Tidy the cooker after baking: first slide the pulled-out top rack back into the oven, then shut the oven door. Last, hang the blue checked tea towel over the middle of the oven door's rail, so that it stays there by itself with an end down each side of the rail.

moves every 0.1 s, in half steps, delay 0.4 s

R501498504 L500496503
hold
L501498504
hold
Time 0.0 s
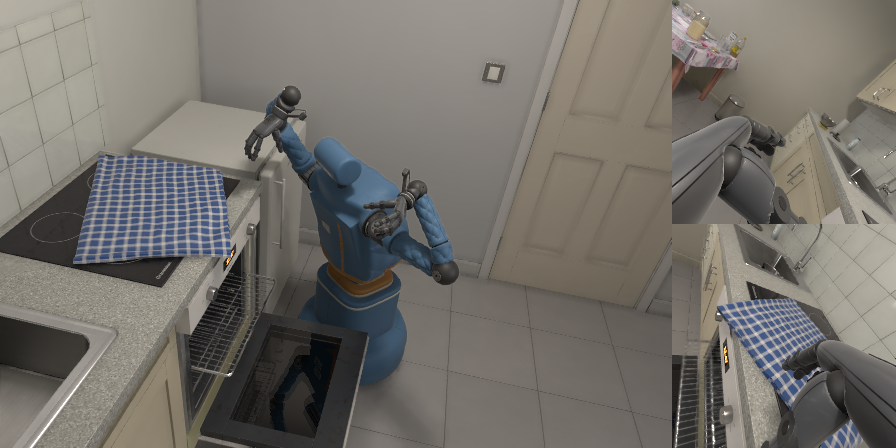C534 R460731688500600500419500441096t517487622i529606624m506607625r482607621e462732761 L553743614405520476475497597096t517513622i529394624m506393625r482393621e624792612

hold
hold
hold
hold
R500498503
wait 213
L496502499496504499500
L490506493490508496500
L481514482483512492500
L475522474477518486500
L467532465471526484500
L460540461464530482500
L451550461461532479500
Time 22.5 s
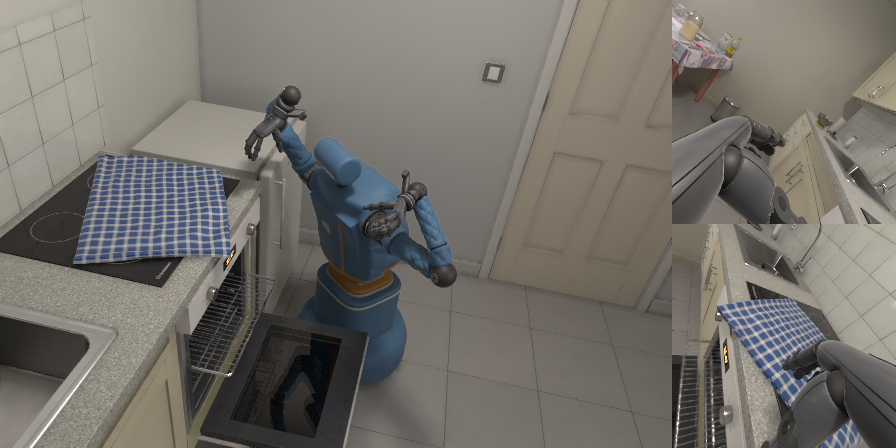C534 R460731688500600500419500441096t517487622i529606624m506607625r482607621e462732761 L552744613404520478478500598096t517513622i529394624m506393625r482393621e622795611

L448558464461532479500
L443568470464530482500
L439578474467526482500
L435588481469524484500
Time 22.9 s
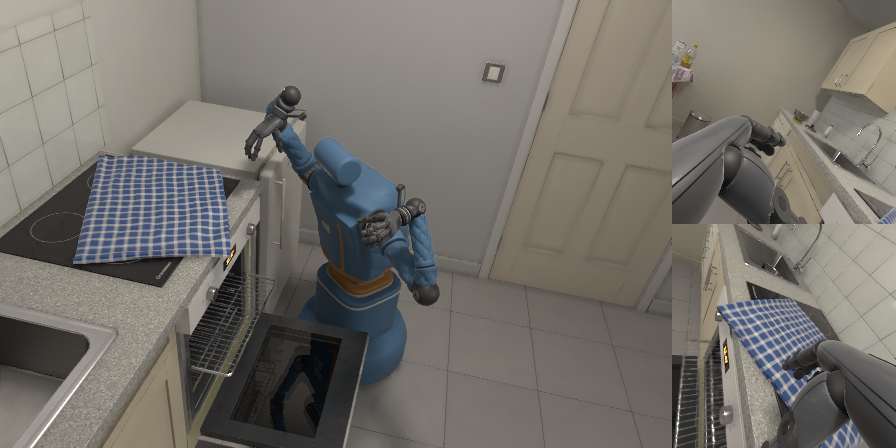C534 R460731687500600500419500441096t517487622i529606624m506607625r482607621e462732761 L545751606404528491497523597096t517513622i529394623m506393625r482393621e607813604

L432594490470524485500
L432598498473522485500e467586557
L432598507474522486500e473576560
L434598517476520488500e484568563
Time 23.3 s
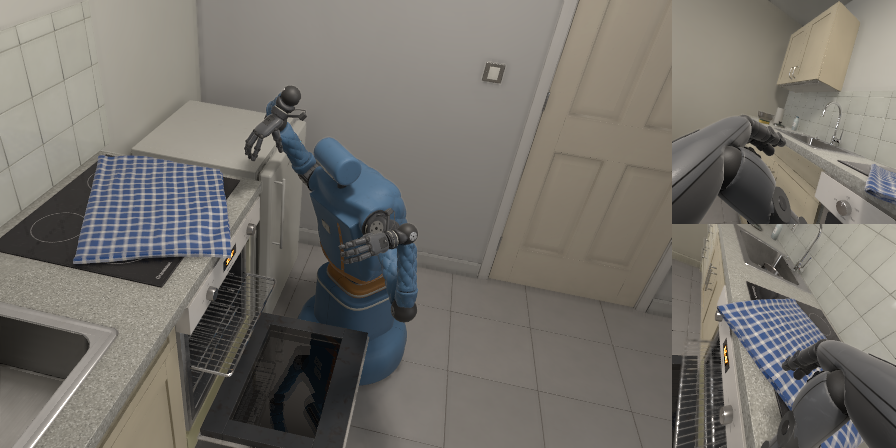C534 R460731687500600500419500441096t517487622i529606624m506607625r482607621e462732761 L534765599408539502520544588096t517513622i529394623m506393625r482393621e593836607

L435600524476520488500e493560562
L438598532476520488500e497552561
L440598539476520488500e500544558
L443596548476520488500e530526546
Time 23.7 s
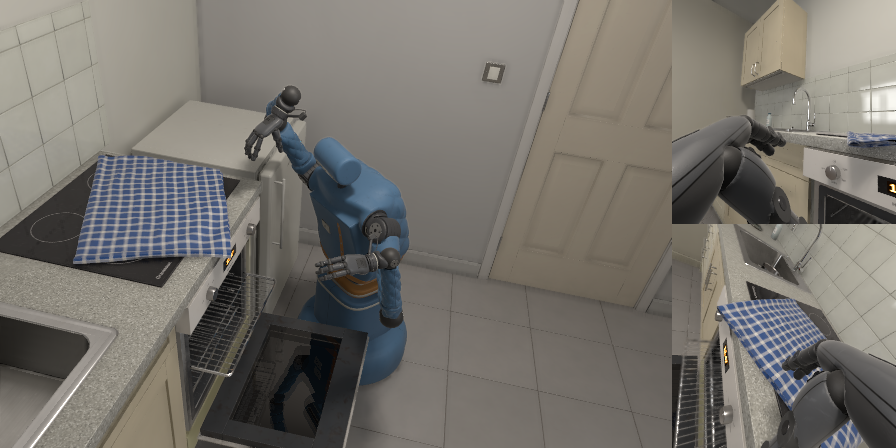C534 R460731688500600500419500441096t517487622i529606624m506607625r482607621e462732761 L517789598415551509542559569096t517513622i529394623m506393625r482393621e586854619

L444594555477520486500e570500523
L449592559476520485500e586474497
L449592562476520488500e580458477
L447594563476520488500e557450461
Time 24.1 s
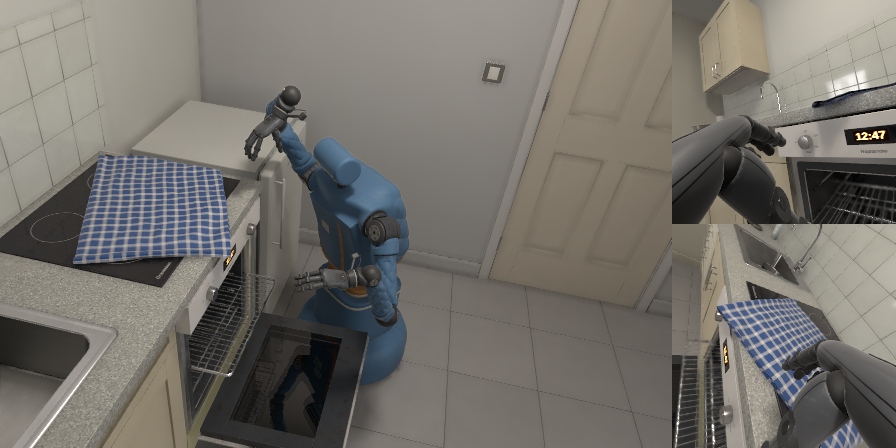C534 R460731688500600500419500441096t517487622i529606624m506607625r482607621e462732761 L504812604421561511557565550096t517513622i529394623m506393625r482393621e585866633

L447594560477520486500e529448450
L446594556477520486500e500454445
L444592552477518489500e475466448
L444588546481516490500e455482460
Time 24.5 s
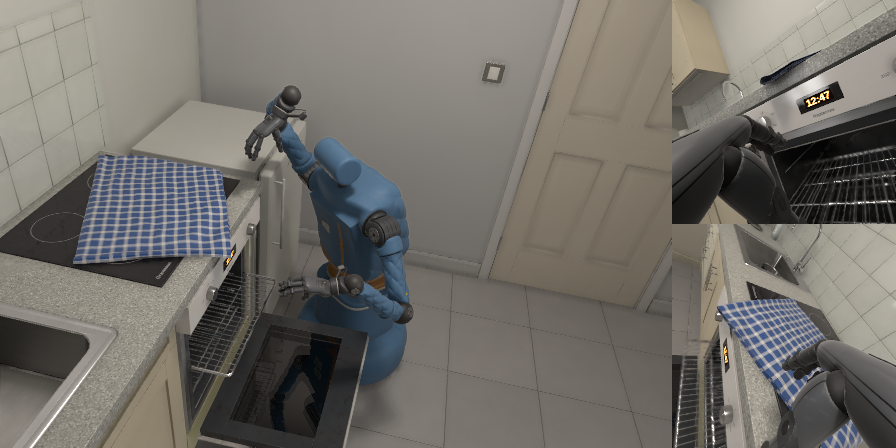C534 R460731688500600500419500441096t517487622i529606624m506607625r482607621e462732761 L492833616430570510570566529096t517513622i529394623m506393625r482393621e601863634

L444578541484514490500e444492471
R501496504 L444568535487510493500e439500480
L445556531491506497500e440510490
L454544522
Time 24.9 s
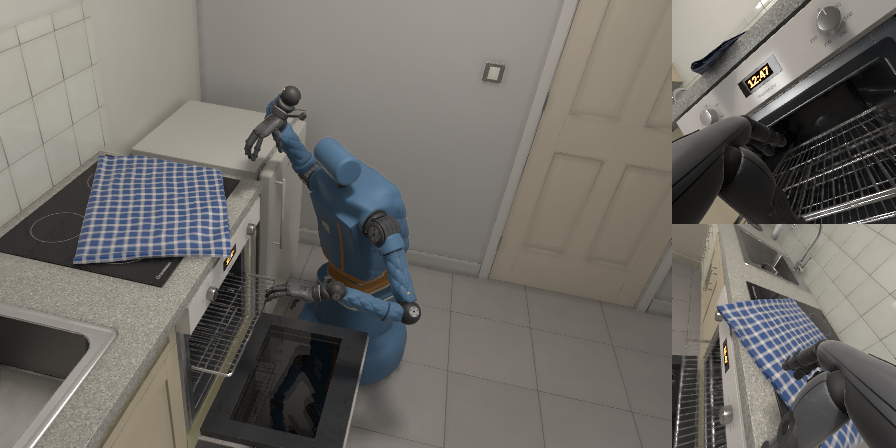C534 R459731688500600500419500441096t517487622i529606624m506607625r482607621e462732761 L480855629438578507579562506096t517513622i529394623m506393625r482393621e603854624

L462530516
L475518512
L485508507
L494502503
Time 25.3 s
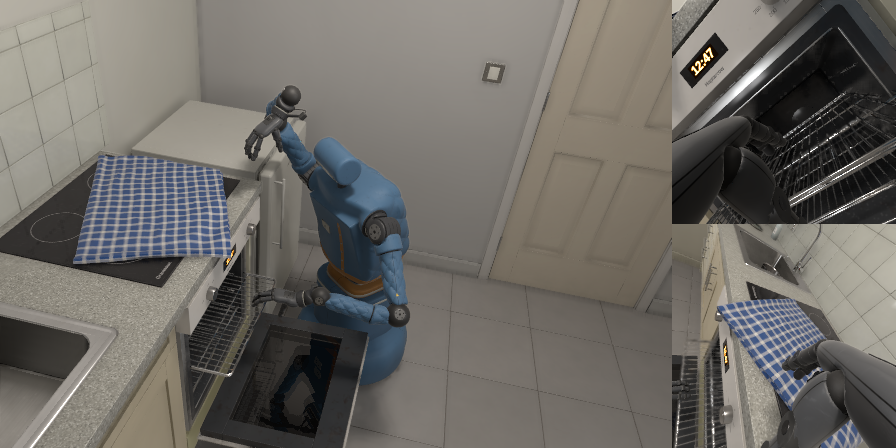C534 R459731688500600500419500441096t517487622i529606624m506607625r482607621e462732761 L468872637443582505582558494096t517513622i529394623m506393625r482393621e591854620

L499498501
hold
hold
hold
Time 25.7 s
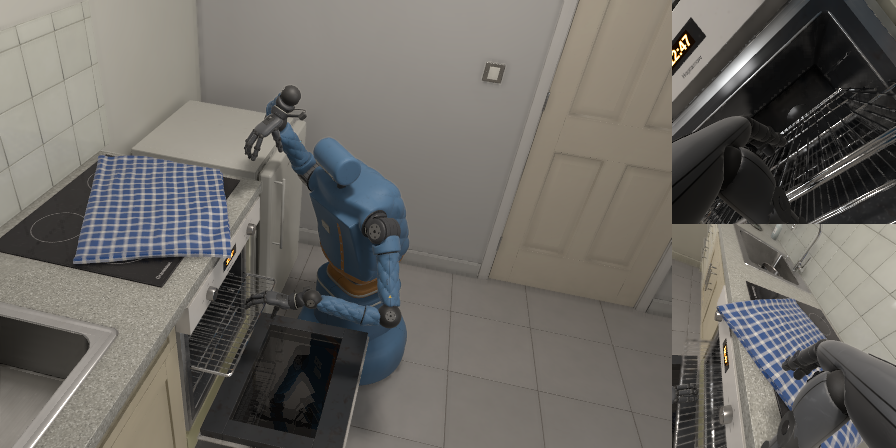C534 R459731688500600500419500441096t517487622i529606624m506607625r482607621e462732761 L462877639443582505582558494096t517513622i529394623m506393625r482393621e585859623

hold
L501496501
L503494503
hold
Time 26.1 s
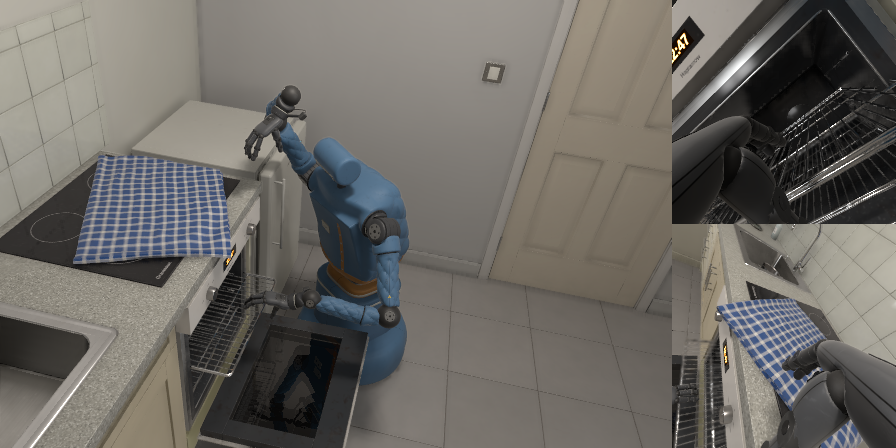C534 R459731688500600500419500441096t517487622i529606624m506607625r482607621e462732761 L462877639443582505582558494096t517513622i529394623m506393625r482393621e585859623

hold
hold
hold
L494496503
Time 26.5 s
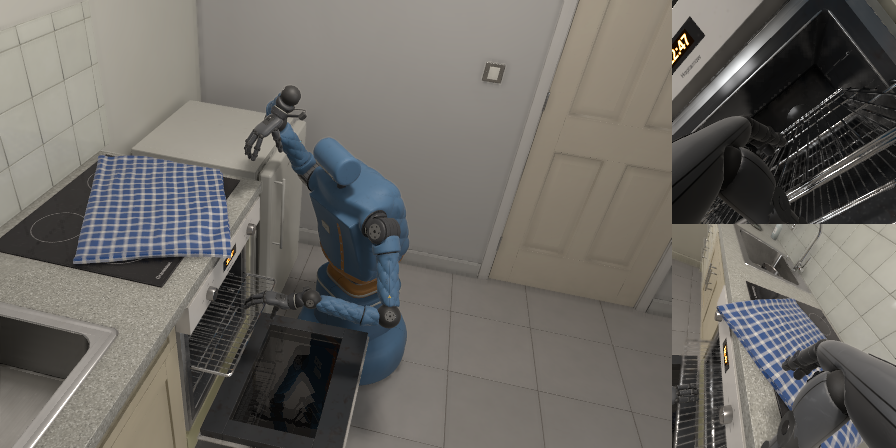C534 R459731688500600500419500441096t517487622i529606624m506607625r482607621e462732761 L462877639443582505581558494096t517513622i529394623m506393625r482393621e585859623

L486496506
L476496507e469498495
L465498508e457494492
L449496512
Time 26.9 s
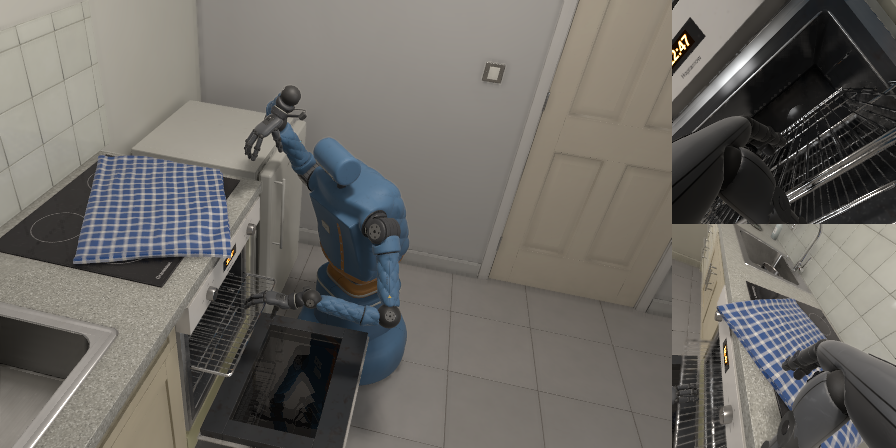C534 R459731688500600500419500441096t517487622i529606624m506607625r482607621e462732761 L462877639443582505582558494096t517513622i529394623m506393625r482393621e585859623

L438496515
L430498518
L423498520
L417496520t500498501e411488509
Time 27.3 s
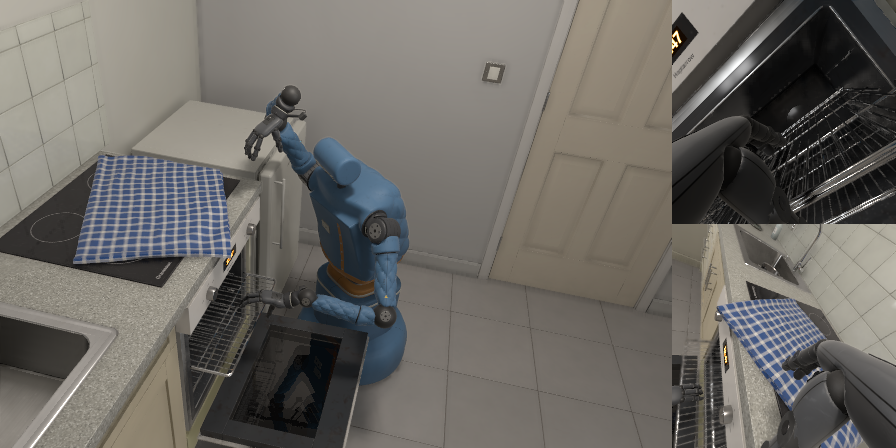C534 R460731688500600500419500441096t517487622i529606624m506607625r482607621e462732761 L457877640443582505582558494096t517513622i529394623m506393625r482393621e580859622

L414496520
L415496518
L420496520t500498501
L432494518e427472513
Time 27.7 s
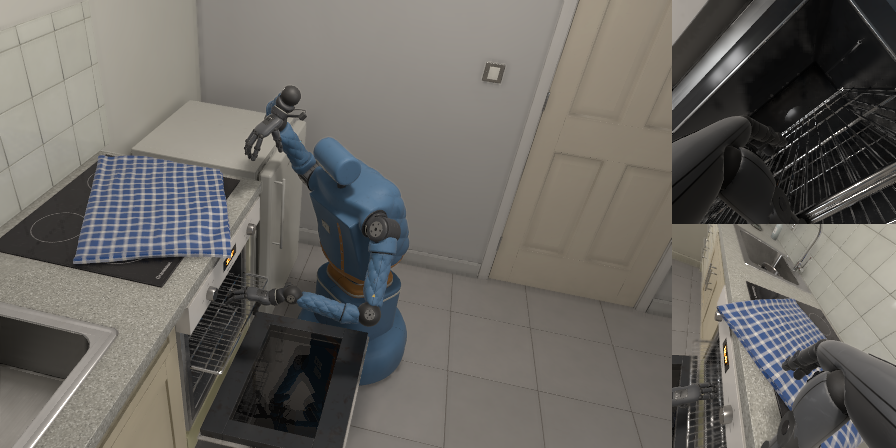C534 R459731688500600500419500441096t517487622i529606624m506607625r482607621e462732761 L441877644443582505582557494096t517514621i529394623m506393625r482393621e564860626

L445494514t500497501
L462496508t501498501
L476496507
L487496504
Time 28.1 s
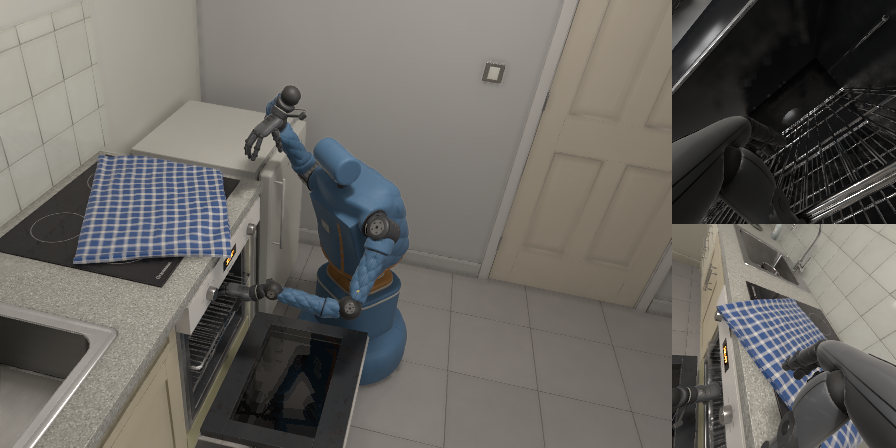C534 R459731688500600500419500441096t517487622i529606624m506607625r482607621e462732761 L423877648443582505582557494096t517514622i529394623m506393625r482393621e546857629

L494496503
L499498501t500499500
Lt500499500
Lt500499500
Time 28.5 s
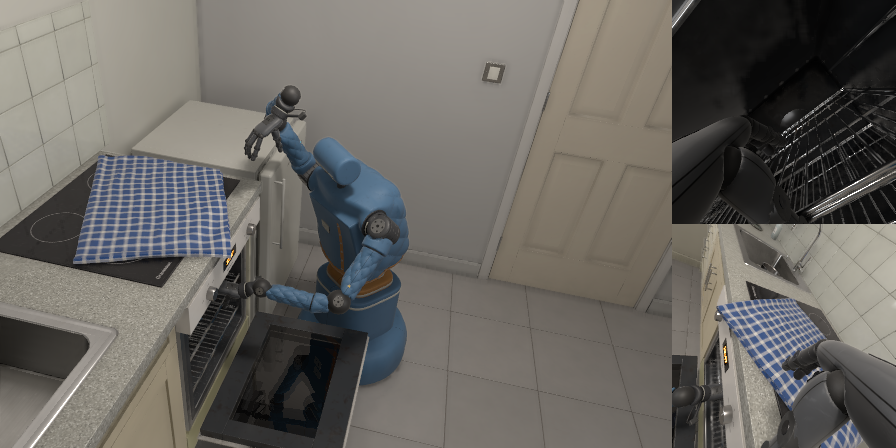C534 R459731688500600500419500441096t517487622i529606624m506607625r482607621e462732761 L413877650443582505582557494096t517512622i529394623m506393625r482393621e537853631

hold
hold
hold
hold
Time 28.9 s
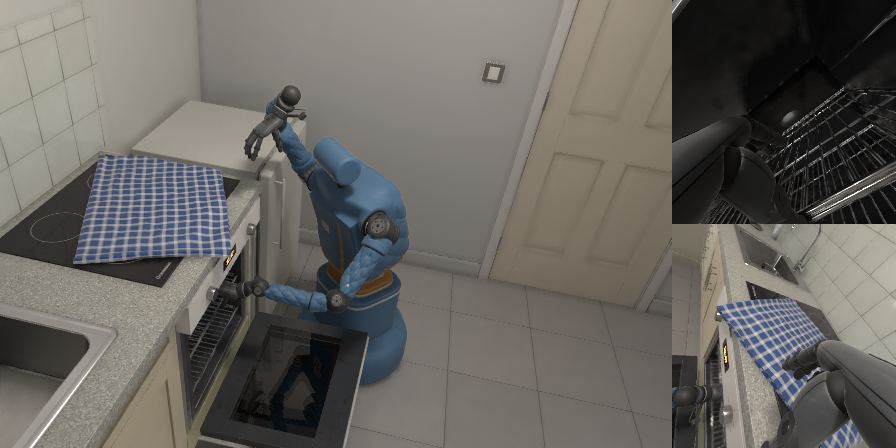C534 R459731688500600500419500441096t517487622i529606624m506607625r482607621e462732761 L412877650443582505582558494096t517513622i529394623m506393625r482393621e536852632

hold
hold
Lt500498500
Lt500499500
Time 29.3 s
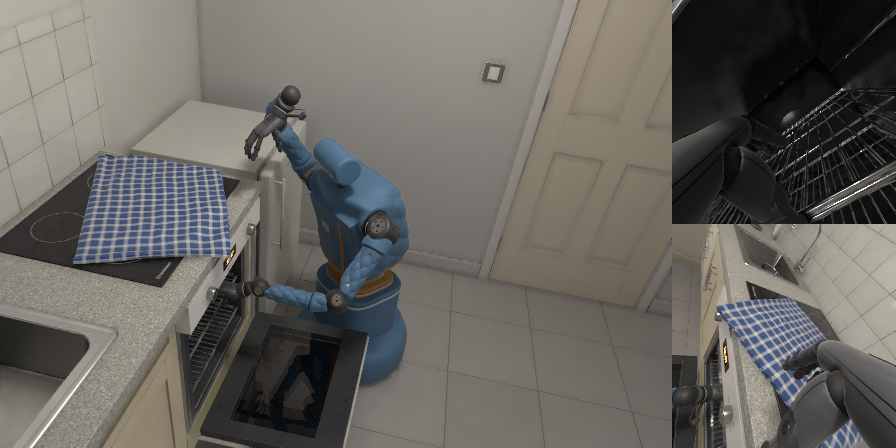C534 R459731688500600500419500441096t517487622i529606624m506607625r482607621e462732761 L412877650443582505582558494096t517513621i529394623m506393625r482393621e536852632

Lt500501499
Lt500502499
Lt499503498
hold
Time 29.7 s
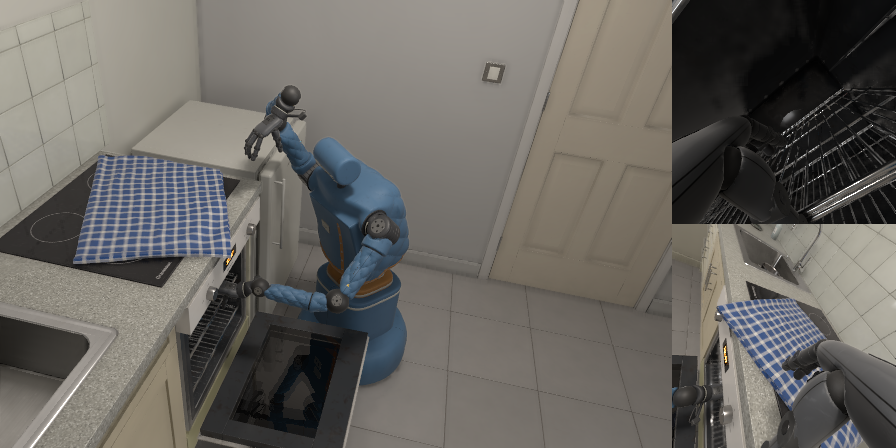C534 R459731688500600500419500441096t517487622i529606624m506607625r482607621e462732761 L412877650443582505582558494096t517513621i529394623m506393625r482393621e536852632

hold
Lt500501500
hold
Lt500499501
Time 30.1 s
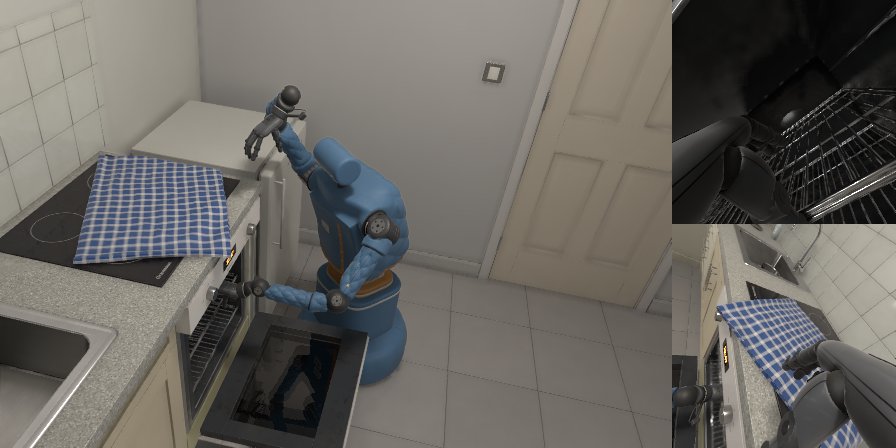C534 R459731688500600500419500441096t517487622i529606624m506607625r482607621e462732761 L412877650443582505582558494096t517516619i529394623m506393625r482393621e536852632

Lt501496503
hold
Lt501497502
hold
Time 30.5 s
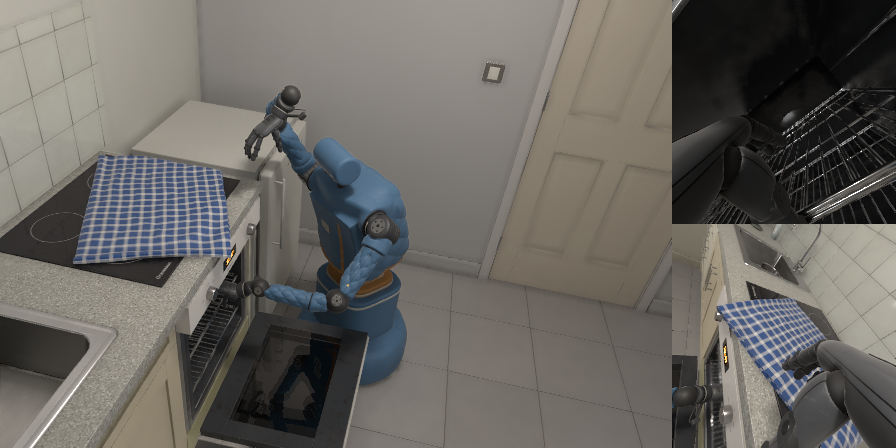C534 R459731688500600500419500441096t517487622i529606624m506607625r482607621e462732761 L412877650443582505582558494096t516518619i529394623m506393625r482393621e536852632

hold
hold
hold
hold
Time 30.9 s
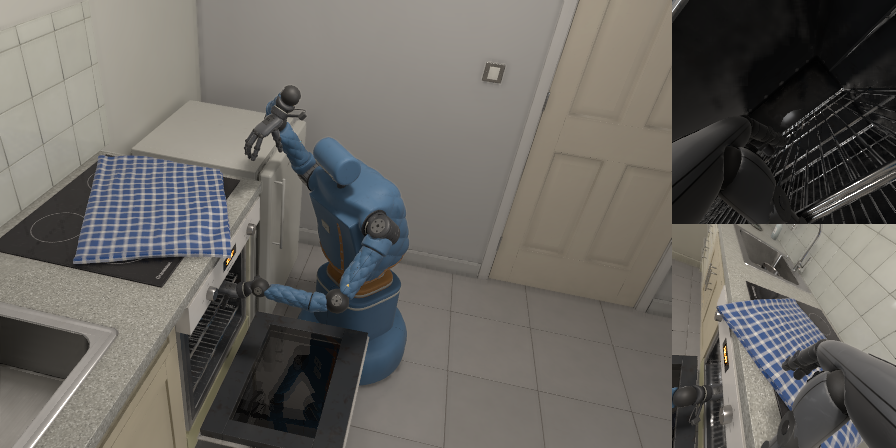C534 R459731688500600500419500441096t517487622i529606624m506607625r482607621e462732761 L412877650443582505582558494096t517513622i529394623m506393625r482393621e536852632

hold
hold
hold
hold
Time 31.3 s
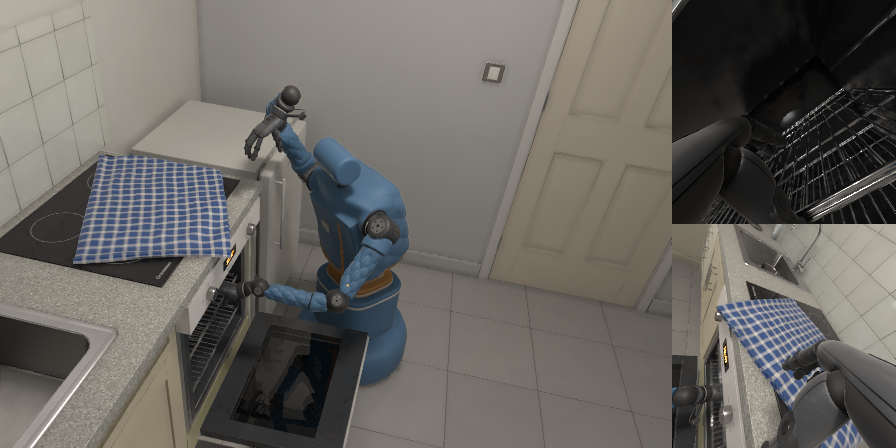C534 R459731688500600500419500441096t517487622i529606624m506607625r482607621e462732761 L412877650443582505582558494096t517513622i529394623m506393625r482393621e536852632

hold
hold
hold
L497496503
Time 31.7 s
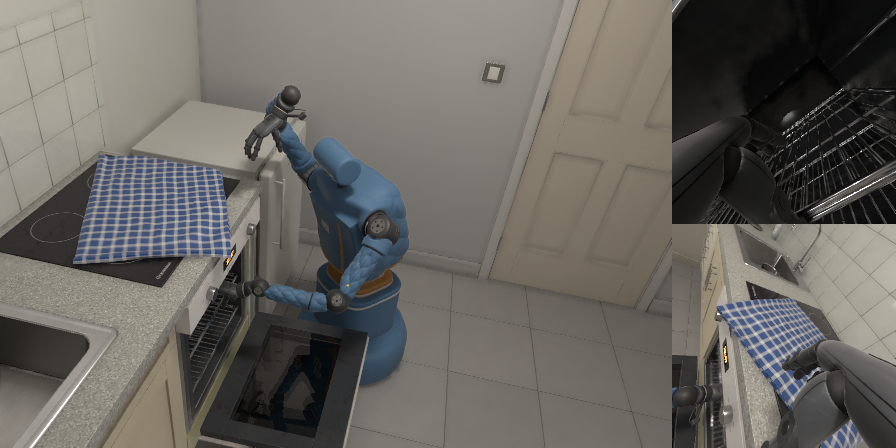C534 R459731688500600500419500441096t517487622i529606624m506607625r482607621e462732761 L412877650443582505582558494096t517513622i529394623m506393625r482393621e536852632

L494496503
L493496504
L492496506t500498501
L490496504e483484497
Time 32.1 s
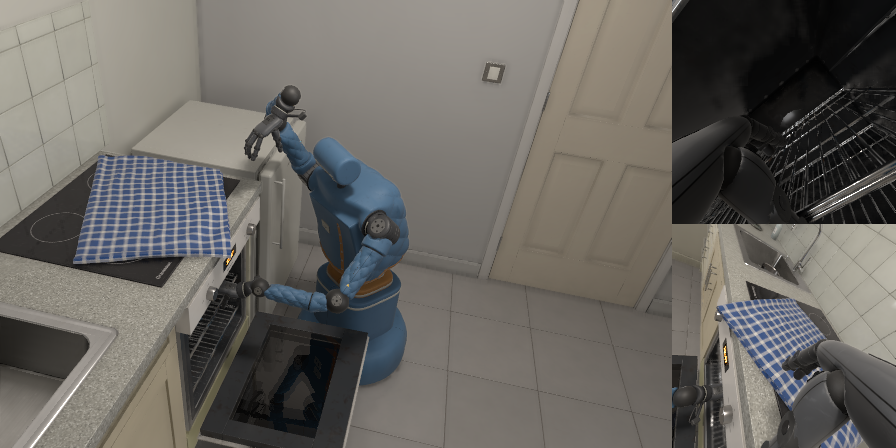C534 R459731688500600500419500441096t517487622i529606624m506607625r482607621e462732761 L412877650443582505582558494096t517513622i529394623m506393625r482393621e536852632

L490496504t500495502e483482495
L490498504t501492503
L504498501t501490504
Lt501487505
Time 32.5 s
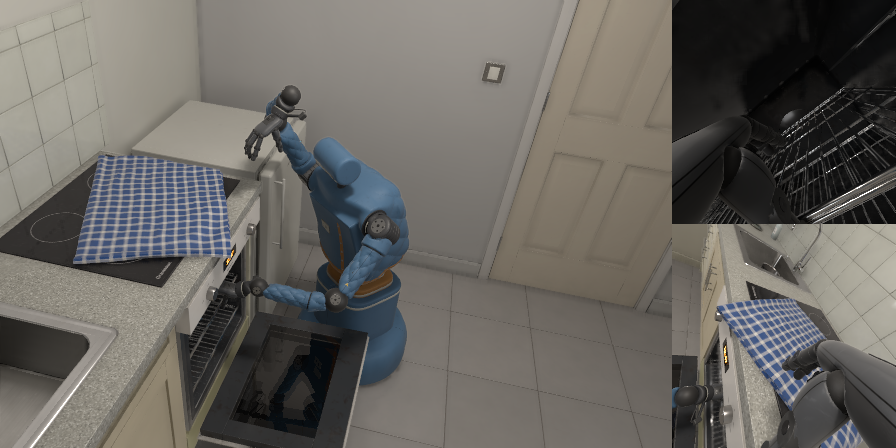C534 R459731688500600500419500441096t517487622i529606624m506607625r482607621e462732761 L411877650443582504582557494096t517517620i529394623m506393625r482393621e534852632

Lt501488504
Lt501490503
L497496503t501489504
hold
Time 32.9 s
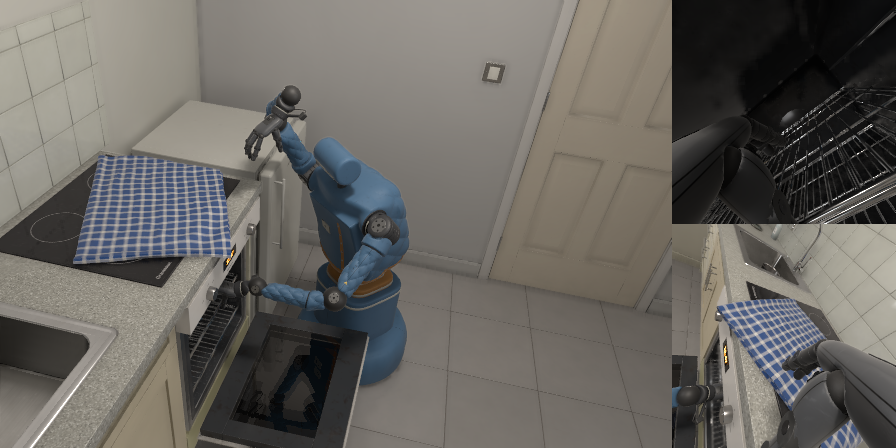C534 R459731688500600500419500441096t517487622i529606624m506607625r482607621e462732761 L410877650443582504582557494096t516518620i529394623m506393625r482393621e533850631

Lt501489503
hold
L507494501t501488504
L518492498
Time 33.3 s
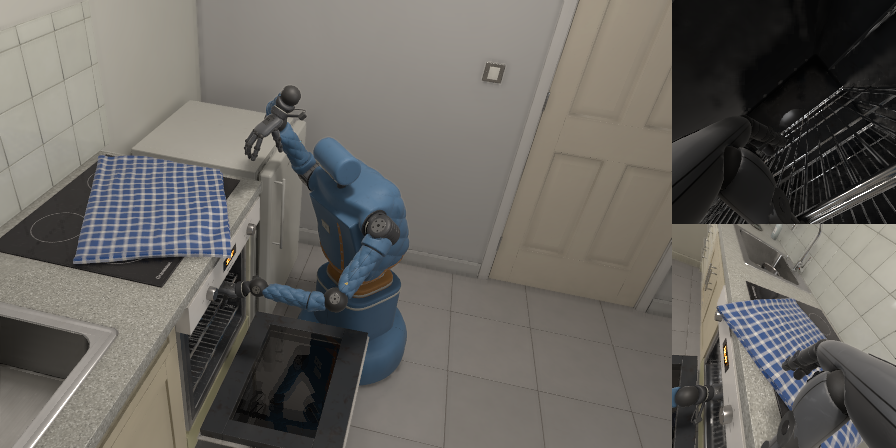C534 R459731688500600500419500441096t517487622i529606624m506607625r482607621e462732761 L411877650443582504582557494096t517515621i529394623m506393625r482393621e534850631

L539492494t501491503e534514488
L561492489e553518479
L584498479t500503499e574518469
L600500471t499508498e591512463
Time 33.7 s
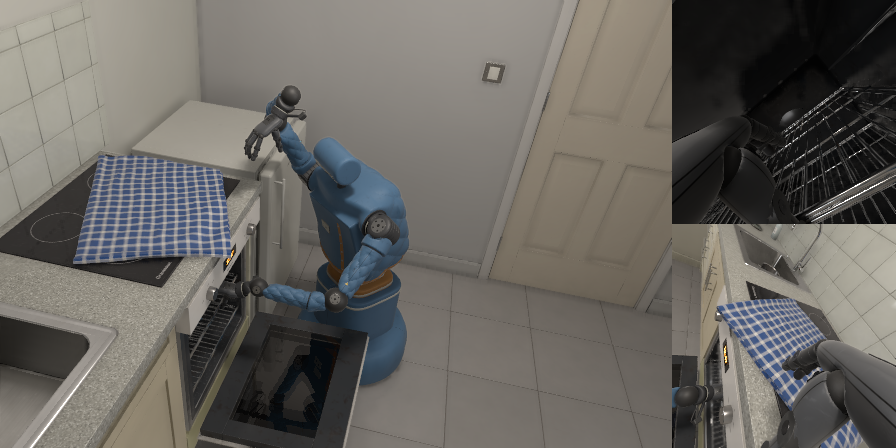C534 R459731688500600500419500441096t517487622i529606624m506607625r482607621e462732761 L412877650443582504582557494096t517512622i529394623m506393625r482393621e535850631

L610500467t499509497e601504461
L613500464503498500500
L611506460508492500500
L607510459516486498500
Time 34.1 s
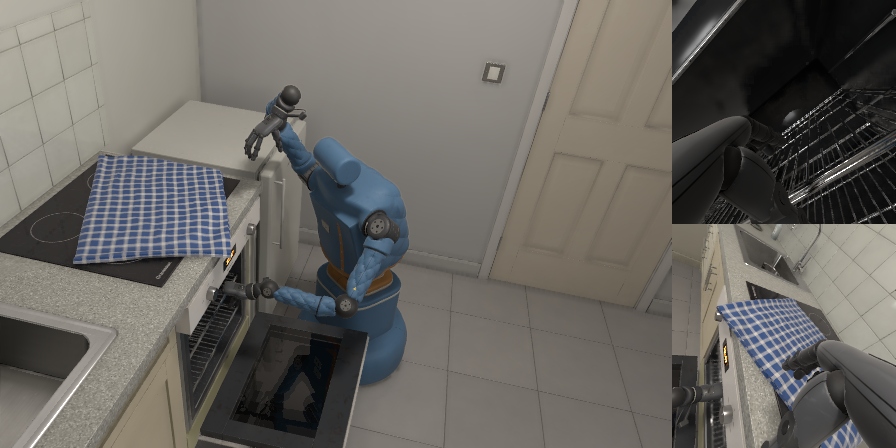C534 R459731688500600500419500441096t517487622i529606624m506607625r482607621e462732761 L424877647442582504581558494094t518504625i529394623m506393625r482393621e547854626

L605514460523476500500
L603516463528468500500
L597520466535462498500e599542570
L593520467540456499500e588552599
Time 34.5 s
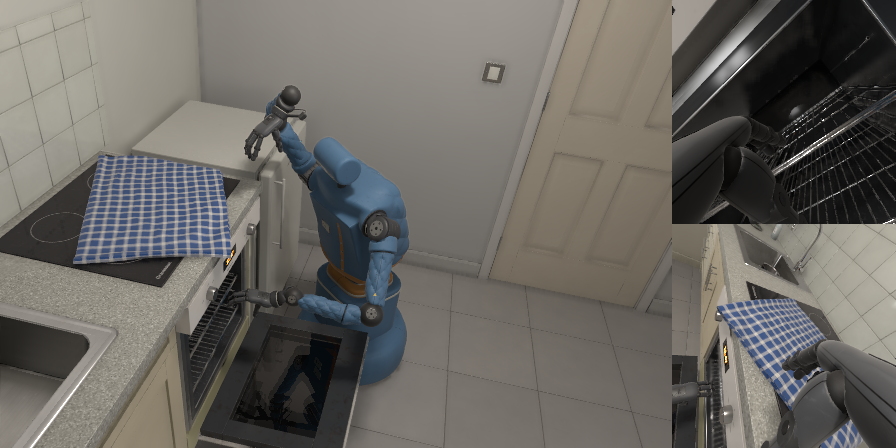C534 R459731688500600500419500441096t517487622i529606624m506607625r482607621e462731761 L448877639442581505581558498096t517513622i529394623m506393625r482393621e571855619

L594524469544454501500e577554622
L597524466545452499500e562548638
L600526466547450498500e548536641
L601526467545450499500e535524631
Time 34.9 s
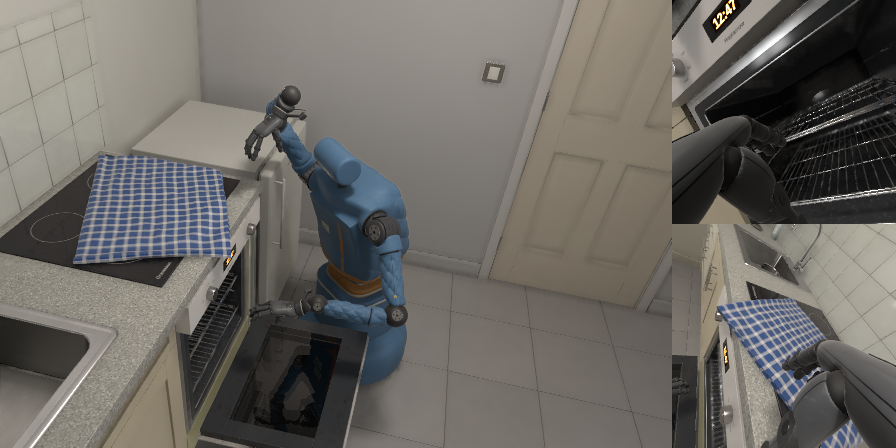C534 R460731688500600500419500441096t517487622i529606624m506607625r482607621e462732761 L469881631441580509579555528096t517513622i529394623m506393625r482393621e594860628

L598526467544450498500e521516623
L597526469545450496500e510508604
L594528472547450498500
L590532473547452498500
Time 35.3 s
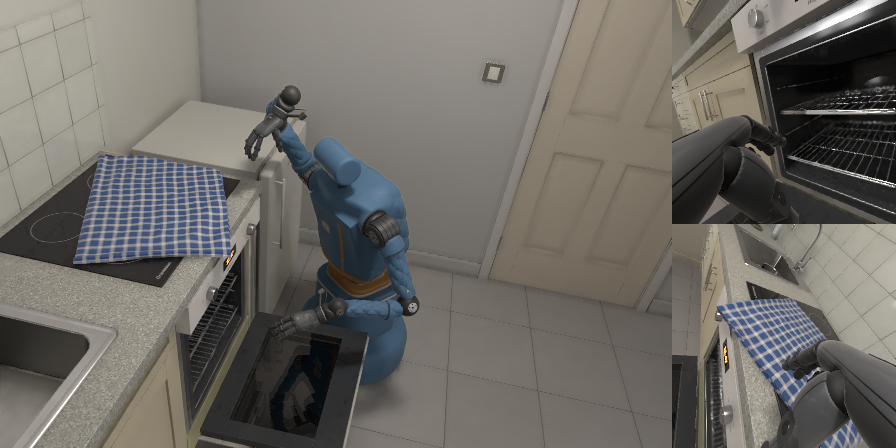C534 R460731688500600500419500441096t517487622i529606624m506607625r482607621e462732761 L490886623437576514562538569096t517513622i529394623m506393625r482393621e610870655

L584536476548452496500e504496540
L580538477548454494500e514492514
L576540479548454494500e511494503
L573540482548456494500e508496494
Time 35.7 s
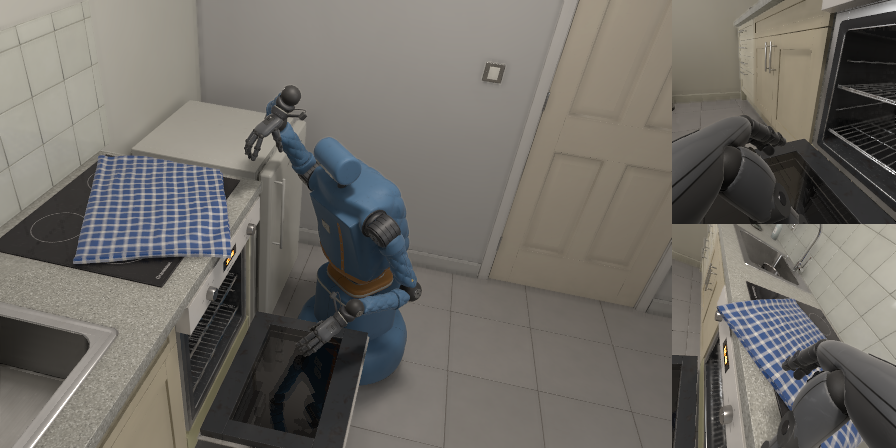C534 R460731688500600500419500441096t517487622i529606624m506607625r482607621e462732761 L511891616433572515532510594096t517513622i529394623m506393625r482393621e614871677

L572542483549456492500e511494483
L572542480549456492500e507496479
L570540482548456494500e495502482
L570540482548458494500e490508482
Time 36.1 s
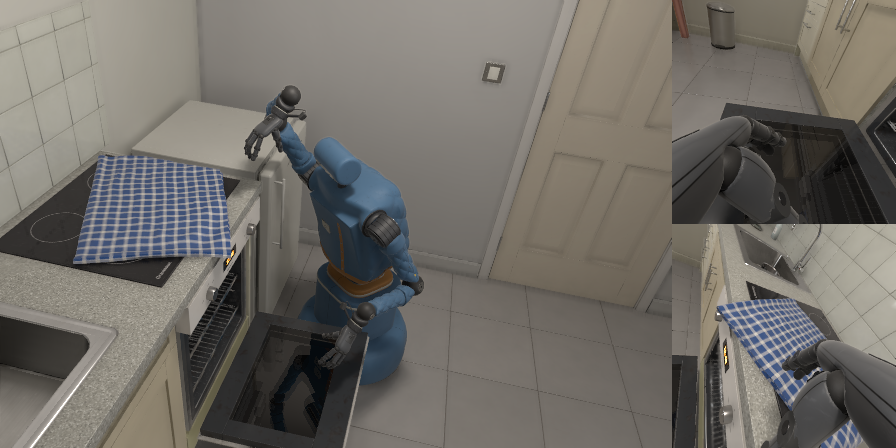C534 R459731688500600500419500441096t517487622i529606624m506607625r482607621e462732761 L528900611429569517497474596096t517513622i529394623m506393625r482393621e617869683

L570540482547458492500
L569542483547458492500
L562544485542462494500
L554546488537468497500
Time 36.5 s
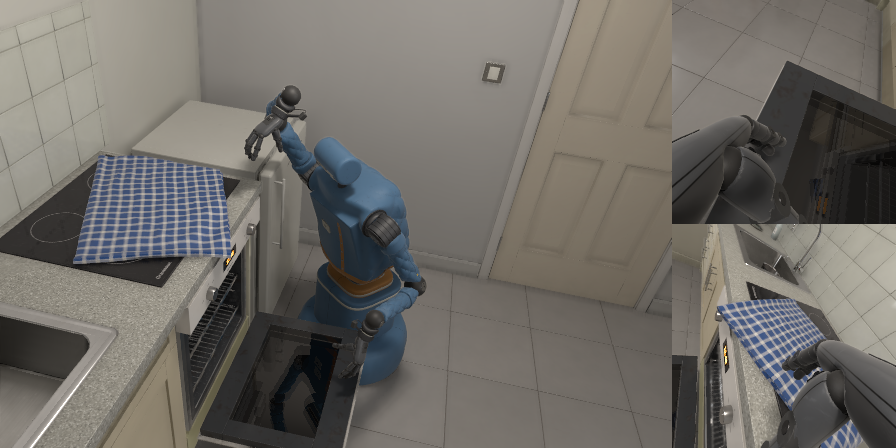C534 R460731688500600500419500441096t517487622i529606624m506607625r482607621e462732761 L544909607427566518466442574096t517513622i529394623m506393625r482393621e619868680

L539550491530476498500e481508476
L528556494521482498500
L514558497511490500500
L506558500506496503500
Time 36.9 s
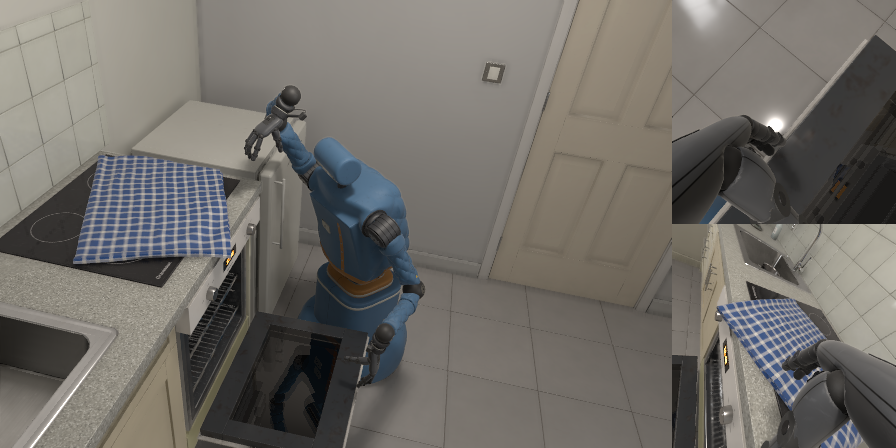C534 R460731688500600500419500441096t517487622i529606624m506607625r482607621e462732761 L559919603424563518445424536096t517513622i529394623m506393625r482393621e617869675

L501550501
L499540501500500503500e482510496
L497528503
L499518501
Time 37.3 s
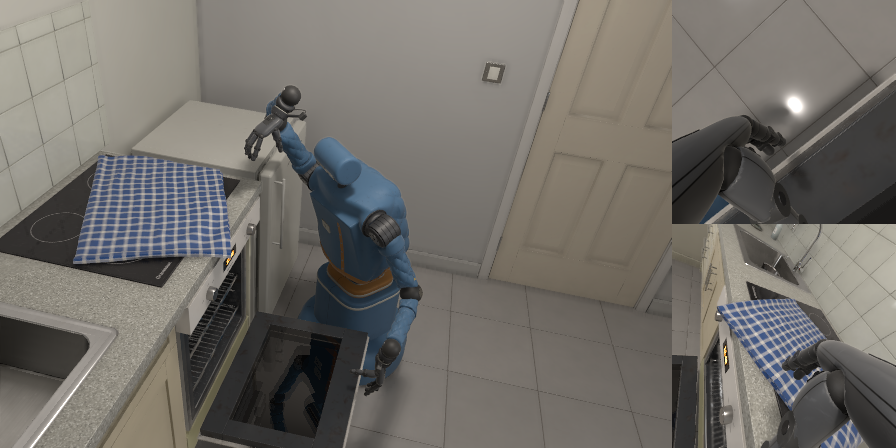C534 R460731688500600500419500441096t517487622i529606624m506607625r482607621e462732761 L565930601422560517442420515096t517513622i529394623m506393625r482393621e614871671

L499508501
hold
hold
hold
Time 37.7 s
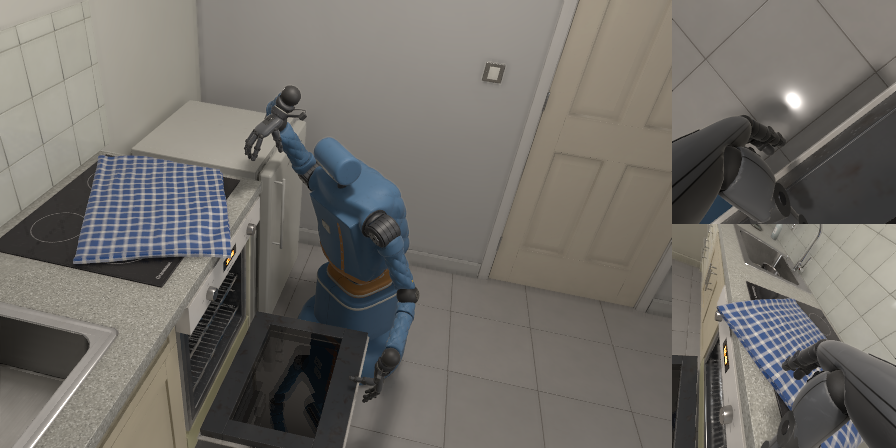C534 R459731688500600500419500441096t517487622i529606624m506607625r482607621e462732761 L565941601420558518444418513096t517513622i529394623m506393625r482393621e611872670

L501496501
hold
hold
hold
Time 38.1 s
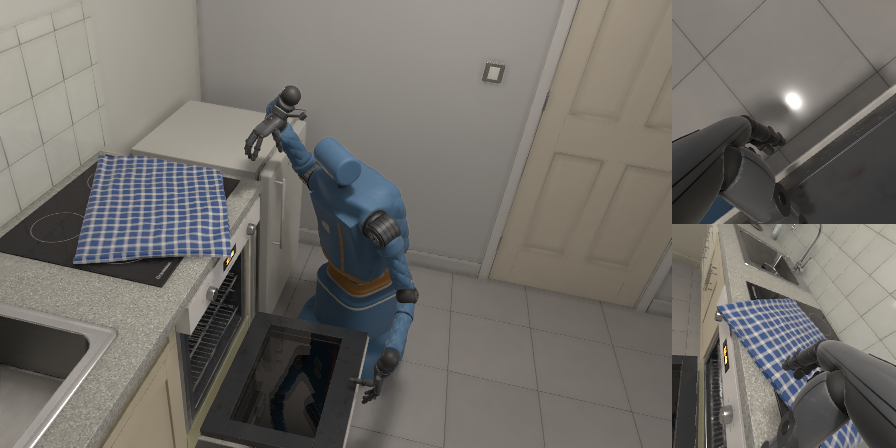C534 R460731688500600500419500441096t517487622i529606624m506607625r482607621e462732761 L565943601420558518443419513096t517513622i529394623m506393625r482393621e610873670

hold
hold
hold
hold
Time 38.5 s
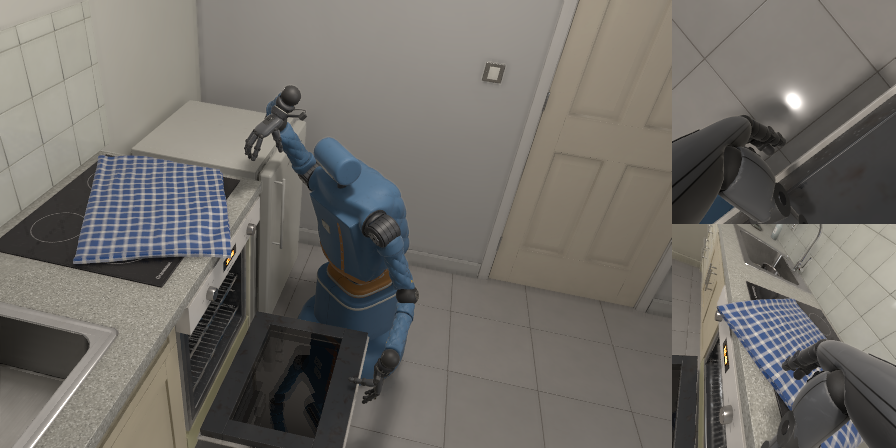C534 R460731688500600500419500441096t517487622i529606624m506607625r482607621e462732761 L565943601420558518443419513096t517513622i529394623m506393625r482393621e610873670

hold
hold
hold
hold
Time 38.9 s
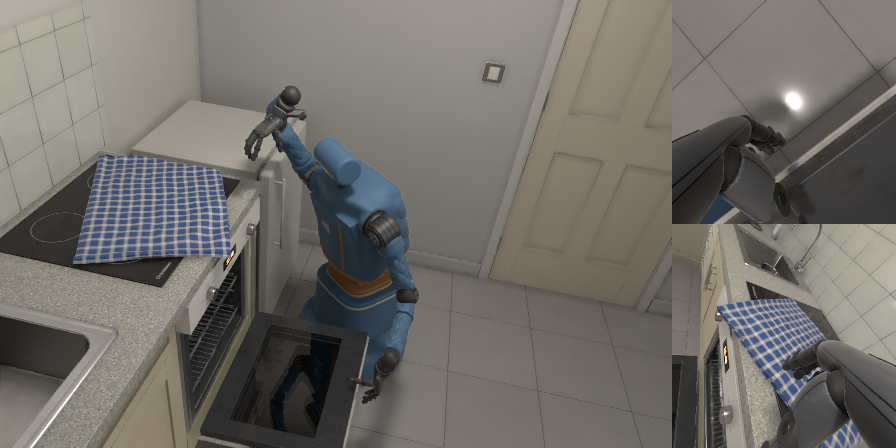C534 R460731688500600500419500441096t517487622i529606624m506607625r482607621e462732761 L565943601420558518443419513096t517513622i529394623m506393625r482393621e610873670

hold
hold
hold
hold
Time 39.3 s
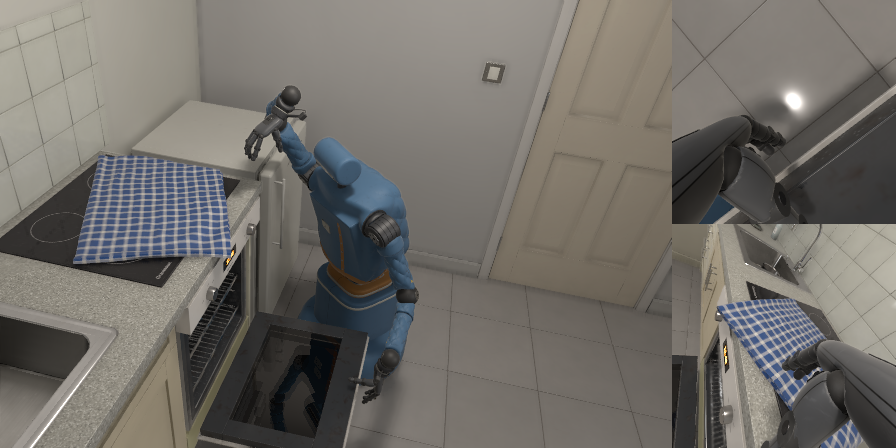C534 R460731688500600500419500441096t517487622i529606624m506607625r482607621e462732761 L565943601420558518443419513096t517513622i529394623m506393625r482393621e610873670

hold
hold
hold
hold
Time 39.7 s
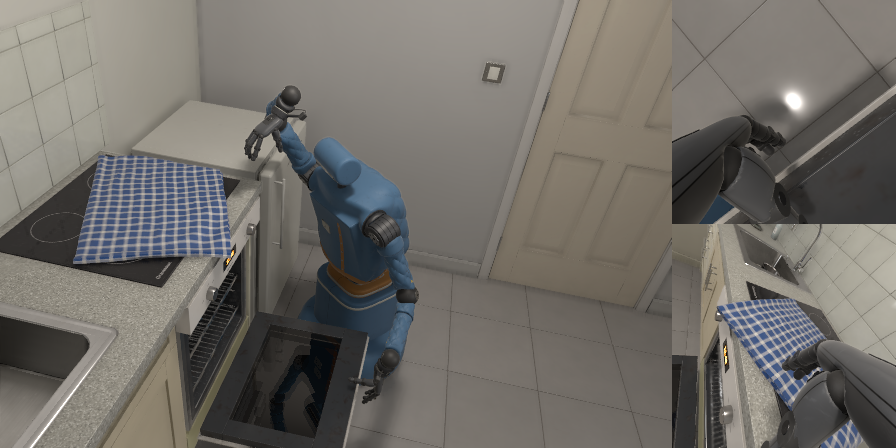C534 R460731688500600500419500441096t517487622i529606624m506607625r482607621e462732761 L565943601420558518443419513096t517513622i529394623m506393625r482393621e610873670

hold
hold
hold
hold
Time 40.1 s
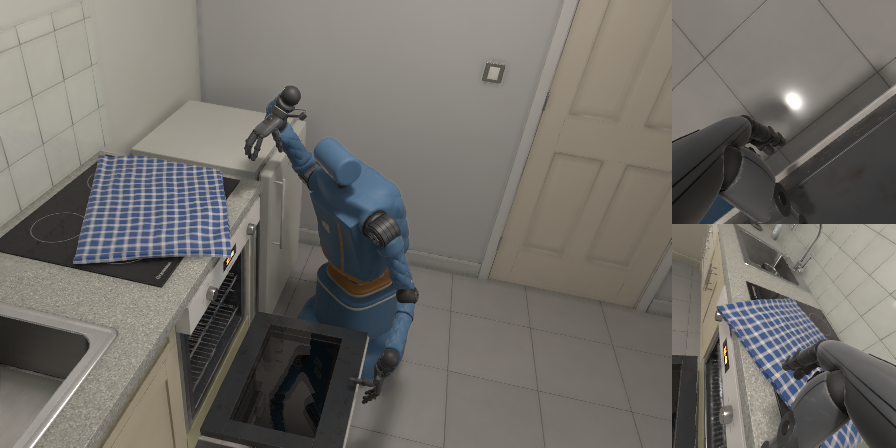C534 R460731688500600500419500441096t517487622i529606624m506607625r482607621e462732761 L565943601420558518443419513096t517513622i529394623m506393625r482393621e610873670

L494500503
L487504504
L477510506
L470514508
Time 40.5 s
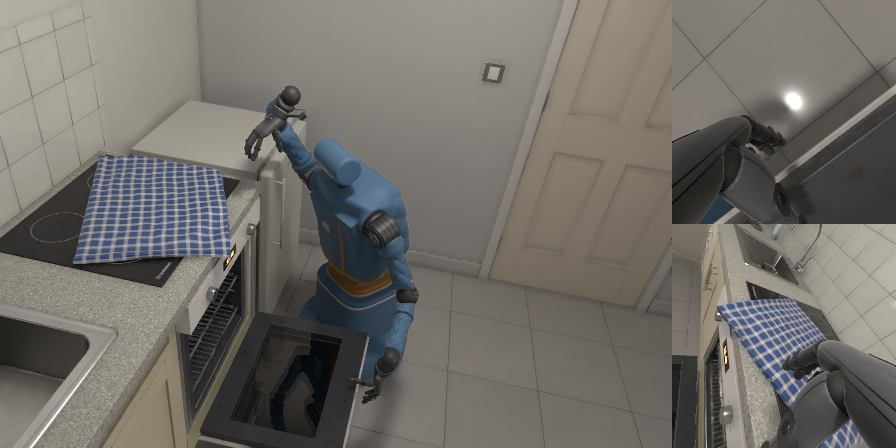C534 R460731688500600500419500441096t517487622i529606624m506607625r482607621e462732761 L565943601420558518443419513096t517513622i529394623m506393625r482393621e610873670

L465512508
L463508506
L463500509e475510503
L468492510
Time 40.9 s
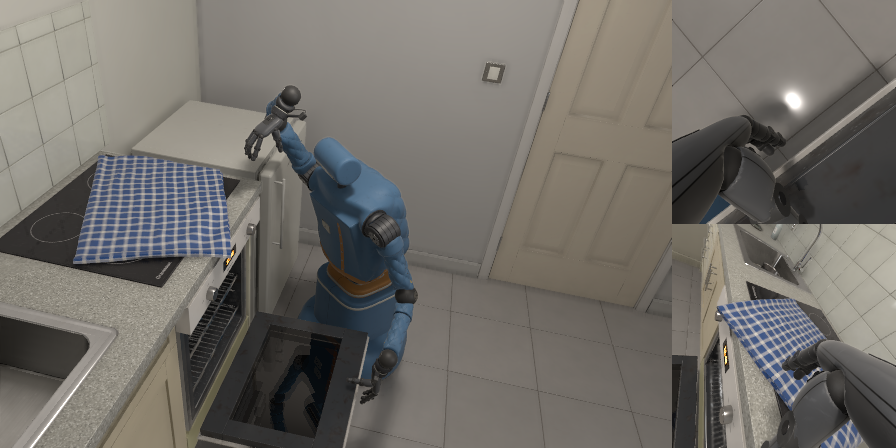C534 R460731688500600500419500441096t517487622i529606624m506607625r482607621e462732761 L562944602420558518444418513096t517513622i529394623m506393625r482393621e609873670

L473478508500500503500
L475466506500500506500i499505502
L479448505502500507500i499511504
L482432505500502508500i498515506
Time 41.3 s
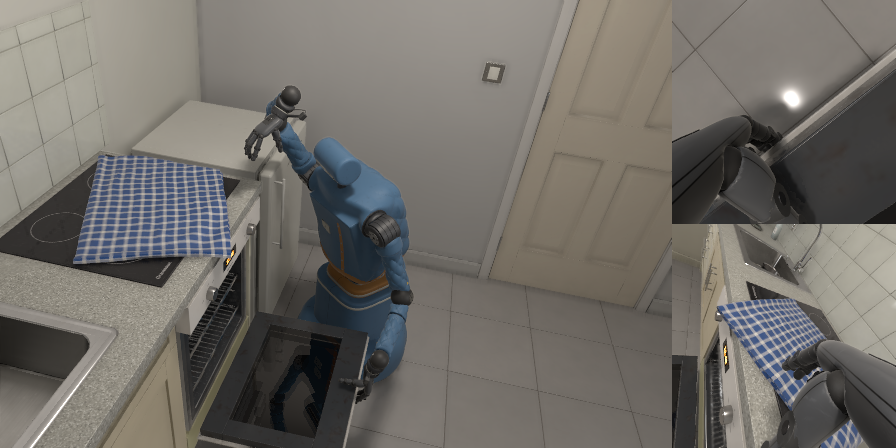C534 R459731688500600500419500441096t517487622i529606624m506607625r482607621e462732761 L555947603421558518443419513096t517513622i529394623m506393625r482393621e604875670

R500498506 L482420505500502508500i498518507r500503501e507496504
L482408505502500510500i498517507e503498503
L477396506502502513500i498519507r500504501e506498497
L472388506502502513500i498522508r500504502e506496491
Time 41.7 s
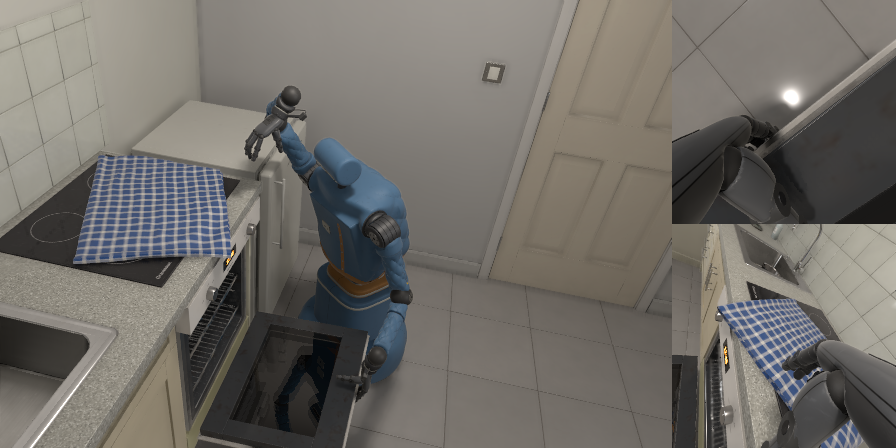C534 R460731687500600500419500441096t517487622i529606624m506607625r482607621e462732761 L552942604420558517444418512096t517513622i530382618m506393625r482391620e605875671

L468386508502502513500i498523508e501498487
L465384508500502514500i498524508e511492474
L461386509500502514500i498523507e532480458
L455386512502504516500i498522506r500499499e547466443
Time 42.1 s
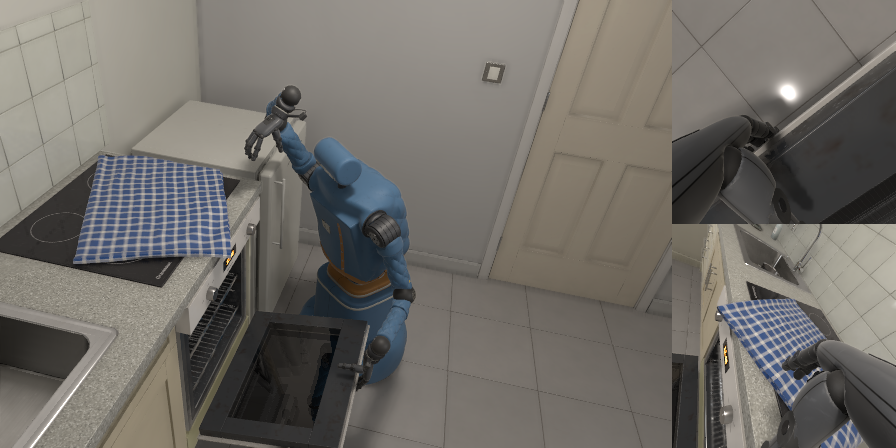C534 R460731687500600500419500441096t517487622i529606624m506607625r482607621e462732761 L552927604418554517447416511096t517513622i530384619m506393625r482391620e608874672

L451388514502504516500r500498499e537466439
L447392515500504514500e524468435
L444394515500504514500i499513503e517468430
L439396517502502516500i499511502e504468426
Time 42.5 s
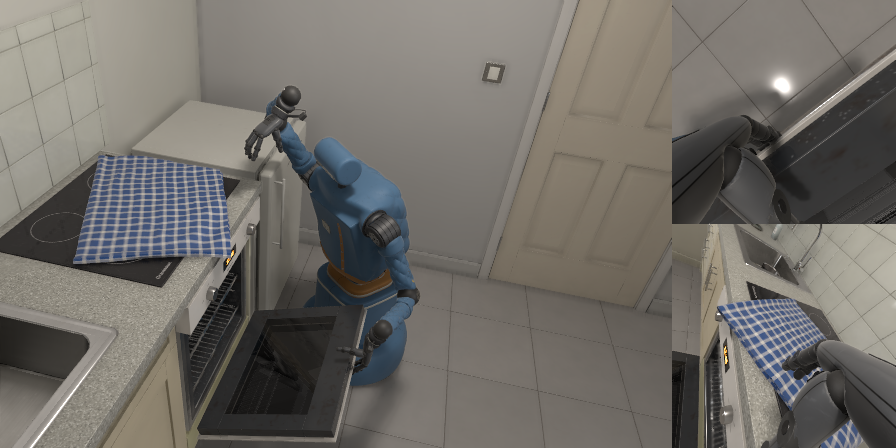C534 R460731687500600500419500441096t517487622i529606624m506607625r482607621e462732761 L547902605414548517453412509096t517513622i529394624m506393625r482395622e613871667

L437396517503502514500i499510502e486478428
L434398517502504513500i499509502e483470420
L430402518500504514500i499509502e476468418
L428406520500502514500
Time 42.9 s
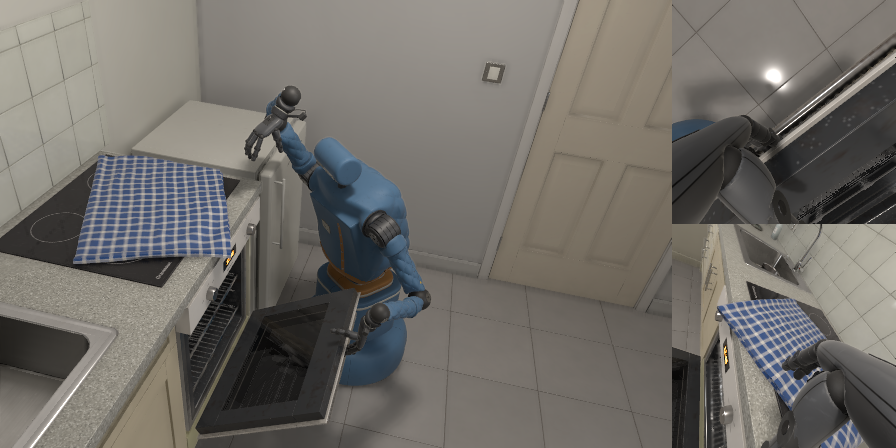C534 R460731687500600500419500441096t517487622i529606624m506607625r482607621e462732761 L539883607411542518459409509096t517513622i529399625m506393625r482393621e620864655

L425408520500502514500
L421412521502502516500
L417416520502500516500m500503501
L416420521502500516500r500501500e418480438
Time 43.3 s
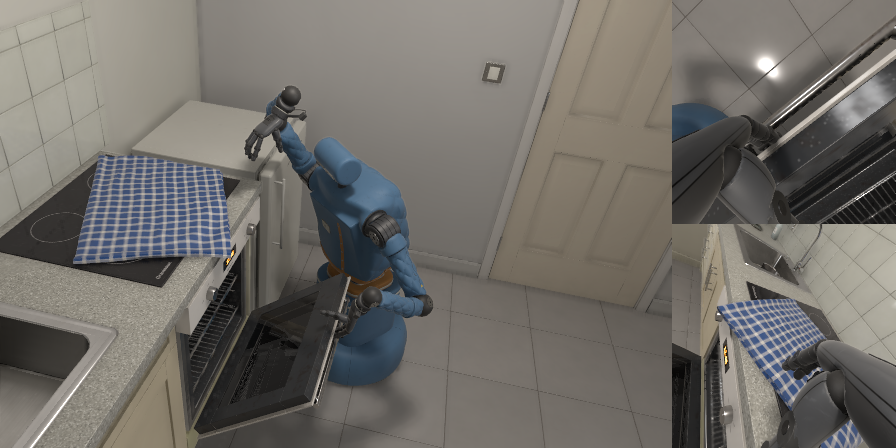C534 R460731687500600500419500441096t517487622i529606624m506607625r482607621e462732761 L525861610408534520467406506096t517513622i529394624m506392624r482393621e617857639

L411424523502502516500m500504501r500502500e410484446
L408428523502502516500i498515504r500501500e403484456
L406432523502500516500i498516504m500505501e398486468
L404438524502500516500
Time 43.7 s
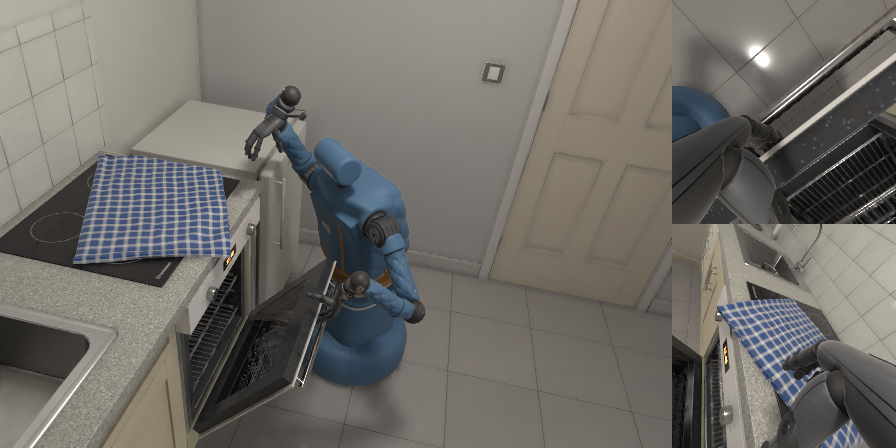C534 R460731687500600500419500441096t517487622i529606624m506607625r482607621e462732761 L509844613406527520473404505096t517513622i529393623m506391624r482392621e606852623

L400442526502502516500
L400446526502502516500
L403452526500500514500
L410458524500500511500m500504500
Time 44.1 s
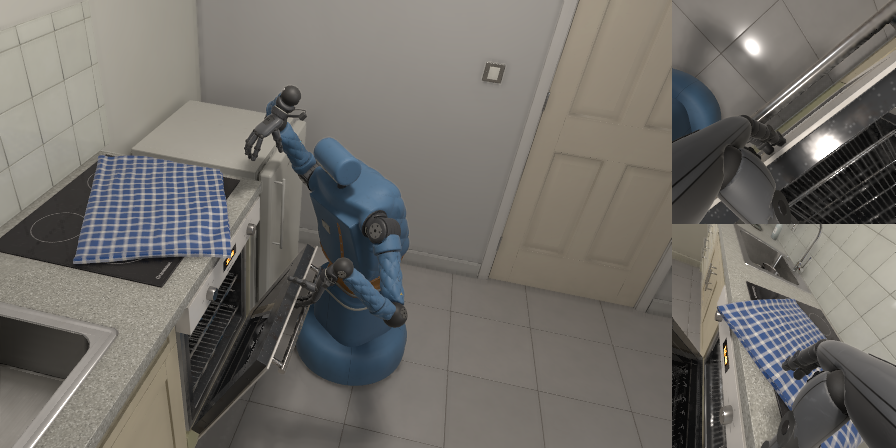C534 R460731687500600500419500441096t517487622i529606624m506607625r482607621e462732761 L493832617404521521480402504096t517513621i529394623m506391624r482393621e586848613

L420468523502500510500
L430476518e432494518
L439484517500500506500m500498500
L448486516m500497500
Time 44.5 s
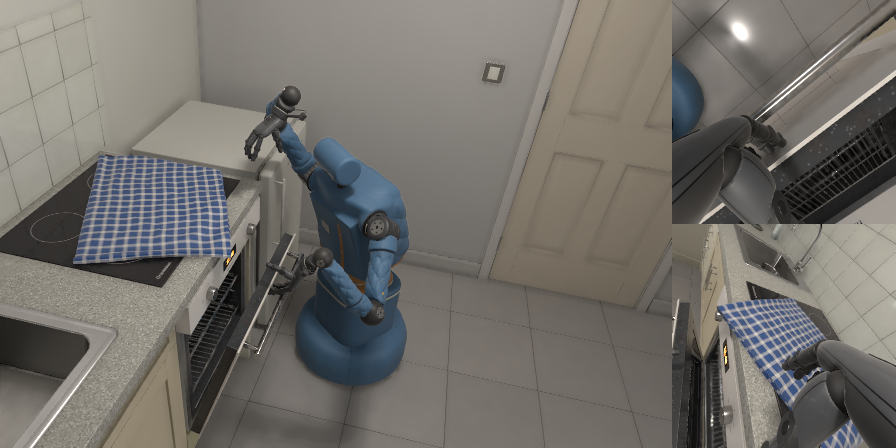C534 R459731687500600500419500441096t517487622i529606624m506607625r482607621e462732761 L470821622403512521488401503096t517513622i529396624m506393625r482393621e564844611

L458490512
L465492511500500503500
L470496508i501491498
L476498507i501486497
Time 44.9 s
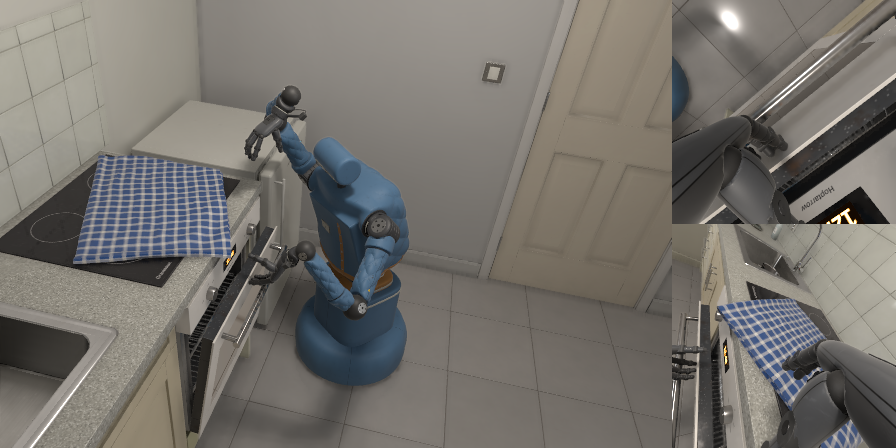C534 R460731688500600500419500441096t517487622i529606624m506607625r482607621e462731761 L454816625403507522493400502096t517513622i528402626m506396625r482393621e550842614

L485502505i501487497m500495499
L489502503501500501500m500494499
hold
L501502501m500495498
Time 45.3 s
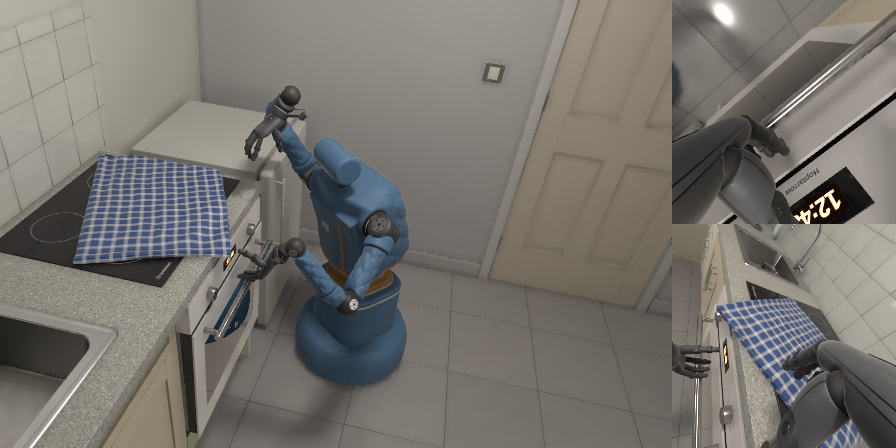C534 R460731688500600500419500441096t517487622i529606624m506607625r482607621e462731761 L445814628403505522495400502094t517513622i528407627m506397626r482393621e543840616

Lm500495498
hold
Lm500494499
hold
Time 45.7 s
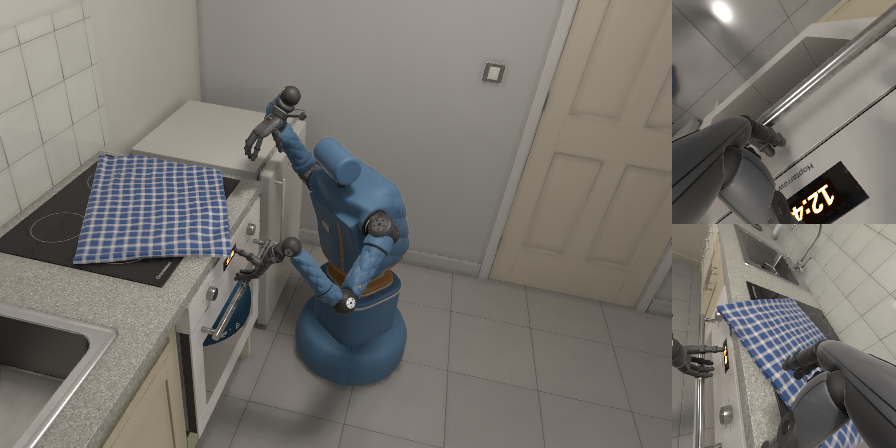C534 R459731688500600500419500441096t517487622i529606624m506607625r482607621e462732761 L442814628402504522496400501096t517513622i529394624m506395625r482393621e541839617

hold
hold
hold
Lm500496498
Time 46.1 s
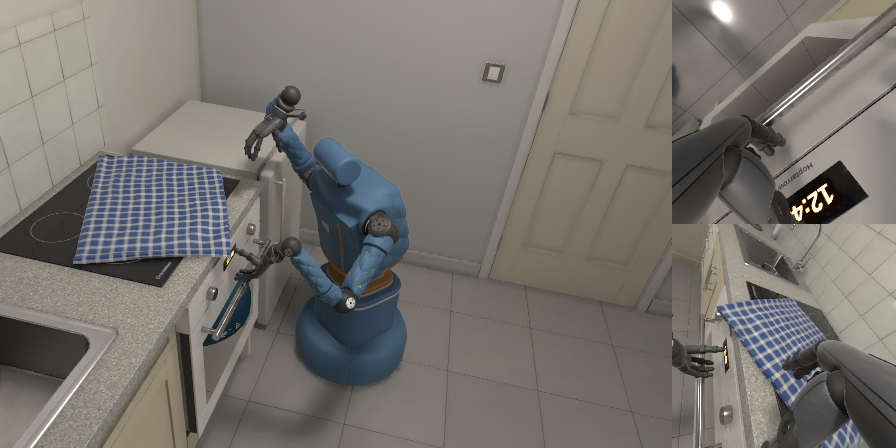C534 R459731688500600500419500441096t517487622i529606624m506607625r482607621e462732761 L442813628402504522496400501096t517513622i529394624m506394625r482393621e541839617

hold
hold
hold
hold
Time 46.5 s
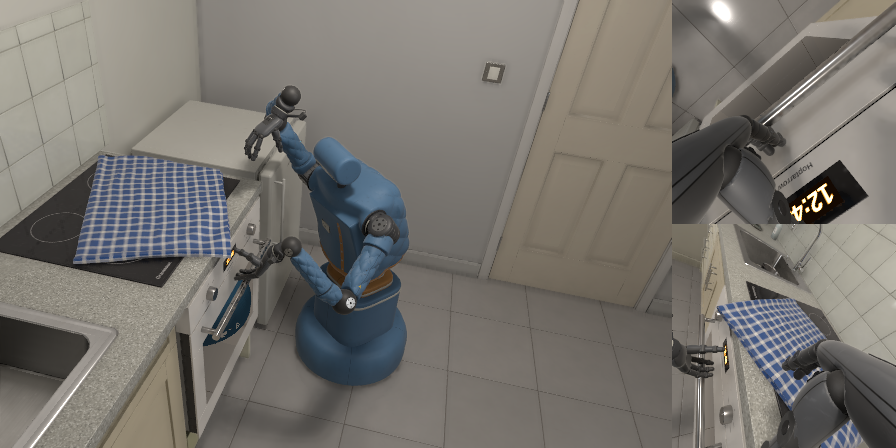C534 R459731688500600500419500441096t517487622i529606624m506607625r482607621e462732761 L442813628402504522496400501096t517513622i529394624m506393625r482393621e541839617

Lm500494499
hold
hold
hold
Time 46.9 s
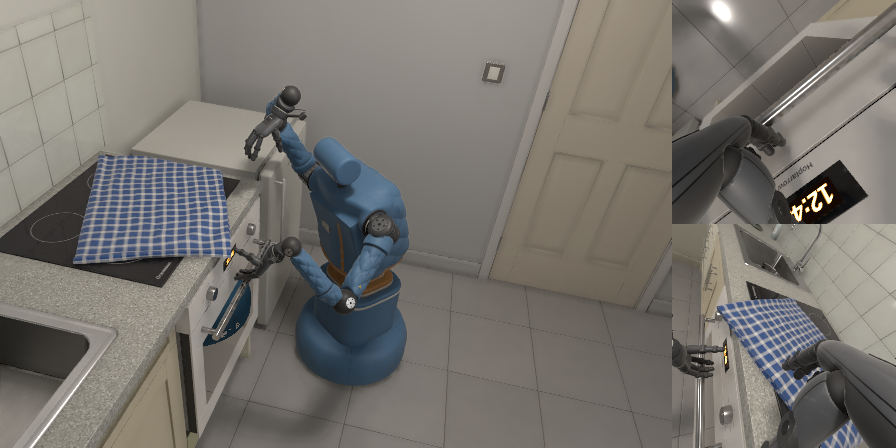C534 R459731688500600500419500441096t517487622i529606624m506607625r482607621e462732761 L442813628402504522496400501096t517513622i529394624m506394625r482393621e540839617

Lm500496498
hold
hold
hold
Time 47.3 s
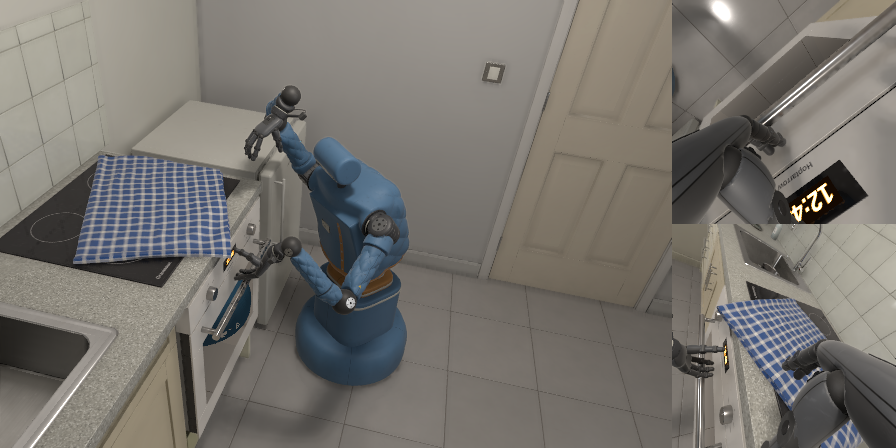C534 R459731688500600500419500441096t517487622i529606624m506607625r482607621e462732761 L442813628402504522496400501096t517513622i529394624m506392625r482393621e540839617

hold
hold
hold
hold
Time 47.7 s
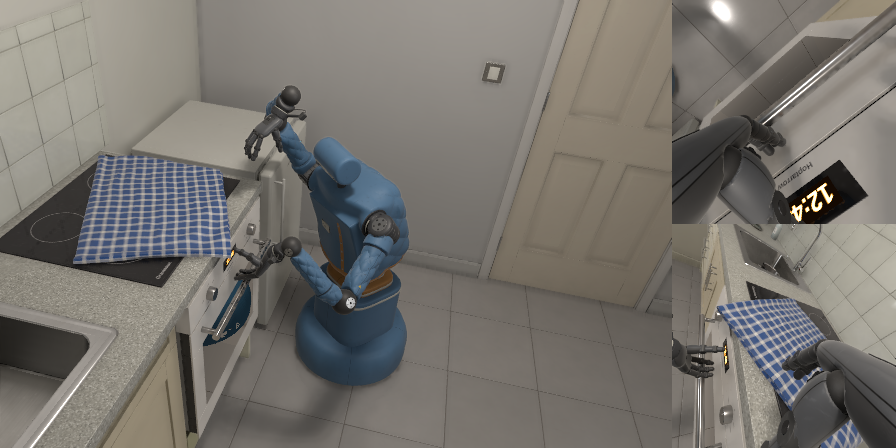C534 R459731688500600500419500441096t517487622i529606624m506607625r482607621e462732761 L442813628402504522496400501096t517513622i529394624m506393624r482393621e540839617

hold
hold
hold
hold
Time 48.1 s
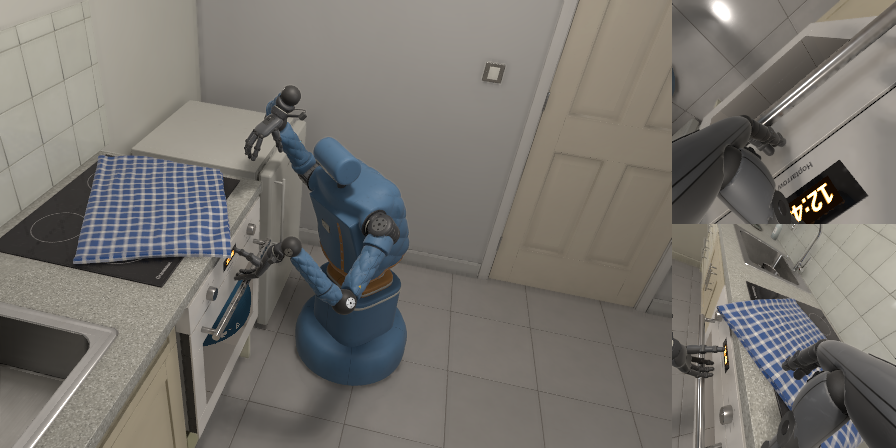C534 R459731688500600500419500441096t517487622i529606624m506607625r482607621e462732761 L442813628402504522496400501096t517513622i529394624m506393624r482393621e540839617

hold
hold
hold
Lm500494499
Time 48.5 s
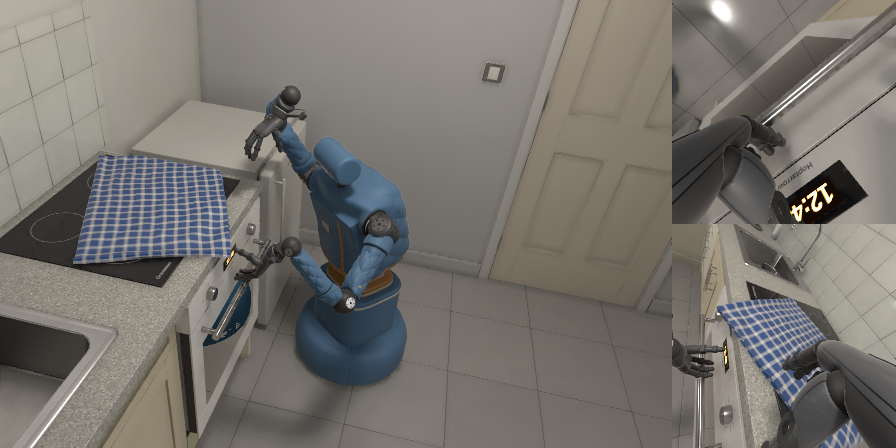C534 R459731688500600500419500441096t517487622i529606624m506607625r482607621e462732761 L442813628402504522496400501096t517513622i529394624m506393624r482393621e540839617

hold
hold
hold
hold
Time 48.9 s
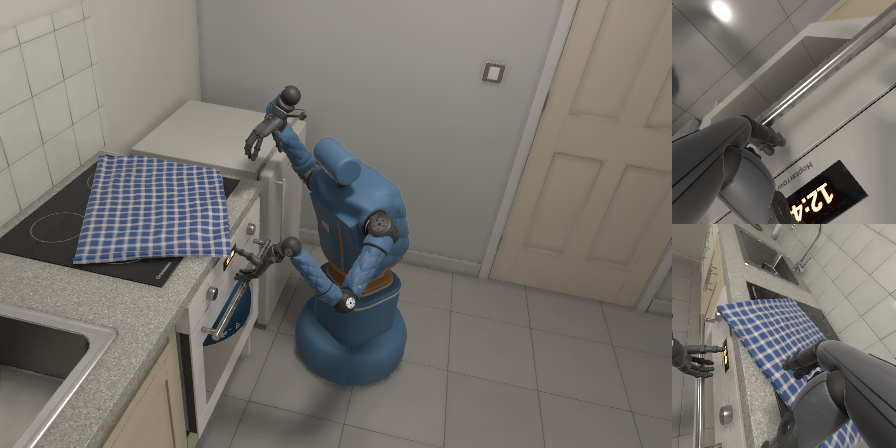C534 R459731688500600500419500441096t517487622i529606624m506607625r482607621e462732761 L442813628402504522496400501096t517513622i529394624m506393624r482393621e540839617

Lm500496499
Lm500496498
Lm500497498
hold
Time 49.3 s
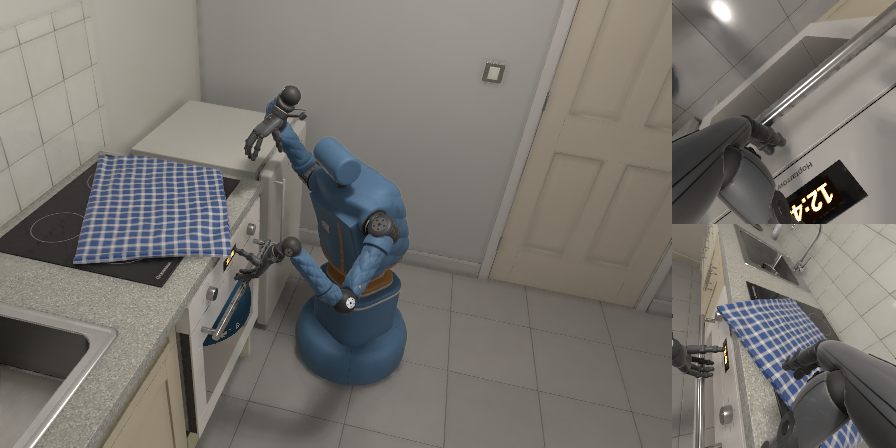C534 R459731688500600500419500441096t517487622i529606624m506607625r482607621e462731761 L442813628402504522496400501096t517513622i529394624m506392625r482393621e540839617

hold
hold
hold
Lm500495499
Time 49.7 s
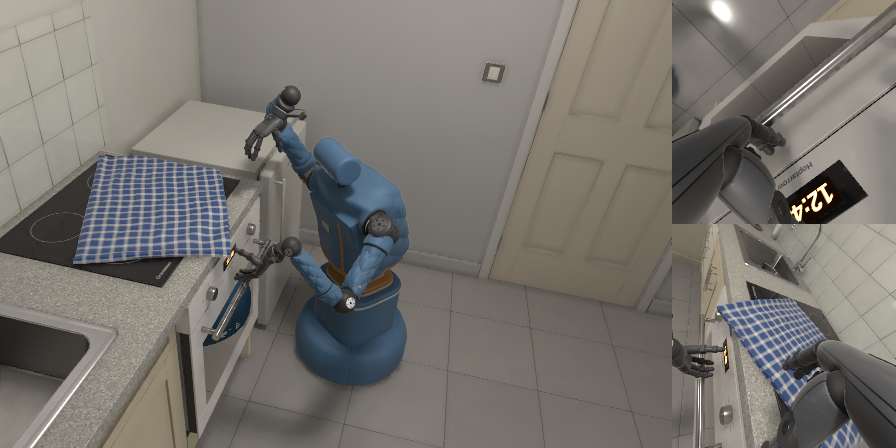C534 R459731688500600500419500441096t517487622i529606624m506607625r482607621e462732761 L442813628402504522496400501096t517513622i529394624m506393625r482393621e540839617

hold
hold
hold
hold
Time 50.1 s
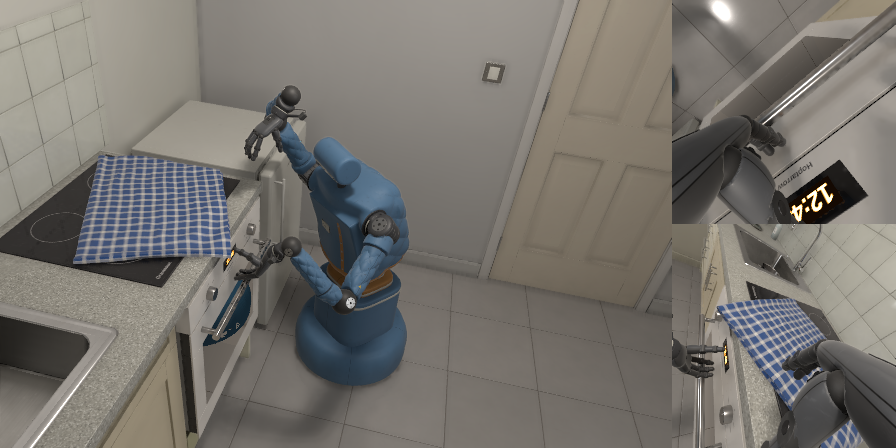C534 R459731688500600500419500441096t517487622i529606624m506607625r482607621e462731761 L442813628402504522496400501096t517513622i529394624m506394624r482393621e540839617

hold
hold
hold
hold
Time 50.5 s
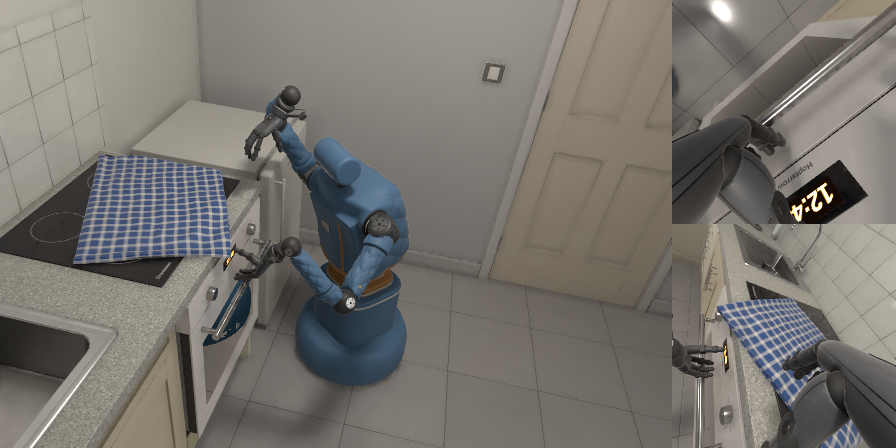C534 R459731688500600500419500441096t517487622i529606624m506607625r482607621e462731761 L442813628402504522496400501096t517513622i529394624m506393625r482393621e540839617

hold
hold
hold
hold
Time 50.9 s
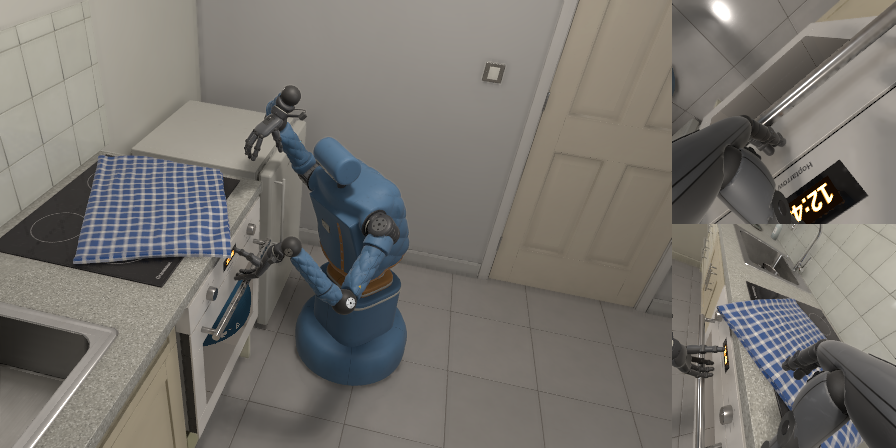C534 R459731688500600500419500441096t517487622i529606624m506607625r482607621e462731761 L442813628402504522496400501096t517513622i529394624m506393625r482393621e540839617

hold
hold
hold
hold
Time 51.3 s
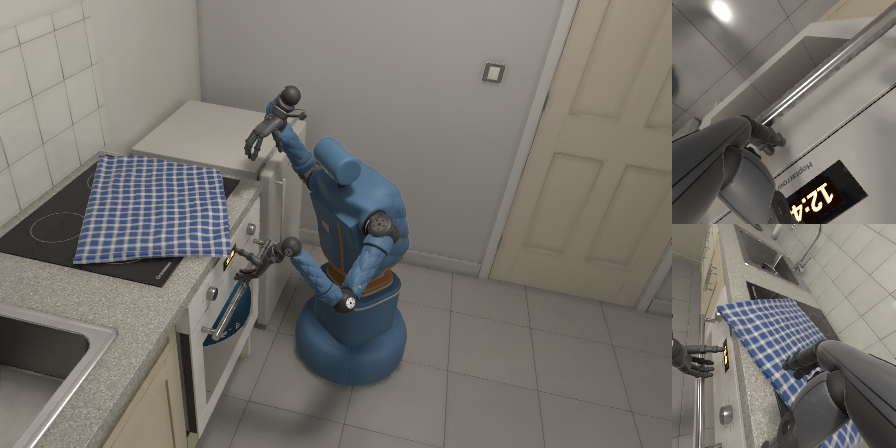C534 R459731688500600500419500441096t517487622i529606624m506607625r482607621e462731761 L442813628402504522496400501096t517513622i529394624m506393625r482393621e540839617

hold
hold
hold
hold
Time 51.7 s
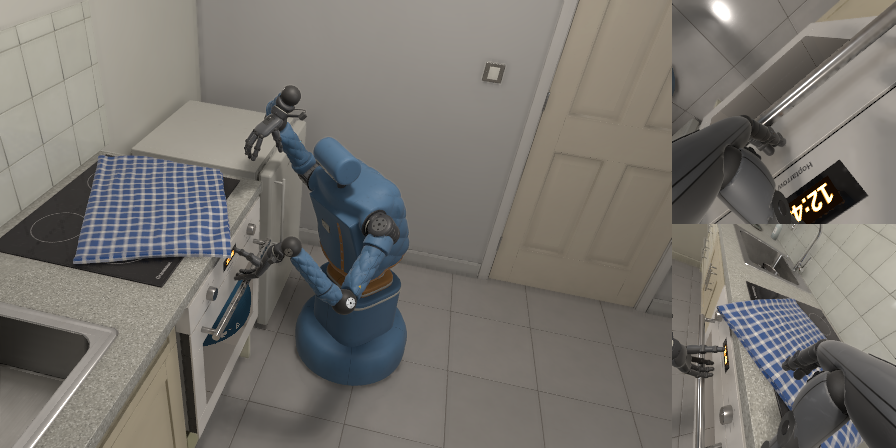C534 R459731688500600500419500441096t517487622i529606624m506607625r482607621e462731761 L442813628402504522496400501096t517513622i529394624m506393625r482393621e540839617

hold
hold
hold
hold
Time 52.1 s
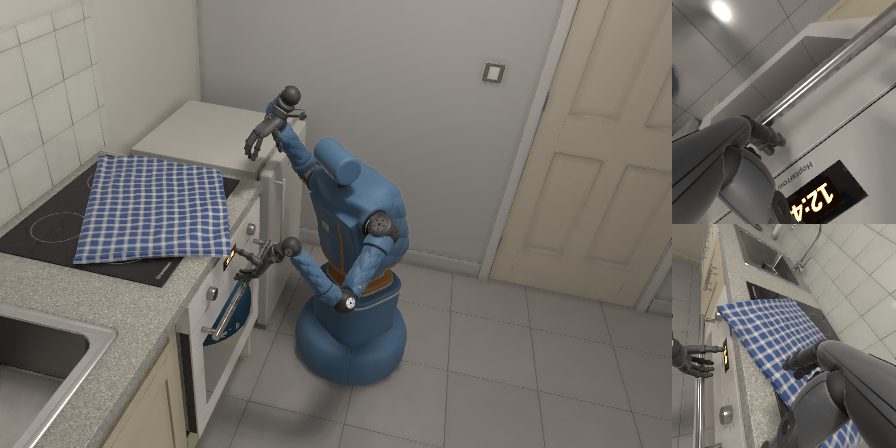C534 R459731688500600500419500441096t517487622i529606624m506607625r482607621e462731761 L442813628402504522496400501096t517513622i529394624m506393625r482393621e540839617

hold
hold
hold
hold
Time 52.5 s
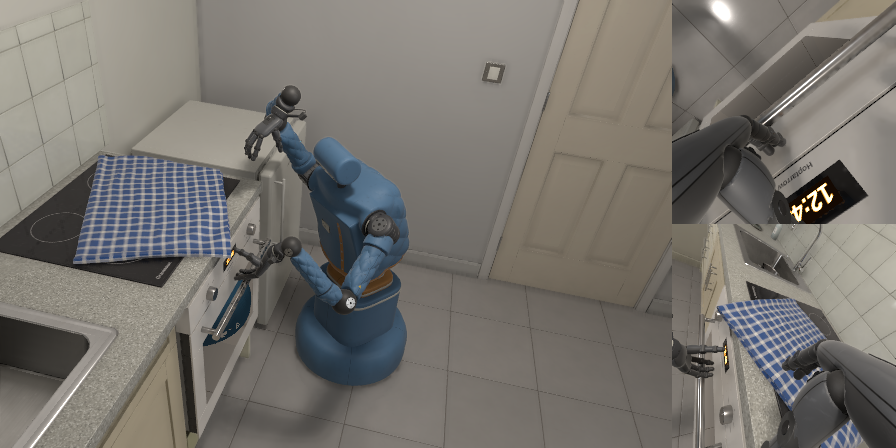C534 R459731688500600500419500441096t517487622i529606624m506607625r482607621e462731761 L442813628402504522496400501096t517513622i529394624m506393625r482393621e540839617

hold
hold
hold
hold
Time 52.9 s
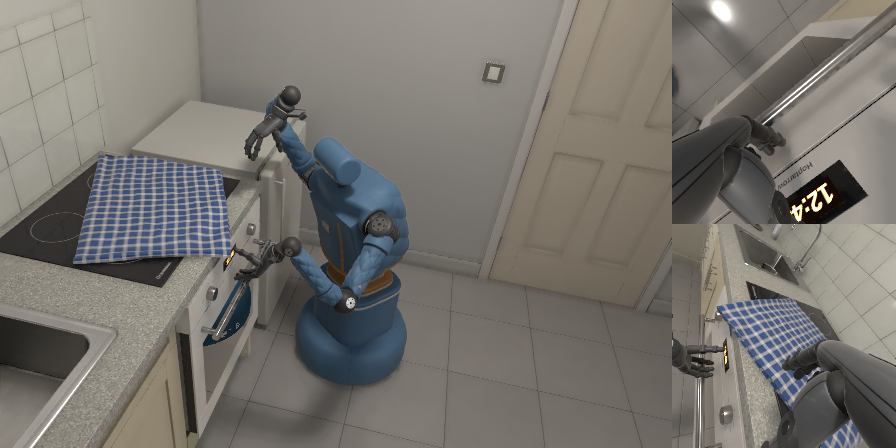C534 R459731688500600500419500441096t517487622i529606624m506607625r482607621e462731761 L442813628402504522496400501096t517513622i529394624m506393625r482393621e540839617

hold
hold
hold
hold
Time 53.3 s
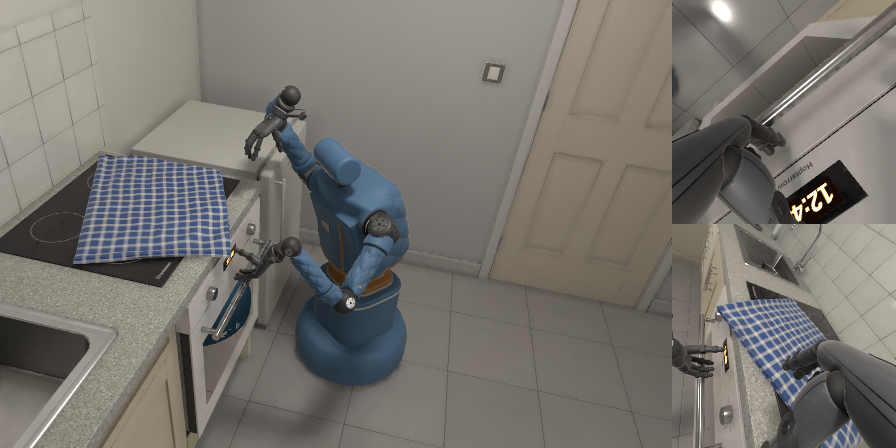C534 R459731688500600500419500441096t517487622i529606624m506607625r482607621e462731761 L442813628402504522496400501096t517513622i529394624m506393625r482393621e540839617

hold
hold
hold
hold
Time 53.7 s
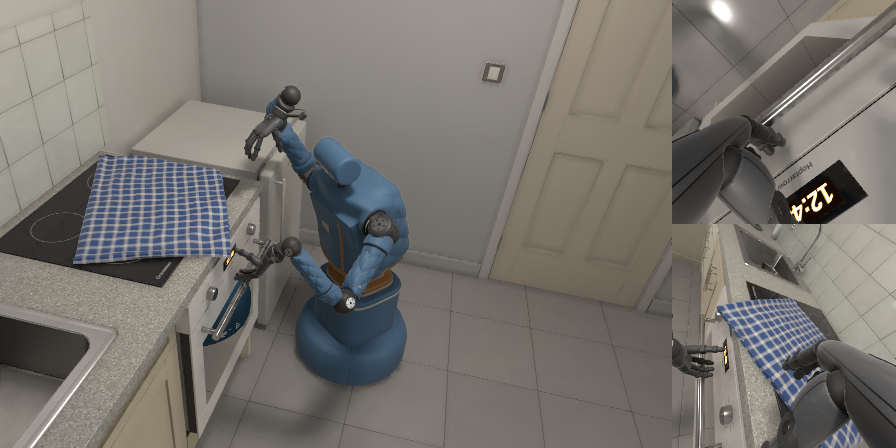C534 R459731688500600500419500441096t517487622i529606624m506607625r482607621e462731761 L442813628402504522496400501096t517513622i529394624m506393625r482393621e540839617

hold
Lm500496499
hold
hold
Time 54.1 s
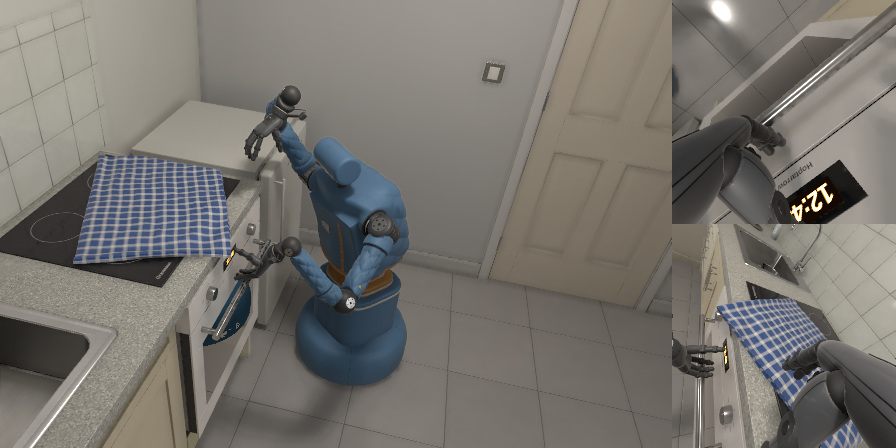C534 R459731688500600500419500441096t517487622i529606624m506607625r482607621e462731761 L442813628402504522496400501096t517513622i529394624m506393625r482393621e540839617

hold
hold
hold
hold
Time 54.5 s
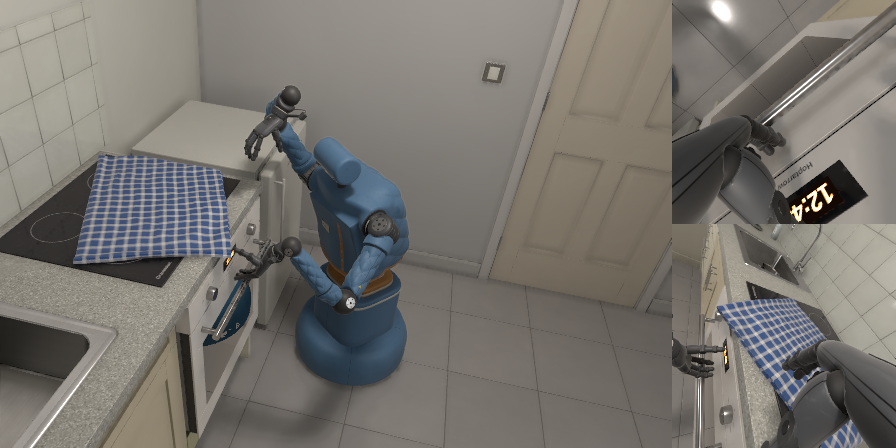C534 R459731688500600500419500441096t517487622i529606624m506607625r482607621e462731761 L442813628402504522496400501096t517513622i529394624m506393625r482393621e540839617

hold
hold
hold
hold
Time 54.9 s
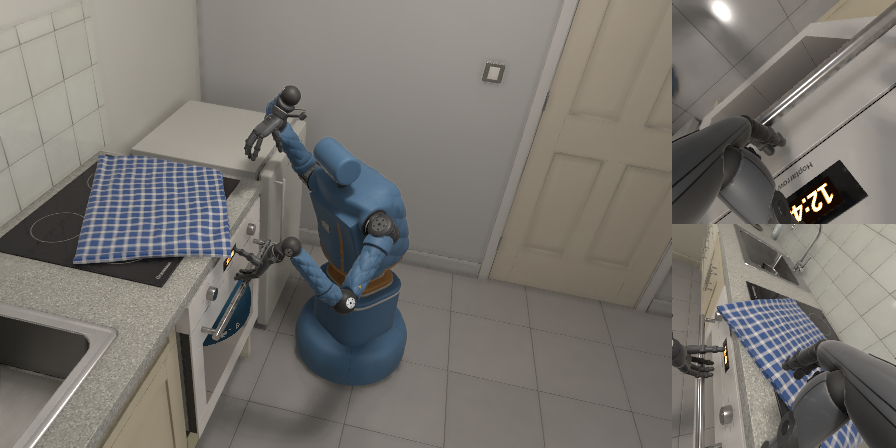C534 R459731688500600500419500441096t517487622i529606624m506607625r482607621e462731761 L442813628402504522496400501096t517513622i529394624m506393625r482393621e541839617

hold
hold
hold
hold
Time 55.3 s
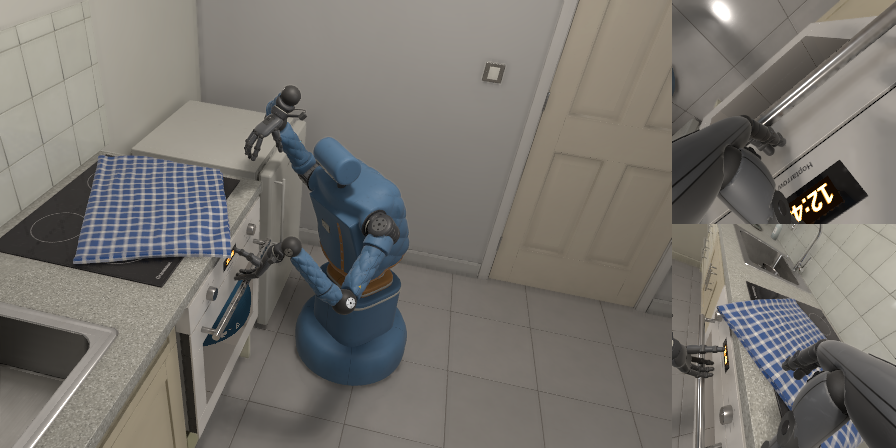C534 R459731688500600500419500441096t517487622i529606624m506607625r482607621e462731761 L442813628402504522496400501096t517513622i529394624m506393625r482393621e541839617

hold
hold
Lm500496498
hold
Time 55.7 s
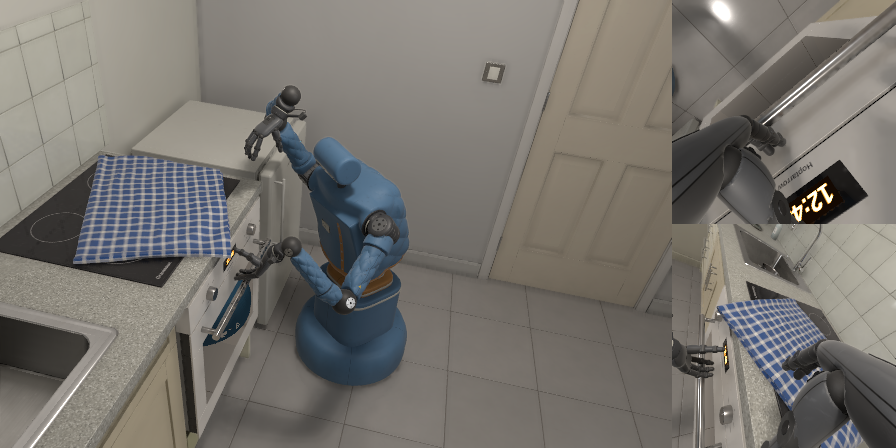C534 R459731688500600500419500441096t517487622i529606624m506607625r482607621e462731761 L442813628402504522496400501096t517513622i529394624m506393625r482393621e541839617

hold
hold
Lm500495499
hold
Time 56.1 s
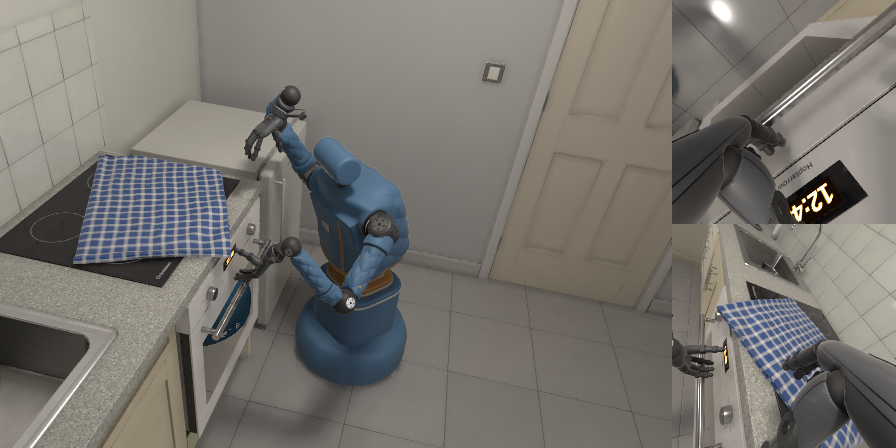C534 R459731688500600500419500441096t517487622i529606624m506607625r482607621e462731761 L442813628402504522496400501096t517513622i529394624m506393625r482393621e541839617

hold
hold
hold
hold
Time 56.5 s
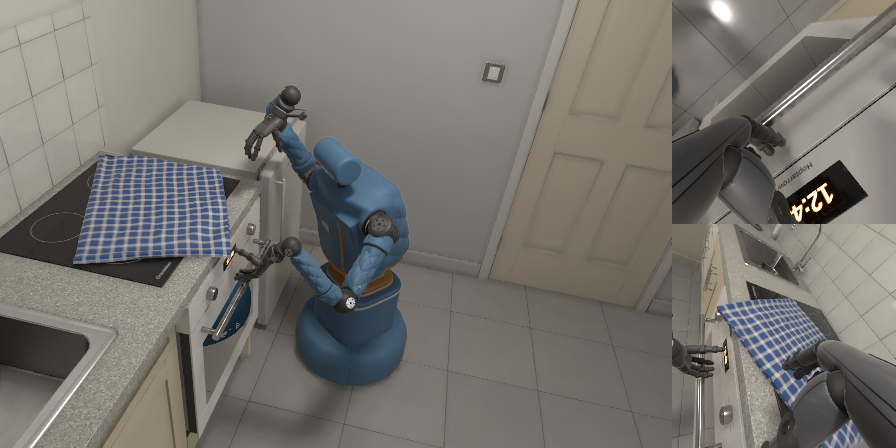C534 R459731688500600500419500441096t517487622i529606624m506607625r482607621e462731761 L442813628402504522496400501096t517513622i529394624m506394624r482393621e540839617

Lm500495499
hold
hold
hold
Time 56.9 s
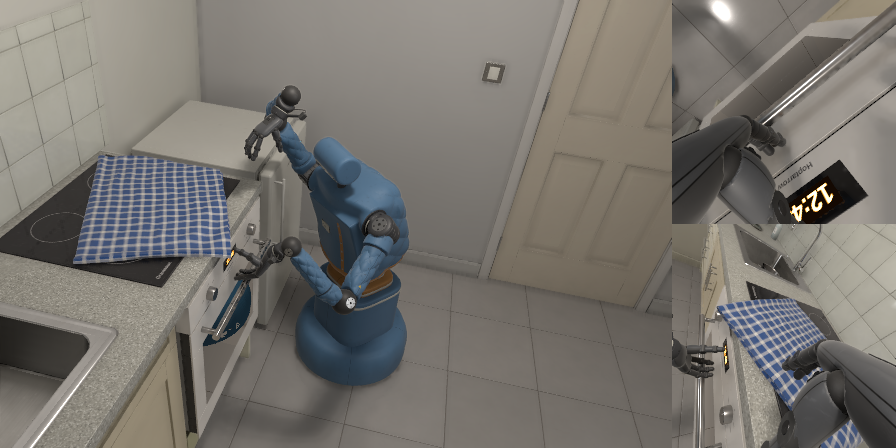C534 R459731688500600500419500441096t517487622i529606624m506607625r482607621e462731761 L442813628402504522496400501096t517513622i529394624m506393625r482393621e540839617

hold
hold
hold
hold
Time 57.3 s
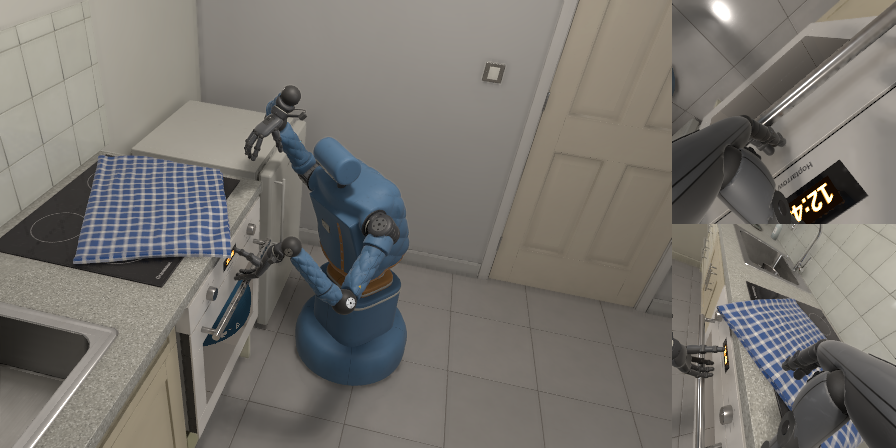C534 R459731688500600500419500441096t517487622i529606624m506607625r482607621e462731761 L442813628402504522496400501096t517513622i529394624m506392625r482393621e540839617

Lm500496499
hold
hold
Lm500497498
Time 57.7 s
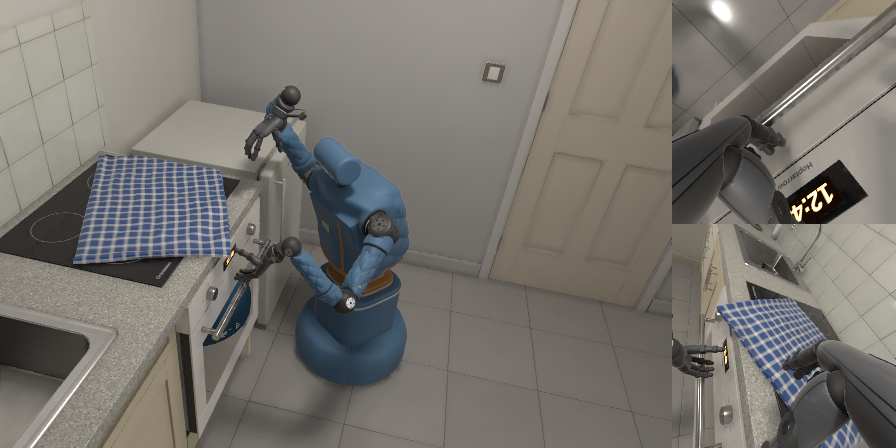C534 R459731688500600500419500441096t517487622i529606624m506607625r482607621e462731761 L442813628402504522496400501096t517513622i529394624m506392625r482393621e540839617

hold
hold
hold
hold
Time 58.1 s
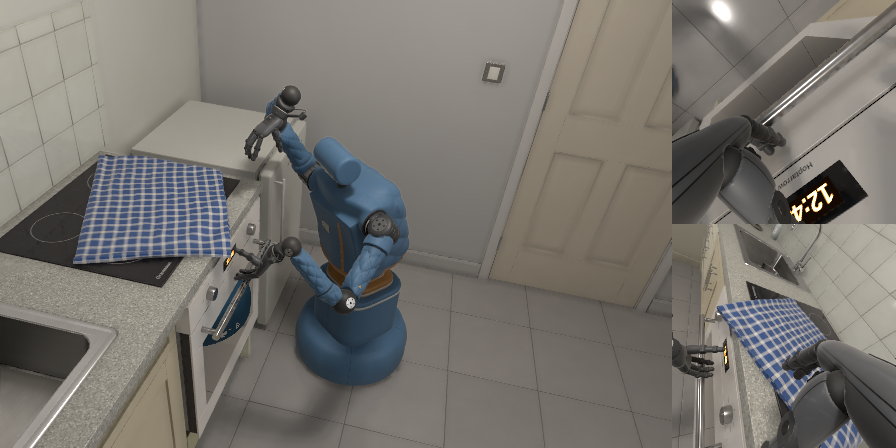C534 R459731688500600500419500441096t517487622i529606624m506607625r482607621e462731761 L442813628402504522496400501096t517513622i529394624m506392625r482393621e540839617

Lm500495499
hold
hold
Lm500495499
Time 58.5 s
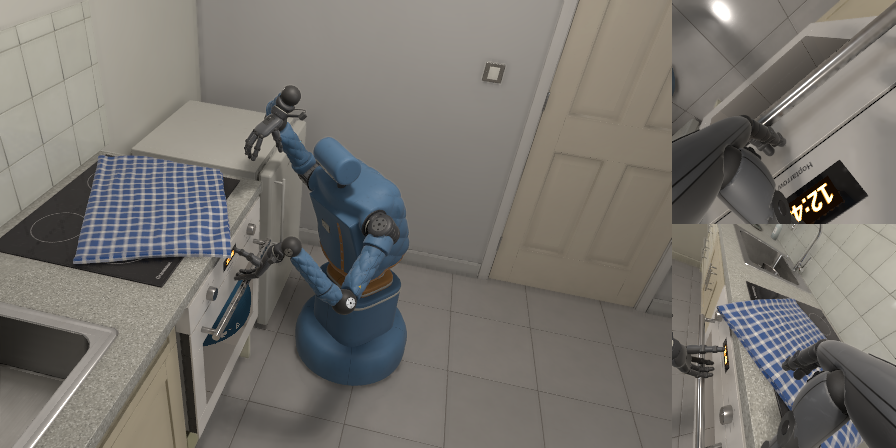C534 R459731688500600500419500441096t517487622i529606624m506607625r482607621e462731761 L442813628402504522496400501096t517513622i529394624m506394624r482393621e541839617

hold
hold
hold
hold
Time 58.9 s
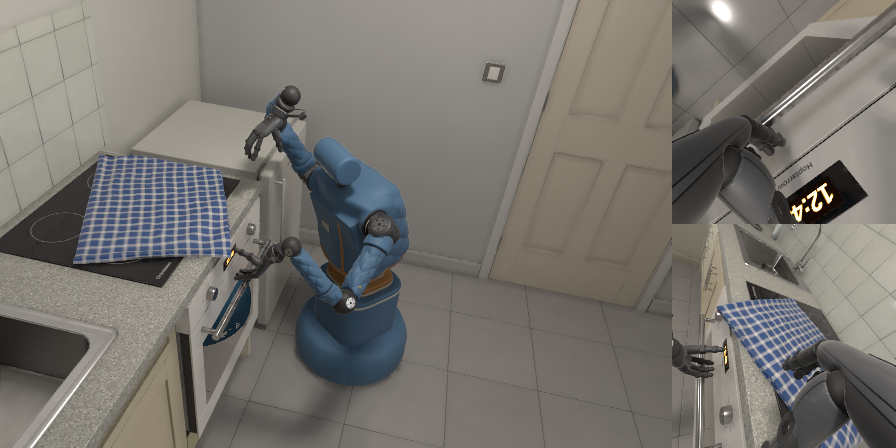C534 R459731688500600500419500441096t517487622i529606624m506607625r482607621e462731761 L442813628402504522496400501096t517513622i529394624m506393624r482393621e540839617

hold
hold
hold
hold
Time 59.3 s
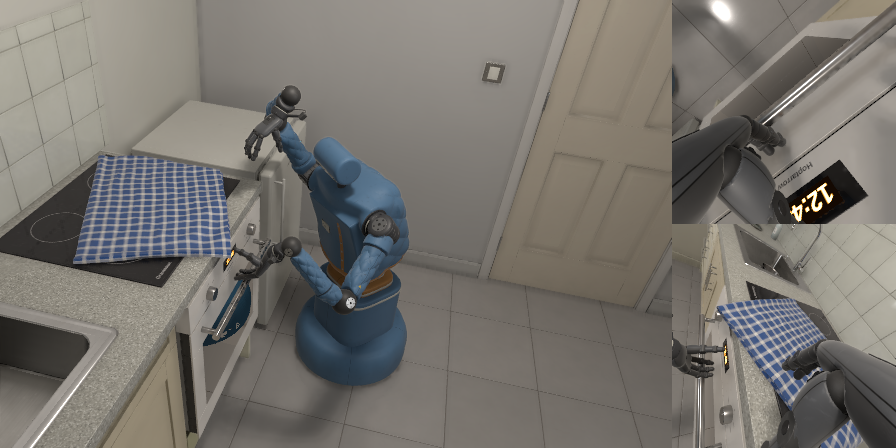C534 R459731688500600500419500441096t517487622i529606624m506607625r482607621e462731761 L442813628402504522496400501096t517513622i529394624m506393625r482393621e540839617

hold
hold
hold
hold
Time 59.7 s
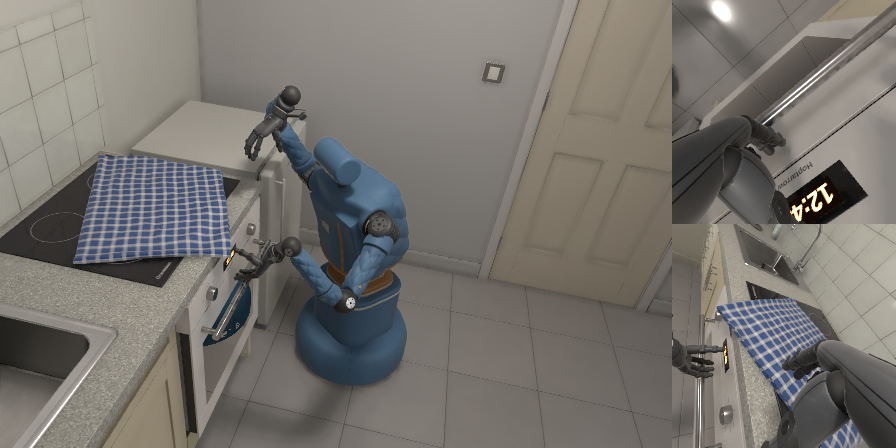C534 R459731688500600500419500441096t517487622i529606624m506607625r482607621e462731761 L442813628402504522496400501096t517513622i529394624m506393625r482393621e540839617

L510502498t500488502i500505501m500504499r501506500
L520500497t500482502i499510501m500510500r501511500
L531494494t500483502i499511501m500512500r501512500
L539486494503500497500t500487500i499512500m500513500r501512500
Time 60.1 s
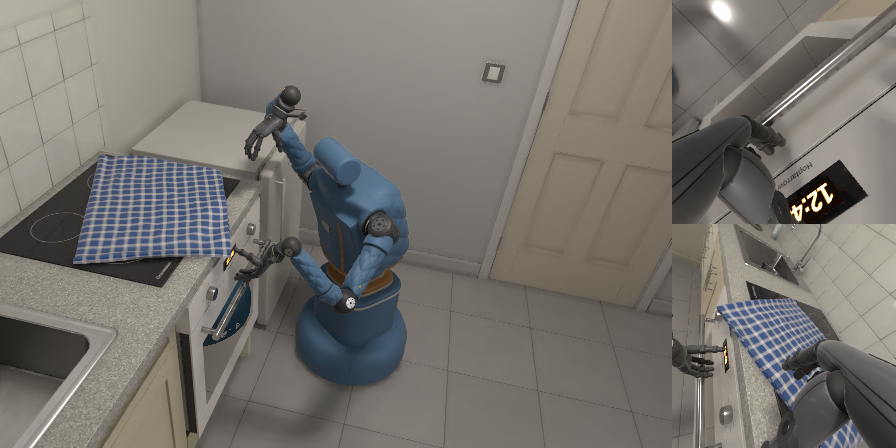C534 R459731688500600500419500441096t517487622i529606624m506607625r482607621e462731761 L442813628402504522496400501096t517513622i529394624m506393625r482393621e540839617

L545480491508500494500t500494500i499511500m500512500r501512500
L548476488517502491500t500495500i499510500m500512500r501510500
L544472487527504487500t500488499i500503500m500503500r500505500
L538472484536504482500t500498500m500501500e503472483
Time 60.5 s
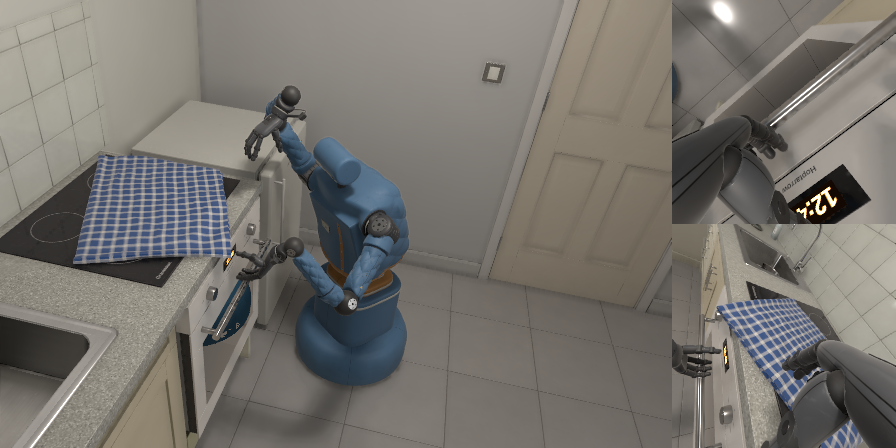C534 R459731688500600500419500441096t517487622i529606624m506607625r482607621e462732761 L445813627402504522496400501078t517497624i528404625m506402624r483403621e543839616

R500498503 L529472484546504475500t500498500i500502500m500502500r500502500e509454470
L524472484553504471500t500504500e509446470
L521472484556506471500r500501500e507448476
L518472487558506472500e505452480
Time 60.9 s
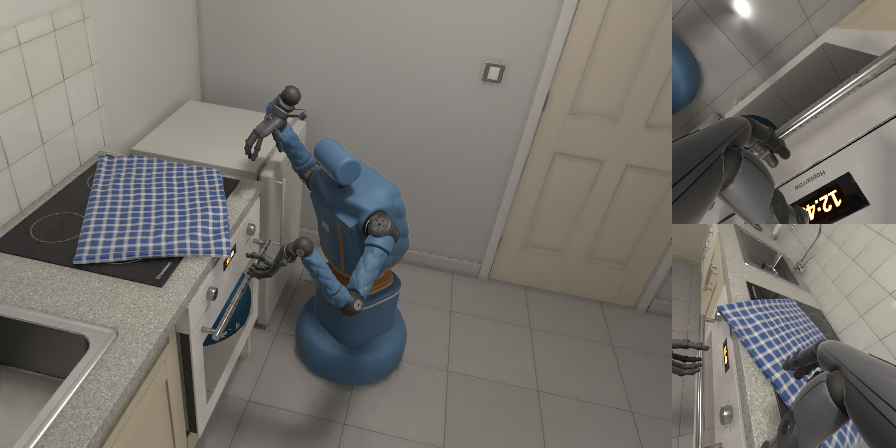C534 R460731688500600500419500441096t517487622i529606624m506607625r482607621e462731761 L454809625403507523491401492059t517490624i527416625m506415624r484415621e546837613

L518472484559506471500e501458484
L518472484559506471500e498462487
L520472486556506471500e493472496
L520472486558506472500
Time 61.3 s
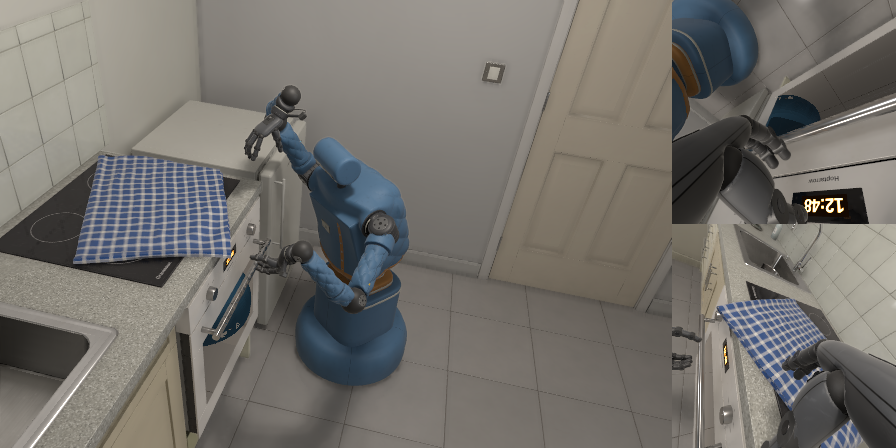C534 R460731688500600500419500441096t517487622i529606624m506607625r482607621e462731761 L460804621407517532469417454054t517488623i527417625m506417624r484417621e548826607

L514474488558502475500
L510478490558498478500
L508478491558494481500
L504478496558488483500
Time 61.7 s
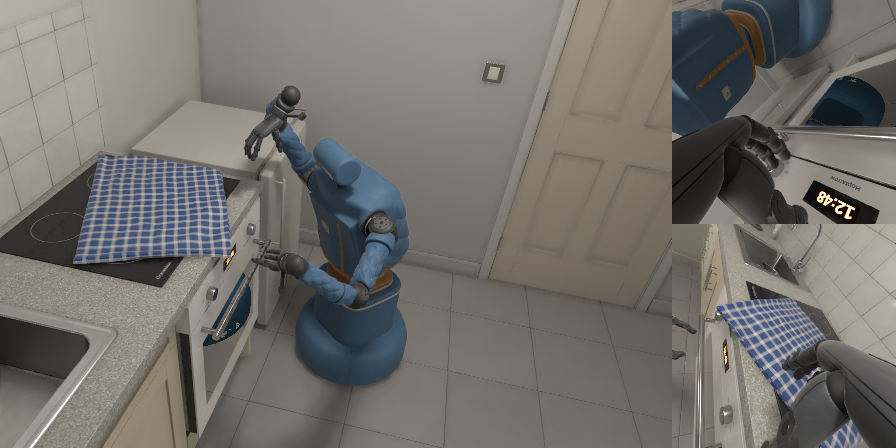C534 R459731688500600500419500441096t517487622i529606624m506607625r482607621e462732761 L465798617413521544452454426055t517489623i527418625m506417624r484417621e548818604

L499480499558480489500
L494482500558474492500
L492482500556470493500
L490480502556468493500
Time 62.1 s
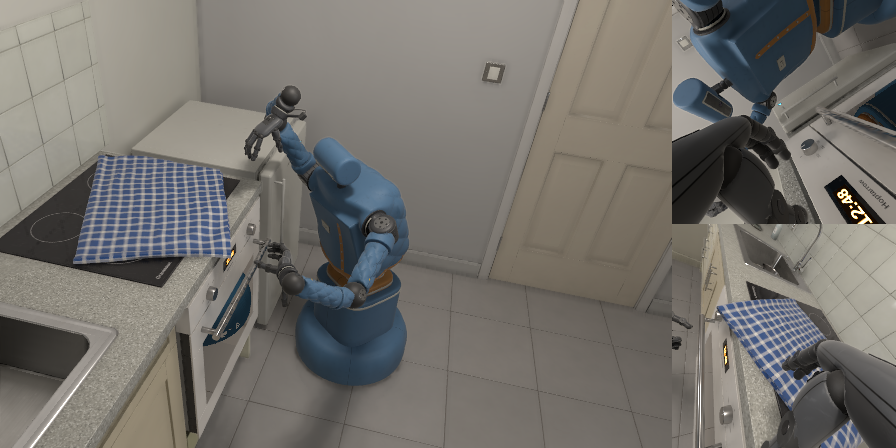C534 R459731688500600500419500441096t517487622i529606624m506607625r482607621e462732761 L467793614415514551448499415055t517489623i527418625m506417624r484417621e547820605

L490478504556468493500
L489478506557468496500
L489478506557466496500
L487480504556468493500
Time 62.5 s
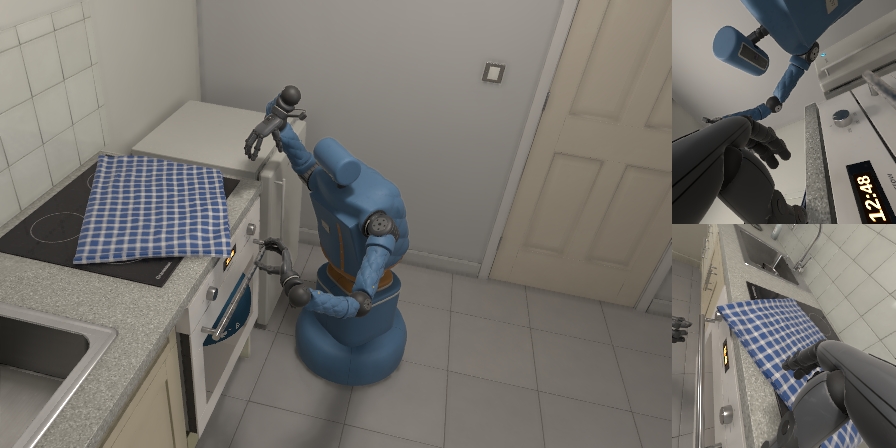C534 R459731688500600500419500441096t517487622i529606624m506607625r482607621e462732761 L465789613408501539465541416055t517489623i527418625m506417624r484417621e554833608

L489478503555468495500
L487478504552468495500
L487476504551470493500
L492474503548472496500
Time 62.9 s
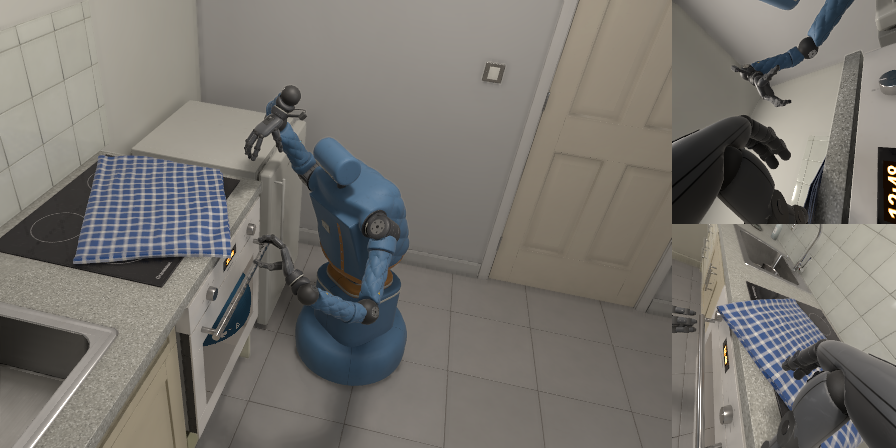C534 R459731688500600500419500441096t517487622i529606624m506607625r482607621e462732761 L463785612401495514487575435055t517489623i527418625m506417624r484417621e563846613

L493478502544476498500
L493484502537478497500e494462477
L494488500525484497500
L497490500517490497500
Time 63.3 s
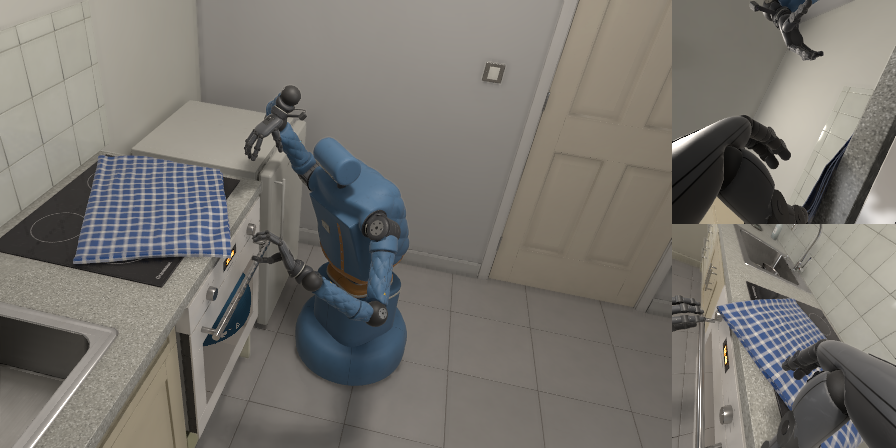C534 R459731688500600500419500441096t517487622i529606624m506607625r482607621e462732761 L460781612401499490502595469055t517489623i527418625m506417624r484417621e571846611

L499492501510494498500
hold
hold
hold
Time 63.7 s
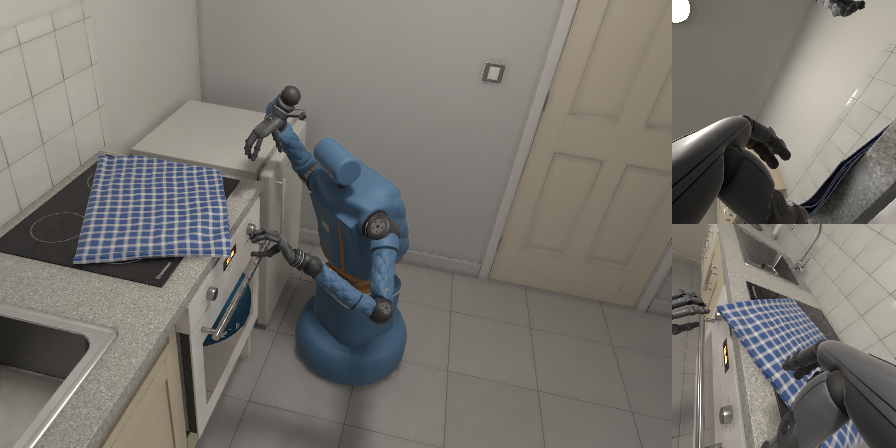C534 R459731688500600500419500441096t517487622i529606624m506607625r482607621e462732761 L458778611403506475507600497055t517489623i527418625m506417624r484417621e572837606

hold
hold
hold
hold
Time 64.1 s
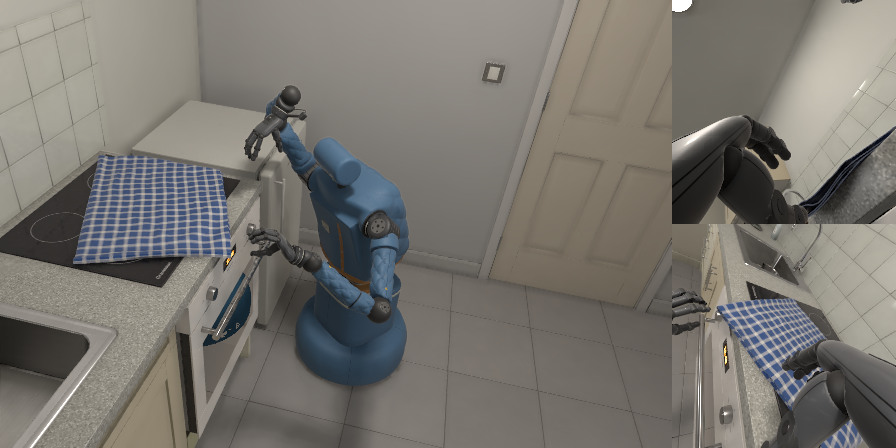C534 R459731688500600500419500441096t517487622i529606624m506607625r482607621e462732761 L458778611404508473508600502055t517489623i527418625m506417624r484417621e571836605

hold
hold
hold
hold
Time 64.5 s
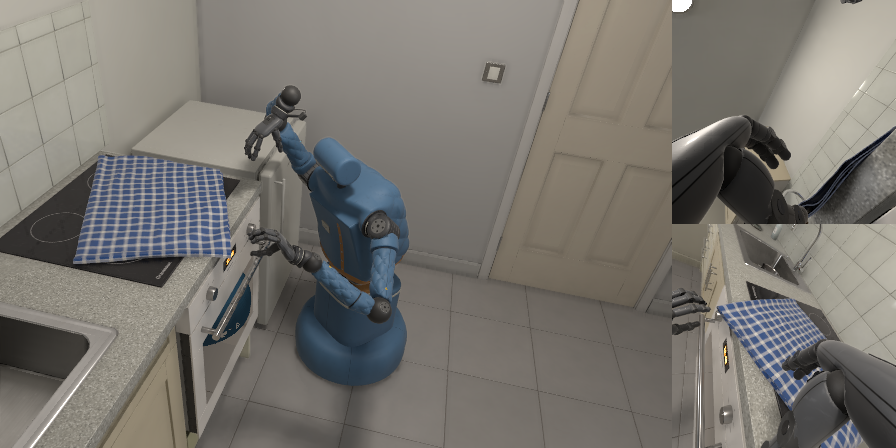C534 R459731688500600500419500441096t517487622i529606624m506607625r482607621e462732761 L458778611404508473508600502055t517489623i527418625m506417624r484417621e571836605

hold
hold
hold
hold
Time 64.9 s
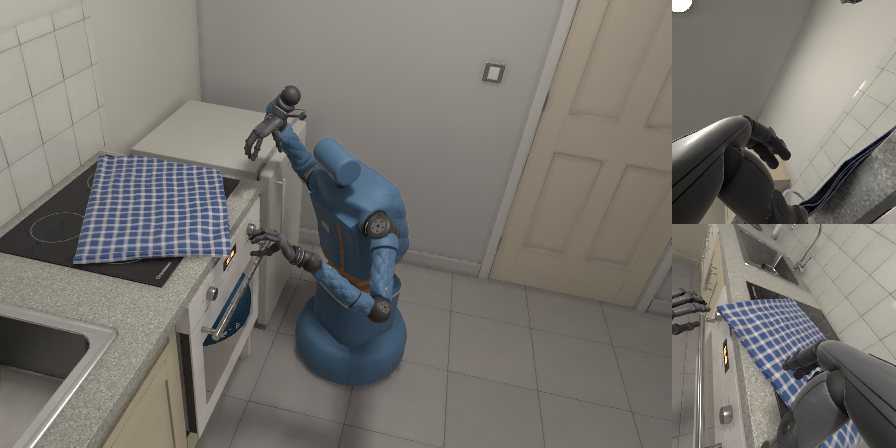C534 R459731688500600500419500441096t517487622i529606624m506607625r482607621e462732761 L458778611404508473508600502055t517489623i527418625m506417624r484417621e571836605

hold
hold
hold
hold
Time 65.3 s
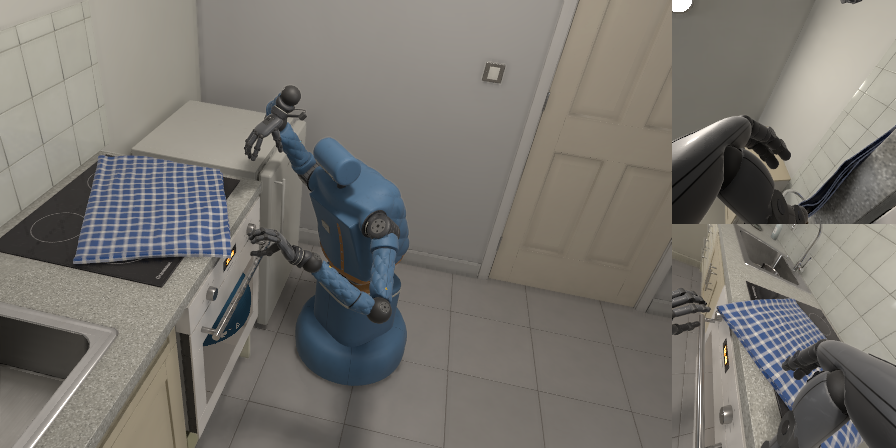C534 R459731688500600500419500441096t517487622i529606624m506607625r482607621e462732761 L458778611404508473508600502055t517489623i527418625m506417624r484417621e571836605

hold
hold
hold
hold
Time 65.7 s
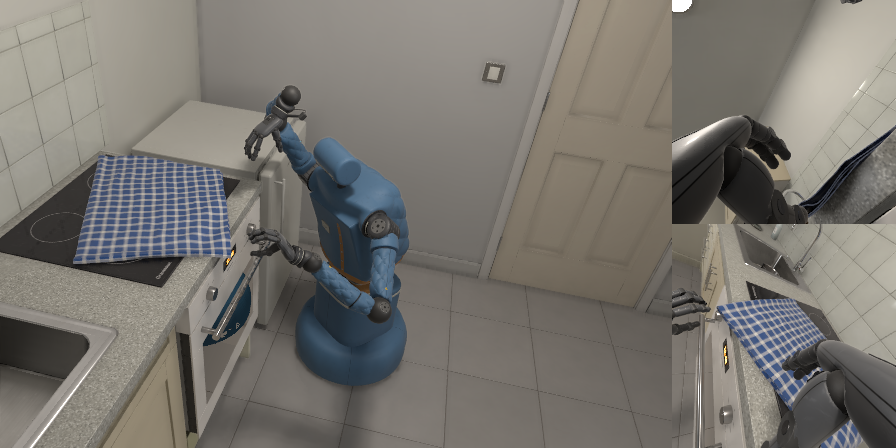C534 R459731688500600500419500441096t517487622i529606624m506607625r482607621e462732761 L458778611404508473508600502055t517489623i527418625m506417624r484417621e571836605

hold
hold
hold
hold
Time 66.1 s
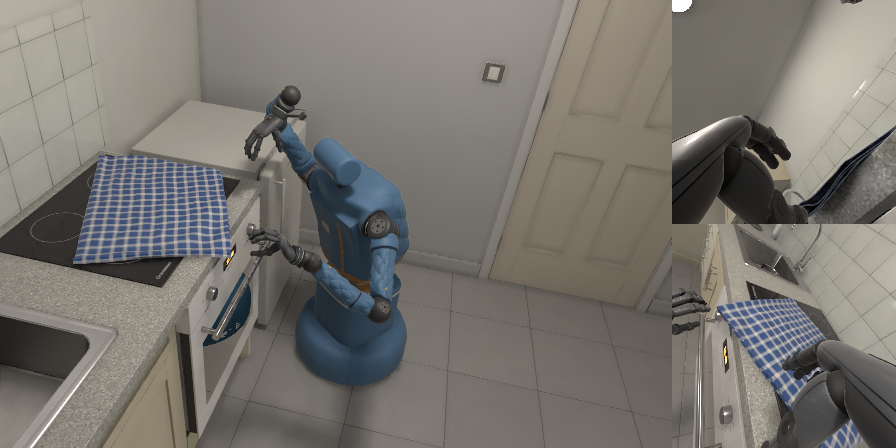C534 R459731688500600500419500441096t517487622i529606624m506607625r482607621e462732761 L458778611404508473508600502055t517489623i527418625m506417624r484417621e571836605

hold
hold
hold
hold
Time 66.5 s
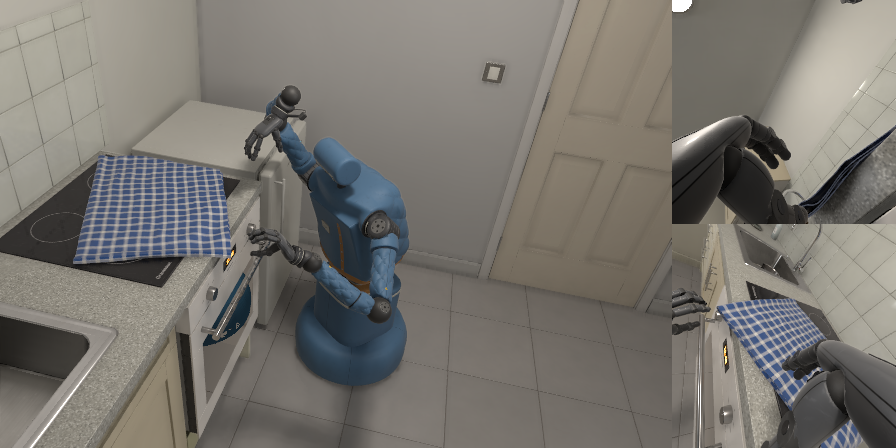C534 R459731688500600500419500441096t517487622i529606624m506607625r482607621e462732761 L458778611404508473508600502055t517489623i527418625m506417624r484417621e571836605

hold
hold
L492496500
L479496496
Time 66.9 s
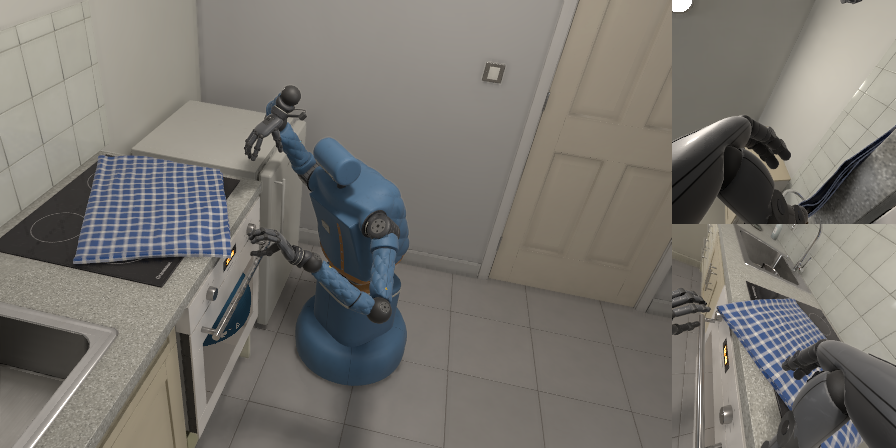C534 R459731688500600500419500441096t517487622i529606624m506607625r482607621e462732761 L458778611404508473508600502055t517489623i527418625m506417624r484417621e571836605

L462498491
L447498488
L443496487
L443496487t500497500i500503500m500503500r500503500e445500514
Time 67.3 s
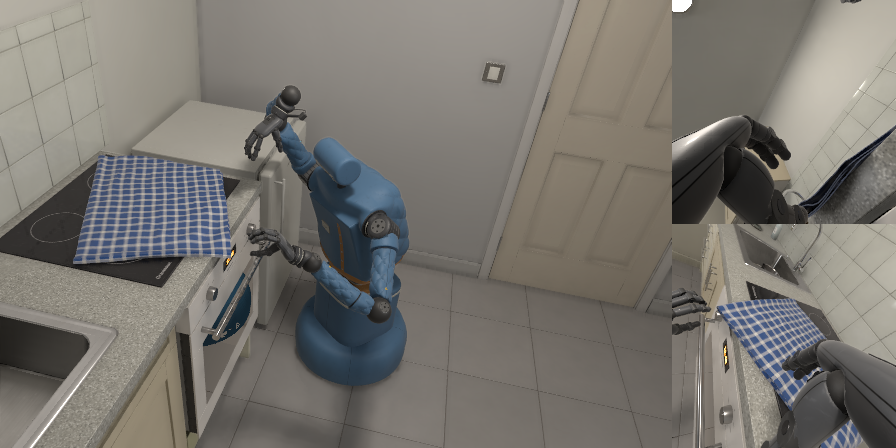C534 R460731688500600500419500441096t517487622i529606624m506607625r482607621e462732761 L457778611404508473508600502055t517489623i527418625m506417624r484417621e571836605

L450498488t500495500i500505500m500505500r500505500e451500514
L459498491m500505500e458502515
L467498493t500496500i500505500m500505500r500505500
L474498495t500496500i499506500m500505500r500505500
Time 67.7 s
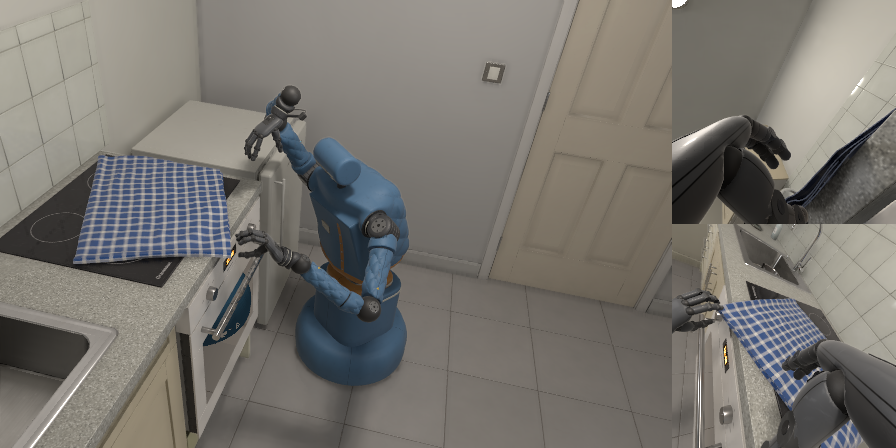C534 R459731688500600500419500441096t517487622i529606624m506607625r482607621e462732761 L448778608404508473508600502055t517489623i527418625m506417624r484417621e561837607

L486498497i499506500m500505500r500505500
L493498499t500496500i499506500m500505500r500505500
Lt500496500i499506500m500505500r500505500
L500496503t500496500i499506500m500505500r500505500
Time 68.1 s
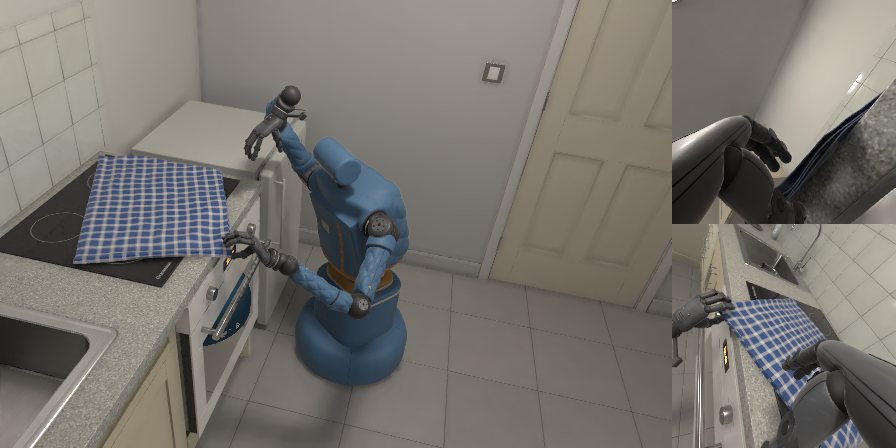C534 R459731688500600500419500441096t517487622i529606624m506607625r482607621e462731761 L437778605404508473508600502045t517484623i526423625m506423625r485422621e552836610

Lt500496500i499506500m500505500r500505500
Lt500496500i499507499m500505500r500505500
Lt500496500i499507499m500505500r500505500
Lt500496500i499506500m500505500r500505500
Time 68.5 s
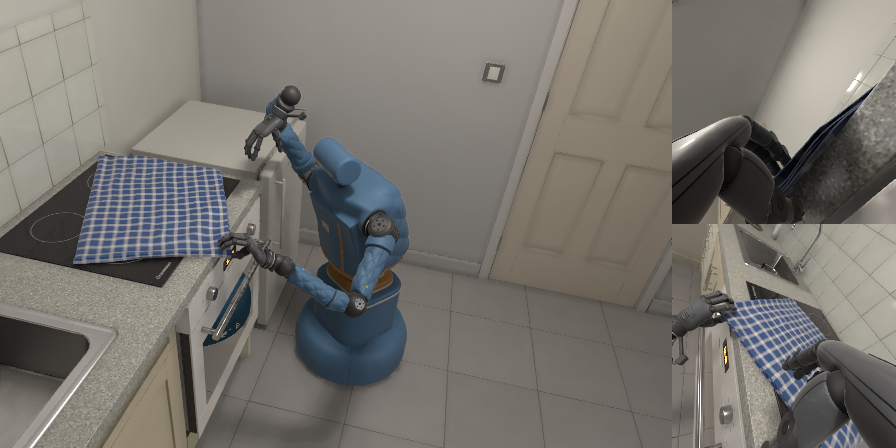C534 R459731688500600500419500441096t517487622i529606624m506607625r482607621e462732761 L434779604404508473508600502033t517480623i526431625m506429625r485429621e549837611

Lt500496500m500505500r500505500
Lt500496500i500505500m500505500r500505500
Lt500495500i499506500m500505500r500505500
Lt500495500i499506500m500505500r500505500
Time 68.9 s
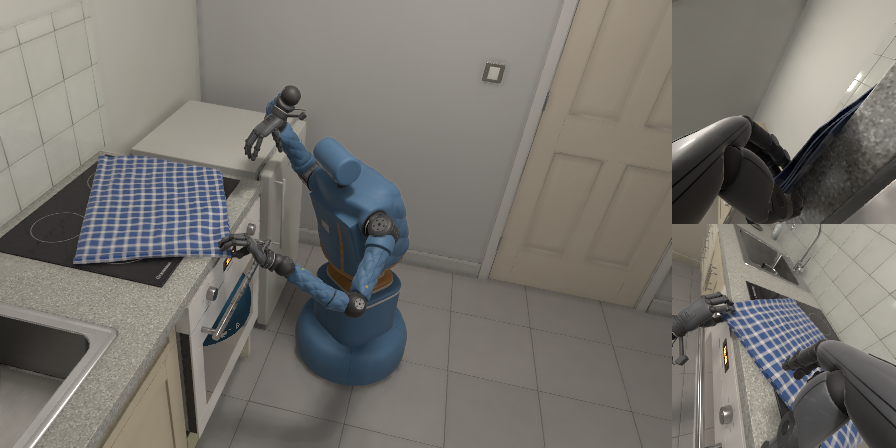C534 R459731688500600500419500441096t517487622i529606624m506607625r482607621e462732761 L434779605404508473508600502022t517475623i525439624m506435625r486435621e549837611

Lt500495500i499506500m500505500r500505500
Lt500495500i499507499m500505500r500505500
Lt500494500m500505500r500505500
Lt500493500i500504499m500506500r500505500
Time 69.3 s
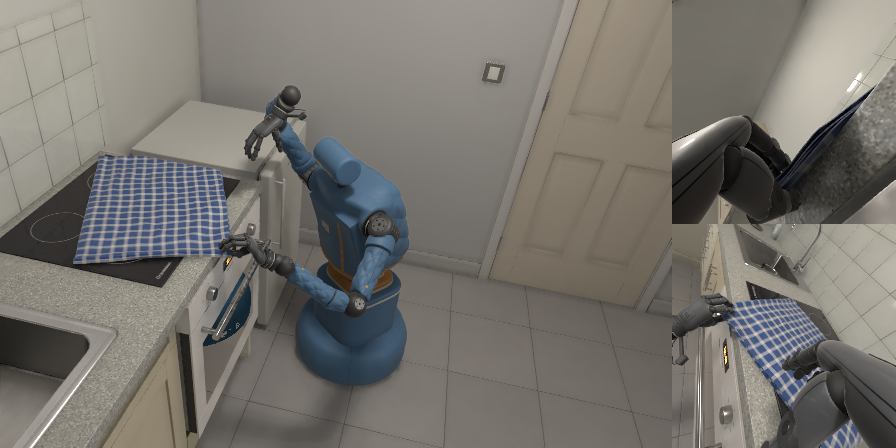C534 R459731688500600500419500441096t517487622i529606624m506607625r482607621e462732761 L434779605404508473508600502011t517470624i524445625m506441625r486441621e549837611

Li500503499m500506499r500505500
Lt502483494i499512495m500505497
Lt504469487i498521491m500510494
Lt505460480i498527487m500513492
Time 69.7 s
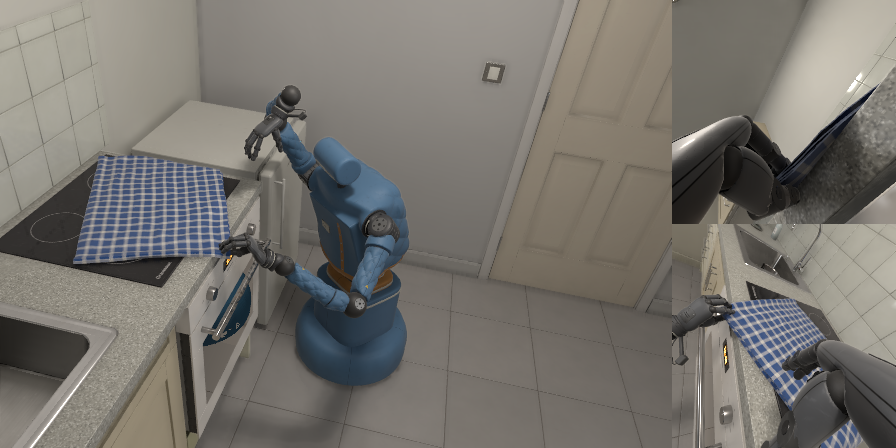C534 R459731688500600500419500441096t517487622i529606624m506607625r482607621e462731761 L434778605404508473508600502004t517467624i524447626m506447625r487447621e549837611

hold
hold
L503492503
L506484503
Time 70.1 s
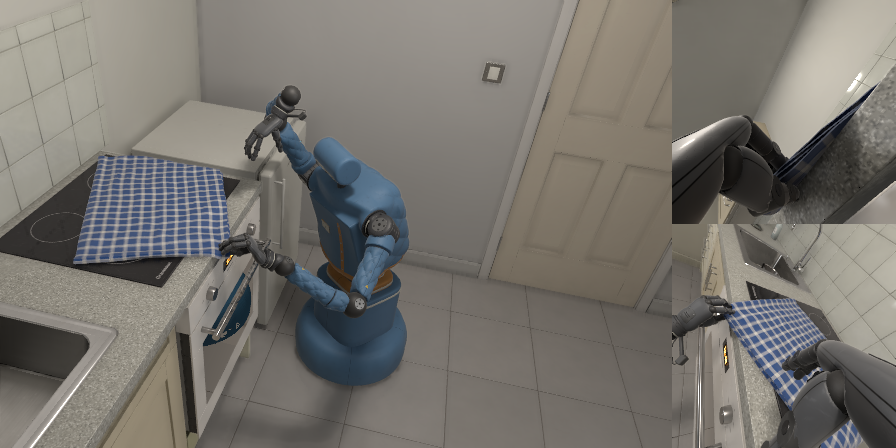C534 R459731688500600500419500441096t517487622i529606624m506607625r482607621e462732761 L434778605404508473508600502001t516465624i524447626m506448626r487451622e549837611

R502498507 L510470504
R503496511 L517456505
R503496520 L521444510
R502498527 L526434511499498501500
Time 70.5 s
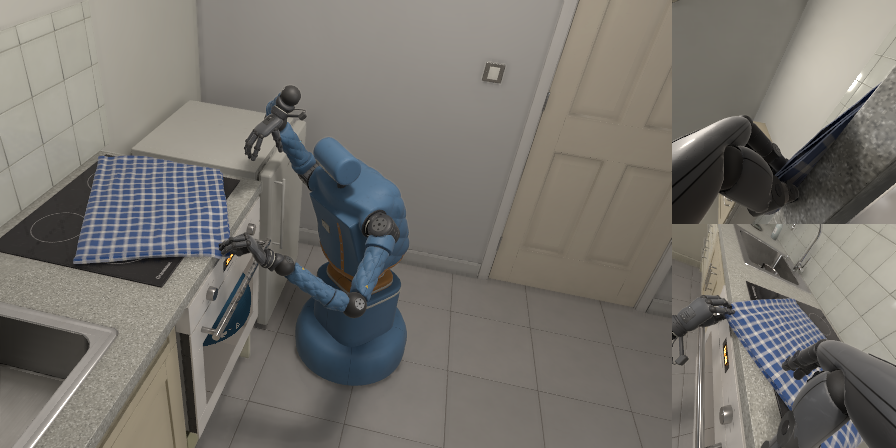C534 R459731688500600500419500441096t517487622i529606624m506607625r482607621e462732761 L434778605404508473508600502001t516465624i524448625m506448626r487451622e549836611

R502498535 L527426515499498504500e505450480
R502498538 L533418521497498506500
R502498541 L537412525499498507500
R504498542 L540410528497496509500
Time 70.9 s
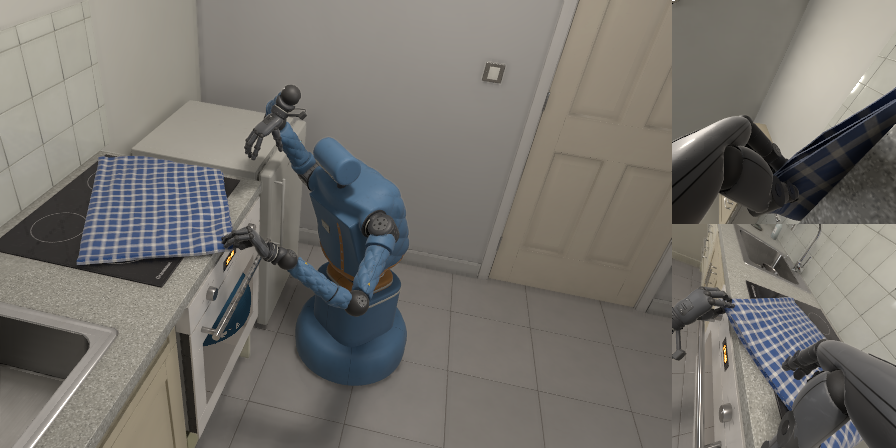C534 R460731690500600500419500441096t517487622i529606624m506607625r482607621e462732763 L437770605404508473508600502001t516465624i524448625m506448626r487451622e551830607

R502496544 L540408528497496509500
R502496541 L540406528496496510500e494448492
R502498541 L536406529496496510500e491444494
R502498541e493504530 L532406531497496509500
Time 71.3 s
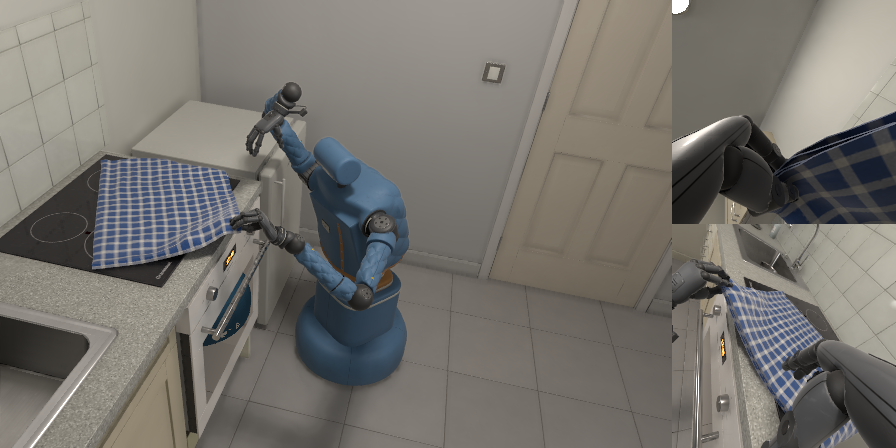C534 R460731696500600500419500441096t517487622i529606624m506607625r482607621e459732769 L443755608404505472505600501001t516465624i524448625m506448626r487451622e552818603

R503498537e498502531 L526402533497498509500
R503498531e496502524 L522402535497498509500
R500498523e493504516 L518402534497498509500
R500500514 L515406534497498509500
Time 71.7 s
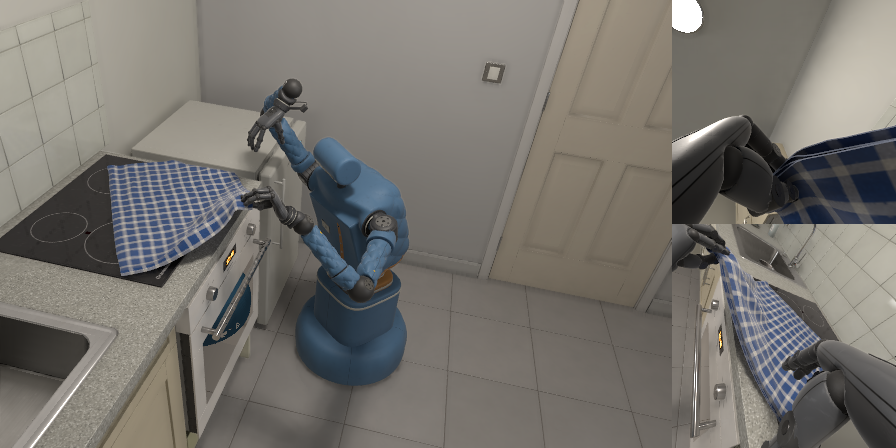C534 R460731705500600500419500441096t517487622i529606623m506607625r482607621e457733776 L451736614405498469498600499001t516465624i524448625m506448626r487451622e552807601

L515416528497496509500
L513430524
L510448518499498504500
L507466513499500504500
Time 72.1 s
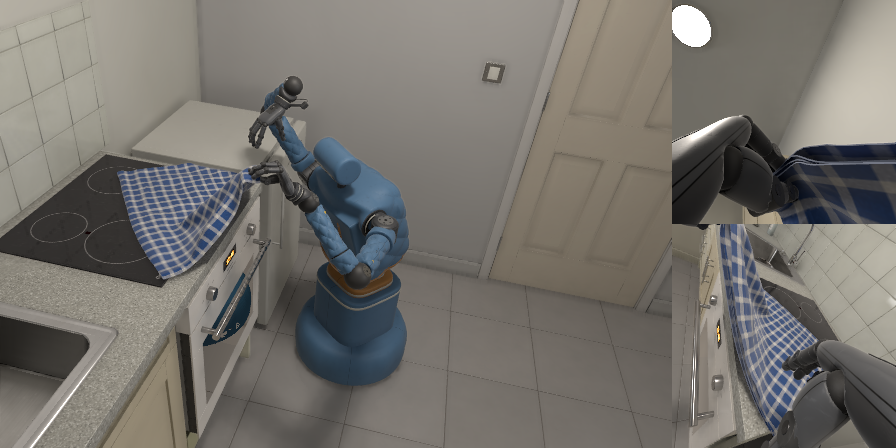C534 R460731712500600500419500441096t517487622i529606624m506607625r482607621e456733782 L456712622406491467492600497001t516465624i524448625m506448626r487451622e547793603

L504482507
hold
hold
hold
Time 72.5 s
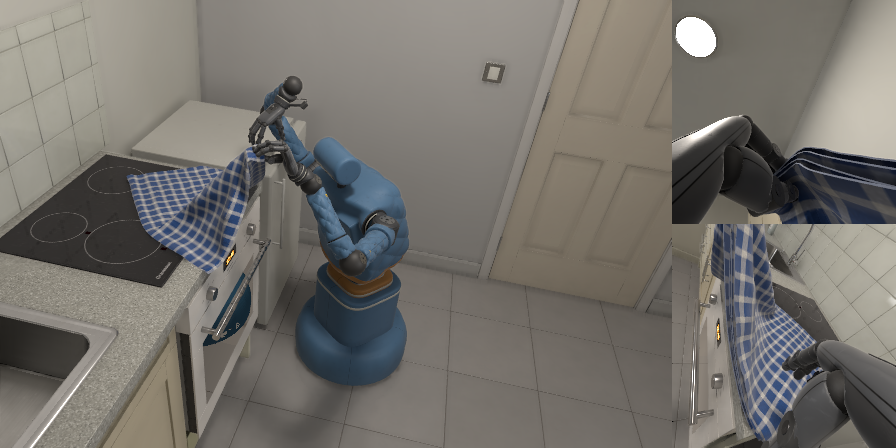C534 R460731713500600500419500441096t517487622i529606623m506607625r482607621e456733782 L458699626407487465488599495001t516465624i524448625m506448626r487451622e542783606

hold
hold
R503498503
L504498501
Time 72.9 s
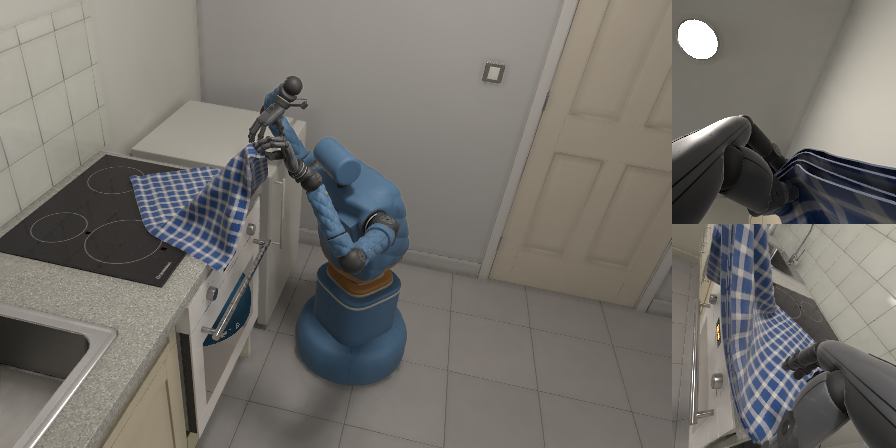C534 R460731713500600500419500441096t517487622i529606623m506607625r482607621e456733782 L459696627407486465487599495001t516465624i524448625m506448626r487451622e541782607

hold
hold
hold
hold
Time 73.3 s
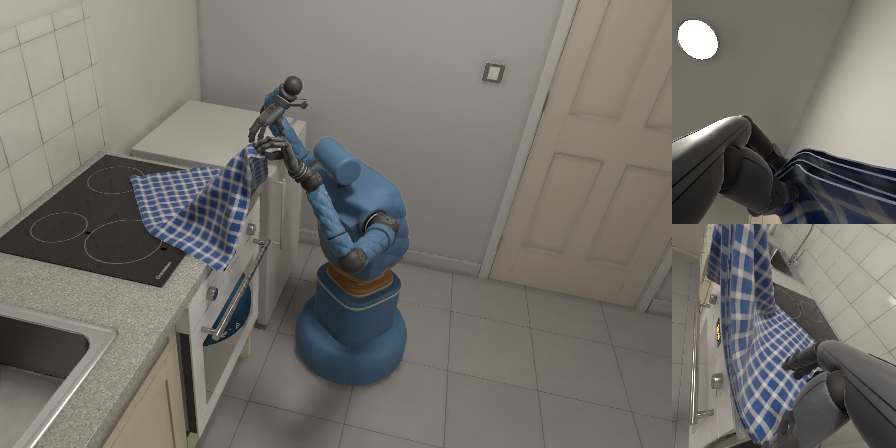C534 R460731713500600500419500441096t517487622i529606623m506607625r482607621e456733782 L458696627407486465487599495001t516465624i524448625m506448626r487451622e541782607

hold
hold
hold
hold
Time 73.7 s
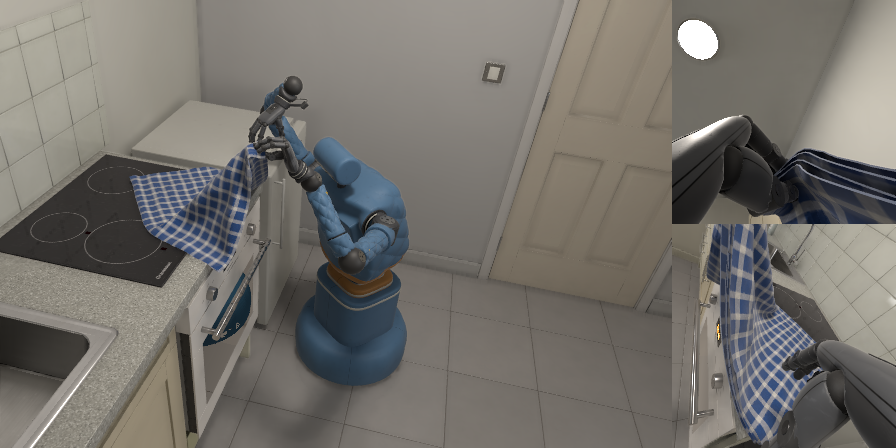C534 R460731713500600500419500441096t517487622i529606623m506607625r482607621e456733782 L459696627407486465487599495001t516465624i524448625m506448626r487451622e542782607

hold
R501496501 L503496503
R503492503 L504490504
R506482506e504488501 L506482506499500501500e486502509
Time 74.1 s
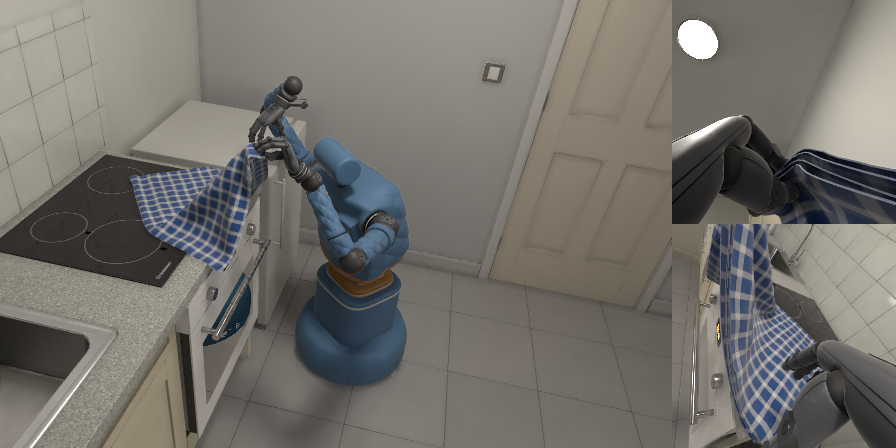C534 R460731713500600500419500441096t517487622i529606623m506607625r482607621e456733782 L459696627407486465487599495001t516465624i524448625m506448626r487451622e542782607

R507472507e507478504 L506474506e480502514
R509466506499500501500e506472503 L506466506e482494519
R503462503e504470499 L506460503e486486520
R501456501e507466496 L504454501e486478523
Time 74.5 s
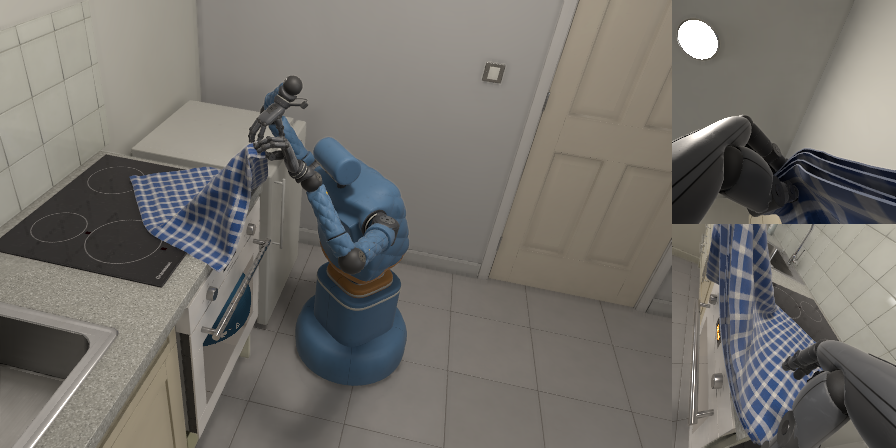C534 R460731713500600500419500441096t517487622i529606623m506607625r482607621e456733782 L459695627407486465487599495001t516465624i524448625m506448626r487451622e542782607

R503448503e510464493 L504446504e488472524
R503450503e507464493 L504448501e491470524
R504454501e507464496 L504454501500498503500e496470521
R503458500e506464497 L501458501e498472520
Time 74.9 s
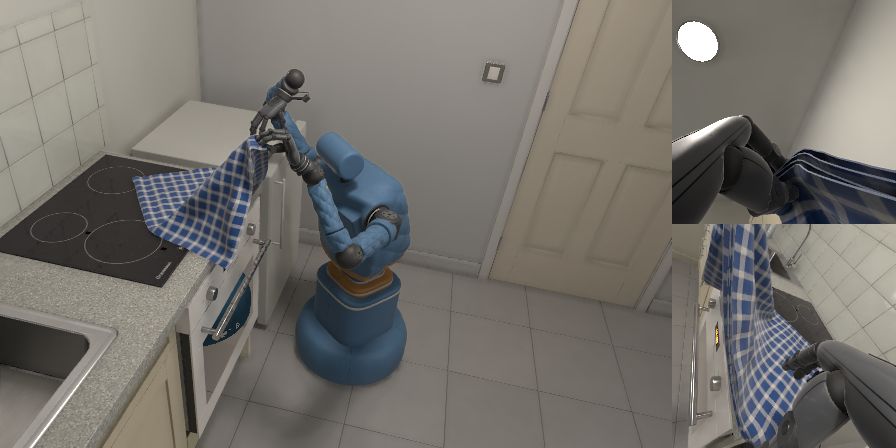C534 R461724714500600500419499441096t517487622i529606623m506607625r482607621e459727783 L460688628407485465486599494001t516465624i524448625m506448626r487451622e539779610

R501458501e504464499 L501458501e498470520
R500454503e506462497 L503452503e498466520
R503454503e507462496 L503450503e498464520
R504458501e506464497 L503456503e499466518
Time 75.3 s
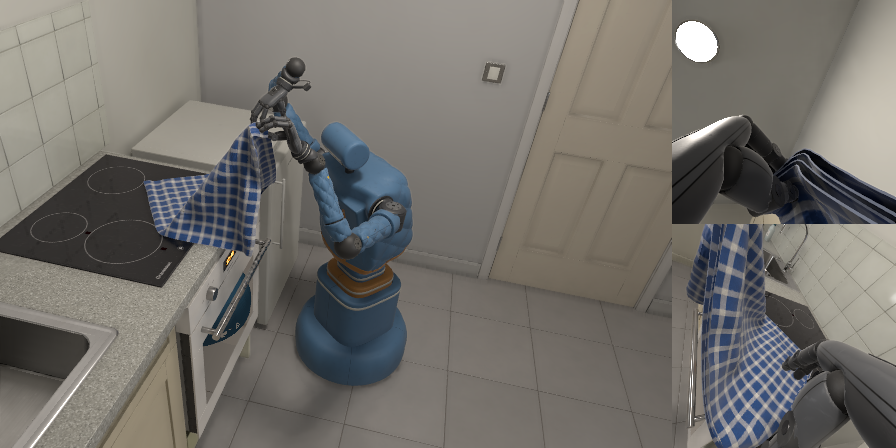C534 R461713714500600500419499441096t517487622i529606623m506607625r482607621e461718783 L460678628408485465486599494001t516465624i524448625m506448626r487451622e537772615

R501458501e506464497 L503458500e500468517
R501458501e506464497 L503456500e499466518
R501460501e504464499 L501458501e500466517
R501456501e507462498 L503456503e500464517
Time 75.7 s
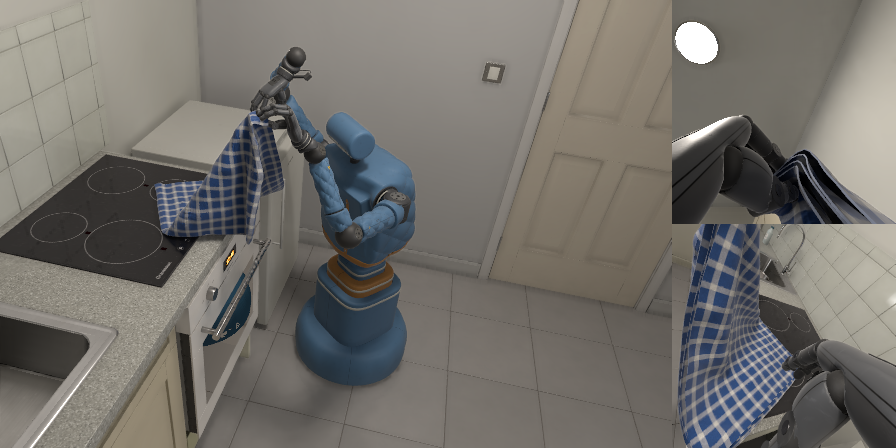C534 R461704714500600500419500441096t517487622i529606623m506607625r482607621e464709783 L460668629408484465486599494001t516465624i524448625m506448626r487451622e537764619

R501456501e507462498 L501456501e499466518
R503456500e507462496 L501454501e499464518
R501458501e506464497 L501456501e500464517
R501456501e506464497 L503456500e500464517
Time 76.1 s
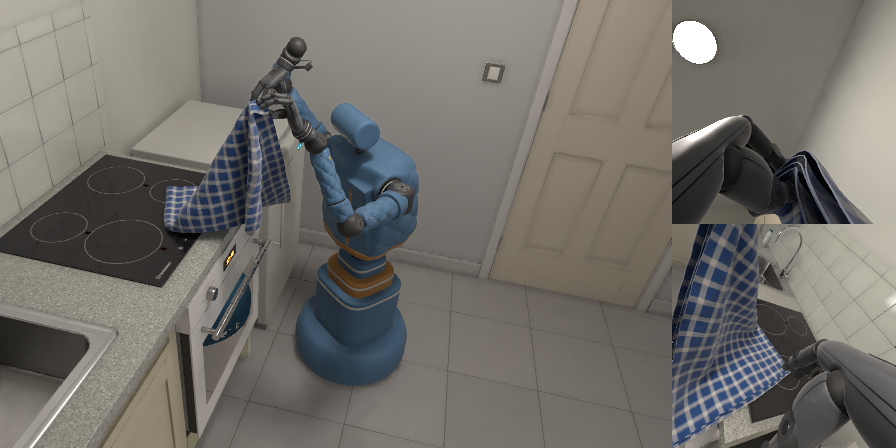C534 R461695714500600500419500441096t517487622i529606623m506607625r482607621e465701783 L460659628408485465486599494001t516465624i524448625m506448626r487451622e538756623

R501456501e507462496 L503454503e500462517
R501458501e506462497 L501458501e499464516
R501460501e506464497 L501460501500500500500e499464516
R501458501e507464496 L501458501e499462516
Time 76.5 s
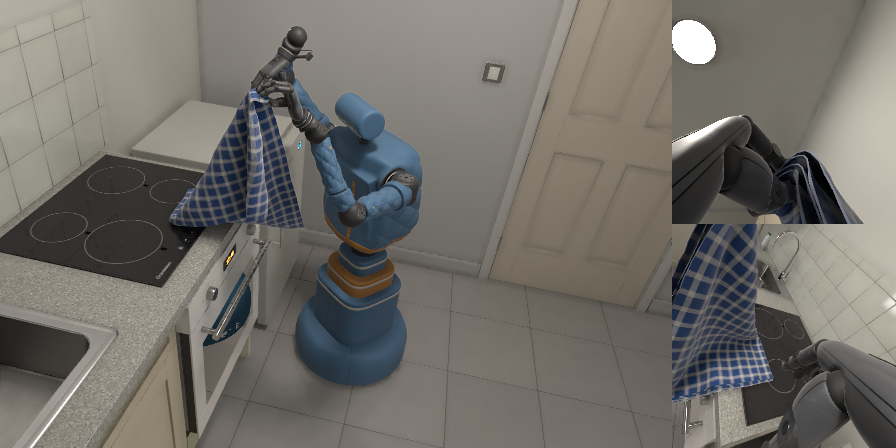C534 R461686714500600500419500441096t517487622i529606623m506607625r482607621e467692783 L460650628408485465486599494001t516465624i524448625m506448626r487451622e538747626

R501462501e506466497 L501460501e499464516
R501464501e503466497 L501462501e499466516
R501460501e504464496 L501458501500500500500e499464516
R501458501e504462496 L503456500e499462516
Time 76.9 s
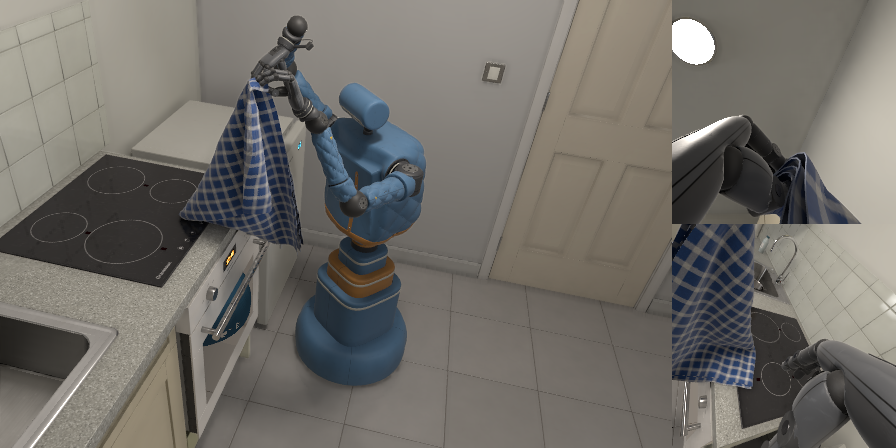C534 R461677714500600500419500441096t517487622i529606623m506607625r482607621e469684783 L460642628408485465486599494001t516465624i524448625m506447626r487451622e539739629

R501456501e506462494 L503456500e499460516
R501458501e504462496 L501458501e497462514
R500462500e503464497 L501460501e496464516
R500466500e500466497 L501464501e496468516
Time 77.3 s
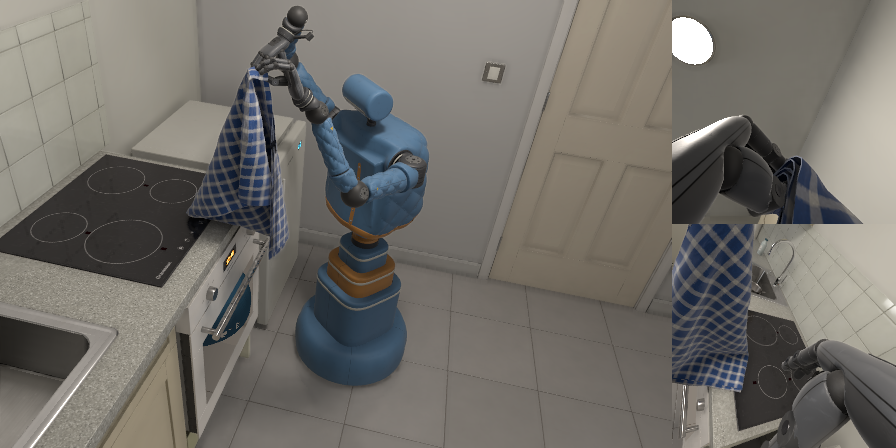C534 R461669714500600500419500441096t517487622i529606623m506607625r482607621e470676783 L459633628408485465486599494001t516465624i524448625m506447626r487451622e539731632

R501470501e496470499 L501472501e496474513
R503478500500500500500e497478497 L501478501e495482511
R501488501e499490496 L501486501500500500500e493492510
R501494501 Le493496507
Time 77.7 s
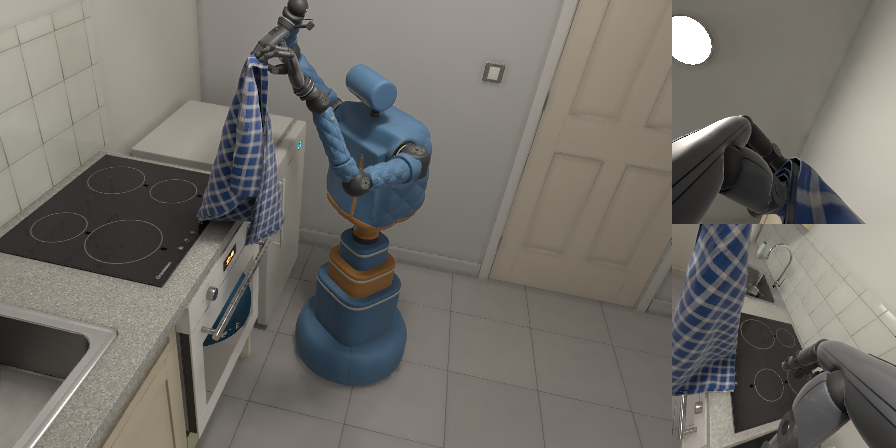C534 R460660714500600500419500441096t517487622i529606623m506607625r482607621e472667783 L459625628408485465486599494001t516465624i524448625m506447626r487451622e539722635

R501496501
hold
hold
hold
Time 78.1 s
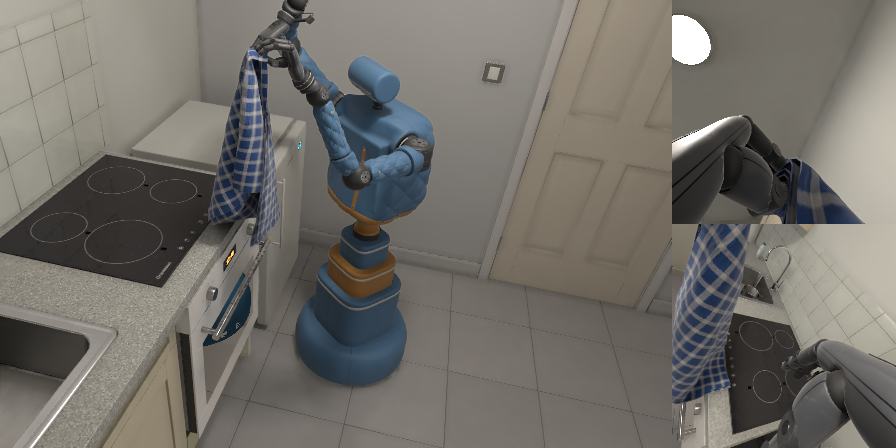C534 R460656713500600500419500441096t517487622i529606623m506607625r482607621e471662783 L459621628407485465486599494001t516465624i524448625m506447626r487451622e538719637

hold
hold
hold
hold
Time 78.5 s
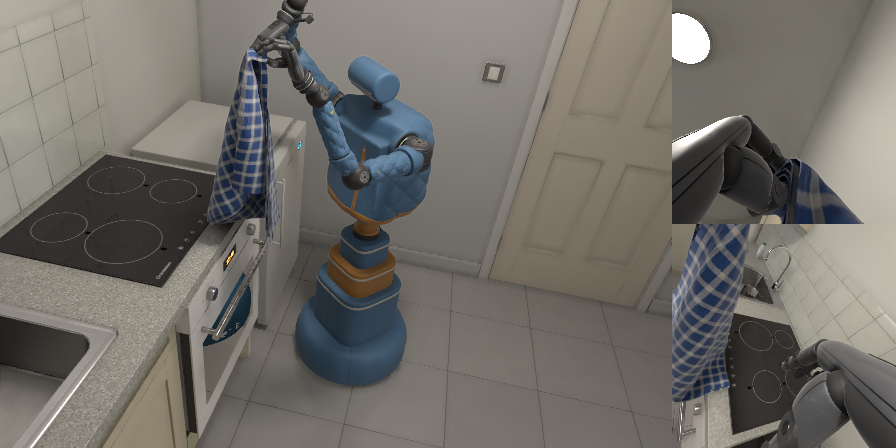C534 R460656713500600500419500441096t517487622i529606623m506607625r482607621e471662783 L459621627407486465487599495001t516465624i524448625m506447626r487451622e538719637

hold
hold
hold
hold
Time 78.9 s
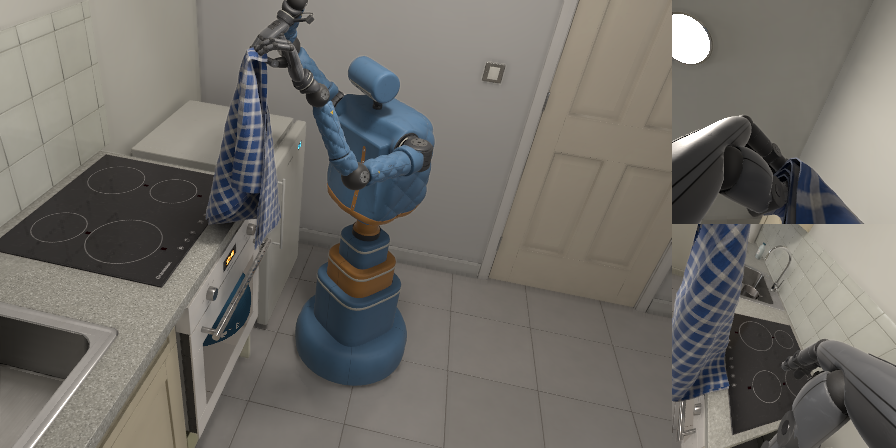C534 R460656713500600500419500441096t517487622i529606623m506607625r482607621e471662783 L459621627407486465487599495001t516465624i524448625m506447626r487451622e538719637

hold
hold
hold
hold
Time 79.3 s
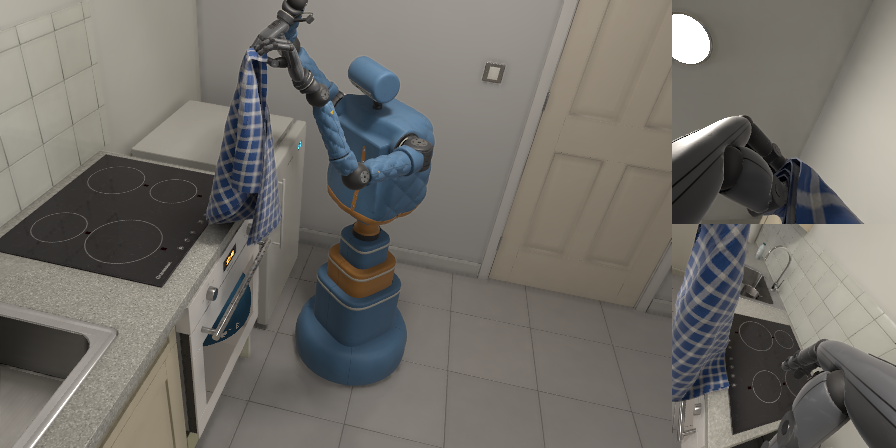C534 R460656713500600500419500441096t517487622i529606623m506607625r482607621e471662783 L459621627407486465487599495001t516465624i524448625m506447626r487451622e538719637

hold
hold
hold
hold
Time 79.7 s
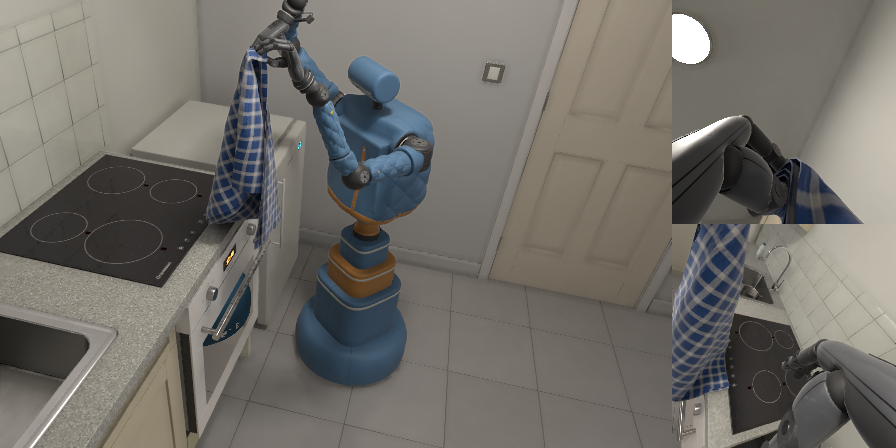C534 R460656713500600500419500441096t517487622i529606623m506607625r482607621e471662783 L459621627407486465487599495001t516465624i524448625m506447626r487451622e538719637

hold
hold
hold
hold
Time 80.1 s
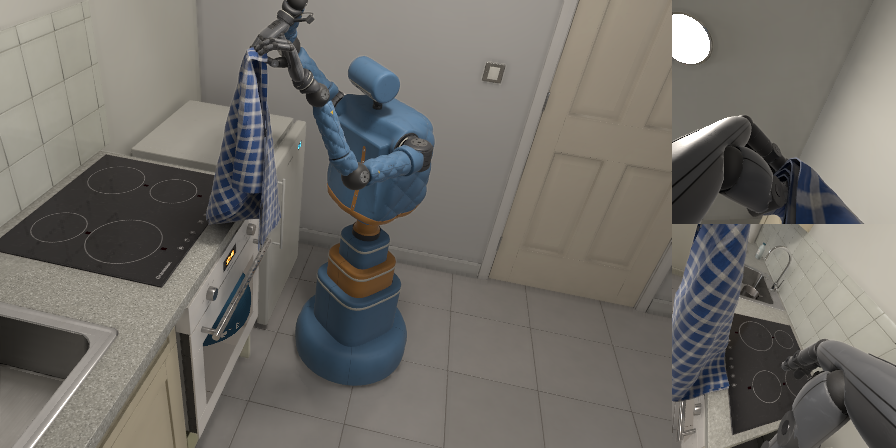C534 R460656713500600500419500441096t517487622i529606623m506607625r482607621e471662783 L459621627407486465487599495001t516465624i524448625m506447626r487451622e538719637

hold
hold
hold
hold
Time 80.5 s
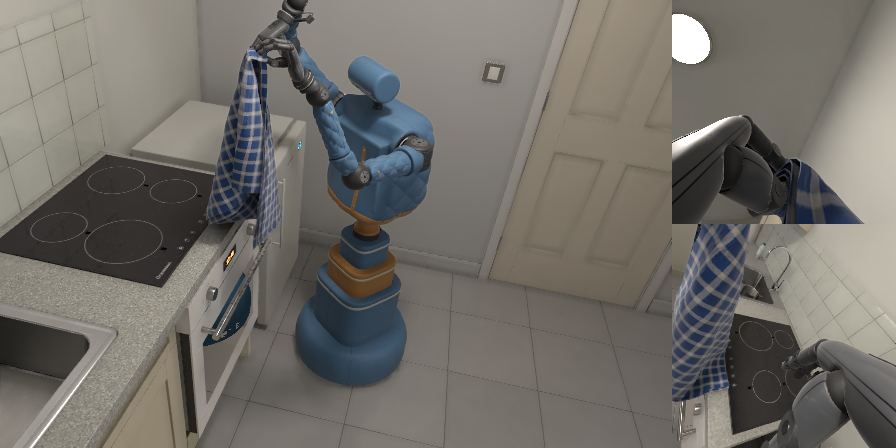C534 R460656713500600500419500441096t517487622i529606623m506607625r482607621e471662783 L459621627407486465487599495001t516465624i524448625m506447626r487451622e538719637

hold
hold
hold
hold
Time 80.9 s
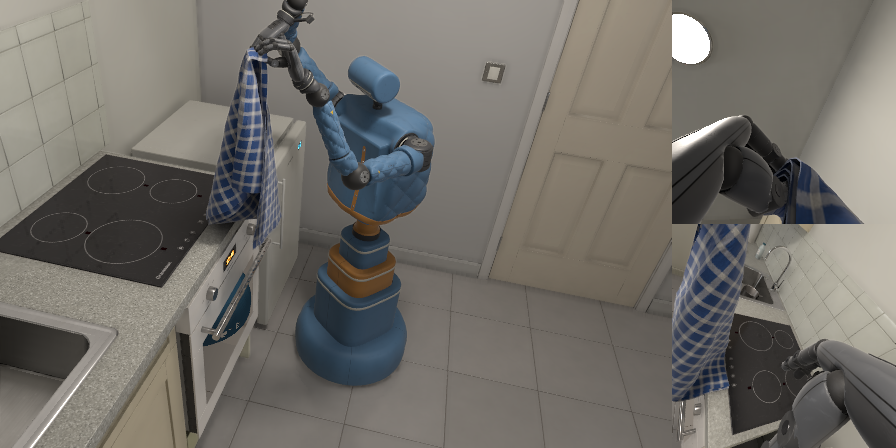C534 R460656713500600500419500441096t517487622i529606623m506607625r482607621e471662783 L459621627407486465487599495001t516465624i524448625m506447626r487451622e538719637

hold
hold
hold
hold
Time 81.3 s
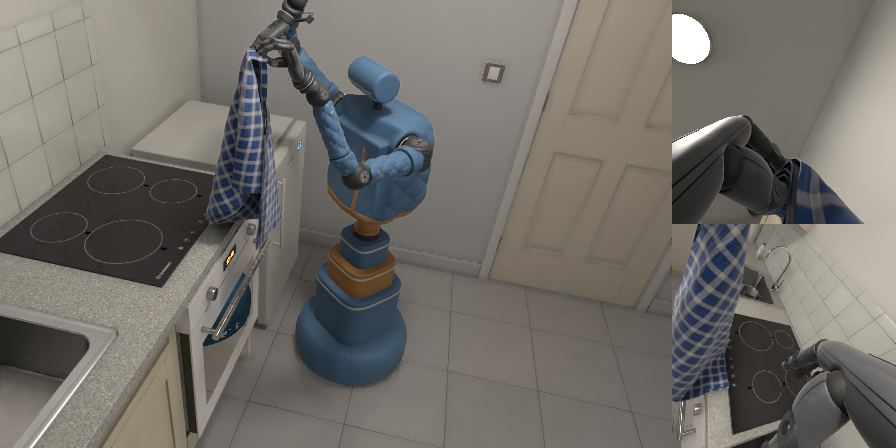C534 R460656713500600500419500441096t517487622i529606623m506607625r482607621e471662783 L459621627407486465487599495001t516465624i524448625m506447626r487451622e538719637

hold
hold
hold
hold
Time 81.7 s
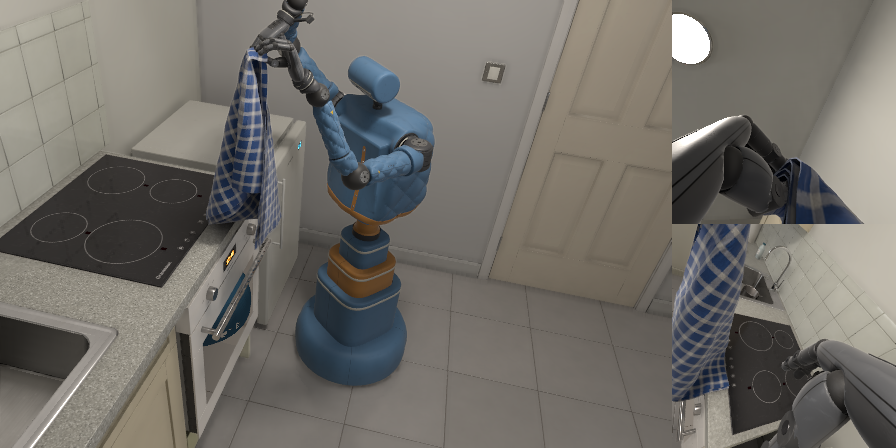C534 R460656713500600500419500441096t517487622i529606623m506607625r482607621e471662783 L459621627407486465487599495001t516465624i524448625m506447626r487451622e538719637

hold
hold
hold
hold
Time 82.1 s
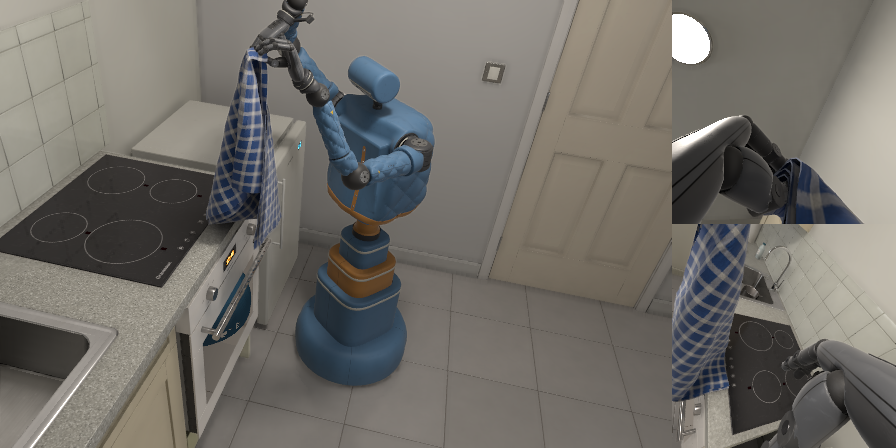C534 R460656713500600500419500441096t517487622i529606623m506607625r482607621e471662783 L459621627407486465487599495001t516465624i524448625m506447626r487451622e538719637

hold
hold
hold
hold
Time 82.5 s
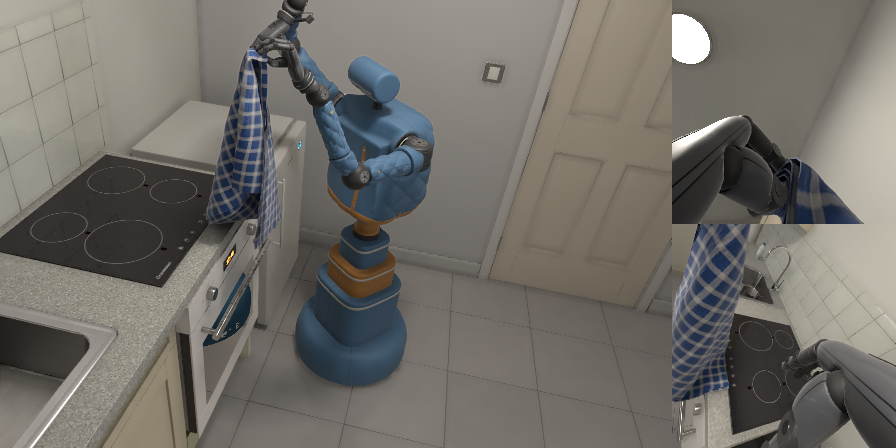C534 R460656713500600500419500441096t517487622i529606623m506607625r482607621e471662783 L459621627407486465487599495001t516465624i524448625m506447626r487451622e538719637

hold
hold
hold
hold
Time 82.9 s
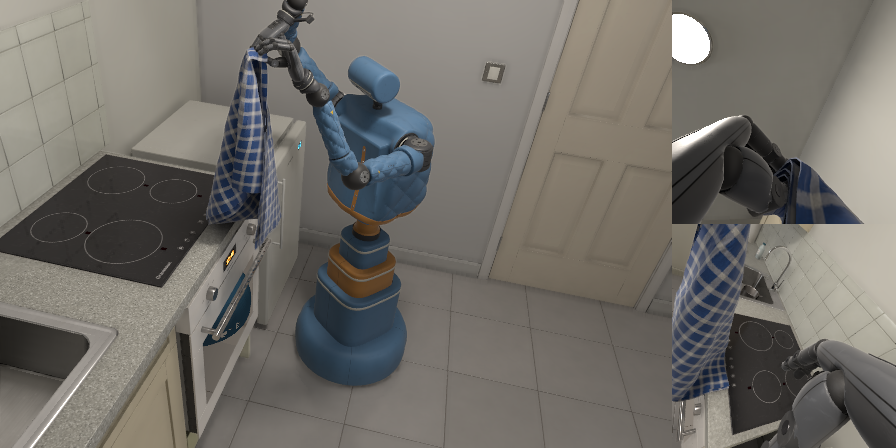C534 R460656713500600500419500441096t517487622i529606623m506607625r482607621e471662783 L459621627407486465487599495001t516465624i524448625m506447626r487451622e538719637

hold
L508494500
L516492498
L527488495500498500500
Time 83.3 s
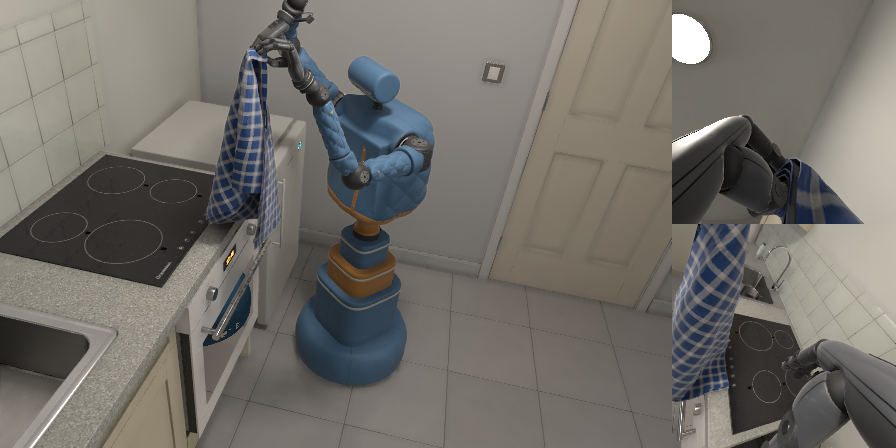C534 R460656713500600500419500441096t517487622i529606623m506607625r482607621e471662783 L459621627407486465487599495001t516465624i524448625m506447626r487451622e538719637

L537484494
L548480491501496501500
L555478489
L554478488500496500500
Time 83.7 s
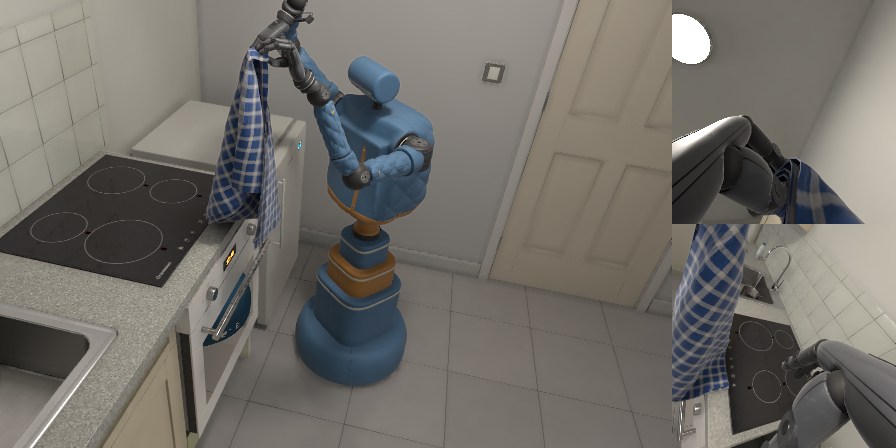C534 R460656713500600500419500441096t517487622i529606623m506607625r482607621e471662783 L460620627407486465487599495001t516465624i524448625m506447626r487451622e539718637

L548482488
L537488491500498500500
L521494493500498500500
L501500499
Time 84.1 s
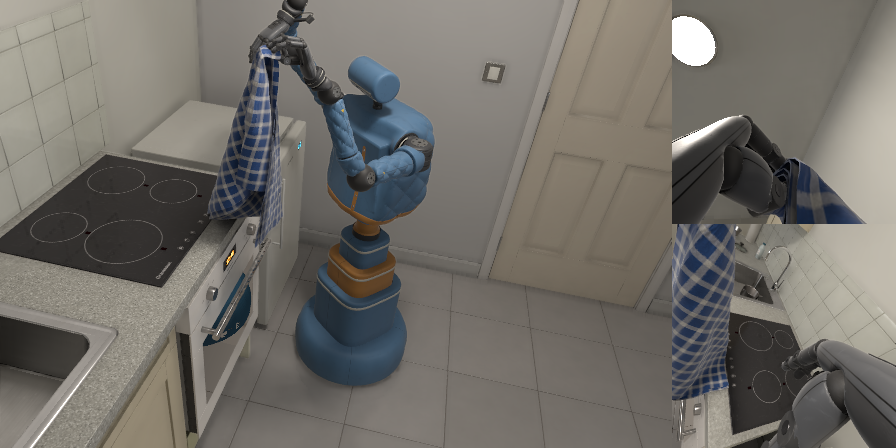C534 R460656713500600500419500441096t517487622i529606623m506607625r482607621e471662783 L469617625408486463487599495001t516465624i524448625m506447626r487451622e543717632

L485506505
L466510509
L456508513
L445506517501502499500
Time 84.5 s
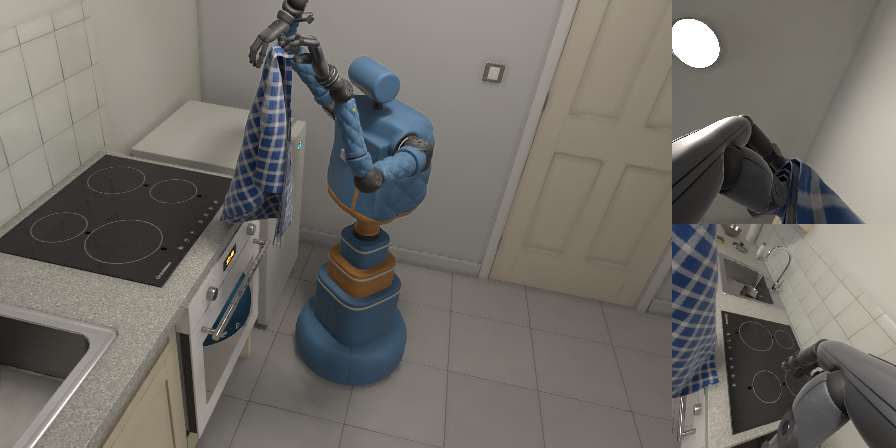C534 R460656713500600500419500441096t517487622i529606623m506607625r482607621e471662783 L476615622409486461487599495001t516465624i524448625m506447626r487451622e548716629

L440504519
L435502521
L434502522501502499500
L434502522
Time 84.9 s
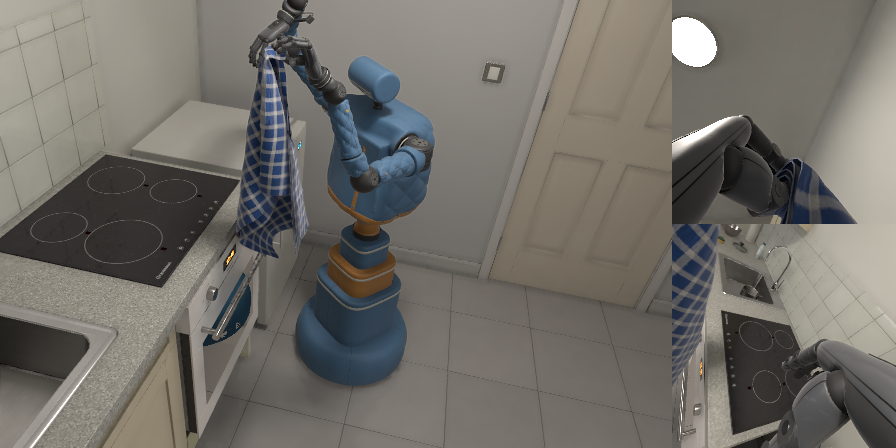C534 R460656713500600500419500441096t517487622i529606623m506607625r482607621e471662783 L470617623409486461487599495001t516465624i524448625m506447626r487451622e544717632

L432504521500502500500
L432504521500502500500
L435502521501502499500e477466541
L438502521e484458540
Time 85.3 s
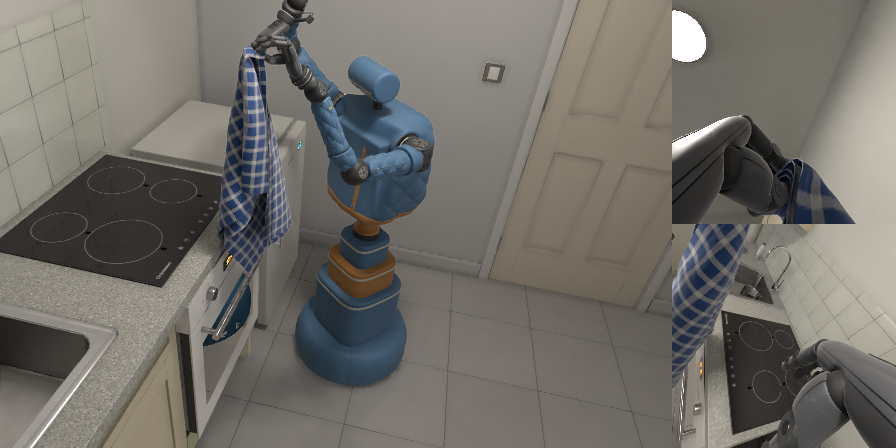C534 R460656713500600500419500441096t517487622i529606623m506607625r482607621e471662783 L455619627408488462489599496001t516465624i524448625m506447626r487451622e536715640

L444502518501502499500e481458546
L454502516e482462547
L465500513
L478500509500500500500
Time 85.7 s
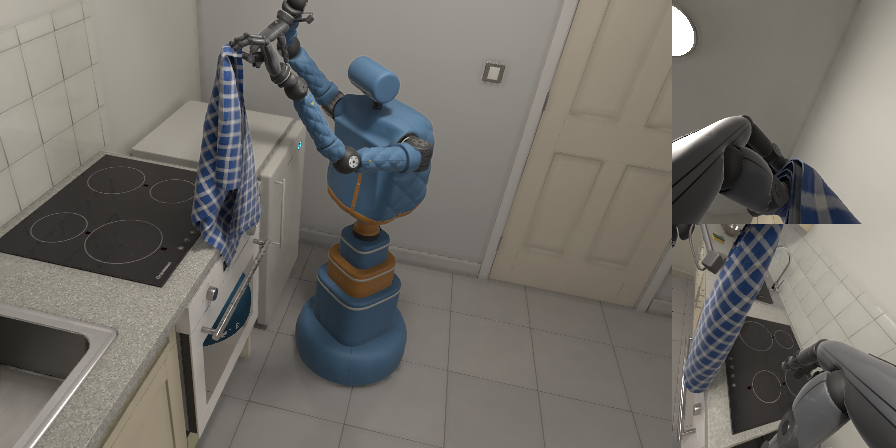C534 R460656713500600500419500441096t517487622i529606623m506607625r482607621e471662783 L439620631407490464490599496001t516465624i524448625m506447626r487451622e530710650

L487500507
L499498504500500500500
hold
L511496500500500500500
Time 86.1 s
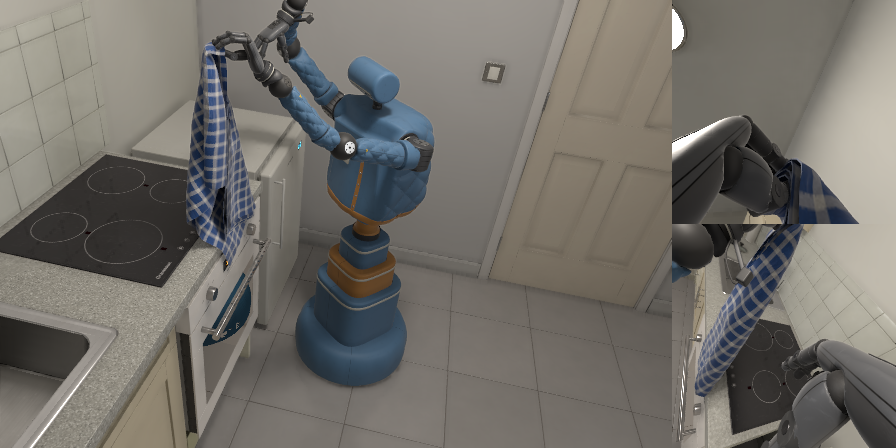C534 R460656713500600500419500441096t517487622i529606623m506607625r482607621e471662783 L428621634407490464491600497001t516465624i524448625m506447626r487451622e526702660

hold
hold
hold
hold
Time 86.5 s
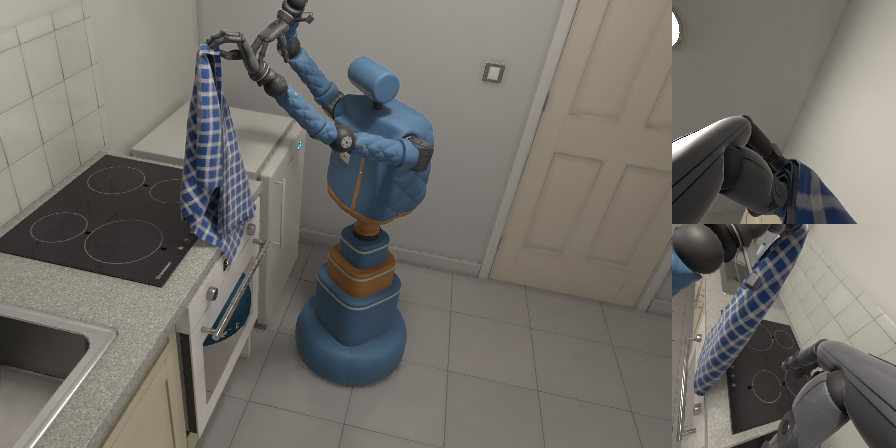C534 R460656713500600500419500441096t517487622i529606623m506607625r482607621e471662783 L424622635407491465492600497001t516465624i524448625m506447626r487451622e525699664

L507498501
hold
hold
hold
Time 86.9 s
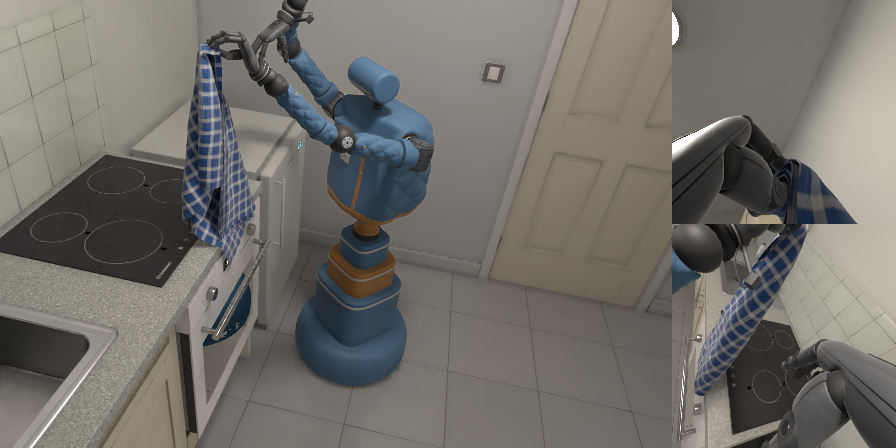C534 R460656713500600500419500441096t517487622i529606623m506607625r482607621e471662783 L425622635407491465492600497001t516465624i524448625m506447626r487451622e525699664

hold
hold
hold
hold
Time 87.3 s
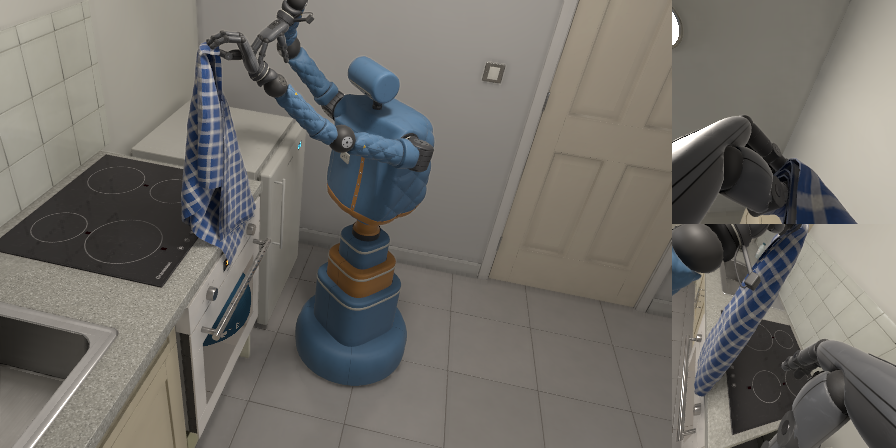C534 R460656713500600500419500441096t517487622i529606623m506607625r482607621e471662783 L424622635407491465492600497001t516465624i524448625m506447626r487451622e525699664

hold
hold
hold
hold
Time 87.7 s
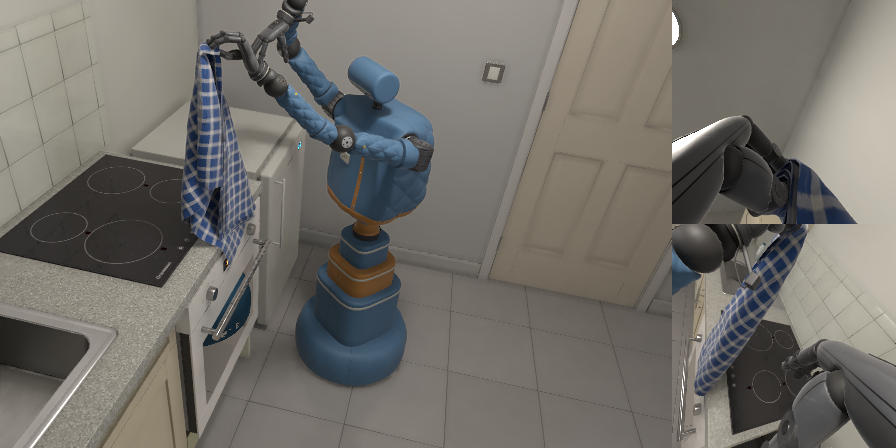C534 R460656713500600500419500441096t517487622i529606623m506607625r482607621e471662783 L425622635407491465492600497001t516465624i524448625m506447626r487451622e525699664

hold
hold
hold
hold
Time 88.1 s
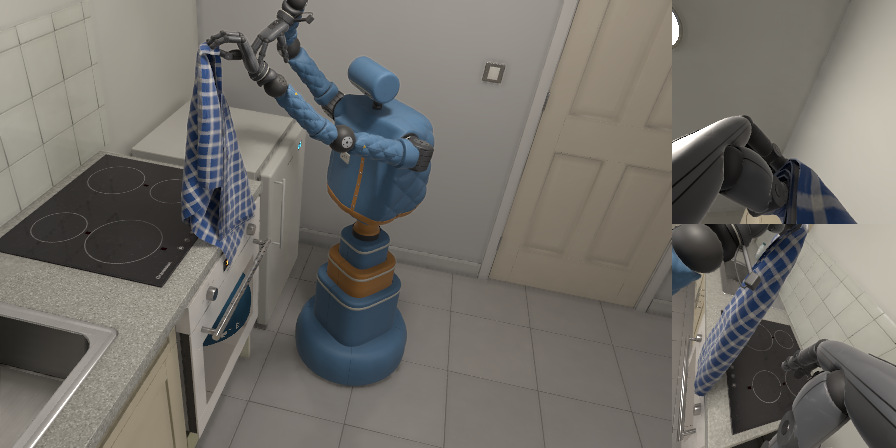C534 R460656713500600500419500441096t517487622i529606623m506607625r482607621e471662783 L425622635407491465492600497001t516465624i524448625m506447626r487451622e525699664

hold
hold
hold
hold
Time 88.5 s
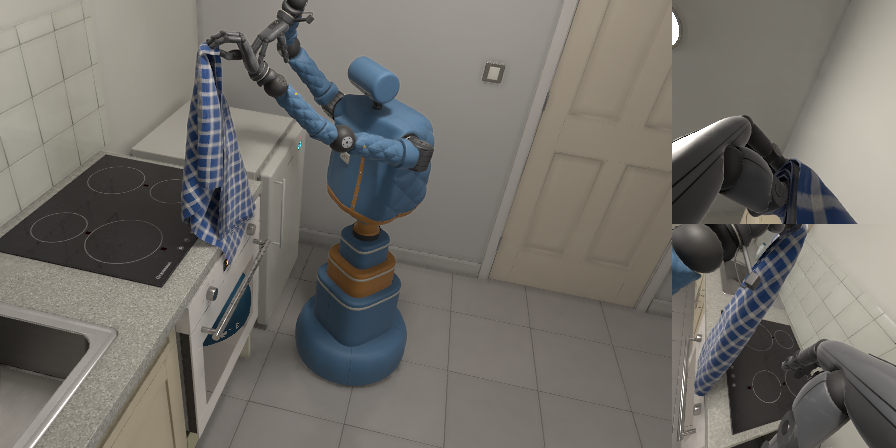C534 R460656713500600500419500441096t517487622i529606623m506607625r482607621e471662783 L425622635407491465492600497001t516465624i524448625m506447626r487451622e525699664

hold
hold
hold
hold
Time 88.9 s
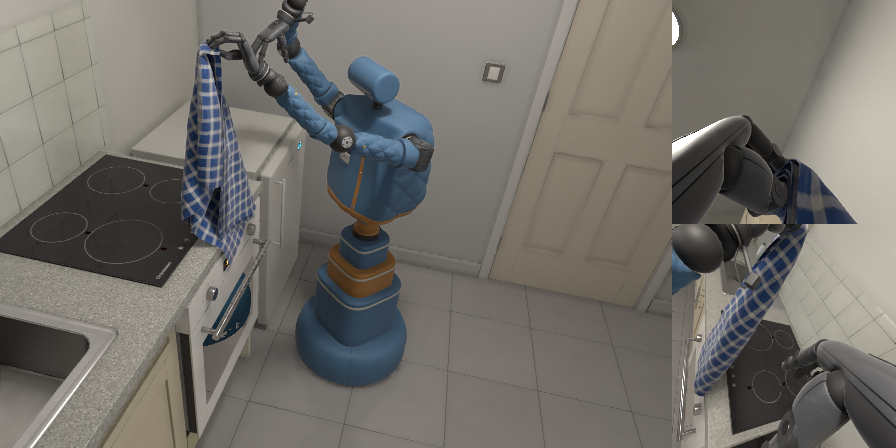C534 R460656713500600500419500441096t517487622i529606623m506607625r482607621e471662783 L425622635407491465492600497001t516465624i524448625m506447626r487451622e525699664

hold
hold
hold
hold
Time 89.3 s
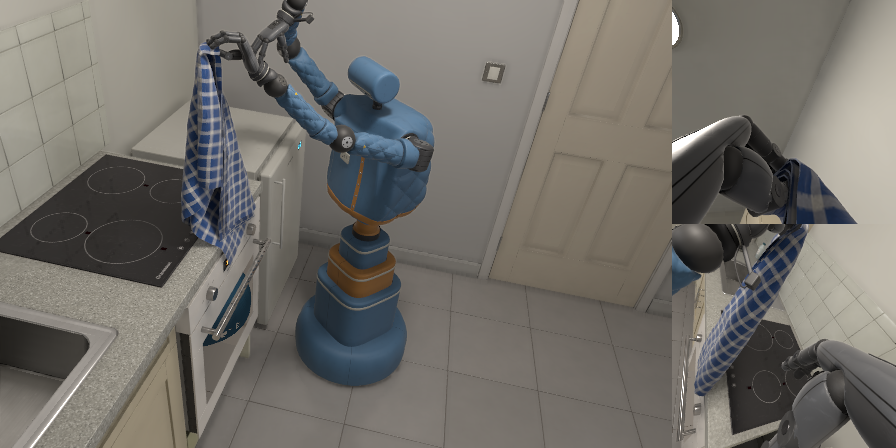C534 R460656713500600500419500441096t517487622i529606623m506607625r482607621e471662783 L425622635407491465492600497001t516465624i524448625m506447626r487451622e525699664

hold
hold
hold
hold
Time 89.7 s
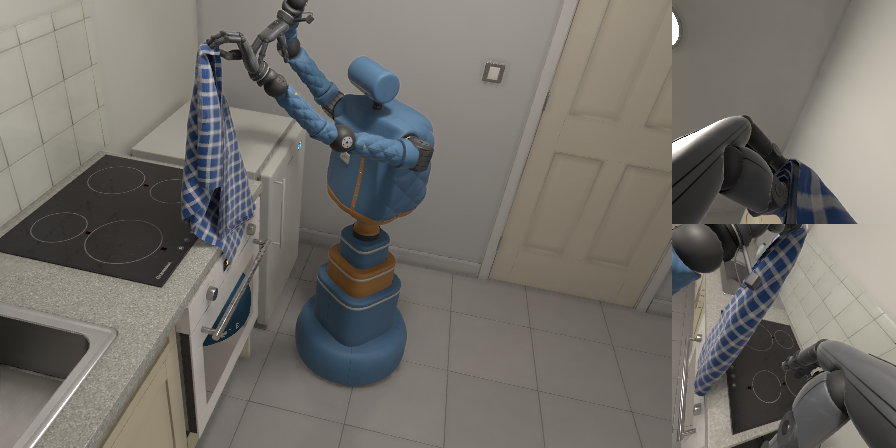C534 R460656713500600500419500441096t517487622i529606623m506607625r482607621e471662783 L425622635407491465492600497001t516465624i524448625m506447626r487451622e525699664

hold
hold
hold
hold
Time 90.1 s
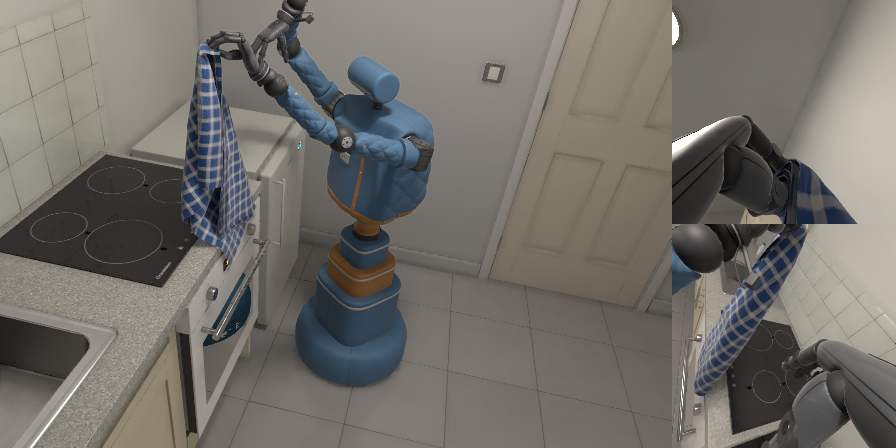C534 R460656713500600500419500441096t517487622i529606623m506607625r482607621e471662783 L425622635407491465492600497001t516465624i524448625m506447626r487451622e525699664

hold
hold
hold
hold
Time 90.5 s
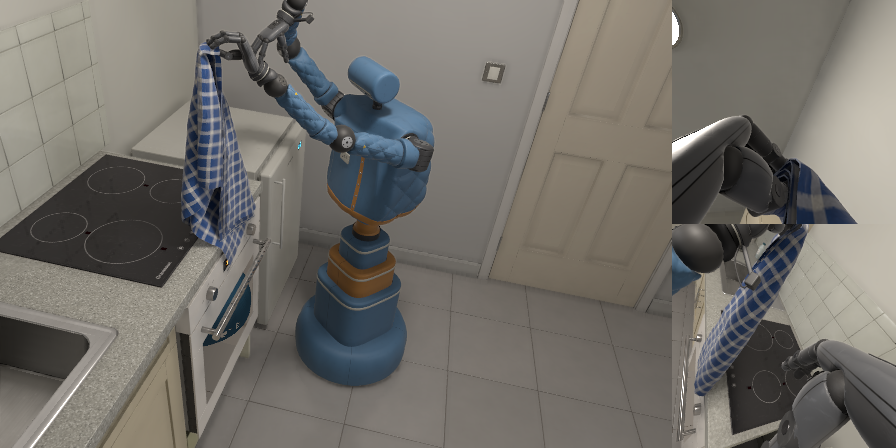C534 R460656713500600500419500441096t517487622i529606623m506607625r482607621e471662783 L425622635407491465492600497001t516465624i524448625m506447626r487451622e525699664

hold
hold
hold
hold
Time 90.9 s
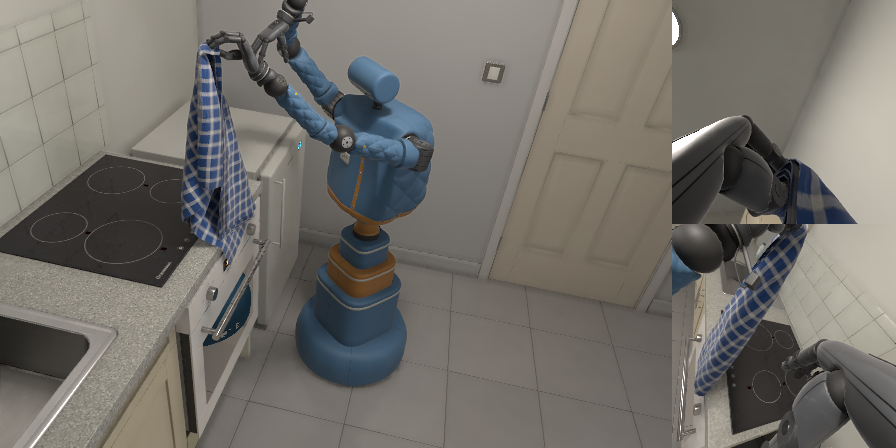C534 R460656713500600500419500441096t517487622i529606623m506607625r482607621e471662783 L425622635407491465492600497001t516465624i524448625m506447626r487451622e525699664

hold
hold
hold
hold
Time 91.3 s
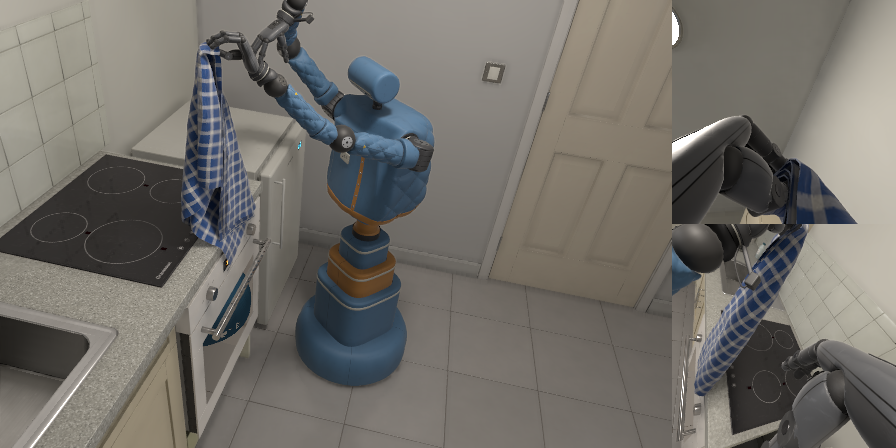C534 R460656713500600500419500441096t517487622i529606623m506607625r482607621e471662783 L425622635407491465492600497001t516465624i524448625m506447626r487451622e525699664

hold
hold
hold
hold
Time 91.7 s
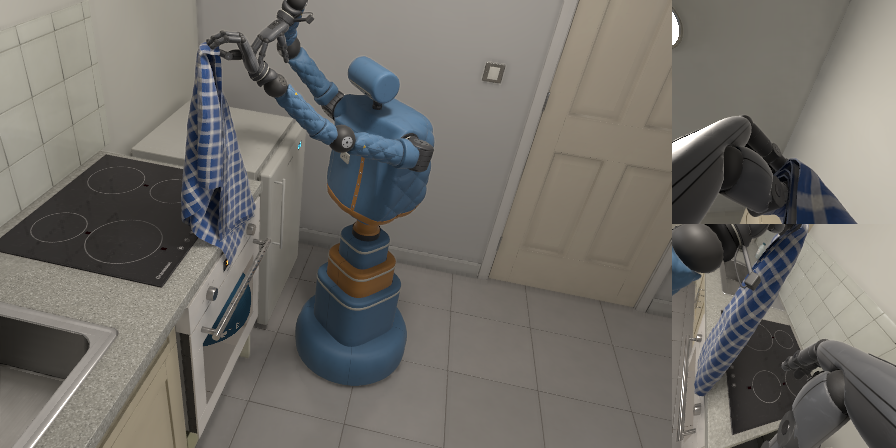C534 R460656713500600500419500441096t517487622i529606623m506607625r482607621e471662783 L425622635407491465492600497001t516465624i524448625m506447626r487451622e525699664

hold
hold
hold
hold
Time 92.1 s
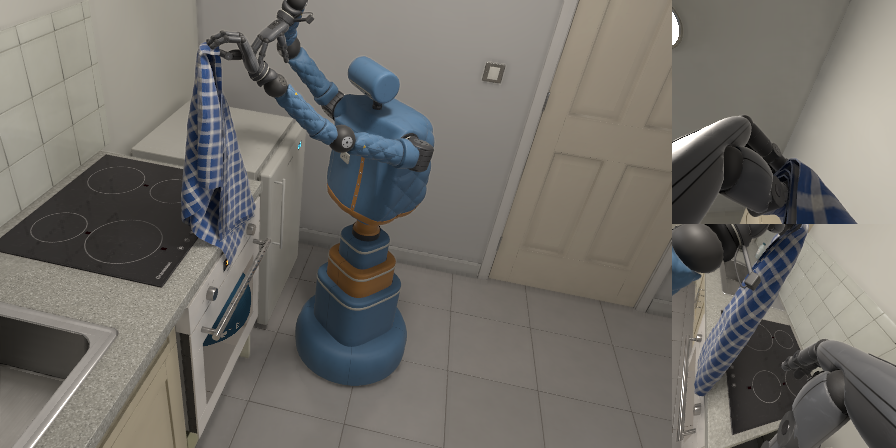C534 R460656713500600500419500441096t517487622i529606623m506607625r482607621e471662783 L425622635407491465492600497001t516465624i524448625m506447626r487451622e525699664

hold
hold
hold
hold
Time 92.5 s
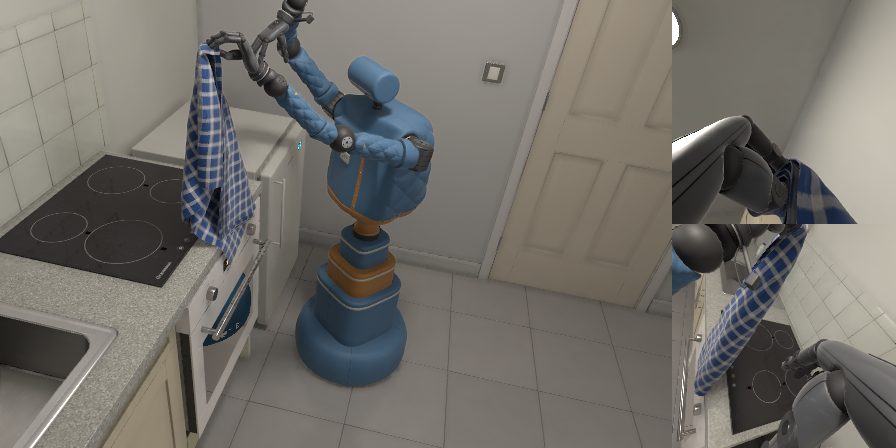C534 R460656713500600500419500441096t517487622i529606623m506607625r482607621e471662783 L425622635407491465492600497001t516465624i524448625m506447626r487451622e525699664

hold
hold
hold
hold
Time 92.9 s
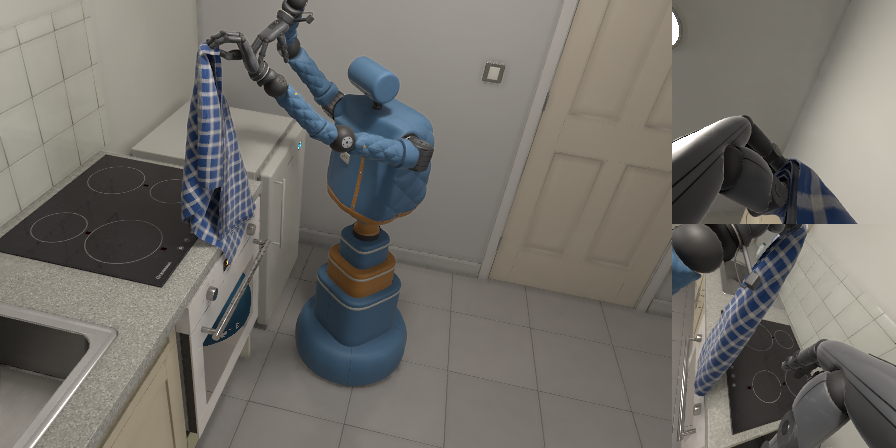C534 R460656713500600500419500441096t517487622i529606623m506607625r482607621e471662783 L425622635407491465492600497001t516465624i524448625m506447626r487451622e525699664

hold
hold
hold
hold
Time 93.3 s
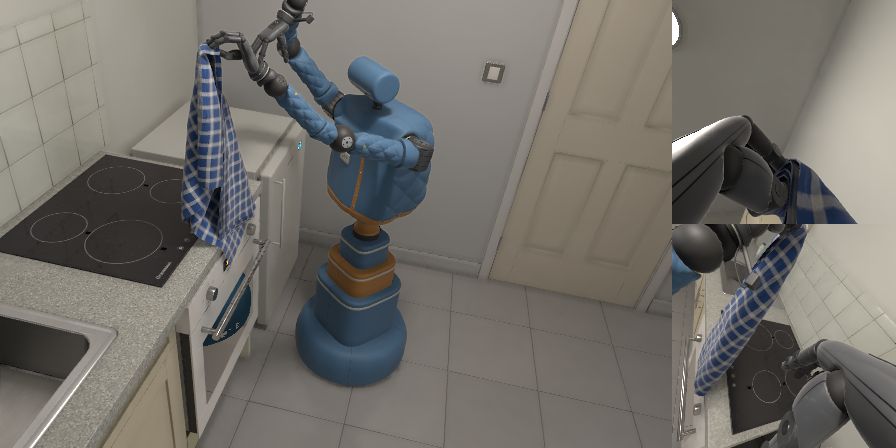C534 R460656713500600500419500441096t517487622i529606623m506607625r482607621e471662783 L425622635407491465492600497001t516465624i524448625m506447626r487451622e525699664

L516504498
L520516497501498499500
L523536494503498497500e515546439
L527550495501498496500e524554429
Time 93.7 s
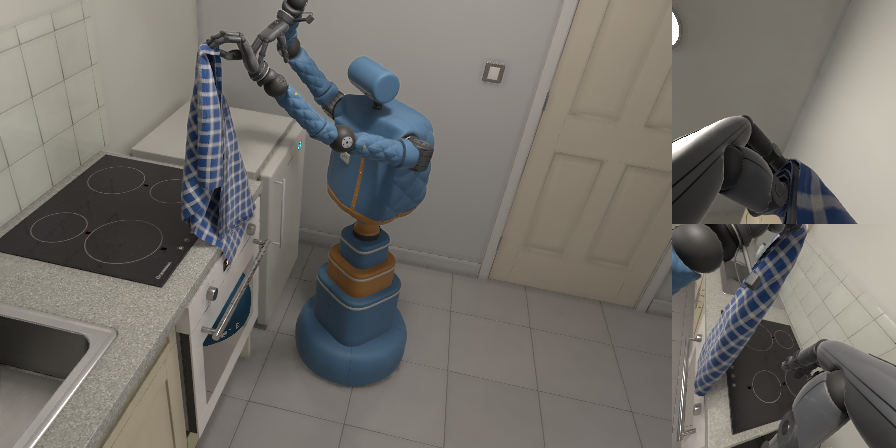C534 R460656713500600500419500441096t517487622i529606623m506607625r482607621e471662783 L425622635407491465492600497001t516465624i524448625m506447626r487451622e525699664

L528560494503498494500
L527564495503500494500
L525560497501500493500
L521558495501498493500
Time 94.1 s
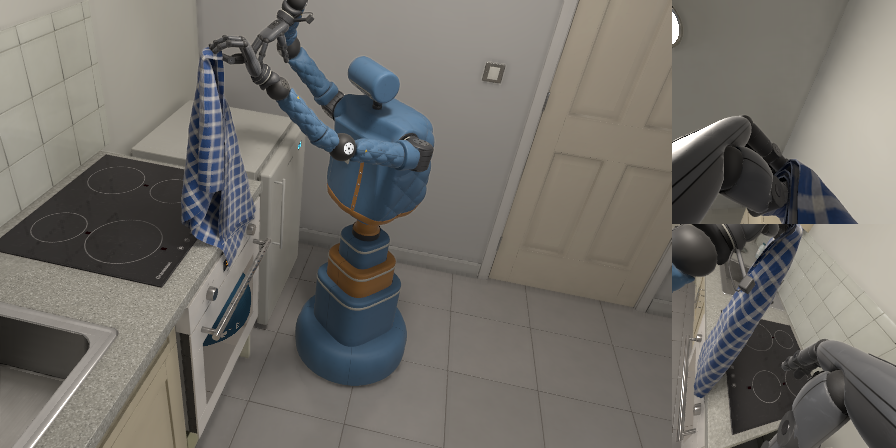C534 R460656713500600500419500441096t517487622i529606623m506607625r482607621e471662783 L427626634407493464493600498001t516465624i524448625m506447626r487451622e527706656

L511552497503498494500
L496546499504500493500
L479538502503502494500
L472534503503502494500
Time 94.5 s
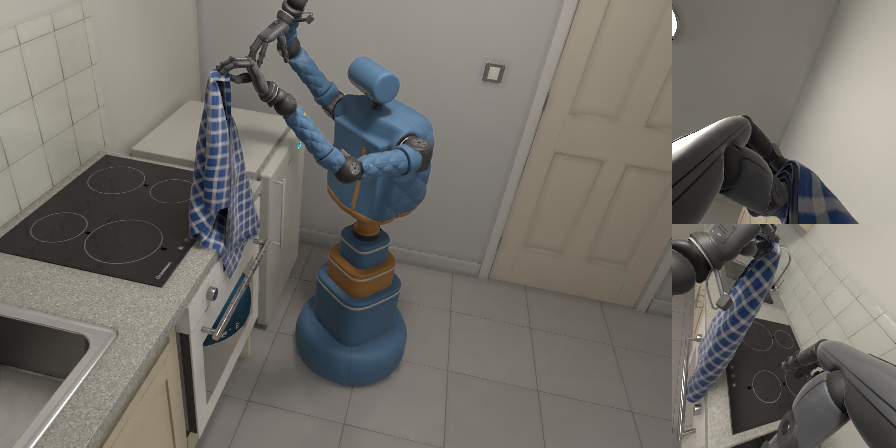C534 R460656713500600500419500441096t517487622i529606623m506607625r482607621e471662783 L432641632407498463498600499001t516465624i524448625m506447626r487451622e532719644

L473538505503502491500e496506507
L483544503503502491500e500512500
L493552502504500493500e504526499
L499558501504500493500
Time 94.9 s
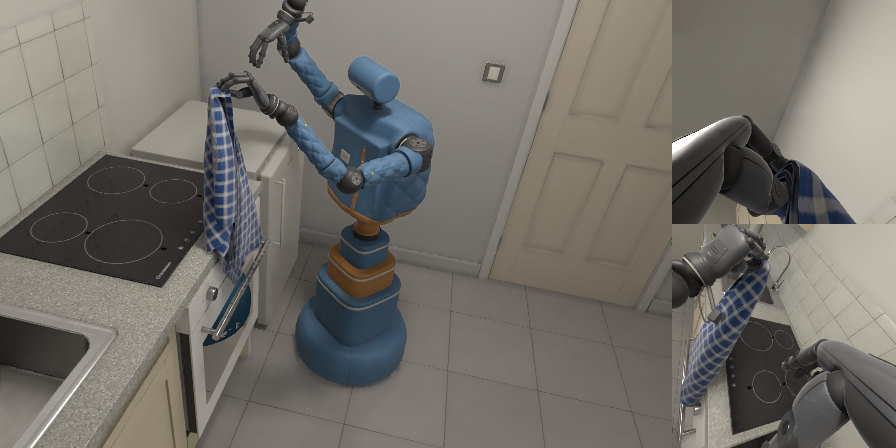C534 R460656713500600500419500441096t517487622i529606623m506607625r482607621e471662783 L431652632407503462503600502001t516465624i524448625m506447626r487451622e533726643

L501560501503500491500
L503562500504500490500
L506560500504500490500
L508560500503500491500
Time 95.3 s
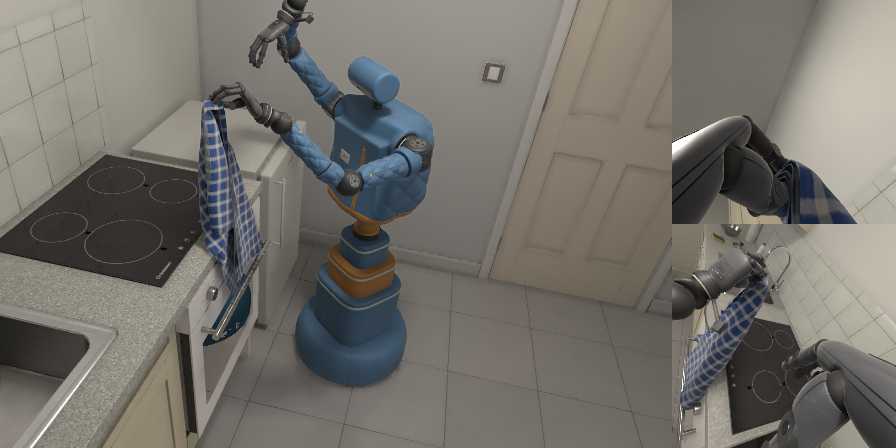C534 R460656713500600500419500441096t517487622i529606623m506607625r482607621e471662783 L426663632407510463509600504001t516465624i524448625m506447626r487451622e534730643

L511560500503500491500
L514560500504498490500
L516556498504498493500e521530490
L514552500504500493500e521528490
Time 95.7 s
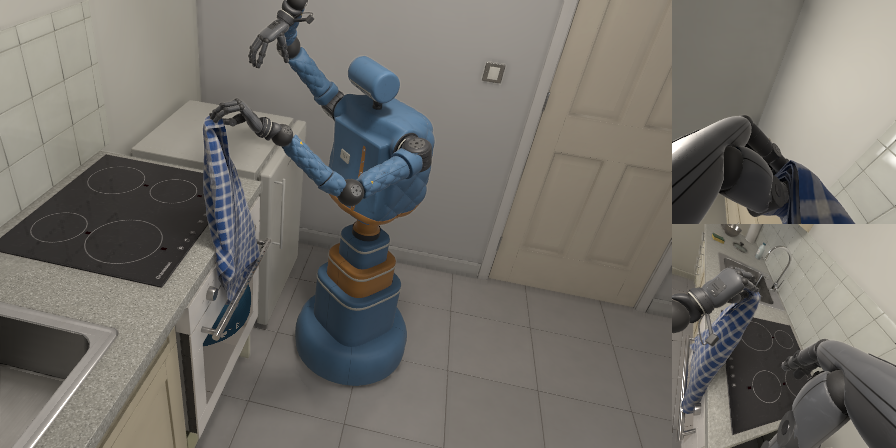C534 R460656713500600500419500441096t517487622i529606623m506607625r482607621e471662783 L426677632408517464516598507001t516465624i524449625m506447626r487451622e536738641

L513538498503500494500e515522493
L510524501501500496500
hold
hold
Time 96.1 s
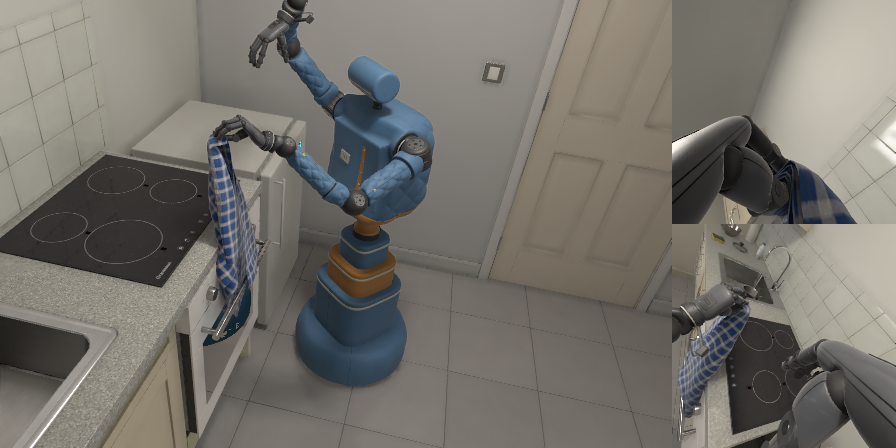C534 R460656713500600500419500441096t517487622i529606623m506607625r482607621e471662783 L428691632410524463522597509001t516465624i524449625m506447626r487451622e541746639

L503496503
hold
hold
hold
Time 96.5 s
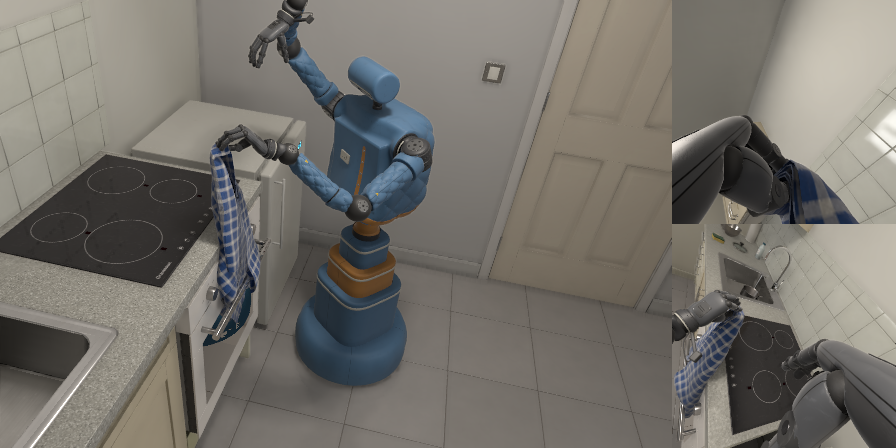C534 R460656713500600500419500441096t517487622i529606623m506607625r482607621e471662783 L430698631411528464525596511001t516465624i524449625m506447626r487451622e544750638

hold
hold
hold
hold
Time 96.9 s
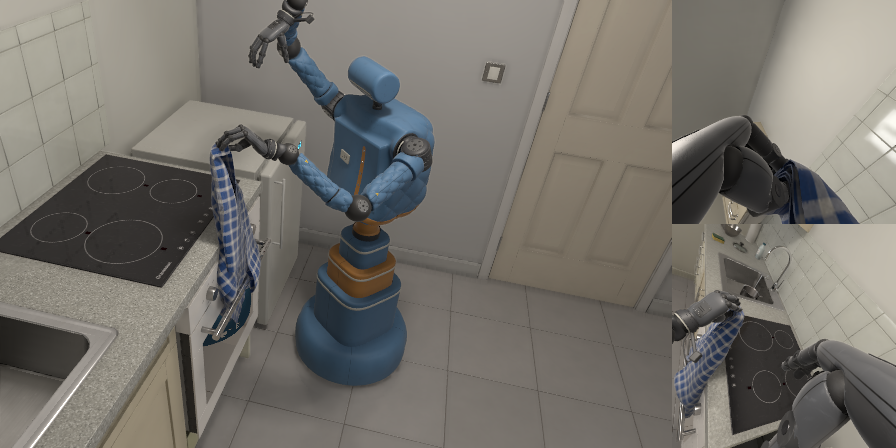C534 R460656713500600500419500441096t517487622i529606623m506607625r482607621e471662783 L430698631411528464526596510001t516465624i524449625m506448626r487451622e544750638

hold
hold
hold
hold
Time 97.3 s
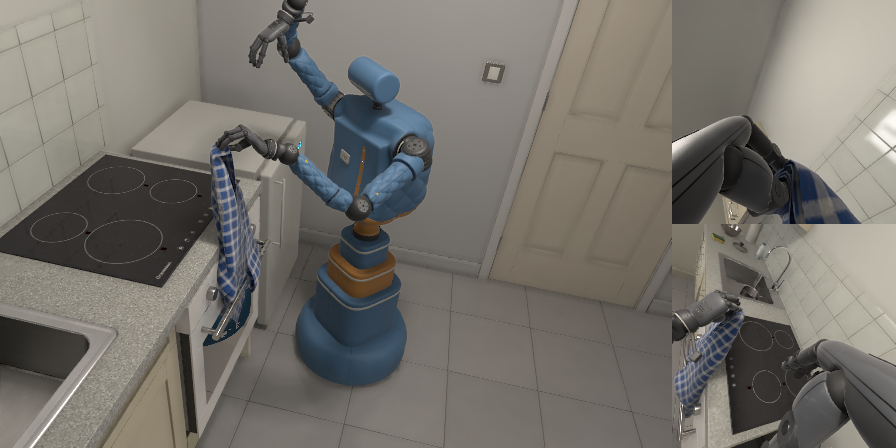C534 R460656713500600500419500441096t517487622i529606623m506607625r482607621e471662783 L430698631411528464526596510001t516465624i524449625m506448626r487451622e544750638

hold
hold
hold
hold
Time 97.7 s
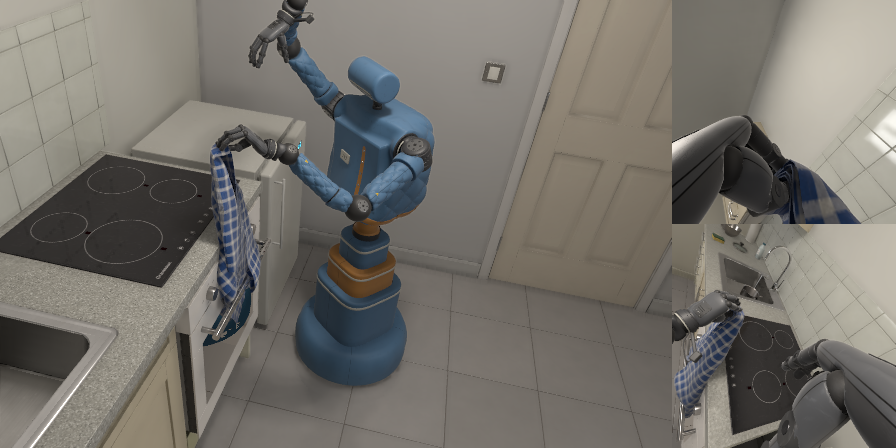C534 R460656713500600500419500441096t517487622i529606623m506607625r482607621e471662783 L430698631411528464525596510001t516465624i524449625m506447626r487451622e544750638

hold
hold
hold
hold
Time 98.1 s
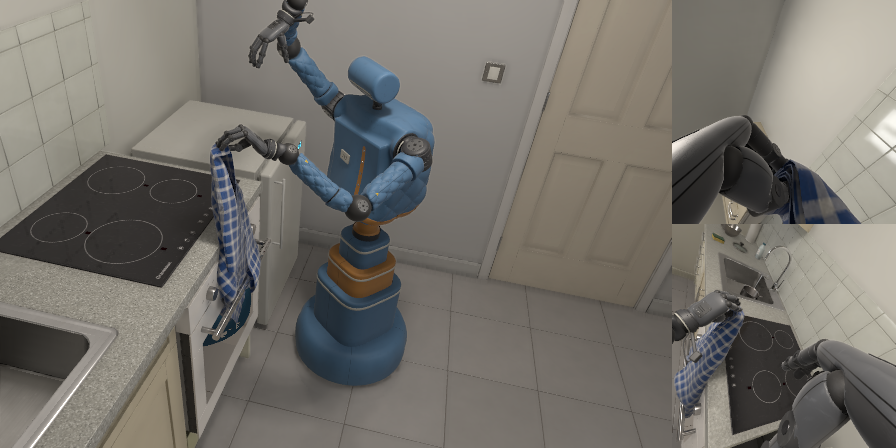C534 R460656713500600500419500441096t517487622i529606623m506607625r482607621e471662783 L430698631411528464525596510001t516465624i524449625m506447626r487451622e544750638

hold
hold
hold
hold
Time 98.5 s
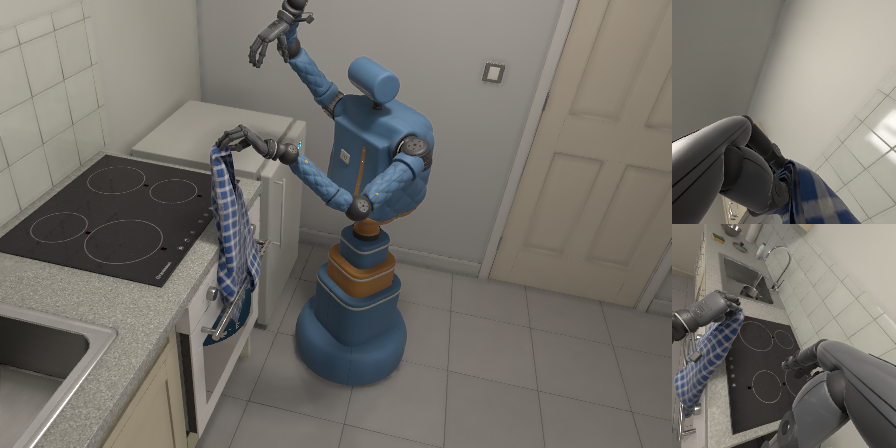C534 R460656713500600500419500441096t517487622i529606623m506607625r482607621e471662783 L430698631411528464525596510001t516465624i524449625m506447626r487451622e544750638

hold
hold
hold
hold
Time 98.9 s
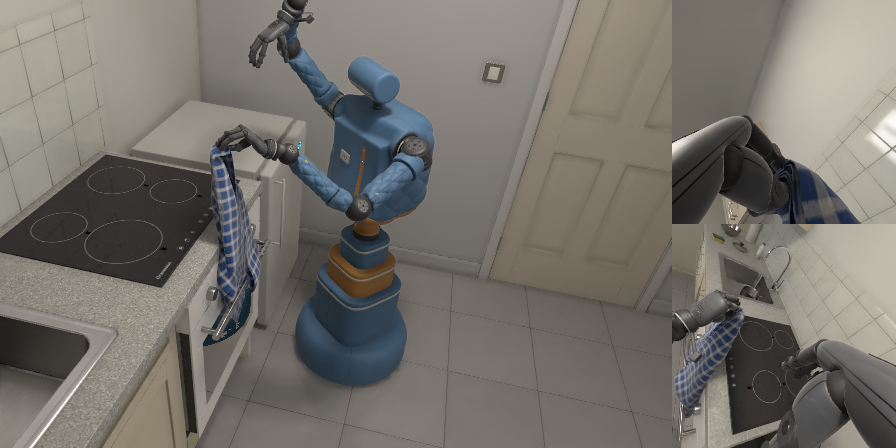C534 R460656713500600500419500441096t517487622i529606623m506607625r482607621e471662783 L430698631411528464525596510001t516465624i524449625m506447626r487451622e544750638

hold
hold
hold
hold
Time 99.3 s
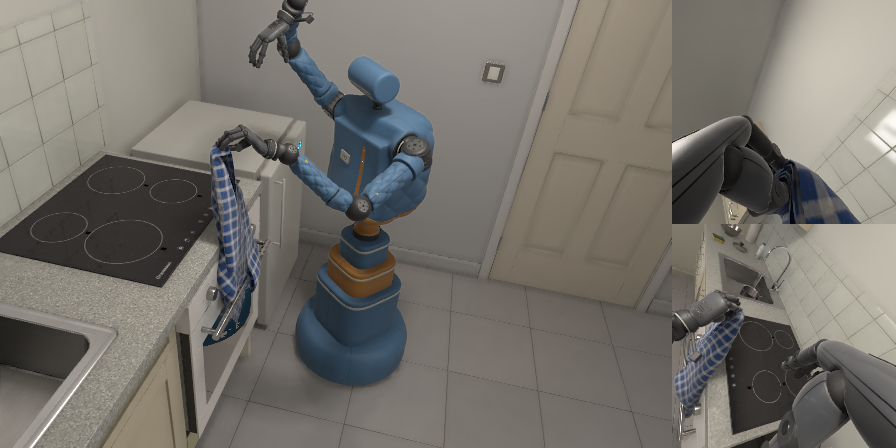C534 R460656713500600500419500441096t517487622i529606623m506607625r482607621e471662783 L430698631411528464525596510001t516465624i524449625m506447626r487451622e544750638

hold
hold
hold
hold
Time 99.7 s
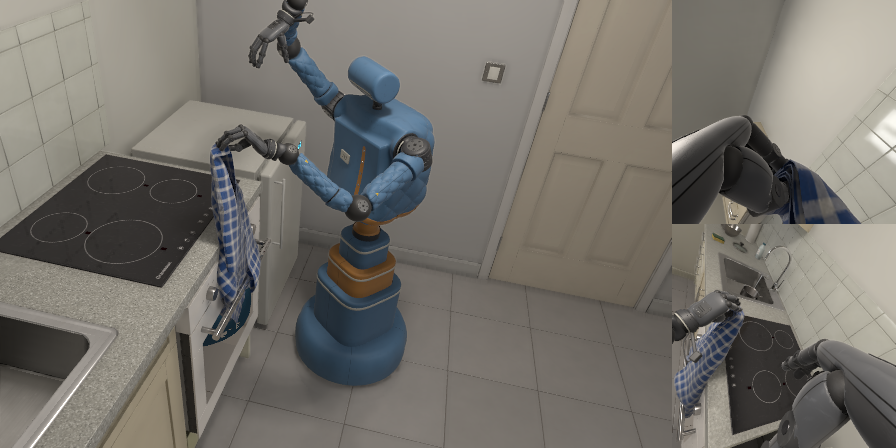C534 R460656713500600500419500441096t517487622i529606623m506607625r482607621e471662783 L430698631411528464525596510001t516465624i524449625m506447626r487451622e544750638

hold
hold
hold
hold
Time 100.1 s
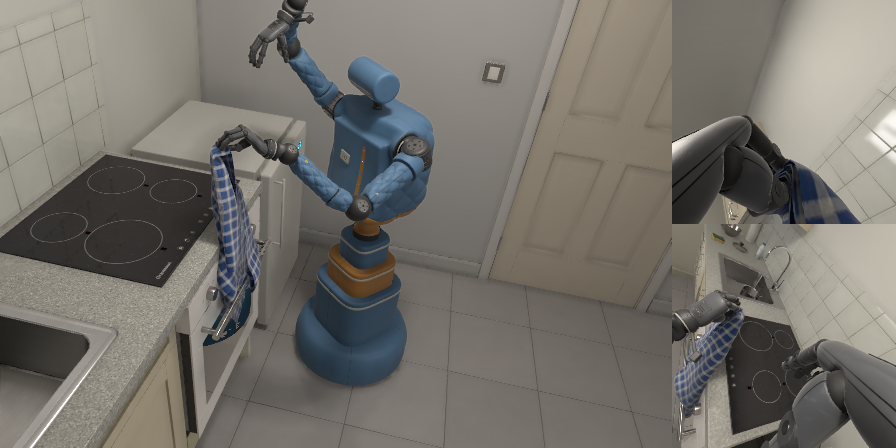C534 R460656713500600500419500441096t517487622i529606623m506607625r482607621e471662783 L430698631411528464525596510001t516465624i524449625m506447626r487451622e544750638

hold
hold
hold
hold
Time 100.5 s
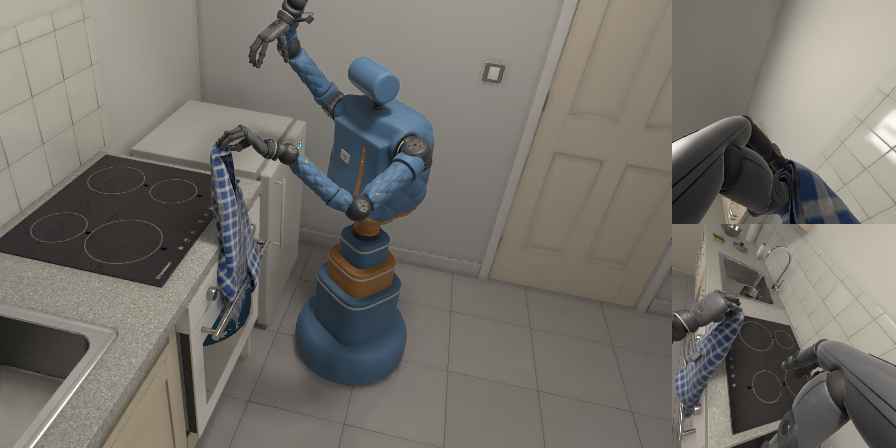C534 R460656713500600500419500441096t517487622i529606623m506607625r482607621e471662783 L430698631411528464525596510001t516465624i524449625m506447626r487451622e544750638

hold
hold
hold
hold
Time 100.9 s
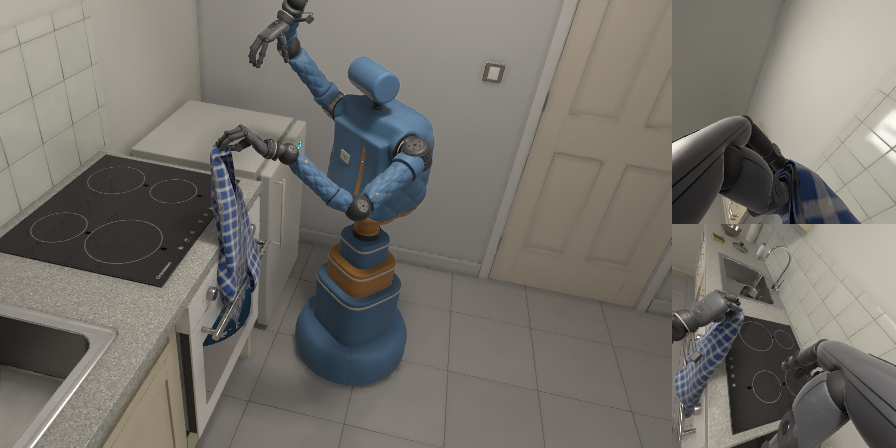C534 R460656713500600500419500441096t517487622i529606623m506607625r482607621e471662783 L430698631411528464525596510001t516465624i524449625m506447626r487451622e544750638

hold
L504502501
L507510498501500499500
L511524497
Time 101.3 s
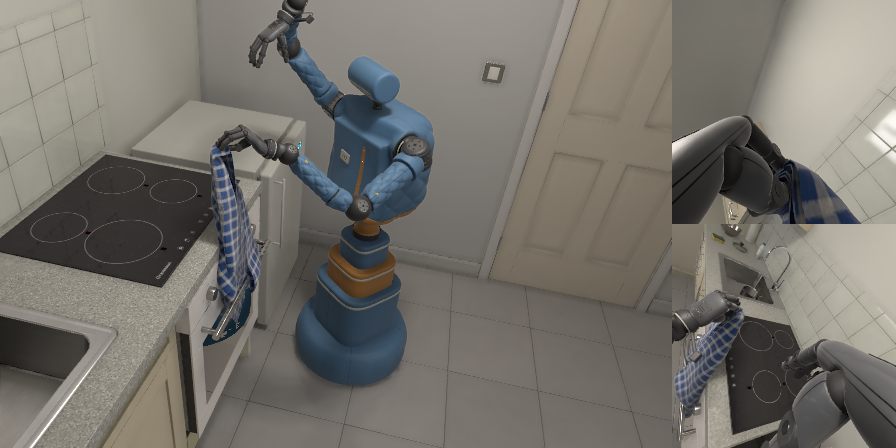C534 R460656713500600500419500441096t517487622i529606623m506607625r482607621e471662783 L430698631411528464525596510001t516465624i524449625m506447626r487451622e544750638

L514536497500500497500
L515548495501498496500
L517554494503498494500
L517558494503500494500
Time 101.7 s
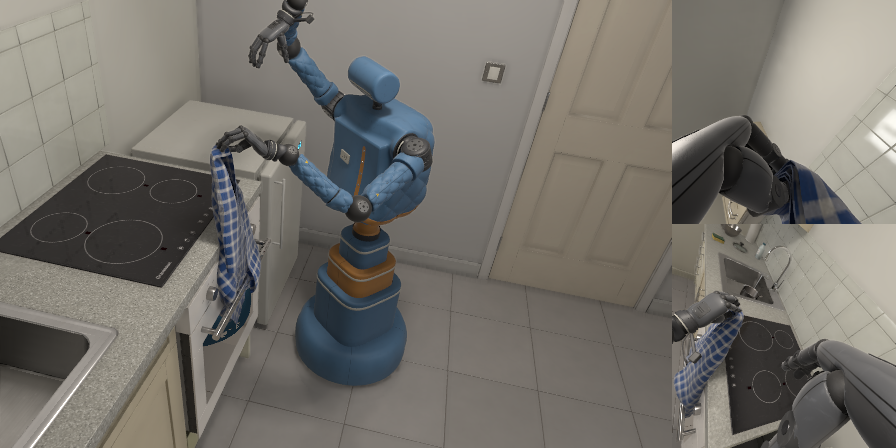C534 R460656713500600500419500441096t517487622i529606623m506607625r482607621e471662783 L430699631411528464526596511001t516465624i524449625m506448626r487451622e544751638

L520556494503500494500
L520558494503500494500e530528498
L520558494503500494500e530526498
L520558494503500494500e528528500
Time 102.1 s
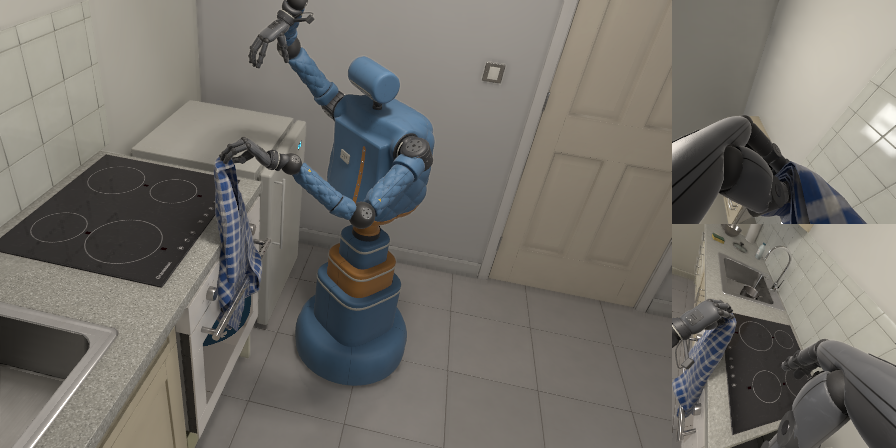C534 R460656713500600500419500441096t517487622i529606623m506607625r482607621e471662783 L433710630412531463529595512001t516465624i524449625m506448626r487451622e549758638

L520558494504500493500e527528501
L520556497504500493500e527524501
L521554495503500494500i498524488
L521556495503500491500
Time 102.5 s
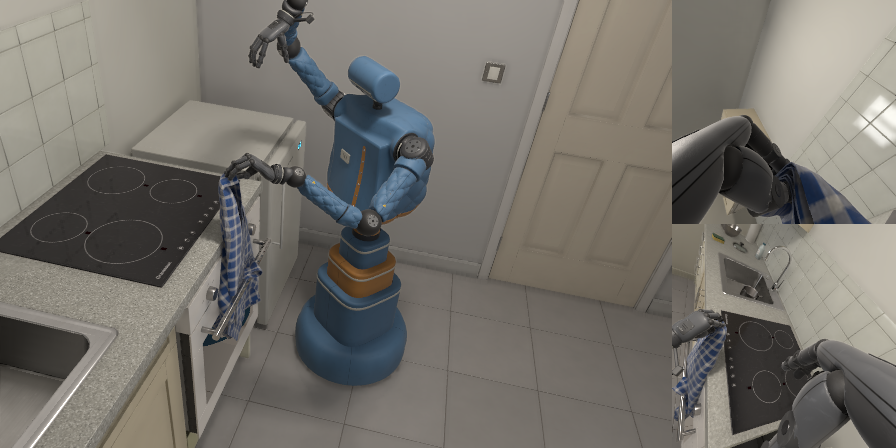C534 R460656713500600500419500441096t517487622i529606623m506607625r482607621e471662783 L437724628414536464533593514001t516465624i524449625m506448626r487451622e555765637

L520556494503500491500
L518548495503500494500
L514540497503500494500
L511526500
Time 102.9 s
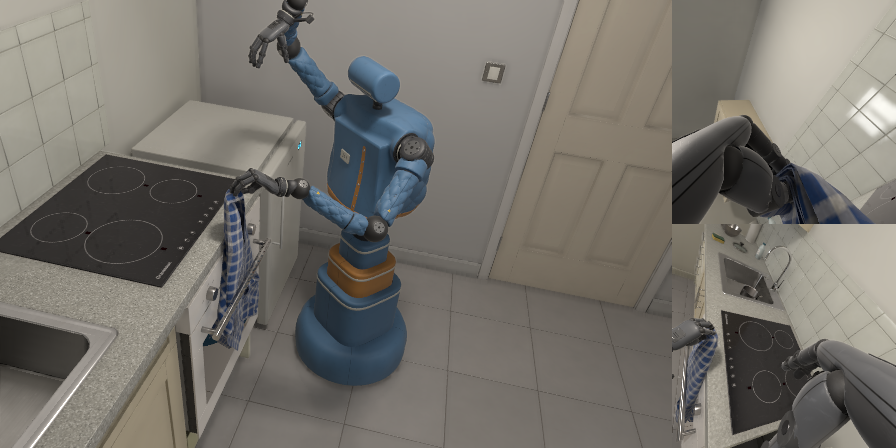C534 R460656713500600500419500441096t517487622i529606623m506607625r482607621e471662783 L441737627416541465537591516001t516466624i524449625m506448626r487451622e562771638

L508516500
L506506500501500499500
hold
hold
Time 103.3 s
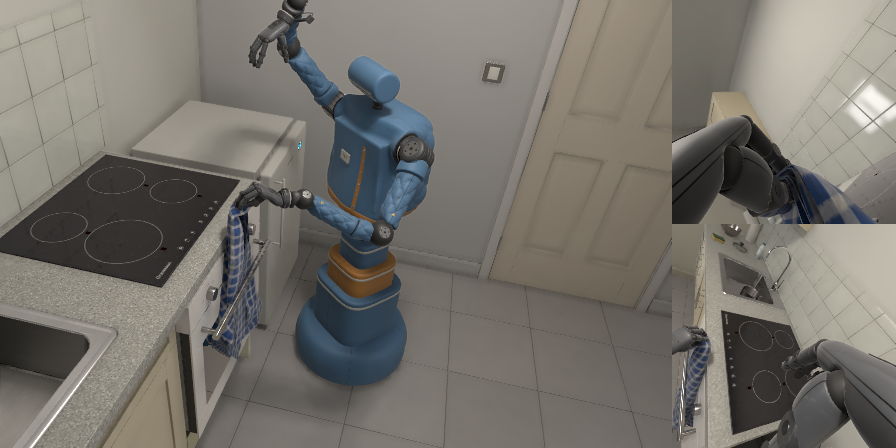C534 R460656713500600500419500441096t517487622i529606623m506607625r482607621e471662783 L444749626418546466542589518001t516466624i524449625m506448626r487451622e567775638

hold
hold
hold
hold
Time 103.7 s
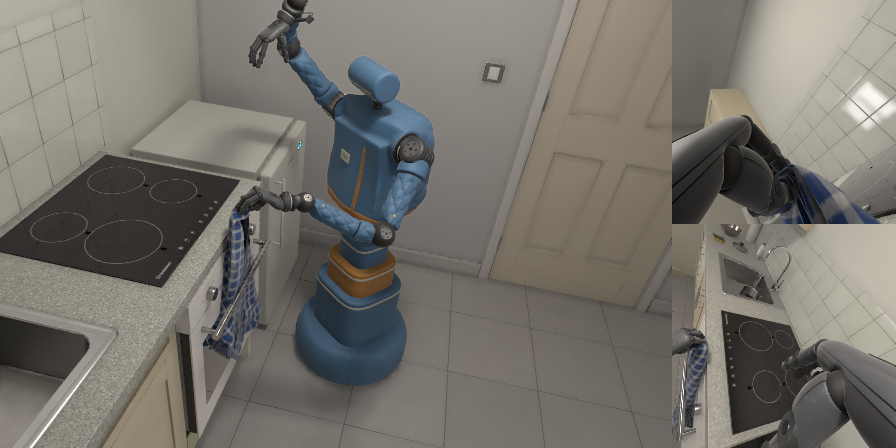C534 R460656713500600500419500441096t517487622i529606623m506607625r482607621e471662783 L445752625418547466543588518001t516466624i524449625m506448626r487451622e569776639

hold
hold
hold
hold
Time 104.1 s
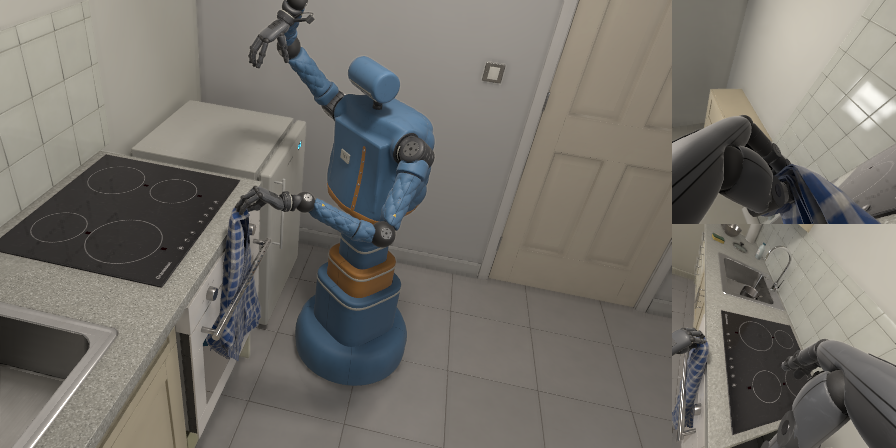C534 R460656713500600500419500441096t517487622i529606623m506607625r482607621e471662783 L445752625418547466543588518001t516466624i524449625m506448626r487451622e569776639

hold
hold
hold
hold
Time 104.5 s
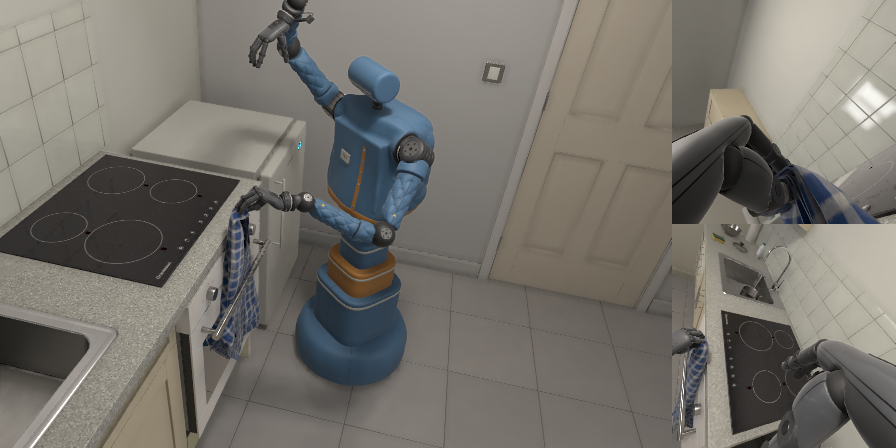C534 R460656713500600500419500441096t517487622i529606623m506607625r482607621e471662783 L445752625418547466543588518001t516466624i524449625m506448626r487451622e569776639

hold
hold
hold
hold
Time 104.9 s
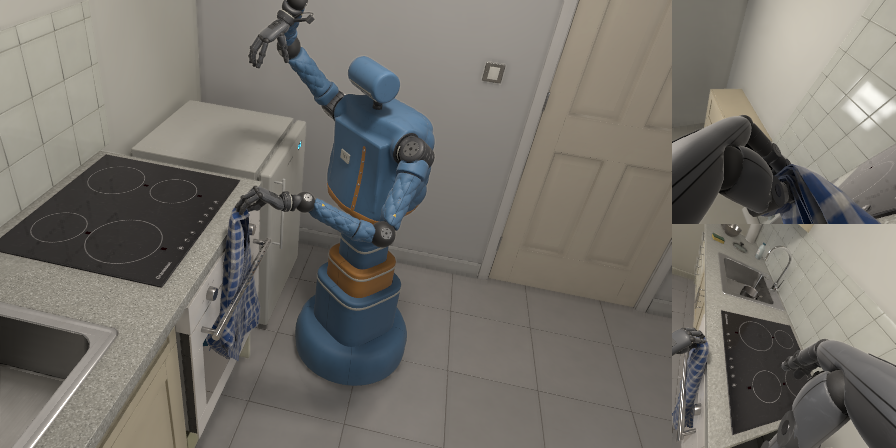C534 R460656713500600500419500441096t517487622i529606623m506607625r482607621e471662783 L445752625418547466543588518001t516466624i524449625m506448626r487451622e569776639

hold
hold
hold
hold
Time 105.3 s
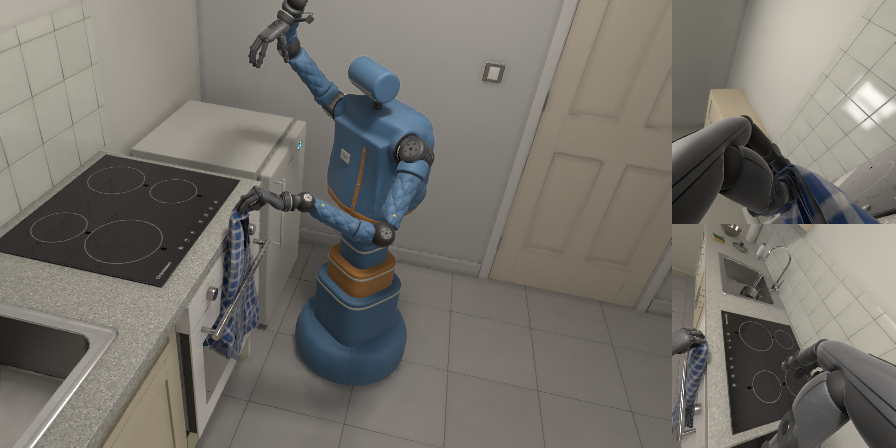C534 R460656713500600500419500441096t517487622i529606623m506607625r482607621e471662783 L445752625418547466543588518001t516466624i524449625m506448626r487451622e569776639

hold
hold
hold
hold
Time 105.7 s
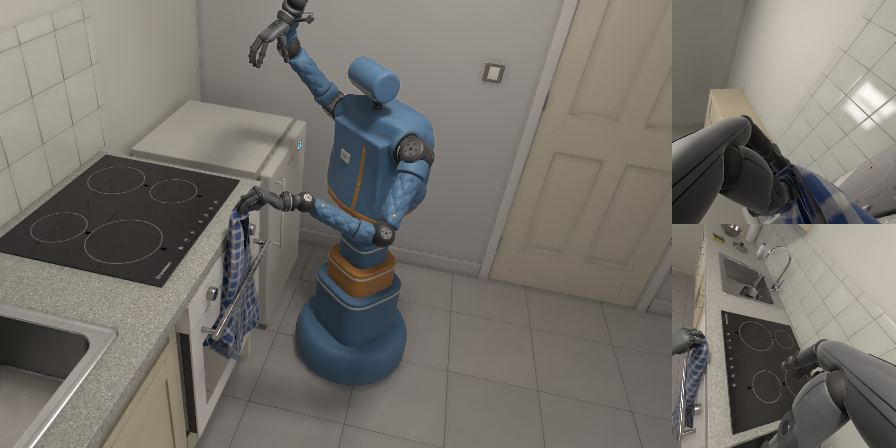C534 R460656713500600500419500441096t517487622i529606623m506607625r482607621e471662783 L445752625418547466543588518001t516466624i524449625m506448626r487451622e569776639

hold
hold
L510498501
L518500498
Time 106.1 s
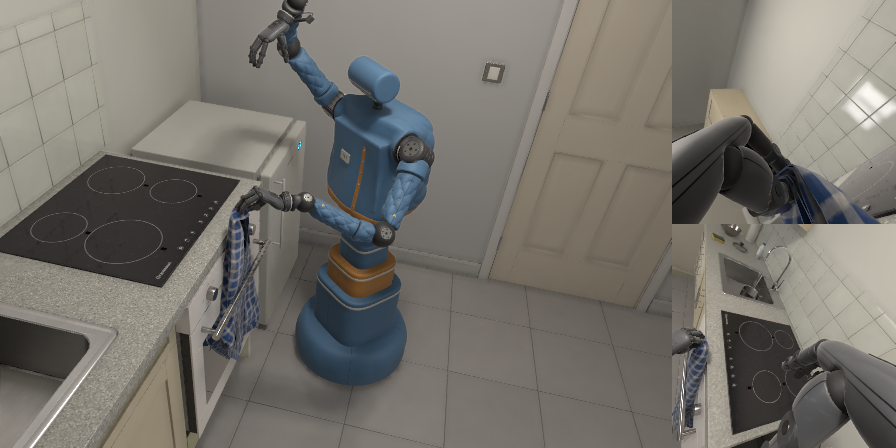C534 R460656713500600500419500441096t517487622i529606623m506607625r482607621e471662783 L445752625418547466543588518001t516466624i524449625m506448626r487451622e569776639

L531502497501500499500
L542504494501500496500e536496480
L556510491501498496500e552496475
L568514488503498494500e565500479
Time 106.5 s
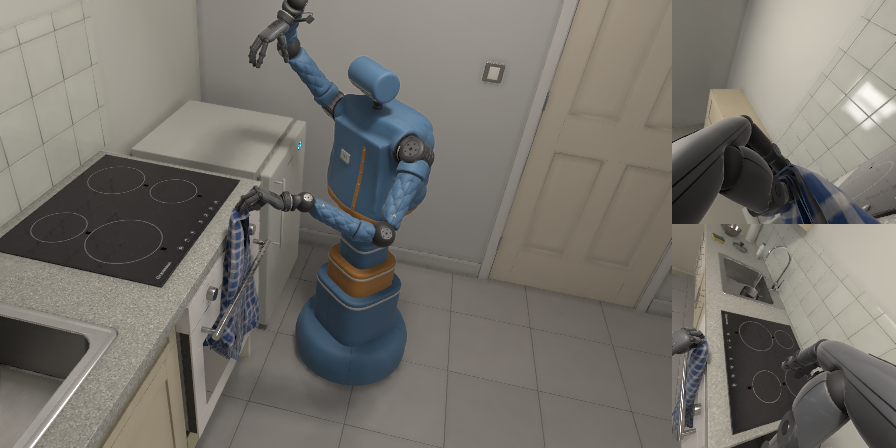C534 R460656713500600500419500441096t517487622i529606623m506607625r482607621e471662783 L446752625418547466543588518001t516466624i524449625m506448626r487451622e569776639

L578522486503498494500e575500483
L583530486504498493500
L586538486504498493500
L583544486503498491500
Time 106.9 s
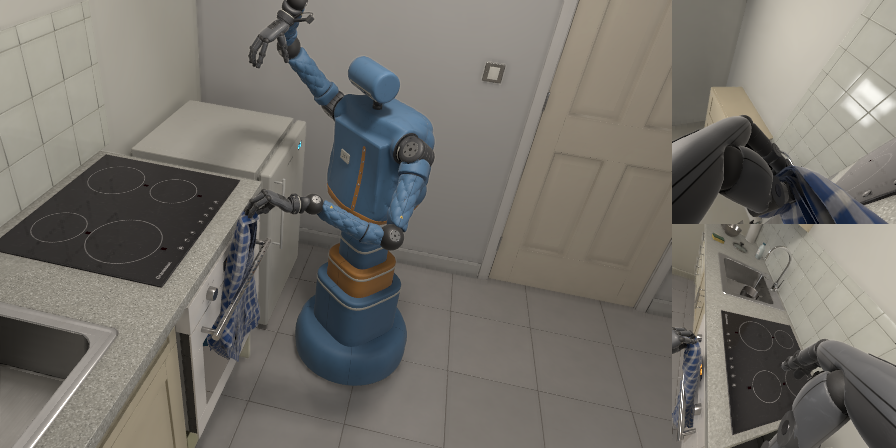C534 R460656713500600500419500441096t517487622i529606623m506607625r482607621e471662783 L454754623420549466545587519001t516466624i524449625m506448626r487451622e578776635

L580550486504498490500
L578556486506498491500
L576564487504498490500m500514493
L572568489504498490500e571494516
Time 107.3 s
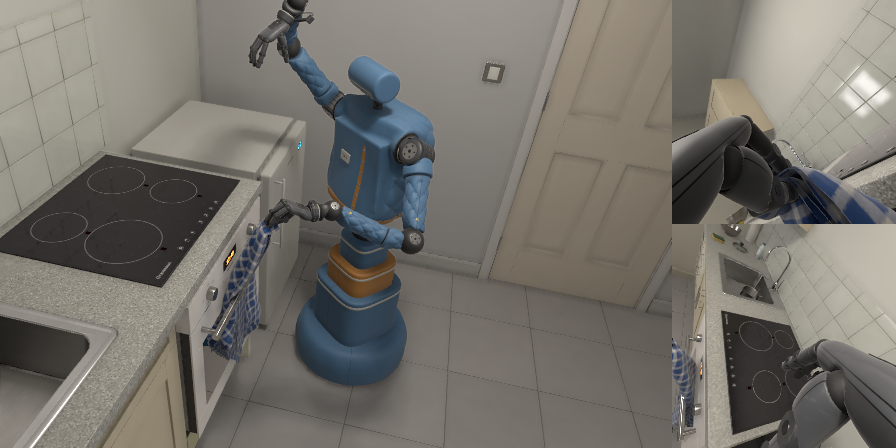C534 R460656713500600500419500441096t517487622i529606623m506607625r482607621e471662783 L472761620423554466549584522001t516466624i524449625m506448626r487451622e596777632

L565572490504496490500e561498520
L558578492505496489500e550504526
L552582492505496489500e542512532
L547586495504498490500e532518536
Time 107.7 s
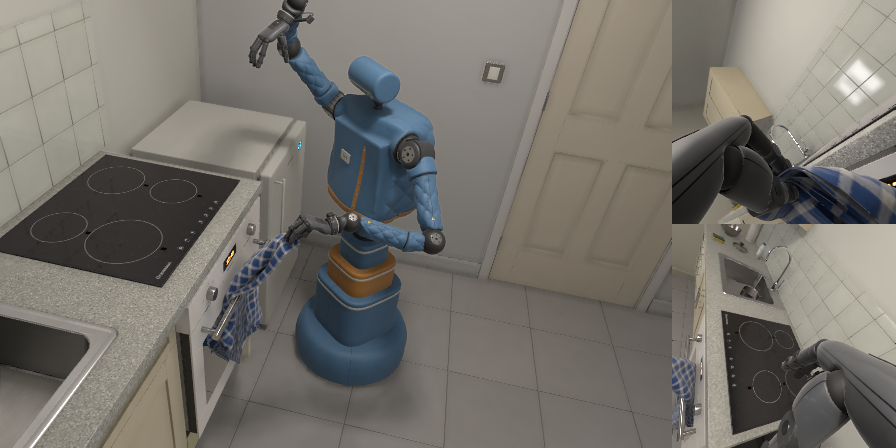C534 R460656713500600500419500441096t517487622i529606623m506607625r482607621e471662783 L489774617427560467554580525001t516466624i524449625m506448626r487451622e615776634

L538590498504498490500e520524539
L530592498505498489500e509528539
L521594498505498489500e496530538
L513594501505498489500e486532534
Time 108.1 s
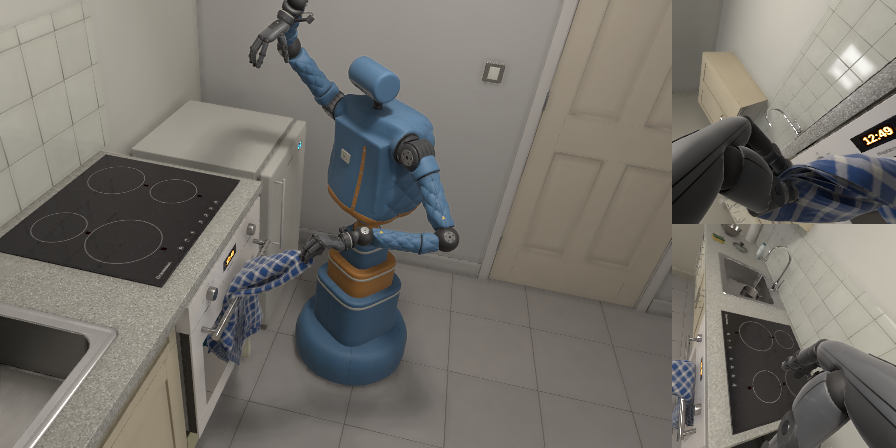C534 R460656713500600500419500441096t517487622i529606623m506607625r482607621e471662783 L502792614433567467560575530001t516466624i524449625m506448626r487451622e627777640

L501594504505498489500e475532529
L492594506505498489500e464532523
L480590506505498489500e451530519
L470588508505500489500e442528514
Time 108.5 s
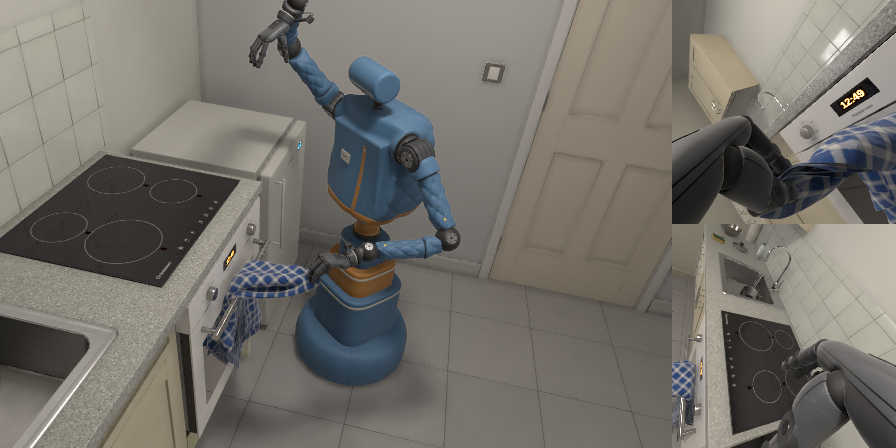C534 R460656713500600500419500441096t517487622i529606623m506607625r482607621e471662782 L509813613439573469565569533001t516466624i524449625m506448626r487451622e630783649

L461580509505500489500e435524510
L455574512505500489500
L449564512505502489500
L446556512505502489500
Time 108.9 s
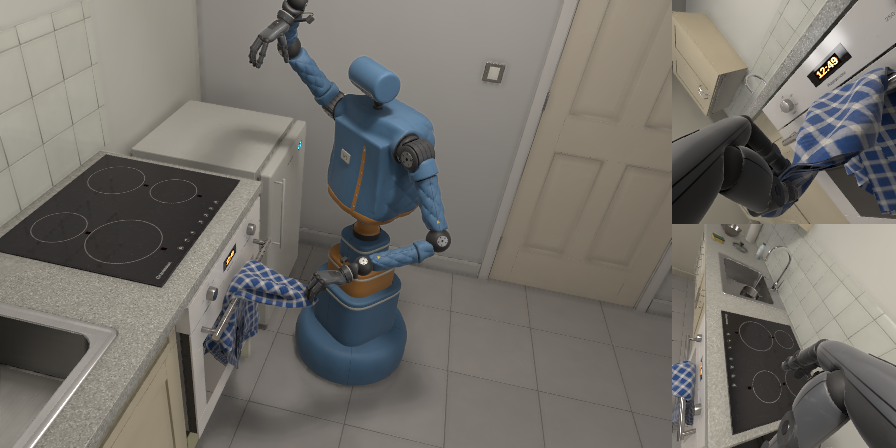C534 R460656713500600500419500441096t517487622i529606623m506607625r482607621e471662782 L507834614445579472570562537001t516466624i524449625m506448626r487451622e622791656

L442546514504502490500
L441538515503502491500
L442532514504502493500
L449528512504502493500
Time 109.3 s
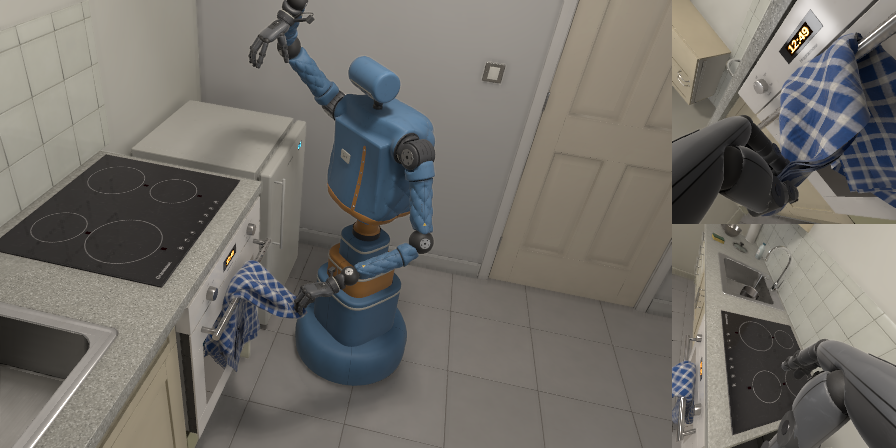C534 R460656713500600500419500441096t517487622i529606623m506607625r482607621e471662783 L499850616451583475574555539001t516466624i524449625m506448626r487451622e607796659

L459522511503502494500
L468516508501500496500
L477510506501500496500
L486506503
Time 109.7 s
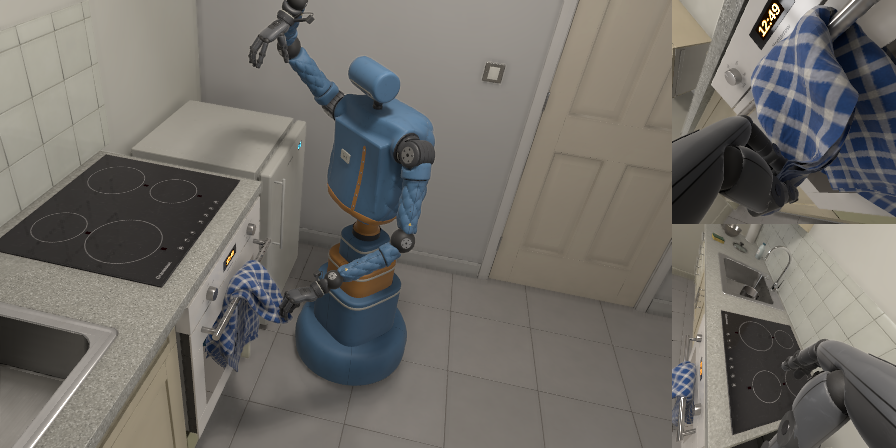C534 R460656713500600500419500441096t517487622i529606623m506607625r482607621e471662783 L484861619457588479579548539000t516465624i524449625m506448626r487451622e590797660

L496502501
L500498503
hold
hold
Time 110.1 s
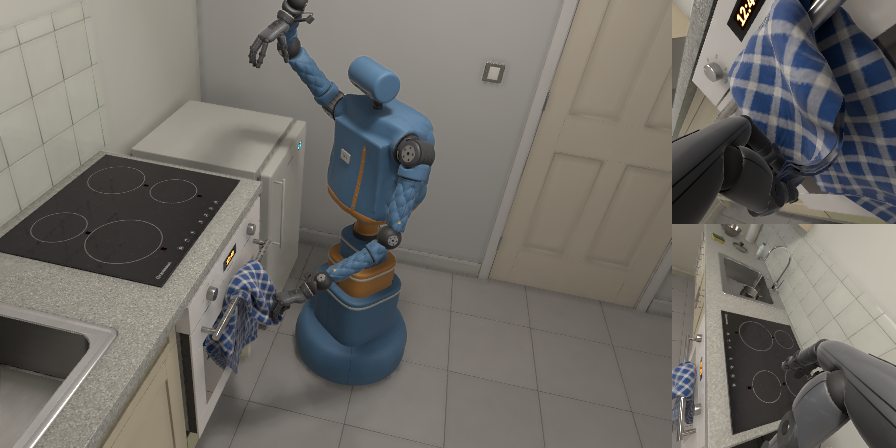C534 R460656713500600500419500441096t517487622i529606623m506607625r482607621e471662783 L477865621460590481581545539000t516465624i524449625m506448626r487451622e579796662

hold
hold
hold
hold
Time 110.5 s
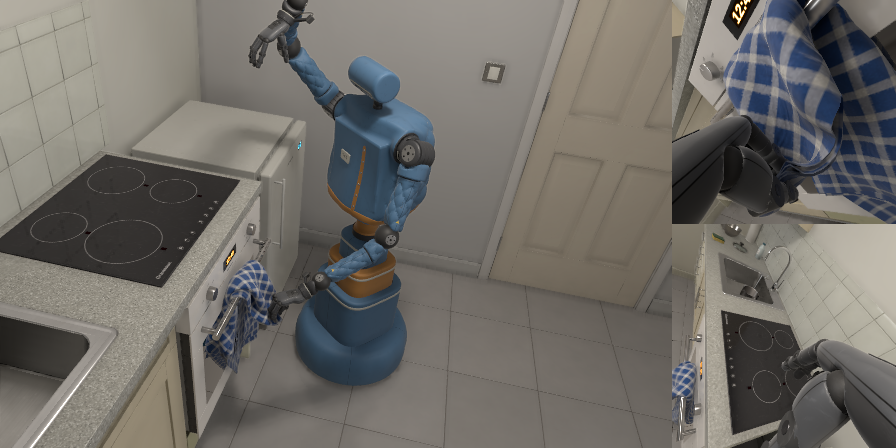C534 R460656713500600500419500441096t517487622i529606623m506607625r482607621e471662783 L476866621460590481581544539000t516465624i524449625m506448626r487451622e577796663

hold
hold
hold
hold
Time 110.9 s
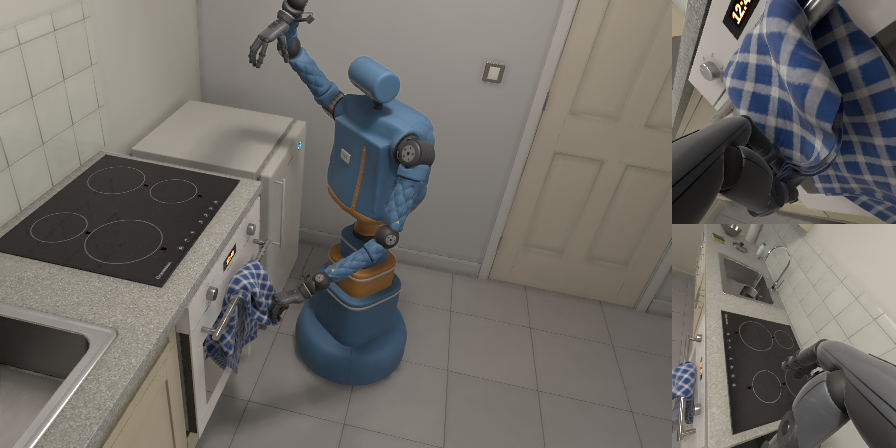C534 R460656713500600500419500441096t517487622i529606623m506607625r482607621e471662783 L476866621460590481581544539000t516465624i524449625m506448626r487451622e577796663

hold
hold
hold
hold
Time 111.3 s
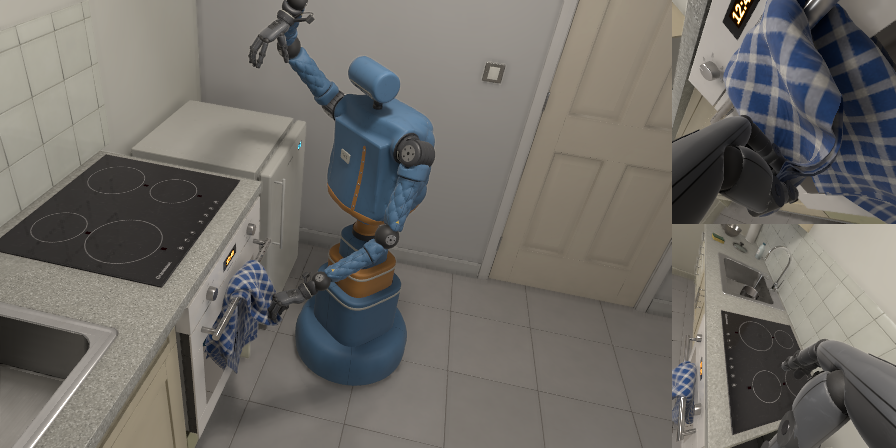C534 R460656713500600500419500441096t517487622i529606623m506607625r482607621e471662783 L476866621460590481581544539000t516465624i524449625m506448626r487451622e577796663

hold
hold
hold
hold
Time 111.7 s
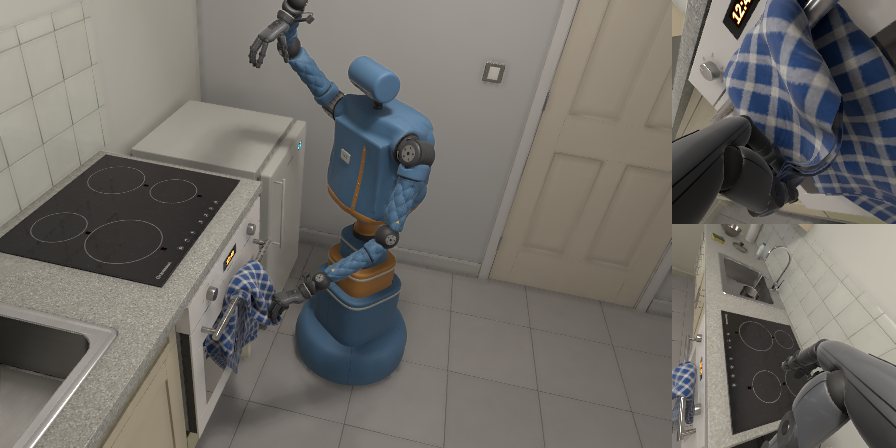C534 R460656713500600500419500441096t517487622i529606623m506607625r482607621e471662783 L476866621460590481581544539000t516465624i524449625m506448626r487451622e577796663

hold
hold
hold
hold
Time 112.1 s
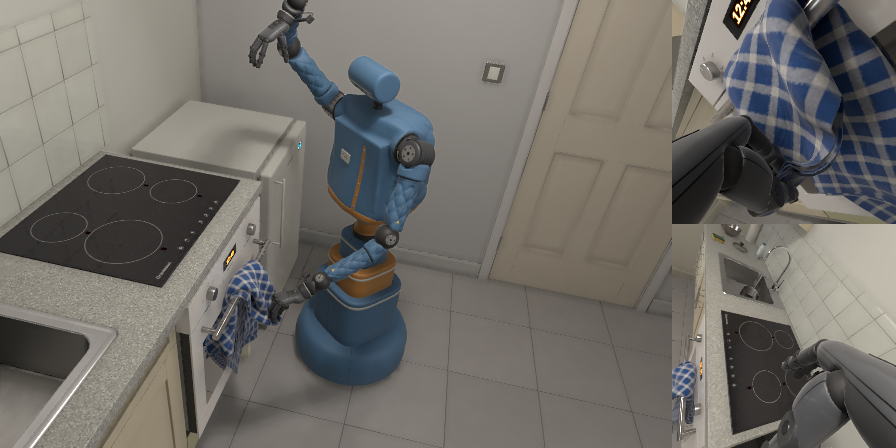C534 R460656713500600500419500441096t517487622i529606623m506607625r482607621e471662783 L476866621460590481581544539000t516465624i524449625m506448626r487451622e577796663

hold
hold
hold
hold
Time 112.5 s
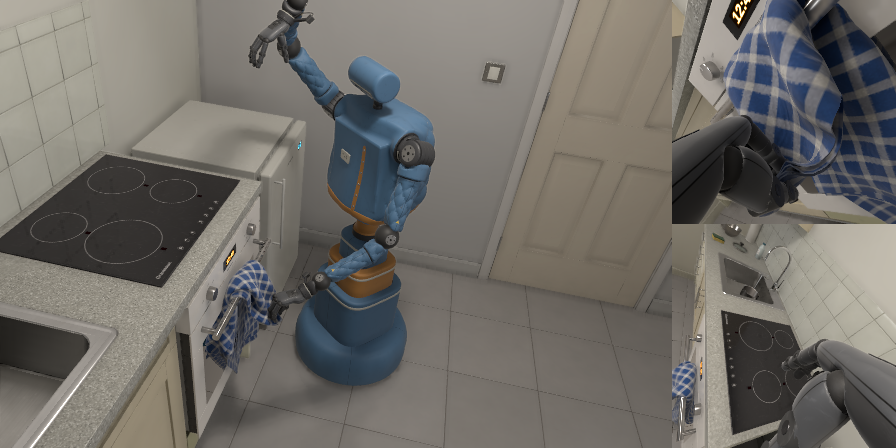C534 R460656713500600500419500441096t517487622i529606623m506607625r482607621e471662783 L476866621460590481581544539000t516465624i524449625m506448626r487451622e577796663

hold
hold
hold
R501502501 L501502501e496504496
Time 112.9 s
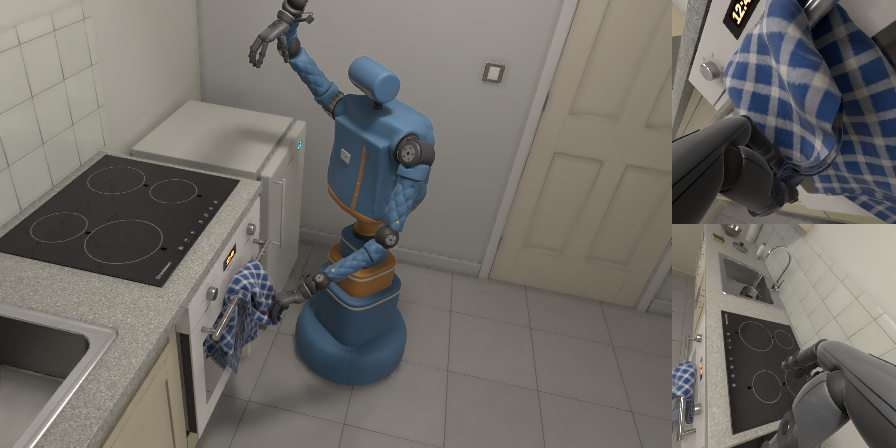C534 R460656713500600500419500441096t517487622i529606623m506607625r482607621e471662783 L476866621460590481581544539000t516465624i524449625m506448626r487451622e577796663

R501512501e496518493 L501512501e496514499
R500524500e493530490 L501524501e497528500
R500536500e491540492 L501538501e496540501
R500548500501500499500e487548496 L501548501e492546506
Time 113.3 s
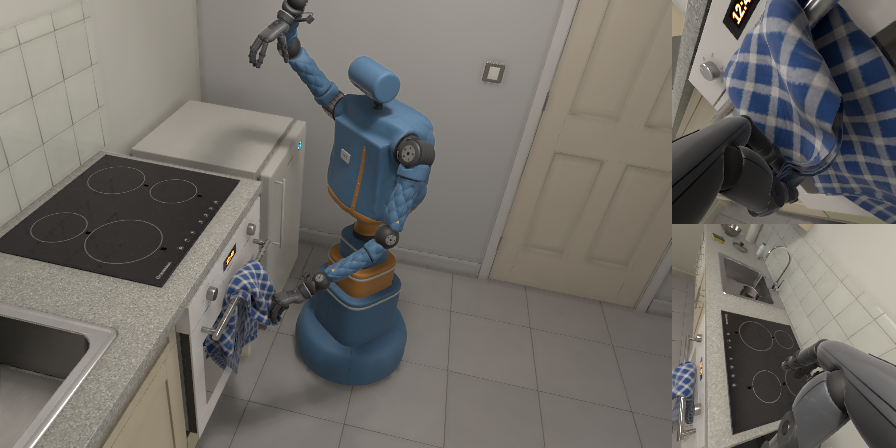C534 R460656713500600500419500441096t517487622i529606623m506607625r482607621e471662783 L476866621460590481581544539000t516465624i524449625m506448626r487451622e577796663

R501552501e484548499 L501552501e489546509
R501544501e489544500 L503544500e494544500
R503538503e493540499 L503540500e500542494
R504536501e494538497 L503538500e501542493
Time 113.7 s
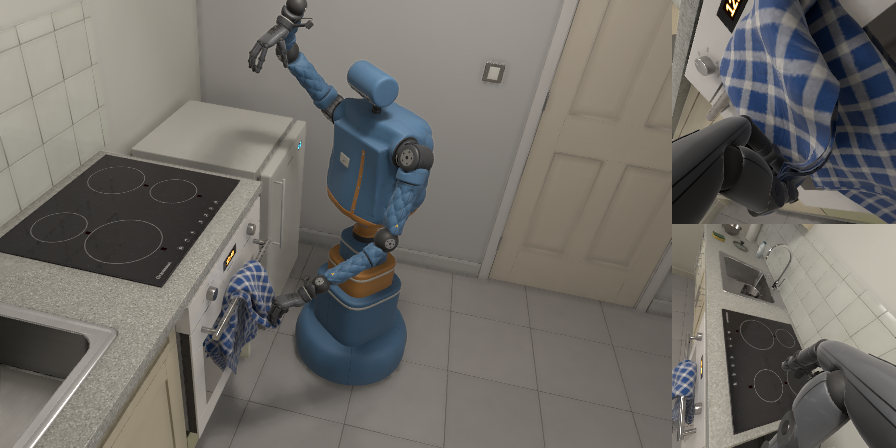C534 R459662713500600500419500441096t517487622i529606623m506607625r482607621e469668782 L476872621460590481581544539000t516465624i524449625m506448626r487451622e577801663

R503538500e493540499 L503540500501500499500e500544494
R501540501e491540497 L503540500e497546503
R501536501e493538499 L501536501e500546503
R503536503e493538499 L500536503e500544500
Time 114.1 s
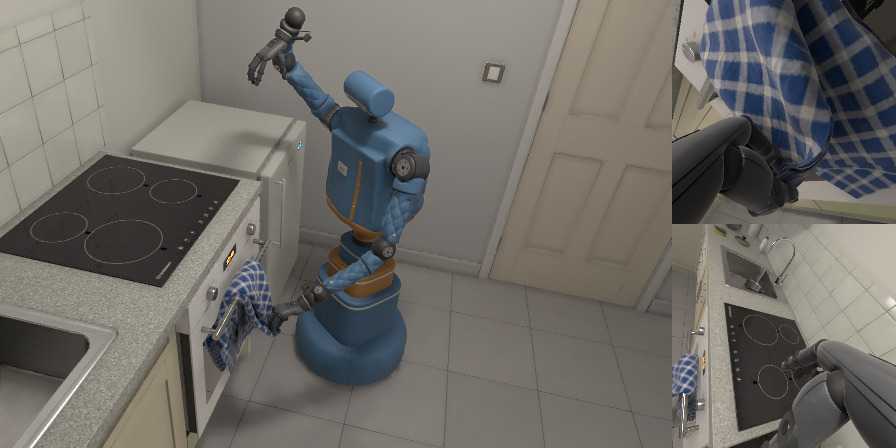C534 R459672713500600500419501441096t517487622i529606623m506607625r482607621e467678782 L476882621460590481581544539000t516465624i524449625m506448626r487451622e577811664

R503536503e493538499 L501538501e500544497
R501538501e493540499 L501540501e499546499
R501540501e491540497 L500538500e500546497
R504538501e491540497 L500538500e500546497
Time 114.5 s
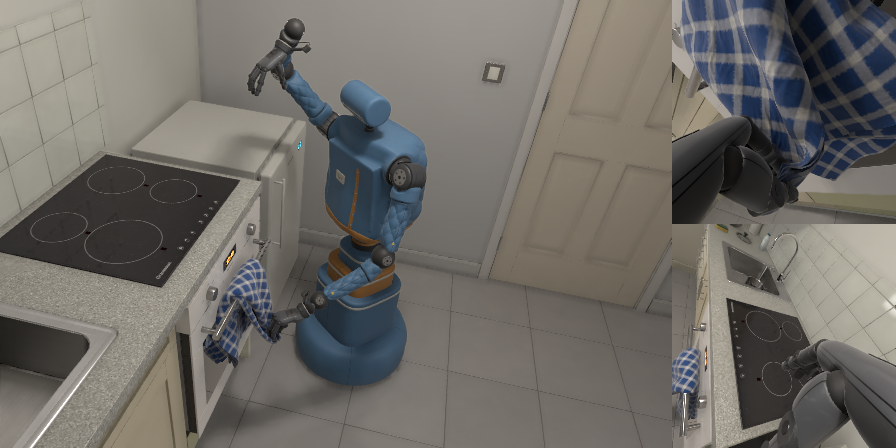C534 R459681713500600500419501441096t517487622i529606623m506607625r482607621e465686782 L476891621461590482581543540000t516465624i524449625m506448626r487451622e578821664

R506536503e493538499 L501536499e500546497
R506534503e494536500 L501532499499500501500e503546497
R504526504e499534496 L500524500e508544494
R506514506e500522494 L500512500e507532496
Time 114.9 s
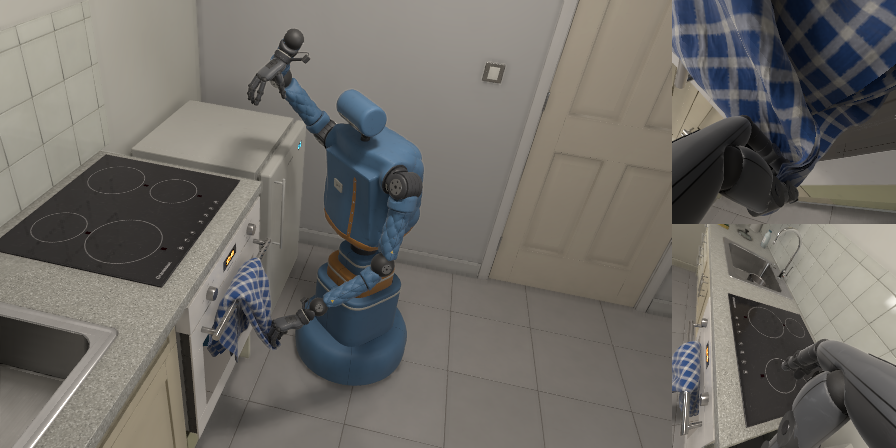C534 R459690713500600500419501441096t517487622i529606623m506607625r482607621e464695782 L476901621461590482581543540000t516465624i524449625m506448626r487451622e578832663

R507502504
R507496504499500501500
R503498503
hold
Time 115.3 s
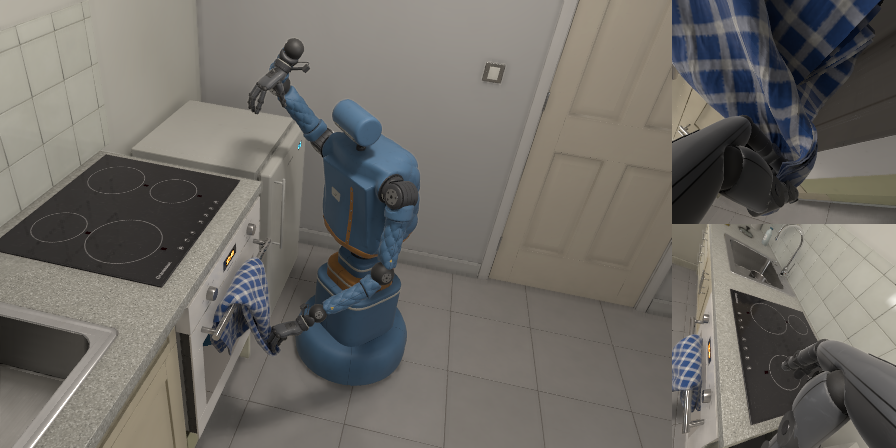C534 R459698713500600500419500442096t517487622i529606623m506607625r482607621e463702782 L476908621460590481581544539000t516465624i524449625m506448626r487451622e580842663

hold
hold
hold
hold
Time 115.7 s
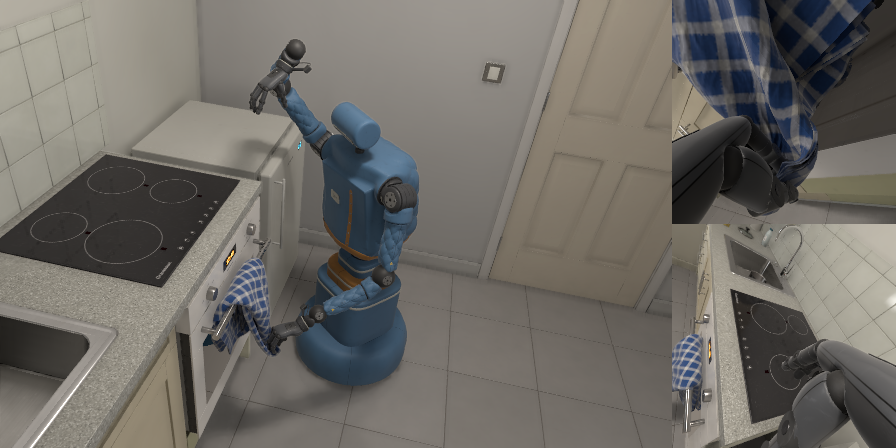C534 R460698714500600500419500441096t517487622i529606623m506607625r482607621e463703783 L476908621460590481581544539000t516465624i524449625m506448626r487451622e581843663

hold
hold
hold
hold
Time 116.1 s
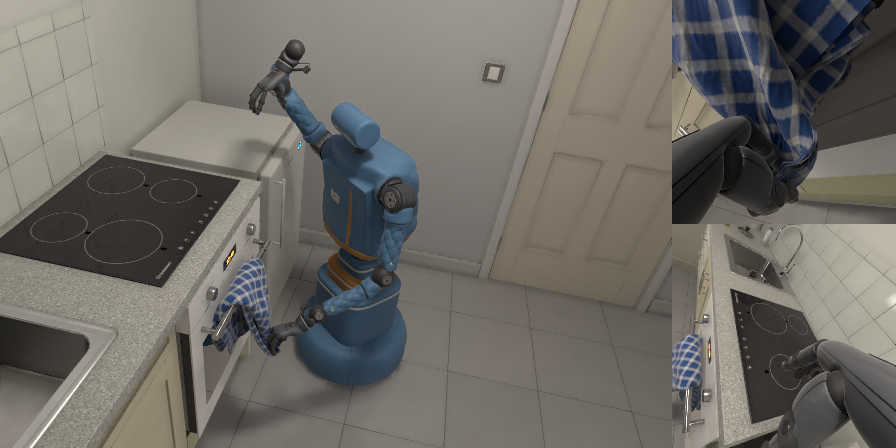C534 R460698713500600500419500442096t517487622i529606623m506607625r482607621e463703782 L476909621460590481581544539000t516465624i524449625m506448626r487451622e581843663

hold
hold
hold
hold
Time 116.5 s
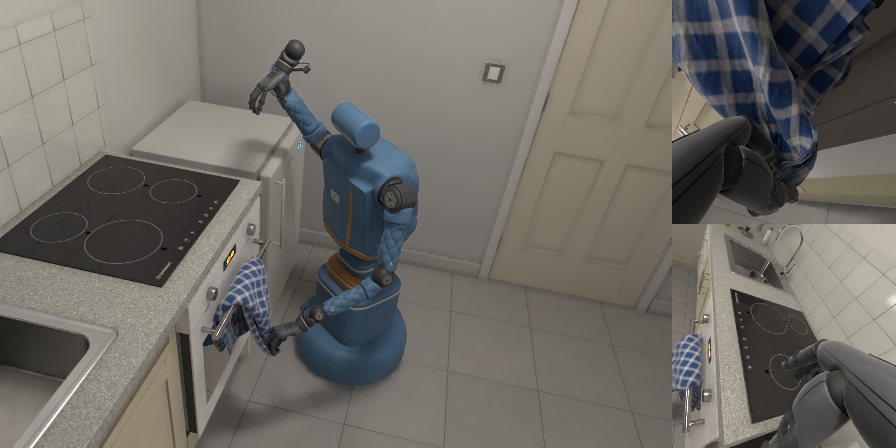C534 R460698713500600500419500441096t517487622i529606623m506607625r482607621e463703782 L476909621460590481581544539000t516465624i524449625m506448626r487451622e581843663

hold
hold
hold
hold
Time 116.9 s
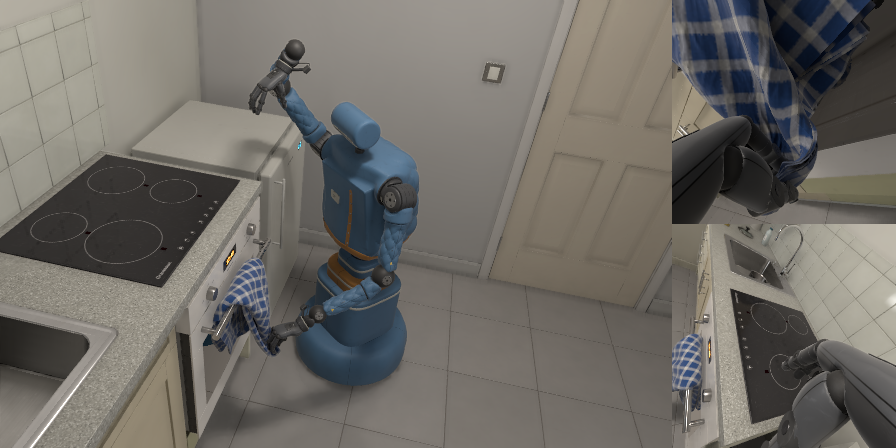C534 R460698713500600500419500441096t517487622i529606623m506607625r482607621e463703782 L476909621460590481581544539000t516465624i524449625m506448626r487451622e581843663

hold
hold
hold
hold
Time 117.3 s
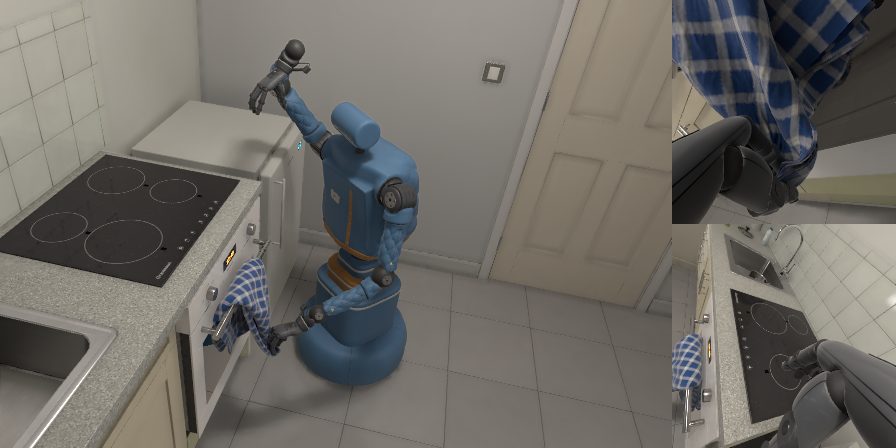C534 R460698713500600500419500441096t517487622i529606623m506607625r482607621e463703782 L476909621460590481581544539000t516465624i524449625m506448626r487451622e581843663

hold
hold
hold
hold
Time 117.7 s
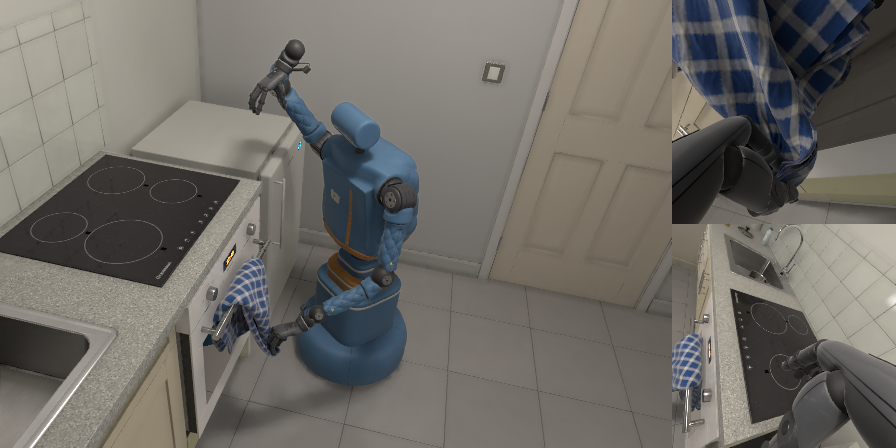C534 R460698713500600500419500441096t517487622i529606623m506607625r482607621e463703782 L476909621460590481581544539000t516465624i524449625m506448626r487451622e581843663

hold
hold
hold
hold
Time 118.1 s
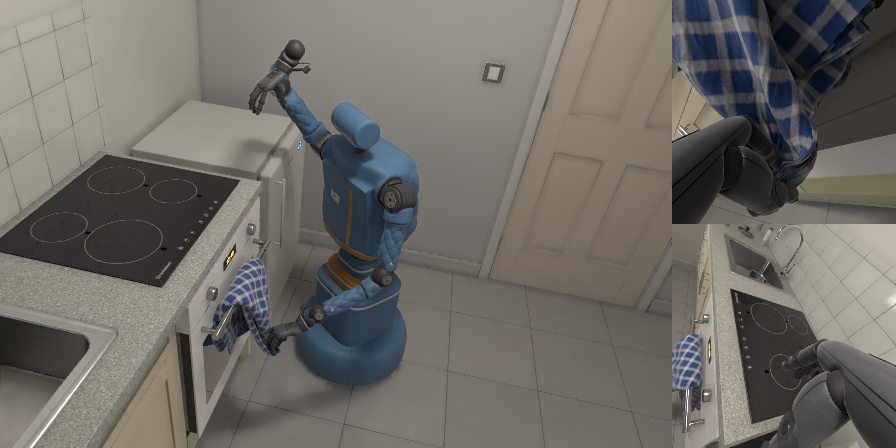C534 R460698713500600500419500441096t517487622i529606623m506607625r482607621e463703782 L476909621460590481581544539000t516465624i524449625m506448626r487451622e581843663

hold
hold
hold
hold
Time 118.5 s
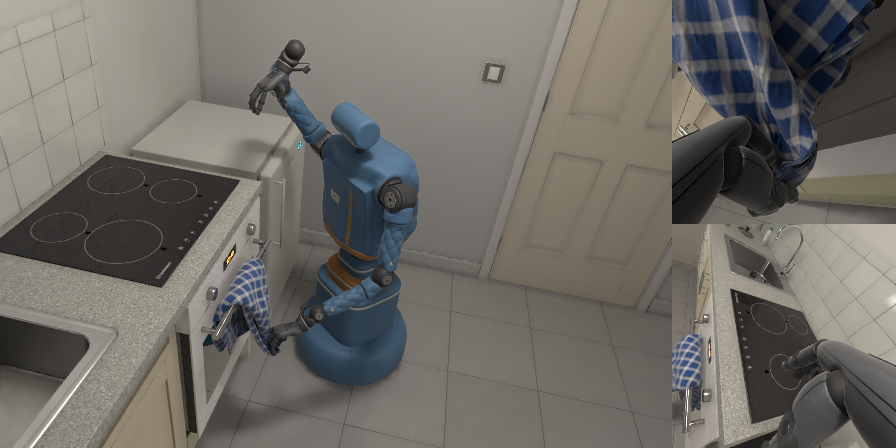C534 R460698713500600500419500441096t517487622i529606623m506607625r482607621e463703782 L476909621460590481581544539000t516465624i524449625m506448626r487451622e581843663

hold
hold
hold
hold
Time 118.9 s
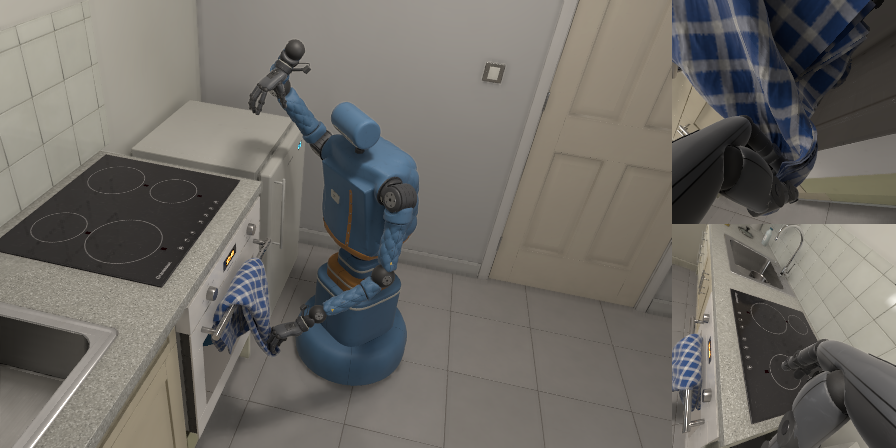C534 R460698713500600500419500441096t517487622i529606623m506607625r482607621e463703782 L476909621460590481581544539000t516465624i524449625m506448626r487451622e581843663

hold
hold
hold
hold
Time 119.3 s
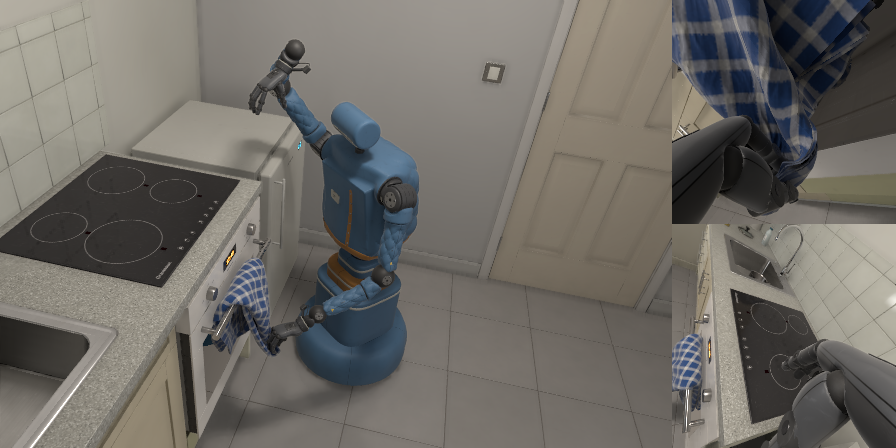C534 R460698713500600500419500441096t517487622i529606623m506607625r482607621e463703782 L476909621460590481581544539000t516465624i524449625m506448626r487451622e581843663

hold
hold
hold
hold
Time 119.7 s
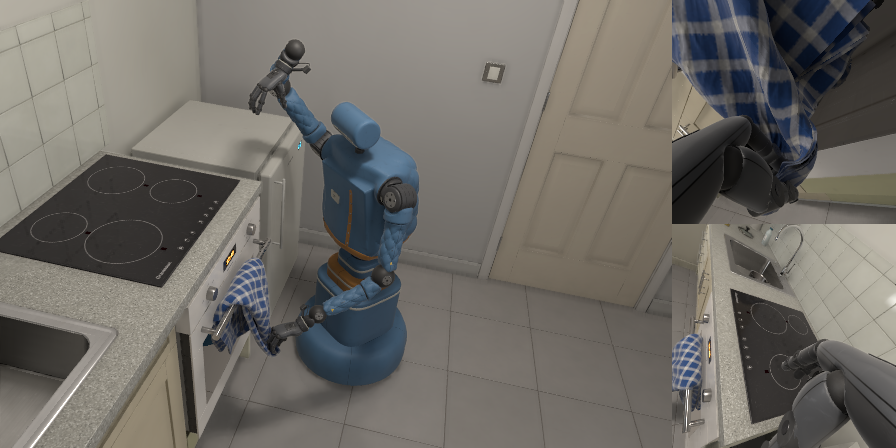C534 R460698713500600500419500441096t517487622i529606623m506607625r482607621e463703782 L476909621460590481581544539000t516465624i524449625m506448626r487451622e581843663

hold
hold
hold
hold
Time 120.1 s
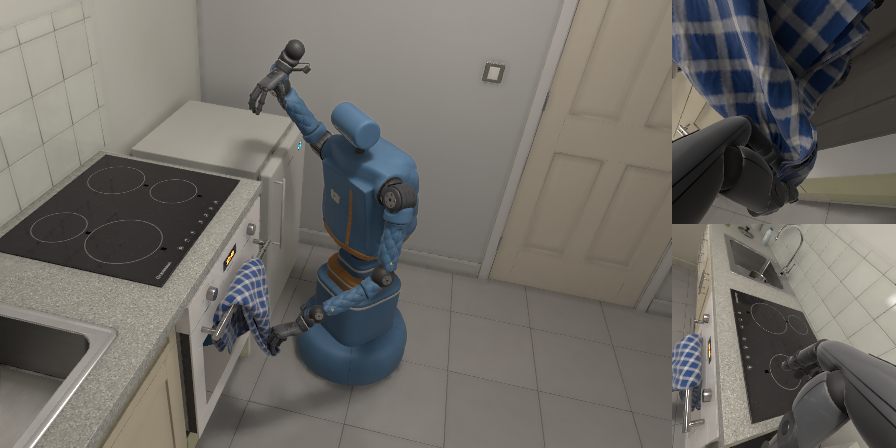C534 R460698713500600500419500441096t517487622i529606623m506607625r482607621e463703782 L476909621460590481581544539000t516465624i524449625m506448626r487451622e581843663

hold
hold
hold
hold
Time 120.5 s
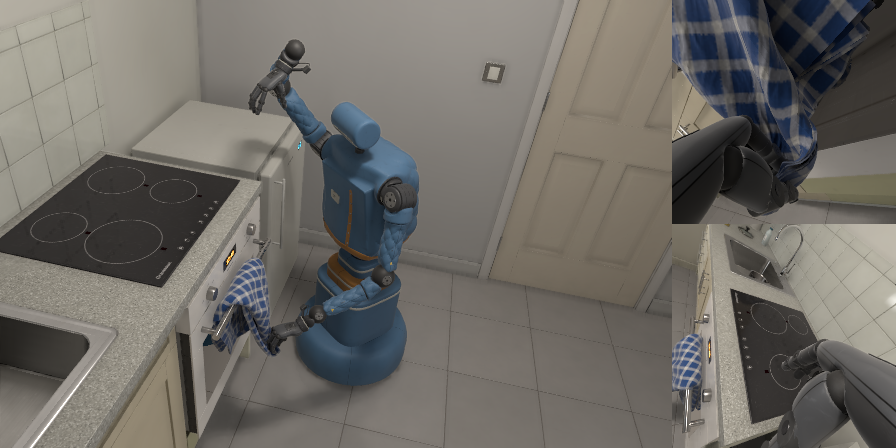C534 R460698713500600500419500441096t517487622i529606623m506607625r482607621e463703782 L476909621460590481581544539000t516465624i524449625m506448626r487451622e581843663

hold
hold
hold
hold
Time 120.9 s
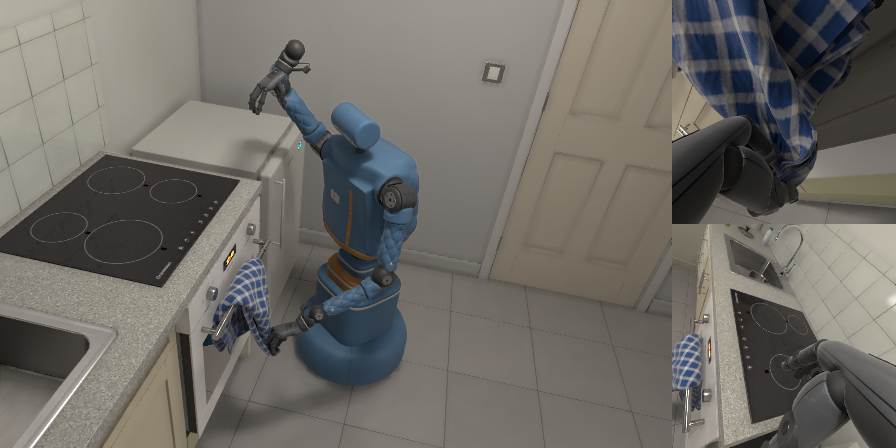C534 R460698713500600500419500441096t517487622i529606623m506607625r482607621e463703782 L476909621460590481581544539000t516465624i524449625m506448626r487451622e581843663

hold
hold
Lt506462482i498523489m500512493r500501500
Lt503482494i500503499m500495500r499487503
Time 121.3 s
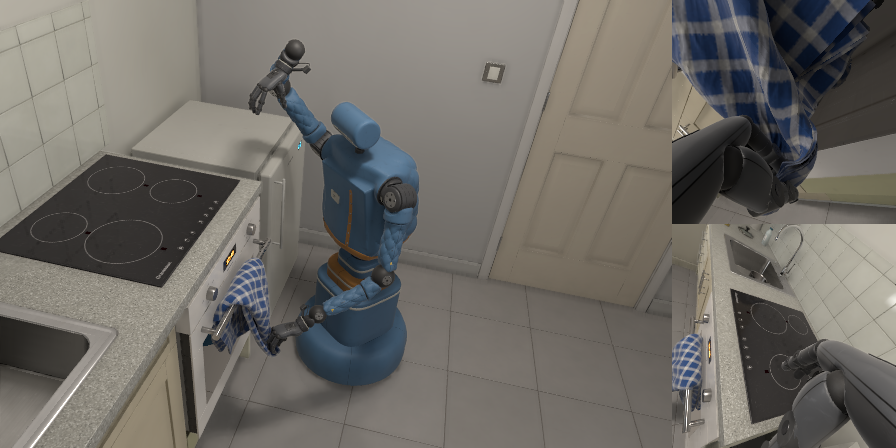C534 R460698713500600500419500441096t517487622i529606623m506607625r482607621e463703782 L476909621460590481581544539000t516465624i524449625m506448626r487451622e581843663

Lt501521502i503468503m500464503r497465504
Lt502542499i505448499m500452500r495447499
Lt501551497i505452497m500454497r496458496
Lt500532495i503472494m500475495
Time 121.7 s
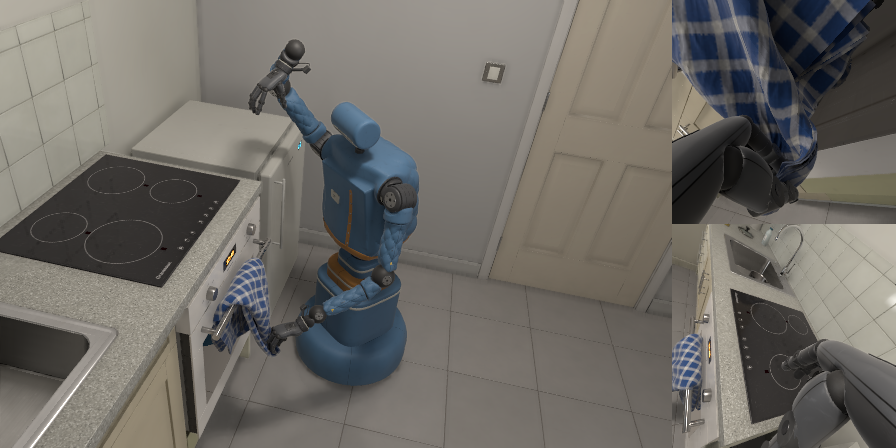C534 R460698713500600500419500441096t517487622i529606623m506607625r482607621e463703782 L476909621460590481581544539000t516466624i524449625m506448626r487451622e581843663

Lr499492497
Li500498499m500498499
hold
hold
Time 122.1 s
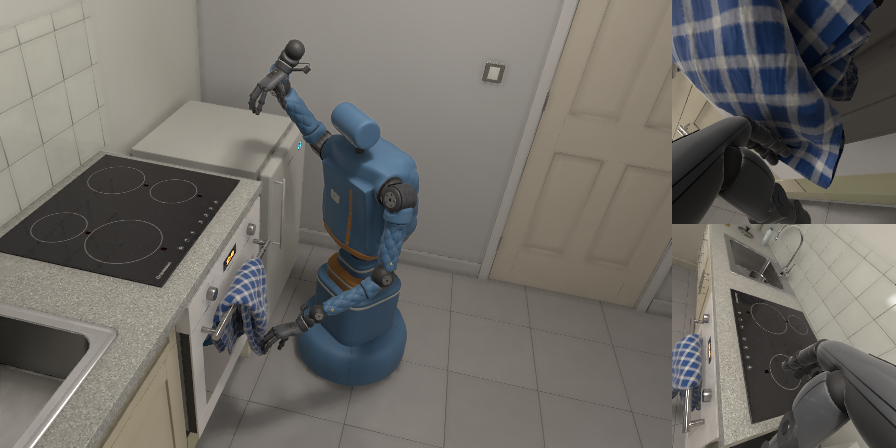C534 R460698713500600500419500441096t517487622i529606623m506607625r482607621e463703782 L476909621460590481581544539081t517500625i528403626m506403627r483401624e581843663

hold
hold
hold
hold
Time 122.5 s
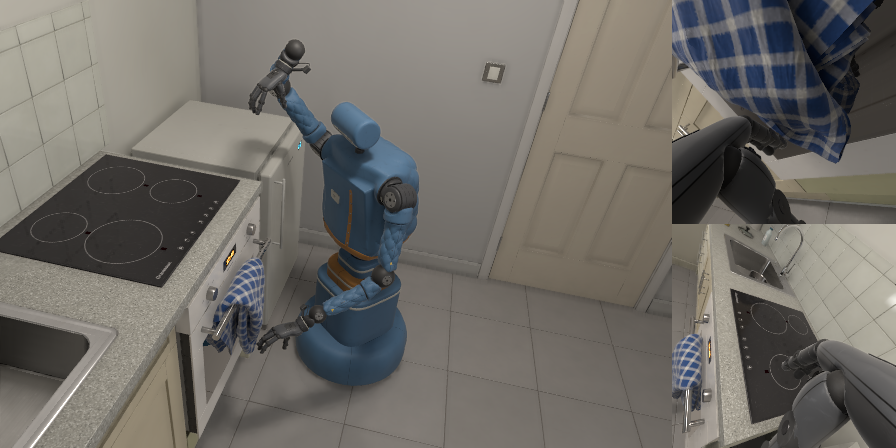C534 R460698713500600500419500441096t517487622i529606623m506607625r482607621e463703782 L476909621460590481581544539096t517513622i529398625m506393624r482393621e581843663

hold
hold
hold
hold
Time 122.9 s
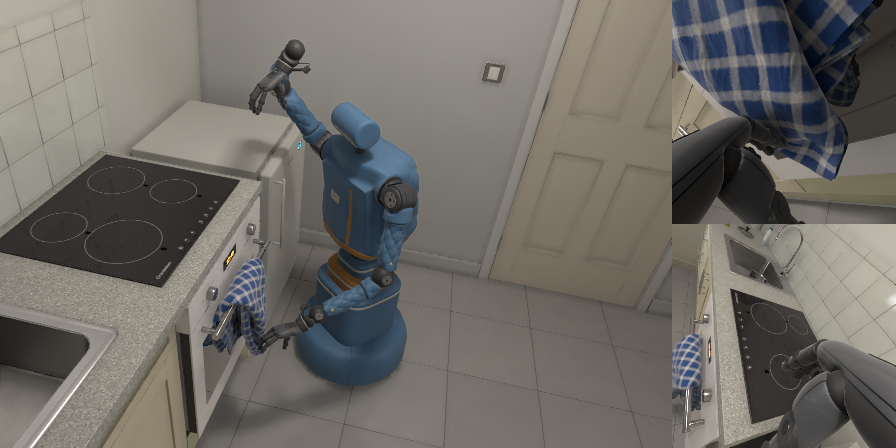C534 R460698713500600500419500441096t517487622i529606623m506607625r482607621e463703782 L476909621460590481581544539096t517513621i529398625m506393624r482393621e581843663

hold
hold
L501496501
L504492501
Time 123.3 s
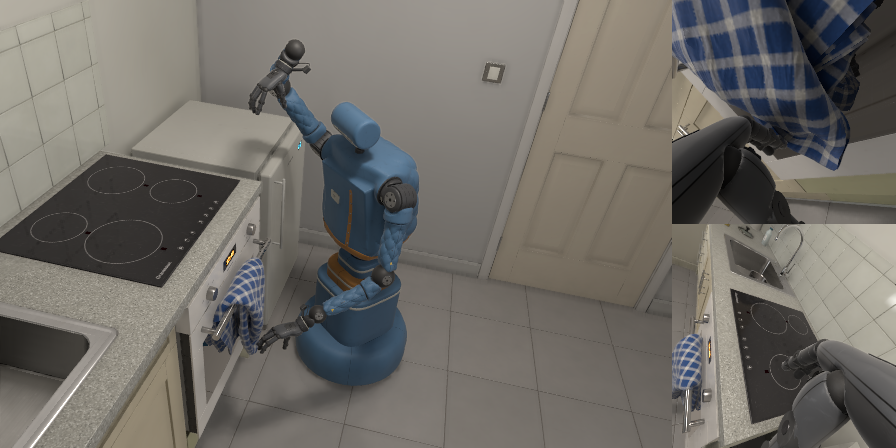C534 R460698713500600500419500441096t517487622i529606623m506607625r482607621e463703782 L476909621460590481581544539096t517513621i529398625m506393624r482393621e581843663

L507490501
L513484501
L517478503
L524472504
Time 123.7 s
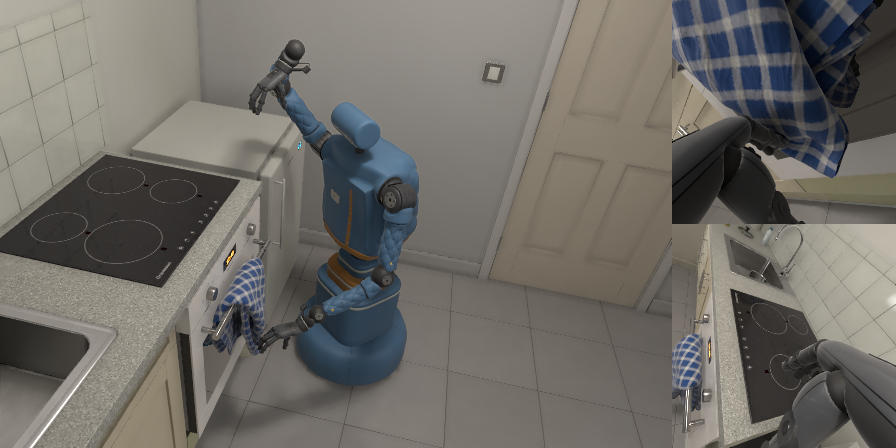C534 R460698713500600500419500441096t517487622i529606623m506607625r482607621e463703782 L476909621460590481581544539096t517513621i529398625m506393624r482393621e581843663

L528468505
L537464502
L547460498
L561458495
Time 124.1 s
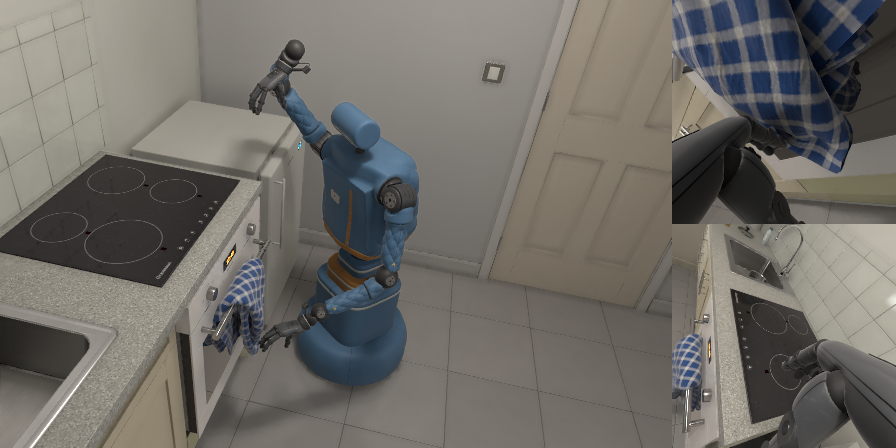C534 R460698713500600500419500441096t517487622i529606623m506607625r482607621e463703782 L478906621460590481581544539096t517513621i529398625m506393624r482393621e585843662

L572454492
L579452490
L580452489
L573458490
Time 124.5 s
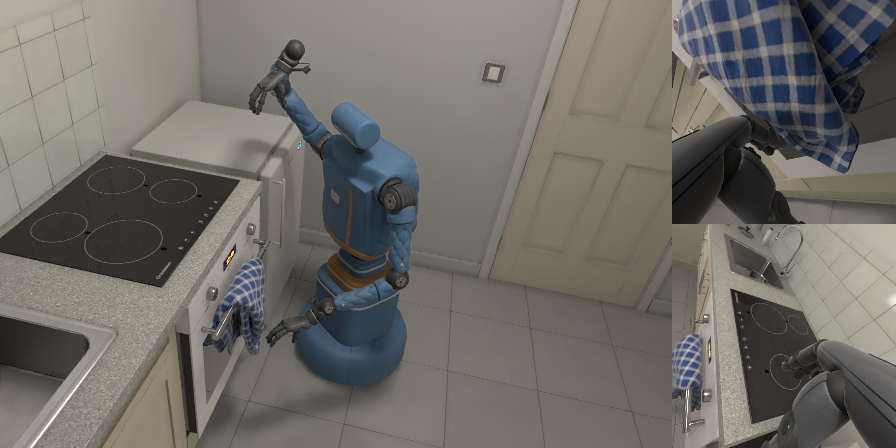C534 R460698713500600500419500441096t517487622i529606623m506607625r482607621e463703782 L486898621460590481581544539096t517513621i529398625m506393624r482393621e596842659

L559464490
L542474494
L528482497
hold
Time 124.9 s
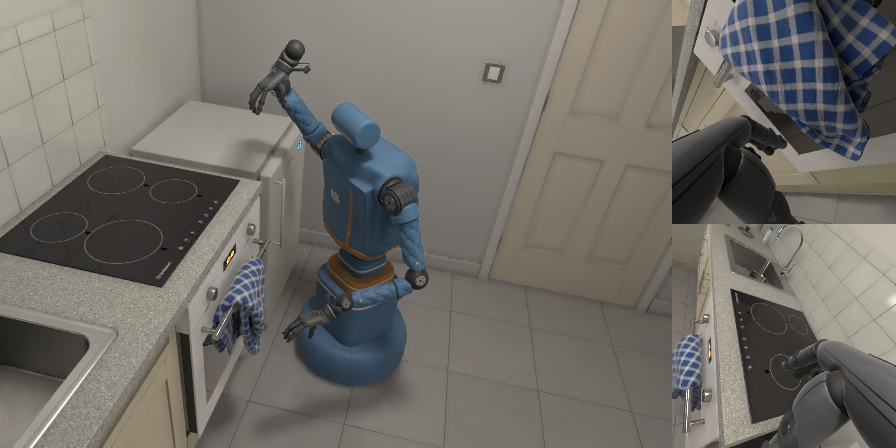C534 R460698713500600500419500441096t517487622i529606623m506607625r482607621e463703782 L503889619460590481581544539096t517513621i529398625m506393624r482393621e615836655

hold
hold
hold
hold
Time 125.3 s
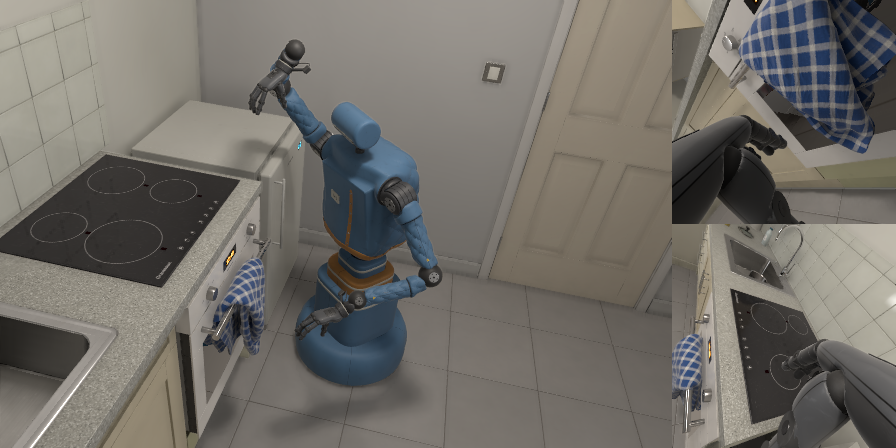C534 R460698713500600500419500441096t517487622i529606623m506607625r482607621e463703782 L513883618460590481581544539096t517513621i529397625m506393624r482393621e625830653

L501496501
L500496500
hold
hold
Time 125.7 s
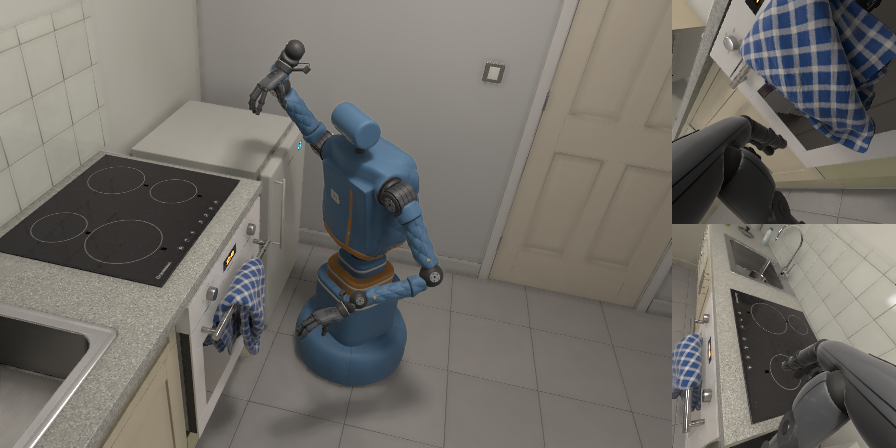C534 R460698713500600500419500441096t517487622i529606623m506607625r482607621e463703782 L513883618460590481581544539096t517513621i529397625m506393624r482393621e625830653

hold
hold
hold
hold
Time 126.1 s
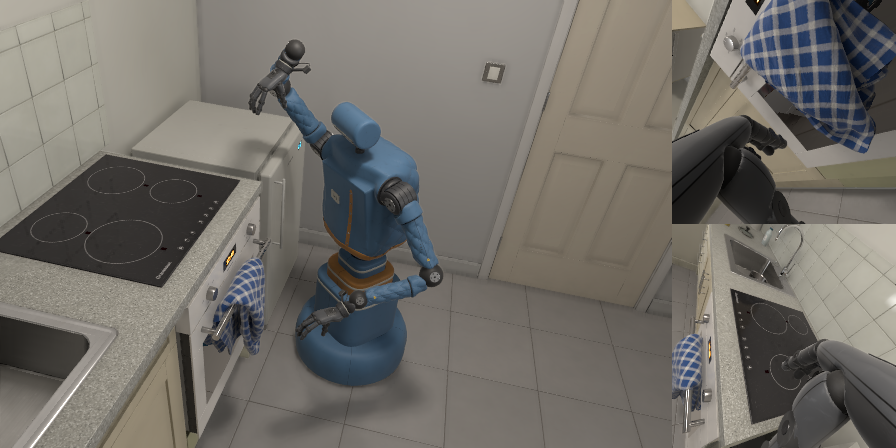C534 R460698713500600500419500441096t517487622i529606623m506607625r482607621e463703782 L513883617460590481581544539096t517513621i529397625m506393624r482393621e625830653

hold
hold
hold
hold
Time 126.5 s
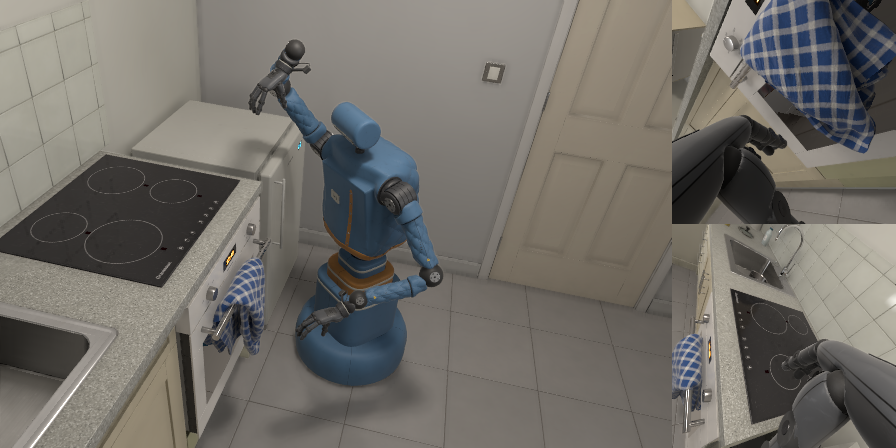C534 R460698713500600500419500441096t517487622i529606623m506607625r482607621e463703782 L513883617460590481581544539096t517513621i529397625m506393624r482393621e625830653

hold
hold
hold
hold
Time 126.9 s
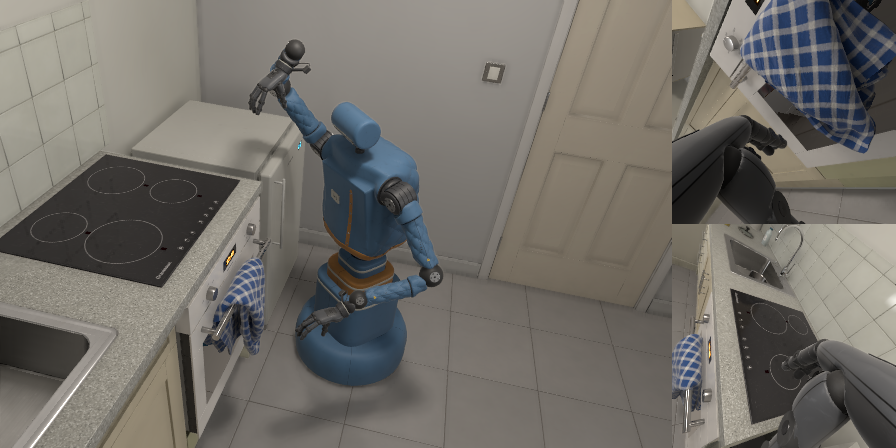C534 R460698713500600500419500441096t517487622i529606623m506607625r482607621e463703782 L513883617460590481581544539096t517513621i529397624m506393624r482393621e625830653

hold
hold
hold
hold
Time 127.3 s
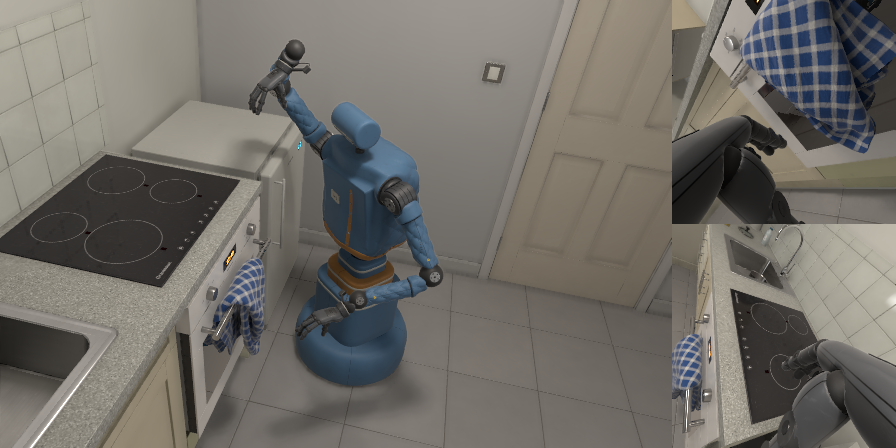C534 R460698713500600500419500442096t517487622i529606623m506607625r482607621e463703782 L513883617460590481581544539096t517513621i529397624m506393624r482393621e625830653

hold
hold
hold
hold
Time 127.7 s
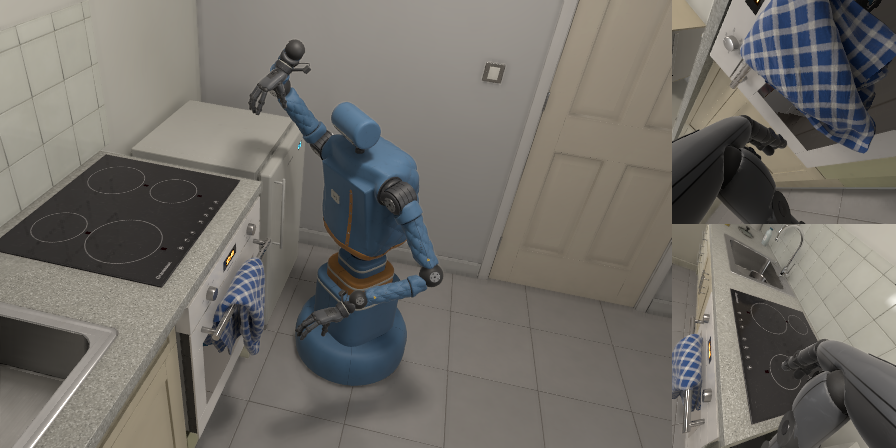C534 R460698713500600500419500442096t517487622i529606623m506607625r482607621e463703782 L513883617460590481581544539096t517513621i529397624m506393624r482393621e625830653

hold
hold
hold
hold
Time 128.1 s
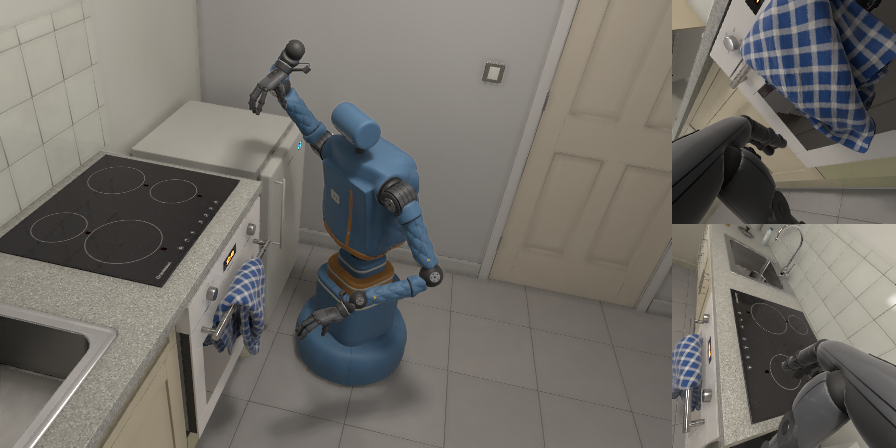C534 R460698713500600500419500441096t517487622i529606623m506607625r482607621e463703782 L513883617460590481581544539096t517513621i529397624m506393624r482393621e625830653

hold
hold
hold
hold
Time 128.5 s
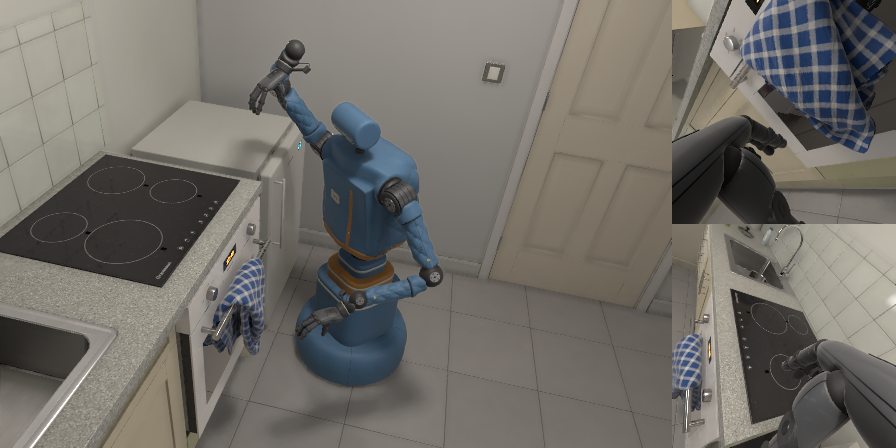C534 R460698713500600500419500441096t517487622i529606623m506607625r482607621e463703782 L513883617460590481581544539096t517513621i529396624m506393624r482393621e625830653

hold
hold
hold
hold
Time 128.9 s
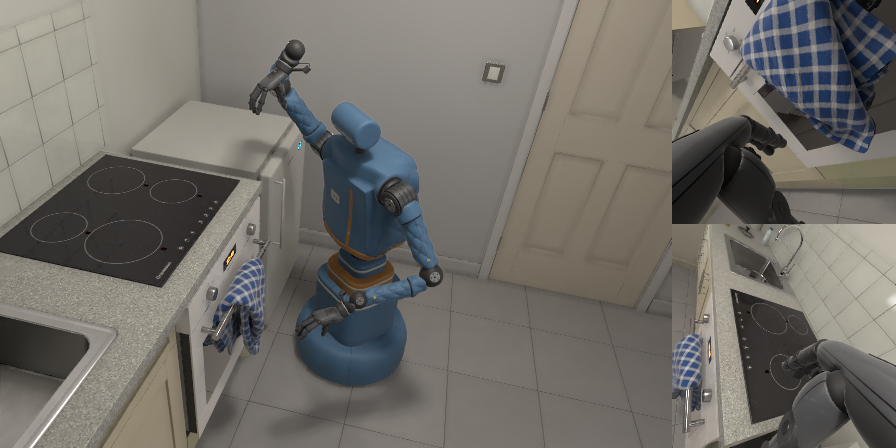C534 R460698713500600500419500441096t517487622i529606623m506607625r482607621e463703782 L513883617460590481581544539096t517513621i529396624m506393624r482393621e625830653

hold
hold
hold
hold
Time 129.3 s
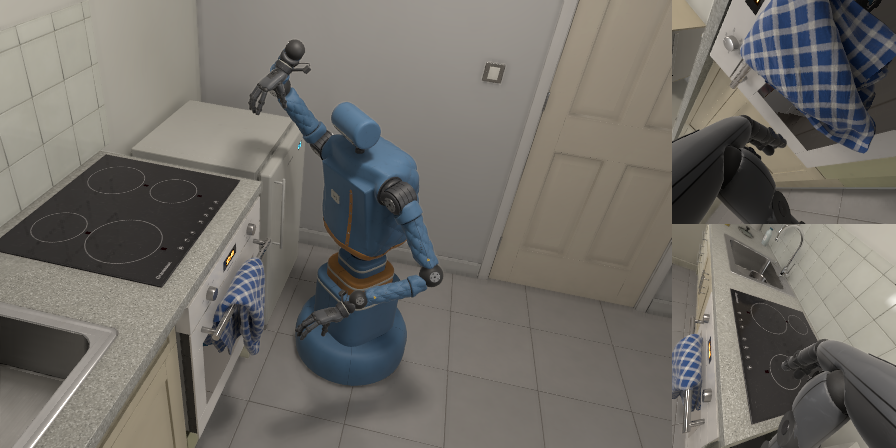C534 R460698713500600500419500441096t517487622i529606623m506607625r482607621e463703782 L513883617460590481581544539096t517513621i529396624m506393624r482393621e625830653

hold
hold
hold
hold
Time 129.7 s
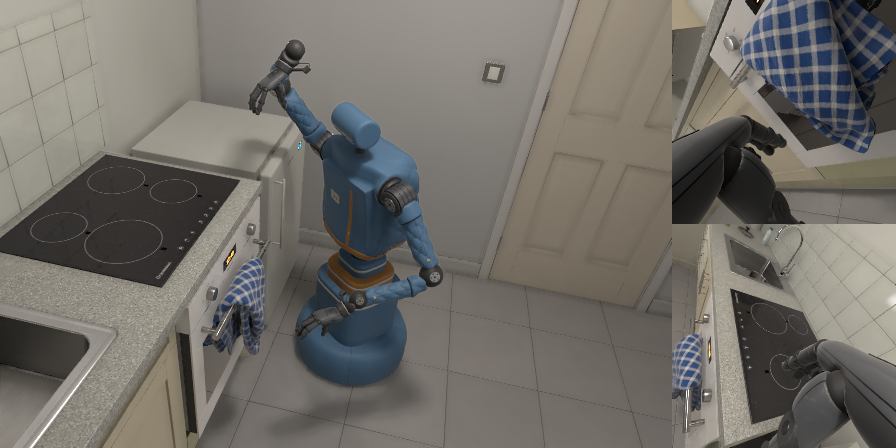C534 R460698713500600500419500441096t517487622i529606623m506607625r482607621e463703782 L513883617460590481581544539096t517513621i529396624m506393624r482393621e625830653

hold
hold
hold
hold
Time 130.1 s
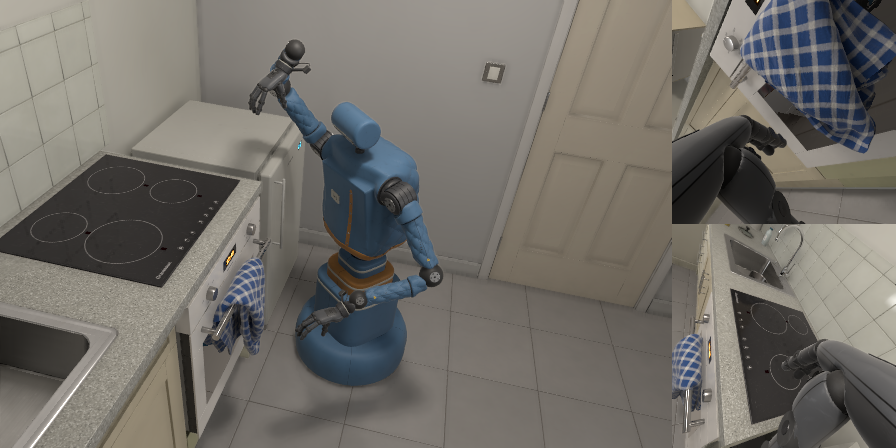C534 R460698713500600500419500441096t517487622i529606623m506607625r482607621e463703782 L513883617460590481581544539096t517513621i529396624m506393624r482393621e625830653

done
